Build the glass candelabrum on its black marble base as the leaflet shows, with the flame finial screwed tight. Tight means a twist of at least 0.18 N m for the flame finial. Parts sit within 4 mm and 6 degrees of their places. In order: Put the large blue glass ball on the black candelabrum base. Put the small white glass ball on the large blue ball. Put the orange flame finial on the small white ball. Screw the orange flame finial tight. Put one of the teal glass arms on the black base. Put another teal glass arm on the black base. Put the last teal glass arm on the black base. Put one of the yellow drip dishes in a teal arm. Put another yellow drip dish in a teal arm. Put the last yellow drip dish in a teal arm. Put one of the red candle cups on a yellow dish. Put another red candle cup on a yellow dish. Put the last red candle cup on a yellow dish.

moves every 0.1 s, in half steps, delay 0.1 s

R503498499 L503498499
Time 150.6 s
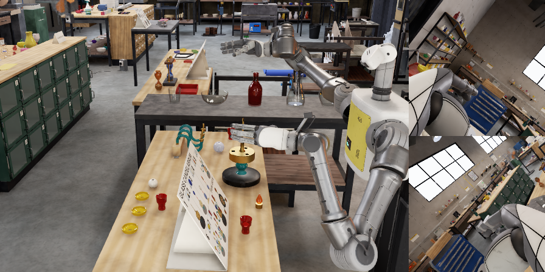C521 R527584711407516467466495594104t509490633i525612635m507613635r489613631e614606777 L538628593449517584586520547104t509510633i525388635m506387635r489387631e609693513

R503492499 L503494499
R503480499e496484498 L503480499e499482502
R503464499e498466499 L503464499e501466503
R504452500e496456498 L504450500e497454501
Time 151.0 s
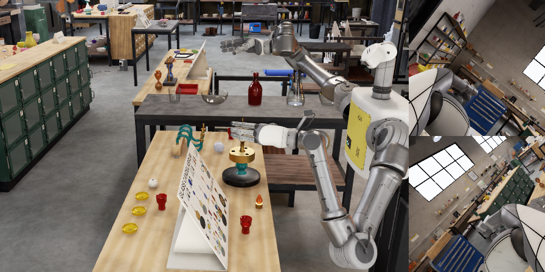C521 R527580711407516467466496594104t509490633i525612635m507613635r489613631e614602777 L538624593449517584586520547104t509510633i525388635m506387635r489387631e608689513

R505446498e495456497 L504446500e492450498
R503450499e495460497 L503450499e494454499
R501458498e496462498 L501458498e499460502
R503464499e497464501 L500466500e505466503
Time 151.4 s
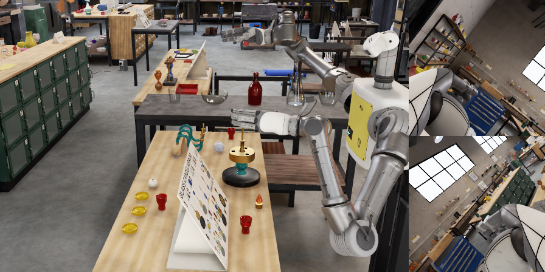C521 R527568711407516467466495594104t509490633i525612635m507613635r489613631e614593777 L538612593449517584586520547104t509510633i525388635m506387635r489387631e607679513

R504476500e499470502 L502478501e512478503
hold
hold
hold
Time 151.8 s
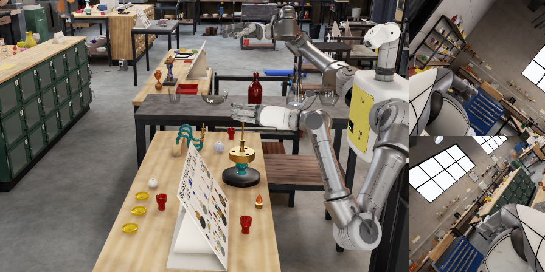C521 R527567711407516467466495594104t509490633i525612635m507613635r489613631e614589777 L538611593449517584586520547104t509510633i525388635m506387635r489387631e609676513

hold
hold
L504496500
L503498512498504499500
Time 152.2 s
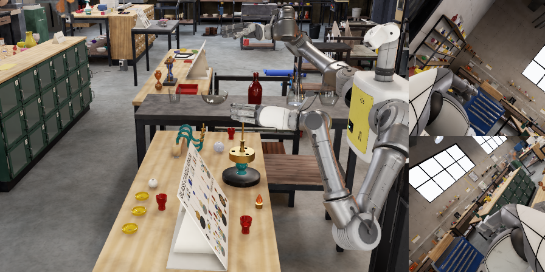C521 R527567711407516467466495594104t509490633i525612635m507613635r489613631e614589777 L538611593449517584586520547104t509510633i525388635m506387635r489387631e609676513

L500500538498510495500
L498500568497516492500e450474516
L499504593493522488500e434458521
R502498501 L504510611487526485500e423446529
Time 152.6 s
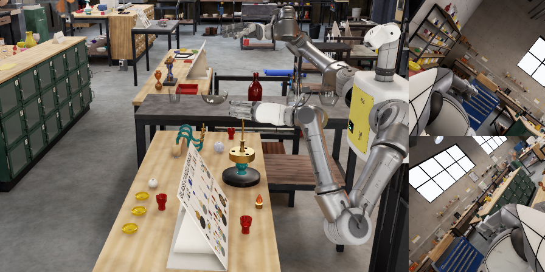C521 R527567711407516467466495594104t509490633i525612635m507613635r489613631e614589777 L538612610463524590593515534104t509510633i525388635m506387635r489387631e599670517

L512516626483528485500e416434535
L519522629477528482500e412420539
L526530624473526482500e416410546
L528538612468522484500e424404543
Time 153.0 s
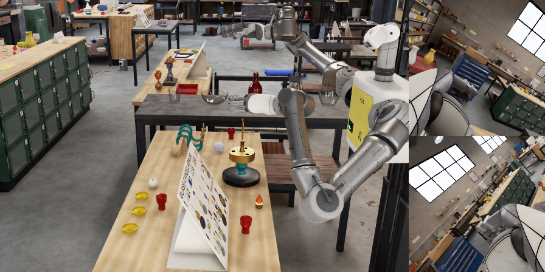C521 R527567712407516467466495594104t509490633i525612635m507613635r489613631e614589777 L542618635483540590599508515104t509510633i525388635m506387635r489387631e580654526

L528542594465516485500e432400543
L524544574466512488500e446404543
L519542552469508491500e460414536
L513534533471504495500e470426530
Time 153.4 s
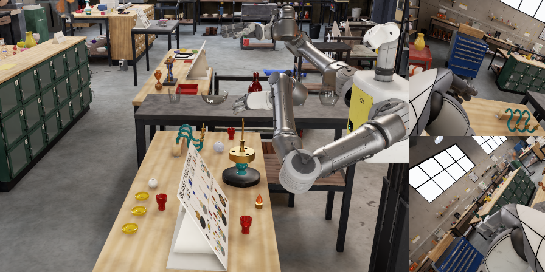C521 R527567712407516467466496594104t509490633i525612635m507613635r489613631e614589777 L547630653496564577600501504104t509510633i525388635m506387635r489387631e568634535

L509526518477502498500e480444523
L506516510486500497500e488464516
hold
hold
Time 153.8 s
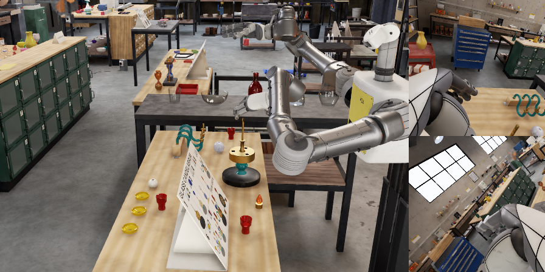C521 R527567712407516467466496594104t509490633i525612635m507613635r489613631e614589777 L548634655497571571600500504104t509510633i525388635m506387635r489387631e565625539

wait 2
L504498497
L504496495
L504496495
hold
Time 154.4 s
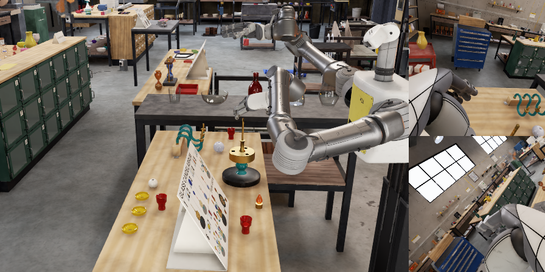C521 R527567712407516467466496594104t509490633i525612635m507613635r489613631e614589777 L548633655497571571600500504104t509510633i525388635m506387635r489387631e565625538

hold
R515510492502492496500
R528524487504482493500
R551524482505474489500
R569520473507466486500
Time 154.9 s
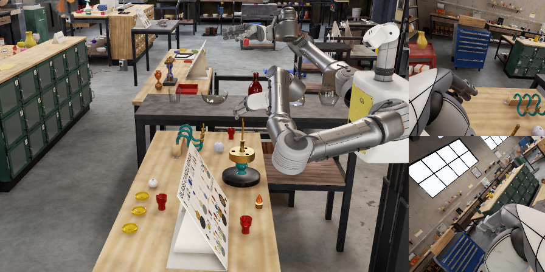C521 R533571709412521457455495589104t509490633i525612635m507613635r489613631e623588781 L548633655497571571600500504104t509510633i525388635m506387635r489387631e565625538

R578516467508460484500
R579518465511458483500
R575530465512458484500
R569546469514458485500e646450480
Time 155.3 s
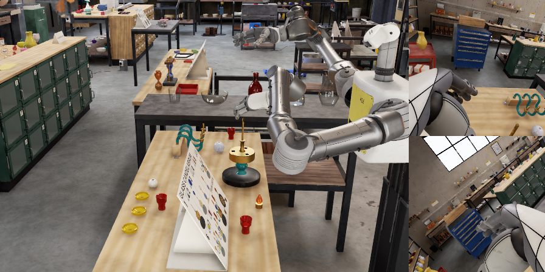C521 R548576702428533438434496575104t509490633i525612635m507613635r489613631e651581783 L548633655497571571600500504104t509510633i525388635m506387635r489387631e565625538

R558560473513456486500
R548566479513458486500
R539574483515458487500
R529578485516458490500
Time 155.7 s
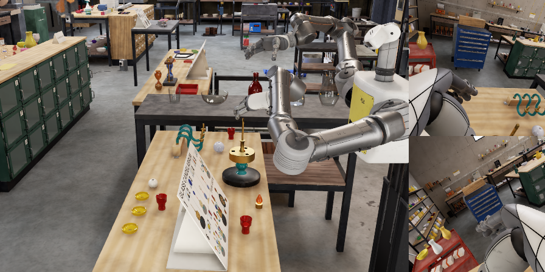C521 R561591696454546424414497551104t509490633i525612635m507613635r489613631e672575778 L548633654497571571600500504104t509510633i525388635m506387635r489387631e565625538

R523582489515458492500
R521584488517458493500
R520586487518458495500
R516586486518460495500
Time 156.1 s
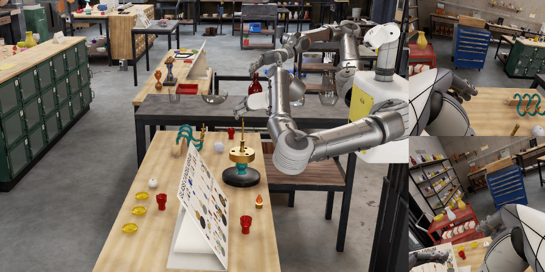C521 R567612694485560421402498517104t509490633i525612635m507613635r489613631e669581781 L548633655497571571600500504104t509510633i525388635m506387635r489387631e565625538

R512584488517462497500
R510580489516464499500
R508566493515470501500
R507546495511478501500
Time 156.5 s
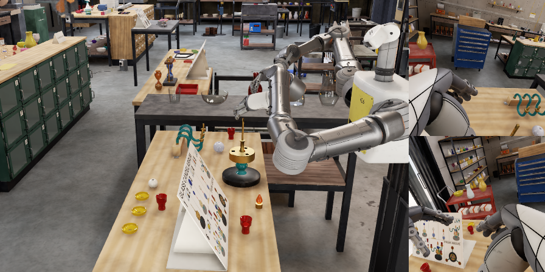C521 R569630692506569428400499491104t509490633i525612635m507613635r489613631e660585784 L548633655497571571600500504104t509510633i525388635m506387635r489387631e565625538

R506522496506488501500
R505506498
hold
hold
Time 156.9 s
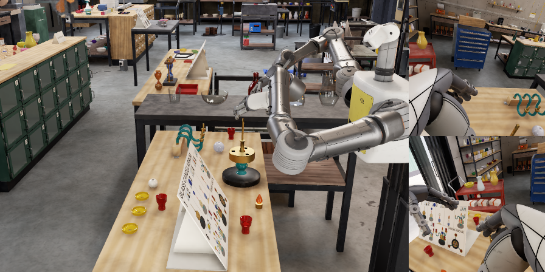C521 R570633692510570430401499485104t509490633i525612635m507613635r489613631e658586784 L548633655497571571600500504104t509510633i525388635m506387635r489387631e565625538

hold
hold
R502496496
hold
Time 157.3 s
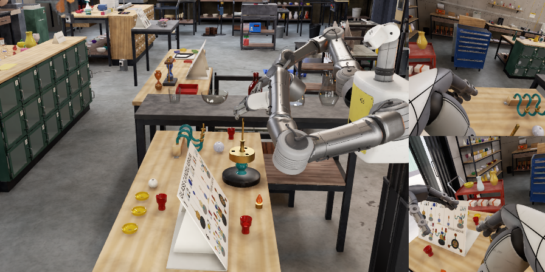C521 R570633692510571430401499486104t509490633i525612635m507613635r489613631e658586784 L548633655497571571600500504104t509510633i525388635m506387635r489387631e565625538

R504496495
hold
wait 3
Rr500491501
Rr499460495
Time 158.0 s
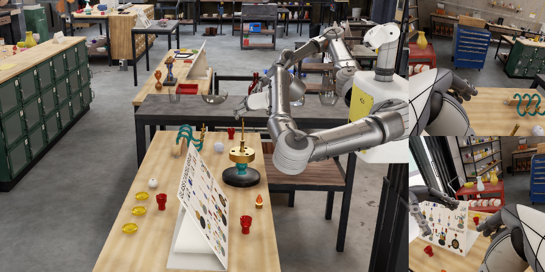C521 R570633692510571430401499486104t509490633i525612635m507613635r489613631e658586784 L548633655497571571600500504104t509510633i525388635m506387635r489387631e565625538

Ri501500500r500434467
Rr500443446
Rr502471450
Rr501494473
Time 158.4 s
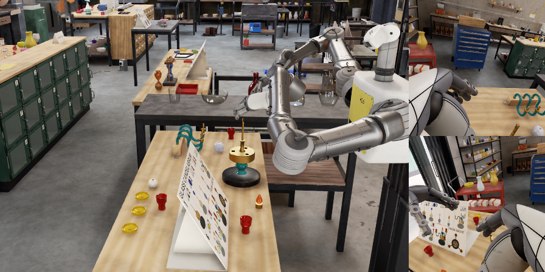C521 R570633692510571430401499486104t509490633i526612635m507613635r489545590e658586784 L548633655497571571600500504104t509510633i525388635m506387635r489387631e565625538

Rr501498491
Rr500500495
R499506506500504500500t501505501i500496501m500496500
R492522521498512499500t501509501i500492501m500493500
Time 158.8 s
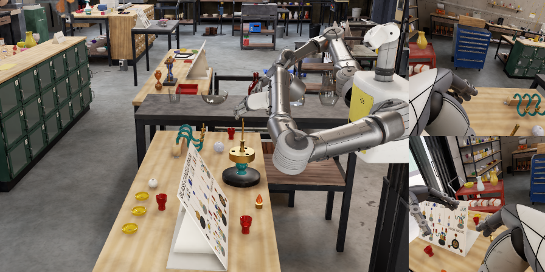C521 R570633692510571430401499486104t509490633i526612635m507613635r489543573e658586784 L548633655497571571600500504104t509510633i525388635m506387635r489387631e565625538

R484536541498522499500t502511500i500490500m500490500
R480548559497530501500t502510500i500490500m500489500
R478554572497534501500t501504500i500492499m500490500e524512501
R478554583497538501500t500510501i500496501r500500499e527524504
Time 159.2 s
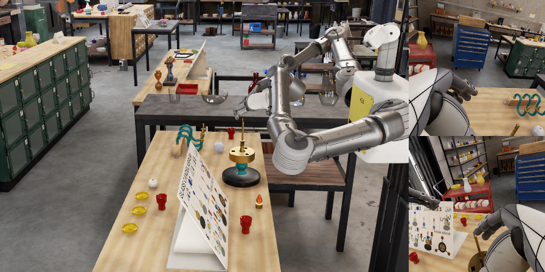C521 R565644705495569427400500507080t511503634i526599636m506599635r489543572e663587784 L548633655497571571600500504104t509510633i525388635m506387635r489387631e565625538

R476552586496538500500t500501500i500501500m500499500e524526505
R477550589496538500500t500502500i500499500m500499500e519520502
R478550591497540501500t500508500i500494500m500494500r500500499e513516502
R480550592498540504500t500499500i500501500m500499500r500500501
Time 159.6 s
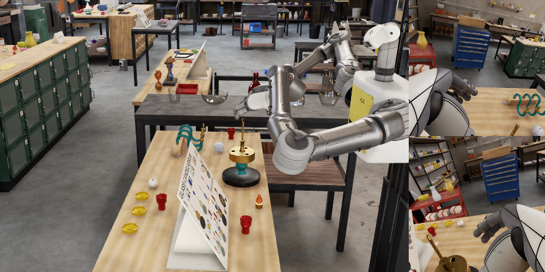C521 R559654722476566429405501532075t511506634i526597636m506597635r489543571e669592785 L548633655497571571600500504104t509510633i525388635m506387635r489387631e565625538

R479550590498540504500t500499500i500500499r500500501e490496502
R479552590497540501500i500501499e464476500
R477556584497540501500e444474501
R474562581498538504500e433488505
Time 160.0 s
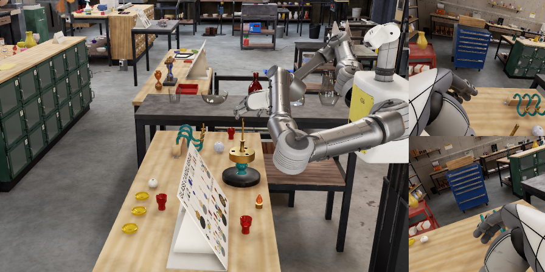C521 R552666744452563439421500561073t511506634i526596635m506596635r489543572e664590785 L548633655497571571600500504104t509510633i525388635m506387635r489387631e565625538

R473568574498540504500
R472574566498540504500
R470582557498540504500
R466588543498542504500
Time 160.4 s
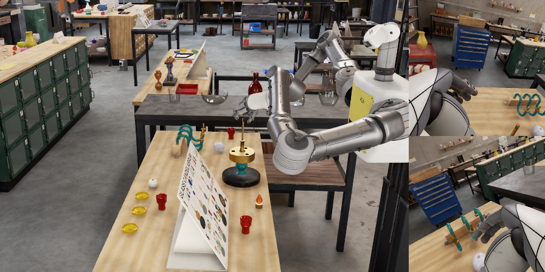C521 R545680759437561451439500579073t511506634i526596635m506596635r489543572e647593787 L548633655497571571600500504104t509510633i525388635m506387635r489387631e565625538

R464590529499540502500
R463590516499538502500
R467580504500534504500
R472564493501528503500
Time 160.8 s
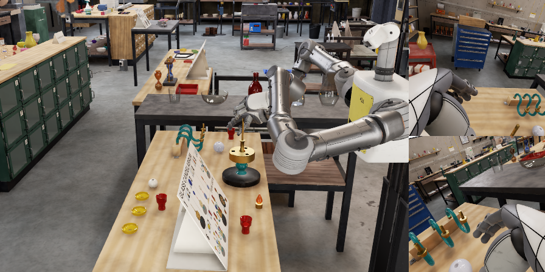C521 R536702766423558472465500594073t511506634i526595635m506596635r489543572e625606785 L548633655497571571600500504104t509510633i525388635m506387635r489387631e565625538

R483540489502520501500
hold
hold
R502498496
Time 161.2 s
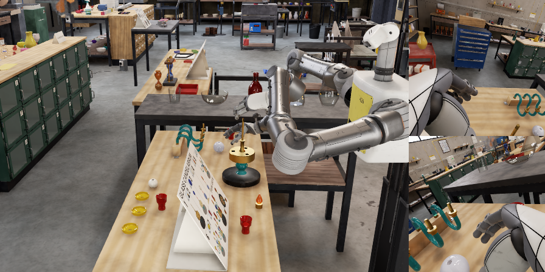C521 R533707765421558479474500596073t511506634i526595635m506596635r489543572e619612783 L548633655497571571600500504104t509510633i525388635m506387635r489387631e565625538

hold
hold
R485510490
R469520485i500499500m500498500
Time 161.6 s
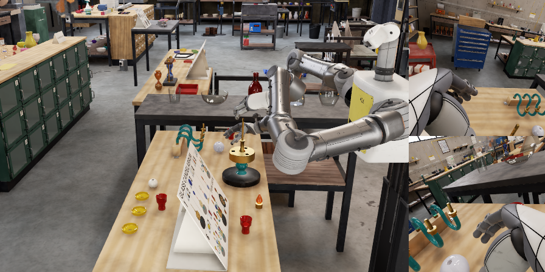C521 R533707765421558479474500596073t511506634i526595635m506596635r489543572e617613783 L548633655497571571600500504104t509510633i525388635m506387635r489387631e565625538

R463526484i500498501m500499500
R465524485t500506500i500495501m500496500r500500498
R470520488t500501499i500497500m500498500r501500500
R476516490t501504500i500496500m500495500
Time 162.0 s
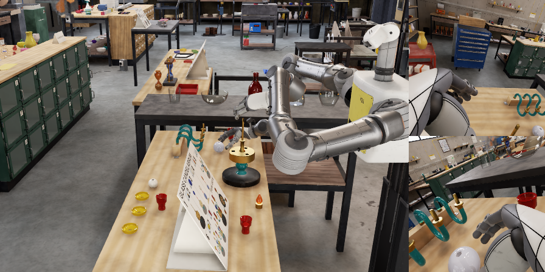C521 R524714762421558479474500596067t512510634i526592636m506593635r489543571e610618780 L548633655497571571600500504104t509510633i525388635m506387635r489387631e565625538

R481512493t501505500i500495500m500493500r500500501
R487508494t501509500i500492500m500490500
R495502496t502510500i500490500m500489500
R499498497t501509500i500495500m500495500
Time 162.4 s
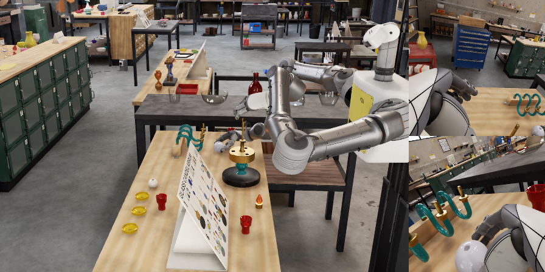C521 R520716761421558479474500596054t513515634i526585636m506585635r489543572e607621778 L548633655497571571600500504104t509510633i525388635m506387635r489387631e565625538

Rt500498500i500495500m500496500
Rt500506499i500497499m500497499r500500499
Rt501514498i499493499m500493498r500500497
Rt502522496i499492498m500492497
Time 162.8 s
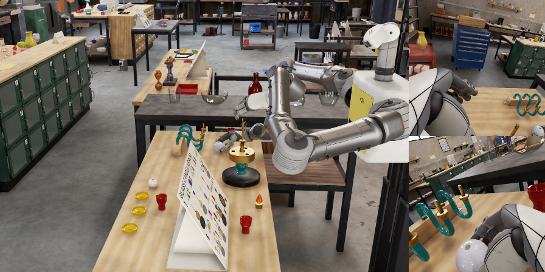C521 R520716761421558479474500596048t513516634i526581635m506581635r489543570e607621778 L548633655497571571600500504104t509510633i525388635m506387635r489387631e565625538

R503496499499500502500t501521497r500500497
Rt502522496i499489498m500490497r500500497
Rt501521496r500500497
Rt501521496r500500497
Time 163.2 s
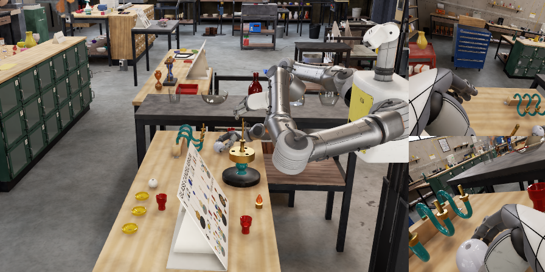C521 R520716761421557478474500596047t513518634i526581635m506581635r489543566e607621778 L548633655497571571600500504104t509510633i525388635m506387635r489387631e565625538

Rt501521496r500501497
Rt501521496m500490498r500501497
Rt501521496r500501497
Rt501521496r500501497
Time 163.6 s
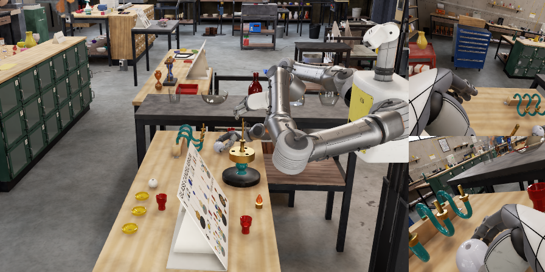C521 R520716761421557478474500596047t513518634i526581635m506581635r489544563e607621778 L548633655497571571600500504104t509510633i525388635m506387635r489387631e565625538

Rt501521496
R504494497t501521496r500501499
Rt501521496r500502499
Rt501521496
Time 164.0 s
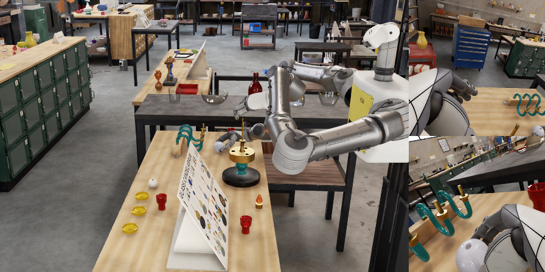C521 R520716761421557478474500596047t513518634i526581635m506581635r489545561e607621778 L548633655497571571600500504104t509510633i525388635m506387635r489387631e565625538

Rt501521496
Rt501521496
R503484499500498500500t501521496 L503496486
R504460500500496500500t501521496 L504494464502498501500
R515434501500490500500t501521496 L506492438504496502500
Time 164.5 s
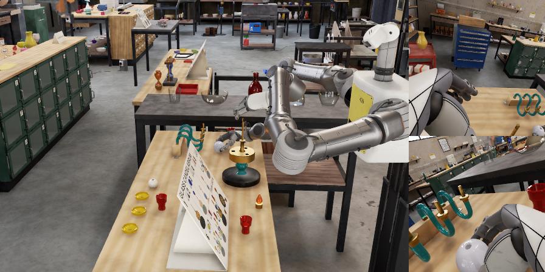C521 R520714761421557478473500596047t513518634i526581635m506581635r489547560e609618779 L547633653497571571600500505104t509510633i525388635m506387635r489387631e566625535

R533414501500482500500t501521496 L504492413504494502500
R555408500500476500500t501521496 L502492401504492500500
R575414501500474500500t501521496 L500494395504492500500
R585422499500474500500t501521496 L496498394504492500500
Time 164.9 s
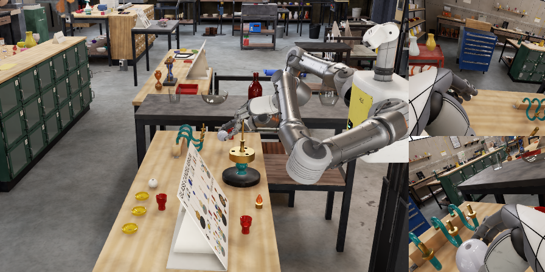C521 R531695761426558466458500591047t513518634i526581635m506581635r489547560e627603785 L547631631492568573599500511104t509510633i525388635m506387635r489387631e579625515

R588428494499472502500t501521496 L493502390504492500500
R589430486499472502500t501521496 L492502389504492500500
R588430478500472500500t501521496 L493502390504492500500
R582428469500472500500t501521496 L493502392504492500500
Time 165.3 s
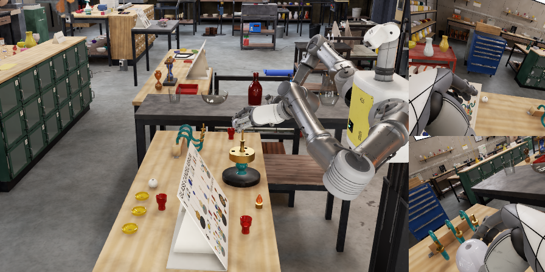C521 R550679758434557452441499581047t513518634i526581635m506581635r489547560e653592786 L545632607487566574599500517104t509510633i525388635m506387635r489387631e603623494

R574424458497472501500t501521496e612466479 L493504392504492502500
R561422447498472499500t501521496 L493504392504492502500e613474450
R549420437500472500500t501521496 L493502390506492501500e614462462
R529420427500472500500t501521496 L493500390506492501500
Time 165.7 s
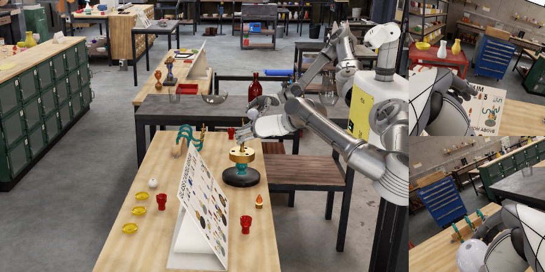C521 R564663747444557440426499568047t513518634i526581635m506581635r489547560e677586781 L543632584482563576597500523104t509510633i525388635m506387635r489387631e629616483

R508424419498472499500t501521496 L495500391504492500500
R493436423498474499500t501521496e515528501 L498500403504492500500
R483450434500480500500t501521496e487520509 L499496424504492502500
R477460442500482500500t501521496e466502510 L502494436504494502500e546506496
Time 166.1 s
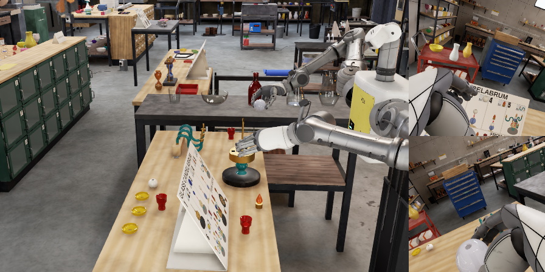C521 R564649731456557431416499554047t513518634i526581635m506581635r489547560e682588781 L542632563477561576596500528104t509510633i525388635m506387635r489387631e648602481

R473464442500482500500t501521496 L506492436504496502500e541568489
R460458427499480502500t501521496 L516480426504494502500e545588489
R449460413499476502500t500521496 L529472423504492500500e549580495
R443468412500476500500t500521496 L537466447504494500500e540552500
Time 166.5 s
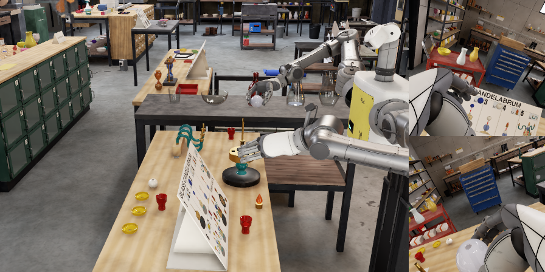C521 R556641715467557425408500540047t513518634i526581635m506581635r489547560e667587784 L545627547473558577594501533104t509510633i525388635m506387635r489387631e659618479

R445478422500478500500t500521496 L535468475502496501500
R457492437499482502500t500521496 L523482493
R474498454499486502500t500521496
R489498477t500521496
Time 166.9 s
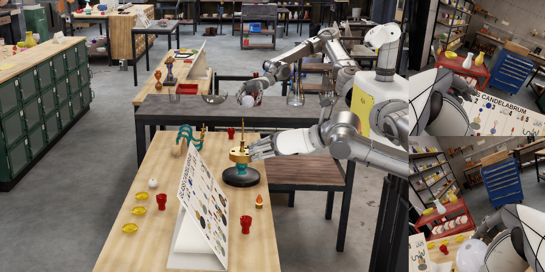C521 R547639701478557421404500527047t513518634i526581635m506581635r489547560e646588785 L549623544471557577594501535104t509510633i525388635m506387635r489387631e663622479

Rt500521496
Rt500521496
Rt500521496
Rt500521496
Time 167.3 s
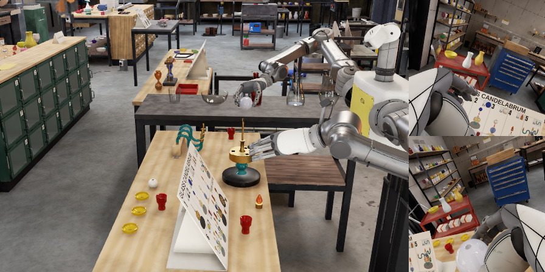C521 R546639699479557421403499526047t513518634i526581635m506581635r489547560e645588785 L550623544471557577594501535104t509510633i525388635m506387635r489387631e663622479

Rt500521496
R502500501t500521496 L501500503
R501502503t500521496 L500500504
Rt500521496 L503498504
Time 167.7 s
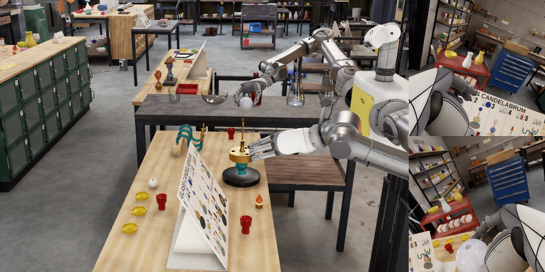C521 R546639699479557421403499526047t513518634i526581635m506581635r489547560e645588785 L549624544472558577594500534104t509510633i525388635m506387635r489387631e663622479

Rt500521496
Rt500521496
Rt500521496
R503498490t500521496
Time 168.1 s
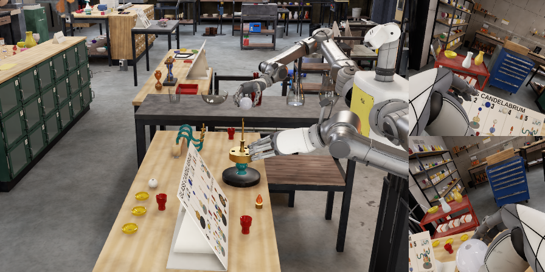C521 R545639700479557421403499526047t513518634i526581635m506581635r489547560e645588785 L549624544471558577594501534104t509510633i525388635m506387635r489387631e663622479

R499502475499500497500t500521496
R493506463t500521496
R491506460502500496500t500521496
R492506463t500521496
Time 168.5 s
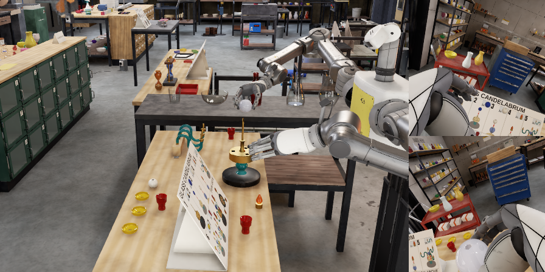C521 R544641692480557421403501525047t513518634i526581635m506581635r489547560e637587784 L549624544471558577594500535104t509510633i525388635m506387635r489387631e663621479

R495506469t500521496
R499508479t500521496
R501508489t500521496
R502508496501500498500t500521496
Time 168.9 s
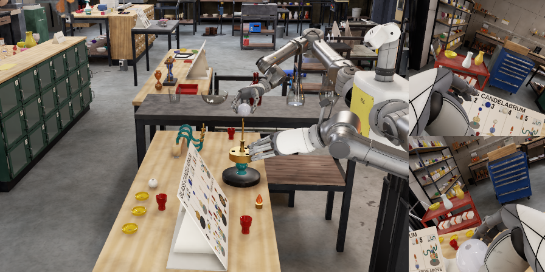C521 R543643687480558421403502526047t513518634i526581635m506581635r489547560e631588783 L549624544471557577594501535104t509510633i525388635m506387635r489387631e663622479

R503506499t500521496
R503508499t500521496
R503510499t500521496
R502514501t500521496
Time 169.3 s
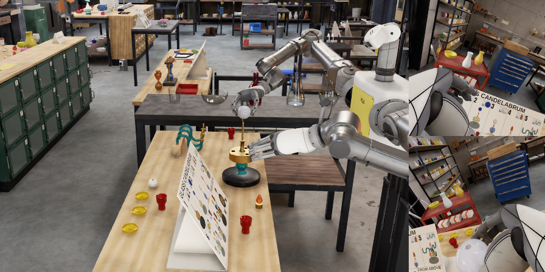C521 R543645687481558421403502525047t513518634i526581635m507581635r489547560e630588783 L549624544471557577594501535104t509510633i525388635m506387635r489387631e663622479

R504524502t500521496
R502538501t500521496m500490497
R502548501t500519496
R504552502t500519496
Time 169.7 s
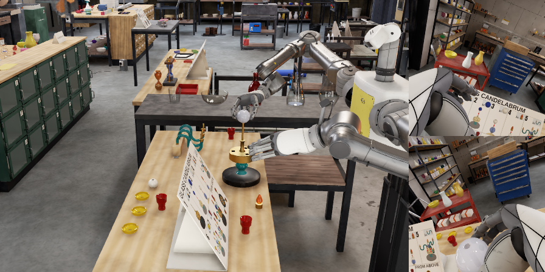C521 R542654687481558421403503525046t513519634i527582635m506580635r489547560e627592783 L549624544472558577594500534104t509510633i525388635m506387635r489387631e663622479

R506558501t500520496
R504562500t500520496
R504562500t499519496e482552505
R504548500t499519496i498487498e492552507
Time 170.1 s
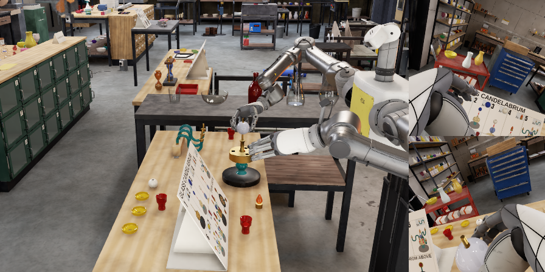C521 R542668687481558421403503525046t513519634i527582635m506581635r489547560e623601784 L549624544472557577594500535104t509510633i525388635m506387635r489387631e663622479

R504526502t499519496
R504508502t499519496
R504500500t499519496
Rt499519496
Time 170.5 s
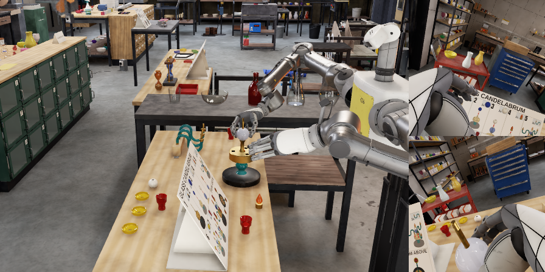C521 R542670687481558421403503525046t513519634i527582635m506580635r489547560e623605784 L549624544471557577594501535104t509510633i525388635m506387635r489387631e663622479

Rt499519496
Rt499519496
R504498500t500511498i499493499m501494498
Rt500501500i500499500m500499500
Rt500499500i500501500m500501500e500510500
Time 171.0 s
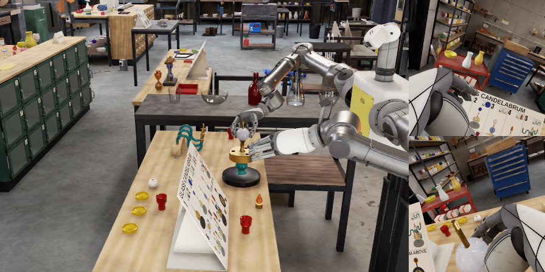C521 R542670687481558421403503525047t513519634i527583636m506581635r489547560e623605784 L549624544472557577594500534104t509510633i525388635m506387635r489387631e663622479

hold
R504498502500498500500t500499500i500501500m500501500
R502498501t500499500
Rt499496500i500503500m500503500
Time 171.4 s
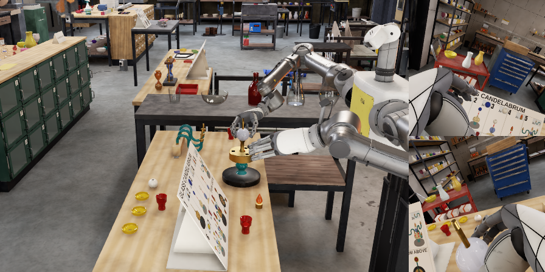C521 R543670687482558421403503525051t513517634i527585636m506584636r489547560e623605784 L549623544471557577594501535104t509510633i525388635m506387635r489387631e663622479

R503496504t500498500i500501500m500501499
R508486520t499495500i499504500m500506499r500499502
R512474535499502502500t500499500i499501500m501502500r500498505
R514462545r500498506
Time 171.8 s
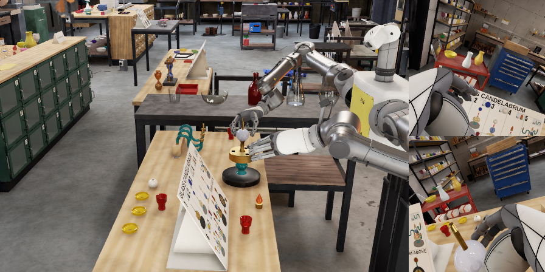C521 R544667691481558421403502525059t512513634i526588636m506588635r489546562e627602785 L549624544472557577594500534104t509510633i525388635m506387635r489387631e663622479

R515456543500500500500r500498507
R508452524r500499505
R501452503r500499504
R499470497r500500503
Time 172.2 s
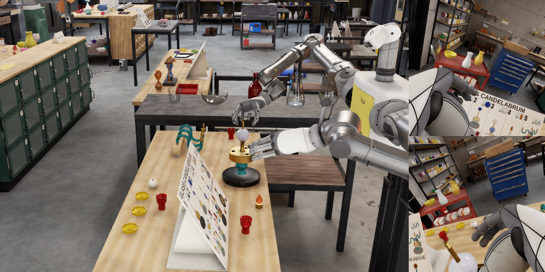C521 R545656696480558421403502526057t513514634i526588636m507587635r489544570e635593785 L549624544471557577594501535104t509510633i525388635m506387635r489387631e663622479

R501490498
Rr500500501
hold
hold
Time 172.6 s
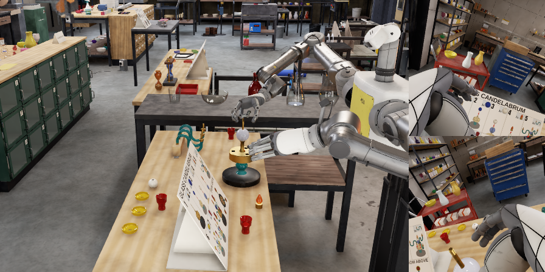C521 R545656696481558421403503525057t513514634i526588636m507587635r489544571e635593785 L549623544471557577594501534104t509510633i525388635m506387635r489387631e663622479

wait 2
R503500499
hold
R504498500
hold
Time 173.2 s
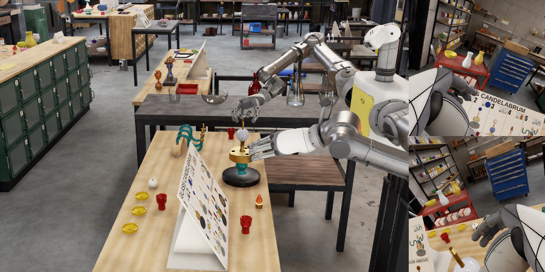C521 R545656696481558421403503525057t513514634i526588636m507587635r489544571e635593785 L549624544471557577594500534104t509510633i525388635m506387635r489387631e663622479

hold
B501498501
B503490505
B506480510
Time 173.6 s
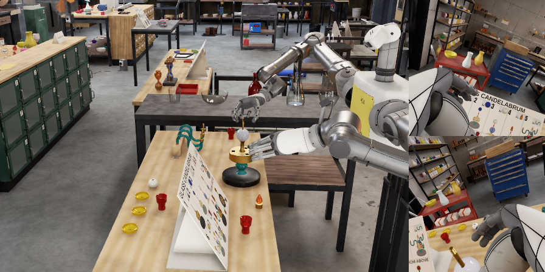C521 R544656696481558421403502525057t513514634i526588636m507587635r489544571e634593786 L549624544471557577594500535104t509510633i525388635m506387635r489387631e663622481

B510470515
B513461519
B516453524
B518447527
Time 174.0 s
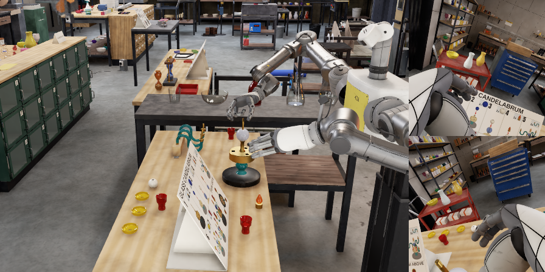C521 R535656705486558420402503519057t513514634i526588636m507587635r489544571e619593800 L549623555467557575591501540104t509510633i525388635m506387635r489387631e666621496

B520442530
B521439531
B522438532
R501500503 B521439531
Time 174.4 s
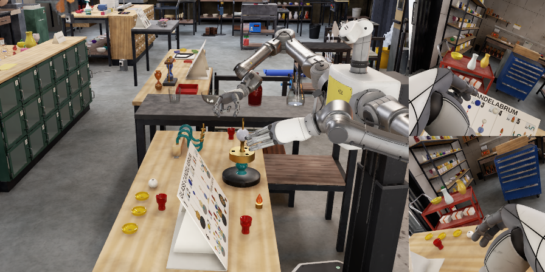C521 R519656718493558419401502510057t513514634i526588636m507587635r489544571e594593820 L547623569460557571587501549104t509510633i525388635m506387635r489387631e670622522

B520440530
B519444528
B517451525
B514458521
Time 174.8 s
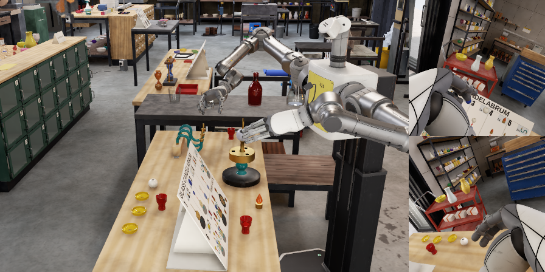C521 R503656729501558418400503501057t513514634i526588636m507587635r489544571e570593837 L544623584454558567583501556104t509510633i525388635m506387635r489387631e670622547

B511466517
B508476513
B505487507
hold
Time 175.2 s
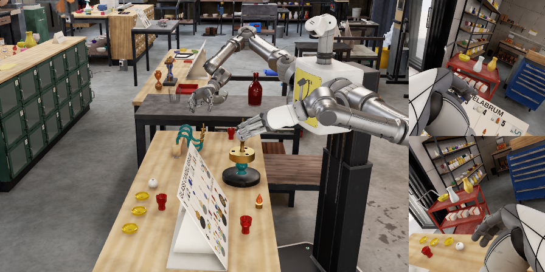C521 R496656733504558418400503497057t513514634i526588636m507587635r489544571e558593844 L543623589451558565580501559104t509510633i525388635m506387635r489387631e670622558

hold
hold
hold
hold
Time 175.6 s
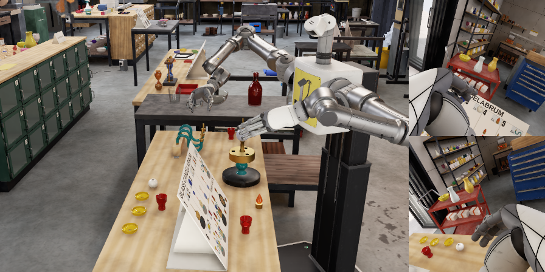C521 R497656732504558419400502497057t513514634i526588636m507587635r489544571e558593844 L543624588451557566580501559104t509510633i525388635m506387635r489387631e670622558

R491490487500506500500
R481476466502512501500
R472458448504520502500
R464446436504524502500
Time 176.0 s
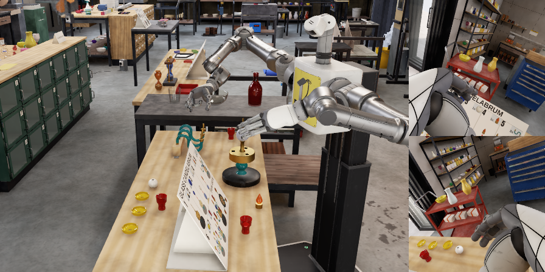C521 R493653728499559419400503504057t513514634i526588636m507587635r489544571e551594840 L543623589451558566580501559104t509510633i525388635m506387635r489387631e670622558

R463442426504526500500
R459448420504530500500
R456468412504530502500e390514402
R455492409504530502500e391520387
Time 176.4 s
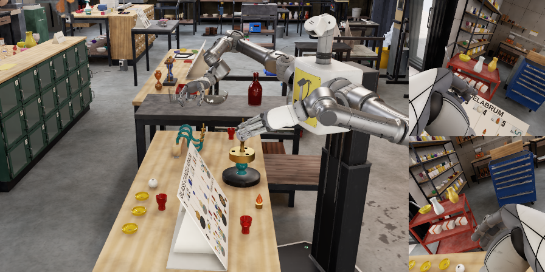C521 R482642709481561424404502526057t513514634i526588636m507587635r489544571e531597825 L543624589451558566580501559104t509510633i525388635m506387635r489387631e670622558

R458522413504530500500e399532378
R462550419504530500500e412548375
R467570431504530502500e427556376
R471582441504530502500
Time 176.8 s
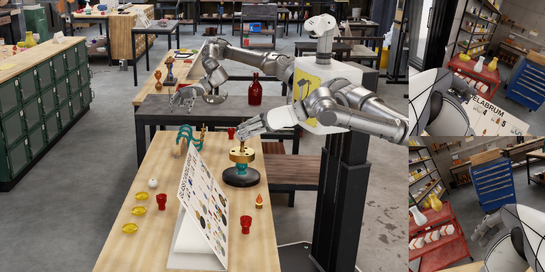C521 R473649693467564430410502544057t513514634i526588636m507587635r489544571e512606799 L543624588451558566580500559104t509510633i525388635m506387635r489387631e670622558

R474588452503530499500
R475594459503530499500
R478598463504530500500
R478598467505530498500
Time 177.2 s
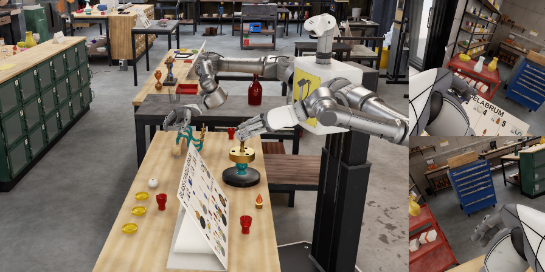C521 R466672682452566442424501565057t513514634i526588636m507587635r489544571e505621777 L543624588451558566580500559104t509510633i525388635m506387635r489387631e670622558

R479600470504530497500e493554405
R480602472503530499500e496530398
R480596477503528499500e501512394
R480588481504526497500e506506396
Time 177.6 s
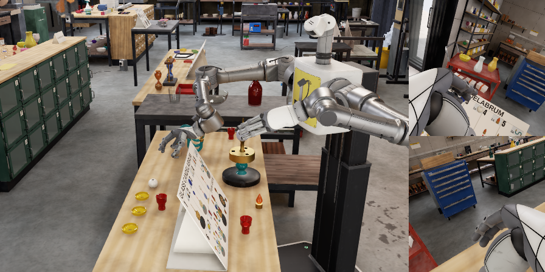C521 R461692676443568454438501578057t513514634i526588636m507587635r489544571e505628756 L543624588451558566580500559104t509510633i525388635m506387635r489387631e670622558

R486572489504522497500e510512416
R490550493503516499500e511520441
R494526499
hold
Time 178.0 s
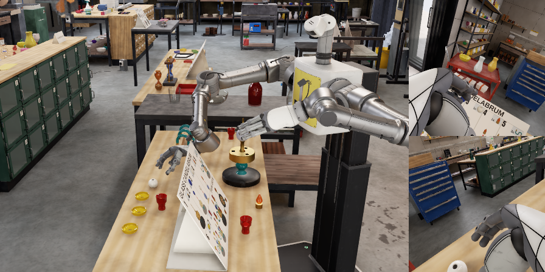C521 R457706674437569464450500586057t513514634i526588636m507587635r489544571e506631744 L543624588451557566580500559104t509510633i525388635m506387635r489387631e670622558

hold
R504498502
hold
hold
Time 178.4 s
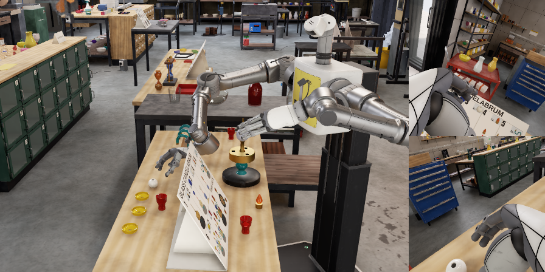C521 R457706674438569464449500586057t513514634i526588636m507587635r489544571e507631743 L543624588451557566580501559104t509510633i525388635m506387635r489387631e670622558

R499498502
R499496502
hold
hold
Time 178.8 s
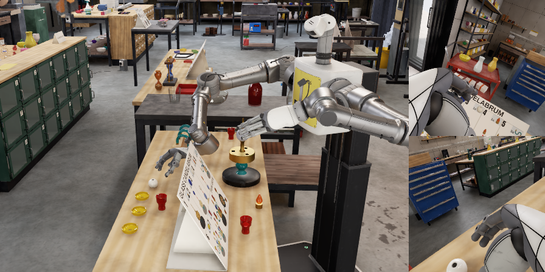C521 R457706674438569464449500586057t513514634i526588636m507587635r489544571e507631743 L543624588451557566580501559104t509510633i525388635m506387635r489387631e670622558

hold
R491514496
R478528489t500501500i499498500m500499500e509518473
R473532487t500505500m500498500e510516465
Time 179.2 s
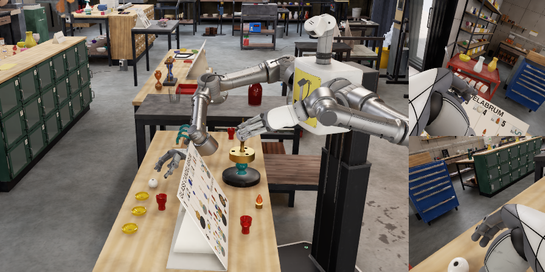C521 R453710672438569464450500586056t513514634i526587636m507587635r489544571e507633741 L543624588451557566580501559104t509510633i525388635m506387635r489387631e670622558

R474530485t500502500i500499500e511514463
R477526489i500499500m500499500e511516468
R480520490t500504500i500497500m500497500r500500499e511510468
R486516493t500501500i500498500m500498500r500499500e510508469
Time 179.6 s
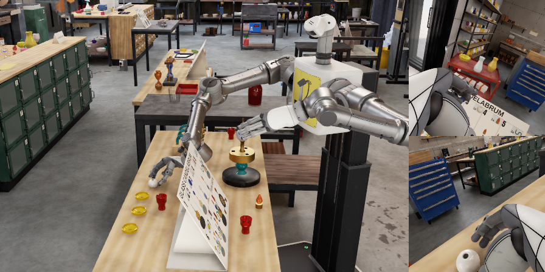C521 R449716669438569464449500586052t513517634i526585636m507585635r489544571e510636734 L543624588451557566580500559104t509510633i525388635m506387635r489387631e670621558

R491508496t501504500i500496500m500495500e507510481
R497504501t501505500i500493500m500493500r500500501
Rt501509501i500490500m500490500
Rt501509501i500494500m500495500
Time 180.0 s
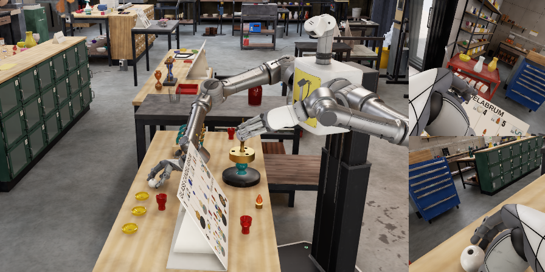C521 R447718668438569464449500586036t514524634i526576636m507576636r489543572e510637732 L543624588451557566580500559104t509510633i525388635m506387635r489387631e670622558

Rt500499500i500494500m500495500
Rt500502499i500498499m500498499r500500499
Rt500507497i499495498m500496498r500500497
Rt501516497i499495499m500495498
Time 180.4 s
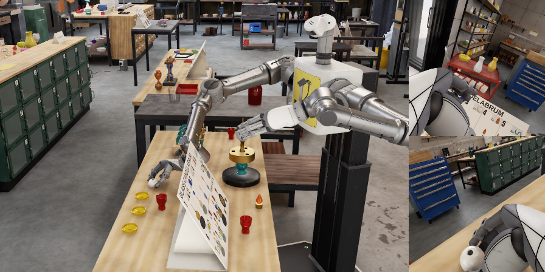C521 R447718668438569464449500586034t514524634i526574635m507574635r489543571e510637732 L543624588451557566580500559104t509510633i525388635m506387635r489387631e670622558

Rt501514497i499495499r500500497
R502496501t501514497i500493499m500494498r500500497
Rt501513497i499492498m500493498r500500497
Rt501513497r500500497
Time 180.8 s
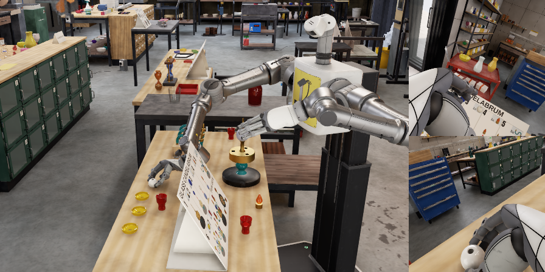C521 R447718668438569464449500586032t515526634i526575635m507574635r489544566e510637732 L543624588451557566580500559104t509510633i525388635m506387635r489387631e670622558

Rt501513497r500501497
Rt501513497r500501497
R502496505t501513497r500501497
Rt500513497r500501497
R501498503t500513497
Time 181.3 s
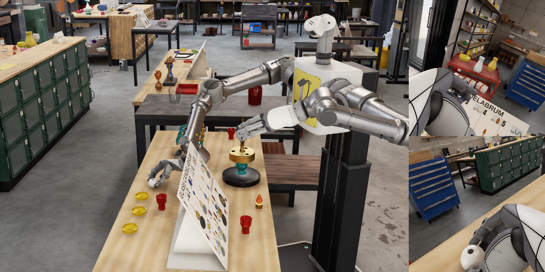C521 R447717668438569464449500586032t515526634i525574635m507574635r489545561e510636733 L543624588451557566580500559104t509510633i525388635m506387635r489387631e670622558

Rt500513497r500501498
Rt500513497r500501499
R503484504t500513497
R503460504500496500500t500513497
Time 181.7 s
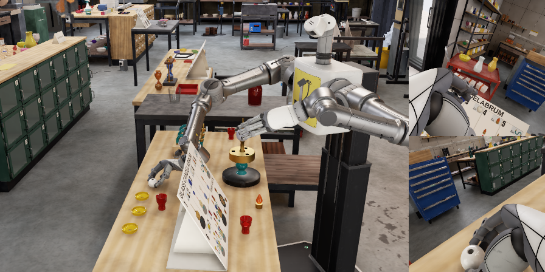C521 R447717668438569464449500586032t515526634i525574635m507574635r489546560e510636733 L543624588451557566580500559104t509510633i525388635m506387635r489387631e670622558

R501432503500486500500t500513497
R504408502500478500500t500513497
R507392499498472499500t500513497
R510386494498468499500t500514497
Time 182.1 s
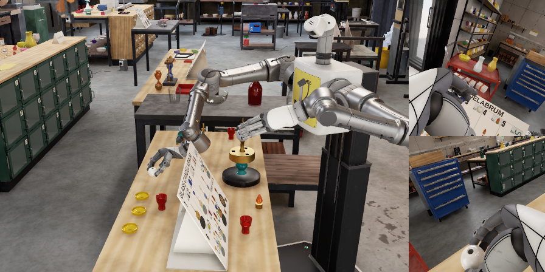C521 R448698667444569455437500578032t515526634i525574635m507574635r489546560e506621742 L543624588451557566580500559104t509510633i525388635m506387635r489387631e670622558

R514384489500466500500t500514497
R519386485500466500500t500514497
R522386482500466500500t500513497
R528388480500466500500t500514497
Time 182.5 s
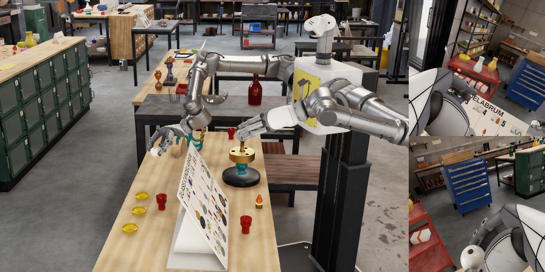C521 R452673663457569442420500560032t515526634i525574635m507574635r489546560e505602754 L543624588451557566580500559104t509510633i525388635m506387635r489387631e670622558

R534390481500466500500t500514497i500493499
R539390479498466499500t500514497
R544392479498466499500t500514497
R548396479500466500500t500513497
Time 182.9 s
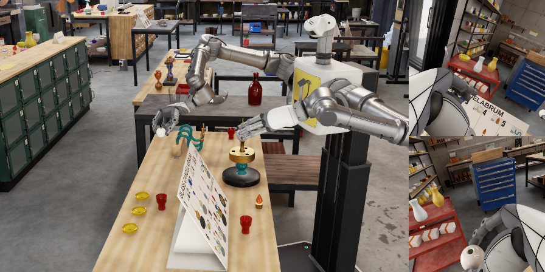C521 R461650658472569433407500538032t515526634i526574636m507574635r489546560e508588763 L543624588451557566580500559104t509510633i525388635m506387635r489387631e670622558

R553398482500466500500t500514497i499493498
R561402485498466499500t500514497
R569408491498466499500t500514497e523452536
R574412498498466499500t500514497
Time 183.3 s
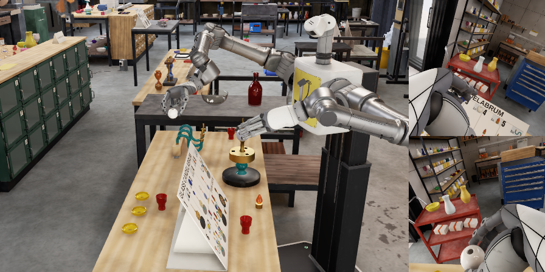C521 R477627654492569428401499511032t514526634i526574635m507574635r489546560e512576771 L543624588451557566580500559104t509510633i525388635m506387635r489387631e670622558

R583420507498466499500t500514497
R591432520501466498500t500514497
R593448537501466498500t500514497
R593464552498464499500t500514497
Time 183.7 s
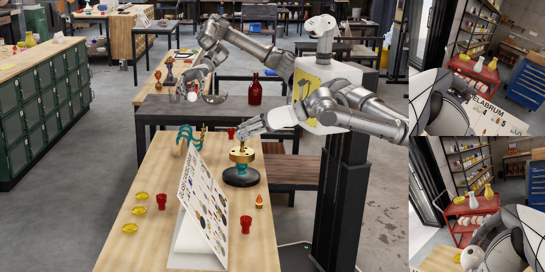C521 R497614659509570429401499486032t514526634i526574635m507574635r489546560e518570783 L543624588451557566580500559104t509510633i525388635m506387635r489387631e670622558

R587482567498464499500t500514497e529506587
R582500578499466497500t500514497
R575518583499466497500t500514497
R566532588501464498500t500514497
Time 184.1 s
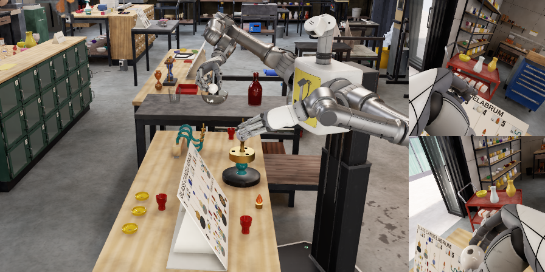C521 R513615674524569432406499465032t514526634i526574635m507574635r489546560e525573803 L543624588451557566580501559104t509510633i525388635m506387635r489387631e670622558

R557544588501464498500t500514497
R552556585499466497500t500514497
R547566576499466497500t500514497
R543576563499466497500t500514497
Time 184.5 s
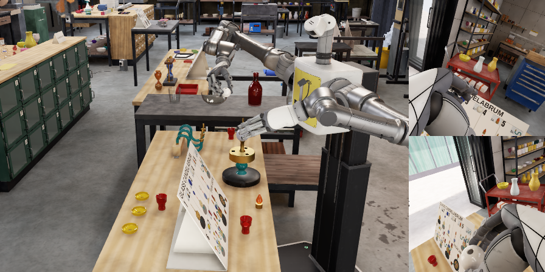C521 R525627692541570441418499443032t514526634i526574635m507574635r489546560e533586823 L543623589451557566580501559104t509510633i525388635m506387635r489387631e670622558

R536574540498470499500t500514497
R531562513498478499500t500514497e491552505
R523542498499486497500t500514497e486528493
R511520496501492498500t500514497e488516492
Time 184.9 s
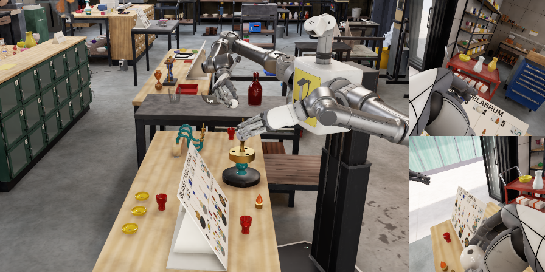C521 R532640697551569449429499429032t514526634i526574635m507574635r489546560e533597826 L543624588451557566580500559104t509510633i525388635m506387635r489387631e670622558

R504504500t500514497
Rt500514497
Rt500514497
R509500495t500514497
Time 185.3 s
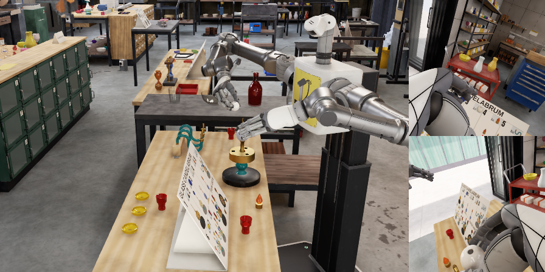C521 R532641696551569449430500429032t514526634i526574635m507574635r489546560e532598826 L543624589451557566580501559104t509510633i525388635m506387635r489387631e670622558

R520504481498500499500t500514497
R529506472t500514497
R532508471t501514497
R527508476t501514497
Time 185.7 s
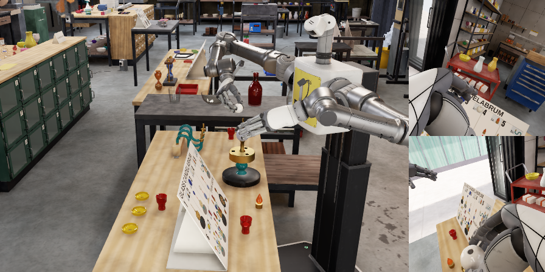C521 R537642691552569449430500429032t514526634i526574635m507574635r489546560e528595821 L543624588451557566580500559104t509510633i525388635m506387635r489387631e670622558

R522506482498500499500t501514497
R516508490t501514497
R512510495t501514497
R505510498t501514497
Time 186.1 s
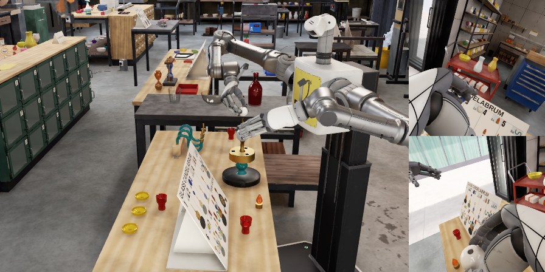C521 R541645687552568448430499429032t514526634i526574635m507574635r489546560e525594816 L543624588451557566580500559104t509510633i525388635m506387635r489387631e670622558

R504508502t501514497
R504508502t501514497
R504510502t501514497e496496494
R501514503t501514497
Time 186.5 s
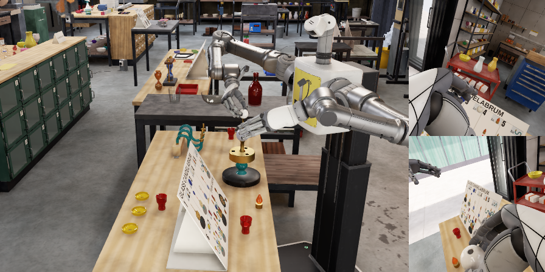C521 R541647687552568448430499429032t515526634i526574635m507574635r489546560e524594815 L543624588451557566580500559104t509510633i525388635m506387635r489387631e670622558

R501522503t501514497
R503534504t501513497m499493498
R503544504t501513497
R503540504t501513497
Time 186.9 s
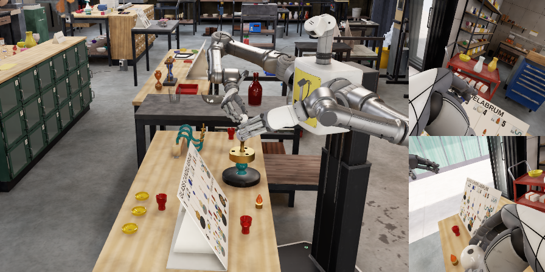C521 R541654687552568448430499429032t515526634i526574635m507574635r489546560e522597814 L543624588451557566580500559104t509510633i525388635m506387635r489387631e670622558

R503526504t501513497
R503514504t501513497
R503506504t501513497
R503502504t501513497
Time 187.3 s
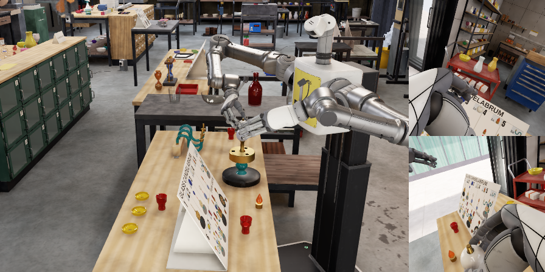C521 R541658687552568448430499429032t515526634i526574635m507574635r489546560e521600813 L543624588451557566580500559104t509510633i525388635m506387635r489387631e670622558

Rt501513497
R503500504t501513497
Rt501513497
Rt501513497
Rt500507499i499496499m500496499
Rt500499500i500499500m500499500
Ri500501500m500501500
hold
Rt500499500i500501500m500501500
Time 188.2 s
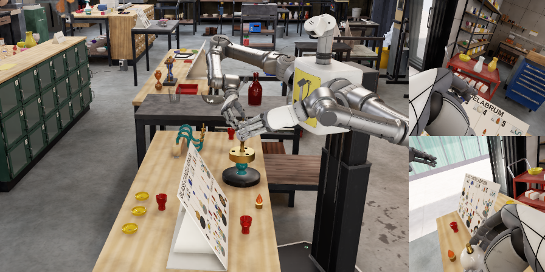C521 R541658687552568448430499429036t514524634i526576636m507576636r489546560e521600813 L543624588451557566580500559104t509510633i525388635m506387635r489387631e670622558

Ri500501500m500501500
Rt499496500i500504500m500504500
hold
Rt500498500m500504500r500499502
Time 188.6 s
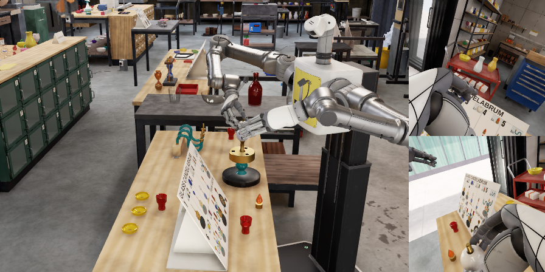C521 R541658687552568448430499429042t514521634i526579636m507579636r489546560e521600813 L543624588451557566580500559104t509510633i525388635m506387635r489387631e670622558

R504500502r500499505
Rm500501500r500499506
Rr500499506
Ri499500500r500499506
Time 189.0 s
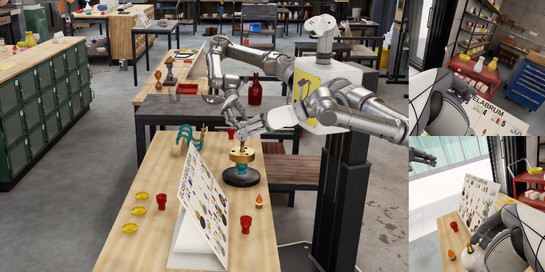C521 R541659687552568448430500429043t514521634i526580636m507581636r489544567e521600813 L543624588451557566580500559104t509510633i525388635m506387635r489387631e670622558

Rr500499505
R500498504t500498501i500502500m500501500
R491484514t499495500i500505500m500505500e511478510
R479468525t500499500i500501500m500501500
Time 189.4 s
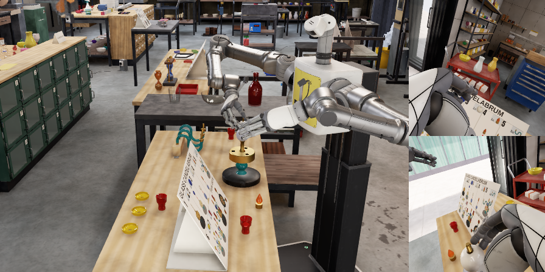C521 R539656689552568448430500429049t513518634i526583636m507584636r489544571e522598814 L543624588451557566580500559104t509510633i525388635m506387635r489387631e670622558

R469458532501500503500
R461456530502496505500
R440464509505490507500
R418474480508484511500
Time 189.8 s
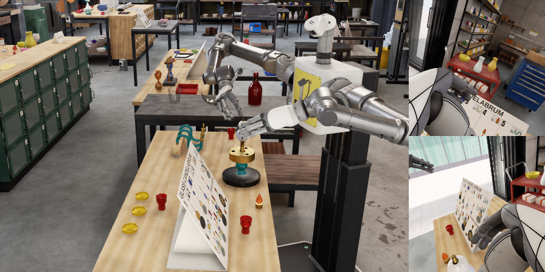C521 R530649693551572452432499426046t513520634i525582636m507582636r489544571e527600821 L543623589451557566580501559104t509510633i525388635m506387635r489387631e670622558

R413490446512482512500e445520431
R422504422513482515500e434510403
R441512407511482519500e435508391
R460518400511482519500e442502381
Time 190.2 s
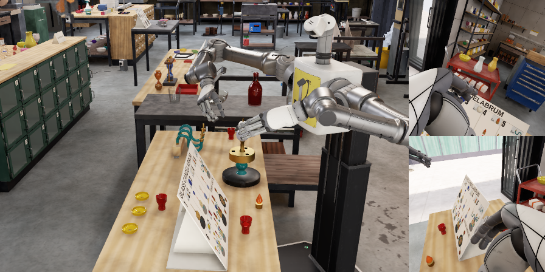C521 R513649678549580467444500417046t513520634i525582636m507582636r489544571e514604802 L542624588451558566580500559104t509510633i525388635m506387635r489387631e670622558

R481524397511482519500
R500530395510482520500
R519536396507482521500
R536540399507484521500e484486379
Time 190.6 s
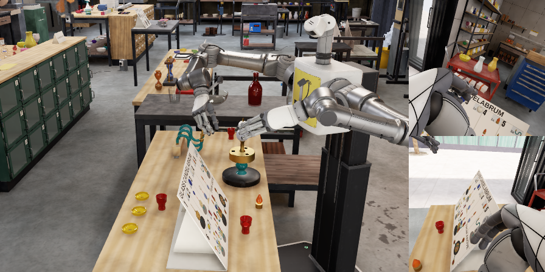C521 R512658653541589482459500409046t514520634i525582636m507582636r489544571e505604775 L543624588451558566580500559104t509510633i525388635m506387635r489387631e670622558

R553542410507484521500
R566544419507482523500
R576548430505482522500
R583552440505482522500
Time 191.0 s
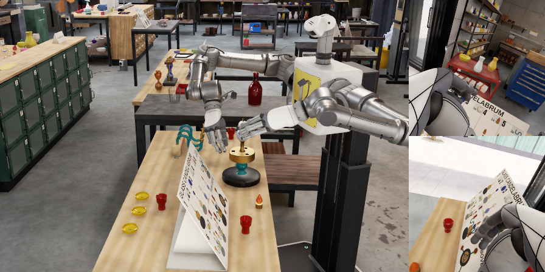C521 R524667637530595491471500404046t514520634i525582636m507582636r489544571e505601750 L543624588451557566580500559104t509510633i525388635m506387635r489387631e670622558

R587556449505482522500
R587560458503482521500e527478400
R586566469504482520500e531482404
R584574479504480520500
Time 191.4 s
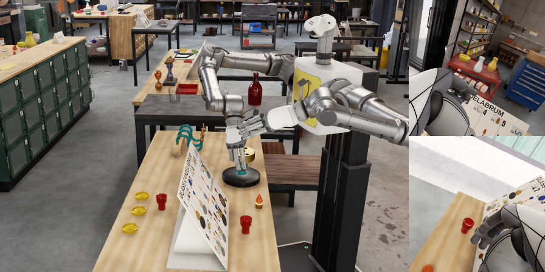C521 R542681627516599497484500401046t514520634i525582636m507582636r489544571e511596728 L543624588451557566580500559104t509510633i525388635m506387635r489387631e670622558

R573580487501480521500
R557580492499484520500
R537572498499486515500
R519556502501490512500
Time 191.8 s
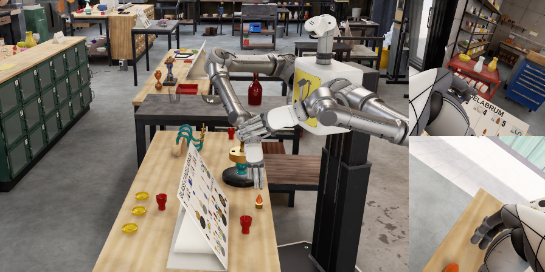C521 R554700625502600500499500400046t514520634i525582636m507582636r489544571e517601713 L543624588451557566580500559104t509510633i525388635m506387635r489387631e670621558

R509530504501494507500
hold
hold
hold
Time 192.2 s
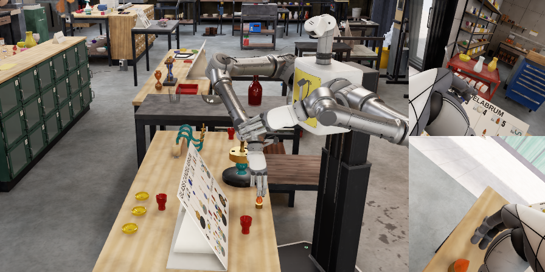C521 R554703625500600500501500400046t514520634i525582636m507582636r489544571e518603711 L543624588451557566580501559104t509510633i525388635m506387635r489387631e670621558

hold
R501518503
R499540502t500502500i500498500m500498500
R501548503t500505499m500497499
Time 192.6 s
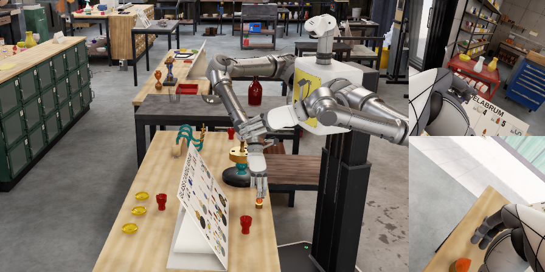C521 R554707625500600500501500400046t514520634i525581636m507582636r489544571e518607711 L543624588451557566580500559104t509510633i525388635m506387635r489387631e670621558

R501546503t500501500m500498500
R503540504m500499500
R503534504t500504500i500497500m500497500r500500499
R501524503t500500501i500498500m500498500r500499500
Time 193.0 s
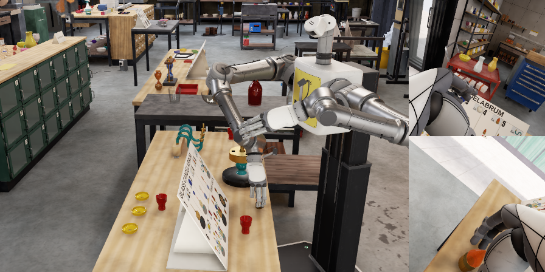C521 R554717625500600500500500400039t514523634i525579636m507579635r489544571e518615710 L543624588451557566580501559104t509510633i525388635m506387635r489387631e670621558

R501516503t501503500i500495500m500495500
Rt501505500i500493500m500493500r500500501
R503500504t501509500i500490500m500490500
Rt502511500i500494500m500495500
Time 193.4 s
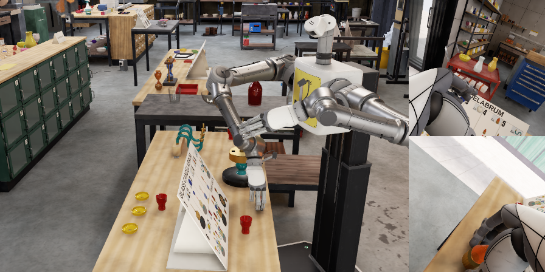C521 R554719625500600500500500400028t515528634i525572636m507572636r489543571e518617710 L543624588451557566580500559104t509510633i525388635m506387635r489387631e670621558

Rt501505500i500494500m500495500
Rt500502499i500498499m500499499
Rt500507497i499494498m500495498r500500497
Rt501514496i499492497m500493497
Rt501516495r500500497
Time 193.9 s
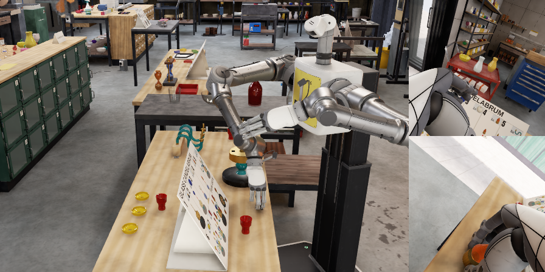C521 R554719625500600500500500400020t515531634i526568635m507568635r489544570e518617710 L543624588451557566580500559104t509510633i525388635m506387635r489387631e670621558

Rt501516496i499491498m500493498r500500497
Rt501515496r500500497
R501498503t501515496i498490498r500500497
Rt501515496i498490497r500500497
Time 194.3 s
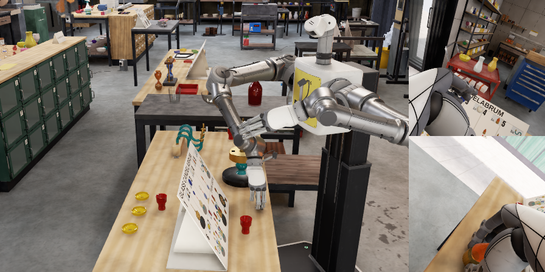C521 R554719625500600500500500400019t516532634i526568636m507567635r489544566e518617710 L543624588451557566580501559104t509510633i525388635m506387635r489387631e670621558

R501486503t501515496r500501497
R501462503500502500500t501515495r500501497
R501434507498504499500t501516495r500501497
R501410516500506500500t501516495r500501498
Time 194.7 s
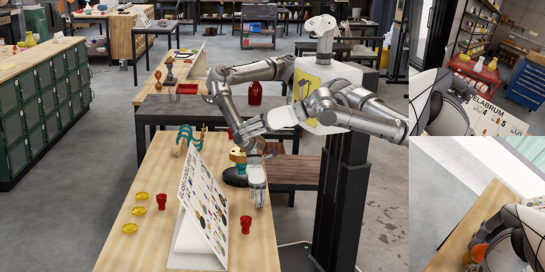C521 R554711625500600500499500400019t516532634i526567636m507566635r489545562e517611711 L543624588451557566580500559104t509510633i525388635m506387635r489387631e670621558

R499398530500506500500t501516495r500501498
R494396544500508500500t501516496r500501499
R491400556500508500500t501516496r500501499
R488404565502508501500t501516496
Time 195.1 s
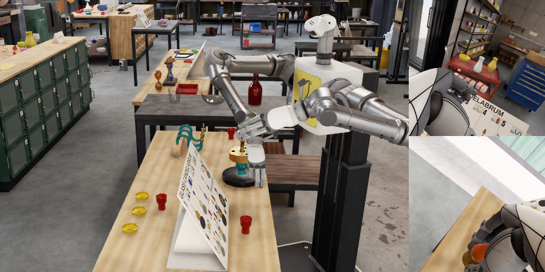C521 R552689633500600499493499400019t516532634i526567636m507566635r489546560e514593722 L543624588451557566580500559104t509510633i525388635m506387635r489387631e670621558

R489408573503508499500t501516495
R489412577503508499500t501516495
R487414578503508499500t501516495e504424582
R486416580503506499500t501516495e510428589
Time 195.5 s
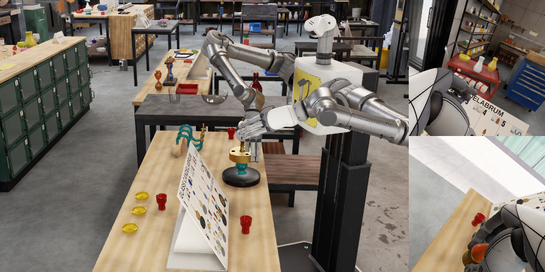C521 R549670649500600499487499401019t516532634i526567636m507566635r489546560e514577740 L543624588451557566580500559104t509510633i525388635m506387635r489387631e670621558

R487416581501506498500t501516495e515436596
R487416582501508498500t501516496
R487418582503508499500t501515496
R486420584503508499500t501515496
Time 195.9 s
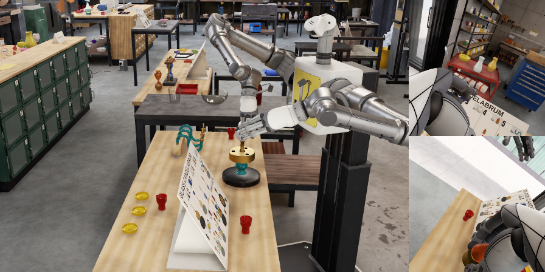C521 R546654664500600499482499402019t516532634i526567636m507566635r489546560e518564763 L543624588451557566580500559104t509510633i525388635m506387635r489387631e670622558

R486424584503508499500t501516495
R485434586503508499500t501516495
R486462573501506498500t501516495e527500591
R492506549501504498500t501516496
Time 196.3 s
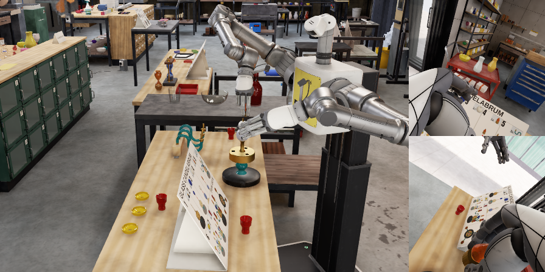C521 R543639682500600499476499403019t516532634i526567636m507566635r489546560e525560787 L543624588451557566580501559104t509510633i525388635m506387635r489387631e670622558

R495526524502504501500t501516496
R498516508502502501500t501516495
Rt501516495
Rt501516495
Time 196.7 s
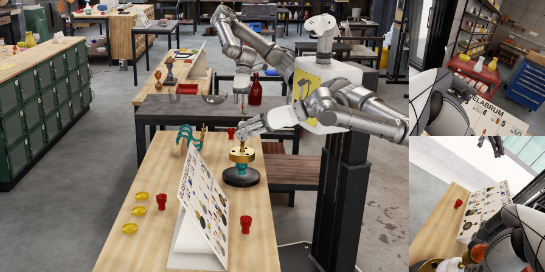C521 R542643686500600500474500403019t516532634i526567636m507566635r489546560e524562789 L543624588451557566580500559104t509510633i525388635m506387635r489387631e670622558

Rt501516495
Rt501516495
Rt501516495
R498498504t501516495
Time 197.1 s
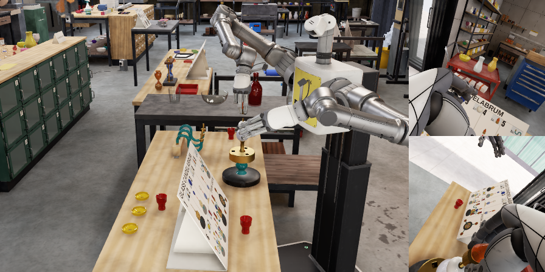C521 R542642687500600500474500403019t516532634i526567636m507566635r489546560e524562789 L543624589451557566580501559104t509510633i525388635m506387635r489387631e670622558

Rt501516495
Rt501516496
Rt501516496m499494498
Rt501516495
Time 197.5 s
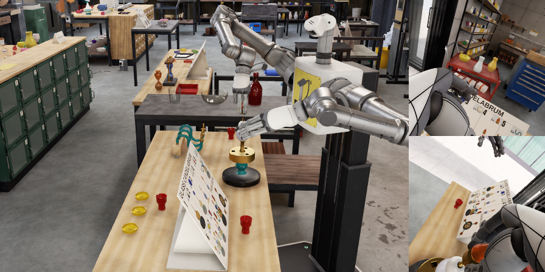C521 R541642687500600500474500403019t516532634i526567636m507566635r489546560e524562790 L543624588451557566580500559104t509510633i525388635m506387635r489387631e670622558

R503500504t501516495
R502504501t501516495
R502510501t501515495
R502512501t501515495
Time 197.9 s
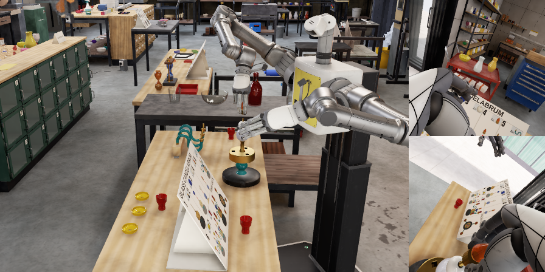C521 R542643687500600500474500403018t516532634i526568636m506566635r489546560e524562789 L543624588451557566580500559104t509510633i525388635m506387635r489387631e670622558

R501512503t501515495
R503510504t501515496
R503508504t500515496
R501508503t500515496
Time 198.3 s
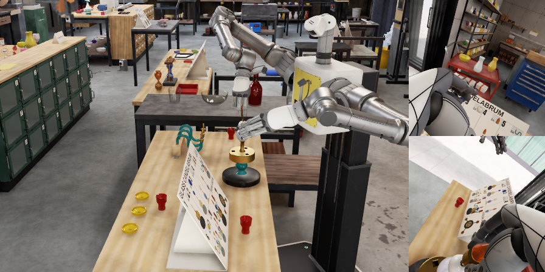C521 R542646686500600500474500403019t516532634i526568636m506566635r489546560e523563788 L543624588451557566580500559104t509510633i525388635m506387635r489387631e670622558

R504508502t500516496
R504508502t500516496m500495498
R501510503t500516496
R503508504t500516495
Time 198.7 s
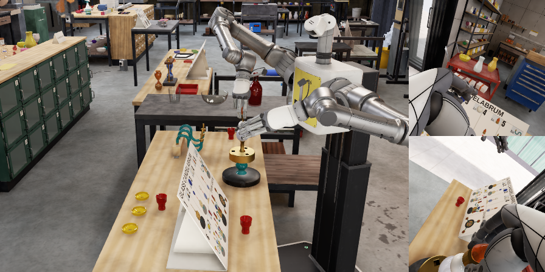C521 R541648686500600500474500403018t516532634i526568636m506566635r489546560e522564787 L543624588451557566580500559104t509510633i525388635m506387635r489387631e670622558

R503506504t500515495
R503504504t500515495
R503504504t500515495
Rt500515495
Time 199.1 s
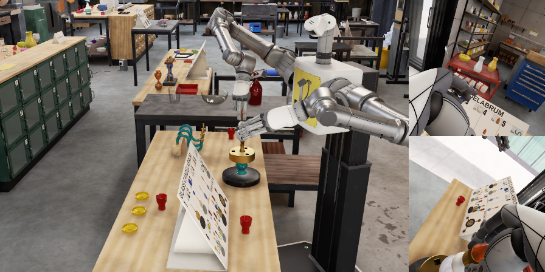C521 R541650686500600500474500403019t516533634i526568636m506567635r489546560e521565786 L543624588451557566580500559104t509510633i525388635m506387635r489387631e670622558

Rt500515496
Rt500515496
Rt500515496
R503500504500502500500t500518495i498488496m500493497
R503500504500514500500t500520493i498487495m500492496e504488487
R505500503500530500500t500520493
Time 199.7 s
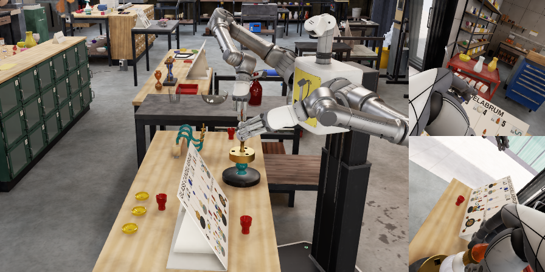C521 R541650686500600499470500405018t516533634i526568636m507566635r489546560e522564785 L543624588451557566580500559104t509510633i525388635m506387635r489387631e670622558

R505500503502558501500t500520493e498478445
R505500503502586501500t500520493
R504498500500600500500t500519494m500491497
R504498500499604502500t500519494e514462367
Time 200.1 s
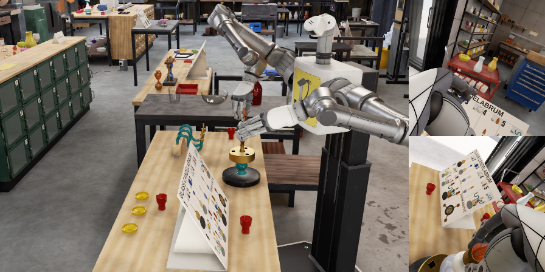C521 R542650686501600500423501436018t516533634i526568635m507567635r489546560e522558769 L543624588451557566580500559104t509510633i525388635m506387635r489387631e670622558

R504500502501606503500t500520494
R504500500502606501500t500520493e523482371
R502498501502606501500t500520493
R502500501502606501500t500520493
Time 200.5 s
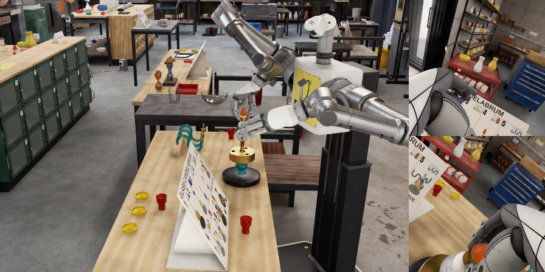C521 R542650686501600499402501521018t516532634i526567635m507566635r489546560e526553743 L543624588451557566580500559104t509510633i525388635m506387635r489387631e670621558

R502500501502604501500t500520493m499492497e513512424
R502498501502604501500t500520493
R500500500500606500500t500520493
R499500502500606500500t500520493e492524476
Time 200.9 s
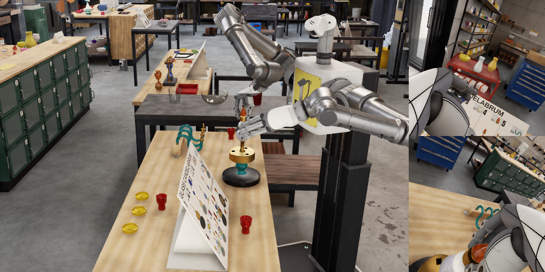C521 R542650686500600499438500579018t516533634i526568635m506566635r489546560e527557731 L543624588451557566580500559104t509510633i525388635m506387635r489387631e670621558

R499498502500606500500t500520493
R499500502500606500500t500521493i498488496
R498500504499604497500t500521493e479524516
R498498504498604499500t500521493
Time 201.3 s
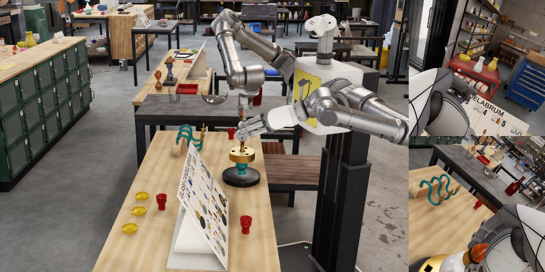C521 R542650686500600500513500599018t516532634i526567635m506566635r489546560e524561732 L543624588451557566580500559104t509510633i525388635m506387635r489387631e670621558

R498500504500606500500t500521493e467528544
R500500504498606499500t500521493
R500500504498606499500t500521493
R499498506499606497500t500521493
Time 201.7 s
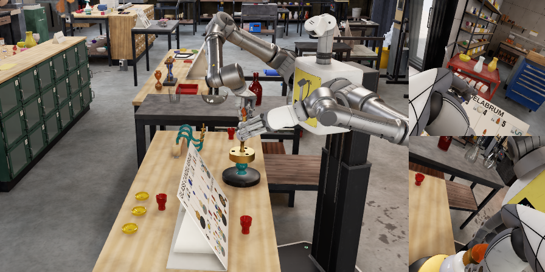C521 R542650686499600500586501552018t516532634i526567635m506566635r489546560e518565744 L543624588451557566580500559104t509510633i525388635m506387635r489387631e670621558

R499498506498606499500t499521493e490500584
R499500506498606499500t499521493
R501498507498606499500t499521493
R501498507498604499500t499521493e515484587
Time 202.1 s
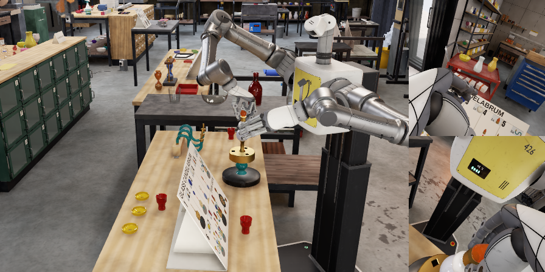C521 R542650686499600501597501475018t516532634i526567635m506566635r489546560e518564763 L543624588451557566580500559104t509510633i525388635m506387635r489387631e670621558

R501500507498604499500t499521493
R502498505498606499500t499521493
R504498506498606499500t499521493
R504498506497604501500t499521493
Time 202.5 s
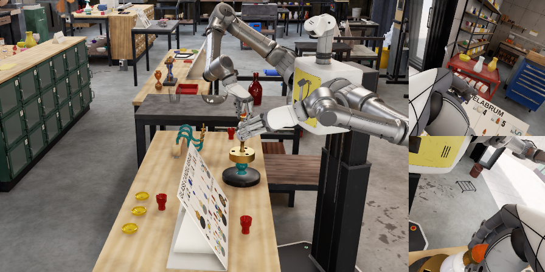C521 R542651686500600501550501413018t516532634i526567635m506566635r489546560e525556778 L543624588451557566580500559104t509510633i525388635m506387635r489387631e670622558

R504498506497590501500t499521493
R504498506497570501500t499520493
R504498506500540500500t499520493
R505498504500514500500t499520493
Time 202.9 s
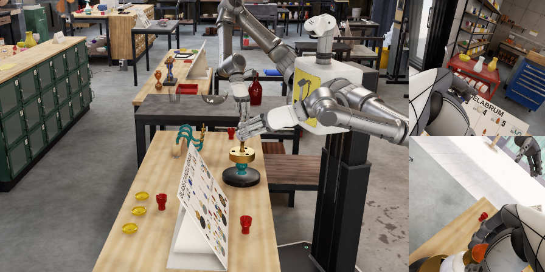C521 R541650686500600500510500401018t516533634i526567635m506566635r489546560e534546778 L543624588451557566580500559104t509510633i525388635m506387635r489387631e670622558

Rt499520494
Rt499521493
Rt499516495i499490497m500494497
R505500504t499506498i499496499m500498499
R505500504500498500500t500499500i500501500m500501500
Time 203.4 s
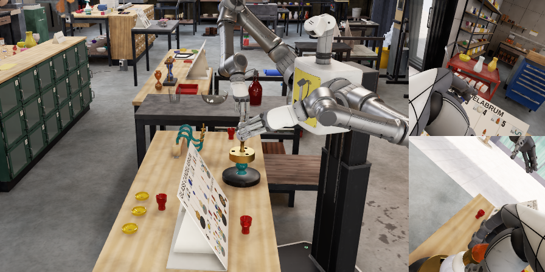C521 R541651686500600500509500400019t516532634i526568635m506566635r489546560e534545778 L543624588451557566580500559104t509510633i525388635m506387635r489387631e670622558

R505498504500496500500
R505500504500494500500t500499500i500501500
R503500504500488500500m500501500
R501498503500476500500t500498500i500502500m500502500
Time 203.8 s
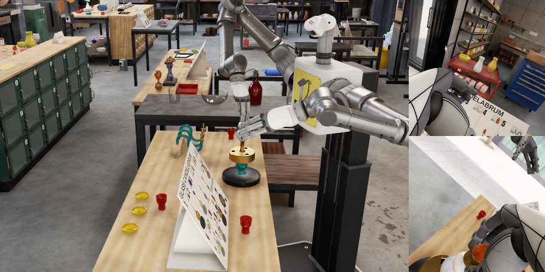C521 R542651686500600500513500401022t515530634i526569635m506568635r489546560e533547779 L543624588451557566580500559104t509510633i525388635m506387635r489387631e670622558

R501498503500444500500t499494500i500505500m500508500r500499503
R501500503500412500500i500505500m500508500r500499506
R498500504500396500500t499497500i500504500m501505500r500499506e445564471
R499500502500392500500r500499506
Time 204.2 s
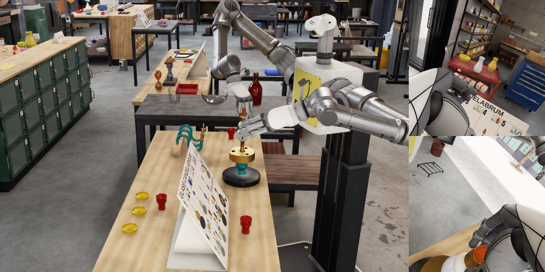C521 R542651686499600500559500419034t514525634i526574635m506576635r489545564e524558778 L543623589451557566580501559104t509510633i525388635m506387635r489387631e670622558

R503498499501392498500i500501500r500499505
R502498501501392498500r500499504
R502498501500394500500r500499503e481522402
R504500502502394501500
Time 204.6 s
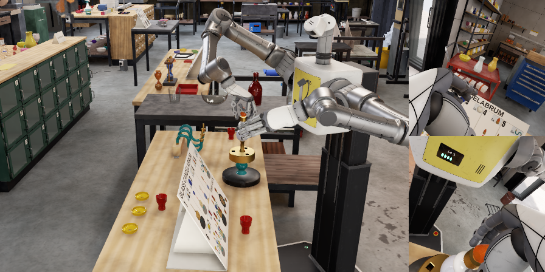C521 R542650686500600499599500488034t514525634i526575635m507576635r489544570e517565761 L543624588451557566580500559104t509510633i525388635m506387635r489387631e670622558

R503500504504392502500
R501500503502392501500e508506402
R502498501502392501500
R504498502501392503500
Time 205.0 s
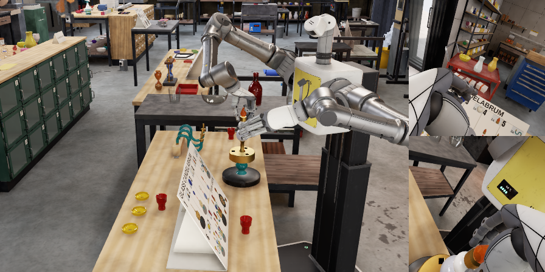C521 R542651686501600499570500572034t514525634i526575635m507576635r489543571e518566742 L543624588451557566580500559104t509510633i525388635m506387635r489387631e670621558

R504498502503392504500e524488432
R503498504503392504500
R503498504501392503500
R503498504501392503500e524476474
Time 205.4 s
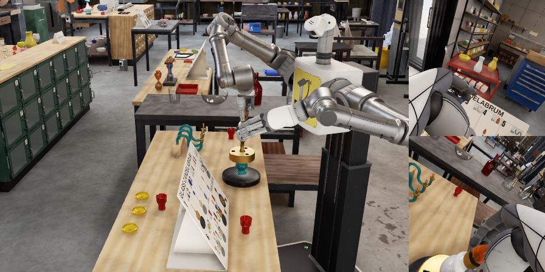C521 R542651686501600499495501600034t514525634i526575635m507576635r489543571e522564732 L543624588451557566580500559104t509510633i525388635m506387635r489387631e670621558

R501500503501392503500
R502498501501392503500
R504498502499392502500e511476519
R503498504499392502500
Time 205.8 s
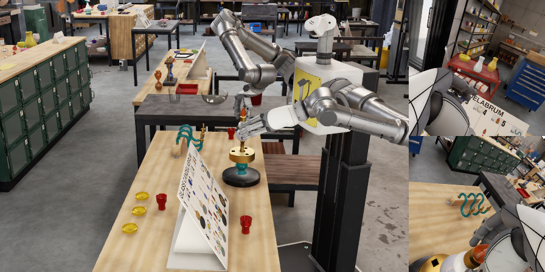C521 R542651686501600500424501564034t514525634i526575635m507576635r489543571e525559733 L543624588451557566580500559104t509510633i525388635m506387635r489387631e670621558

R502496505499392502500
R503496504499392502500e487490572
R503498504499392502500
R503498504499392502500e480510610
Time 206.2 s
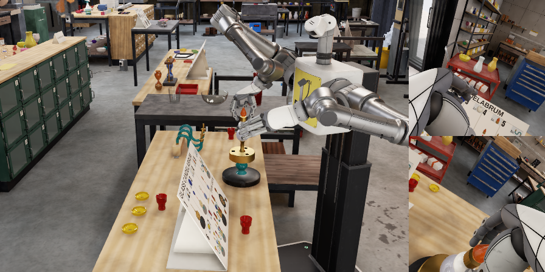C521 R542651686500600500401500488034t514525634i526575635m507576635r489543571e523557749 L543624588451557566580501559104t509510633i525388635m506387635r489387631e670621558

R503498504498392499500
R503498504498392499500e484536637
R502498505498398499500
R502498505498404499500t500499500e501534607
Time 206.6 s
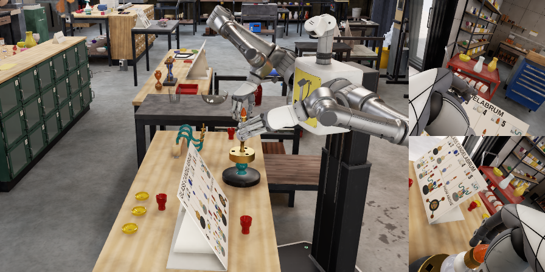C521 R542651686500600502439501421034t514525634i526575635m507576635r489543571e520563775 L543623589451557566580501559104t509510633i525388635m506387635r489387631e670622558

R501498503496412498500t500503501i500496500m500496500
R502498501496426498500t501504501i500495500m500495500e493542559
R500498500496450498500i500495500m500495500
R499498502496478498500t501505500i500495500m500495500
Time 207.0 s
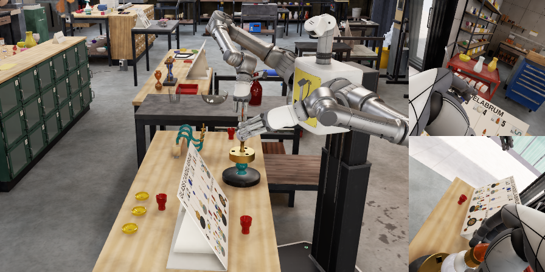C521 R542651686499600501489501401026t515529635i526571635m507571635r489543571e519570788 L543624588451557566580500559104t509510633i525388635m506387635r489387631e670622558

Rt501505500i500495500m500495500
Rt501505500i500495500m500495500
Rt500502499i500499499m500499499
Rt501510497i499495498m499495498r500500498
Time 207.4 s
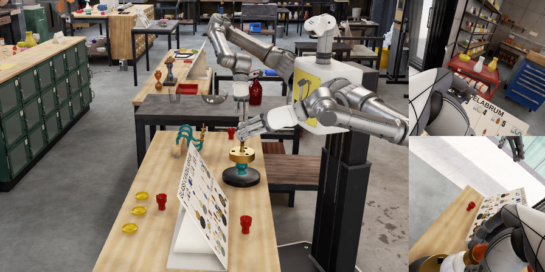C521 R542651686499600500492500400022t515531635i526569636m507569636r489543571e519571789 L543624588451557566580500559104t509510633i525388635m506387635r489387631e670622558

Rt502519494i498491497m499492496r500500497
R503498504498508499500t502523492i498488496m499489495r500500497
R504498502500522500500t502522492r500500497e506478483
R504498502501542498500t502522493r500500497
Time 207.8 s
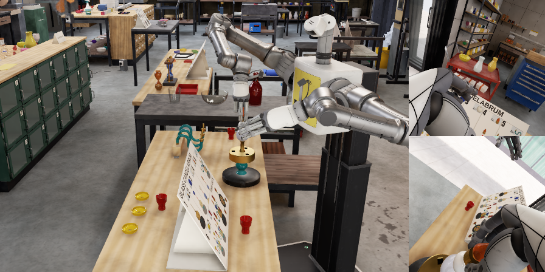C521 R542651686500600500480500402018t516534634i526568635m506567635r489543568e520569788 L543624589451557566580500559104t509510633i525388635m506387635r489387631e670622558

R504498502500564500500t501521493m500490496r500500497e494484457
R504498502502578501500t501521493r500500497
R502498501500590500500t501521493r500501497
R502498501501602503500t501521493r500501497
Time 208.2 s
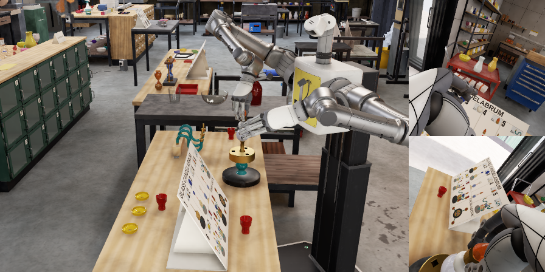C521 R542651686502600500434501425018t516534634i526568635m506567635r489544564e519564775 L543624588451557566580500559104t509510633i525388635m506387635r489387631e670621558

R502498501501608503500t501521493r500501497
R502498501501608503500t501521493r500501498e518476362
R502498501502608501500t501522493r500501498
R501498503502608501500t501522493r500501499e519496392
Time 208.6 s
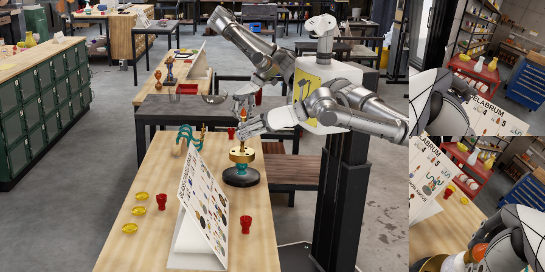C521 R542651686501600499400501508018t516533634i526567635m506567635r489545561e521559748 L543624588451557566580500559104t509510633i525388635m506387635r489387631e670621558

R501498503502608501500t501522493r500502499
R501498503502608501500t501522493m500491497
R499498502503608499500t501522493e494536453
R501498503503608499500t501522493
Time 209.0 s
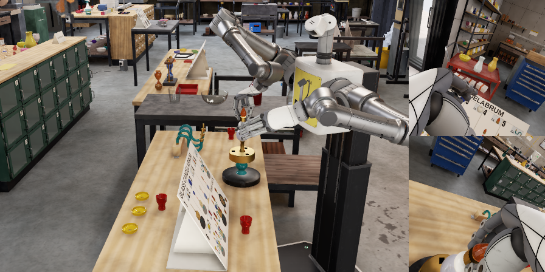C521 R542651686500600499430501571018t516533634i526567635m506567635r489547560e523563733 L543624588451557566580500559104t509510633i525388635m506387635r489387631e670621558

R500498504500608500500t501522492
R500498504500610500500t501522492
R500498504501610498500t501522492e481526511
R500498504501608498500t501522492
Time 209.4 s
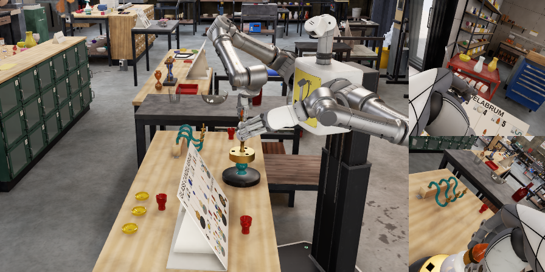C521 R542651686500600500515500599018t516533634i526567635m506567635r489547560e519569733 L543624588451557566580500559104t509510633i525388635m506387635r489387631e670621558

R500498504498608499500t501522492
R500498504498608499500t500522492e480512555
R502498505499608497500t500522493
R502498505499608497500t500522493
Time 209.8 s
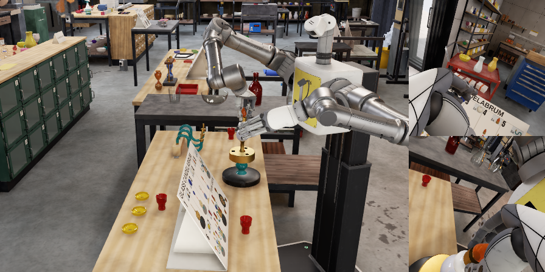C521 R542651686499600500582500557018t516533634i526567635m506566635r489547560e515571744 L543624588451557566580500559104t509510633i525388635m506387635r489387631e670621558

R502498505498608499500t500522492
R502498505498608499500t500523492e497496592
R502498505498608499500t500522492
R502498505498610499500t500522492
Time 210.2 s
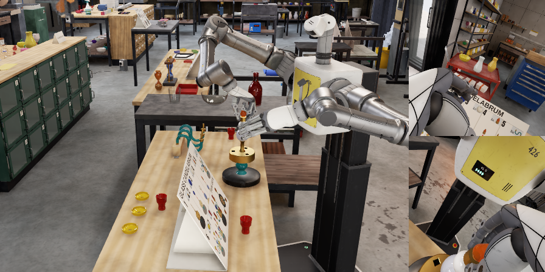C521 R542651686499600501599501489018t516533634i526567635m506566635r489547560e514570764 L543624588451557566580500559104t509510633i525388635m506387635r489387631e670622558

R502498505496610498500t500522492e524474592
R502498505496608498500t500522493
R503498504498608499500t500522493
R503498504498606499500t500522493
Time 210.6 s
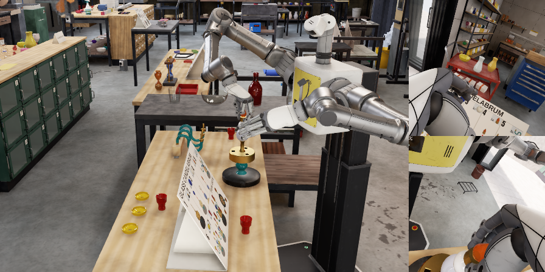C521 R542651686500600501560501420018t516533634i526567635m506566635r489547560e522561780 L543624589451557566580500559104t509510633i525388635m506387635r489387631e670622558

R503498504497592501500t500522493
R503498504497572501500t500522493
R503496504497542501500t500522493
Rt500522492
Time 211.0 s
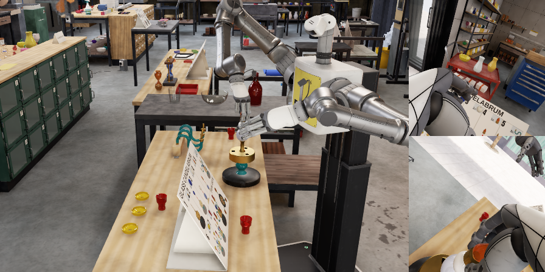C521 R542651686500600500509500400018t516533634i526567635m506566635r489547560e532547779 L543624588451557566580500559104t509510633i525388635m506387635r489387631e670622558

R503498504500504500500t499522492
Rt499522492
Rt499522493
Rt499517495i498491498m500493497
R503498504500498500500t500507498i499497499m500497499
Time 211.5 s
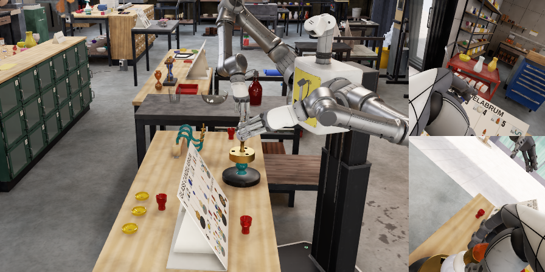C521 R542651686500600500508500400018t516533634i526567635m506567635r489547560e533546778 L543624588451557566580500559104t509510633i525388635m506387635r489387631e670622558

R504498502t500500499i500501500m500501500
R504498502500496500500t500499500
R503498504500494500500i500501500m500501500
R503498504500488500500t500501500i500501500m500501500
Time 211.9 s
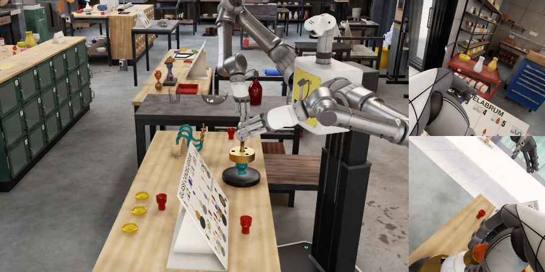C521 R542651686500600500512500401022t515531634i526569635m506568635r489547560e532547779 L543624588451557566580500559104t509510633i525388635m506387635r489387631e670622558

R503498504500476500500t500498500i500503500m500503500
R501500503500444500500t499495500i500506500m500508500r500499503
R501500503500412500500t499494499m501508499r500499505
R496500503498396499500t499496500m501505500r500499506
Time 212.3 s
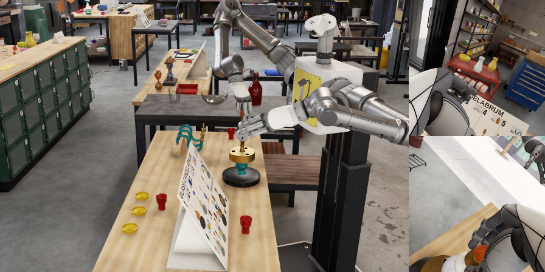C521 R542651686499600500550501414032t515527634i526574635m506575635r489546563e524559782 L543623588451557566580501559104t509510633i525388635m506387635r489387631e670621558

R499500502498392499500t500499500m500501500r500499506e448566450
R502498501500392500500i499501500m500499500r500499505
R504498500502394501500m500499500r500498504
R504498500503394499500r500498503
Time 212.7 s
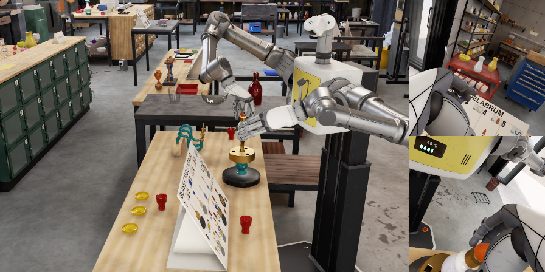C521 R542651686499600499598500478034t514525634i526575635m507576635r489545569e515570768 L543624588451557566580500559104t509510633i525388635m506387635r489387631e670622558

R502500501503392499500
R501500503502392501500e500508395
R503500504502392501500
R504498502501392503500
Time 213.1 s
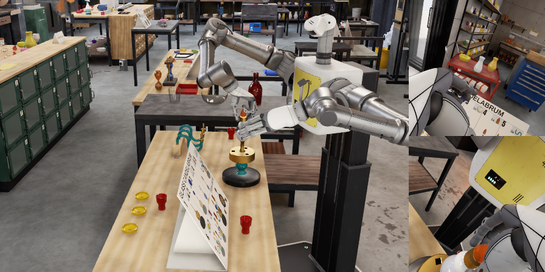C521 R542651686501600499583500556034t514525634i525576635m507576635r489543571e514573748 L543624588451557566580500559104t509510633i525388635m506387635r489387631e670622558

R504498502503392504500e521490417
R504498502503392504500
R504498502501392503500
R501498503501392503500e526476455
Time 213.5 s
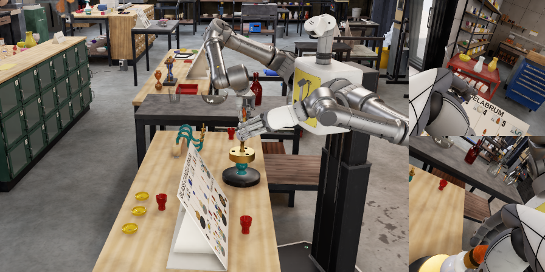C521 R542651686501600499515501599034t514525634i525576635m507576635r489543571e517571735 L543624588451557566580500559104t509510633i525388635m506387635r489387631e670621558

R501500503501392503500e540450464
R503498504501392503500
R503496504501392503500e521466499
R503498504499394502500
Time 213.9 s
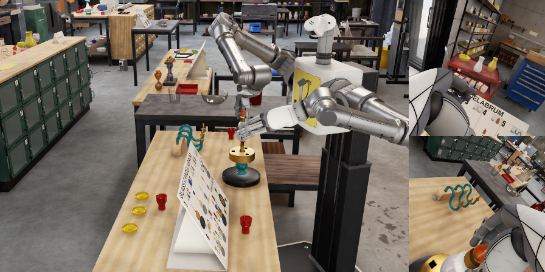C521 R542651686501600500438501578034t514526634i525576635m507576635r489543571e523562732 L543624588451557566580500559104t509510633i525388635m506387635r489387631e670621558

R501498503499394502500
R501498503499392502500e498482550
R503498504499392502500e487496572
R503498504499392502500
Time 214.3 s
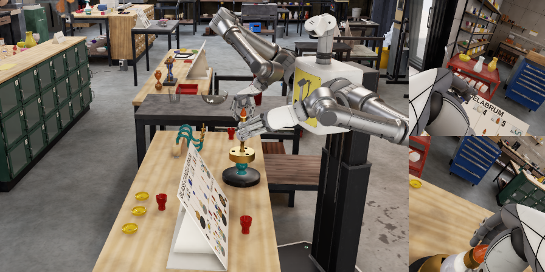C521 R542651686501600500402501519034t514526634i525576635m507576635r489543571e522559744 L543624588451557566580500559104t509510633i525388635m506387635r489387631e670621558

R503498504497392501500
R503498504498392499500
R502498505498392499500
R502498505498398499500e494542631
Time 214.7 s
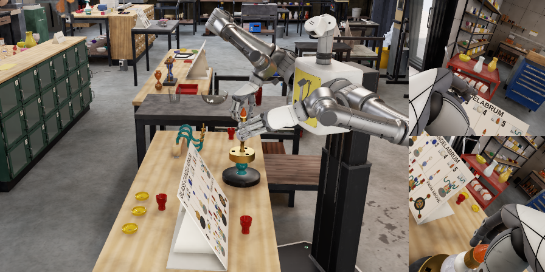C521 R542651686500600501419501441034t514526634i525576635m507576635r489543571e517566770 L543624588451557566580501559104t509510633i525388635m506387635r489387631e670622558

R503498504498404499500
R504498502496414498500t500503500i500497500m500496500
R501498503496426498500t501504500i500496500m500495500
R499498502496450498500t501504500i500496500m500495500e495536538
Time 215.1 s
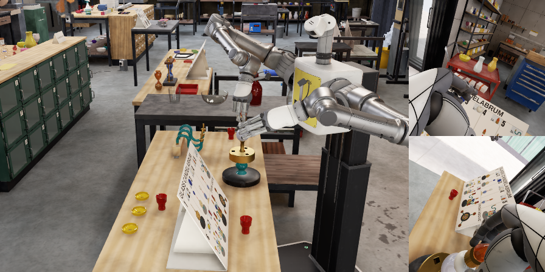C521 R542651686499600501482501402029t515528634i525573635m507573635r489543571e517575788 L543624588451557566580501559104t509510633i525388635m506387635r489387631e670622558

R499498502497478496500t501504500i500496500m500495500
Ri500496500m500495500
Rt500503500i500496500m500495500
Rt500503500i500501500m500499500
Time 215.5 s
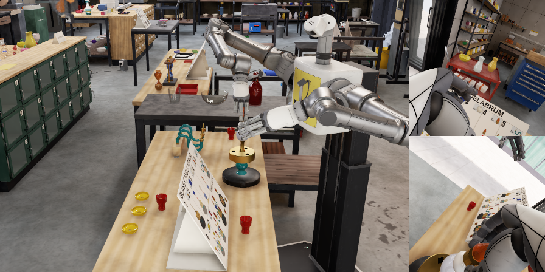C521 R542651686500600500492500400022t515531634i525570635m507568636r489543571e517577790 L543624588451557566580500559104t509510633i525388635m506387635r489387631e670622558

Rt500503499i500498499m500498499
Rt501512497i499494498m500494497r500501498
R501500503498508499500t502519494i499489497m499489495r500500497
R504500502498522499500t502521493m499488495r500500497
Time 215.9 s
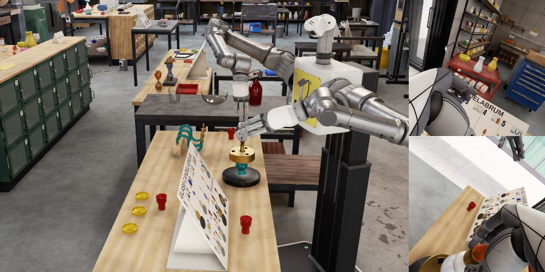C521 R542651686500600500491500400019t516533634i525569635m507568635r489544570e517577790 L543624588451557566580500559104t509510633i525388635m506387635r489387631e670622558

R505500504502544501500t501517495i499491498m499490497r500500497
R503500504502568501500t501515495i499493498m500492497r500500497e494476448
R504498502499584502500t501516495i498491497m500490496r500500497
R504500502499596502500t501519494i498490497m500489496r500500497
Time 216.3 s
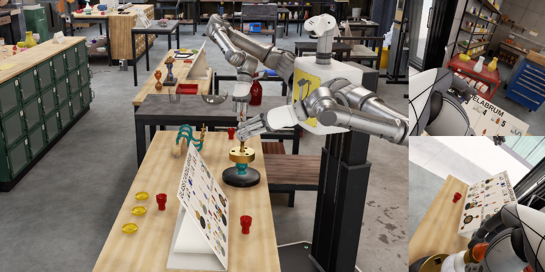C521 R542651686501600500453501412018t516533634i526568635m506567635r489544566e516571781 L543624588451557566580500559104t509510633i525388635m506387635r489387631e670622558

R502500501502604501500t501520493m500489495r500501497
R502498501502608501500t501520493r500501497e510464356
R502498501501608503500t501520493r500501497e524464358
R502500501503608504500t501521493m499490496r500501498e529472372
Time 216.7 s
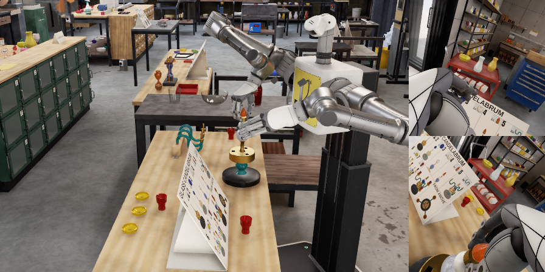C521 R542651686501600499404501471018t516533634i526567635m507567635r489545563e518563753 L543624588451557566580500559104t509510633i525388635m506387635r489387631e670621558

R501498503504610502500t501521493
R501498503502610501500t501521493r500502499e514506416
R501500503502608501500t501521493
R501500503500606500500t501521493e492534456
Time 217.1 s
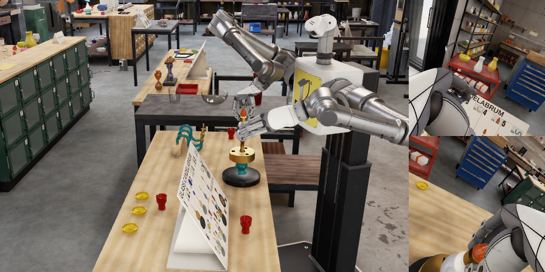C521 R542651686500600499419500559018t516533634i526567635m506566635r489547560e522563734 L543624588451557566580500559104t509510633i525388635m506387635r489387631e670621558

R501498503501608498500t501521493
R500500504501608498500t501521493
R501500503501608498500t501521493
R501498503500608500500t501521493e483524516
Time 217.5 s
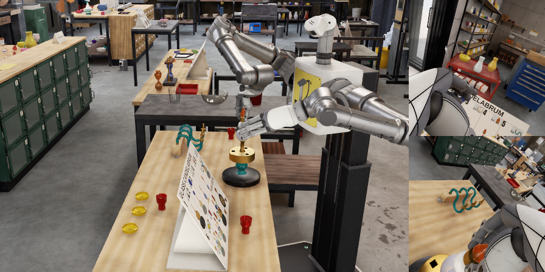C521 R542651686500600500488500599018t516533634i526567635m506566635r489547560e518571732 L543624588451557566580500559104t509510633i525388635m506387635r489387631e670621558

R500500504500608500500t501521493
R500500504499608497500t501521493
R500498504499608497500t501521493e480512559
R502500505498608499500t501521493
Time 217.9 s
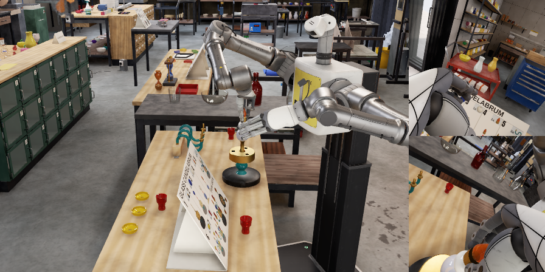C521 R542651686500600500564500577018t516533634i526567635m506566635r489547560e514574742 L543624588451557566580500559104t509510633i525388635m506387635r489387631e670621558

R502500505498608499500t501521493
R502498505499610497500t501521493
R502498505499610497500t501521493e498496595
R502498505496608498500t501521493
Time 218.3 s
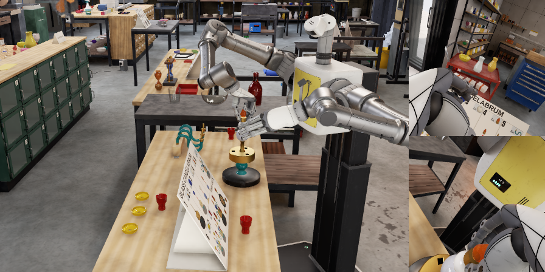C521 R542651686500600501600500505018t516533634i526567635m506566635r489547560e513573761 L543624588451557566580500559104t509510633i525388635m506387635r489387631e670622558

R502498505496608500500t501521493
R502498505498608499500t501521493
R503500504498608499500t500521493e537456576
R503500504498608499500t500521493
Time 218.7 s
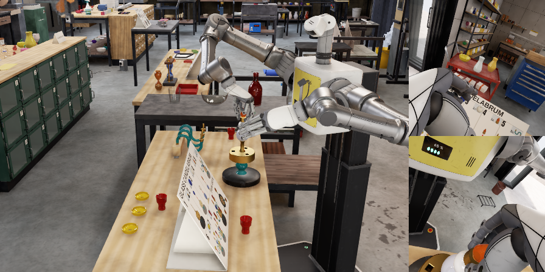C521 R542651686499600501579501438018t516533634i526567635m506566635r489547560e518566779 L543624588451557566580500559104t509510633i525388635m506387635r489387631e670622558

R503498504498604499500t500521493
R503498504497590501500t500521493
R503498504497566501500t500521493
R503498504497536501500t500521493
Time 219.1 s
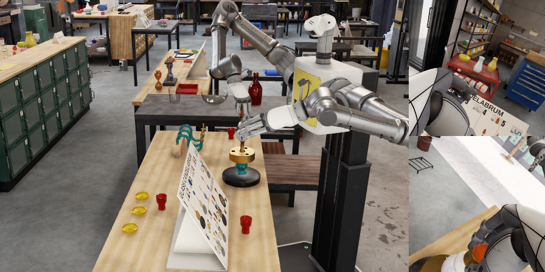C521 R542651686500600500519500402018t516533634i526567635m506566635r489547560e531549780 L543624588451557566580500559104t509510633i525388635m506387635r489387631e670622558

Rt500521493
Rt500521493m500491496
Rt500521493
Rt499514496i499494498m501494498
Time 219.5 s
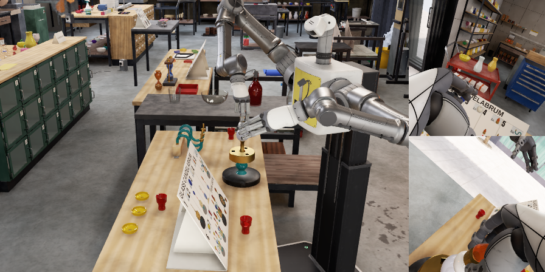C521 R542651686500600500509500400018t516533634i526567635m507567635r489547560e532547779 L543624588451557566580500559104t509510633i525388635m506387635r489387631e670622558

Rt499513496
Rt499507498i499497499m500497499
Rt500501500i500499500m499500500
R503498504500498500500t500499500i500501500
R503498504500494500500m500501500
R501500503500488500500i500501500
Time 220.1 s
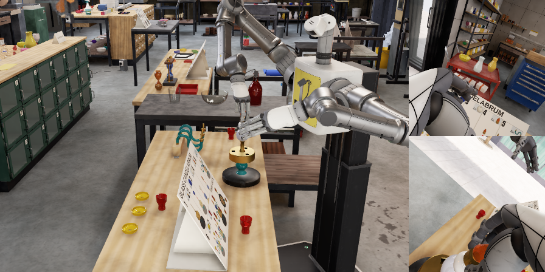C521 R542651686500600500512500401022t515531634i526569635m506568636r489547560e532548779 L543624588451557566580500559104t509510633i525388635m506387635r489387631e670622558

R501500503500482500500t500499500i500501500m500502500
R503500504500456500500t499495500i500505500m500506499r500499501
R501498503500420500500t499493500i500506500m500509499r500498505
R498500504500400500500r500497507
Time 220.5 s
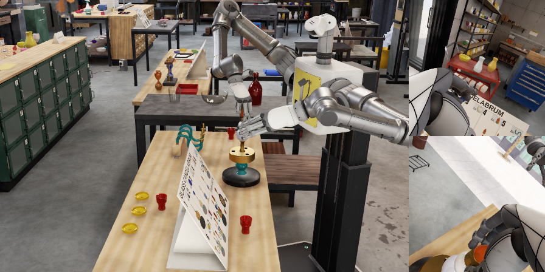C521 R542651686499600500554501416033t514526634i526574635m506575635r489545563e523560783 L543623588451557566580501560104t509510633i525388635m506387635r489387631e670622558

R499500502501394498500t500499500m501503500r500497507
R502498501501392498500r500499506e456554430
R504498500501392498500
R504498500500392500500m500499500
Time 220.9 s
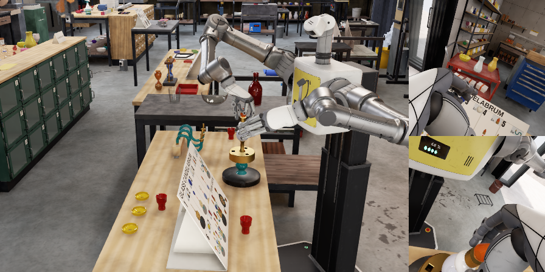C521 R542651686500600499598500482034t514526634i526575635m507577635r489544570e514573771 L543624588451557566580500559104t509510633i525388635m506387635r489387631e670622558

R502500501500392500500r500500501
R501500503502392501500r500500501e496508394
R503500504504392502500
R504498502504392502500
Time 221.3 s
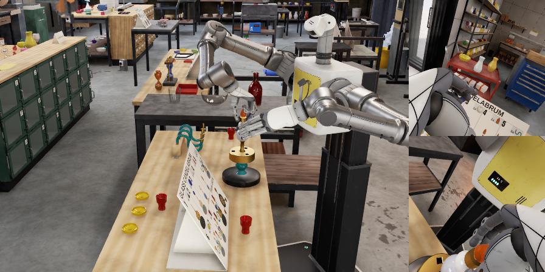C521 R542651686501600499580500560034t514526634i526575635m507576635r489544571e512576750 L543624588451557566580500559104t509510633i525388635m506387635r489387631e670621558

R504498500501394503500
R504498502501392503500e522486426
R503498504503392504500
R503498504503392504500e535458446
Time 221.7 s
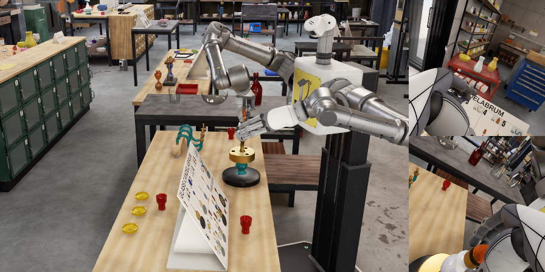C521 R542651686501600499512501599034t514526634i526575635m507576635r489544571e516574736 L543624588451557566580500559104t509510633i525388635m506387635r489387631e670622558

R504498502501392503500e537448460
R504498502501392503500e538444476
R503498504501392503500e537444492
R501498503499392502500
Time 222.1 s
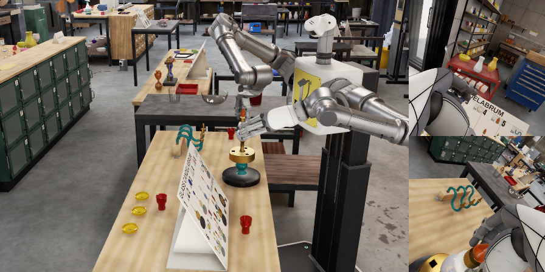C521 R542651686501600500435501576034t514526634i526575635m507576635r489544571e524562731 L543624588451557566580500559104t509510633i525388635m506387635r489387631e670621558

R501496503499392502500e507472530
R500498504499392502500
R502498505499392502500
R503498504499392502500
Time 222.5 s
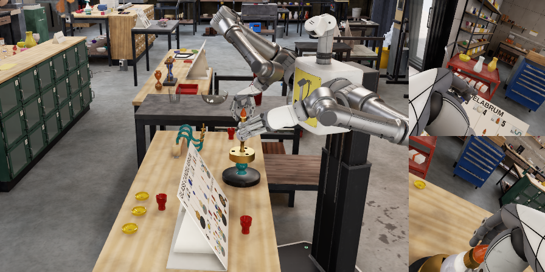C521 R542651686500600500401500514034t515526634i526575635m507576635r489544571e523558742 L543624588451557566580500559104t509510633i525388635m506387635r489387631e670621558

R503498504499392502500
R503498504498394499500
R503498504498392499500
R502498505498396499500
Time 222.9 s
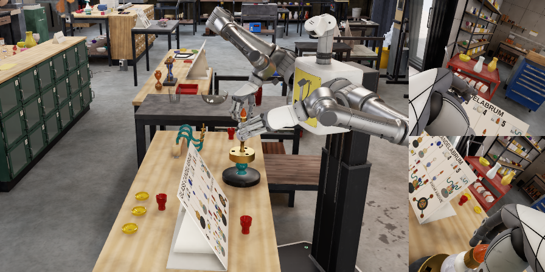C521 R542651686500600501422501437034t514526634i526575635m507576635r489544571e518563767 L543624588451557566580501559104t509510633i525388635m506387635r489387631e670621558

R502498505498402499500e499544617
R501498503496410498500t500502500i500498500m500498500
R502498501496422498500t501504500i500496500m500496500
R500498500496442498500i500496500
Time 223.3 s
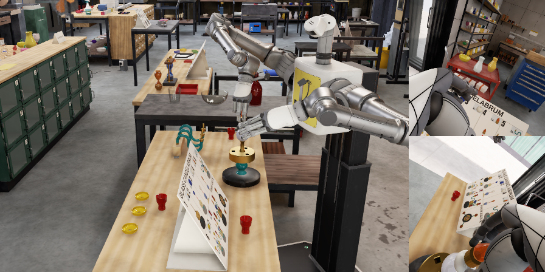C521 R542651686499600501479501402030t515527634i526574635m507574635r489544571e518572787 L543623588451557566580501559104t509510633i525388635m506387635r489387631e670622558

R499498502497470496500t501504500i500496500m500496500
Rt500503500i500495500m500496500
Rt500503500m500496500
R504498502t500503500i499500500m500496500
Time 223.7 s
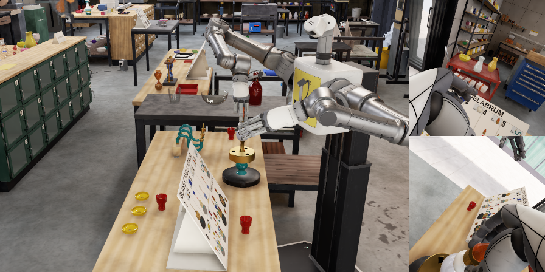C521 R542651686500600500492500400022t515531634i526569636m507569635r489544571e517576790 L543624588451557566580500559104t509510633i525388635m506387635r489387631e670622558

Rt500499500m500499500
Rt500506498i499495499m500498499r500500499
R503500504498506499500t501513497i499492498m500496498r500500497
R503500504500518500500t501511497i500493498e504480487
R503498504500536500500t501512497i499493498m499495498r500500497
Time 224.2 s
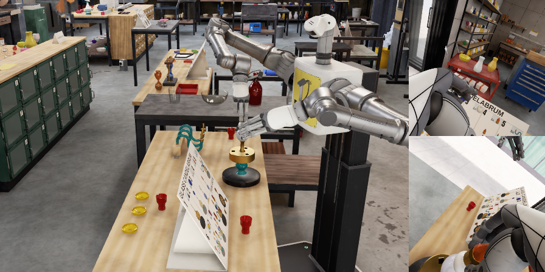C521 R542651686500600500485500401020t516533634i526569635m507568635r489544569e518574789 L543624588451557566580500559104t509510633i525388635m506387635r489387631e670622558

R504500502502558501500t501514496i499492498m499494498r500500497e495480460
R504498502502576501500t501516495i498490497m499493497r500500497
R502498501499590502500t501519494i498489497m500491497r500500497
R502500501499600502500t501520493i498488496r500501497
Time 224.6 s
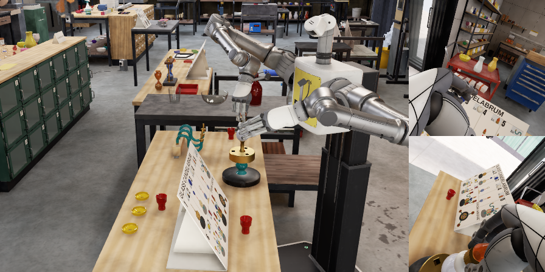C521 R542651686501600500437501423019t516533634i525568635m506567634r489544565e517568776 L543624588451557566580500559104t509510633i525388635m506387635r489387631e670622558

R502498501501608503500t501520493m500492497r500501497
R502498501501608503500t501520493r500501497e515470356
R502498501504608502500t501520494e527468366
R502498501504608502500t501521493r500501498e529480385
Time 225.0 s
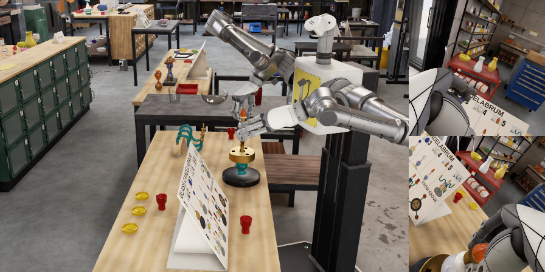C521 R542651686501600499400501493018t516533634i525568635m507567634r489545562e520561749 L543624588451557566580500559104t509510633i525388635m506387635r489387631e670621558

R501498503502610501500t501521493
R501498503502608501500t501521493r499501499e511512427
R501498503502608501500t501521493
R501498503502608501500t501521493
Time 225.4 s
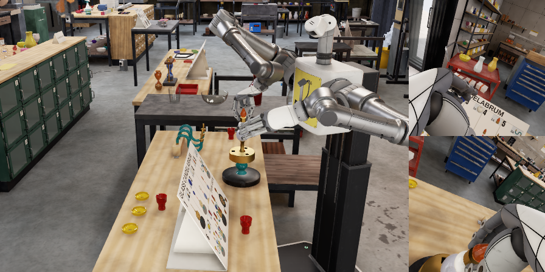C521 R542651686500600499427500568019t516533634i525568635m507567634r489546560e523563733 L543624588451557566580500559104t509510633i525388635m506387635r489387631e670621558

R501500503501608498500t501521493r500501500e491526482
R500498504501608498500t501521493
R500498504500608500500t501521493
R500500504498608499500t501521493e479522525
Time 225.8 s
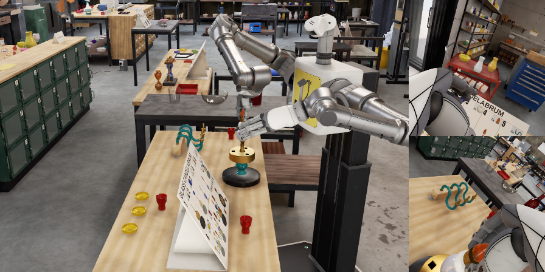C521 R542651686499600500490500599018t516533634i525568635m507567634r489547560e520568732 L543624588451557566580500559104t509510633i525388635m506387635r489387631e670621558

R500498504499608497500t501521493
R500498504499608497500t501521493
R500498504499610497500t501521493
R502498505498610499500t501521493
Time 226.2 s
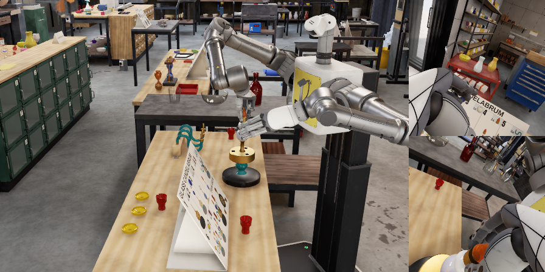C521 R542651686499600500566501575018t516533634i525568635m507567634r489547560e515571744 L543624588451557566580500559104t509510633i525388635m506387635r489387631e670621558

R502498505498608499500t501521493
R502498505499608497500t501521493
R502498505497608496500t501521493m500493497
R502498505496608498500t501521493
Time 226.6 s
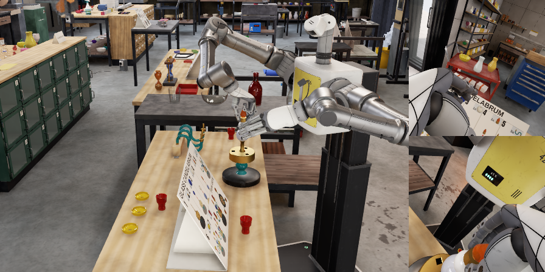C521 R542652686499600501600501493018t516533634i525568635m507567634r489547560e514571763 L543624588451557566580500559104t509510633i525388635m506387635r489387631e670621558

R502498505498610499500t501521493
R502498505498608499500t501521493
R502498505498608499500t501521493e545448564
R503498504497608501500t501521493
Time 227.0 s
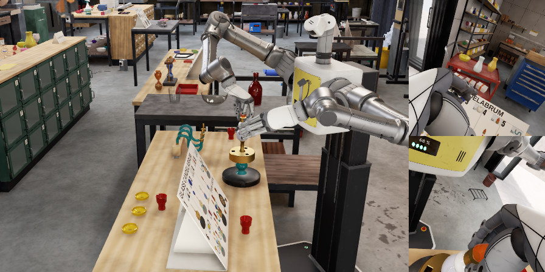C521 R542652686500600501563501422018t516533634i525568635m507567634r489547560e521563780 L543624588451557566580500559104t509510633i525388635m506387635r489387631e670622558

R503498504497596501500t501521493
R503498504496578500500t501521493
R503498504497548501500t501521493
Rt501521493
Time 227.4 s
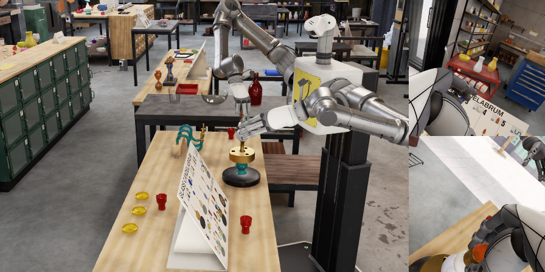C521 R542652686500600500513500401018t516533634i525568635m507567634r489547560e532548779 L543624588451557566580500559104t509510633i525388635m506387635r489387631e670622558

R503498504500504500500t501521493
Rt501521493
R503498504t500515495i499491497m500495498
Rt500507498i499496499m500498499
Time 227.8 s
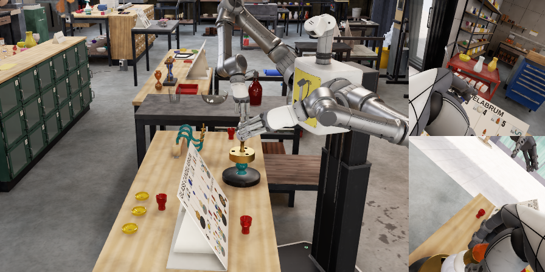C521 R542652686500600500509500400019t516533634i526568635m507568634r489547560e532547778 L543624588451557566580500559104t509510633i525388635m506387635r489387631e670622558

R503498504499498502500t500499500i499500500m500499500
R503498504500496500500i500501500m500501500
R503498504500494500500
R503498504500490500500t500499500i500501500m500501500
R501498503500482500500t500499500i500502500m500502500
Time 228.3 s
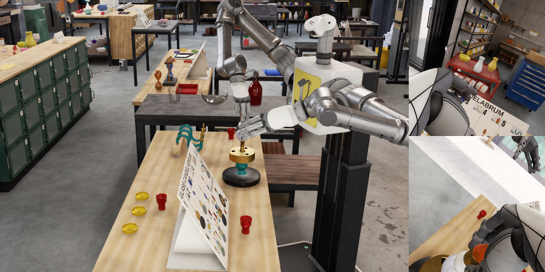C521 R542651686500600500514500401023t515531634i526570635m507569635r489547560e531549779 L543624588451557566580500559104t509510633i525388635m506387635r489387631e670622558

R501500503500452500500t499495500i500505500m500506500r500499502
R501500503500418500500i500505500m500506500r500498505
R498500504500398500500r500499506
R499500502498392499500r500499506
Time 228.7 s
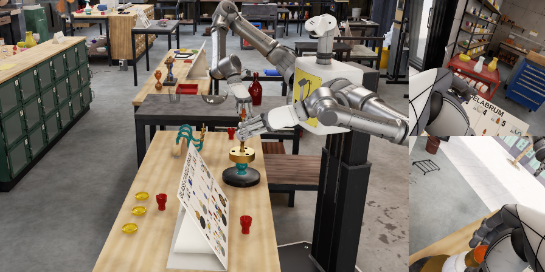C521 R542651687499600500563501423033t515526634i526575635m507575635r489545565e520564781 L543624589451558566580501559104t509510633i525388635m506387635r489387631e670621558

R502500501499392497500r500499505
R504498500501392498500r501498504e468536411
R504498500502392501500
R504498502502392501500r500499502
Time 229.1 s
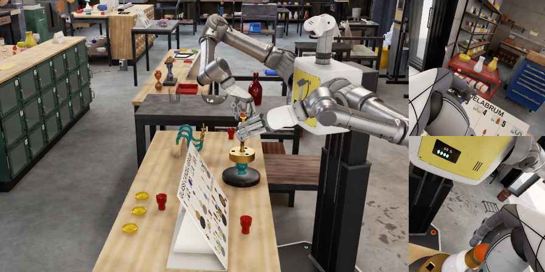C521 R542651686500600499600500494034t515526634i525575635m507576635r489543570e513573765 L543624588451557566580500559104t509510633i525388635m506387635r489387631e670622558

R501500503502394501500r500500501
R501500503502394501500e505502398
R502500501504392502500
R504498500503392504500
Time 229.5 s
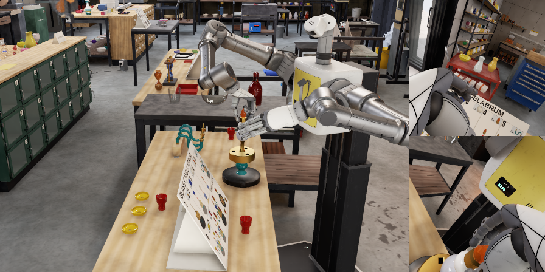C521 R542652686501600499580500560034t515526634i525575635m507576635r489543571e513574745 L543624588451558566580500559104t509510633i525388635m506387635r489387631e670621558

R504498502501392503500
R503498504501392503500e524482441
R503498504501392503500e531468450
R503498504501392503500e539450461
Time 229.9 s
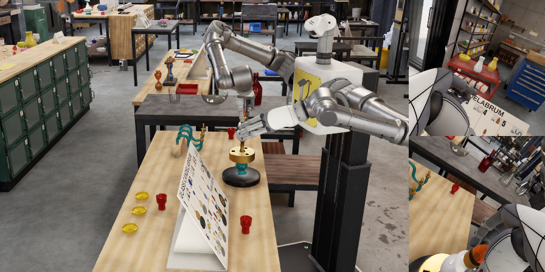C521 R542652686501600499510501599034t515526634i525575635m507576635r489543571e518570733 L543624588451557566580500559104t509510633i525388635m506387635r489387631e670621558

R504498502501394503500
R503498504501394503500e521468494
R501498503499392502500
R501498503499392502500
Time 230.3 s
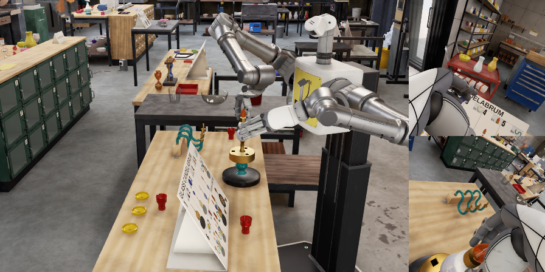C521 R542652686501600500427501569034t515526634i525575635m507576635r489543571e523563733 L543624588451557566580500559104t509510633i525388635m506387635r489387631e670621558

R503498504499392502500e500482545
R503498504499394502500i500499500
R503496504499406502500t500503500i500496500m500497500
R503498504499424502500t501504500i500495500m500496500
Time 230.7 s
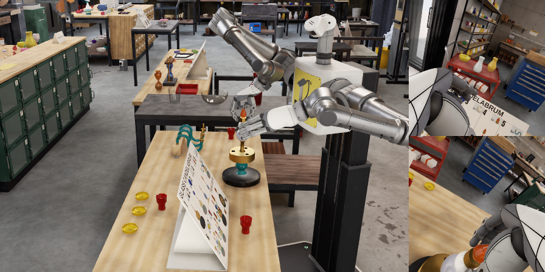C521 R542652686500600500400500506033t515526634i525575635m507576635r489543571e521560746 L543624588451557566580501559104t509510633i525388635m506387635r489387631e670621558

R503498504497452501500i500495500
Rt501503500i500495500m500496500
R502498501500496500500t500503500i500495500m500496500
Ri500495500m500496500
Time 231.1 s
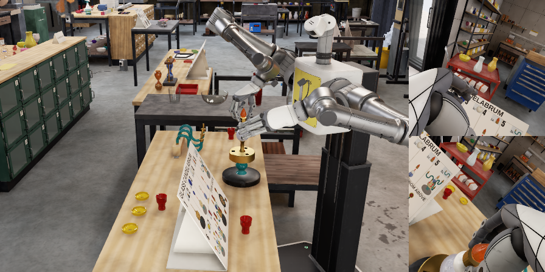C521 R542651686500600500403500476023t515530634i526568636m507570635r489543571e520561752 L543624588451557566580501559104t509510633i525388635m506387635r489387631e670622558

Rt500499500i500500499m500496500
Rt500501500i500498499m500501500
Rt501510498i499494499m500497499r500500499
R503500504498510499500t502518495i499490498m500494497r500500497e503496488
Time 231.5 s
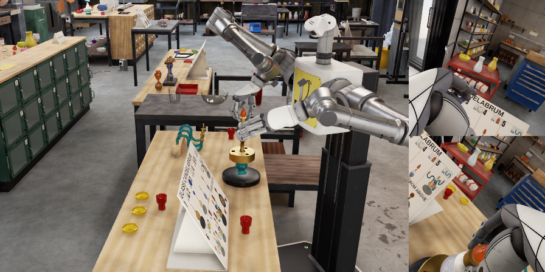C521 R542651686500600500403500476023t515529634i526568635m507569635r489543571e520561752 L543624588451557566580500559104t509510633i525388635m506387635r489387631e670622558

R503500504500524500500t501517495m500493497
R503500504500552500500t501517495i498490496m499492497r500500497
R501500503500584500500t501516496i498490497r500500497
R502500501500600500500t501518495i497489496m499492497r500500497e513508422
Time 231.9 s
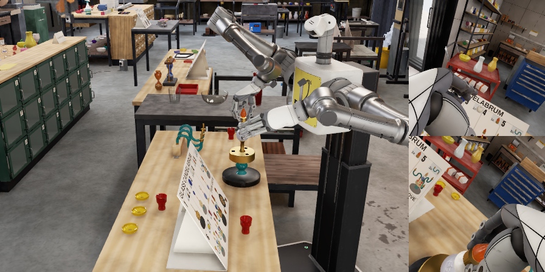C521 R542651686500600499400500506019t516532634i526567636m507567634r489543568e522560742 L543624588451557566580501559104t509510633i525388635m506387635r489387631e670621558

R501500503500604500500t502521493i498488496m500492497r500500497
R501500503501606498500t502522493i497487496m500491497r500501497
R501500503501606498500t502522493r500501497e497522465
R501500503500606500500t502522493r500501497
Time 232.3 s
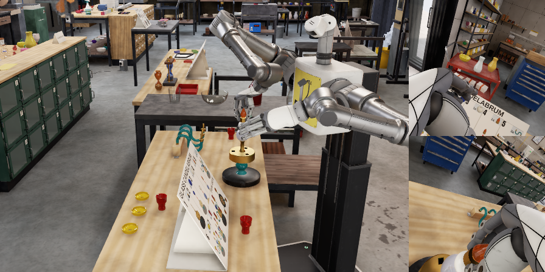C521 R542651686500600499443500582018t516532634i526566636m506566635r489544563e523564731 L543624588451557566580500559104t509510633i525388635m506387635r489387631e670621558

R501500503500604500500t502522493
R501500503499604497500t502522493r500501498
R500500504499606497500t502522492e479522525
R500500504498606499500t501522492r500502499
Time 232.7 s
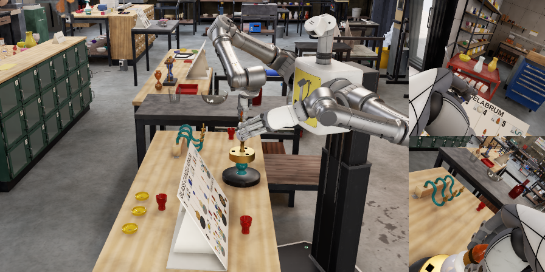C521 R542652686500600500509500600018t516532634i526566636m506566635r489545561e519569734 L543624588451557566580500559104t509510633i525388635m506387635r489387631e670621558

R503500504498604499500t501522493
R503500504498604499500t501522493
R501500503498606499500t501522493e483508572
R503500504498594499500t501522493
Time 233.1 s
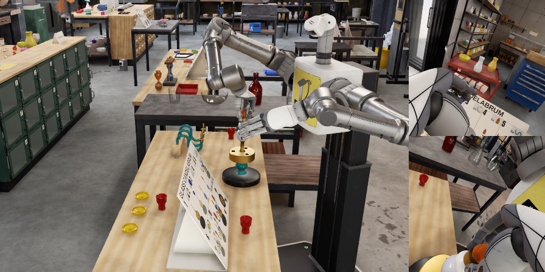C521 R542652686499600501578500563017t516532634i526565636m506567635r489547560e515571747 L543624588451557566580500559104t509510633i525388635m506387635r489387631e670621558

R504500502496576498500t501522493i498489496
R503498499496548498500t501522493i498491497
Rt501521493i498493497m500488495
Rt501521493i498494498
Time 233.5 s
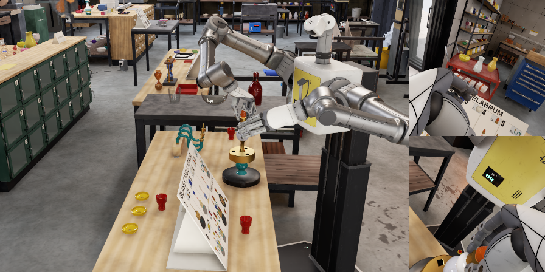C521 R541652687500600500598500520016t516533634i526561635m507569635r489547560e514571756 L543623589451558566580501559104t509510633i525388635m506387635r489387631e670622558

Rt501521493
Rt501521493
Rt501521493
Rt501521493
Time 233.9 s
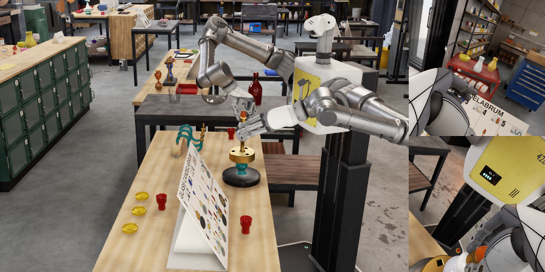C521 R542652687500600500598500520016t516533634i526562635m507569635r489547560e514571756 L543624589451557566580501559104t509510633i525388635m506387635r489387631e670622558

R504500497500512500500t501521493
R504500497500526500500t501521493
R503498499497520501500t501521493
R503498499497508501500t500521493i498495498m499486494
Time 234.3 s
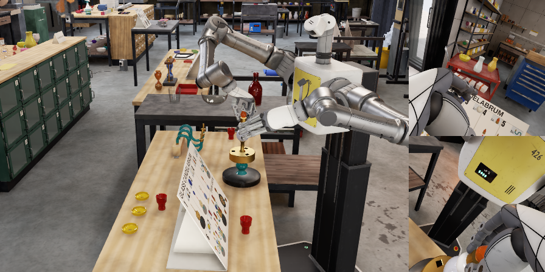C521 R542652687500600501600499509016t516533634i526561635m508569635r489547560e514571759 L543624589451557566580501559104t509510633i525388635m506387635r489387631e670622558

Rt501522493i498494498m498484494
Rt501522493
Rt501519494i499495498m499486495
Rt500508498i499498499m500494498
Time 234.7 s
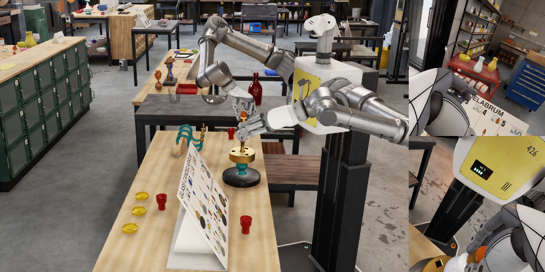C521 R542652687501600500600499507016t516533634i526561635m506569636r489547560e514571760 L543624588451557566580500559104t509510633i525388635m506387635r489387631e670622558

R504500497499498502500t500499500i500501500m501500500
Rm500501500
Ri500501500
Rt500500499i500501500m500501500
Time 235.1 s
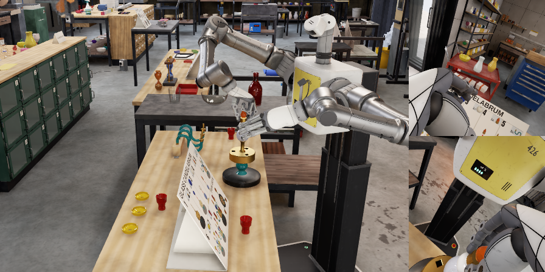C521 R542652686500600500600500507020t515531634i526563635m508571636r489547560e514571759 L543624588451557566580501559104t509510633i525388635m506387635r489387631e670622558

Rt500498500i499502500m500502500
Rt499496500i499503500m500504500
R501488503t500497500i499502499m500503500
R501464503498500499500t499495500i499508499m500505499r500498503e511480505
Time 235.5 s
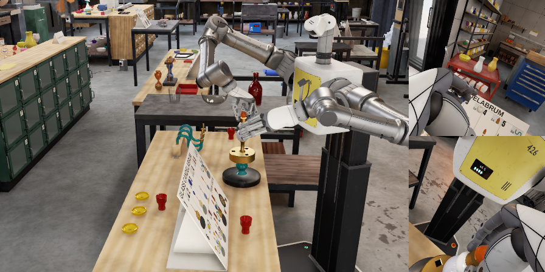C521 R542651686500600500600500508026t515528634i526567635m508574636r489547560e514571759 L543624588451557566580500559104t509510633i525388635m506387635r489387631e670622558

R503446504t499493500i500514499m500506499r500497507
R502436505i500514500r500497507
R497432510502496501500t500502500i500502501m499498500r500499506
R491428518502486501500i500496501r500500504
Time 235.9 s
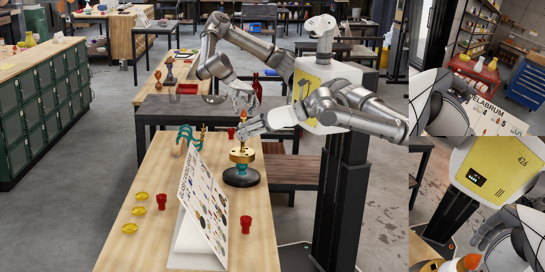C521 R542639686500600500600500508042t514522634i525580634m508580635r489543567e518564762 L543624588451557566580501559104t509510633i525388635m506387635r489387631e670622558

R477442538504476502500r500500503
R456476568506468501500r500500502
R441506589506464501500e497510534
R438524596505462503500e496514536
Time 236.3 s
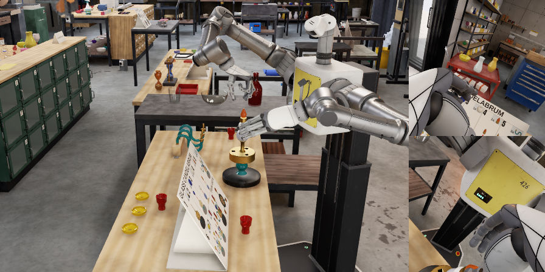C521 R535630697499600502596500527032t515527634i525575635m507575635r489544571e519563769 L543624588451557566580500559104t509510633i525388635m506387635r489387631e670622558

R438534595507462504500e492520534
R442538592507462504500e493522532
R443542590507462504500e495522533
R443542590507462504500e496522536
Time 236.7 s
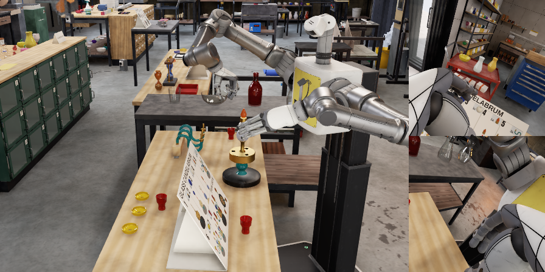C521 R519639719497600504583500556032t515527634i525574635m507575635r489544571e518567778 L543624588451557566580501559104t509510633i525388635m506387635r489387631e670622558

R442544592506462505500e498520537
R442546592506462505500e501518538
R443546590506462505500e503518539
R444546588505462507500e505518540
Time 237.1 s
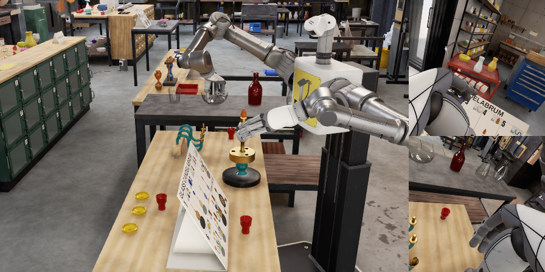C521 R507648736493600506567500574032t515527634i525574635m507575635r489544571e519571788 L543624588451557566580500559104t509510633i525388635m506387635r489387631e670622558

R444548588504462506500e508518544
R444550588504462506500
R442554587504462506500
R444560584504462506500
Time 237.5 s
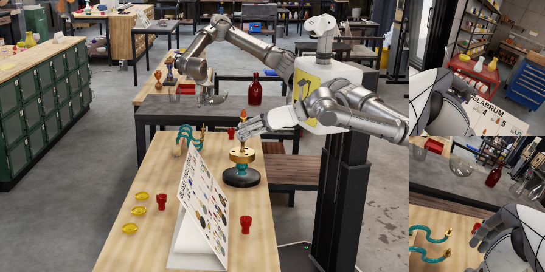C521 R493660757488599505540501592032t515527634i525574635m507575635r489544571e521575799 L543624588451557566580500559104t509510633i525388635m506387635r489387631e670622558

R447566577503462508500
R455574565503464508500e503526526
R466576548503466508500e497524512
R478568527502472505500
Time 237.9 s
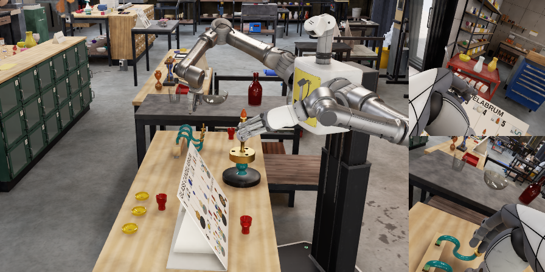C521 R483673769483599502518501598032t515527634i525574635m507575635r489544571e522581805 L543623589451557566580501559104t509510633i525388635m506387635r489387631e670622558

R489548513501482503500
R497524505
R502506501
hold
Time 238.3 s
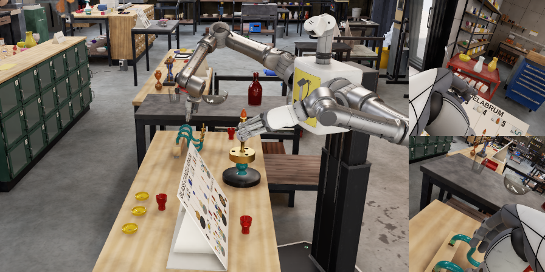C521 R480682771481598501507500600032t515527634i525574635m507575635r489544571e521584805 L543624588451557566580500559104t509510633i525388635m506387635r489387631e670622558

hold
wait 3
R502500501
hold
hold
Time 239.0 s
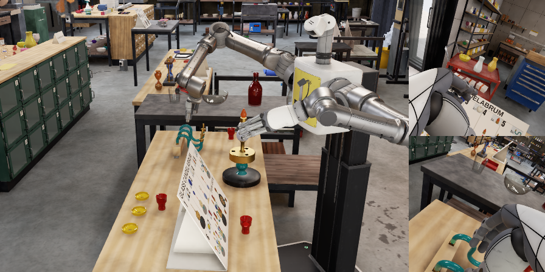C521 R480682771481598501507500600032t515527634i525574635m507575635r489544571e521584805 L543624588451557566580501559104t509510633i525388635m506387635r489387631e670622558

hold
R496518503
R494538504i500499500m500499500
R492546503499500502500t500502500
R493544501t500507498i500496499m500497499r500500498
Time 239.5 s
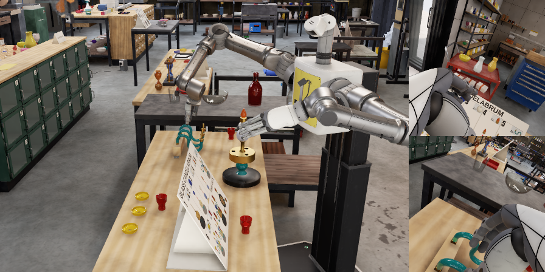C521 R479688771481598501507500600031t515527634i525574635m507575635r489544571e518588803 L543624588451557566580501559104t509510633i525388635m506387635r489387631e670622558

R495538502t500502500i500498500m500498500r500500501
R496532503t500503500i500496500m500496500r500500501
R496524503m500497501
R499516502i500496500m500496500
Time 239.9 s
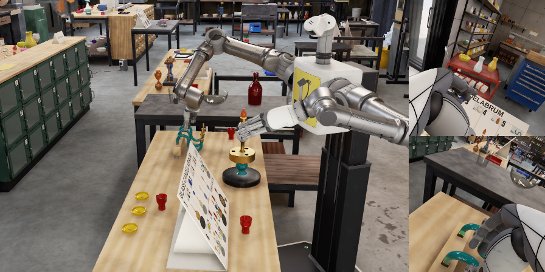C521 R478696771481598501507500600024t515530634i525571635m507571635r489544571e516592801 L543624588451557566580501559104t509510633i525388635m506387635r489387631e670622558

R499508502t500503500i500496500m500496500
Ri500496500m500495500
Rt500503500i500496500m500496500
Rt500503500i500496500m500495500
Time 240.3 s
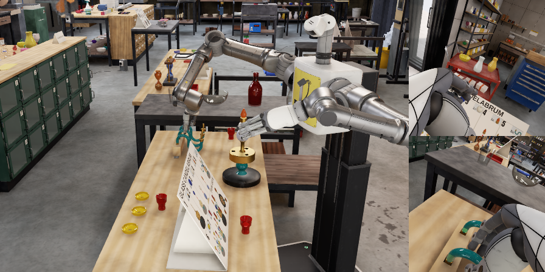C521 R477698771481598501507500600016t516533634i525566635m506566635r489544571e516593801 L543624588451557566580500559104t509510633i525388635m506387635r489387631e670622558

Ri500496500m500495500
Rt500503500i500496500m500495500
Rt500501500i500499500m500499500
Rt501509498i499496499m500497498r500500498
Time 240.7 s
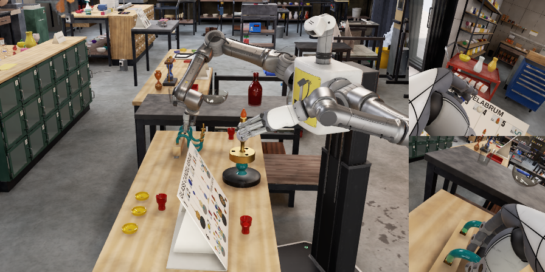C521 R477698772480598501507500600012t516535634i526563636m507563636r489544571e516593801 L543624589451557566580501559104t509510633i525388635m506387635r489387631e670622558

Rt502517495i498493497m500493496r500500497
Rt502520493i498491496m500491495r500500497
R502496501t502519493i498491496m499491495r500500497
R504486502t502520493i499489496m499489495r500500497
R504476502t502519493r500500497
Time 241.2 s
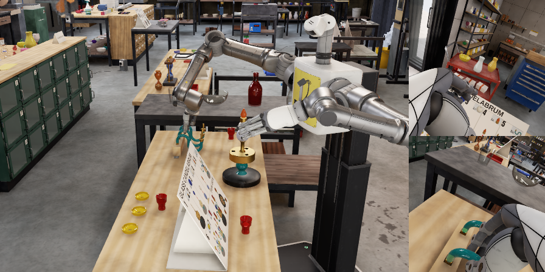C521 R477697771481598501507500600009t516538634i525562635m507562635r489544568e516593801 L543624588451557566580500559104t509510633i525388635m506387635r489387631e670622558

R504472502t501519493r500500497
R502472501t502520493r500501497
R501472503t502520493r500501497
R501472503t502520493r500501497
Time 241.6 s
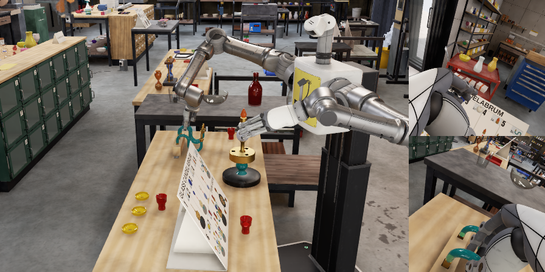C521 R477691772480598501507500600008t516537634i526562635m507562635r489544563e518589803 L543624588451557566580500559104t509510633i525388635m506387635r489387631e670622558

R502472501t502520493
R502470501500498500500t502520493r500501498
R504460500501492498500t502520493e510474503
R509448495501486498500t502520493r499502499
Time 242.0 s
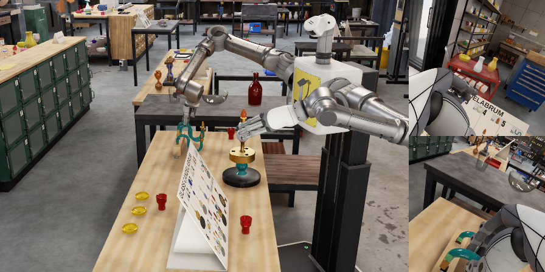C521 R477685771480598500505501600008t516537634i526561635m507562635r489545561e520585805 L543624588451557566580500559104t509510633i525388635m506387635r489387631e670622558

R524436483499482497500t502520493
R542430469499476497500t502520493
R560438454502472496500t502520493
R573454442502472496500t502520493
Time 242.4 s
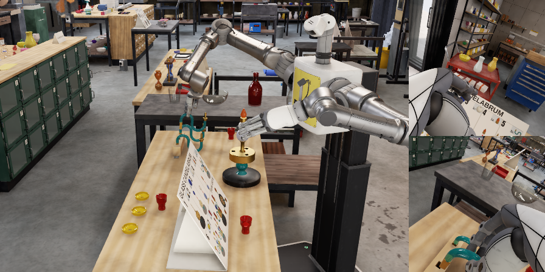C521 R484672766482598497489501599008t516537634i526561635m507562635r488547560e525577807 L543624589451557566580500559104t509510633i525388635m506387635r489387631e670622558

R578468436500472496500t502520493e498472472
R583476436501470494500t502520493e492472461
R585478435503470495500t502520493
R585480435502470496500t502520493
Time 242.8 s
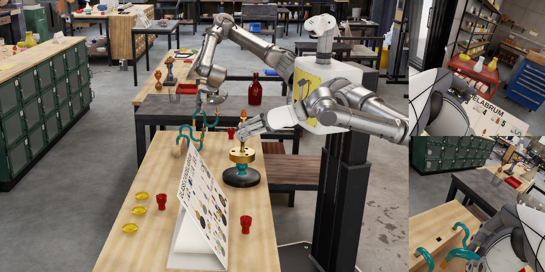C521 R501665752485599495467500594008t516537634i526561635m507562635r488547560e524571800 L543624588451557566580500559104t509510633i525388635m506387635r489387631e670622558

R585484435500472496500t502520493
R584484432501472494500t502520493
R584486432501470494500t502520493e484478410
R584488432501470494500t502520493e488476401
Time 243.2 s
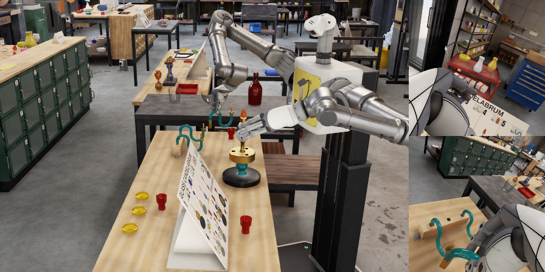C521 R519661737489599493447500585008t516537634i526561635m507562635r488547560e520566783 L543624588451557566580500559104t509510633i525388635m506387635r489387631e670622558

R585488430503470495500t502520493e489480390
R583490429503470495500t502520493e495484382
R580494428503472495500t502520493e501488378
R577500424500472496500t502520493e508494375
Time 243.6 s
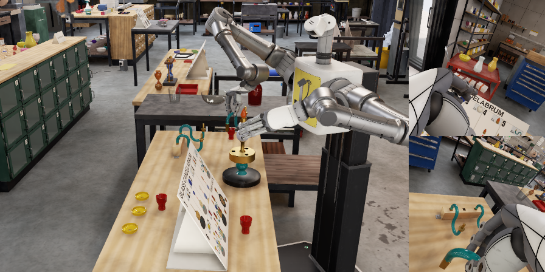C521 R537659721492600494429499571008t516537634i526561635m507562635r488547560e519561757 L543624588451557566580500559104t509510633i525388635m506387635r489387631e670622558

R568512424500472496500t502520493e510506378
R553524428502472496500t502520493e511520390
R530536443502478496500t502520493e504528419
R509538464500484496500t502520493
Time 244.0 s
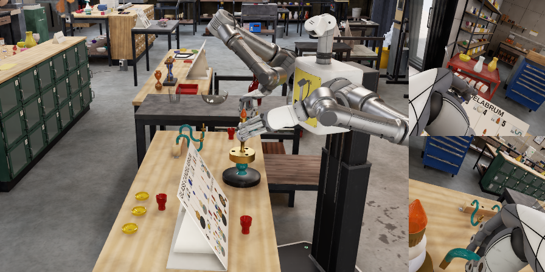C521 R551664704496600495416499554008t516537634i526561635m507562635r488547560e522564733 L543624588451557566580500559104t509510633i525388635m506387635r489387631e670621558

R501524485t502520493
R501508498t502520493
Rt502520493
R504498502t502520493
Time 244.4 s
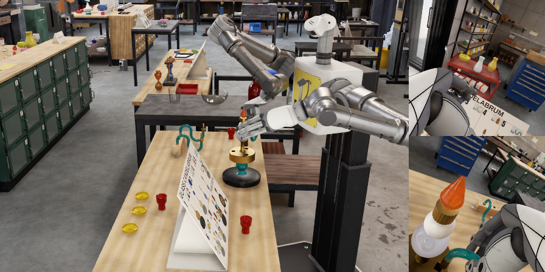C521 R550667701497600494414501551008t516537634i526561635m507562635r488547560e521567730 L543624589451558566580501559104t509510633i525388635m506387635r489387631e670621558

Rt503520493
Rt503520493
R502500501500502500500t503520493
R504502495503506499500t503520493
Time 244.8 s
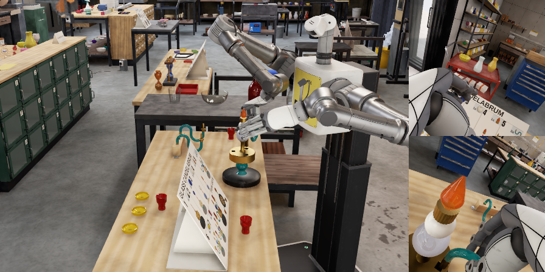C521 R550667701497600494414501551008t516537634i526561635m507562635r488547560e521567730 L543624588451557566580500559104t509510633i525388635m506387635r489387631e670621558

R505504494503508499500t503520493
R503504495503508499500t503520493i497490497
R503506499t503520493
R501508503t503520493
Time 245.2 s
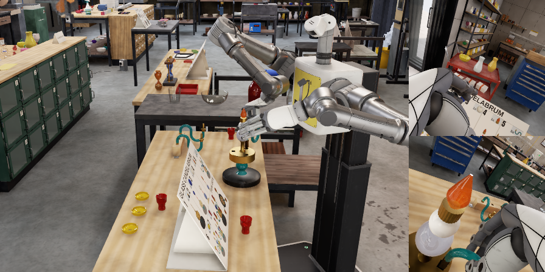C521 R551668699497600496417500555008t516537634i526562635m507562635r488547560e521569727 L543624588451557566580500559104t509510633i525388635m506387635r489387631e670621558

R502508505t503520493i498490496
R503508504t503520493
R503508504t503520493
Rt503520493
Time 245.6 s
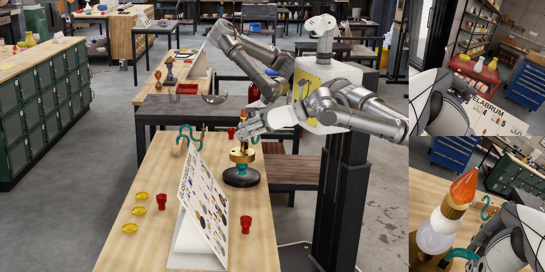C521 R551671700497600496417500555008t516537634i525561635m507562635r488547560e521571726 L543624588451557566580501559104t509510633i525388635m506387635r489387631e670621558

Rt503520493
Rt503520493
Rt503520493
Rt503520493
Rt502520493
Rt502520493
Rt502520493
R503496504t502520493
Rt502520493
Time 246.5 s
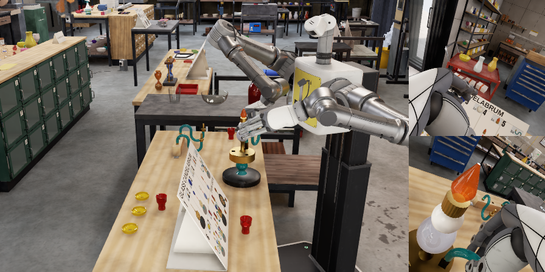C521 R551671700497600496417500555008t516537634i525561635m507562635r488547560e521571726 L543624588451557566580500559104t509510633i525388635m506387635r489387631e670621558

Rt502520493
R501500503t502520493
R501506503t502520493
R502514501t502520493
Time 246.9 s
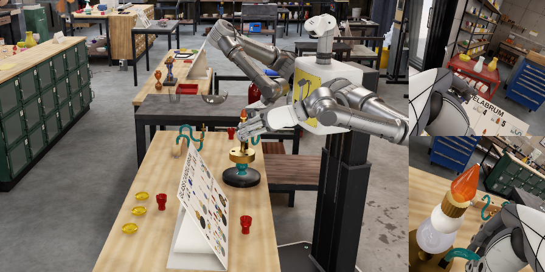C521 R551672700497600496417500555008t516537634i525561635m507562635r488547560e520571726 L543624588451557566580500559104t509510633i525388635m506387635r489387631e670621558

R502518501t502520493
R501518503t502520493
R503516504t502520493
R501512503t502520493
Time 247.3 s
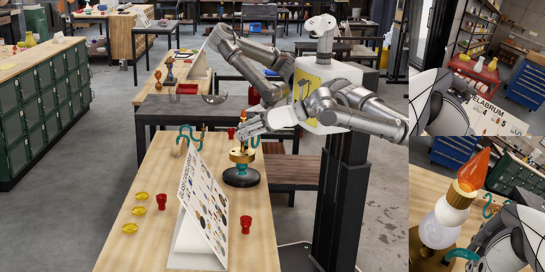C521 R551676700497600496417500555008t516537634i525561635m507562635r488547560e520575723 L543624588451557566580501559104t509510633i525388635m506387635r489387631e670621558

R501506503t502520493
Rt502520493
R502500501t502520493i499491497
Rt502520493
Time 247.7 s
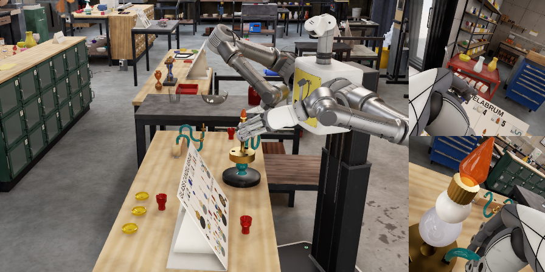C521 R551676700497600496417500555008t516537634i525561635m507562635r488547560e520576723 L543624588451557566580501559104t509510633i525388635m506387635r489387631e670621558

Rt501515495i499493498m499492497
Rt500505499i499498499m500497499
R499502502500498500500t500499500i499500500m500501500
Ri499501500
R502500501i500501500m500501500
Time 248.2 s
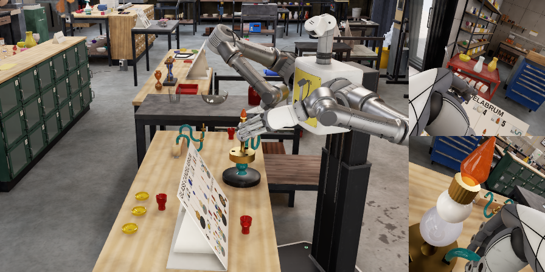C521 R551677700498600496416500554011t516535634i525562636m507563636r488547560e519576723 L543624588451557566580500559104t509510633i525388635m506387635r489387631e670621558

Rt500500499i500501500m500501500
Rt500498500i500503500m500503500
Rt500499500i500502500m500501500
R502484505t500497500i500503500m500503500
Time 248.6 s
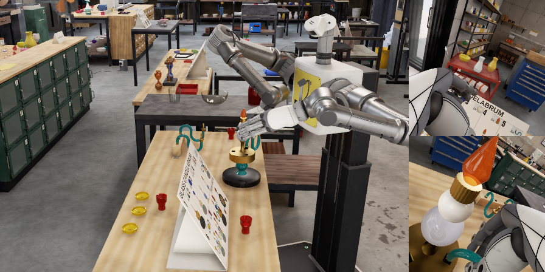C521 R551677699498600496416500554015t516534634i525565636m507565636r488547560e520576723 L543624588451557566580500559104t509510633i525388635m506387635r489387631e670621558

R502460505499502502500t499494500i500507500m500507500r500498504
R500438509497508501500t499492500i500509500m500509500r500499505
R496426513496516503500t499495500r500499506e510440552
R474432532496524505500r501499506e505446576
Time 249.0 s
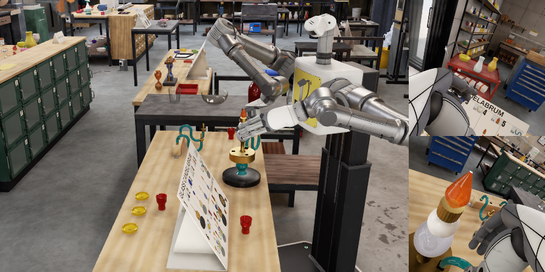C521 R550663701495600494421500561031t515527634i525574636m507574636r489546566e521566730 L543624588451557566580501559104t509510633i525388635m506387635r489387631e670621558

R444448555493530505500r501499505e494464608
R423472571492532507500r501498504
R418494578494534508500
R416510577494534508500
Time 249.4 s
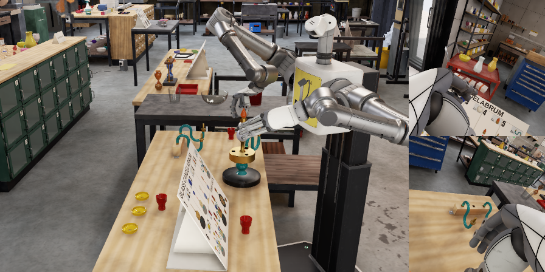C521 R535658714490599491436501577031t515527634i525575636m507574636r490544571e519562756 L543623589451557566580501559104t509510633i525388635m506387635r489387631e670621558

R417516575495534511500r500500501
R417518575497534512500
R417520575497534512500e503520581
R418522573497534512500
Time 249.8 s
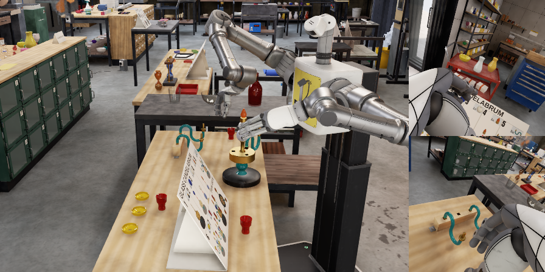C521 R516662730481598490458501591031t515527634i525575636m507574636r490544571e518567778 L543624588451557566580501559104t509510633i525388635m506387635r489387631e670622558

R418524573498534513500
R416528572498534513500
R415534570498534513500
R421546562498534513500
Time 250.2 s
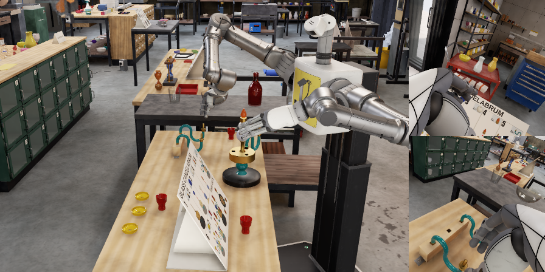C521 R494669747470595495486500599031t515527634i525575636m507574636r490544571e519573791 L543624588451557566580501559104t509510633i525388635m506387635r489387631e670622558

R429558550501532512500e480540499
R446560534502528510500
R464556518500522509500
R483540507499514506500
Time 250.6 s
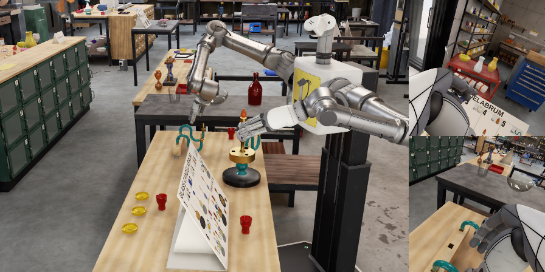C521 R484682753464593502505500600031t515527634i525575636m507574636r490544571e514582790 L543624588451557566580500559104t509510633i525388635m506387635r489387631e670622558

R496518505
hold
hold
R499502502
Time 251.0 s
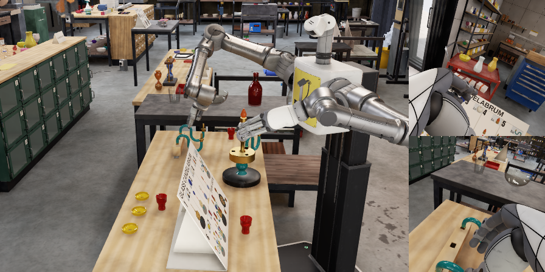C521 R483683754464593502506500600031t515527634i525575636m507574636r490544571e514584789 L543624588451557566580501559104t509510633i525388635m506387635r489387631e670622558

R493518501
R488534503i500499500m500499500
R485542504t500502500i500498499m500498499
R485544504t500507499i500496499m500496499r500500498
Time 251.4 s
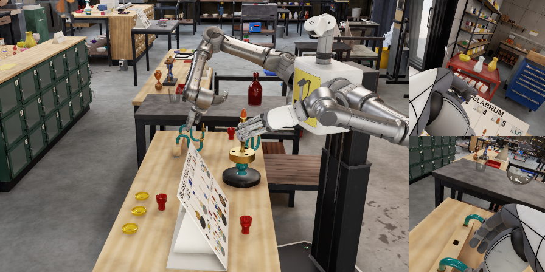C521 R481689754464593503506500600030t515527634i525574635m507574635r490544571e512588788 L543624588451557566580500559104t509510633i525388635m506387635r489387631e670622558

R488538503t500502500i500497500m500497500r499500500
R489532504t500503500i500497500m500497500
R492522503t500502501i500497501m500496501r500500501
R496514503i500496500m500495500
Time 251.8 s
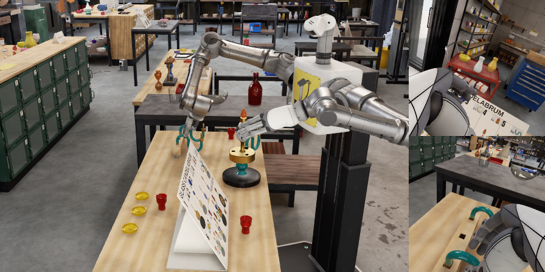C521 R478697754464593503506500600021t515532634i525569636m507569636r489544571e510594786 L543624588451557566580500559104t509510633i525388635m506387635r489387631e670622558

R499508502t500503500i500496500m500495500
R501502503t501504500i500494500m500494500
Rt501505500m500495500
Ri500495500m500498500
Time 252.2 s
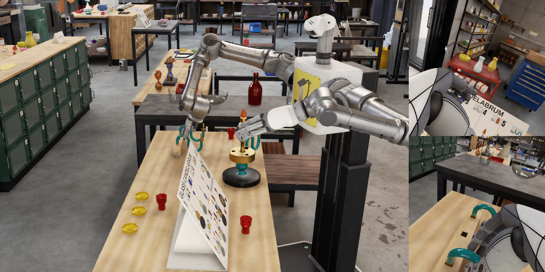C521 R477698754464593502506500600012t516535634i525564636m507563636r489544571e509594785 L543624588451557566580500559104t509510633i525388635m506387635r489387631e670622558

Rt500501500i500499500m500498499
Rt501508497i499495498m499494497r500500499
Rt502516494i499492497m499490496r500500497
Rt502521492i498490496m499489495
Rt502520493r500500497
Rt502520493i498490496m499489495r500500497
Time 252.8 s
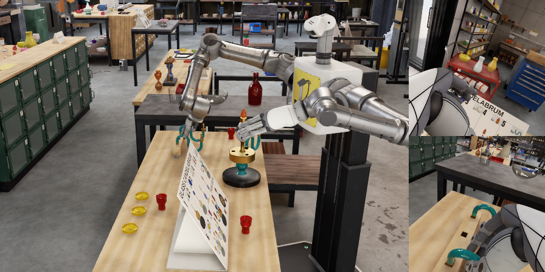C521 R477698754464593502506500600009t516537634i525562635m507562635r489544568e509594785 L543624588451557566580500559104t509510633i525388635m506387635r489387631e670622558

R502496501t502520493r500500497
R502486501t502520493r500500497
R504476502t501520493r500501497
R504470502t501520493r500501497
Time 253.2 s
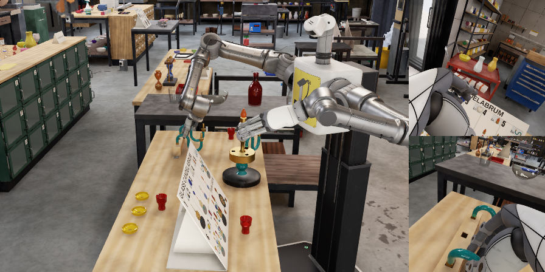C521 R477696754464593502506500600009t516537634i525562635m506562635r489544565e510593786 L543624588451557566580500559104t509510633i525388635m506387635r489387631e670622558

R503470504t501520493r500501497e506478501
R501468503t501520493r500501497
R502470501t501520493
R501472503t501520493r500501499
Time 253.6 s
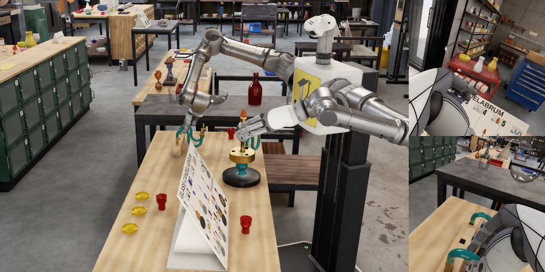C521 R478689754464593502506500600009t516537634i525562635m506562635r489545561e512588787 L543624588451557566580500559104t509510633i525388635m506387635r489387631e670622558

R500470500500502500500t501520493i499491497m500490495r500501499
R497456492500506500500t501520493
R493442477500512500500t501520493
R490438448499518497500t501520492
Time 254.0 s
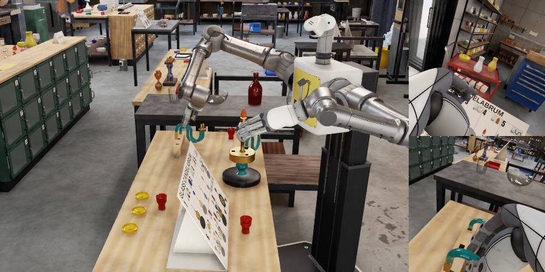C521 R477680751464593504511500599009t516537634i526562635m507562635r489546560e513584787 L543623589451557566580501559104t509510633i525388635m506387635r489387631e670622558

R488442421499520497500t501520492
R492454403499522497500t501520492
R498464394499522497500t501520493
R510472393499520497500t500520493
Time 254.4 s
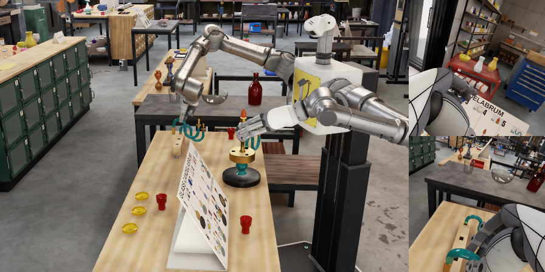C521 R475669728468594510529500596009t516537634i526562635m507562635r489546560e509583769 L543624588451557566580500559104t509510633i525388635m506387635r489387631e670622558

R520476394499522497500t500520493e496498389
R528478396497522496500t500520493e505492389
R537480396496520498500t500520493e511494394
R546484400496520498500t500520493e516498399
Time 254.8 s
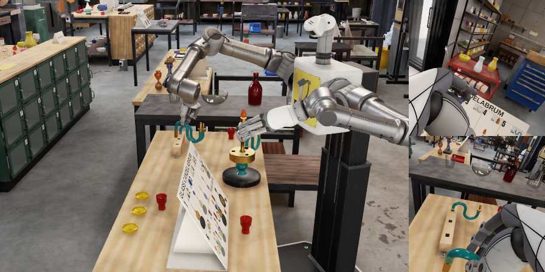C521 R481665707472595514543499590009t516537634i526562635m507562635r489546560e510582746 L543624588451557566580500559104t509510633i525388635m506387635r489387631e670622558

R551482405496522498500t500520493e516506412
R559484411496522498500t500520493e516512421
R568486415497522496500t500520493e525502421
R574488420496522498500t500520493e527500426
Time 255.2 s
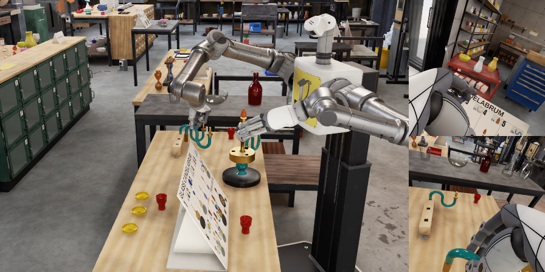C521 R496662684476595518560499580009t516537634i526562635m507562635r489546560e515582728 L543624588451558566580500559104t509510633i525388635m506387635r489387631e670621558

R581486426496522498500t500520493
R590488435496522498500t500520493
R594490444495522497500t500520493
R599492452495522496500t500520493
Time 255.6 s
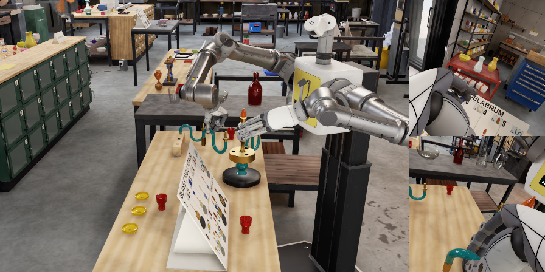C521 R516659669481596520572500569009t516537634i526562635m507562635r489546560e519583717 L543624588451557566580500559104t509510633i525388635m506387635r489387631e670621558

R602494463497522496500t500520493
R608498475496522498500t500520493
R611502487495522497500t500520493e508492493
R606510505495522496500t500520493e501494503
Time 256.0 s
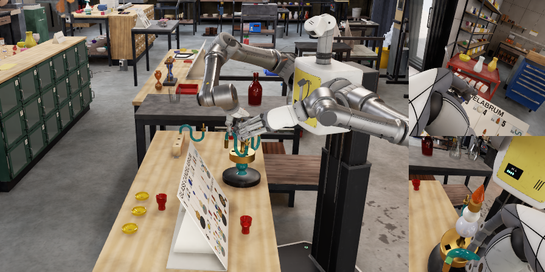C521 R539660663485597521582501557009t516537634i526562635m507562635r489546560e522582713 L543624588451557566580500559104t509510633i525388635m506387635r489387631e670621558

R595522520495522496500t500520493e487512514
R562532528495518496500t500520493e478524523
R529536532497512496500t500520493
R511524523499508497500t500520493
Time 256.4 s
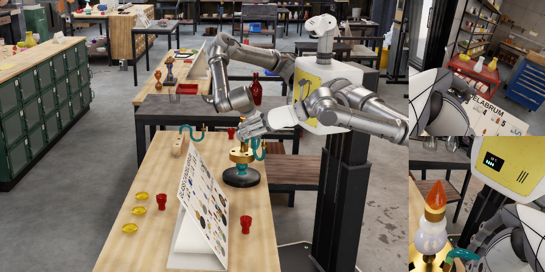C521 R551667668488597521588500547009t516537634i526562635m507562635r489546560e519584717 L543624588451557566580500559104t509510633i525388635m506387635r489387631e670621558

Rt500520493
R503498504498500499500t500520493
Rt500520493
R500498504t500520493i498490496
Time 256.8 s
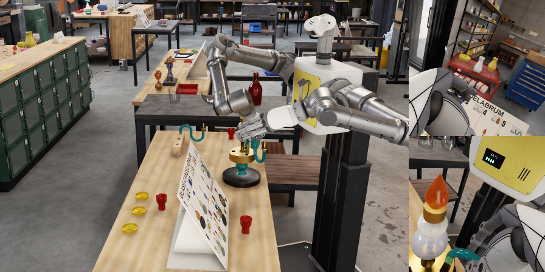C521 R551667668489597521589500546009t516537634i526562635m507562635r489546560e518585718 L543624588451557566580500559104t509510633i525388635m506387635r489387631e670621558

R497500505499502497500t500520493
R496502507500502496500t500520493
R497504505500502496500t500520493
R500504504t500520493i498491497
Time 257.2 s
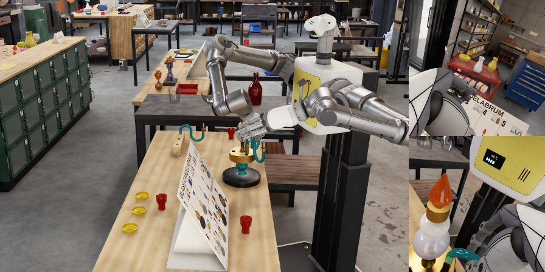C521 R550668669492597521589498545009t516537634i526562635m507562635r489546560e517586719 L543624588451557566580500559104t509510633i525388635m506387635r489387631e670621558

R501506503t500520493
R504508502t500520493
R503510504t500520493
R501508503t500520493
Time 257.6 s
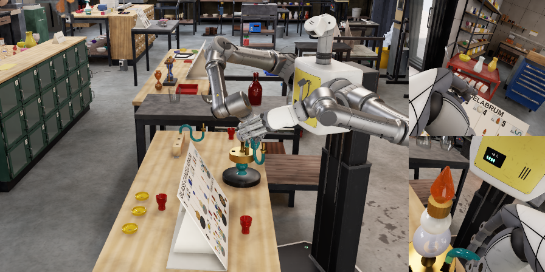C521 R551671669492597521589498545009t516537634i525562635m507562636r489546560e517588718 L543624588451557566580500559104t509510633i525388635m506387635r489387631e670621558

R501504503t499520493
Rt499520493
Rt499520493
Rt499520493
Rt499520493
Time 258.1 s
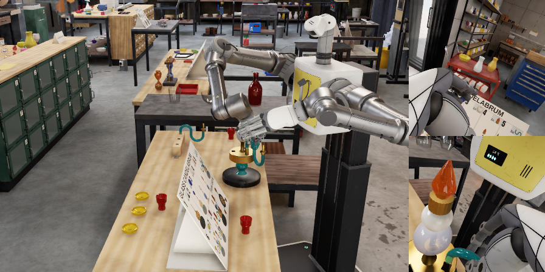C521 R550671669492597521589498545009t516537634i525562635m507562636r489546560e517588718 L543624588451557566580501559104t509510633i525388635m506387635r489387631e670621558

R501504503t499520493
R501512503t499520493
R503518504t499520493
R503518504t499520493
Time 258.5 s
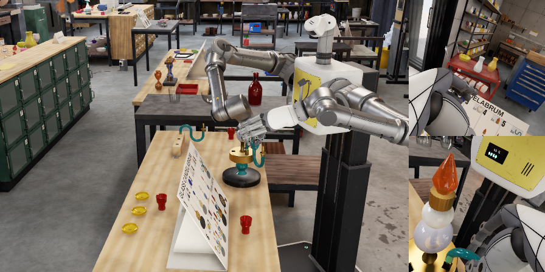C521 R550674669492597521589498545009t516537634i525562635m507562636r489546560e517590718 L543624588451557566580500559104t509510633i525388635m506387635r489387631e670621558

R501516503t499520493
R500514504t499520493
Rt499520493
Rt499520493
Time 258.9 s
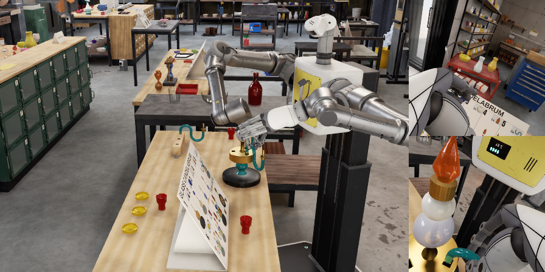C521 R551676669492597521589498545008t516537634i525562635m507562636r489546560e517592717 L543624588451557566580500559104t509510633i525388635m506387635r489387631e670621558

Rt499520493
Rt499520493
R500502504t499515495i499493497m499492496
R500502504500498500500t500505499i500498499m500497499
Rt500499500i500501500m500501500
hold
Ri500501500m500501500
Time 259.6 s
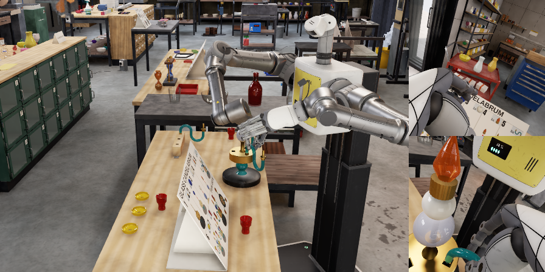C521 R551677669492597521589497546012t516535634i525563635m507563636r489546560e517592717 L543624588451557566580500559104t509510633i525388635m506387635r489387631e670621558

Rt500500499i500501500m500501500
Rt500498500i500503500m500503500
Rt500499500i500502500m500501500
R504484500t499497500i500503500m500503500
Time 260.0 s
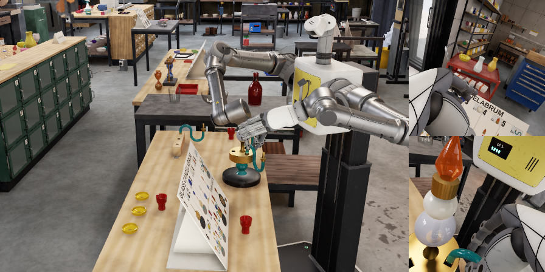C521 R550677669492597521589497546015t516534634i525566635m507565636r489546560e517592717 L543624588451557566580501559104t509510633i525388635m506387635r489387631e670621558

R504462495t499494500i500507500m500508500r500498504
R509444500500498500500t499492500i500508500m500510499r500497507
R517432511500494500500t499495500i500507500r500497507
R525436539501488503500m500503500r500499506
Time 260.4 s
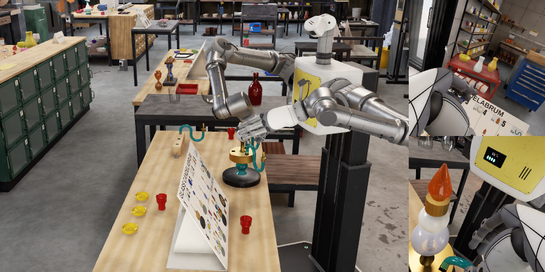C521 R552666669491597521588498548030t515527634i525573635m507574635r489543566e518585718 L543624588451557566580500559104t509510633i525388635m506387635r489387631e670621558

R533448574501482503500r500500505
R532466598502480501500
R524478610504482500500
R514488613504482500500e493470561
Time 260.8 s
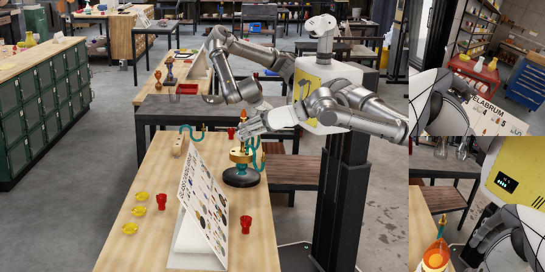C521 R558657691486597520579499561032t515527634i525575635m507575635r489543571e517575730 L543623588451557566580501559104t509510633i525388635m506387635r489387631e670621558

R507494613504482502500
R500496614504480502500
R494498613504480500500
R485500613506482501500
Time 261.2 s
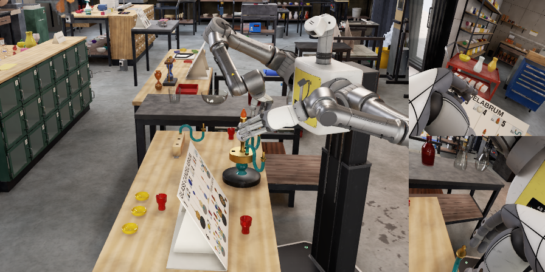C521 R558657712482597518570500571032t515527634i525575635m507575635r489543571e515570747 L543624588451557566580501559104t509510633i525388635m506387635r489387631e670622558

R476502613505482503500
R471504610504482502500e501494589
R465506608504480502500e505496594
R458508604503480504500e510502598
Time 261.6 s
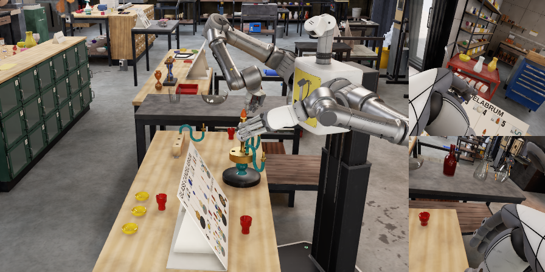C521 R551658736478596517559500580032t515527634i525575635m507575635r489543571e515569768 L543624588451557566580501559104t509510633i525388635m506387635r489387631e670622558

R453508602505482504500e515504603
R447508601505482504500e522506606
R440510595503480504500e530510608
R434512590503480504500e539512603
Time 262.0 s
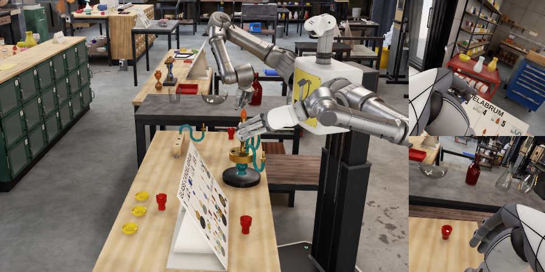C521 R537660759474596513545500589032t515527634i525575635m507575635r489543571e521570793 L543624588451557566580501559104t509510633i525388635m506387635r489387631e670622558

R428512588505482504500e544512597
R425514581505482504500e544514588
R419516574504480506500e542516574
R413520569502480505500e539516561
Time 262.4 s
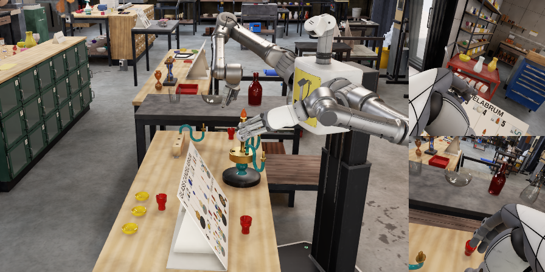C521 R519664775470595510532500595032t515527634i525575635m507575635r489543571e531573813 L543624588451557566580501559104t509510633i525388635m506387635r489387631e670622558

R409524563502480505500
R407528555502480505500
R406534548502480505500
R409544536502482505500
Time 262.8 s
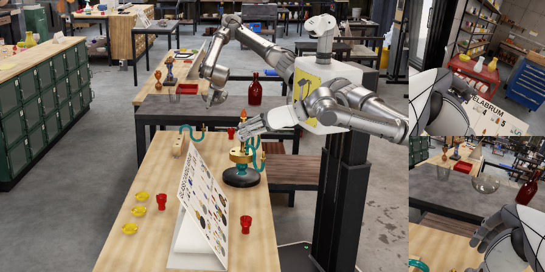C521 R501669785467594506519500598032t515527634i525575635m507575635r489543571e536577822 L543623589451557566580501559104t509510633i525388635m506387635r489387631e670622558

R416552526502482505500e477518487
R434554517502484505500
R458550508500486504500
R479534506
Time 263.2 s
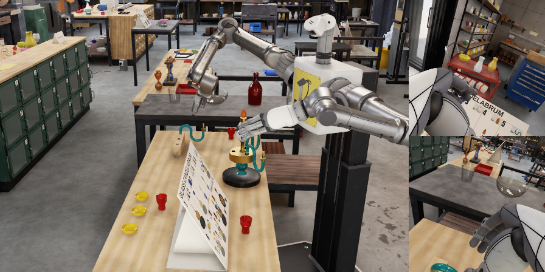C521 R486681788465594503508500600032t515527634i525575635m507575635r489543571e532582819 L542624588451558566580500559104t509510633i525388635m506387635r489387631e670622558

R494514504
R501504503499498502500
hold
hold
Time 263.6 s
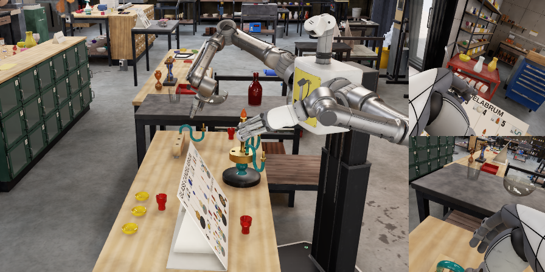C521 R485683788464593502506500600032t515527634i525575635m507575635r489543571e531583819 L543624589451557566580501559104t509510633i525388635m506387635r489387631e670622558

R496510503
R490528502m500499500
R486540502t500501500
R486544502t500506499i500497500m500496499r500500499
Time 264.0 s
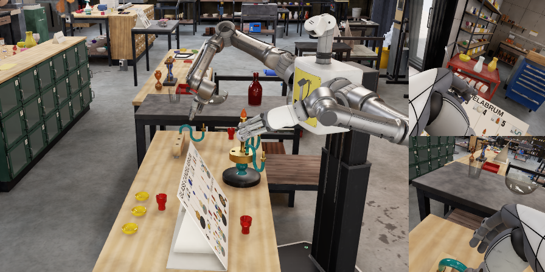C521 R483688788464593502506500600031t515527634i525575635m507574635r489543571e528585817 L543624588451557566580501559104t509510633i525388635m506387635r489387631e670622558

R486540502t500501500i500499500m500498500r500500501
R488534503t500503500i500496500m500497500
R492526503t500502501i500496500m500496500r500500501
R496518503m500495500
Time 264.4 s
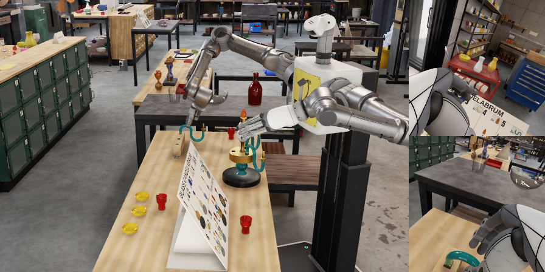C521 R480697789464593502506500600023t515531634i525570635m507569635r489543572e524590814 L543624589451557566580501559104t509510633i525388635m506387635r489387631e670622558

R499510502t500503500i500496500m500495500
Rt501504500i500496500m500495500
Rt501504500i500496500m500495500
Rt501504500i500495500m500495500
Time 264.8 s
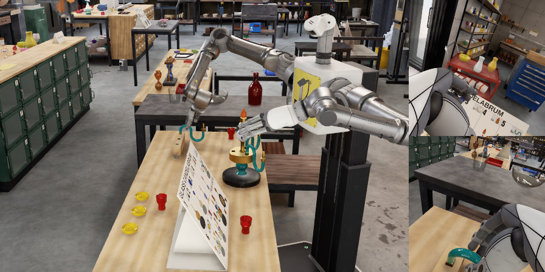C521 R480698789464593502506500600014t516535634i525566635m507564636r489543572e523591813 L543624589451557566580501559104t509510633i525388635m506387635r489387631e670622558

Rt501504500i500495500m500499500
Rt500499500i500495500
Rt500506498i500498499m500496498r500500499
Rt501514496i499495498m499492497r500500497
Rt502522492i498492496m499489495
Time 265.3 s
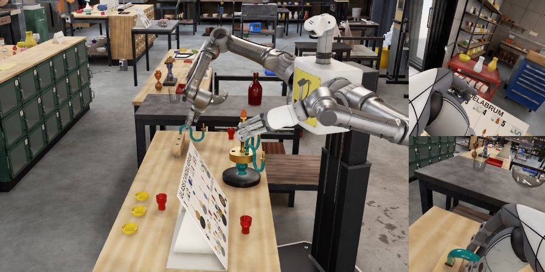C521 R480698789464593502506500600011t516536634i526563636m507563635r489543571e523591813 L543624589451557566580501559104t509510633i525388635m506387635r489387631e670622558

Rt502521492r500500497
Rt502520493i498490497m499488495r500500497
Rt502519493r500500497
Rt501519493i499490496r500500497
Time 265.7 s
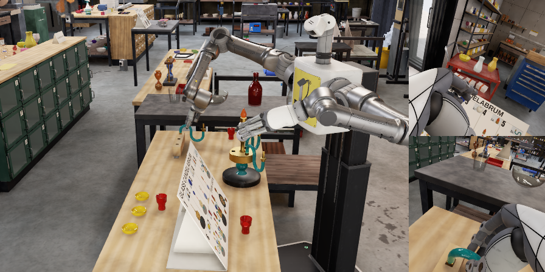C521 R479698789464593502506500600009t516538634i525563635m506562635r489543567e523591813 L543624589451557566580501559104t509510633i525388635m506387635r489387631e670622558

Rt502520493m500489495r500500497
Rt501520493r500501497
Rt501520493i498491497r500501497
Rt501520493r500501497
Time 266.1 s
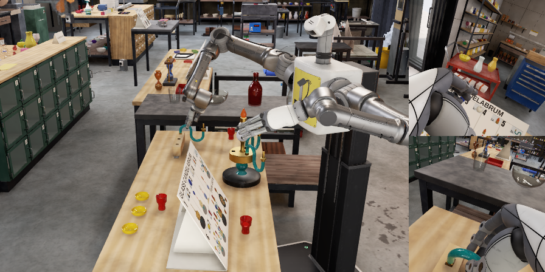C521 R480698789464593502506500600009t516537634i526562635m507562635r489544563e523591813 L543624589451557566580501559104t509510633i525388635m506387635r489387631e670622558

Rt501520493r500501498
R502494501t501520493
R502486501t501520493r500502499
R502478501t501520493e504484497
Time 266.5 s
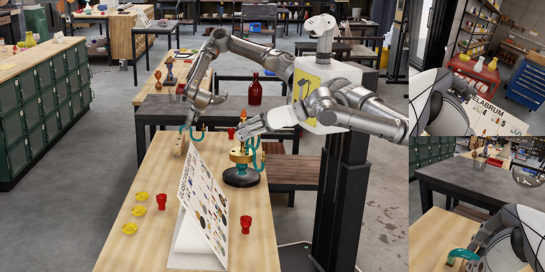C521 R479696789464593502506500600009t516537634i525562635m507562635r489546561e524590814 L543624589451557566580500559104t509510633i525388635m506387635r489387631e670622558

R502474501t501520493
R503474499t501520493
R502474501t501520493
R501474503t501520493
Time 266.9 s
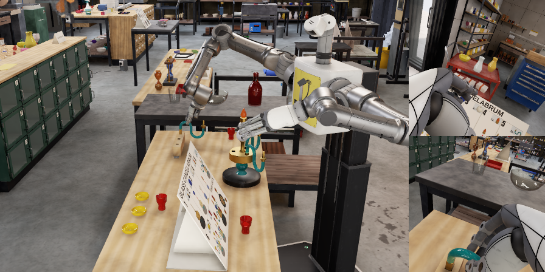C521 R480691789464593502506500600009t516537634i525562635m507562635r489547560e526587815 L543624589451557566580500559104t509510633i525388635m506387635r489387631e670622558

R502474501t501520493
R502472501t501520493
R502468501t501520493
R502460501t501520493
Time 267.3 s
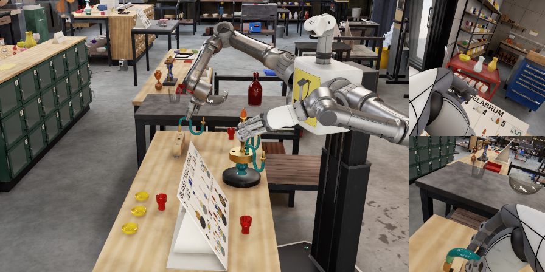C521 R480686788464593502506500600009t516537634i525562635m507562636r489547560e528584817 L543624589451557566580500559104t509510633i525388635m506387635r489387631e670622558

R504444502t501520493
R502430501t501520493
R503420504t501520493
R503418504t501520493
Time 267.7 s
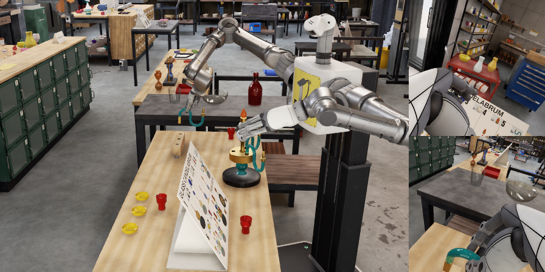C521 R480671789464593502506501600009t516537634i525562635m507562636r489547560e535579821 L543624589451557566580500559104t509510633i525388635m506387635r489387631e670622558

R502430501t501520493e523474507
R500450500t501520493
R500472500t501520493
Rt501520493
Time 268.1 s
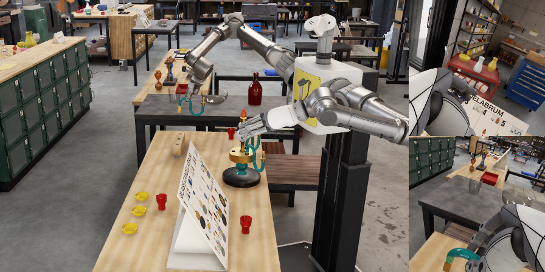C521 R480660789464593502506500600009t516537634i525562635m507562636r489547560e540575823 L543624588451557566580500559104t509510633i525388635m506387635r489387631e670622558

Rt501520493
Rt501520493
Rt501520493
Rt501520493
Rt501520493 B502504504
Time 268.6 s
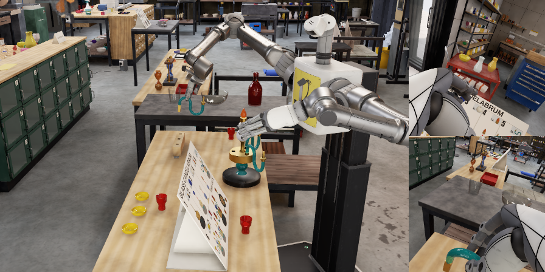C521 R480660788464593502506500600009t516537634i525562635m507562636r489547560e539575823 L543623588451558566580501560104t509510633i525388635m506387635r489387631e670622558

Rt500520493 B507513516
Rt500520493 B514525530
Rt500520493 B519537542
Rt500520493 B523546551
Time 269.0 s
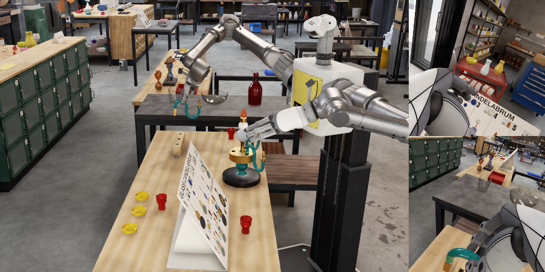C521 R469661758464593498496501600009t516537634i525562635m507562636r489547560e528575803 L553623566445558560574501567104t509510633i525388635m506387635r489387631e680622549

Rt500520493 B526552558
Rt500520493 B526553560
Rt500520493 B524550557
Rt500520493 B522543550
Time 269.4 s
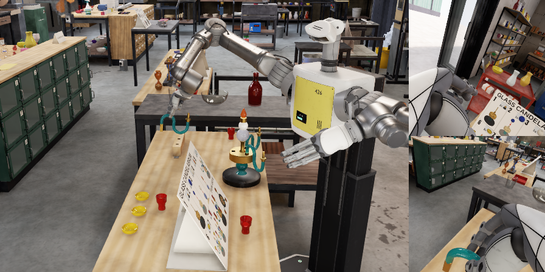C521 R461660702465593492478500598009t516537634i525562635m507562636r489547560e511575758 L577624527435557550561500579104t509510633i525388635m506387635r489387631e705622535

Rt500520493 B518534540
Rt500520493 B512523527
Rt500520493 B505511512
Rt500520493
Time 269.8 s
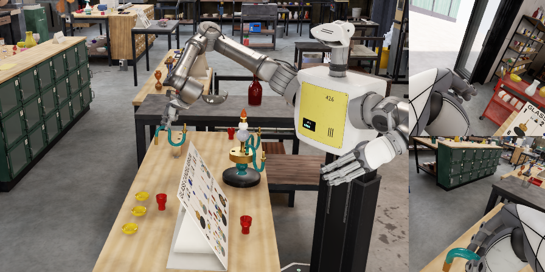C521 R460660681465593490472500596009t516537634i525562635m507562636r489547560e505575735 L588624514432557545556500583104t509510633i525388635m506387635r489387631e718622529

Rt500520493
R500498504t500520493
Rt500520493
Rt500520493
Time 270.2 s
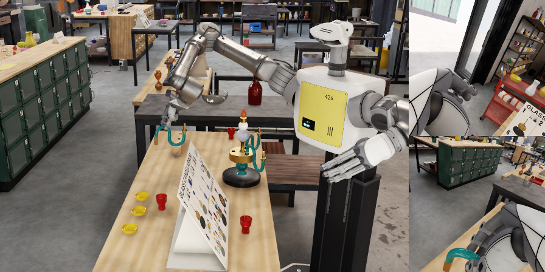C521 R460660682465593489472500596009t516537634i525562635m507562636r489547560e505575735 L587623515432558545556501583104t509510633i525388635m506387635r489387631e718622529

Rt500520493
Rt500520493
Rt500520493
Rt500520493
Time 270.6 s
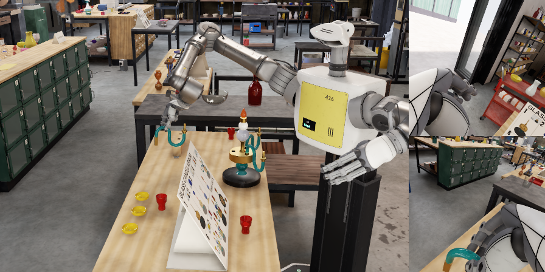C521 R460660682465593489472500596009t516537634i525562635m507562636r489547560e505575735 L587623515432557545556501583104t509510633i525388635m506387635r489387631e718622529

Rt500520493
R507498499500508500500t500520493
R515500501500520500500t500520493
R524500501501530498500t500520493
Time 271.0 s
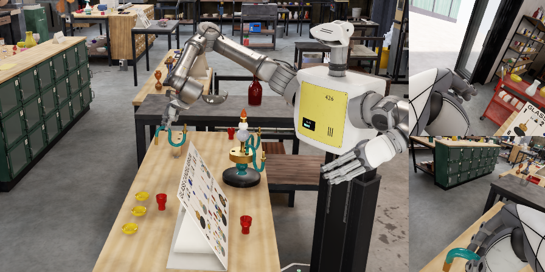C521 R462660682464593493482500598009t516537634i525562635m507562636r489547560e504575733 L587624515432557545556501583104t509510633i525388635m506387635r489387631e718622529

R529500501501538498500t500520493
R529500501499542497500t500520493
R530502501499544497500t500520493
R532502502499546497500t500520493
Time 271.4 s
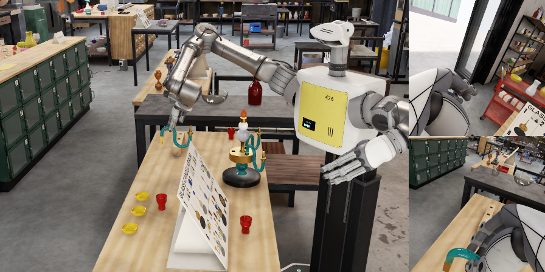C521 R468661683465594503510501600009t516538634i525562635m507562636r489547560e501576727 L587624515432557545556501583104t509510633i525388635m506387635r489387631e718622529

R530500501499546497500t499520493e488504470
R530498501499546497500t499520493
R530498501499546497500t499520493
R531498504499546497500t499520493
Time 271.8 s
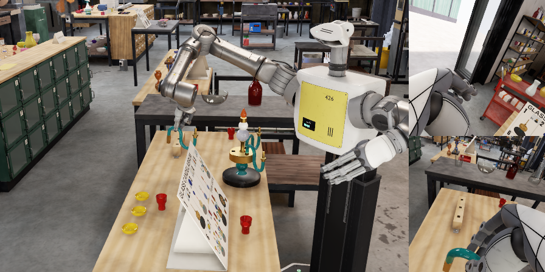C521 R475661683470594516547501588009t516537634i525562635m507562636r489547560e499577723 L587624515432557545556501583104t509510633i525388635m506387635r489387631e718622529

R530496503499546497500t499519493
R530496503499546497500t499519493m499488494
R531496504497546496500t499520493
R531496504496546498500t499520493
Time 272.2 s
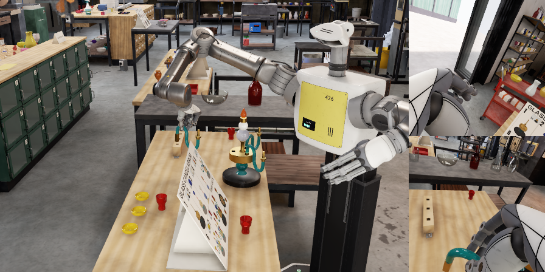C521 R482660684478595524575500566009t516537634i525562635m507562636r489547560e498579724 L587624515432557545556500583104t509510633i525388635m506387635r489387631e718622529

R530494503498546499500t499520493e502504510
R529494505498546499500t499519493e505502513
R529492505496546498500t499519493e506506521
R529492505496546498500t499520493e507506526
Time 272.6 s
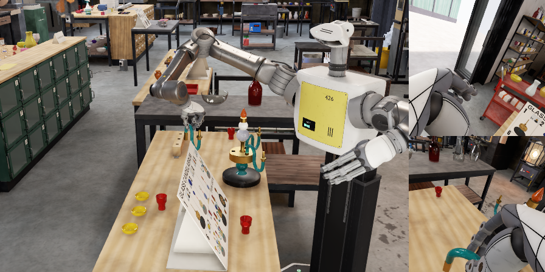C521 R488659684486595529591501541009t516537634i525562635m507562636r489547560e499580727 L587624515432557545556500583104t509510633i525388635m506387635r489387631e718622529

R529492505496546498500t499520493
R529492505496546498500t499520493
R530492506496546498500t499519493
R530492506496546500500t499519493
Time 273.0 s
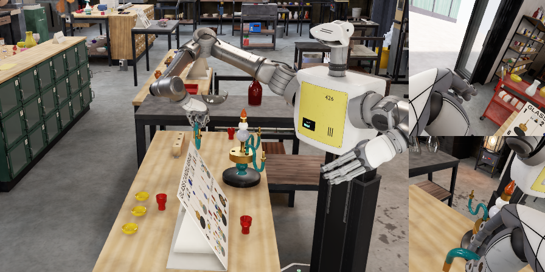C521 R496658685499595530600501503009t516537634i525562635m507562636r489547560e502581735 L587624515432557545556500583104t509510633i525388635m506387635r489387631e718622529

R530492506497546501500t499519493
R529492505498546499500t499519493
R529494505496546498500t499519493
R530496506496546500500t499519493
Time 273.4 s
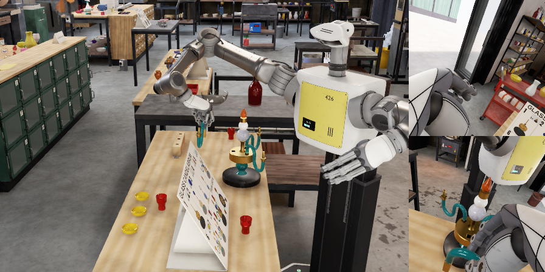C521 R501657685507596528596501473009t516537634i525562635m507562636r489547560e507583746 L587624515432557545556500583104t509510633i525388635m506387635r489387631e718622529

R532496507497546501500t499519493
R532496507497546501500t499519493
R530498506496546500500t499519493
R530502506496546503500t499519493
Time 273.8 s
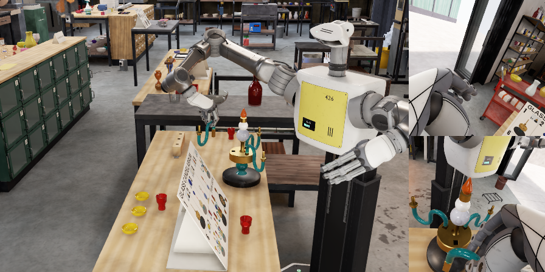C521 R509657686517596522578501438009t516537634i525562635m507562636r489547560e516585758 L587623515432557545556500583104t509510633i525388635m506387635r489387631e718622529

R530504506496546503500t499519493
R530506506497546501500t499519493
R529508505497546501500t499519493
R527512504496546503500t499519493
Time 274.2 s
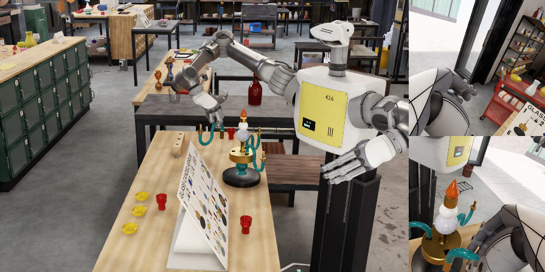C521 R515659686522597514552501415009t516537634i525562635m507562636r489547560e527589769 L587623515432557545556500583104t509510633i525388635m506387635r489387631e717622529

R527516504496546503500t499519493
R525518503497546501500t498519493
R522520504499544502500t498519493
R521522503499544502500t498519493
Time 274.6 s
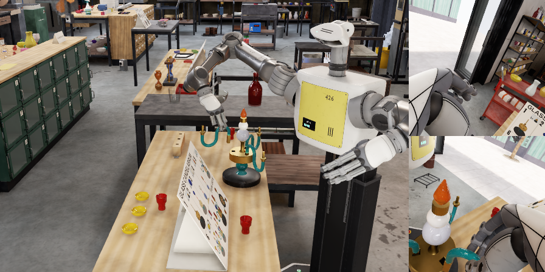C521 R520663686524597507524501403009t516537634i525562635m507562636r489547560e539592778 L587623515432557545556501583104t509510633i525388635m506387635r489387631e717622529

R519520502498542504500t498519493
R514516503498534504500t498519493e544512524
R512512503499526502500t498519493
R505506503500514500500t498519493
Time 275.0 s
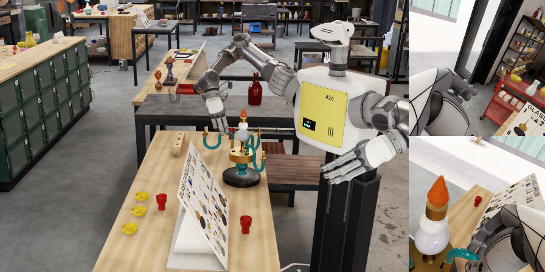C521 R523667687524597500496501400009t516537634i525562635m507562636r489547560e548594783 L587623515432557545556501583104t509510633i525388635m506387635r489387631e717622529

Rt498519493
R502500501499500502500t498519493
Rt498519493
Rt498519493
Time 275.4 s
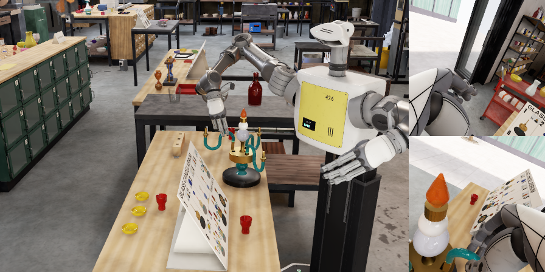C521 R523667686523597499495501400009t516537634i525562635m507562636r489547560e549594783 L587624515432557545556501583104t509510633i525388635m506387635r489387631e717622529

Rt498519493
Rt498519493
Rt498519493
Rt498519493
Rt498519493
R502498501t498519493
Rt498519493
Rt498519493
R502500501t498519493
R504500500496500503500t498519493
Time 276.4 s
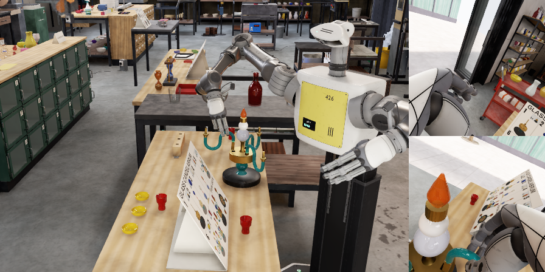C521 R523668686523597499495501400009t516537634i525562635m507562636r489547560e549594783 L587624515432557545556501583104t509510633i525388635m506387635r489387631e717622529

R507502499494500504500t498519493
R506504501t498519493
R504506502t498519493
R502508501t498519493
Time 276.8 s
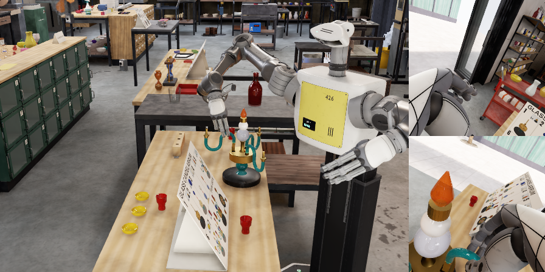C521 R524669686522598497495498400009t516537634i525562635m507562636r489547560e550594783 L587623515432557545556501583104t509510633i525388635m506387635r489387631e717622529

R502508501t498519493
R501508503t498519493
R501508503t498519493
Rt498519493
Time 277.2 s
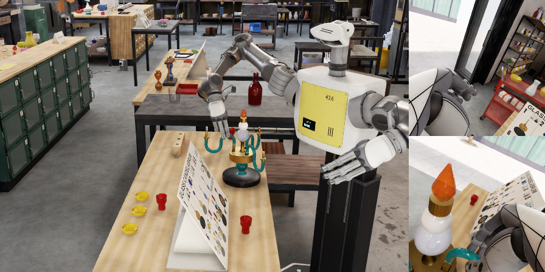C521 R524671686522598497495498400009t516537634i525562635m507562636r489547560e549594783 L587624515432557545556501583104t509510633i525388635m506387635r489387631e717622529

Rt497519493
Rt497519493
Rt497519493
R502500501t497519493
R502508501t497519493
R504516502t497519493
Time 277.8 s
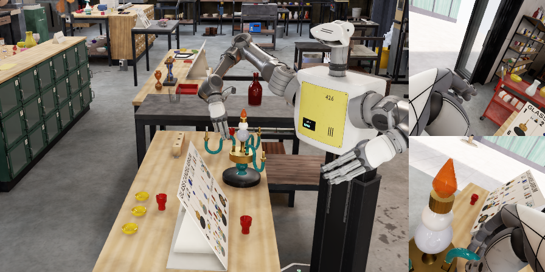C521 R524672686522598497495498400009t516537634i525562635m507562636r489547560e548594783 L587623515432557545556501583104t509510633i525388635m506387635r489387631e717622529

R502518501t497519493
R502516501t497519493e486490491
R504516502t497519493i499492497e488488492
R504512502t497519493e491492496
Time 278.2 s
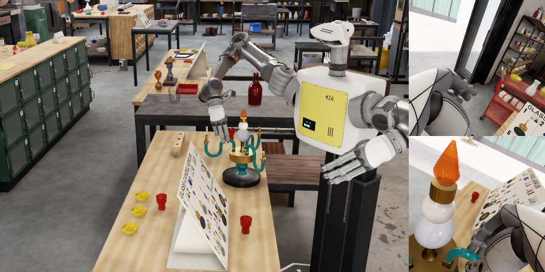C521 R523677686522598497495498400008t516537634i526562635m507562636r489547560e546592781 L587624515432558545556500583104t509510633i525388635m506387635r489387631e717622529

Rt497519493
Rt497519493
Rt497519493
Rt497519493
Rt498511497i499496499m499494497
R505502503500498500500t500501500i500499500m500499500
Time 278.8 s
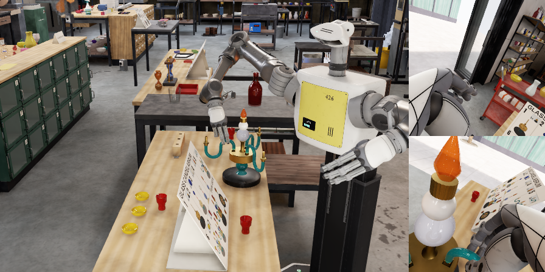C521 R523677686522598497495498400009t516537634i526562635m507562635r489547560e545592781 L587624515432557545556500583104t509510633i525388635m506387635r489387631e717621529

Rt500499500i500501500m500501500
R504500502
Rt500500499i500501500m500501500
Rt500499500i500502500m500501500
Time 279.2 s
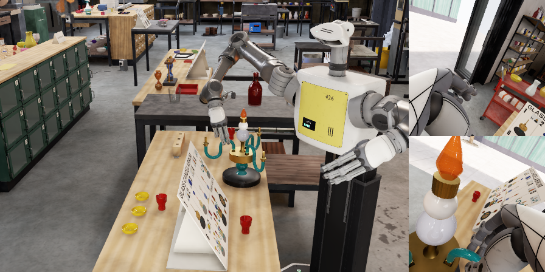C521 R524677686522598497496498400012t516535634i526563635m507563636r489547560e545592781 L587623515432557545556501583104t509510633i525388635m506387635r489387631e717621529

R502494501t499496500i500505500m500504500
R499486502t499492500i500508500m500510500r500498505
R496478503t499494500i500507500m500509500
R495470502r500499506
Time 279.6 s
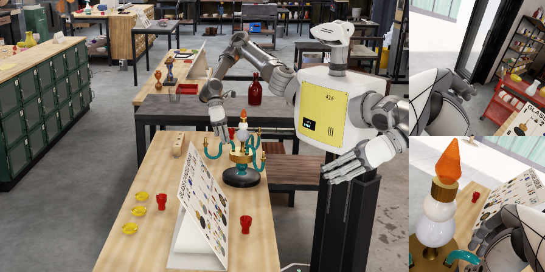C521 R523674686522598497496498400026t515529634i526570635m507571636r489545564e547592782 L587624515432557545556501583104t509510633i525388635m506387635r489387631e717621529

R495466502i500502500r500499506
R495468502r500499505
R496478503t500501500r500499504
R499490502
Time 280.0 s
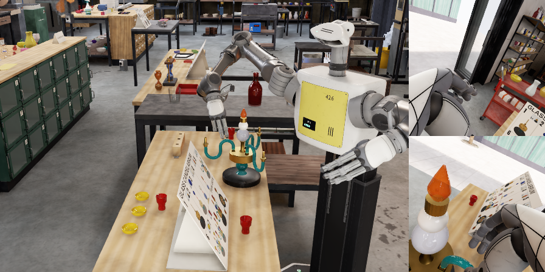C521 R522668686522598497496498400028t515528634i526572635m507573636r489544571e549591783 L587624515432557545556501583104t509510633i525388635m506387635r489387631e717621529

hold
hold
hold
Rt499496501i499505502m500497498
Rt497486502i497518503m499484486
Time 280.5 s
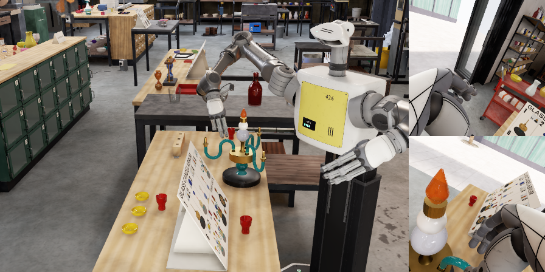C521 R522668686522598497496498400028t515529634i526572635m507573636r489544571e549591782 L587623515432557545556501583104t509510633i525388635m506387635r489387631e717621529

Rt495472502i495528502m499474466
Rt495467499i493532498m499480458
Rt496474497i494523496m501491465
Ri495512497m501499477
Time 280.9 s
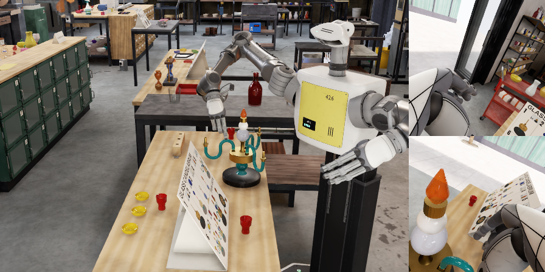C521 R522668686522598497496498400061t510499635i520605637m506547597r489544571e549591782 L587624515432557545556501583104t509510633i525388635m506387635r489387631e717621529

hold
hold
hold
hold
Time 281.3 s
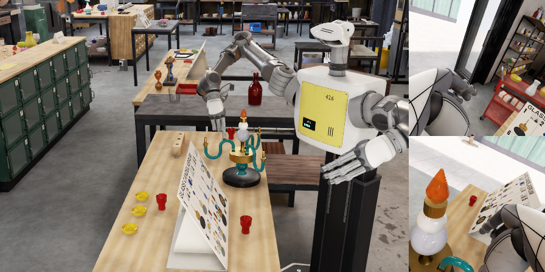C521 R522668686522598497496498400073t509490633i516612634m507547581r489544571e549591782 L587624515432557545556501583104t509510633i525388635m506387635r489387631e717621529

R478498494499508497500t501505501i500493501
R452496485500514491500t501508501i500490501
R423492480500518487500t502511501i500488501
R405486476499524484500t502511500i500495500
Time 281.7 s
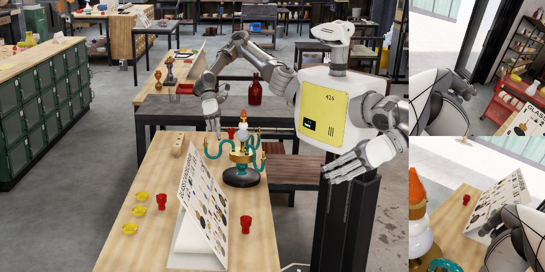C521 R509667682529595494485499401058t510500634i516601635m507547581r489544571e541590779 L587624515432557545556500583104t509510633i525388635m506387635r489387631e717621529

R398484477499526484500t501508500i500495500
R394486480497528483500t500502500i500496500
R392490481496528485500i500499500
R390496480496528485500t500506500i500494501m500500499r500500499
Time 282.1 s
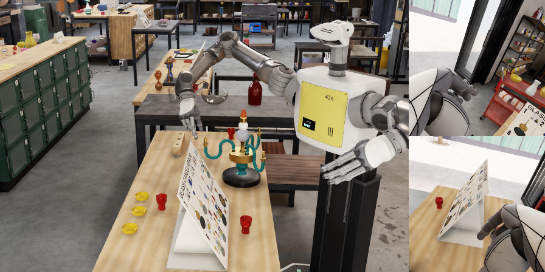C521 R489664677539591487467500406052t511504634i516597635m507547581r489544571e527590770 L587623515432558545556501583104t509510633i525388635m506387635r489387631e717622529

R389504482494530484500t500500499i500499500r500500501
R389512482494530486500t500499500i500500499e441504447
R391522482492528485500t500506500i500492500m500500499r500500499
R393526481492528485500t500501500i500501500m500500501r500499500
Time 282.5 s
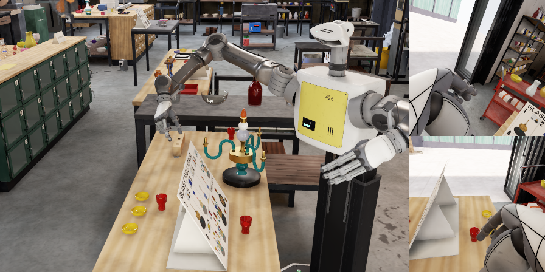C521 R461667672548583471446502416045t512508634i516592636m507547579r489544571e514591758 L587623515432558545556501583104t509510633i525388635m506387635r489387631e717622529

R400540482491530487500i500501500m500500501r500499500
R403548480490530488500r500500501
R410560479490530488500
R420572477488530488500
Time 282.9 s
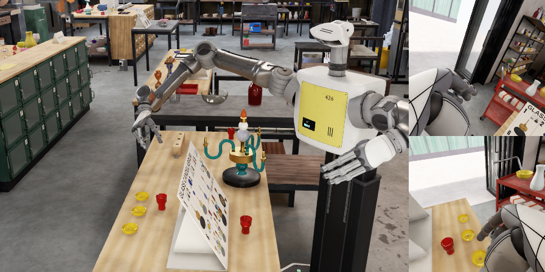C521 R443676667549576457432503427048t511507634i516595635m507547581r489543571e502600745 L587623515432558545556501583104t509510633i525388635m506387635r489387631e718622529

R434584475488530488500
R450594471487530489500
R470598470487530489500e479580465
R487596472488528492500e490572475
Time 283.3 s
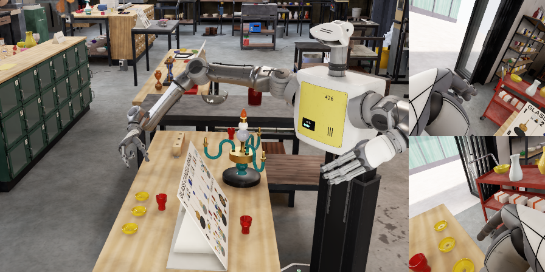C521 R431696659546566440419505442048t511507634i516595635m507547581r489543572e495617735 L587624515432558545556501583104t509510633i525388635m506387635r489387631e718622529

R502580474489522495500e499566488
R510558480491518496500e504552500
R509532491
R505510498500504500500
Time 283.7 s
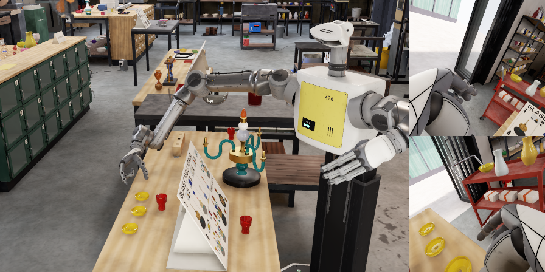C521 R431709654541560431412505452048t511507634i516595635m507547581r489543572e495628734 L587624515432557545556501583104t509510633i525388635m506387635r489387631e718622529

hold
hold
hold
hold
R511510487
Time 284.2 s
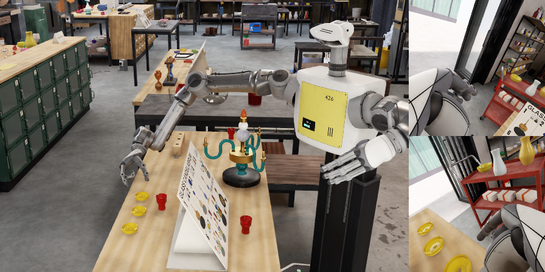C521 R431709654540560431412505453048t511507634i516595635m507547581r489543572e495628734 L587623515432557545556501583104t509510633i525388635m506387635r489387631e718622529

R518522473t500501500i500499500
R521528466t500504500i500495500m500500499r500500499
R520526468t500501500i500498500r499500500
R518524471i500499500r499500500
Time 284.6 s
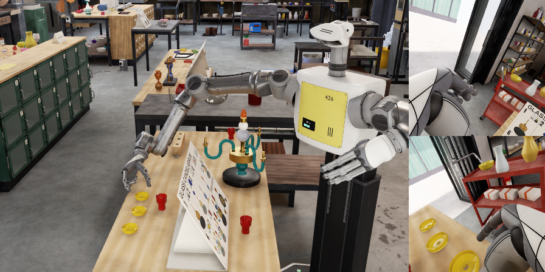C521 R435715647540560431412505453045t512509634i516592635m507547580r489543571e495632732 L587624515432558545556500583104t509510633i525388635m506387635r489387631e718622529

R516518477t500504500i500495500r500500499
R512514484t500501500i500498500m500500501r501500500
R510510489t501504500i500495500
Rt501505500i500495500
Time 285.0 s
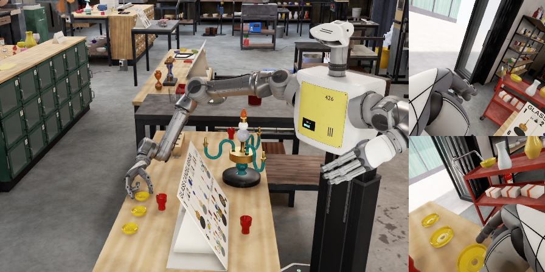C521 R437718643540560431412505453042t512511634i516589635m507547580r490543571e495635731 L587623515432557545556501583104t509510633i525388635m506387635r489387631e718622529

R503498499t501509500
Rt501509500i500495500
Rt500501500i500495500
Rt499498500i500496500m500500499
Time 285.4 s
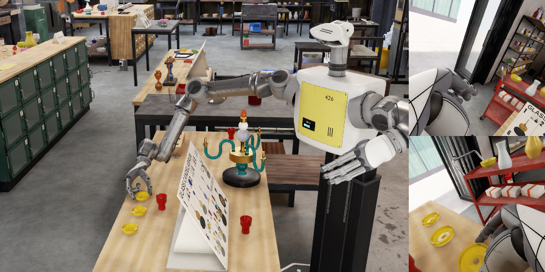C521 R437718643540560431412505453033t513517634i516585635m507547581r490543571e495635731 L587624515432557545556501583104t509510633i525388635m506387635r489387631e718622529

Rt500502499i501492499m500500497r500500498
Rt500510499i501490499m500500496r500500497
Rt500511499
Rt501513499i501489499m500500497r500500497
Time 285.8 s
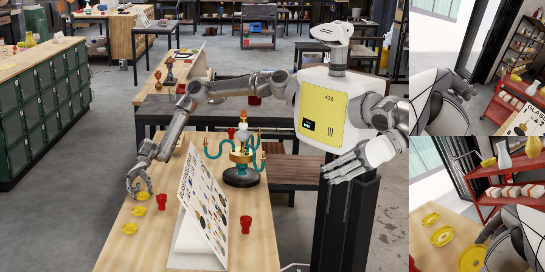C521 R437718643540560431412505453033t513516634i516582635m507547576r490543568e495635731 L587624515432557545556501583104t509510633i525388635m506387635r489387631e718622529

Rt501513499m500500497r500500497
R502494501t501512499m500500497r500500497
R502474501t501512498i501488498m500500497r500500497
R503448504t501512498m500500497r500500497
R510422512500502500500t501512499m500500497r500501497
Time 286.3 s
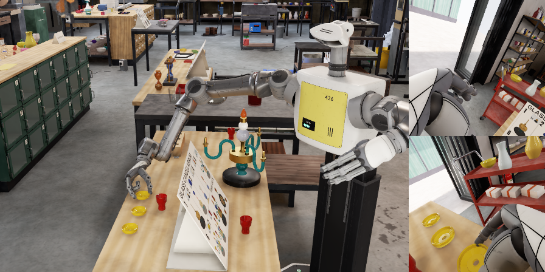C521 R437713643540561431412505453033t513516634i517582635m507547572r490544564e495631733 L587624515432557545556500583104t509510633i525388635m506387635r489387631e718622529

R522406524t501512499m500500497r500501497
R535406542498500499500t501511499m500500497
R549416559499500497500t501512499m500501497r499501498
R556428572t501512499r499502499
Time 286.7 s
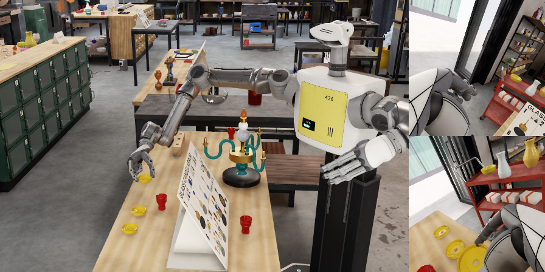C521 R442696650539560430411505454033t513516634i517582635m507547569r490545561e501615747 L587624515432557545556500583104t509510633i525388635m506387635r489387631e718622529

R562440579499500497500t501512499
R565450585t501512499
R566454588498500499500t501512498
R567456586t501512498
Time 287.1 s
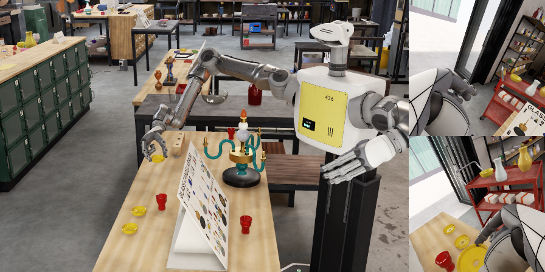C521 R456683667538560430411505456033t513516634i517582635m507548568r489546560e515602763 L587623515432557545556500583104t509510633i525388635m506387635r489387631e718622529

R569456587499500497500t501512498
R569458587t501512499
R570460585499500497500
R573460582
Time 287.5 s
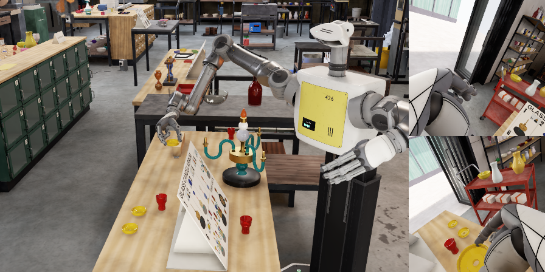C521 R472672688537560429410506457033t513516634i517582635m507548568r489546560e532588773 L587623515432557545556501583104t509510633i525388635m506387635r489387631e717622529

R578458578e584448528
R584462565501500498500e585452521
R584466547e580456514
R569482514499500497500
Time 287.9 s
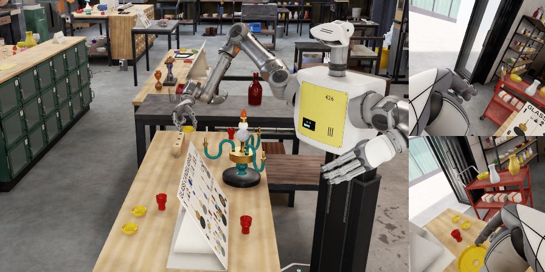C521 R489664702537560429409506458033t513516634i517582635m507548568r489546560e552577778 L587623515432557545556501583104t509510633i525388635m506387635r489387631e717622529

R550498484
R525504481
hold
hold
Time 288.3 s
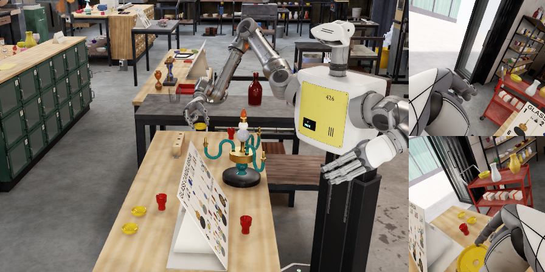C521 R496664699537560429409507458033t513516634i517582635m507548568r489546560e555576779 L587624515432557545556500583104t509510633i525388635m506387635r489387631e717621529

R503498504
hold
hold
R510502485
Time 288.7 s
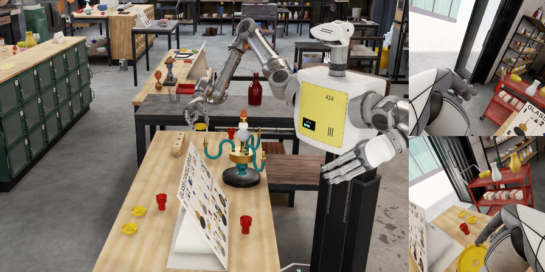C521 R496664699537559429409507458033t513516634i517582635m507548568r489546560e555576779 L587623515432557545556501583104t509510633i525388635m506387635r489387631e717622529

R518506469498500499500
R519508465
R518508467498500499500
R518510473
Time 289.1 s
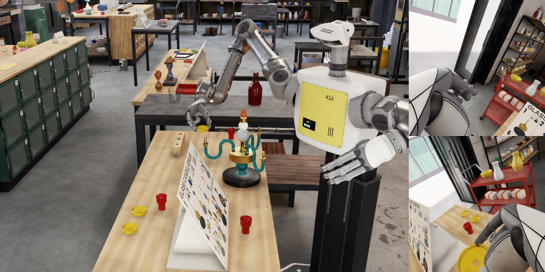C521 R499665693538558428410507458033t513516634i517582635m507548568r489546560e554578780 L587624515432557545556501583104t509510633i525388635m506387635r489387631e717621529

R512510479498500499500
R508510488
R505510494
R503510499
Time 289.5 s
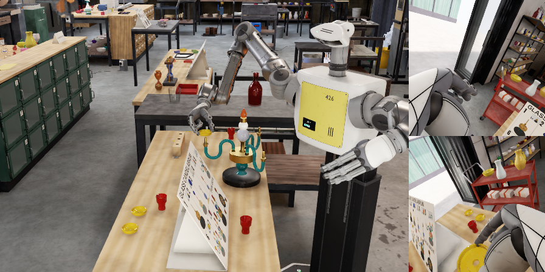C521 R501668688538557428410508458033t513516634i517582635m507548568r489546560e552581780 L587623515432557545556501583104t509510633i525388635m506387635r489387631e717622529

R502508501
R504508502
R504512502
R502520501
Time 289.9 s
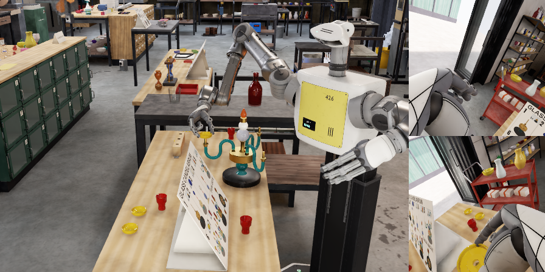C521 R501671688538558428410507458033t513516634i517582635m507548568r489546560e551582780 L587623515432557545556501583104t509510633i525388635m506387635r489387631e717622529

R502526501
R504522502
R504516502
R504510500
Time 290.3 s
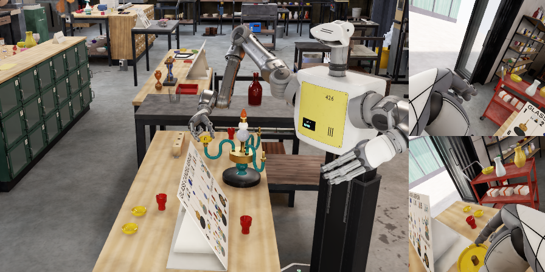C521 R501675688538557428410507458033t513516634i517582635m507548568r489546560e548585780 L587624515432558545556500583104t509510633i525388635m506387635r489387631e717622529

R504506502
hold
hold
hold
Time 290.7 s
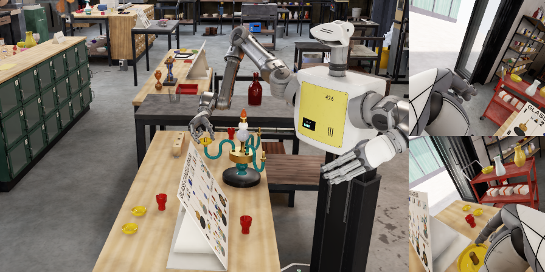C521 R502677688538558428410507458033t513516634i517583635m507548568r489546560e547585780 L587623515432557545556501583104t509510633i525388635m506387635r489387631e717622529

Rt500506499i500494499
R503500499500498500500t500499500i500499500
Ri500501500
R502498501t500499500
Rt500499500i500501500
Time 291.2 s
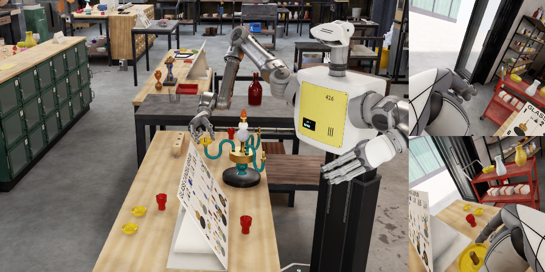C521 R502677688539558428410507457035t513515634i516584635m507548568r489546560e547585779 L587624515432557545556501583104t509510633i525388635m506387635r489387631e717622529

Rt500499500
Rt500499500i500501500
R496490513t499496500i500504500m500500501
R486476529500502500500t499493500i500508500m500499506r500498505
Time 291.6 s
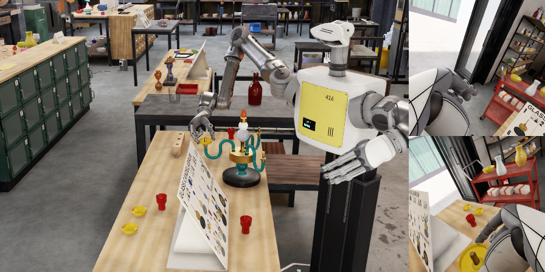C521 R502676688539558428410507457037t513514634i516585635m507548568r489546560e547584779 L587624515432557545556501583104t509510633i525388635m506387635r489387631e717622529

R480468541t499492500i500509500m500498508r501497507
R477464547t499495500i500507500m500498508r501497507
R457470533m500500506r500499506
R431480509m500501504
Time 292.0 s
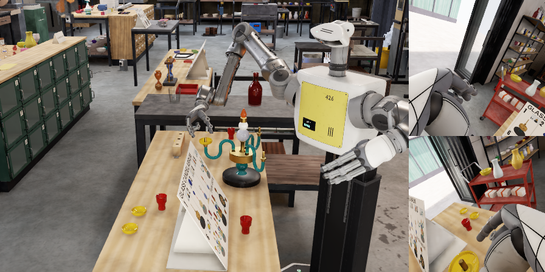C521 R496669697538558428409508458048t511506634i516595635m507546576r490543568e550579779 L587623515432557545556501583104t509510633i525388635m506387635r489387631e717622529

R416500477499498502500m500501503r500500503
R415520452499498502500
R418530436r500500501
R423534429499500502500
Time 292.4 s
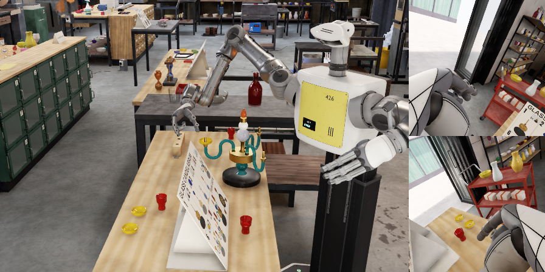C521 R478671690539558428410507456049t511506634i516596635m507547580r489543571e534588774 L587624515432558545556500583104t509510633i525388635m506387635r489387631e717621529

R428534429
R429534427499500502500
R430536424e422548444
R430536424501500503500e424546436
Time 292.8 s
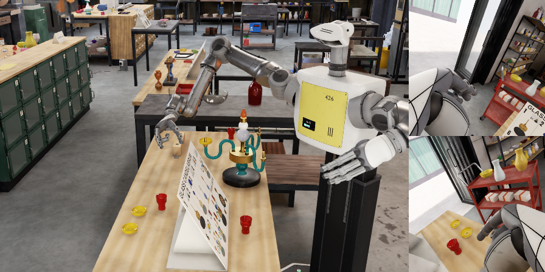C521 R462679675541557428411507455049t511506634i516596635m507547580r489543571e517600764 L587623515432558545556501583104t509510633i525388635m506387635r489387631e717622529

R431536422e430546433
R433540423501500503500
R434540421
R437540420
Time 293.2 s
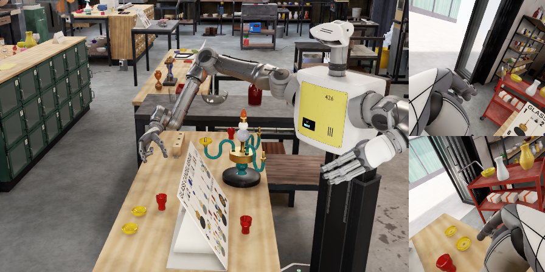C521 R446688657541557429412507454049t511506634i516596635m507547580r489543571e502610748 L587624515432558545556501583104t509510633i525388635m506387635r489387631e718622529

R442542418501500503500
R445544417
R455550418
R470554421
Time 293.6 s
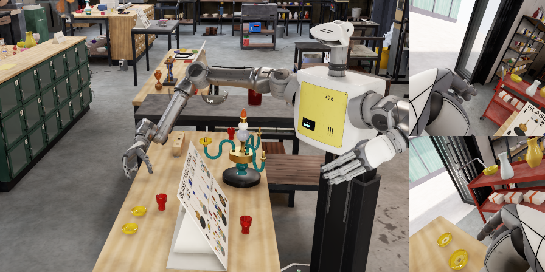C521 R433697639542557430412506453049t511506634i516596635m507547580r489543571e493622728 L587624515432558545556501583104t509510633i525388635m506387635r489387631e718622529

R489552435500500504500
R505544453
R508528475
R504510491
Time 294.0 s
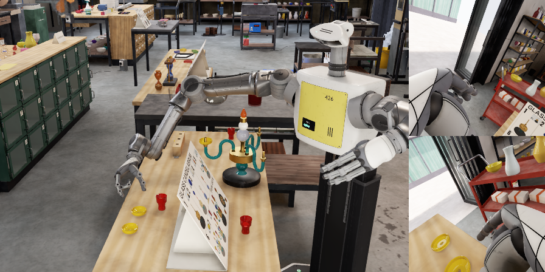C521 R431708627542558430412505452049t511506634i516596635m507547580r489543571e491632719 L587624515432557545556500583104t509510633i525388635m506387635r489387631e718622529

hold
hold
R509510486
R518522473t500501500i500498500
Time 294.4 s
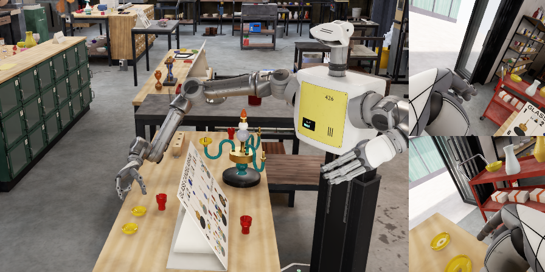C521 R432710625541558430412505453049t511506634i516596635m507547580r489543571e491633718 L587623515432557545556501583104t509510633i525388635m506387635r489387631e718622529

R522526468t500503500i500497500
R520526468t500507500i500492500m500500498r500500498
R518522471t500502500i500498500m500500501r500501500
R516520477t500501500i500498500m500500501r500501500
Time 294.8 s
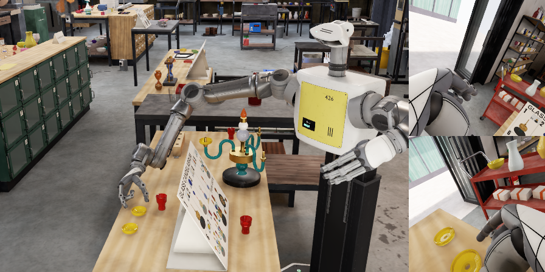C521 R436716618541558430412505452042t512511634i516590635m507547579r489543570e491638715 L587624515432557545556501583104t509510633i525388635m506387635r489387631e718622529

R512514484t500506500i500494500m500500499r500500499
R510508489t500502500i500496500m500500501r500499500
R507502495t501505500i500495500m500500501
R503500499t501505500i500495500m500500501r500500501
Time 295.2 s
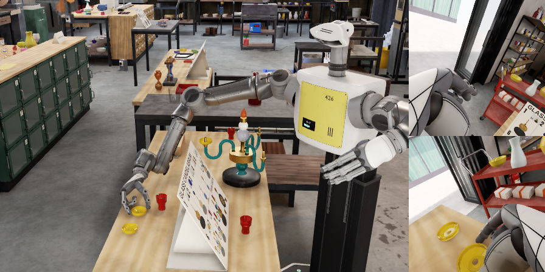C521 R438718615541558430412505453037t512513634i516586635m507547580r489543571e492641714 L587624515432557545556501583104t509510633i525388635m506387635r489387631e718622529

Rt501507500
Rt499499500i500498500
Rt500503499i501494499m500500498r500500499
Rt500508499i501489499m500500496r500500497
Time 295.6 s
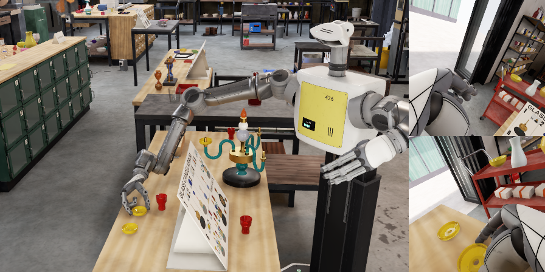C521 R438718615541558430412505453035t513514634i516584635m507547580r489544571e492641714 L587624515432557545556500583104t509510633i525388635m506387635r489387631e718622529

Rt500510499
Rt501513499i501489499m500500497r500500497
Rt501513499i501489498m500500497r500500497
Rt501513499i501488498m500500497r500500497
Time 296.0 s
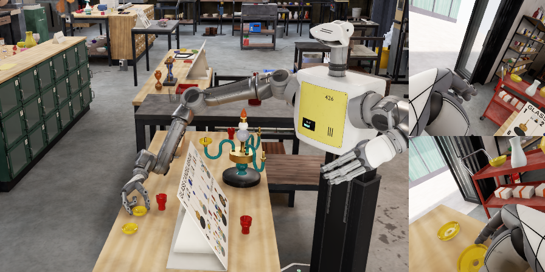C521 R438718615541558430412505453033t513515634i517582635m507547575r489544567e492641714 L587624515432557545556501583104t509510633i525388635m506387635r489387631e718622529

R501494503t501512499m500500497r500500497
R502478501t501513498m500500497r500501497
R504458502t501513498m500500497r500501497
R504438502t501513498m500500497r500501497
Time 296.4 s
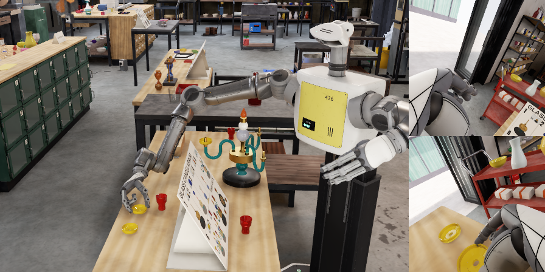C521 R438714614541558430412505453033t513515634i517582635m507547572r489544563e491638716 L587624515432557545556500583104t509510633i525388635m506387635r489387631e718622529

R501422503t501512499m500500497
R501416503t501512499m500501497r500501498
R502418501t501512499
R502432501t501512499r500502499
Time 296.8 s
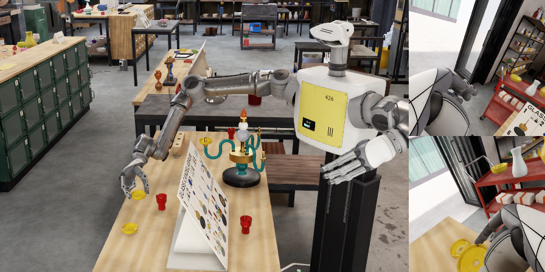C521 R438695614540558430412504453034t513515634i517582635m507548568r489546561e490625720 L587624515432557545556501583104t509510633i525388635m506387635r489387631e718622529

R502450501t501512499
R501472503t501513499
Rt501513499
R504498502t501512499
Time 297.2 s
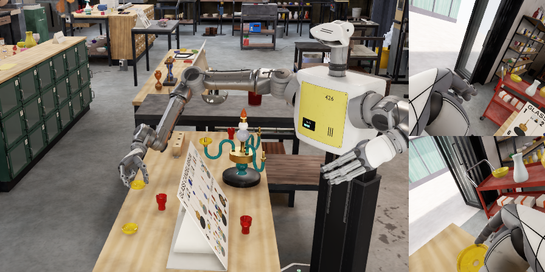C521 R438690615541558430412505453034t513515634i517582635m507548568r489547560e490620721 L587624515432557545556501583104t509510633i525388635m506387635r489387631e718622529

hold
hold
Rt501512499 B500501496
Rt501512499 B500503490
B500505482
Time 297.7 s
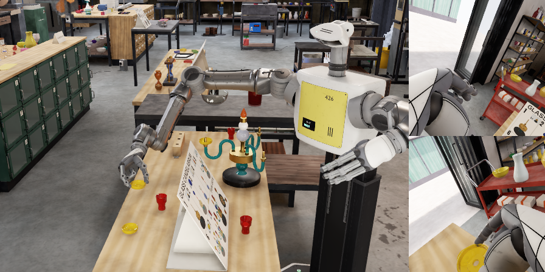C521 R438690616540558429412505453034t513515634i517582635m507548568r489547560e491620723 L586623515432557546556501583104t509510633i525388635m506387635r489387631e716622528

B501507475
B501509468
B501511461
B501513454
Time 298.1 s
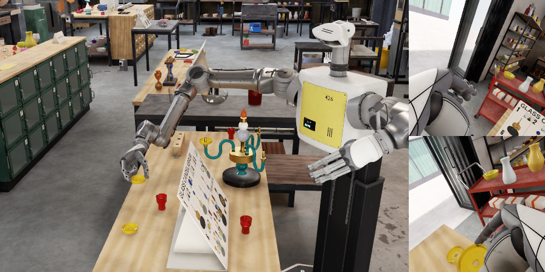C521 R436690633533558426407505463034t513515634i517582635m507548568r489547560e500620733 L573624518437557553564500576104t509510633i525388635m506387635r489387631e705622517

B501514448
B501515442
B502517437
B502519432
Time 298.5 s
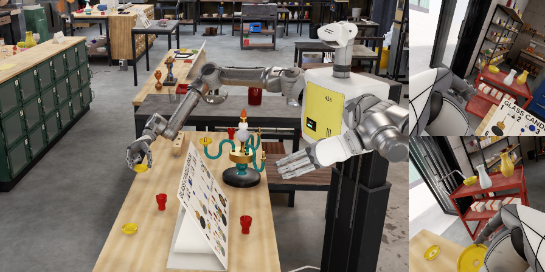C521 R437690663519558421402505479034t513515634i517582635m507548568r489547560e518620750 L553623525447557563577501564104t509510633i525388635m506387635r489387631e682622501

B502519428
B502520425
B503521422
B503522420
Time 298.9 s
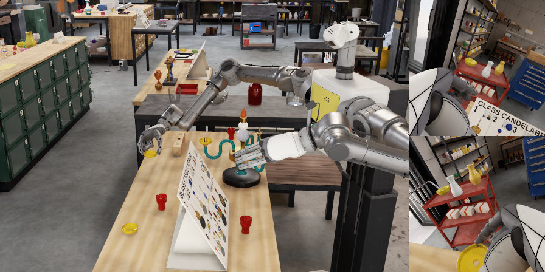C521 R445690695504558419400505499034t513515634i517582635m507548568r489547560e545620767 L531624537461557572588500548104t509510633i525388635m506387635r489387631e648622487

B502522418
B502522418
B503523417
B503522418
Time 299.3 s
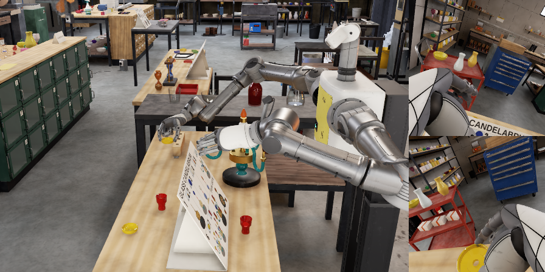C521 R464690733483558420403505524034t513515634i517582635m507548568r489547560e578620777 L507623559480557579597500524104t509510633i525388635m506387635r489387631e608622481

B502522419
B502521421
B503521424
B502520427
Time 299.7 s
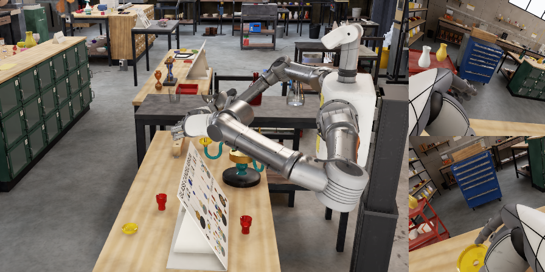C521 R494690767462558428413505550034t513515634i517582635m507548568r489547560e612620779 L489623588502557582600500497104t509510633i525388635m506387635r489387631e569622485

B502519431
B502517435
B502516441
B501515446
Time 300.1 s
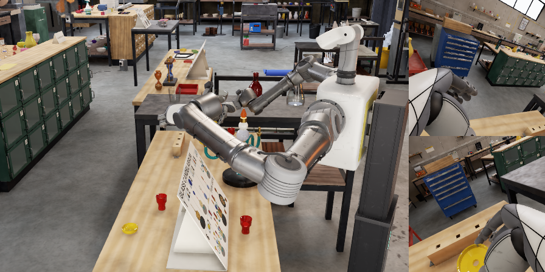C521 R521690787448558437425505566034t513515634i517582635m507548568r489547560e640620775 L480624612519557580597500477104t509510633i525388635m506387635r489387631e539622495

B501513452
B501511459
B501509466
B500507472
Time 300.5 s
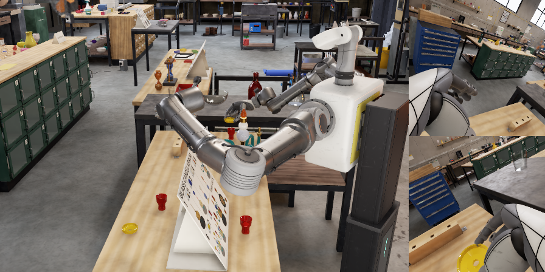C521 R539690795441558444433505574034t513515634i517582635m507548568r489547560e657620769 L478624627528557577594500465104t509510633i525388635m506387635r489387631e520622504

B500506479
B500504487
hold
hold
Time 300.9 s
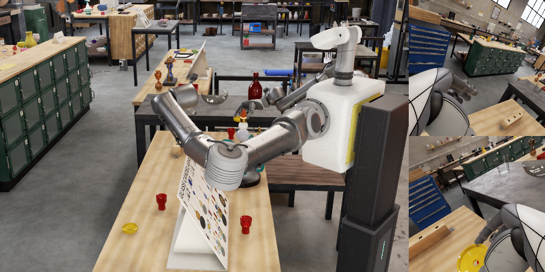C521 R548690799438558447437505578034t513515634i517582635m507548568r489547560e663620766 L477624634532557575592500460104t509510633i525388635m506387635r489387631e515622508

hold
hold
hold
R507486481500496500500
R512474461500490500500
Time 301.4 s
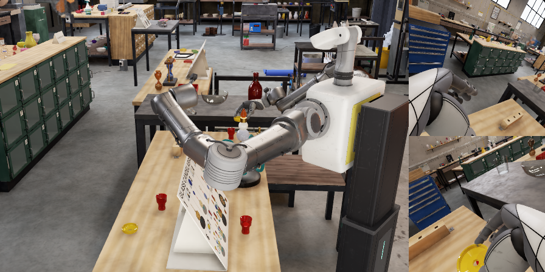C521 R548690798439558447437505578034t513515634i517582635m507548568r489547560e663619766 L477624634532557575592500460104t509510633i525388635m506387635r489387631e515622508

R521464443500486500500
R526458428499482502500
R532454420499480502500
R537454416499478502500
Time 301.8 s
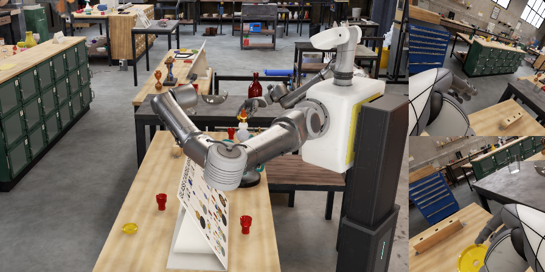C521 R552682785445558440429504570034t513515634i517582635m507548568r489547560e671611765 L477624633532557575592500460104t509510633i525388635m506387635r489387631e515622508

R539454415497478501500
R539452415497476501500
R538452416498476499500
R539454415498476499500
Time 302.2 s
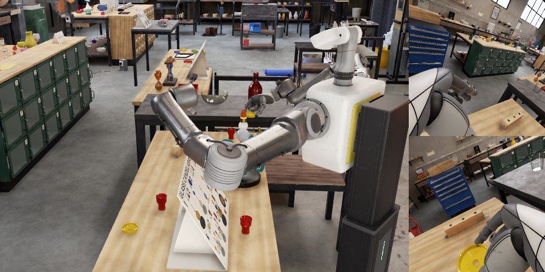C521 R562671764456558431418504557034t513515634i517582635m507548568r489547560e680601762 L477624634532557575592500460104t509510633i525388635m506387635r489387631e515622508

R537458411497476501500
R529462408497476501500
R518474409499478502500
R504486413499480502500
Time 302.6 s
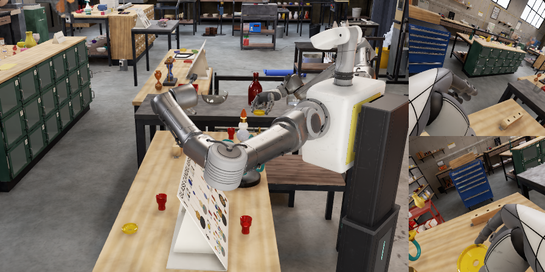C521 R569663744467557425410504543034t513515634i517582635m507548568r489547560e685595759 L477623633532557575592501460104t509510633i525388635m506387635r489387631e515622508

R495498428498484499500
R492506447498488499500
R496504471
R501500489500496500500
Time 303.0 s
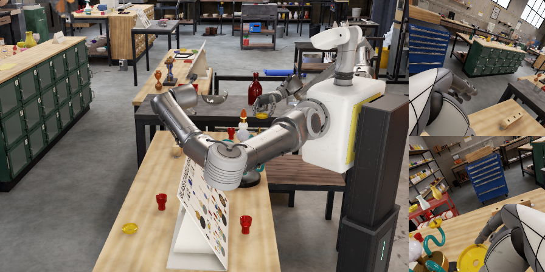C521 R567664732474557422406504535034t513515634i517582635m507548568r489547560e682596761 L477624634532557575592500460104t509510633i525388635m506387635r489387631e515622508

R504498497500498500500
hold
hold
hold
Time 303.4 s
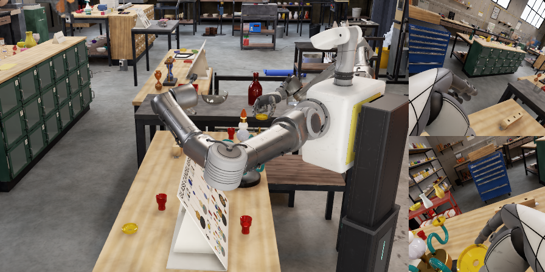C521 R567664732474557422406505534034t513515634i517582635m507548568r489547560e682595761 L477624634532557575592500461104t509510633i525388635m506387635r489387631e515622508

R502498501
hold
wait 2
R497502483499500502500
R492506465497500501500
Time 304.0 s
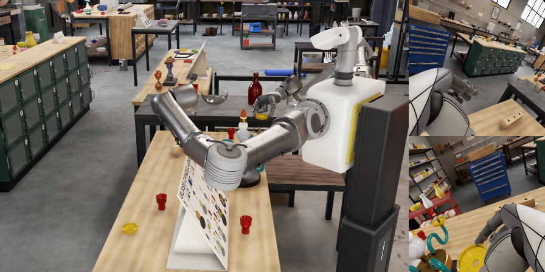C521 R567664731474557422406504534034t513515634i517582635m507548568r489547560e682596761 L477624633532557575592501461104t509510633i525388635m506387635r489387631e515622508

R491508460497500501500
R492508463
R493510468499500502500
R496510476497500501500
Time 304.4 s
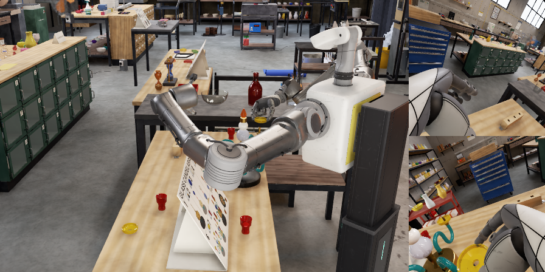C521 R565666722474555421406504534034t513515634i517582635m507548568r489547560e680601762 L477624633532557575592500460104t509510633i525388635m506387635r489387631e515622508

R498510486
R500510491
R501508494
R502510496
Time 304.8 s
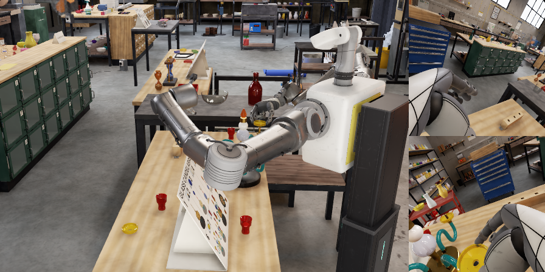C521 R564668720474554420406505534034t513515634i517582635m507548568r489547560e680605763 L477624634532557575592500460104t509510633i525388635m506387635r489387631e515622508

R503510499
R502512501
R503520499
R503526499
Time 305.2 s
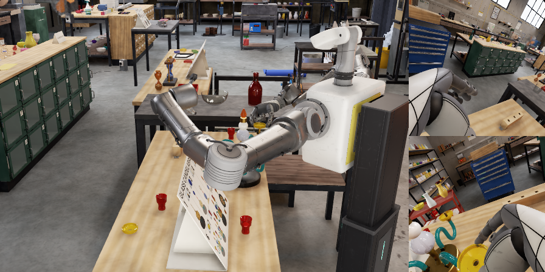C521 R564671720474554420406505534034t513515634i517582635m507548568r489547560e679608763 L477624633532557575592501461104t509510633i525388635m506387635r489387631e515622508

R501522498
R501516498
R501510498
R501506498
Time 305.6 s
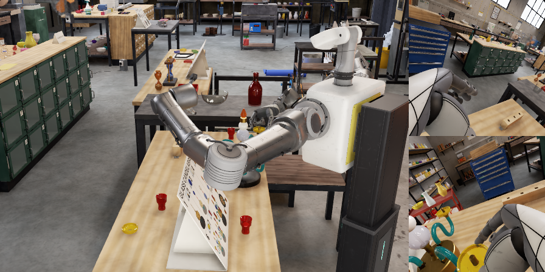C521 R564676720474554420406505534034t513515634i517582635m507548568r489547560e679612764 L477624634532557575592500461104t509510633i525388635m506387635r489387631e515622508

hold
hold
hold
L502496501
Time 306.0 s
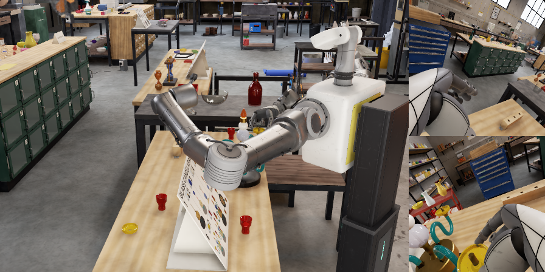C521 R564677720474554420406505534034t513515634i517582635m507548568r489547560e679612764 L477624633532557575592501460104t509510633i525388635m506387635r489387631e515622508

L503492504496498498500e489492508
L501486507492496498500e481488515
L497478510489494499500e476480522
L493468510487488498500e473474524
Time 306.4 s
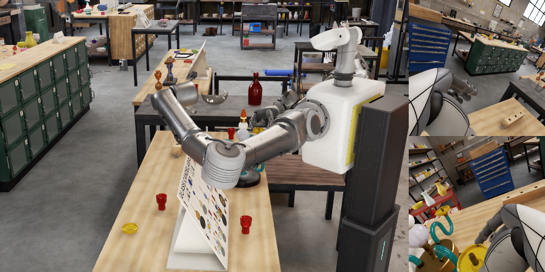C521 R564676720474554420406505534034t513515634i517582635m507548568r489547560e679612764 L477622635531560574593498462104t509510633i525388635m506387635r489387631e512619511

L488460507487482500500e473466529
L483448503486476502500e472460531
L478436496488468501500e475450532
R503498499 L470422488492462503500e479446530
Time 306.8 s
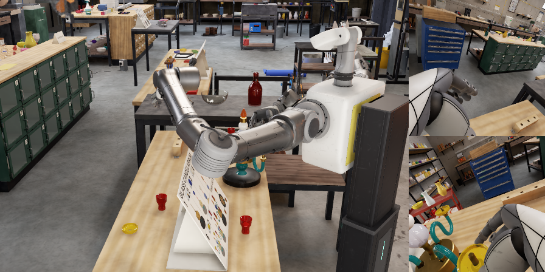C521 R563676720474554420406505534034t513515634i517582635m507548568r489547560e679612764 L471611636518567572598494481104t509510633i525388635m506387635r489387631e506612517

L468414478496456507500e484446528
L470406470501452507500e492440521
L474404463505450507500e497444516
L477404456511452510500e503448512
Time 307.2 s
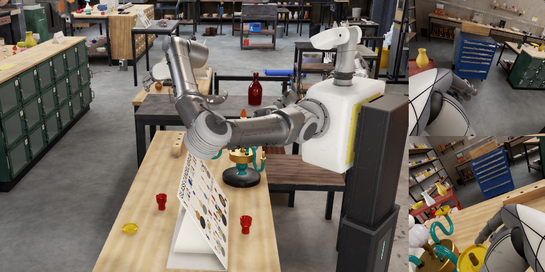C521 R564677720474554420406505534034t513515634i517582635m507548568r489547560e679612764 L464594631493568573599497511104t509510633i525388635m506387635r489387631e503601522

L484412455514458509500e508454506
L490426457513464506500e507462504
L494446466511472505500e507470504
L500466478506482505500e506480501
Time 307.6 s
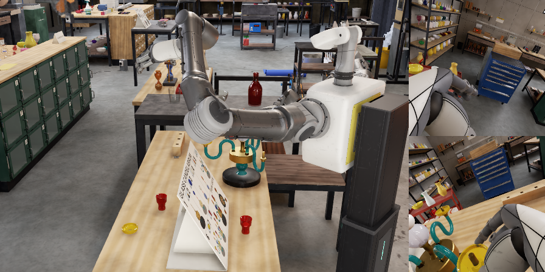C521 R564677720474554420406505534034t513515634i517582635m507548568r489547560e679612764 L459574621466559573591500542104t509510633i525388635m506387635r489387631e504594523

L501486489e504490500
L502496496e503494499
Le501498498
L504498497502500501500
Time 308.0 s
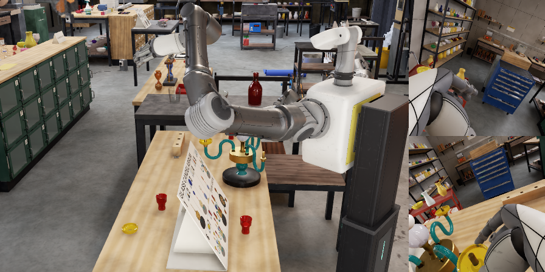C521 R564677720474554420406505534034t513515634i517582635m507548568r489547560e679612764 L458573620463558573589500545104t509510633i525388635m506387635r489387631e505593523

Ri500490499
Rt501505500i500495500
Rt500499500i501500500
R503500499499498502500i501500500
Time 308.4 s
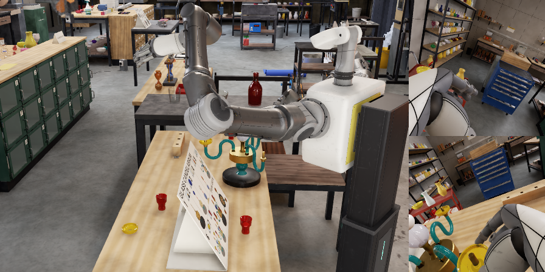C521 R564677720474554420406505534035t513514634i516583636m507548568r489547560e679612764 L458573620463557573589500545104t509510633i525388635m506387635r489387631e504594524

Rt500499500i500501500 L503500499
R501498498500500500500t500499500
Rt500498500i500502500
Rt499496500i500504500
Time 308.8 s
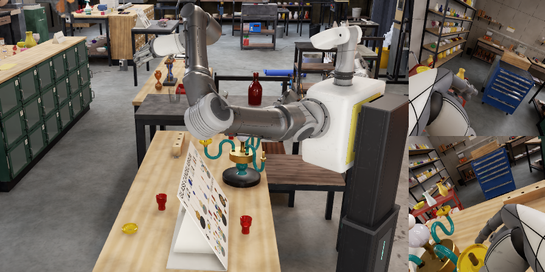C521 R563677720474554420406504533038t512512634i517584636m507548568r489547560e679612764 L458573620463557573589500545104t509510633i525388635m506387635r489387631e504593524

Ri500503500 Lm500501500
Rt500499500i500504500m500499505r500498504 Li498500500m499513501r500507501
Rt500502500m500499506r500497507 Li495500500m499546486r499535497
Rm500500507r500497507 Li493500500m499558464r499565471
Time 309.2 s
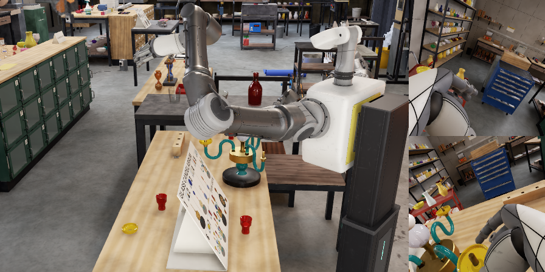C521 R564677720474554420406504533042t512510634i517589636m507547572r489545564e679612764 L458573620463557573589500545098t509510633i523388635m506405635r488398632e504593524

Rm500500507r500499506 Li494500500m501548451r500559449
Rm500500506r500500504 Li496500500m501522462r500533446
Rr500500503 Lm501506483r501508471
Rm500500502r500500502 Lm501502492r501501491
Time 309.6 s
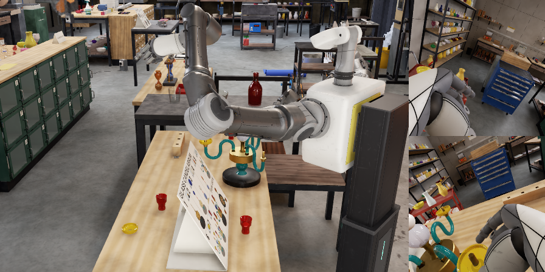C521 R564677720474554420406504533040t512512634i517589636m507547579r489544570e679612764 L458573620463557573589500545074t509510633i517388634m506452585r488457576e504593524

Lm500500495r501500495
R505494507t499496500i499504500 L501508498500496500500t501495501i500503501
R512482526 L494528499500488500500t501492501i500506501m500500498
R517470539 L483544503498482499500t502489500i500509500
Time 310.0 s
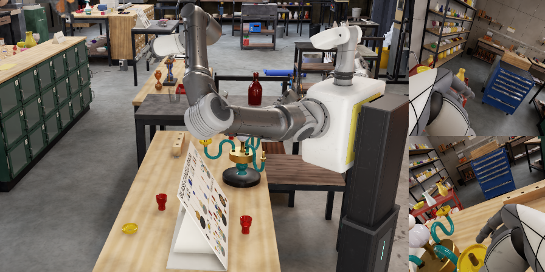C521 R565675722474554420406504533044t512509634i516592636m507547580r489544571e679609763 L457576620460557572587500549067t509506634i517393636m507453581r489457572e505593523

R516466541500502500500t500499500i500501500 L471554506499476497500t502489500i500510500e495486511
R518464540500504500500 L463558507501472498500t500498500i500502500
R526454548502512501500 L453568515500468500500t500499500i499500500
R538440559502520501500 L444578519498464499500t501498500i500502500
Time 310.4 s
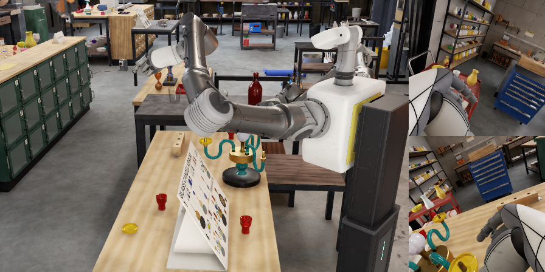C521 R569666732470554421408504538046t512508634i516593636m507547580r489544571e685600760 L448589622447558562575499566057t511499634i516399636m507453580r489457571e499595529

R555438565502524501500 L447584523499462497500i500503500
R570442567502524501500 L450588520501460498500t500496500i500503500e451536574
R579448565502524501500 L456590517500458500500t500493500i500506500e464512565
R584454565502526501500 L460592514498460499500t501479499i501521499m500500497r500500497e468510567
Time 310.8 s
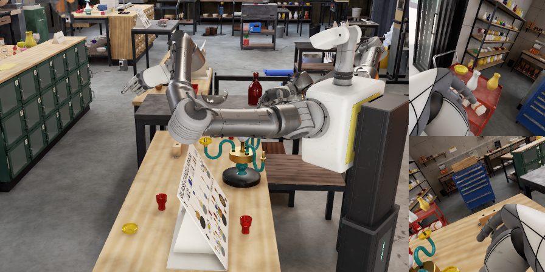C521 R579655746457555428415503553046t512508634i516593636m507547580r489544571e703592750 L437606625434559547556498583051t511494634i516403636m507453580r489457571e489602543

R587458564502526501500 L464598509499460497500t500501500i500499500m499500500r499500500e469514567
R587458563500524500500 L469604505501460498500t500504500i500497500m500500501r500500501e473514565
R587458560500524500500 L480606499501460498500t498511500i499489500m500500502e479494561
R586456557502524501500 L491606491499460497500e484480561
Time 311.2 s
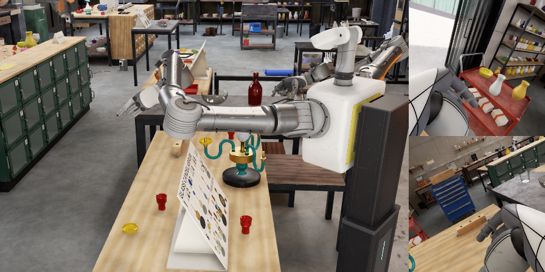C521 R600645762442556441429502571046t512508634i516593636m507547580r489544571e720590735 L428632626423560522526497597046t512492634i516406636m507453580r489457572e483603557

R590452553503526499500e556502436 L502604483499460497500e486480565
R592446545503526499500 L509602478501460498500t500501500e487488563
R587440531502524501500 L517600470501460498500e488498561
R581434517502522501500e535470428 L523598467500460496500e489514555
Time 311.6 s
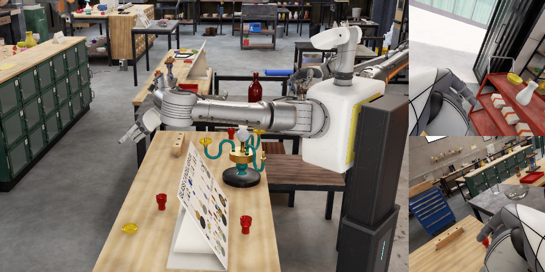C521 R619634773432557454445500583046t512508634i516593636m507547580r489544571e733589719 L430655621420560498495497600049t511494634i516405636m507453580r489457572e481601569

R563440498500520500500e523456431 L529596463502460496500e491526547
R544452483500516500500e512456439 L533596460502460496500e491534538
R521470484 L534592457502462496500e493532537
R506488492 L535590455502462496500e495526533
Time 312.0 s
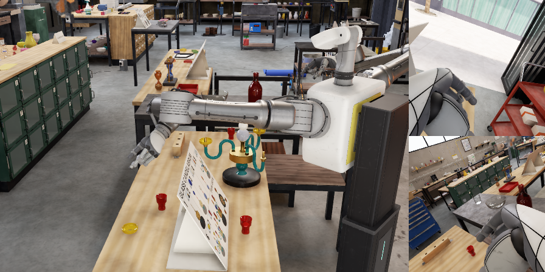C521 R629624773427557463455500589046t512508634i516593636m507547580r489544571e737581706 L436673613424561478469496595049t511494634i516405636m507453580r489457572e479607578

R501498498500500500500 L535588455502460496500e497524530
L534588454502460496500e498524532
L526586455504462497500e499528530
L515582456504464497500e499536524
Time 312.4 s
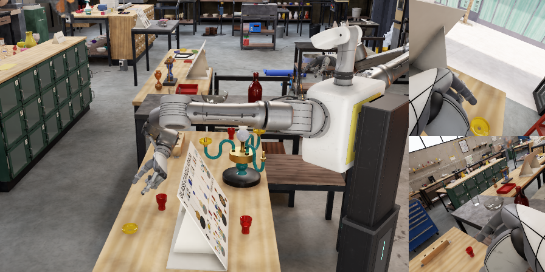C521 R630623773427557463455500589046t512508634i516593636m507547580r489544571e737581705 L444696601436562455440495580049t511494634i516405636m507453580r489457572e478613585

L505570462504470497500e500544513
L497556474504478497500e501544507
R501498498 L495532487503488499500e501532503
L498510495e500514504
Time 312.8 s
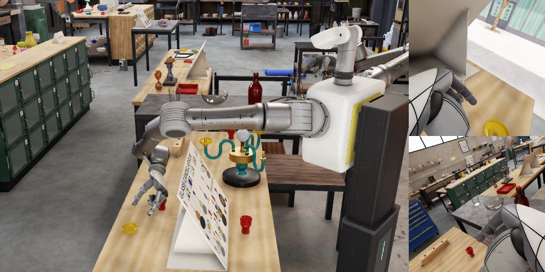C521 R629623772427557463455500589046t512508634i516593636m507547580r489544571e737581705 L444708595445563445427495568049t511494634i516405636m507453580r489457572e478621587

hold
hold
hold
hold
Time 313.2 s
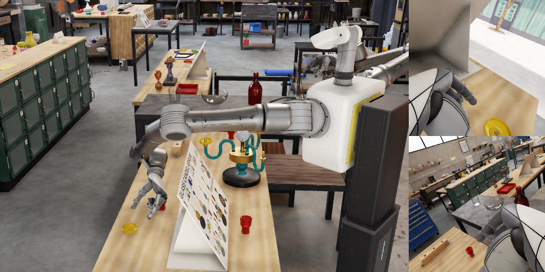C521 R630623773427557463455500589046t512508634i516593636m507547580r489544571e737581705 L444708595445563445427495568049t511494634i516405636m507453580r489457572e478621587

L499498497
R500498496 L500498496
L500498496
hold
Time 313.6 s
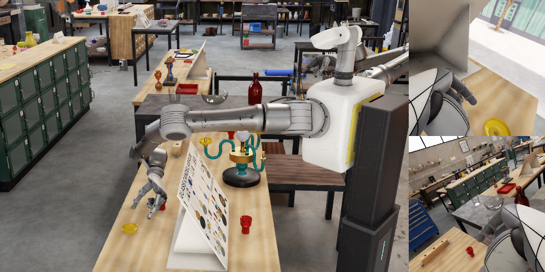C521 R629623772427557463455500589046t512508634i516593636m507547580r489544571e737581705 L444708595445563445427495568049t511494634i516405636m507453580r489457572e478621587

hold
L489512486
L479524474t500499500
L475528470498500499500
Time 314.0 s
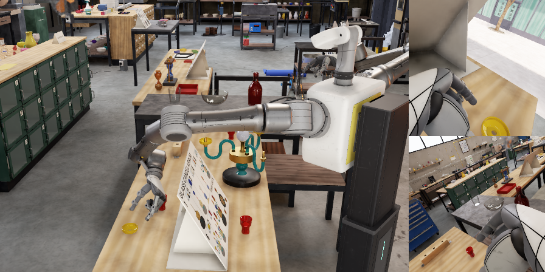C521 R630623772427557463455500589046t512508634i516593636m507547580r489544571e737581705 L441712592445563445426495568049t511493634i516405636m507453580r489457572e478623586

L474528467t500494500i501505500m500500498r500500498
L477526473t500498500i500501500m500500499r500500499
L482522478502500501500t500496500i500504500m500501500
L487514485t501495500i500505500m500500501r500500501
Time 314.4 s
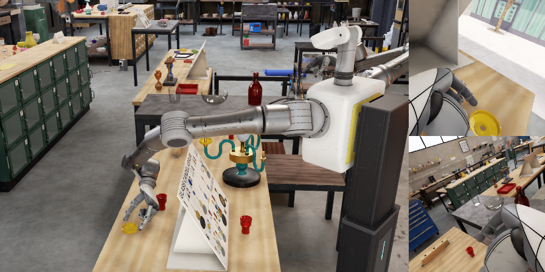C521 R629623772427557463455500589046t512508634i516593636m507547580r489544571e737581705 L436717586446563444426495567043t512490634i516408636m507453580r489457571e479627586

L492510489t501491500i500509500
L496506494t501496500i500506500
Lt500497500i500504500m500500499r500500499
Lt500494499i501507499m500500497r500500497
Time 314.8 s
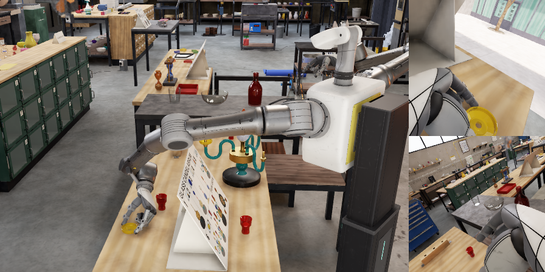C521 R629623772427557463455500589046t512508634i516593636m507547580r489544571e737581705 L435718586445563445426495567035t513485634i516414636m507453580r489457571e479629586

Lt500490499i501510499m500500496
Lt500490499r500500497
Lt501488499i501511499m500500497r500500497
Lt501488499m500500497r500500497
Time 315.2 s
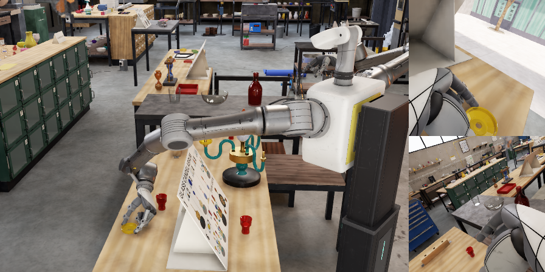C521 R629623772427557463455500589046t512508634i516593636m507547580r489544571e737581705 L435718586445563445426495567033t513483634i516415636m507453576r489457567e479629586

Lt501488499i501512499m500500497r500500497
Lt501488498m500500497r500499497
Lt501489498m500500497r500499497
L501494498t501489498m500500497r500499497
L501474498t501489499i501512498m500500497
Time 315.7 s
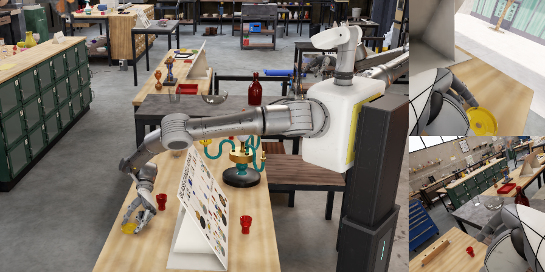C521 R629623772427557463455500589046t512508634i516593636m507547580r489544571e737581705 L435718586445563445426495567033t513483634i517415636m507453571r489456563e479628586

L501452498t501489499m500499497r500499498
L504426500t501489499
L504406500t501488499r500499499
L508396502t501488499m500499499r499499499
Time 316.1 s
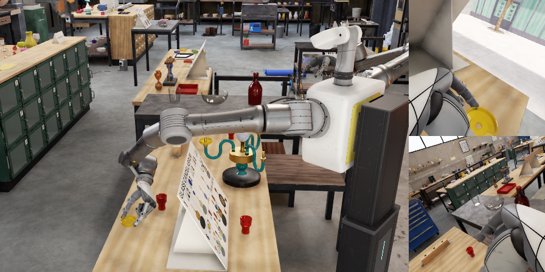C521 R629623772427557463455500589046t512508634i516593636m507547580r489544571e737581705 L435703586445563445427495568034t513483634i517416635m507452568r489455561e478617581

L511392505t501488499
L514390511t501488499e506424492
L519392516t501488499e510418503
L526394519t501488499e513420504
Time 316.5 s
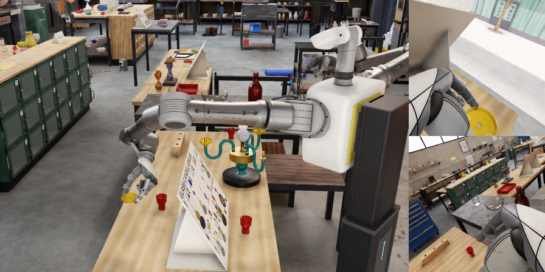C521 R629623772427557463455500589046t512508634i516593636m507547580r489544571e737581705 L438682588445563446427495568034t513483634i517416635m507451567r488454560e480600576

L531396524t501488499e514430503
L539400530t501488499e515434510
L545406535t501488499e515440514
L553414541t501488498e517442524
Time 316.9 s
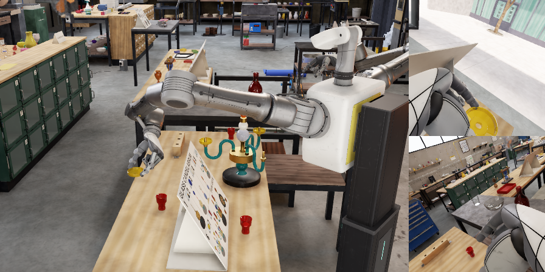C521 R629623772427557463455500589046t512508634i516593636m507547580r489544571e737581705 L446658595445563446427495568034t513483634i517416635m507451567r488454560e484584576

L560422549e521436539
L569432556e524436552
L573442560e524442556
L578456563e522454560
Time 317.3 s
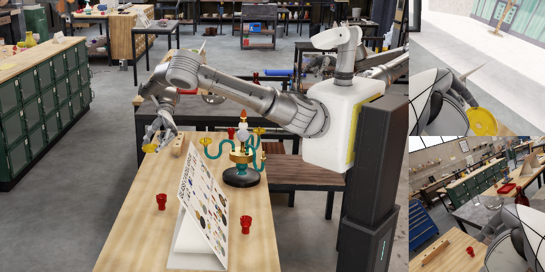C521 R630623772427557463455500589046t512508634i516593636m507547580r489544571e737581706 L461643607445563446427495568034t513483634i517415635m507451567r488454560e489571585

L579468565e519466565
L581480566e516482568
L585492568e513492569
L585504568e512500575
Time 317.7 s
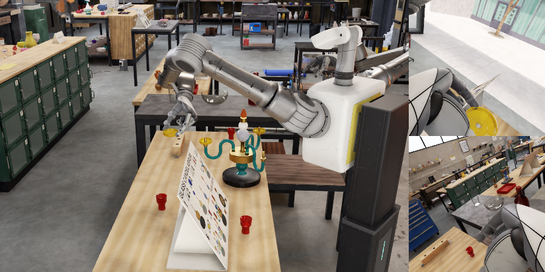C521 R630623772427557463455500589046t512508634i516593636m507547580r489544571e737581706 L477638620445563445427495568034t513483634i517415635m507451567r488454560e493565599

L585512568
L582518564
L574520558
L554506544
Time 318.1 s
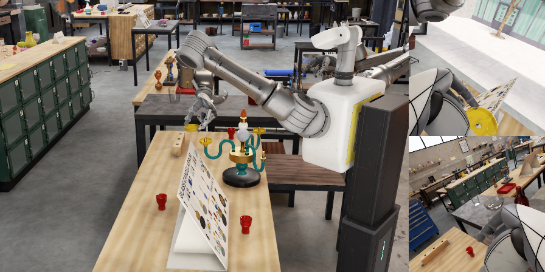C521 R630623773427557463455500589046t512508634i516593636m507547580r489544571e737581705 L495641635445562445427495568034t513483634i517415635m507451567r488454560e496567615

L536490526
L519488511
hold
hold
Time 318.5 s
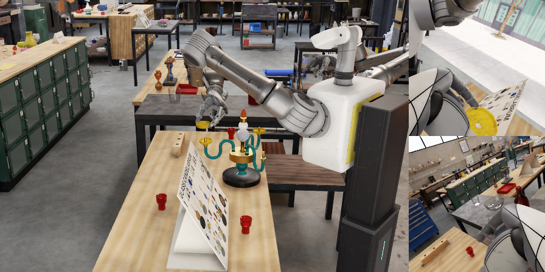C521 R630623772427557463455500589046t512508634i516593636m507547580r489544571e737581705 L501640641445563445426495568034t513483634i517415635m507451567r488454560e497566618

hold
hold
hold
hold
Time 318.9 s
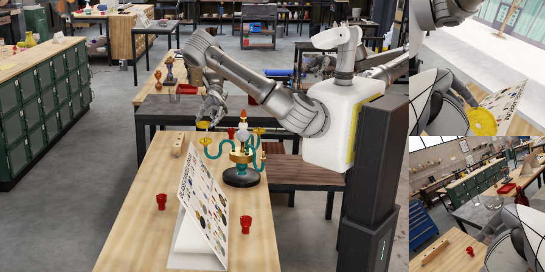C521 R630623773427557463455500589046t512508634i516593636m507547580r489544571e737581705 L501640641445563445426495567034t513483634i517415635m507451567r488454560e497566619

hold
L501500494
hold
hold
hold
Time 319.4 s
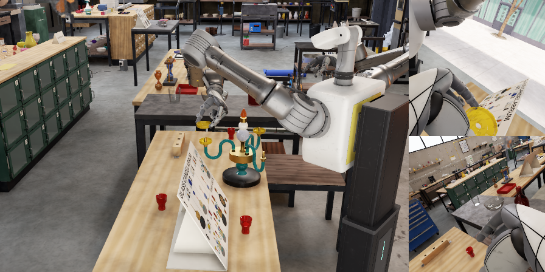C521 R630623773427557463455500589046t512508634i516593636m507547580r489544571e737581705 L501640641445563445426495567034t513483634i517415635m507451567r488454560e497566618

L501498498 B497498504
B488493516
B475485532
B464477547
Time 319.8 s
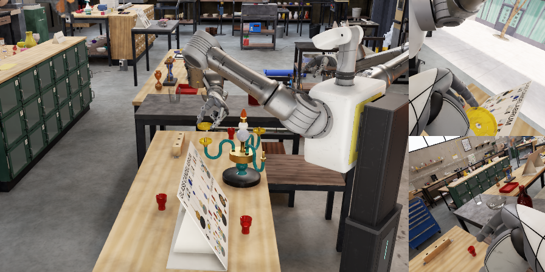C521 R626623771430557458449500586046t512508634i516593636m507547580r489544571e738581709 L507641631450563441422496562034t513483634i517415635m507451567r488454560e503566610

B457472557
B454469562
B454470561
B459473555
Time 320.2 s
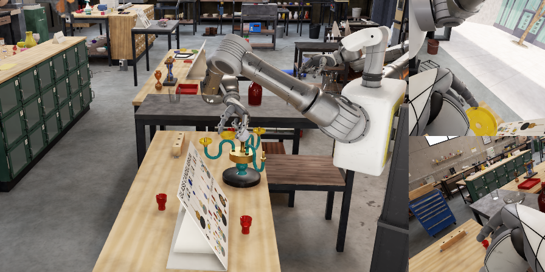C521 R624623764437557447436500577046t512508634i516593636m507547580r489544571e742581724 L529639607459563434413495549034t513483634i517415635m507451567r488454560e529566584

B468478544
B478486530
hold
hold
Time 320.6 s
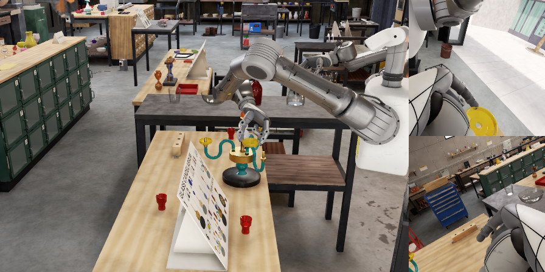C521 R621623761442557442429500570046t512508634i516593636m507547580r489544571e743581732 L541640596466563430409495541034t513483634i517415635m507451567r488454560e544567573

hold
hold
hold
hold
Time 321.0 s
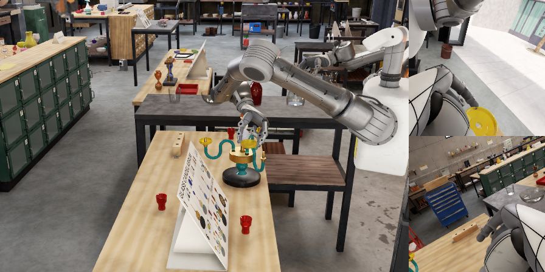C521 R620623761442557442429500570046t512508634i516593636m507547580r489544571e743581732 L540640596466563430409495540034t513483634i517415635m507451567r488454560e544566573

hold
hold
hold
hold
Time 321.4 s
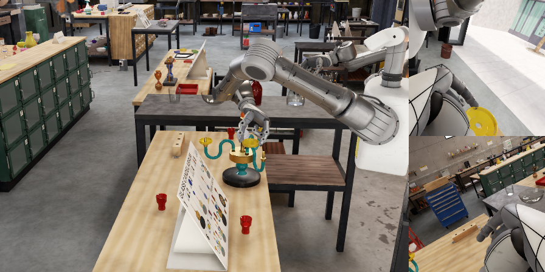C521 R620623761442557442429500570046t512508634i516593636m507547580r489544571e743581732 L540640596466563430409495540034t513483634i517415635m507451567r488454560e544566573

L510504507500510500500
L521508517500520500500
L531514528500530500500
L536518535500538500500e518486564
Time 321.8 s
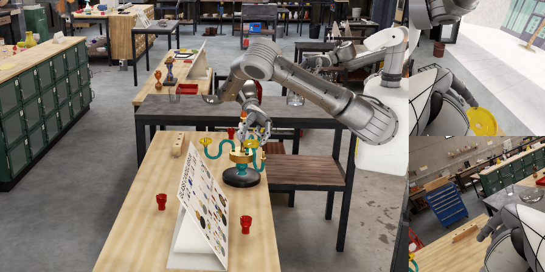C521 R620623761442557442429500570046t512508634i516593636m507547580r489544571e743581732 L543642600456563436415495553034t513483634i517415635m507451567r488454560e544566579

L540520537500542500500e531476577
L542520536502544501500e530482575
L546520534502544501500
L547518532500544500500
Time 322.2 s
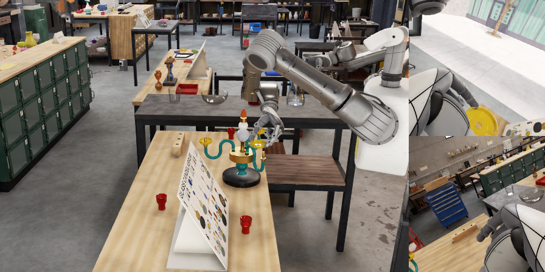C521 R620623761442557442429500570046t512508634i516593636m507547580r489544571e743581732 L553647611435562456441495580034t513483634i517415635m507451567r488454560e550562595

L550518531501544498500
L550518531503544499500
L550516529502544501500
L550514529500544500500
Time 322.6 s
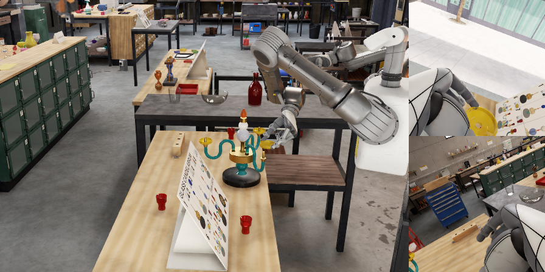C521 R620623761442557442429500570046t512508634i516593636m507547580r489544571e743581732 L562651618424562478468494594034t513483634i517415635m507451567r488454560e557563609

L550514529500544500500
L548516530501544498500
L544518533501544498500
L539518534500544500500
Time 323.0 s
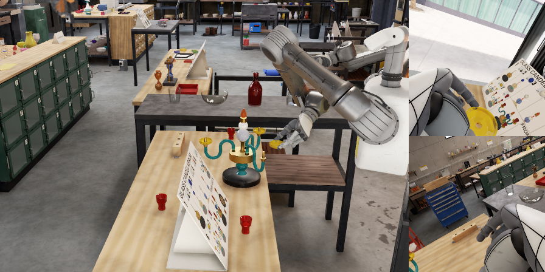C521 R620623761442557442429500570046t512508634i516593636m507547580r489544571e743581732 L573656628422562508506495600034t513483634i517415635m507451567r488454560e566564623

L531520537500544500500
L518524540502544501500e539510543
L499526539502542501500e528506529
L483524534501540498500
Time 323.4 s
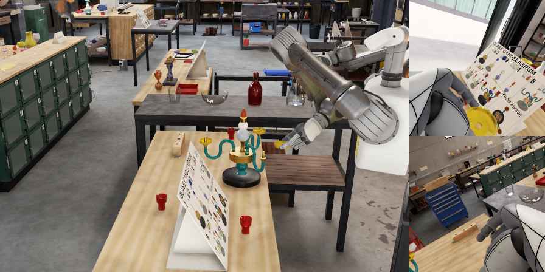C521 R620623761442557442429500570046t512508634i516593636m507547580r489544571e743581732 L575661639428561533538494593034t513483634i517415635m507451567r488454560e574566632

L475520524501534498500
L476514513500524500500
L487506505500512500500
hold
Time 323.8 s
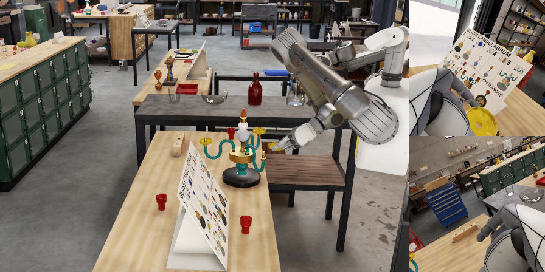C521 R620623761442557442429500570046t512508634i516593636m507547580r489544571e743581732 L571664642434562543551494586034t513483634i517415635m507451567r488454560e574567632

hold
hold
hold
hold
L500498496
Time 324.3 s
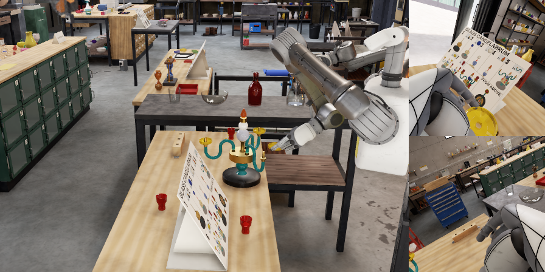C521 R620623761442557442429500570046t512508634i516593636m507547580r489544571e743581732 L571664642434562543551494586034t513483634i517415635m507451567r488454560e574567632

L500498496
hold
hold
L487502505502502501500
L472506515503502504500
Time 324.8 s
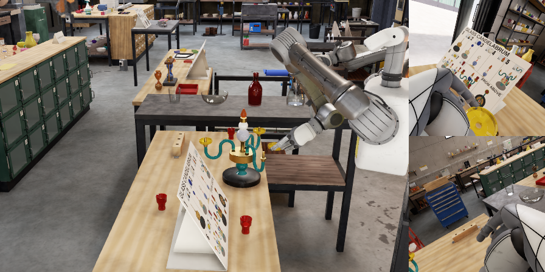C521 R620623761442557442429500570046t512508634i516593636m507547580r489544571e743581732 L571664642434561543551494586034t513483634i517415635m507451567r488454560e573567631

L466508519
L469508518
L475508515501500503500
L482508509503500504500
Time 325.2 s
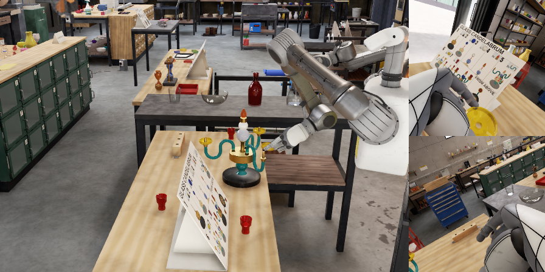C521 R620623761442557442429500570046t512508634i516593636m507547580r489544571e743581732 L563666647433560544552494586034t513483634i517415635m507451567r488454560e570568630

L489510504
L496510500
L498510499
L501508498
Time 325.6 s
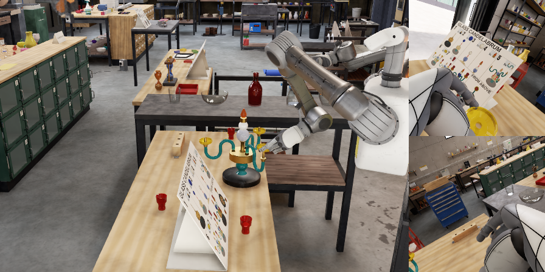C521 R620623761442557442429500570046t512508634i516593636m507547580r489544571e743581732 L561669648433559545552494585034t513483634i517415635m507451567r488454560e570570631

L501510498
L501512498
L501518498
L501524498
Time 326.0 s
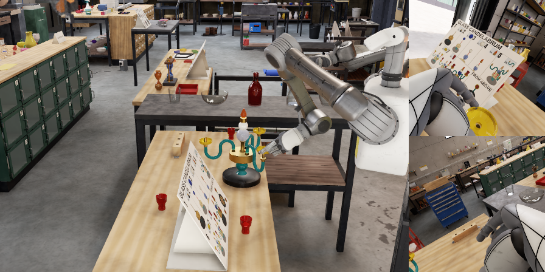C521 R620623761442557442429500570046t512508634i516593636m507547580r489544571e743581732 L561671649433559545552494585034t513483634i517415635m507451567r488454560e569573633

L501524498
L501518498
L501510498
L501504498
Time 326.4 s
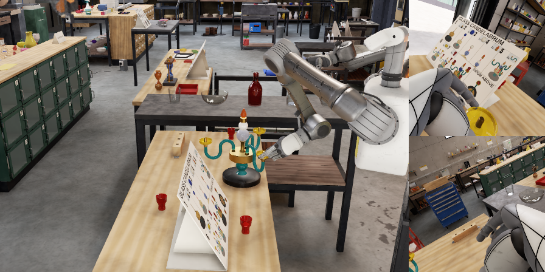C521 R620623761442557442429500570046t512508634i516593636m507547580r489544571e743581732 L561676649433559545552494585034t513483634i517415635m507451567r488454560e569578635

hold
hold
hold
hold
hold
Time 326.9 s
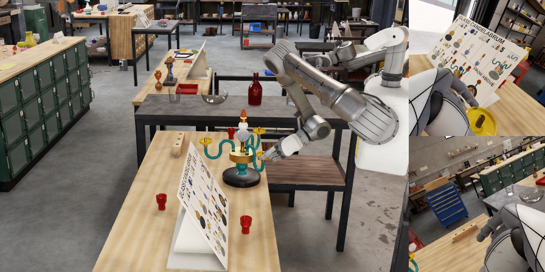C521 R620623761442557442429500570046t512508634i516593636m507547580r489544571e743581732 L561677649433559545552494585034t513483634i517415635m507451567r488454560e569578635

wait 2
L501500498500498500500t502494500i500506500
Lt500500499i500501500
Lt500501500i500499500
Lt500501500
Lt500501500i500499500
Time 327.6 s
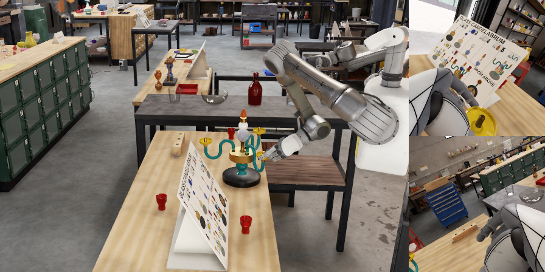C521 R620623761442557442429500570046t512508634i516593636m507547580r489544571e743581732 L561677649432559544551494586036t513485634i517413635m507451567r488454560e569578635

L502496496t500501500i500499500
L511490492t499504500i500495500m500500501r500500501e510490503
L520484485t499507500i500493500m500501505r500502505
L528474478m500501506r501503507
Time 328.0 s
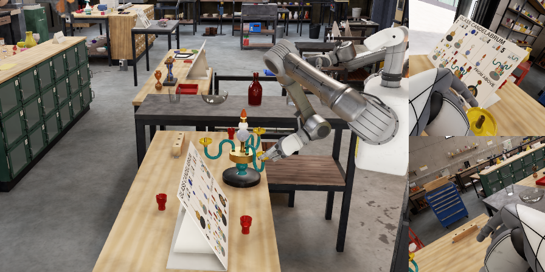C521 R620623761442557442429500570046t512508634i516593636m507547580r489544571e743581732 L563675648432559544551494586042t512488634i517409636m507451569r488454561e571576635

L535468475500502500500i500497500m500500506r501503507
L533470474m500500506r501501506
L528476478m500501506r500500504e499496497
L515486487m500501505e491504496
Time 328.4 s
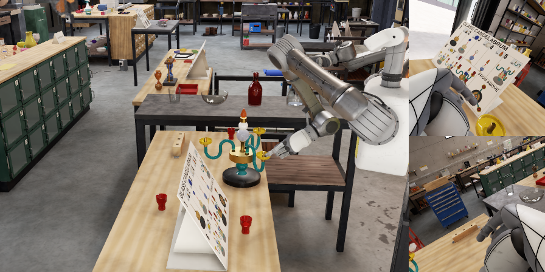C521 R620623761442557442429500570046t512508634i516593636m507547580r489544571e743581732 L570669643433559545552494585047t512492634i516406636m507452577r490457570e572573635

Lr500500502
hold
hold
hold
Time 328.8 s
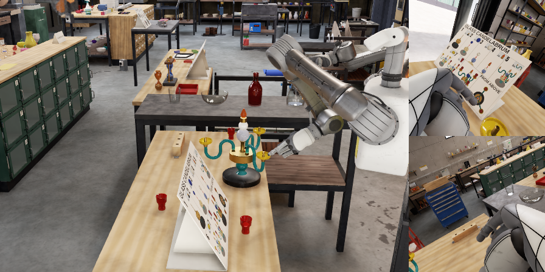C521 R620623761442557442429500570046t512508634i516593636m507547580r489544571e743581732 L570668643433559545552494585046t512492634i516406636m507453580r490457572e572573634

Lt500502501i501497501m500500505
Lt499507501i503491501m499495524
Lt498513500i506487500m499471547
Lt498515499i506488499m500446548
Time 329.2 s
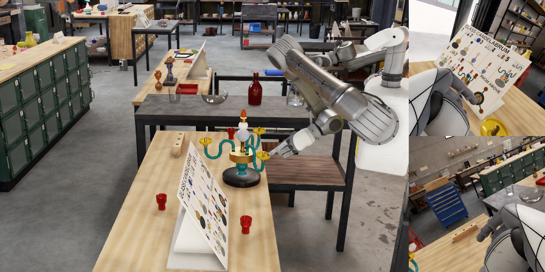C521 R620623761442557442429500570046t512508634i516593636m507547580r489544571e743581732 L570668643433559545552494585060t510499634i519398636m506448605r490457572e572573634

Lt498512499i506490499m501442531
Lm502463509
Lm501482500
hold
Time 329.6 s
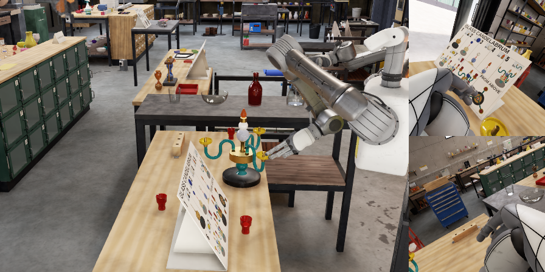C521 R620623761442557442429500570046t512508634i516593636m507547580r489544571e743581732 L570668643433559545552494585103t509510633i525389635m507393636r490457572e572573634

L501500494500498500500t501495501i501500500m500502500
L496508480500494500500t501492501i500503500m500508500
L492518463500492500500t502489501i500506500m500512500
L486528442498488499500t502489500i500508499m500512500
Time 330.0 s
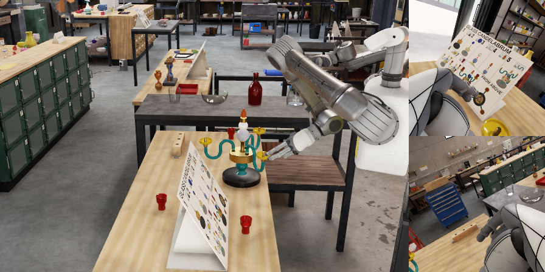C521 R620623761442557442429500570046t512508634i516593636m507547580r489544571e743581732 L569670639431559542549494587091t510502634i525394637m507396635r490457572e570576634

L483534425498482499500t502489500m500511500
L484536414496480498500t502490500i500506499m500511500
L487536407496478498500t501495500i500507500m500505500
L491532404496478498500t501496500i500510500m500505500
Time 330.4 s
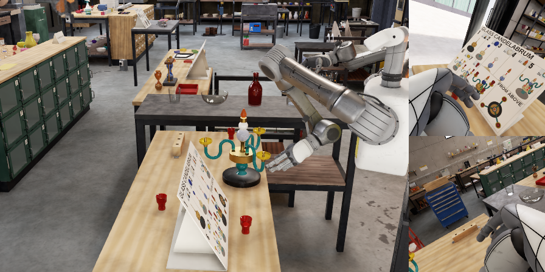C521 R620623761442557442429500570046t512508634i516593636m507547580r489544571e743581732 L565679621427561531536495593068t512490634i525403635m507409635r490457572e562586632

L492530403496478498500t501496500i500505500m500503500e465544481
L492530403496478498500i500505500
L489530404496478498500t500498500i500501500m500501500
L483534407496478498500t500495500i500504500m500503500r500499498
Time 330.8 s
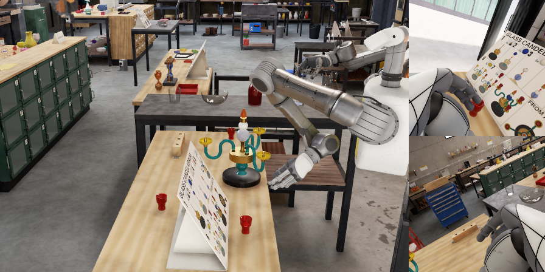C521 R620623761442557442429500570046t512508634i516593636m507547580r489544571e743581732 L563685599424562518521497598060t512487634i525410635m507412635r490457572e554596626

L473540414496476498500t500499500i500502500m500501500r500499500
L464550432497478496500t500497500m500502500
L457556452497480496500t500502500i500501500m500499500r500500501
L459548474496484498500e466522446
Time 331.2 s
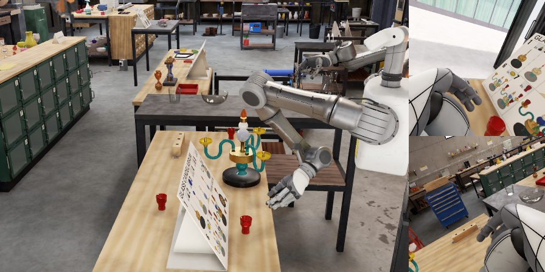C521 R620623761442557442429500570046t512508634i516593636m507547580r489544571e743581732 L557695585423563506507498600056t513484634i525412635m507414635r490456571e544605614

L469536490498488499500e470522448
L485520495m500499500e480514464
Le493502488
L501500498
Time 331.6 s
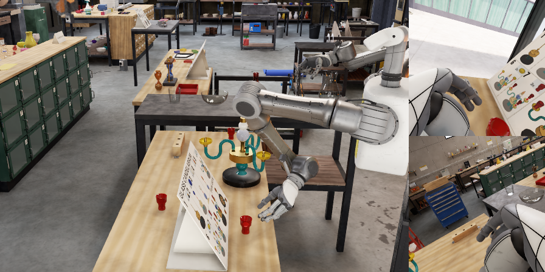C521 R620623761442557442429500570046t512508634i516593636m507547580r489544571e743581732 L551702583423564500500500600058t513486634i525412635m507413635r490456571e540608607

hold
L499502497
L486512497
L473524496t500498500i500502500m500502500e485512471
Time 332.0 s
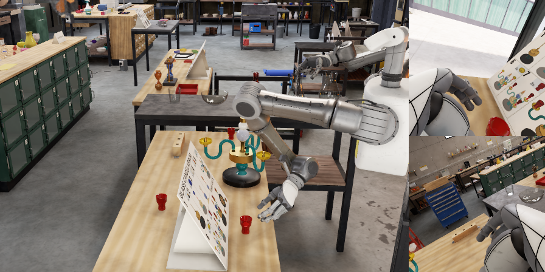C521 R620623761442557442429500570046t512508634i516593636m507547580r489544571e743581732 L549703583423564500500500600058t513486634i525412635m507412635r490456571e540608606

L466530497t500496500e479524452
L464530496t500499500i500501500m500501500e480524450
L469526496500500500500e487516467
L477522498t500496500i500503500m500502500r500500499
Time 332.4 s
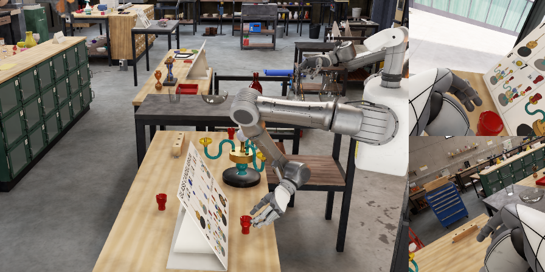C521 R620623761442557442429500570046t512508634i516593636m507547580r489544571e743581732 L543709582423564500499500600054t513484634i525414635m507414635r490456571e536613597

L483516498t500499500i500501500m500501500r500501500
L489510499t501496500i500504500m500505500
L495504497t501494500i500507500m500507500
Lt501491500i500510500m500510500
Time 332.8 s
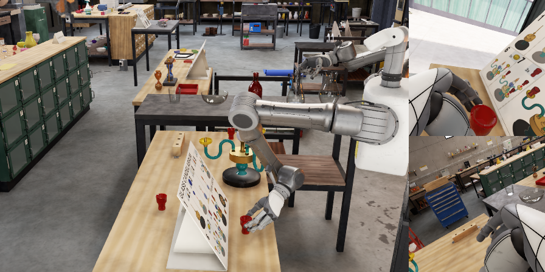C521 R620623761442557442429500570046t512508634i516593636m507547580r489544571e743581732 L539712583423564500500500600049t513482634i525416635m507417635r490457571e535614596

Lt501493500m500507500
Lt500495499i500502499m500502499r500499499
Lt500491498i500503499m500503498r500500497
Lt501487497i499505499m500505498
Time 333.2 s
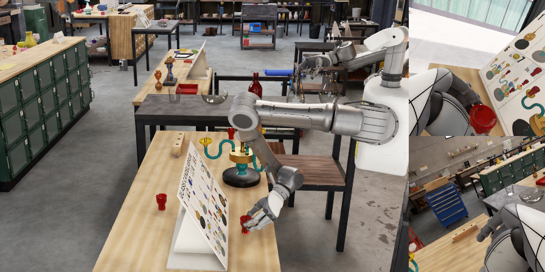C521 R620623761442557442429500570046t512508634i516593636m507547580r489544571e743581732 L539712582423564500500500600035t515474634i525424635m507423635r489456570e535614596

Lt500489498r500500497
Lt500489498i499507499m500507499r500500497
Lt500488498r500500497
Lt500487497m500507498r500500497
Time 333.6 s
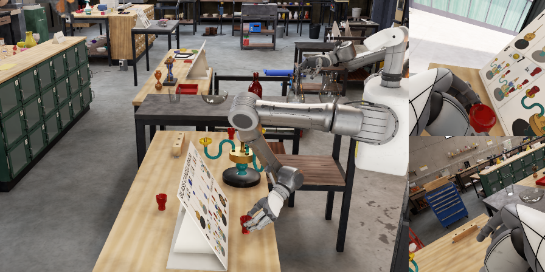C521 R620623761442557442429500570046t512508634i516593636m507547580r489544571e743581732 L539712582423564500500500600033t515474634i525425635m507425635r490457566e535614596

L501494498t501487497m500507498r500500497
L501474498500502500500t501487497r500499497
L497450501500504500500t500487497r500499497
L486428515500510500500t500487497
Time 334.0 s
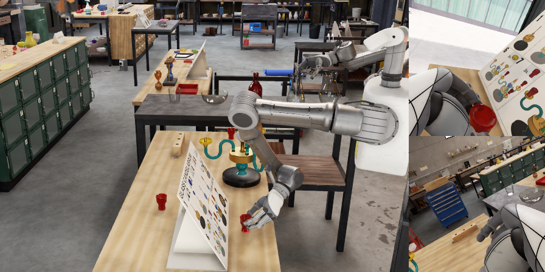C521 R620623761442557442429500570046t512508634i516593636m507547580r489544571e743581732 L539708583423564501501500600033t515474634i525425635m507425635r490456563e535608595

L473416533502514501500t500487497r500499498
L462420555502516501500t500487497
L459428571500518500500t500487497r499499499e527412513
L467436582499518502500t500487497r499498499
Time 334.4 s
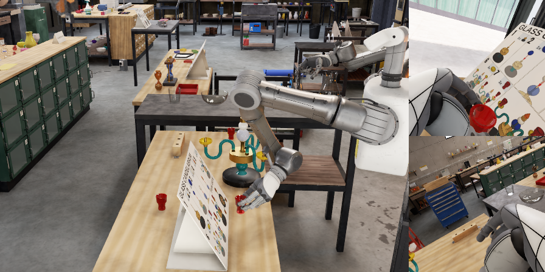C521 R620623761442557442429500570046t512508634i516593636m507547580r489544571e743581732 L531690595424564511513499599033t515474634i525425635m507425635r489455561e539588595

L479440590501518503500t500487497
L497442592504518502500t500487497
L515444592502518501500t500487497
L539446584502518501500t500487497
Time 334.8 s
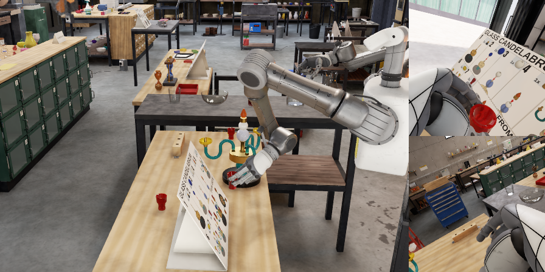C521 R620623761442557442429500570046t512508634i516593636m507547580r489544571e743581732 L529677616426564521526499596033t515474634i525425635m507425635r489453560e546575602

L559446575502518501500t500487497e544460551
L574450563502518501500t500487497e548464552
L586452553504518502500t500487497e549470550
L596456540504518502500t500487497e552474552
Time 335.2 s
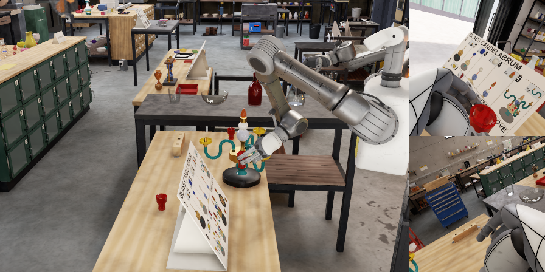C521 R620623761442557442429500570046t512508634i516593636m507547580r489544571e743581732 L545666632429563531539498592033t515474634i525425635m507425635r489453560e556567613

L600460528502518501500t500487497e554476553
L601466520500518500500t500487497e556482554
L594472517502516501500t500487497i500506499e555488551
L565486518502512501500t500487497e541496540
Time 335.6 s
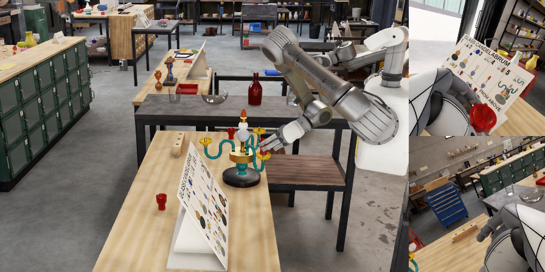C521 R620623761442557442429500570046t512508634i516593636m507547580r489544571e743581732 L565659638433563540550498587033t515474634i525425635m507425635r489453560e569563624

L532496520500510500500t500487497
L509500513t500487497
L501500503503502499500t500487497
L502500496t500487497
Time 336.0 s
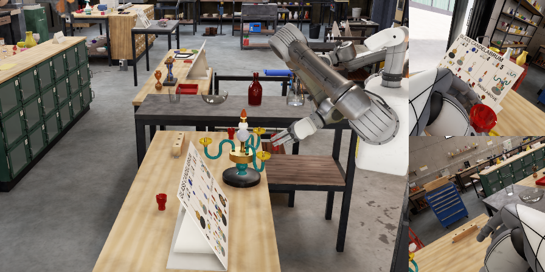C521 R620623761442557442429500570046t512508634i516593636m507547580r489544571e743581732 L571658642435562544555497584032t515474634i526425635m507425635r489453560e572563627

Lt500487497
L501498498t500487497
L486502506t500487497
L473506514499500502500t500487497
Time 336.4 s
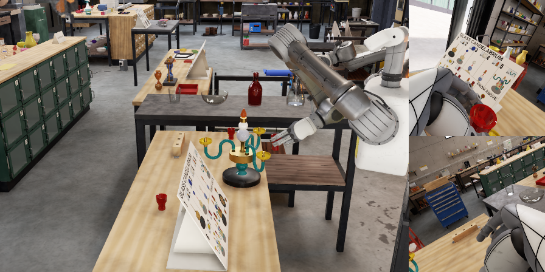C521 R620623761442557442429500570046t512508634i516593636m507547580r489544571e743581732 L571658642436562544555497584032t515474634i526425635m507425635r489453560e571563627

L467506517501500503500t500487497
L469506518t500487497
L478508514t500487497
L485510508t500487497
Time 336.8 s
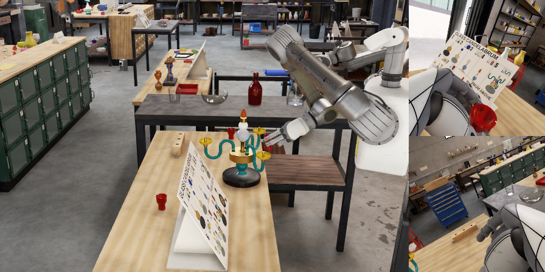C521 R620623761442557442429500570046t512508634i516593636m507547580r489544571e743581732 L563660647435562544555498584032t515474634i526425635m507425635r489453560e568564625

L490508506501500503500t500487497m499506499
L495508502t500487497
L498510499t500487497
L499510497t500487497m500506498
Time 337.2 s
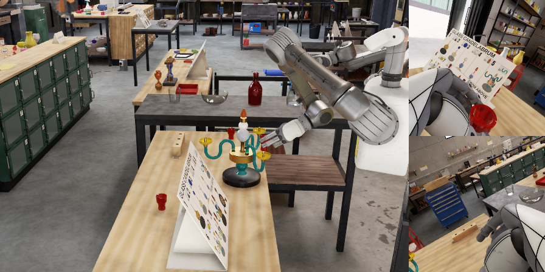C521 R620623761442557442429500570046t512508634i516593636m507547580r489544571e743581732 L561662648434561544555498584032t515474634i526425635m506425635r489453560e568567626

L502510496t500487497
L502512496t500487497
L501518498504500502500t500487497
L501524498507500504500t500487497
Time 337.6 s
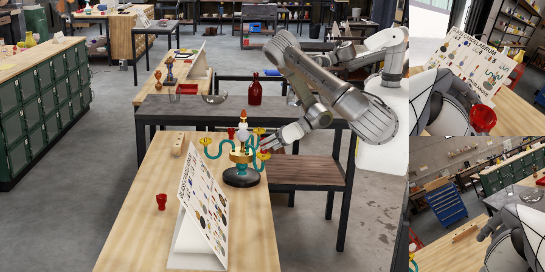C521 R620623761442557442429500570046t512508634i516593636m507547580r489544571e743581732 L561666649434560545555497584032t515474634i526425635m506425635r489453560e567570628

L501522498t500487497
L501514498504500502500t500487497
Lt500487497
Lt499487497
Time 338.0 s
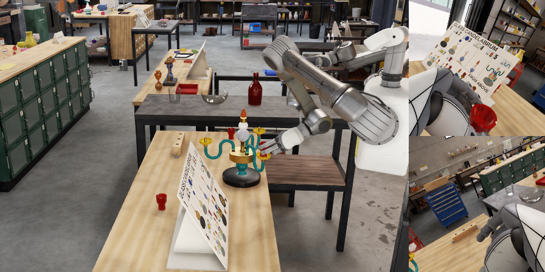C521 R620623761442557442429500570046t512508634i516593636m507547580r489544571e743581732 L561669649433557547555496584032t515473634i526425635m506425635r489453560e567574631

Lt499487497
Lt499487497
Lt499490498i499505499m500504499
Lt500497500i500502500m500501500
L501500498500498500500t500501500i500499500m500499500
hold
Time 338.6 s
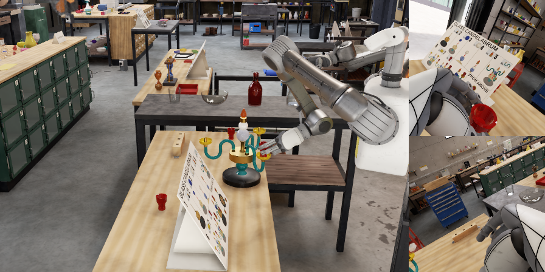C521 R620623761442557442429500570046t512508634i516593636m507547580r489544571e743581732 L561669649433558546554496584034t514474634i526424636m506425635r489453560e567574631

L501500498t500501500i500499500m500499500
Li500499500m500499500
Lt500503500i500497500m500497500
Lt499504500i500496500m500496500
Rt500499500i501502500m500500502 Lr500501502
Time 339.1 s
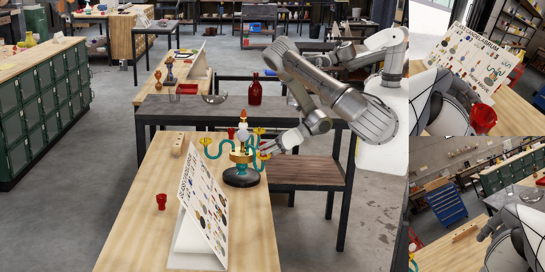C521 R620623761442557442429500570046t512508634i516593636m507547580r489544571e743581732 L561669649432558546554496584041t514478634i526420636m506421635r489453560e567574631

Rt499494501i503507501m499502517 Lr501502506
Rt498488500i506510501m498515539 Lr501503507
Rt498485499i506515499m499549550 Lr501502507
Rt498487498i507510499m501561537 Li499500500r500501505
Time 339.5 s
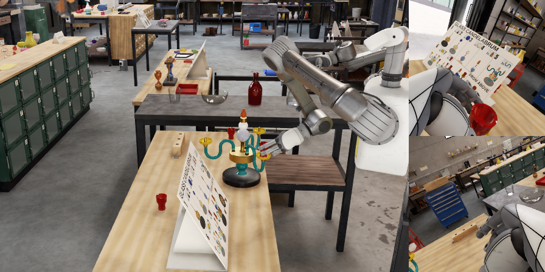C521 R620623761442557442429500570069t510497634i521604637m505562619r489544571e743581732 L561669649432558546554496584044t514479634i526419636m506420635r490456567e567574631

Ri504508499m502545516 Lr500500504
Rm502524502
Rm501509500
Rt500504501m500499500 L502498496m500499500
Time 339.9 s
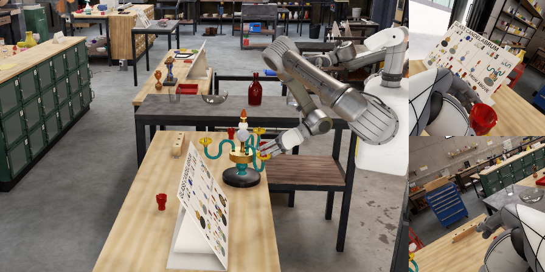C521 R620623761442557442429500570104t509489633i525611635m507611635r489544571e743581732 L561669649432558546554496584044t514479634i525419636m507420635r490456571e567574631

R496508507500502500500t501507501i500498500m500492500 L512490488t499504500i500496500m500496500
R489522522500504500500t502510501i500494500m500488500e481502522 L527476477t499505500i500495500m500495500
R487536545500506500500t502510500i500492500m500489500e474508532 L537464474e519472502
R489546564499510502500t502510500i501494499m500489500 L538458472500498500500e521466499
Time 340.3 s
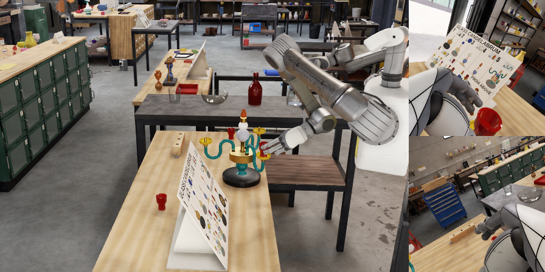C521 R617629769440557443431500573083t510501634i525602636m507598635r489544571e740582736 L567664645433558546554496584053t513484634i525415636m507415635r490456571e570570631

R494550577499512502500t502510500i501494499m500489500 L535442470500494500500e517454484
R496554585500512500500t502511500i500492499m500495500 L526420464500488500500e534420467
R494554586502514501500t501504500i500490500m500495500 L508410453499486502500e533402445
R492554585502514501500t501504500i500495500 L488412443497484501500e508414419
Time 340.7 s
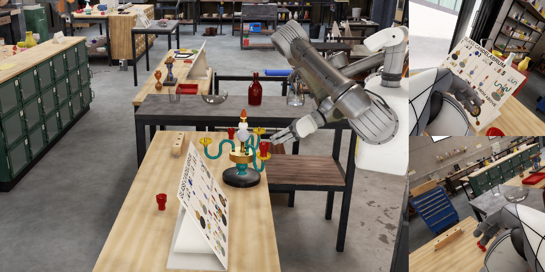C521 R616640786436555447437500578065t512511634i525594635m507591635r489544571e733588744 L571649638429557542548496587053t513484634i525414636m507415635r490456571e576555624

R487556582500514500500t500503500i500495500 L464424433497484501500e480434399
R480558582500514500500t500502500i500499500 L441438429499484502500e466450388
R473562578502514501500t500506500i500496500m500497500r500500499 L426454428499484502500e462466386
R467564573502514501500t500501500i500498500m500499500r500499500 L421464430499484502500e464478387
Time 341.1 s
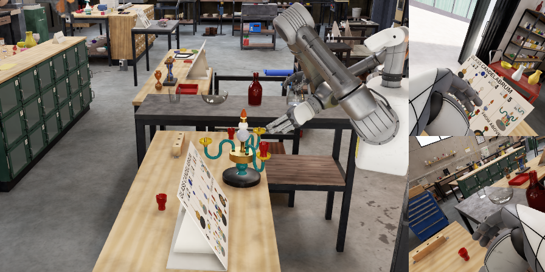C521 R611654805431554453444500583059t513514634i526590635m507588635r489544571e720591754 L559635623425558533538497592054t513484634i525414636m507415635r490456571e569543599

R460568565502514501500t500502500m500498500r500499500e409510545 L420472432499482502500e468488389
R451570556500514500500t500498500i500499500m500501500r500500501e408522542 L418478431499482502500e470498392
R440572542500516500500t500499500e408530538 L416484430499484502500e476504395
R431566528502516501500 L414488429499484502500e481508402
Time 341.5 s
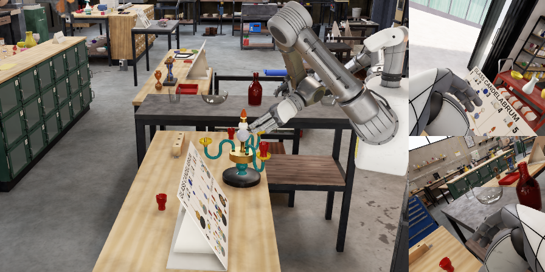C521 R600669818426553459451500587057t513514634i526588635m507587635r489543571e700595763 L541631608422558523527498596054t513484634i525414636m507415635r490456571e563541573

R422564513502514501500 L415490428499484502500
R417562502500514500500 L419490425499484502500
R414560489500514500500 L429488421498484504500e490526406
R413556478500514500500 L444482419498484504500e500522409
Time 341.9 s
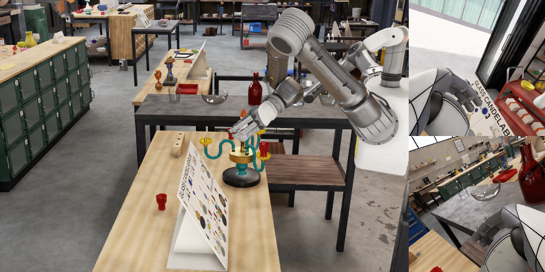C521 R579685819422552466460500592057t513514634i526588635m507588635r489543572e682603768 L522628590419558512514499599054t513484634i525414636m507415635r490456571e561545551

R413552469502514501500 L473474431499486502500e514506431
R414550462502514501500 L506466452499490502500
R416550462500512500500 L517472475
R423548462500512500500
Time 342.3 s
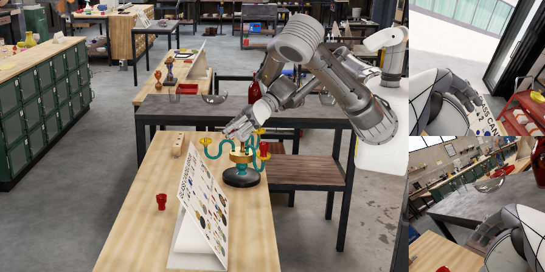C521 R563695813419552472468500595057t513514634i526588635m507588635r489543572e663609768 L521623581419558508509499600054t513484634i525414636m507415635r490456571e565545538

R435544468500510500500e406524483
R451538474500508500500 L499500497500498500500
R470520483500506500500
R493506492
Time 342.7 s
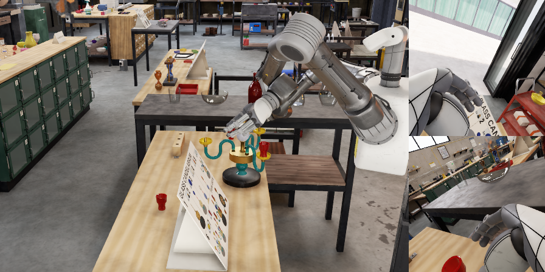C521 R551704808417551477473500596057t513514634i526588635m507588635r489543572e648613765 L521623581419558507508500600054t513484634i525414636m507415635r490456571e565545539

hold
R504496497
hold
hold
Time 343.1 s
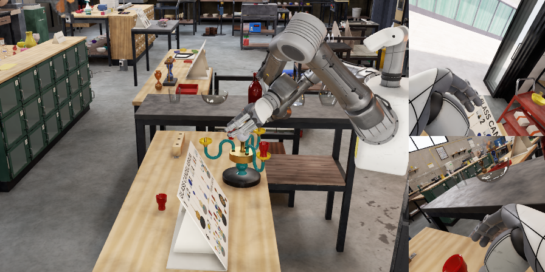C521 R552704808417551477474500596057t513514634i526588635m507588635r489543572e648613765 L521623581418557507508500600054t513484634i525414636m507415635r490456571e565545539

L499500497
L499500497
hold
L502500496
hold
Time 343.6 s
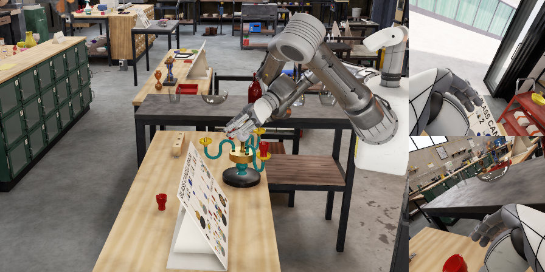C521 R552704808417551477474500596057t513514634i526588635m507588635r489543572e648613765 L521623581418557507508500600054t513484634i525414636m507415635r490456571e565545539

hold
R484508492
R468518489t500501500i500499500m500499500
R462524486t500505500i500498500m500498500r500500499
R462524486t500501500i500499500r500500499
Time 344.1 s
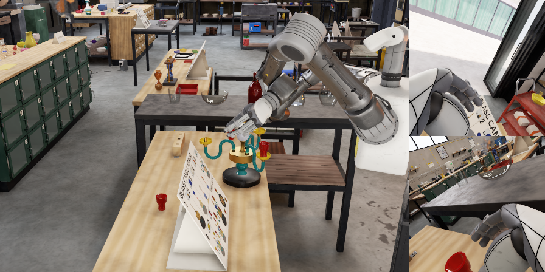C521 R547707807417551477473500596056t513515634i526587635m507587635r489543572e643617763 L521623581418557507508500600054t513484634i525414636m507415635r490456571e565545539

R466520488m500499500
R472514489t500504500i500497500m500497500
R480510490t500501500i500499500m500499500r500500501
R487506494t501504500i500495500m500495500
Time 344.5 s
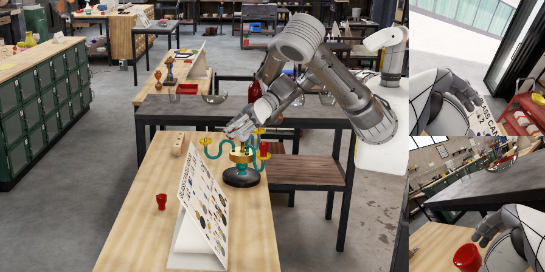C521 R539712804417551477473500596050t513518634i526585635m507584635r489543571e637622760 L521623581418557507508500600054t513484634i525414636m507415635r490456571e565545539

Rt501506500i500493500m500493500
Rt501509500i500490500m500490500
Rt502509500i500495500m500495500
Rt501503500i500495500m500495500
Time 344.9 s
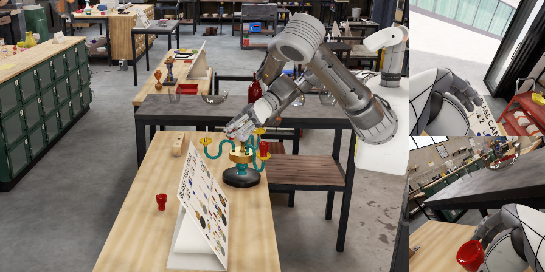C521 R539713804417551477474500596036t514524634i526577635m507576635r489543572e636623760 L521623581418557507508500600054t513484634i525414636m507415635r490456571e565545539

Ri500499500m500498500
Rt500506498i500496499m500495498r500500498
Rt501513497i499494499m500494498r500500497
Rt501514497r500500497
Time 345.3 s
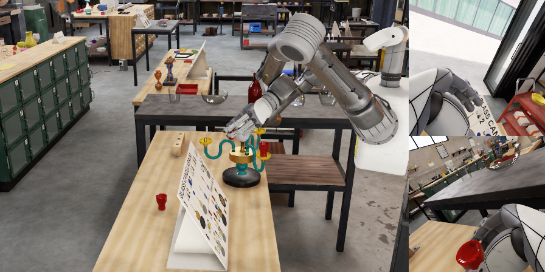C521 R539713804417551477474500596033t514525634i526575635m507575635r489544570e636623760 L521623581418557507508500600054t513484634i525414636m507415635r490456571e565545539

Rt501515497i499493499m500493498r500500497
Rt501514497m500492498r500500497
Rt501514497i499492498r500500497
Rt501514497r500500497
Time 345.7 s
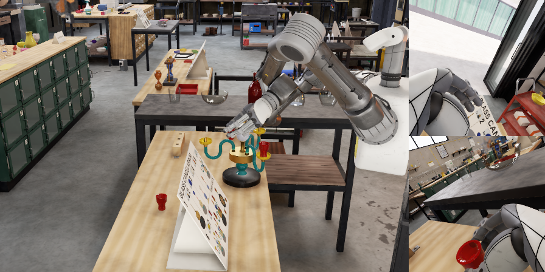C521 R539713804417551477474500596032t515526634i526574636m507574635r489544567e636623760 L521623581418557507508500600054t513484634i525414636m507415635r490456571e565545539

Rt501514497r500501497
R501494498t501515497r500501497
Rt501515497r500501497
Rt501515497r500501497
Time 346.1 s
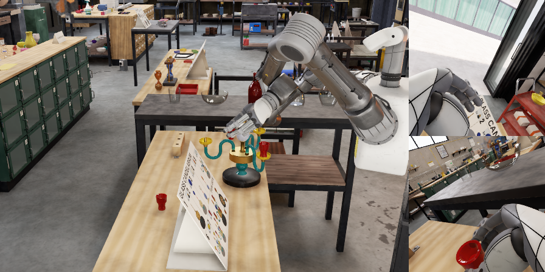C521 R539712804417551477474500596032t514526634i525574635m507574635r489545563e636623760 L521623581418557507508500600054t513484634i525414636m507415635r490456571e565545539

Rt501515497
Rt501515497r500501499
R502484496t501515497r500501499
R502462496500496500500t501515497
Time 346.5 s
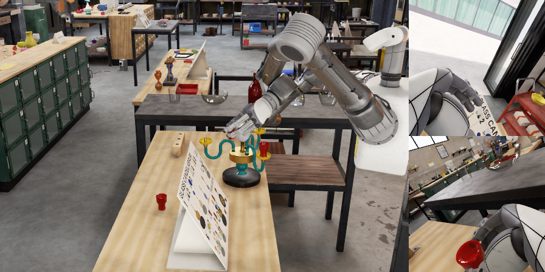C521 R539712804417551477474500596032t514526634i525574635m507574635r489546561e636622760 L521623581418557507508500600054t513484634i525414636m507415635r490456571e565545539

R504436495500488500500t501515497i499494499
R507416486500478500500t501515497e539450517
R516408472500472500500t501515496e557446519
R525408454499470502500t501515496i499493498
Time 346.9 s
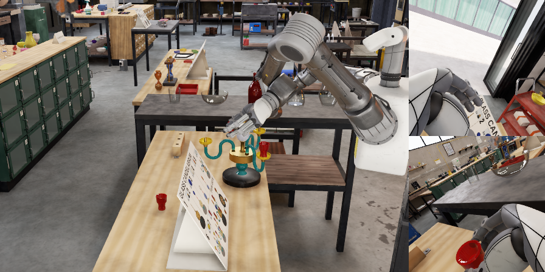C521 R540696801421552466461500592032t515526634i526574636m507574635r489546560e645610764 L521623581418557507508500600054t513484634i525414636m507415635r490456571e565545539

R534416439499468502500t501514496
R539424428499468502500t500514497
R545434422499468502500t500514497
R546440415496468503500t500515497
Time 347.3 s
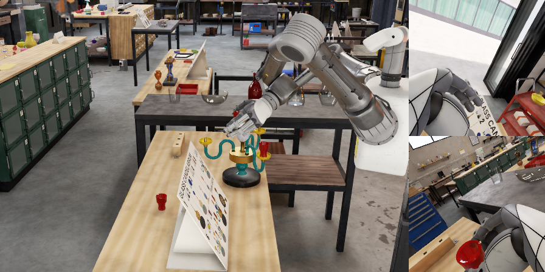C521 R547681788429551451444500583032t515526634i526574635m507574635r489546560e664602767 L521623581418557507508500600054t513484634i525414636m507415635r490456571e565545538

R546444414496468503500t501515497m500494498e578496505
R546444414499466502500t500515497e564490500
R546448411497466501500t500515497e551480496
R544452406497468501500t500515497
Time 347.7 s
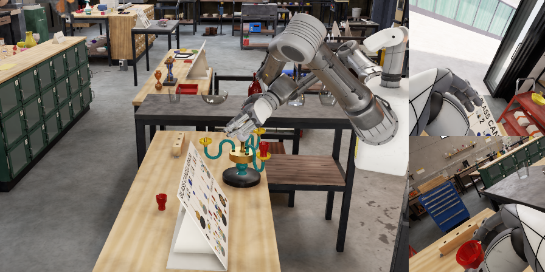C521 R559668768444551434424501565032t515526634i526574635m507573635r489546560e680598767 L521623581418557507508500600054t513484634i525414636m507415635r490456571e565545539

R540454404497468501500t500515497
R537456402496466500500t500515496
R530462401496466500500t500515496
R520470403497470501500t500515496
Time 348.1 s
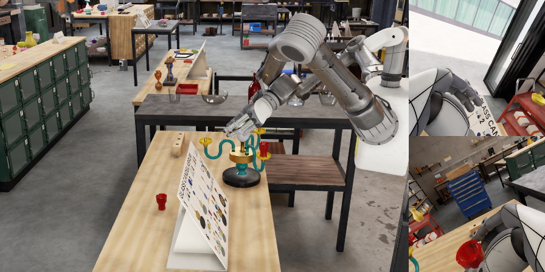C521 R568659748461550423411501546031t515526634i526574635m507574635r489546560e686592765 L521623581418557507508500600054t513484634i525414636m507415635r490456571e565545539

R507482412497474501500t500514497
R497496429497478501500t500514497
R492502452497484501500t500514497
Rt500515497
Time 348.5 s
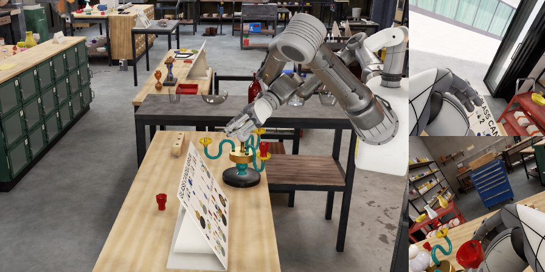C521 R568658733473548417405501532032t515526634i526574635m507573635r489546560e682591765 L521623581418557507508500600054t513484634i525414636m507415635r490456571e565545539

Rt500515497
Rt500515497
Rt500515496
R499500488t500515496
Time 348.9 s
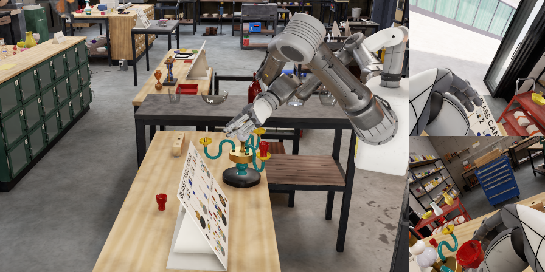C521 R568658732473548416405501531031t515526634i526574635m507573635r489546560e682591765 L521623581418557507508500600054t513484634i525414636m507415635r490456571e565545539

R493504470t500515496
R491506460t500514497
R492506458t500514497
R492506463t500514497
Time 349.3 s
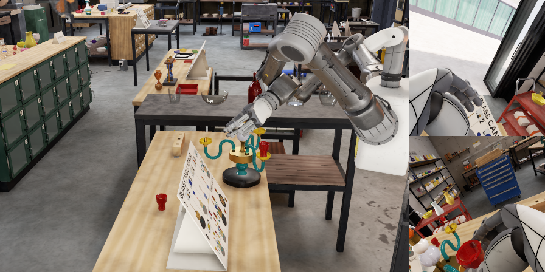C521 R566659726474548416405502531031t515526634i526574635m507574635r489546560e680594766 L521623581418557507508500600054t513484634i525414636m507415635r490456571e565545539

R493506470t500515497
R497508479500500500500t500515497
R500510487t500515496
R500508491t500515496
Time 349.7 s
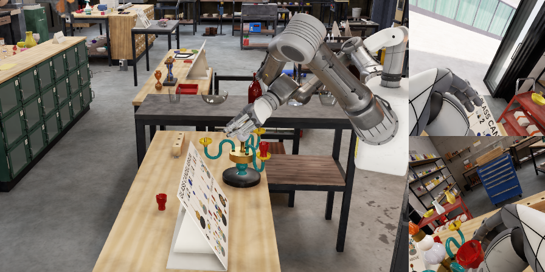C521 R565661721474548416405502531031t515526634i526574635m507573635r489546560e679597767 L521623581418557507508500600054t513484634i525414636m507415635r490456571e565545539

R500508496t500515496
R502508496t500514497
R502510496t500514497
R502516496499500502500t500514497
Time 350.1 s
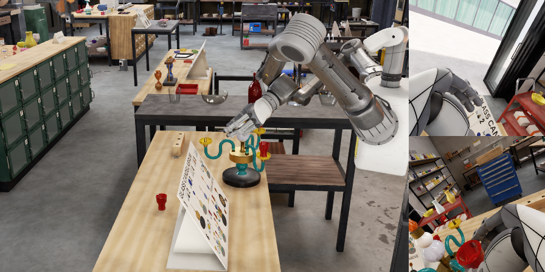C521 R565664720474548416405502531031t515526634i526574635m507574635r489546560e679599767 L521623581418557507508500600054t513484634i525414636m507415635r490456571e565545539

R499522497496500505500t500515497
R500524496494500504500t500515497
R502516496t500515496
R502508496t500515496
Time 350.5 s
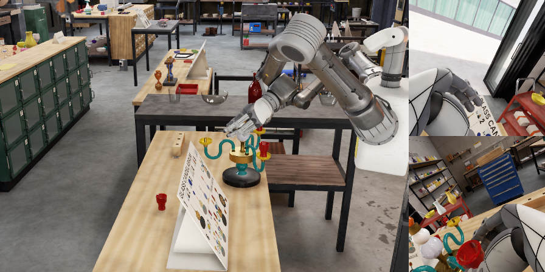C521 R565669720473544415405501531031t515526634i526574635m507573635r489546560e677603768 L521623581418557507508500600054t513484634i525414636m507415635r490456571e565545539

R502502496t500515496
Rt500515497
Rt500514497
Rt500514497
Rt500515496
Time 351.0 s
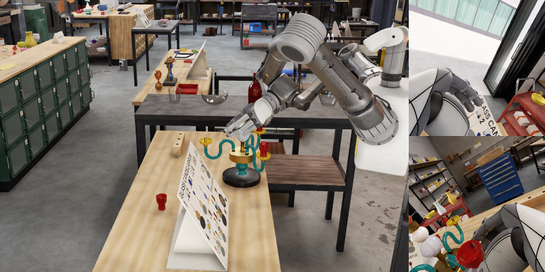C521 R565669720473545415405501531031t515526634i526574635m507573635r489546560e677604768 L521623581418557507508500600054t513484634i525414636m507415635r490456571e565545539

Rt500515496
R502500496t500515496
R500500496499500502500t499514497
Rt499514497
Rt499514497
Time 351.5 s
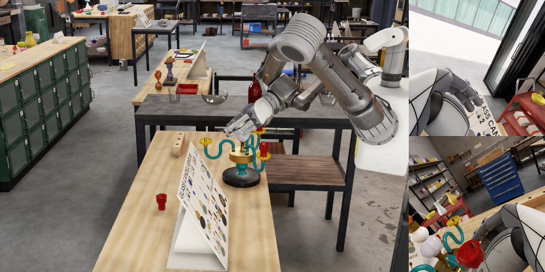C521 R564669720473544414405500531031t515526634i526574635m507573635r489546560e677604768 L521623581418557507508500600054t513484634i525414636m507415635r490456571e565545539

Rt499515497
Rt499511497i500495499m500496498
Rt500504500i500498500m500498500
R502498496500498500500t500499500i500501500m500501500
hold
Rt500499500i499501500m500501500
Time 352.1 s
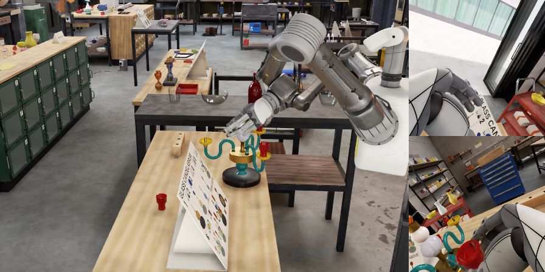C521 R564669720473544414405500530034t514524634i526576635m507574635r489546560e677604768 L521623581418557507508500600054t513484634i525414636m507415635r490456571e565545539

Ri500501500m500501500
Rt500497500i500503500m500503500
Rt500500499i500500499m500501500
R505492512t500497500i500503500m500503500
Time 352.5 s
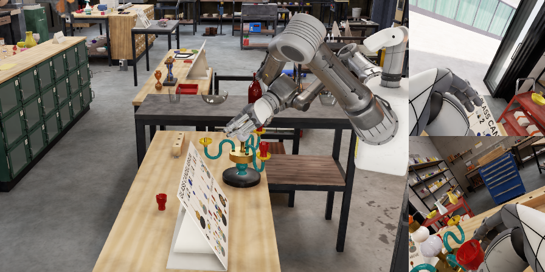C521 R564669720473544414405500530038t514523634i526577635m507577635r489546560e677604768 L521623581418557507508500600054t513484634i525414636m507415635r490456571e565545539

R511482528500502500500t499495500i500506500m500507500r500498504
R517476539t499491500i500510500m500510500r500499506
R518472545i500508500m500509500r500499506
R515454538r500499506
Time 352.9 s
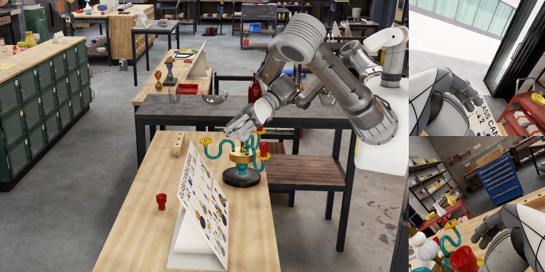C521 R567665728472544414405500531054t513516634i526586635m507586635r489545565e680598767 L521623581418557507508500600054t513484634i525414636m507415635r490456571e565545539

R511434528r500499505
R504422506r500499504
R496416485
R496424480r500500501
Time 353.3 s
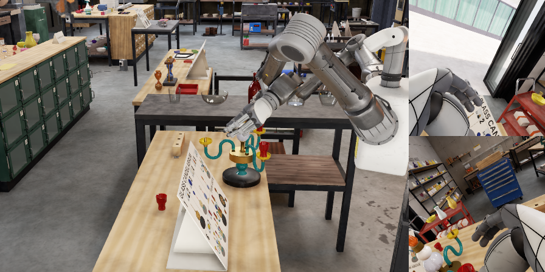C521 R568647730472544415405500531057t513514634i526587635m507588635r489544571e685591765 L521623581418557507508500600054t513484634i525414636m507415635r490456571e565545539

R499438488r500500501
R501462494
R501484498
hold
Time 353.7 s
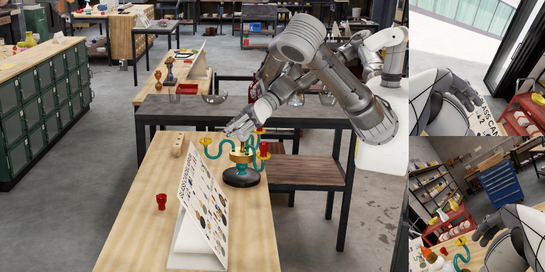C521 R568640730473544414405500531057t513514634i526587635m507588635r489544571e687587764 L521623581418557507508500600054t513484634i525414636m507415635r490456571e565545539

hold
hold
B502498504
B506493514
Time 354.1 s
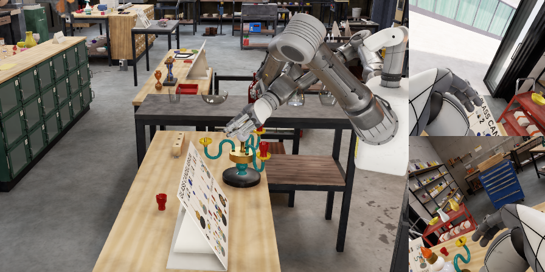C521 R567640729473544414405500530057t513514634i526587635m507588635r489544571e686588764 L521623581418557506508500600054t513484634i525414636m507415635r490456571e565545539

B511487526
B516482537
B521476548
B525472557
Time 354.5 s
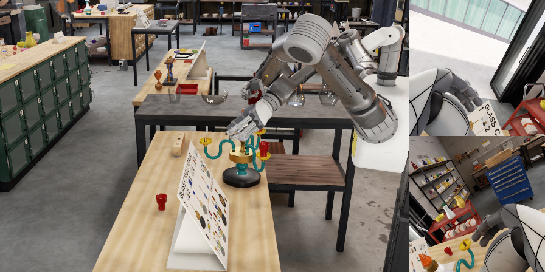C521 R548641726484544411402501518057t513514634i526587635m507588635r489544571e666588775 L522623573418557496495500600054t513484634i525414636m507415635r490456571e570545537

B529469565
B532466571
B534465574
B535464575
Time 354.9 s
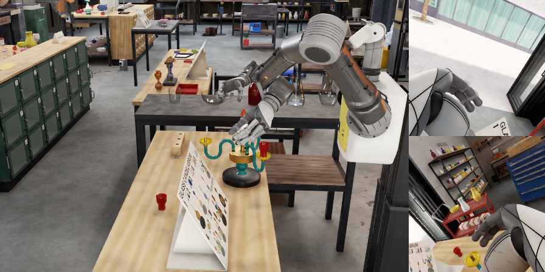C521 R518641716504544410400500496057t513514634i526587635m507588635r489544571e624588788 L526623561421557478473500596054t513484634i525414636m507415635r490456571e581545536

B534465574
B532466572
B530468568
B527471561
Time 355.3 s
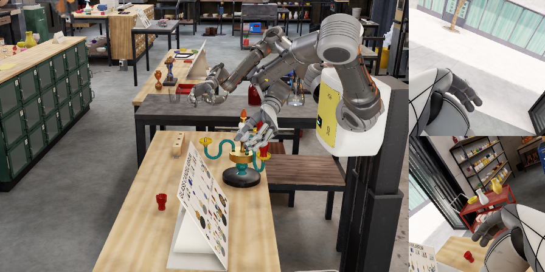C521 R494641702521544413403501477057t513514634i526587635m507588635r489544571e579587793 L532623551427557463455500589054t513484634i525414636m507415635r490456571e592545537

B523475553
B519479543
B514484531
R505496498 B508491519
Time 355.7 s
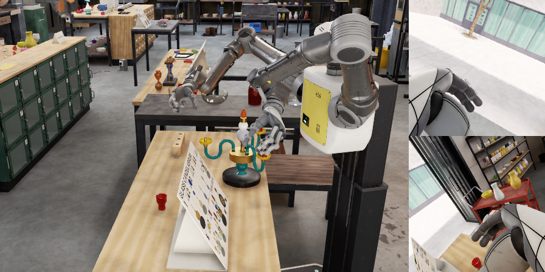C521 R479641688534544417407501463057t513514634i526587635m507588635r489544571e551587791 L537623544433558453443500582054t513484634i525414636m507415635r490456571e598545539

hold
hold
hold
hold
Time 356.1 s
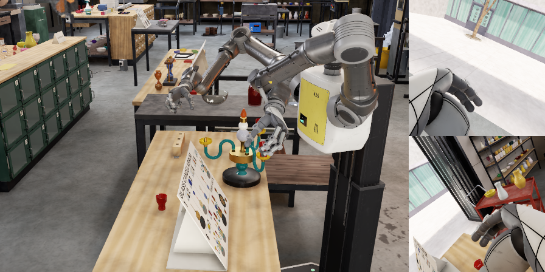C521 R479640687534544417407500463057t513514634i526587635m507588635r489544571e549587790 L539623543433557453442500582054t513484634i525414636m507415635r490456571e599545539

hold
R491516487500498500500
R486532469502494501500
R476546453504490502500
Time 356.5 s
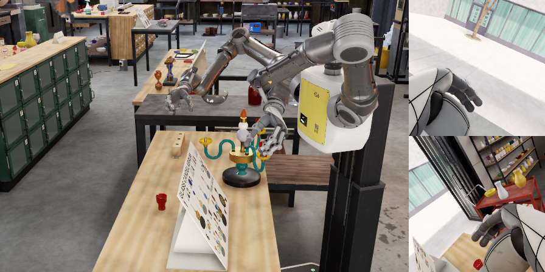C521 R477644684536544418408501460057t513514634i526587635m507588635r489544571e544589787 L538623544433557453442500582054t513484634i525414636m507415635r490456571e599545539

R465558443504488502500
R456566439504488502500
R452568439503488504500
R450568438505488504500
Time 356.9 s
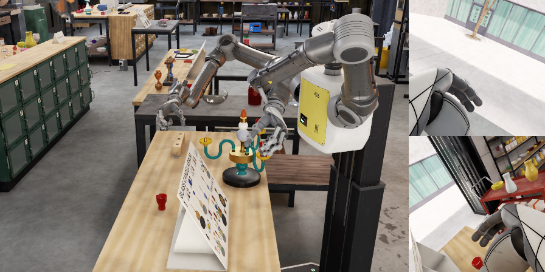C521 R468659672543546423413500451057t513514634i526587635m507588635r489544571e527596774 L538623543433557453442500582054t513484634i525414636m507415635r490456571e599545539

R447566439505488504500
R446564438503490504500
R446566438504490502500
R447566436505488503500
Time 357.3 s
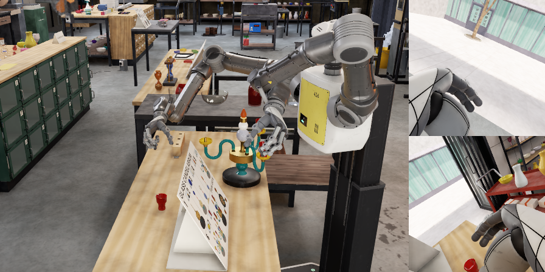C521 R454676657551549430419501442057t513514634i526587635m507588635r489544571e512607754 L538623543433557453442500582054t513484634i525414636m507415635r490456571e599545539

R449568435505488504500
R455570432505488504500
R467570431505490504500
R487568431502490505500 L504498500
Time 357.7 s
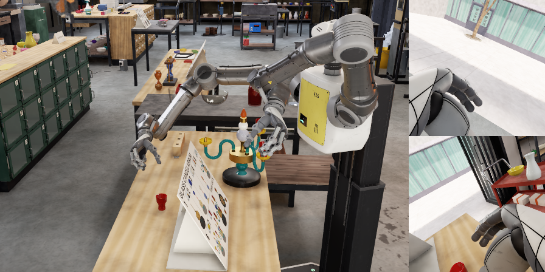C521 R445692642557552436425501434057t513514634i526587635m507588635r489544571e504623729 L538623543433557453442500582054t513484634i525414636m507415635r490456571e599545539

R504568437502490505500
R516556454503492504500
R521540470504494502500
R513520486
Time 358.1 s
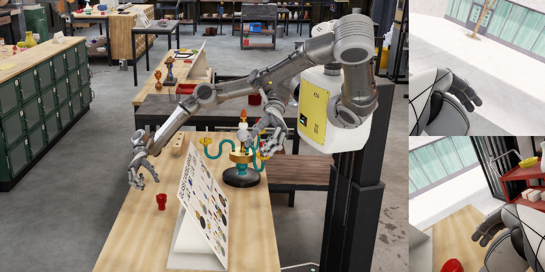C521 R448703633560555441430501429057t513514634i526587635m507588635r489544571e505637715 L538623543433557453442500582054t513484634i525414636m507415635r490456571e599545539

R506506496499500502500
hold
R504496502
R506498501
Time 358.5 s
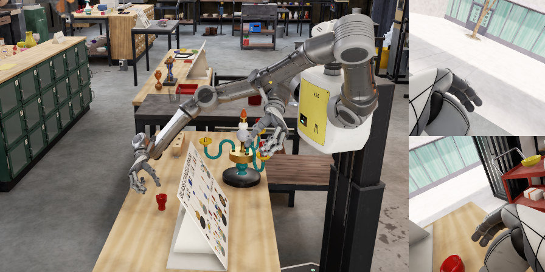C521 R448704633559555441430500429057t513514634i526587635m507588635r489544571e505638715 L538623543433557453442500582054t513484634i525414636m507415635r490456571e599545539

R518508491
R528518480t500502500i500499500m500498500
R533522474t500505500i500498500r500500499
R534522472t500501500r500499500
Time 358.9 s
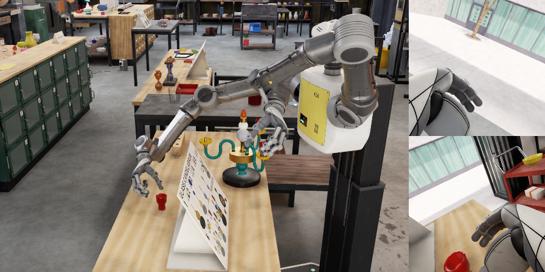C521 R453708628559555441430500429053t513517634i526586635m507586635r489544571e505639715 L538623543433557453442500582054t513484634i525414636m507415635r490456571e599545539

R531520477t500501500i500499500r500499500
R525518481t500504500i500497500m500497500r500500499
R518512486t500501500i500499500m500498500r500501500
R513508491t501504500i500496500m500495500
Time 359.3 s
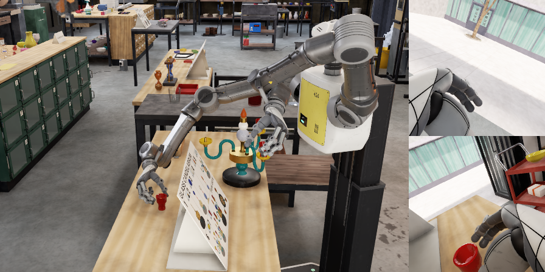C521 R457712624559554441430500429049t513519634i526584635m507584635r489543570e505640715 L538623543433557453442500582054t513484634i525414636m507415635r490456571e599545539

R509502495t501505500i500493500m500493500r500500501
Rt501509500i500490500m500491500
Rt501509500i500493500m500495500
Rt500503500i500496500m500495500
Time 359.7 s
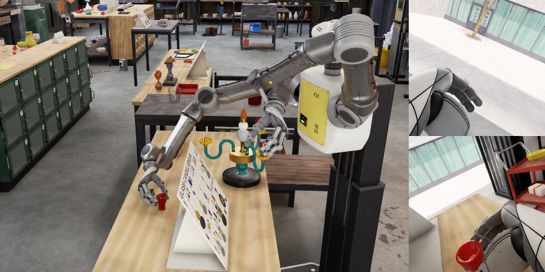C521 R458712623559555441430500429034t514525634i526576635m507576636r489543571e505641715 L538623543433557453442500582054t513484634i525414636m507415635r490456571e599545539

Ri500499500m500499500
Rt500505498i499496499m500496498r500500498
Rt501512498i499495499m500495498r500500497
Rt501513497i499494499m500494498r500500497
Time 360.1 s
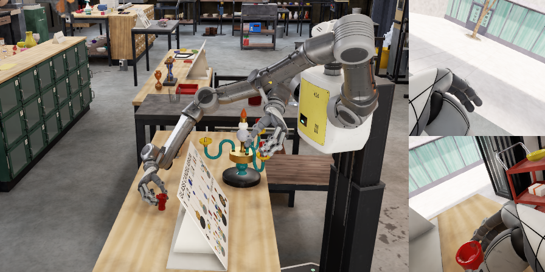C521 R458712623559555441430500429033t515526634i525575635m507575635r489543569e505641715 L538623543433557453442500582054t513484634i525414636m507415635r490456571e599545539

Rt501514497i499493498m500494498r500500497
Rt501513497m500493498r500500497
Rt501513497r500500497
Rt501513497r500500497
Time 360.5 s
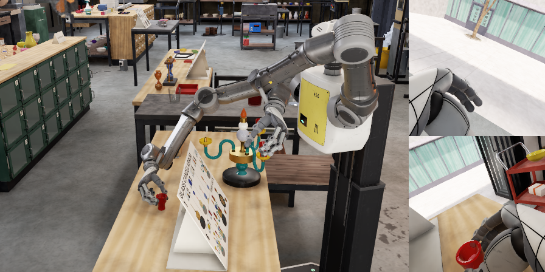C521 R458712623559555441430500429032t515526634i525574635m507574635r489543566e505641715 L538623543433557453442500582054t513484634i525414636m507415635r490456571e599545539

Rt501513497i500493499r500501497
R503496504t501513497r500501497
Rt500514497r500501497
Rt500513497
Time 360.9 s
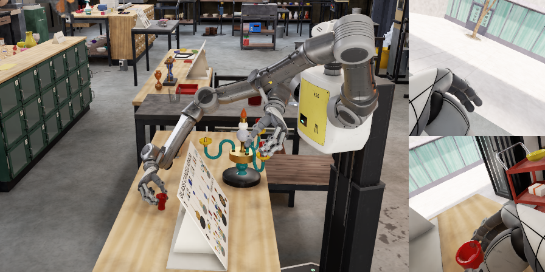C521 R458712623559555441429500429032t515526634i526574635m507574635r489544562e505640715 L538623543433557453442500582054t513484634i525414636m507415635r490456571e599545539

Rt500514497r500501498
Rt500514497
R504486502t501514497r500502499
R504464502500502500500t501514497
R505438509500504500500t501514497
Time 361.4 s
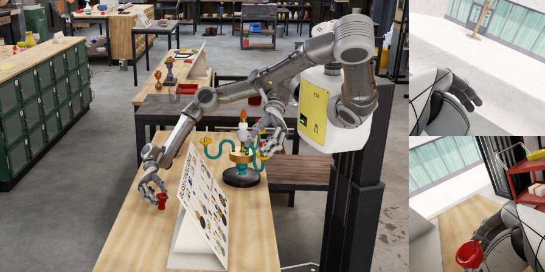C521 R458709623559554440429500430032t515526634i526574635m507574635r489546560e505637717 L538623543433558453442500582054t513484634i525414636m507415635r490456571e599545539

R510420520501506498500t501514497
R517412537501508498500t501514497
R525416559500508500500t501514497
R528426576500508500500t501514497
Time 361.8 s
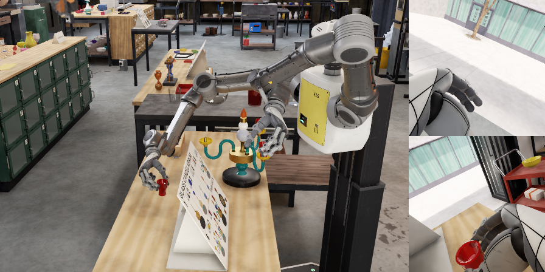C521 R460694629556555438425501433032t515526634i526574635m507574635r489547560e505621734 L538623543433557453442500582054t513484634i525414636m507415635r490456571e599545539

R531440586501506498500t501514497
R533448592499506497500t501514497
R534454594499508497500t501514497
R535458597499508497500t501514497
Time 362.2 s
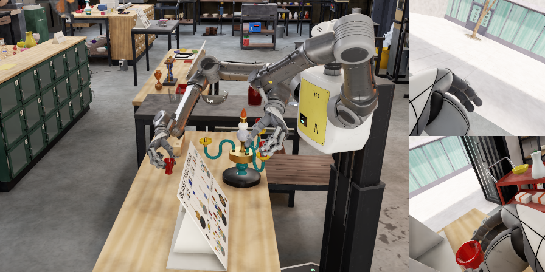C521 R467681648552555434421501438032t515526634i526574635m507574635r489547560e513610756 L538623543433557453442500582054t513484634i525414636m507415635r490456571e599545539

R535460597499506497500t501514497
R535462597501506498500t501514497
R535464597501508498500t501514497
R537462598499508497500t501514497
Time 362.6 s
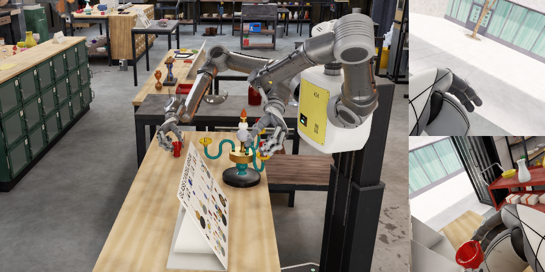C521 R474671671547554430417502445032t515526634i526574635m507574635r489547560e526602775 L538623543433557453442500582054t513484634i525414636m507415635r490456571e599545539

R538462596499506497500t501514497
R540462595501506498500t501514497
R541462593501508498500t501514497m499494499
R547462587499506497500t501514497
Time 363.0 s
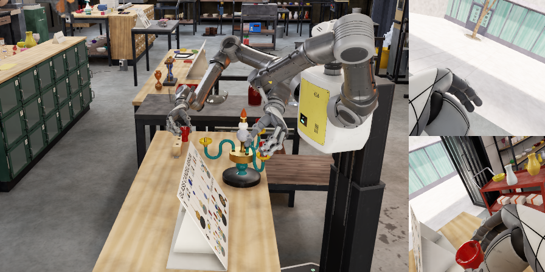C521 R483663692542554427413502451032t515526634i526574635m507574635r489547560e543594789 L538623543433557453442500582054t513484634i525414636m507415635r490456571e599545539

R554462577499506497500t501514497
R554474549501506498500t501514497m500494498
R547490505501504498500t501513497
R533500483t501513497i498493498
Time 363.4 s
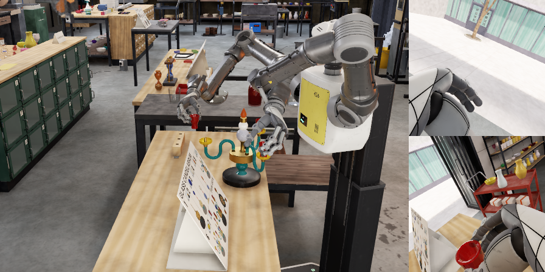C521 R493657702539554425411503455031t515526634i526574635m506574635r489547560e558591797 L538623544433557453442500582054t513484634i525414636m507415635r490456571e599545539

R515502487t501514497
Rt501514497
Rt501514497
Rt500514497
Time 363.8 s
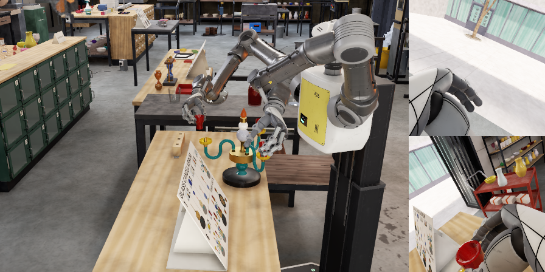C521 R495658700539554425411504455031t515526634i525574635m506574635r489547560e559591797 L538623543433558453442500582054t513484634i525414636m507415635r490456571e599545539

R507498490t500514497
R515502474498500499500t500514497
R521506461t500514497
R521508461t500514497
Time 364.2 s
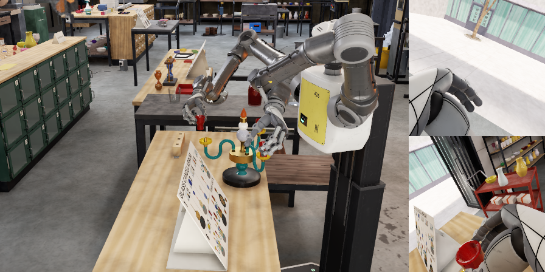C521 R497659696540553425411503455031t515526634i525574635m506574635r489547560e557592797 L538623544433557453442500582054t513484634i525414636m507415635r490456571e599545539

R520508468t500514497
R518506473497500501500t500514497
R514508480t500514497
R508510488t500514497
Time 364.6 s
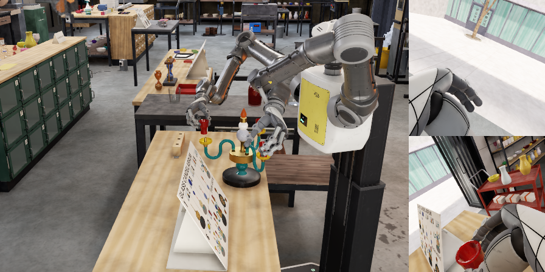C521 R500661690540552424411503455031t515526634i525574635m506574635r489547560e555594796 L538623543433557453442500582054t513484634i525414636m507415635r490456571e599545539

R505508494t500514497
R504508497t500514497
R504508497t500514497
R503510499t500514497
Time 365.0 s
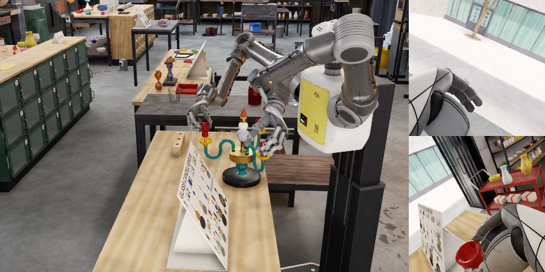C521 R501663689540552424411503455031t515526634i525574635m506574635r489547560e554595796 L538623543433557453442500582054t513484634i525414636m507415635r490456571e599545539

R503514499501502498500t500514497
R505522498501502494500t499514497
R505524498501500494500t499514497
R503516499t499514497
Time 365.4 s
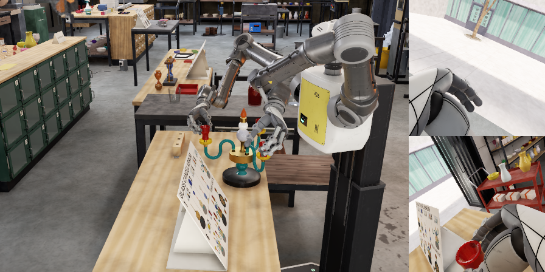C521 R501667689541551424411506456031t515526634i525574635m506574635r489547560e552597795 L538623543433557453442500582054t513484634i525414636m507415635r490456571e599545539

R503508499501500498500t499514497
Rt499514497
Rt499514497
Rt499514497
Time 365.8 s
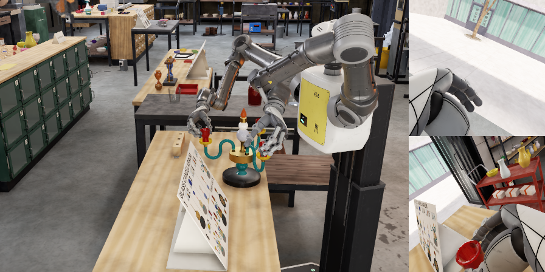C521 R501669689542550424411507455031t515526634i525574635m506574635r489547560e552597795 L538623543433557453442500582054t513484634i525414636m507415635r490456571e599545539

Rt499514497
Rt499514497
Rt499514497i500493499
R504498497t499514497
Rt499514497
R504498497t499514496
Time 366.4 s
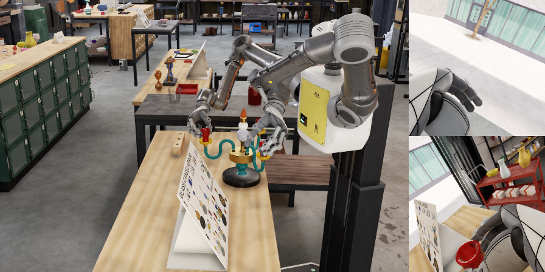C521 R501669689542550424411507455031t515526634i526574635m507574635r489547560e552597795 L538623543433557453442500582054t513484634i525414636m507415635r490456571e599545539

Rt499514496
Rt498514496
Rt499510498i499495499m500496499
Rt500503500i500498500m500499500
R503498499500498500500t500499500i500501500m500501500
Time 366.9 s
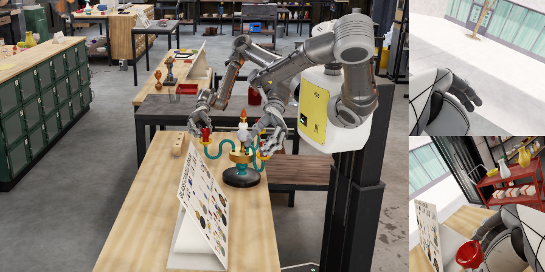C521 R501669689542550424411507455032t515526634i526574636m507574635r489547560e552598795 L538623543433557453442500582054t513484634i525414636m507415635r490456571e599545539

hold
R504498497500500500500t500499500i500501500m500501500
Ri500501500m500501500
R502498501t500497500i500503500m500503500
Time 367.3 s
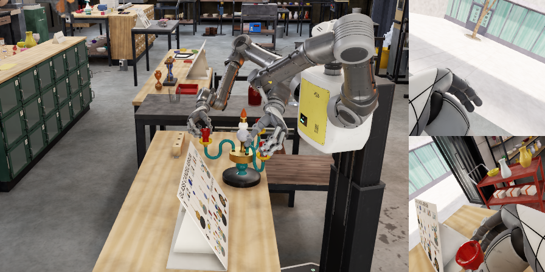C521 R501669689542550425411507455035t514524634i527576636m507575636r489547560e551597795 L538623543433557453442500582054t513484634i525414636m507415635r490456571e599545539

R493488514t499494500i500507500m500507500r500499503
R485476531t499492500i499509500m500509500r500499505
R480470541r500499506
R480466546r500499506
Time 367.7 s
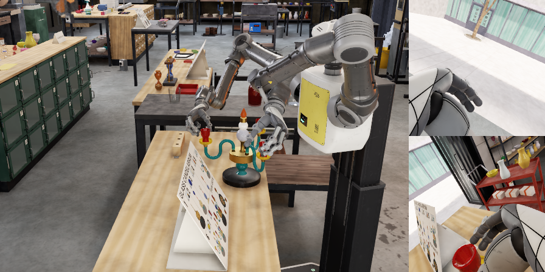C521 R498665695542551425411507455051t513517634i526584636m507584636r489546565e554594795 L538623543433557453442500582054t513484634i525414636m507415635r490456571e599545539

R481458557r500499505
R485454568r500498504
R497460583r500499503
R510468594r500499502
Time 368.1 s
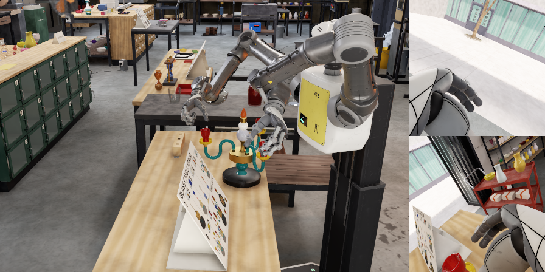C521 R495657710542551425411507455053t513516634i526586636m507585636r489544570e563591799 L538623543433557453442500582054t513484634i525414636m507415635r490456571e599545539

R524474596498500499500
R533480596
R542484587
R547486576
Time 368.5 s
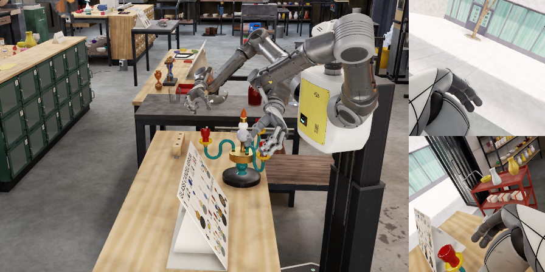C521 R500653729541550424410507456053t513516634i526586636m507585636r489543571e578590803 L538623544433557453443500582054t513484634i525414636m507415635r490456571e599545539

R545490558
R539494539
R523498520
hold
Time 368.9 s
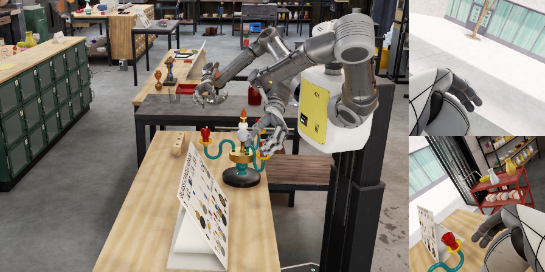C521 R509651741541550424411507456053t513516634i526586636m507585636r489543571e587590805 L538623543433557453442500582054t513484634i525414636m507415635r490456571e599545539

hold
hold
hold
hold
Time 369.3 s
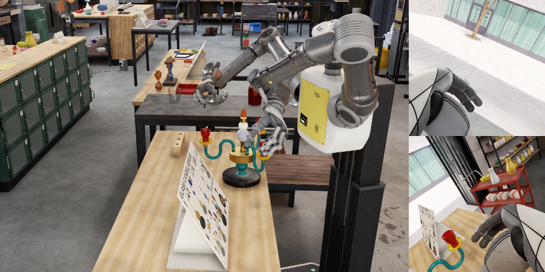C521 R508651741542550424411507455053t513516634i526586636m507585636r489543571e586590804 L538623543433557453442500582054t513484634i525414636m507415635r490456571e599545539

hold
hold
hold
hold
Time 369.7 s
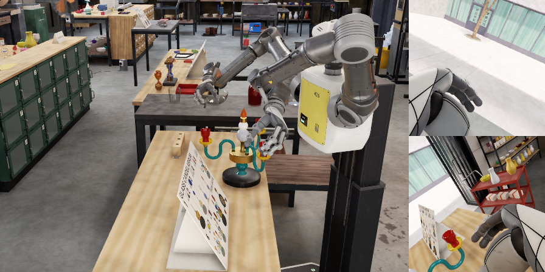C521 R508651741542550424411507455053t513516634i526586636m507585636r489543571e586590804 L538623544433557453442500582054t513484634i525414636m507415635r490456571e599545539

hold
hold
hold
hold
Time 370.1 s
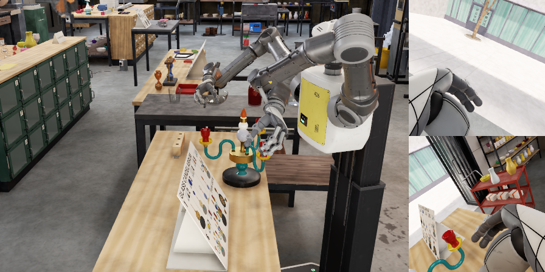C521 R508651741542550424411507455053t513516634i526586636m507585636r489543571e586590804 L538623544433557453442500582054t513484634i525414636m507415635r490456571e599545539

hold
hold
hold
hold
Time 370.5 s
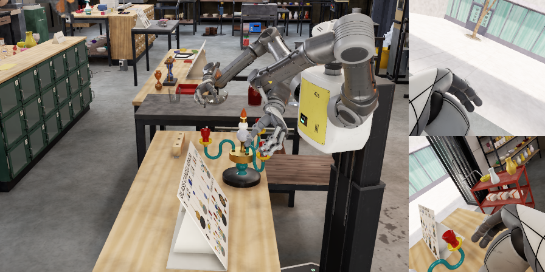C521 R508651741542550424411507455053t513516634i526586636m507585636r489543571e586590804 L538623544433557453442500582054t513484634i525414636m507415635r490456571e599545539

done
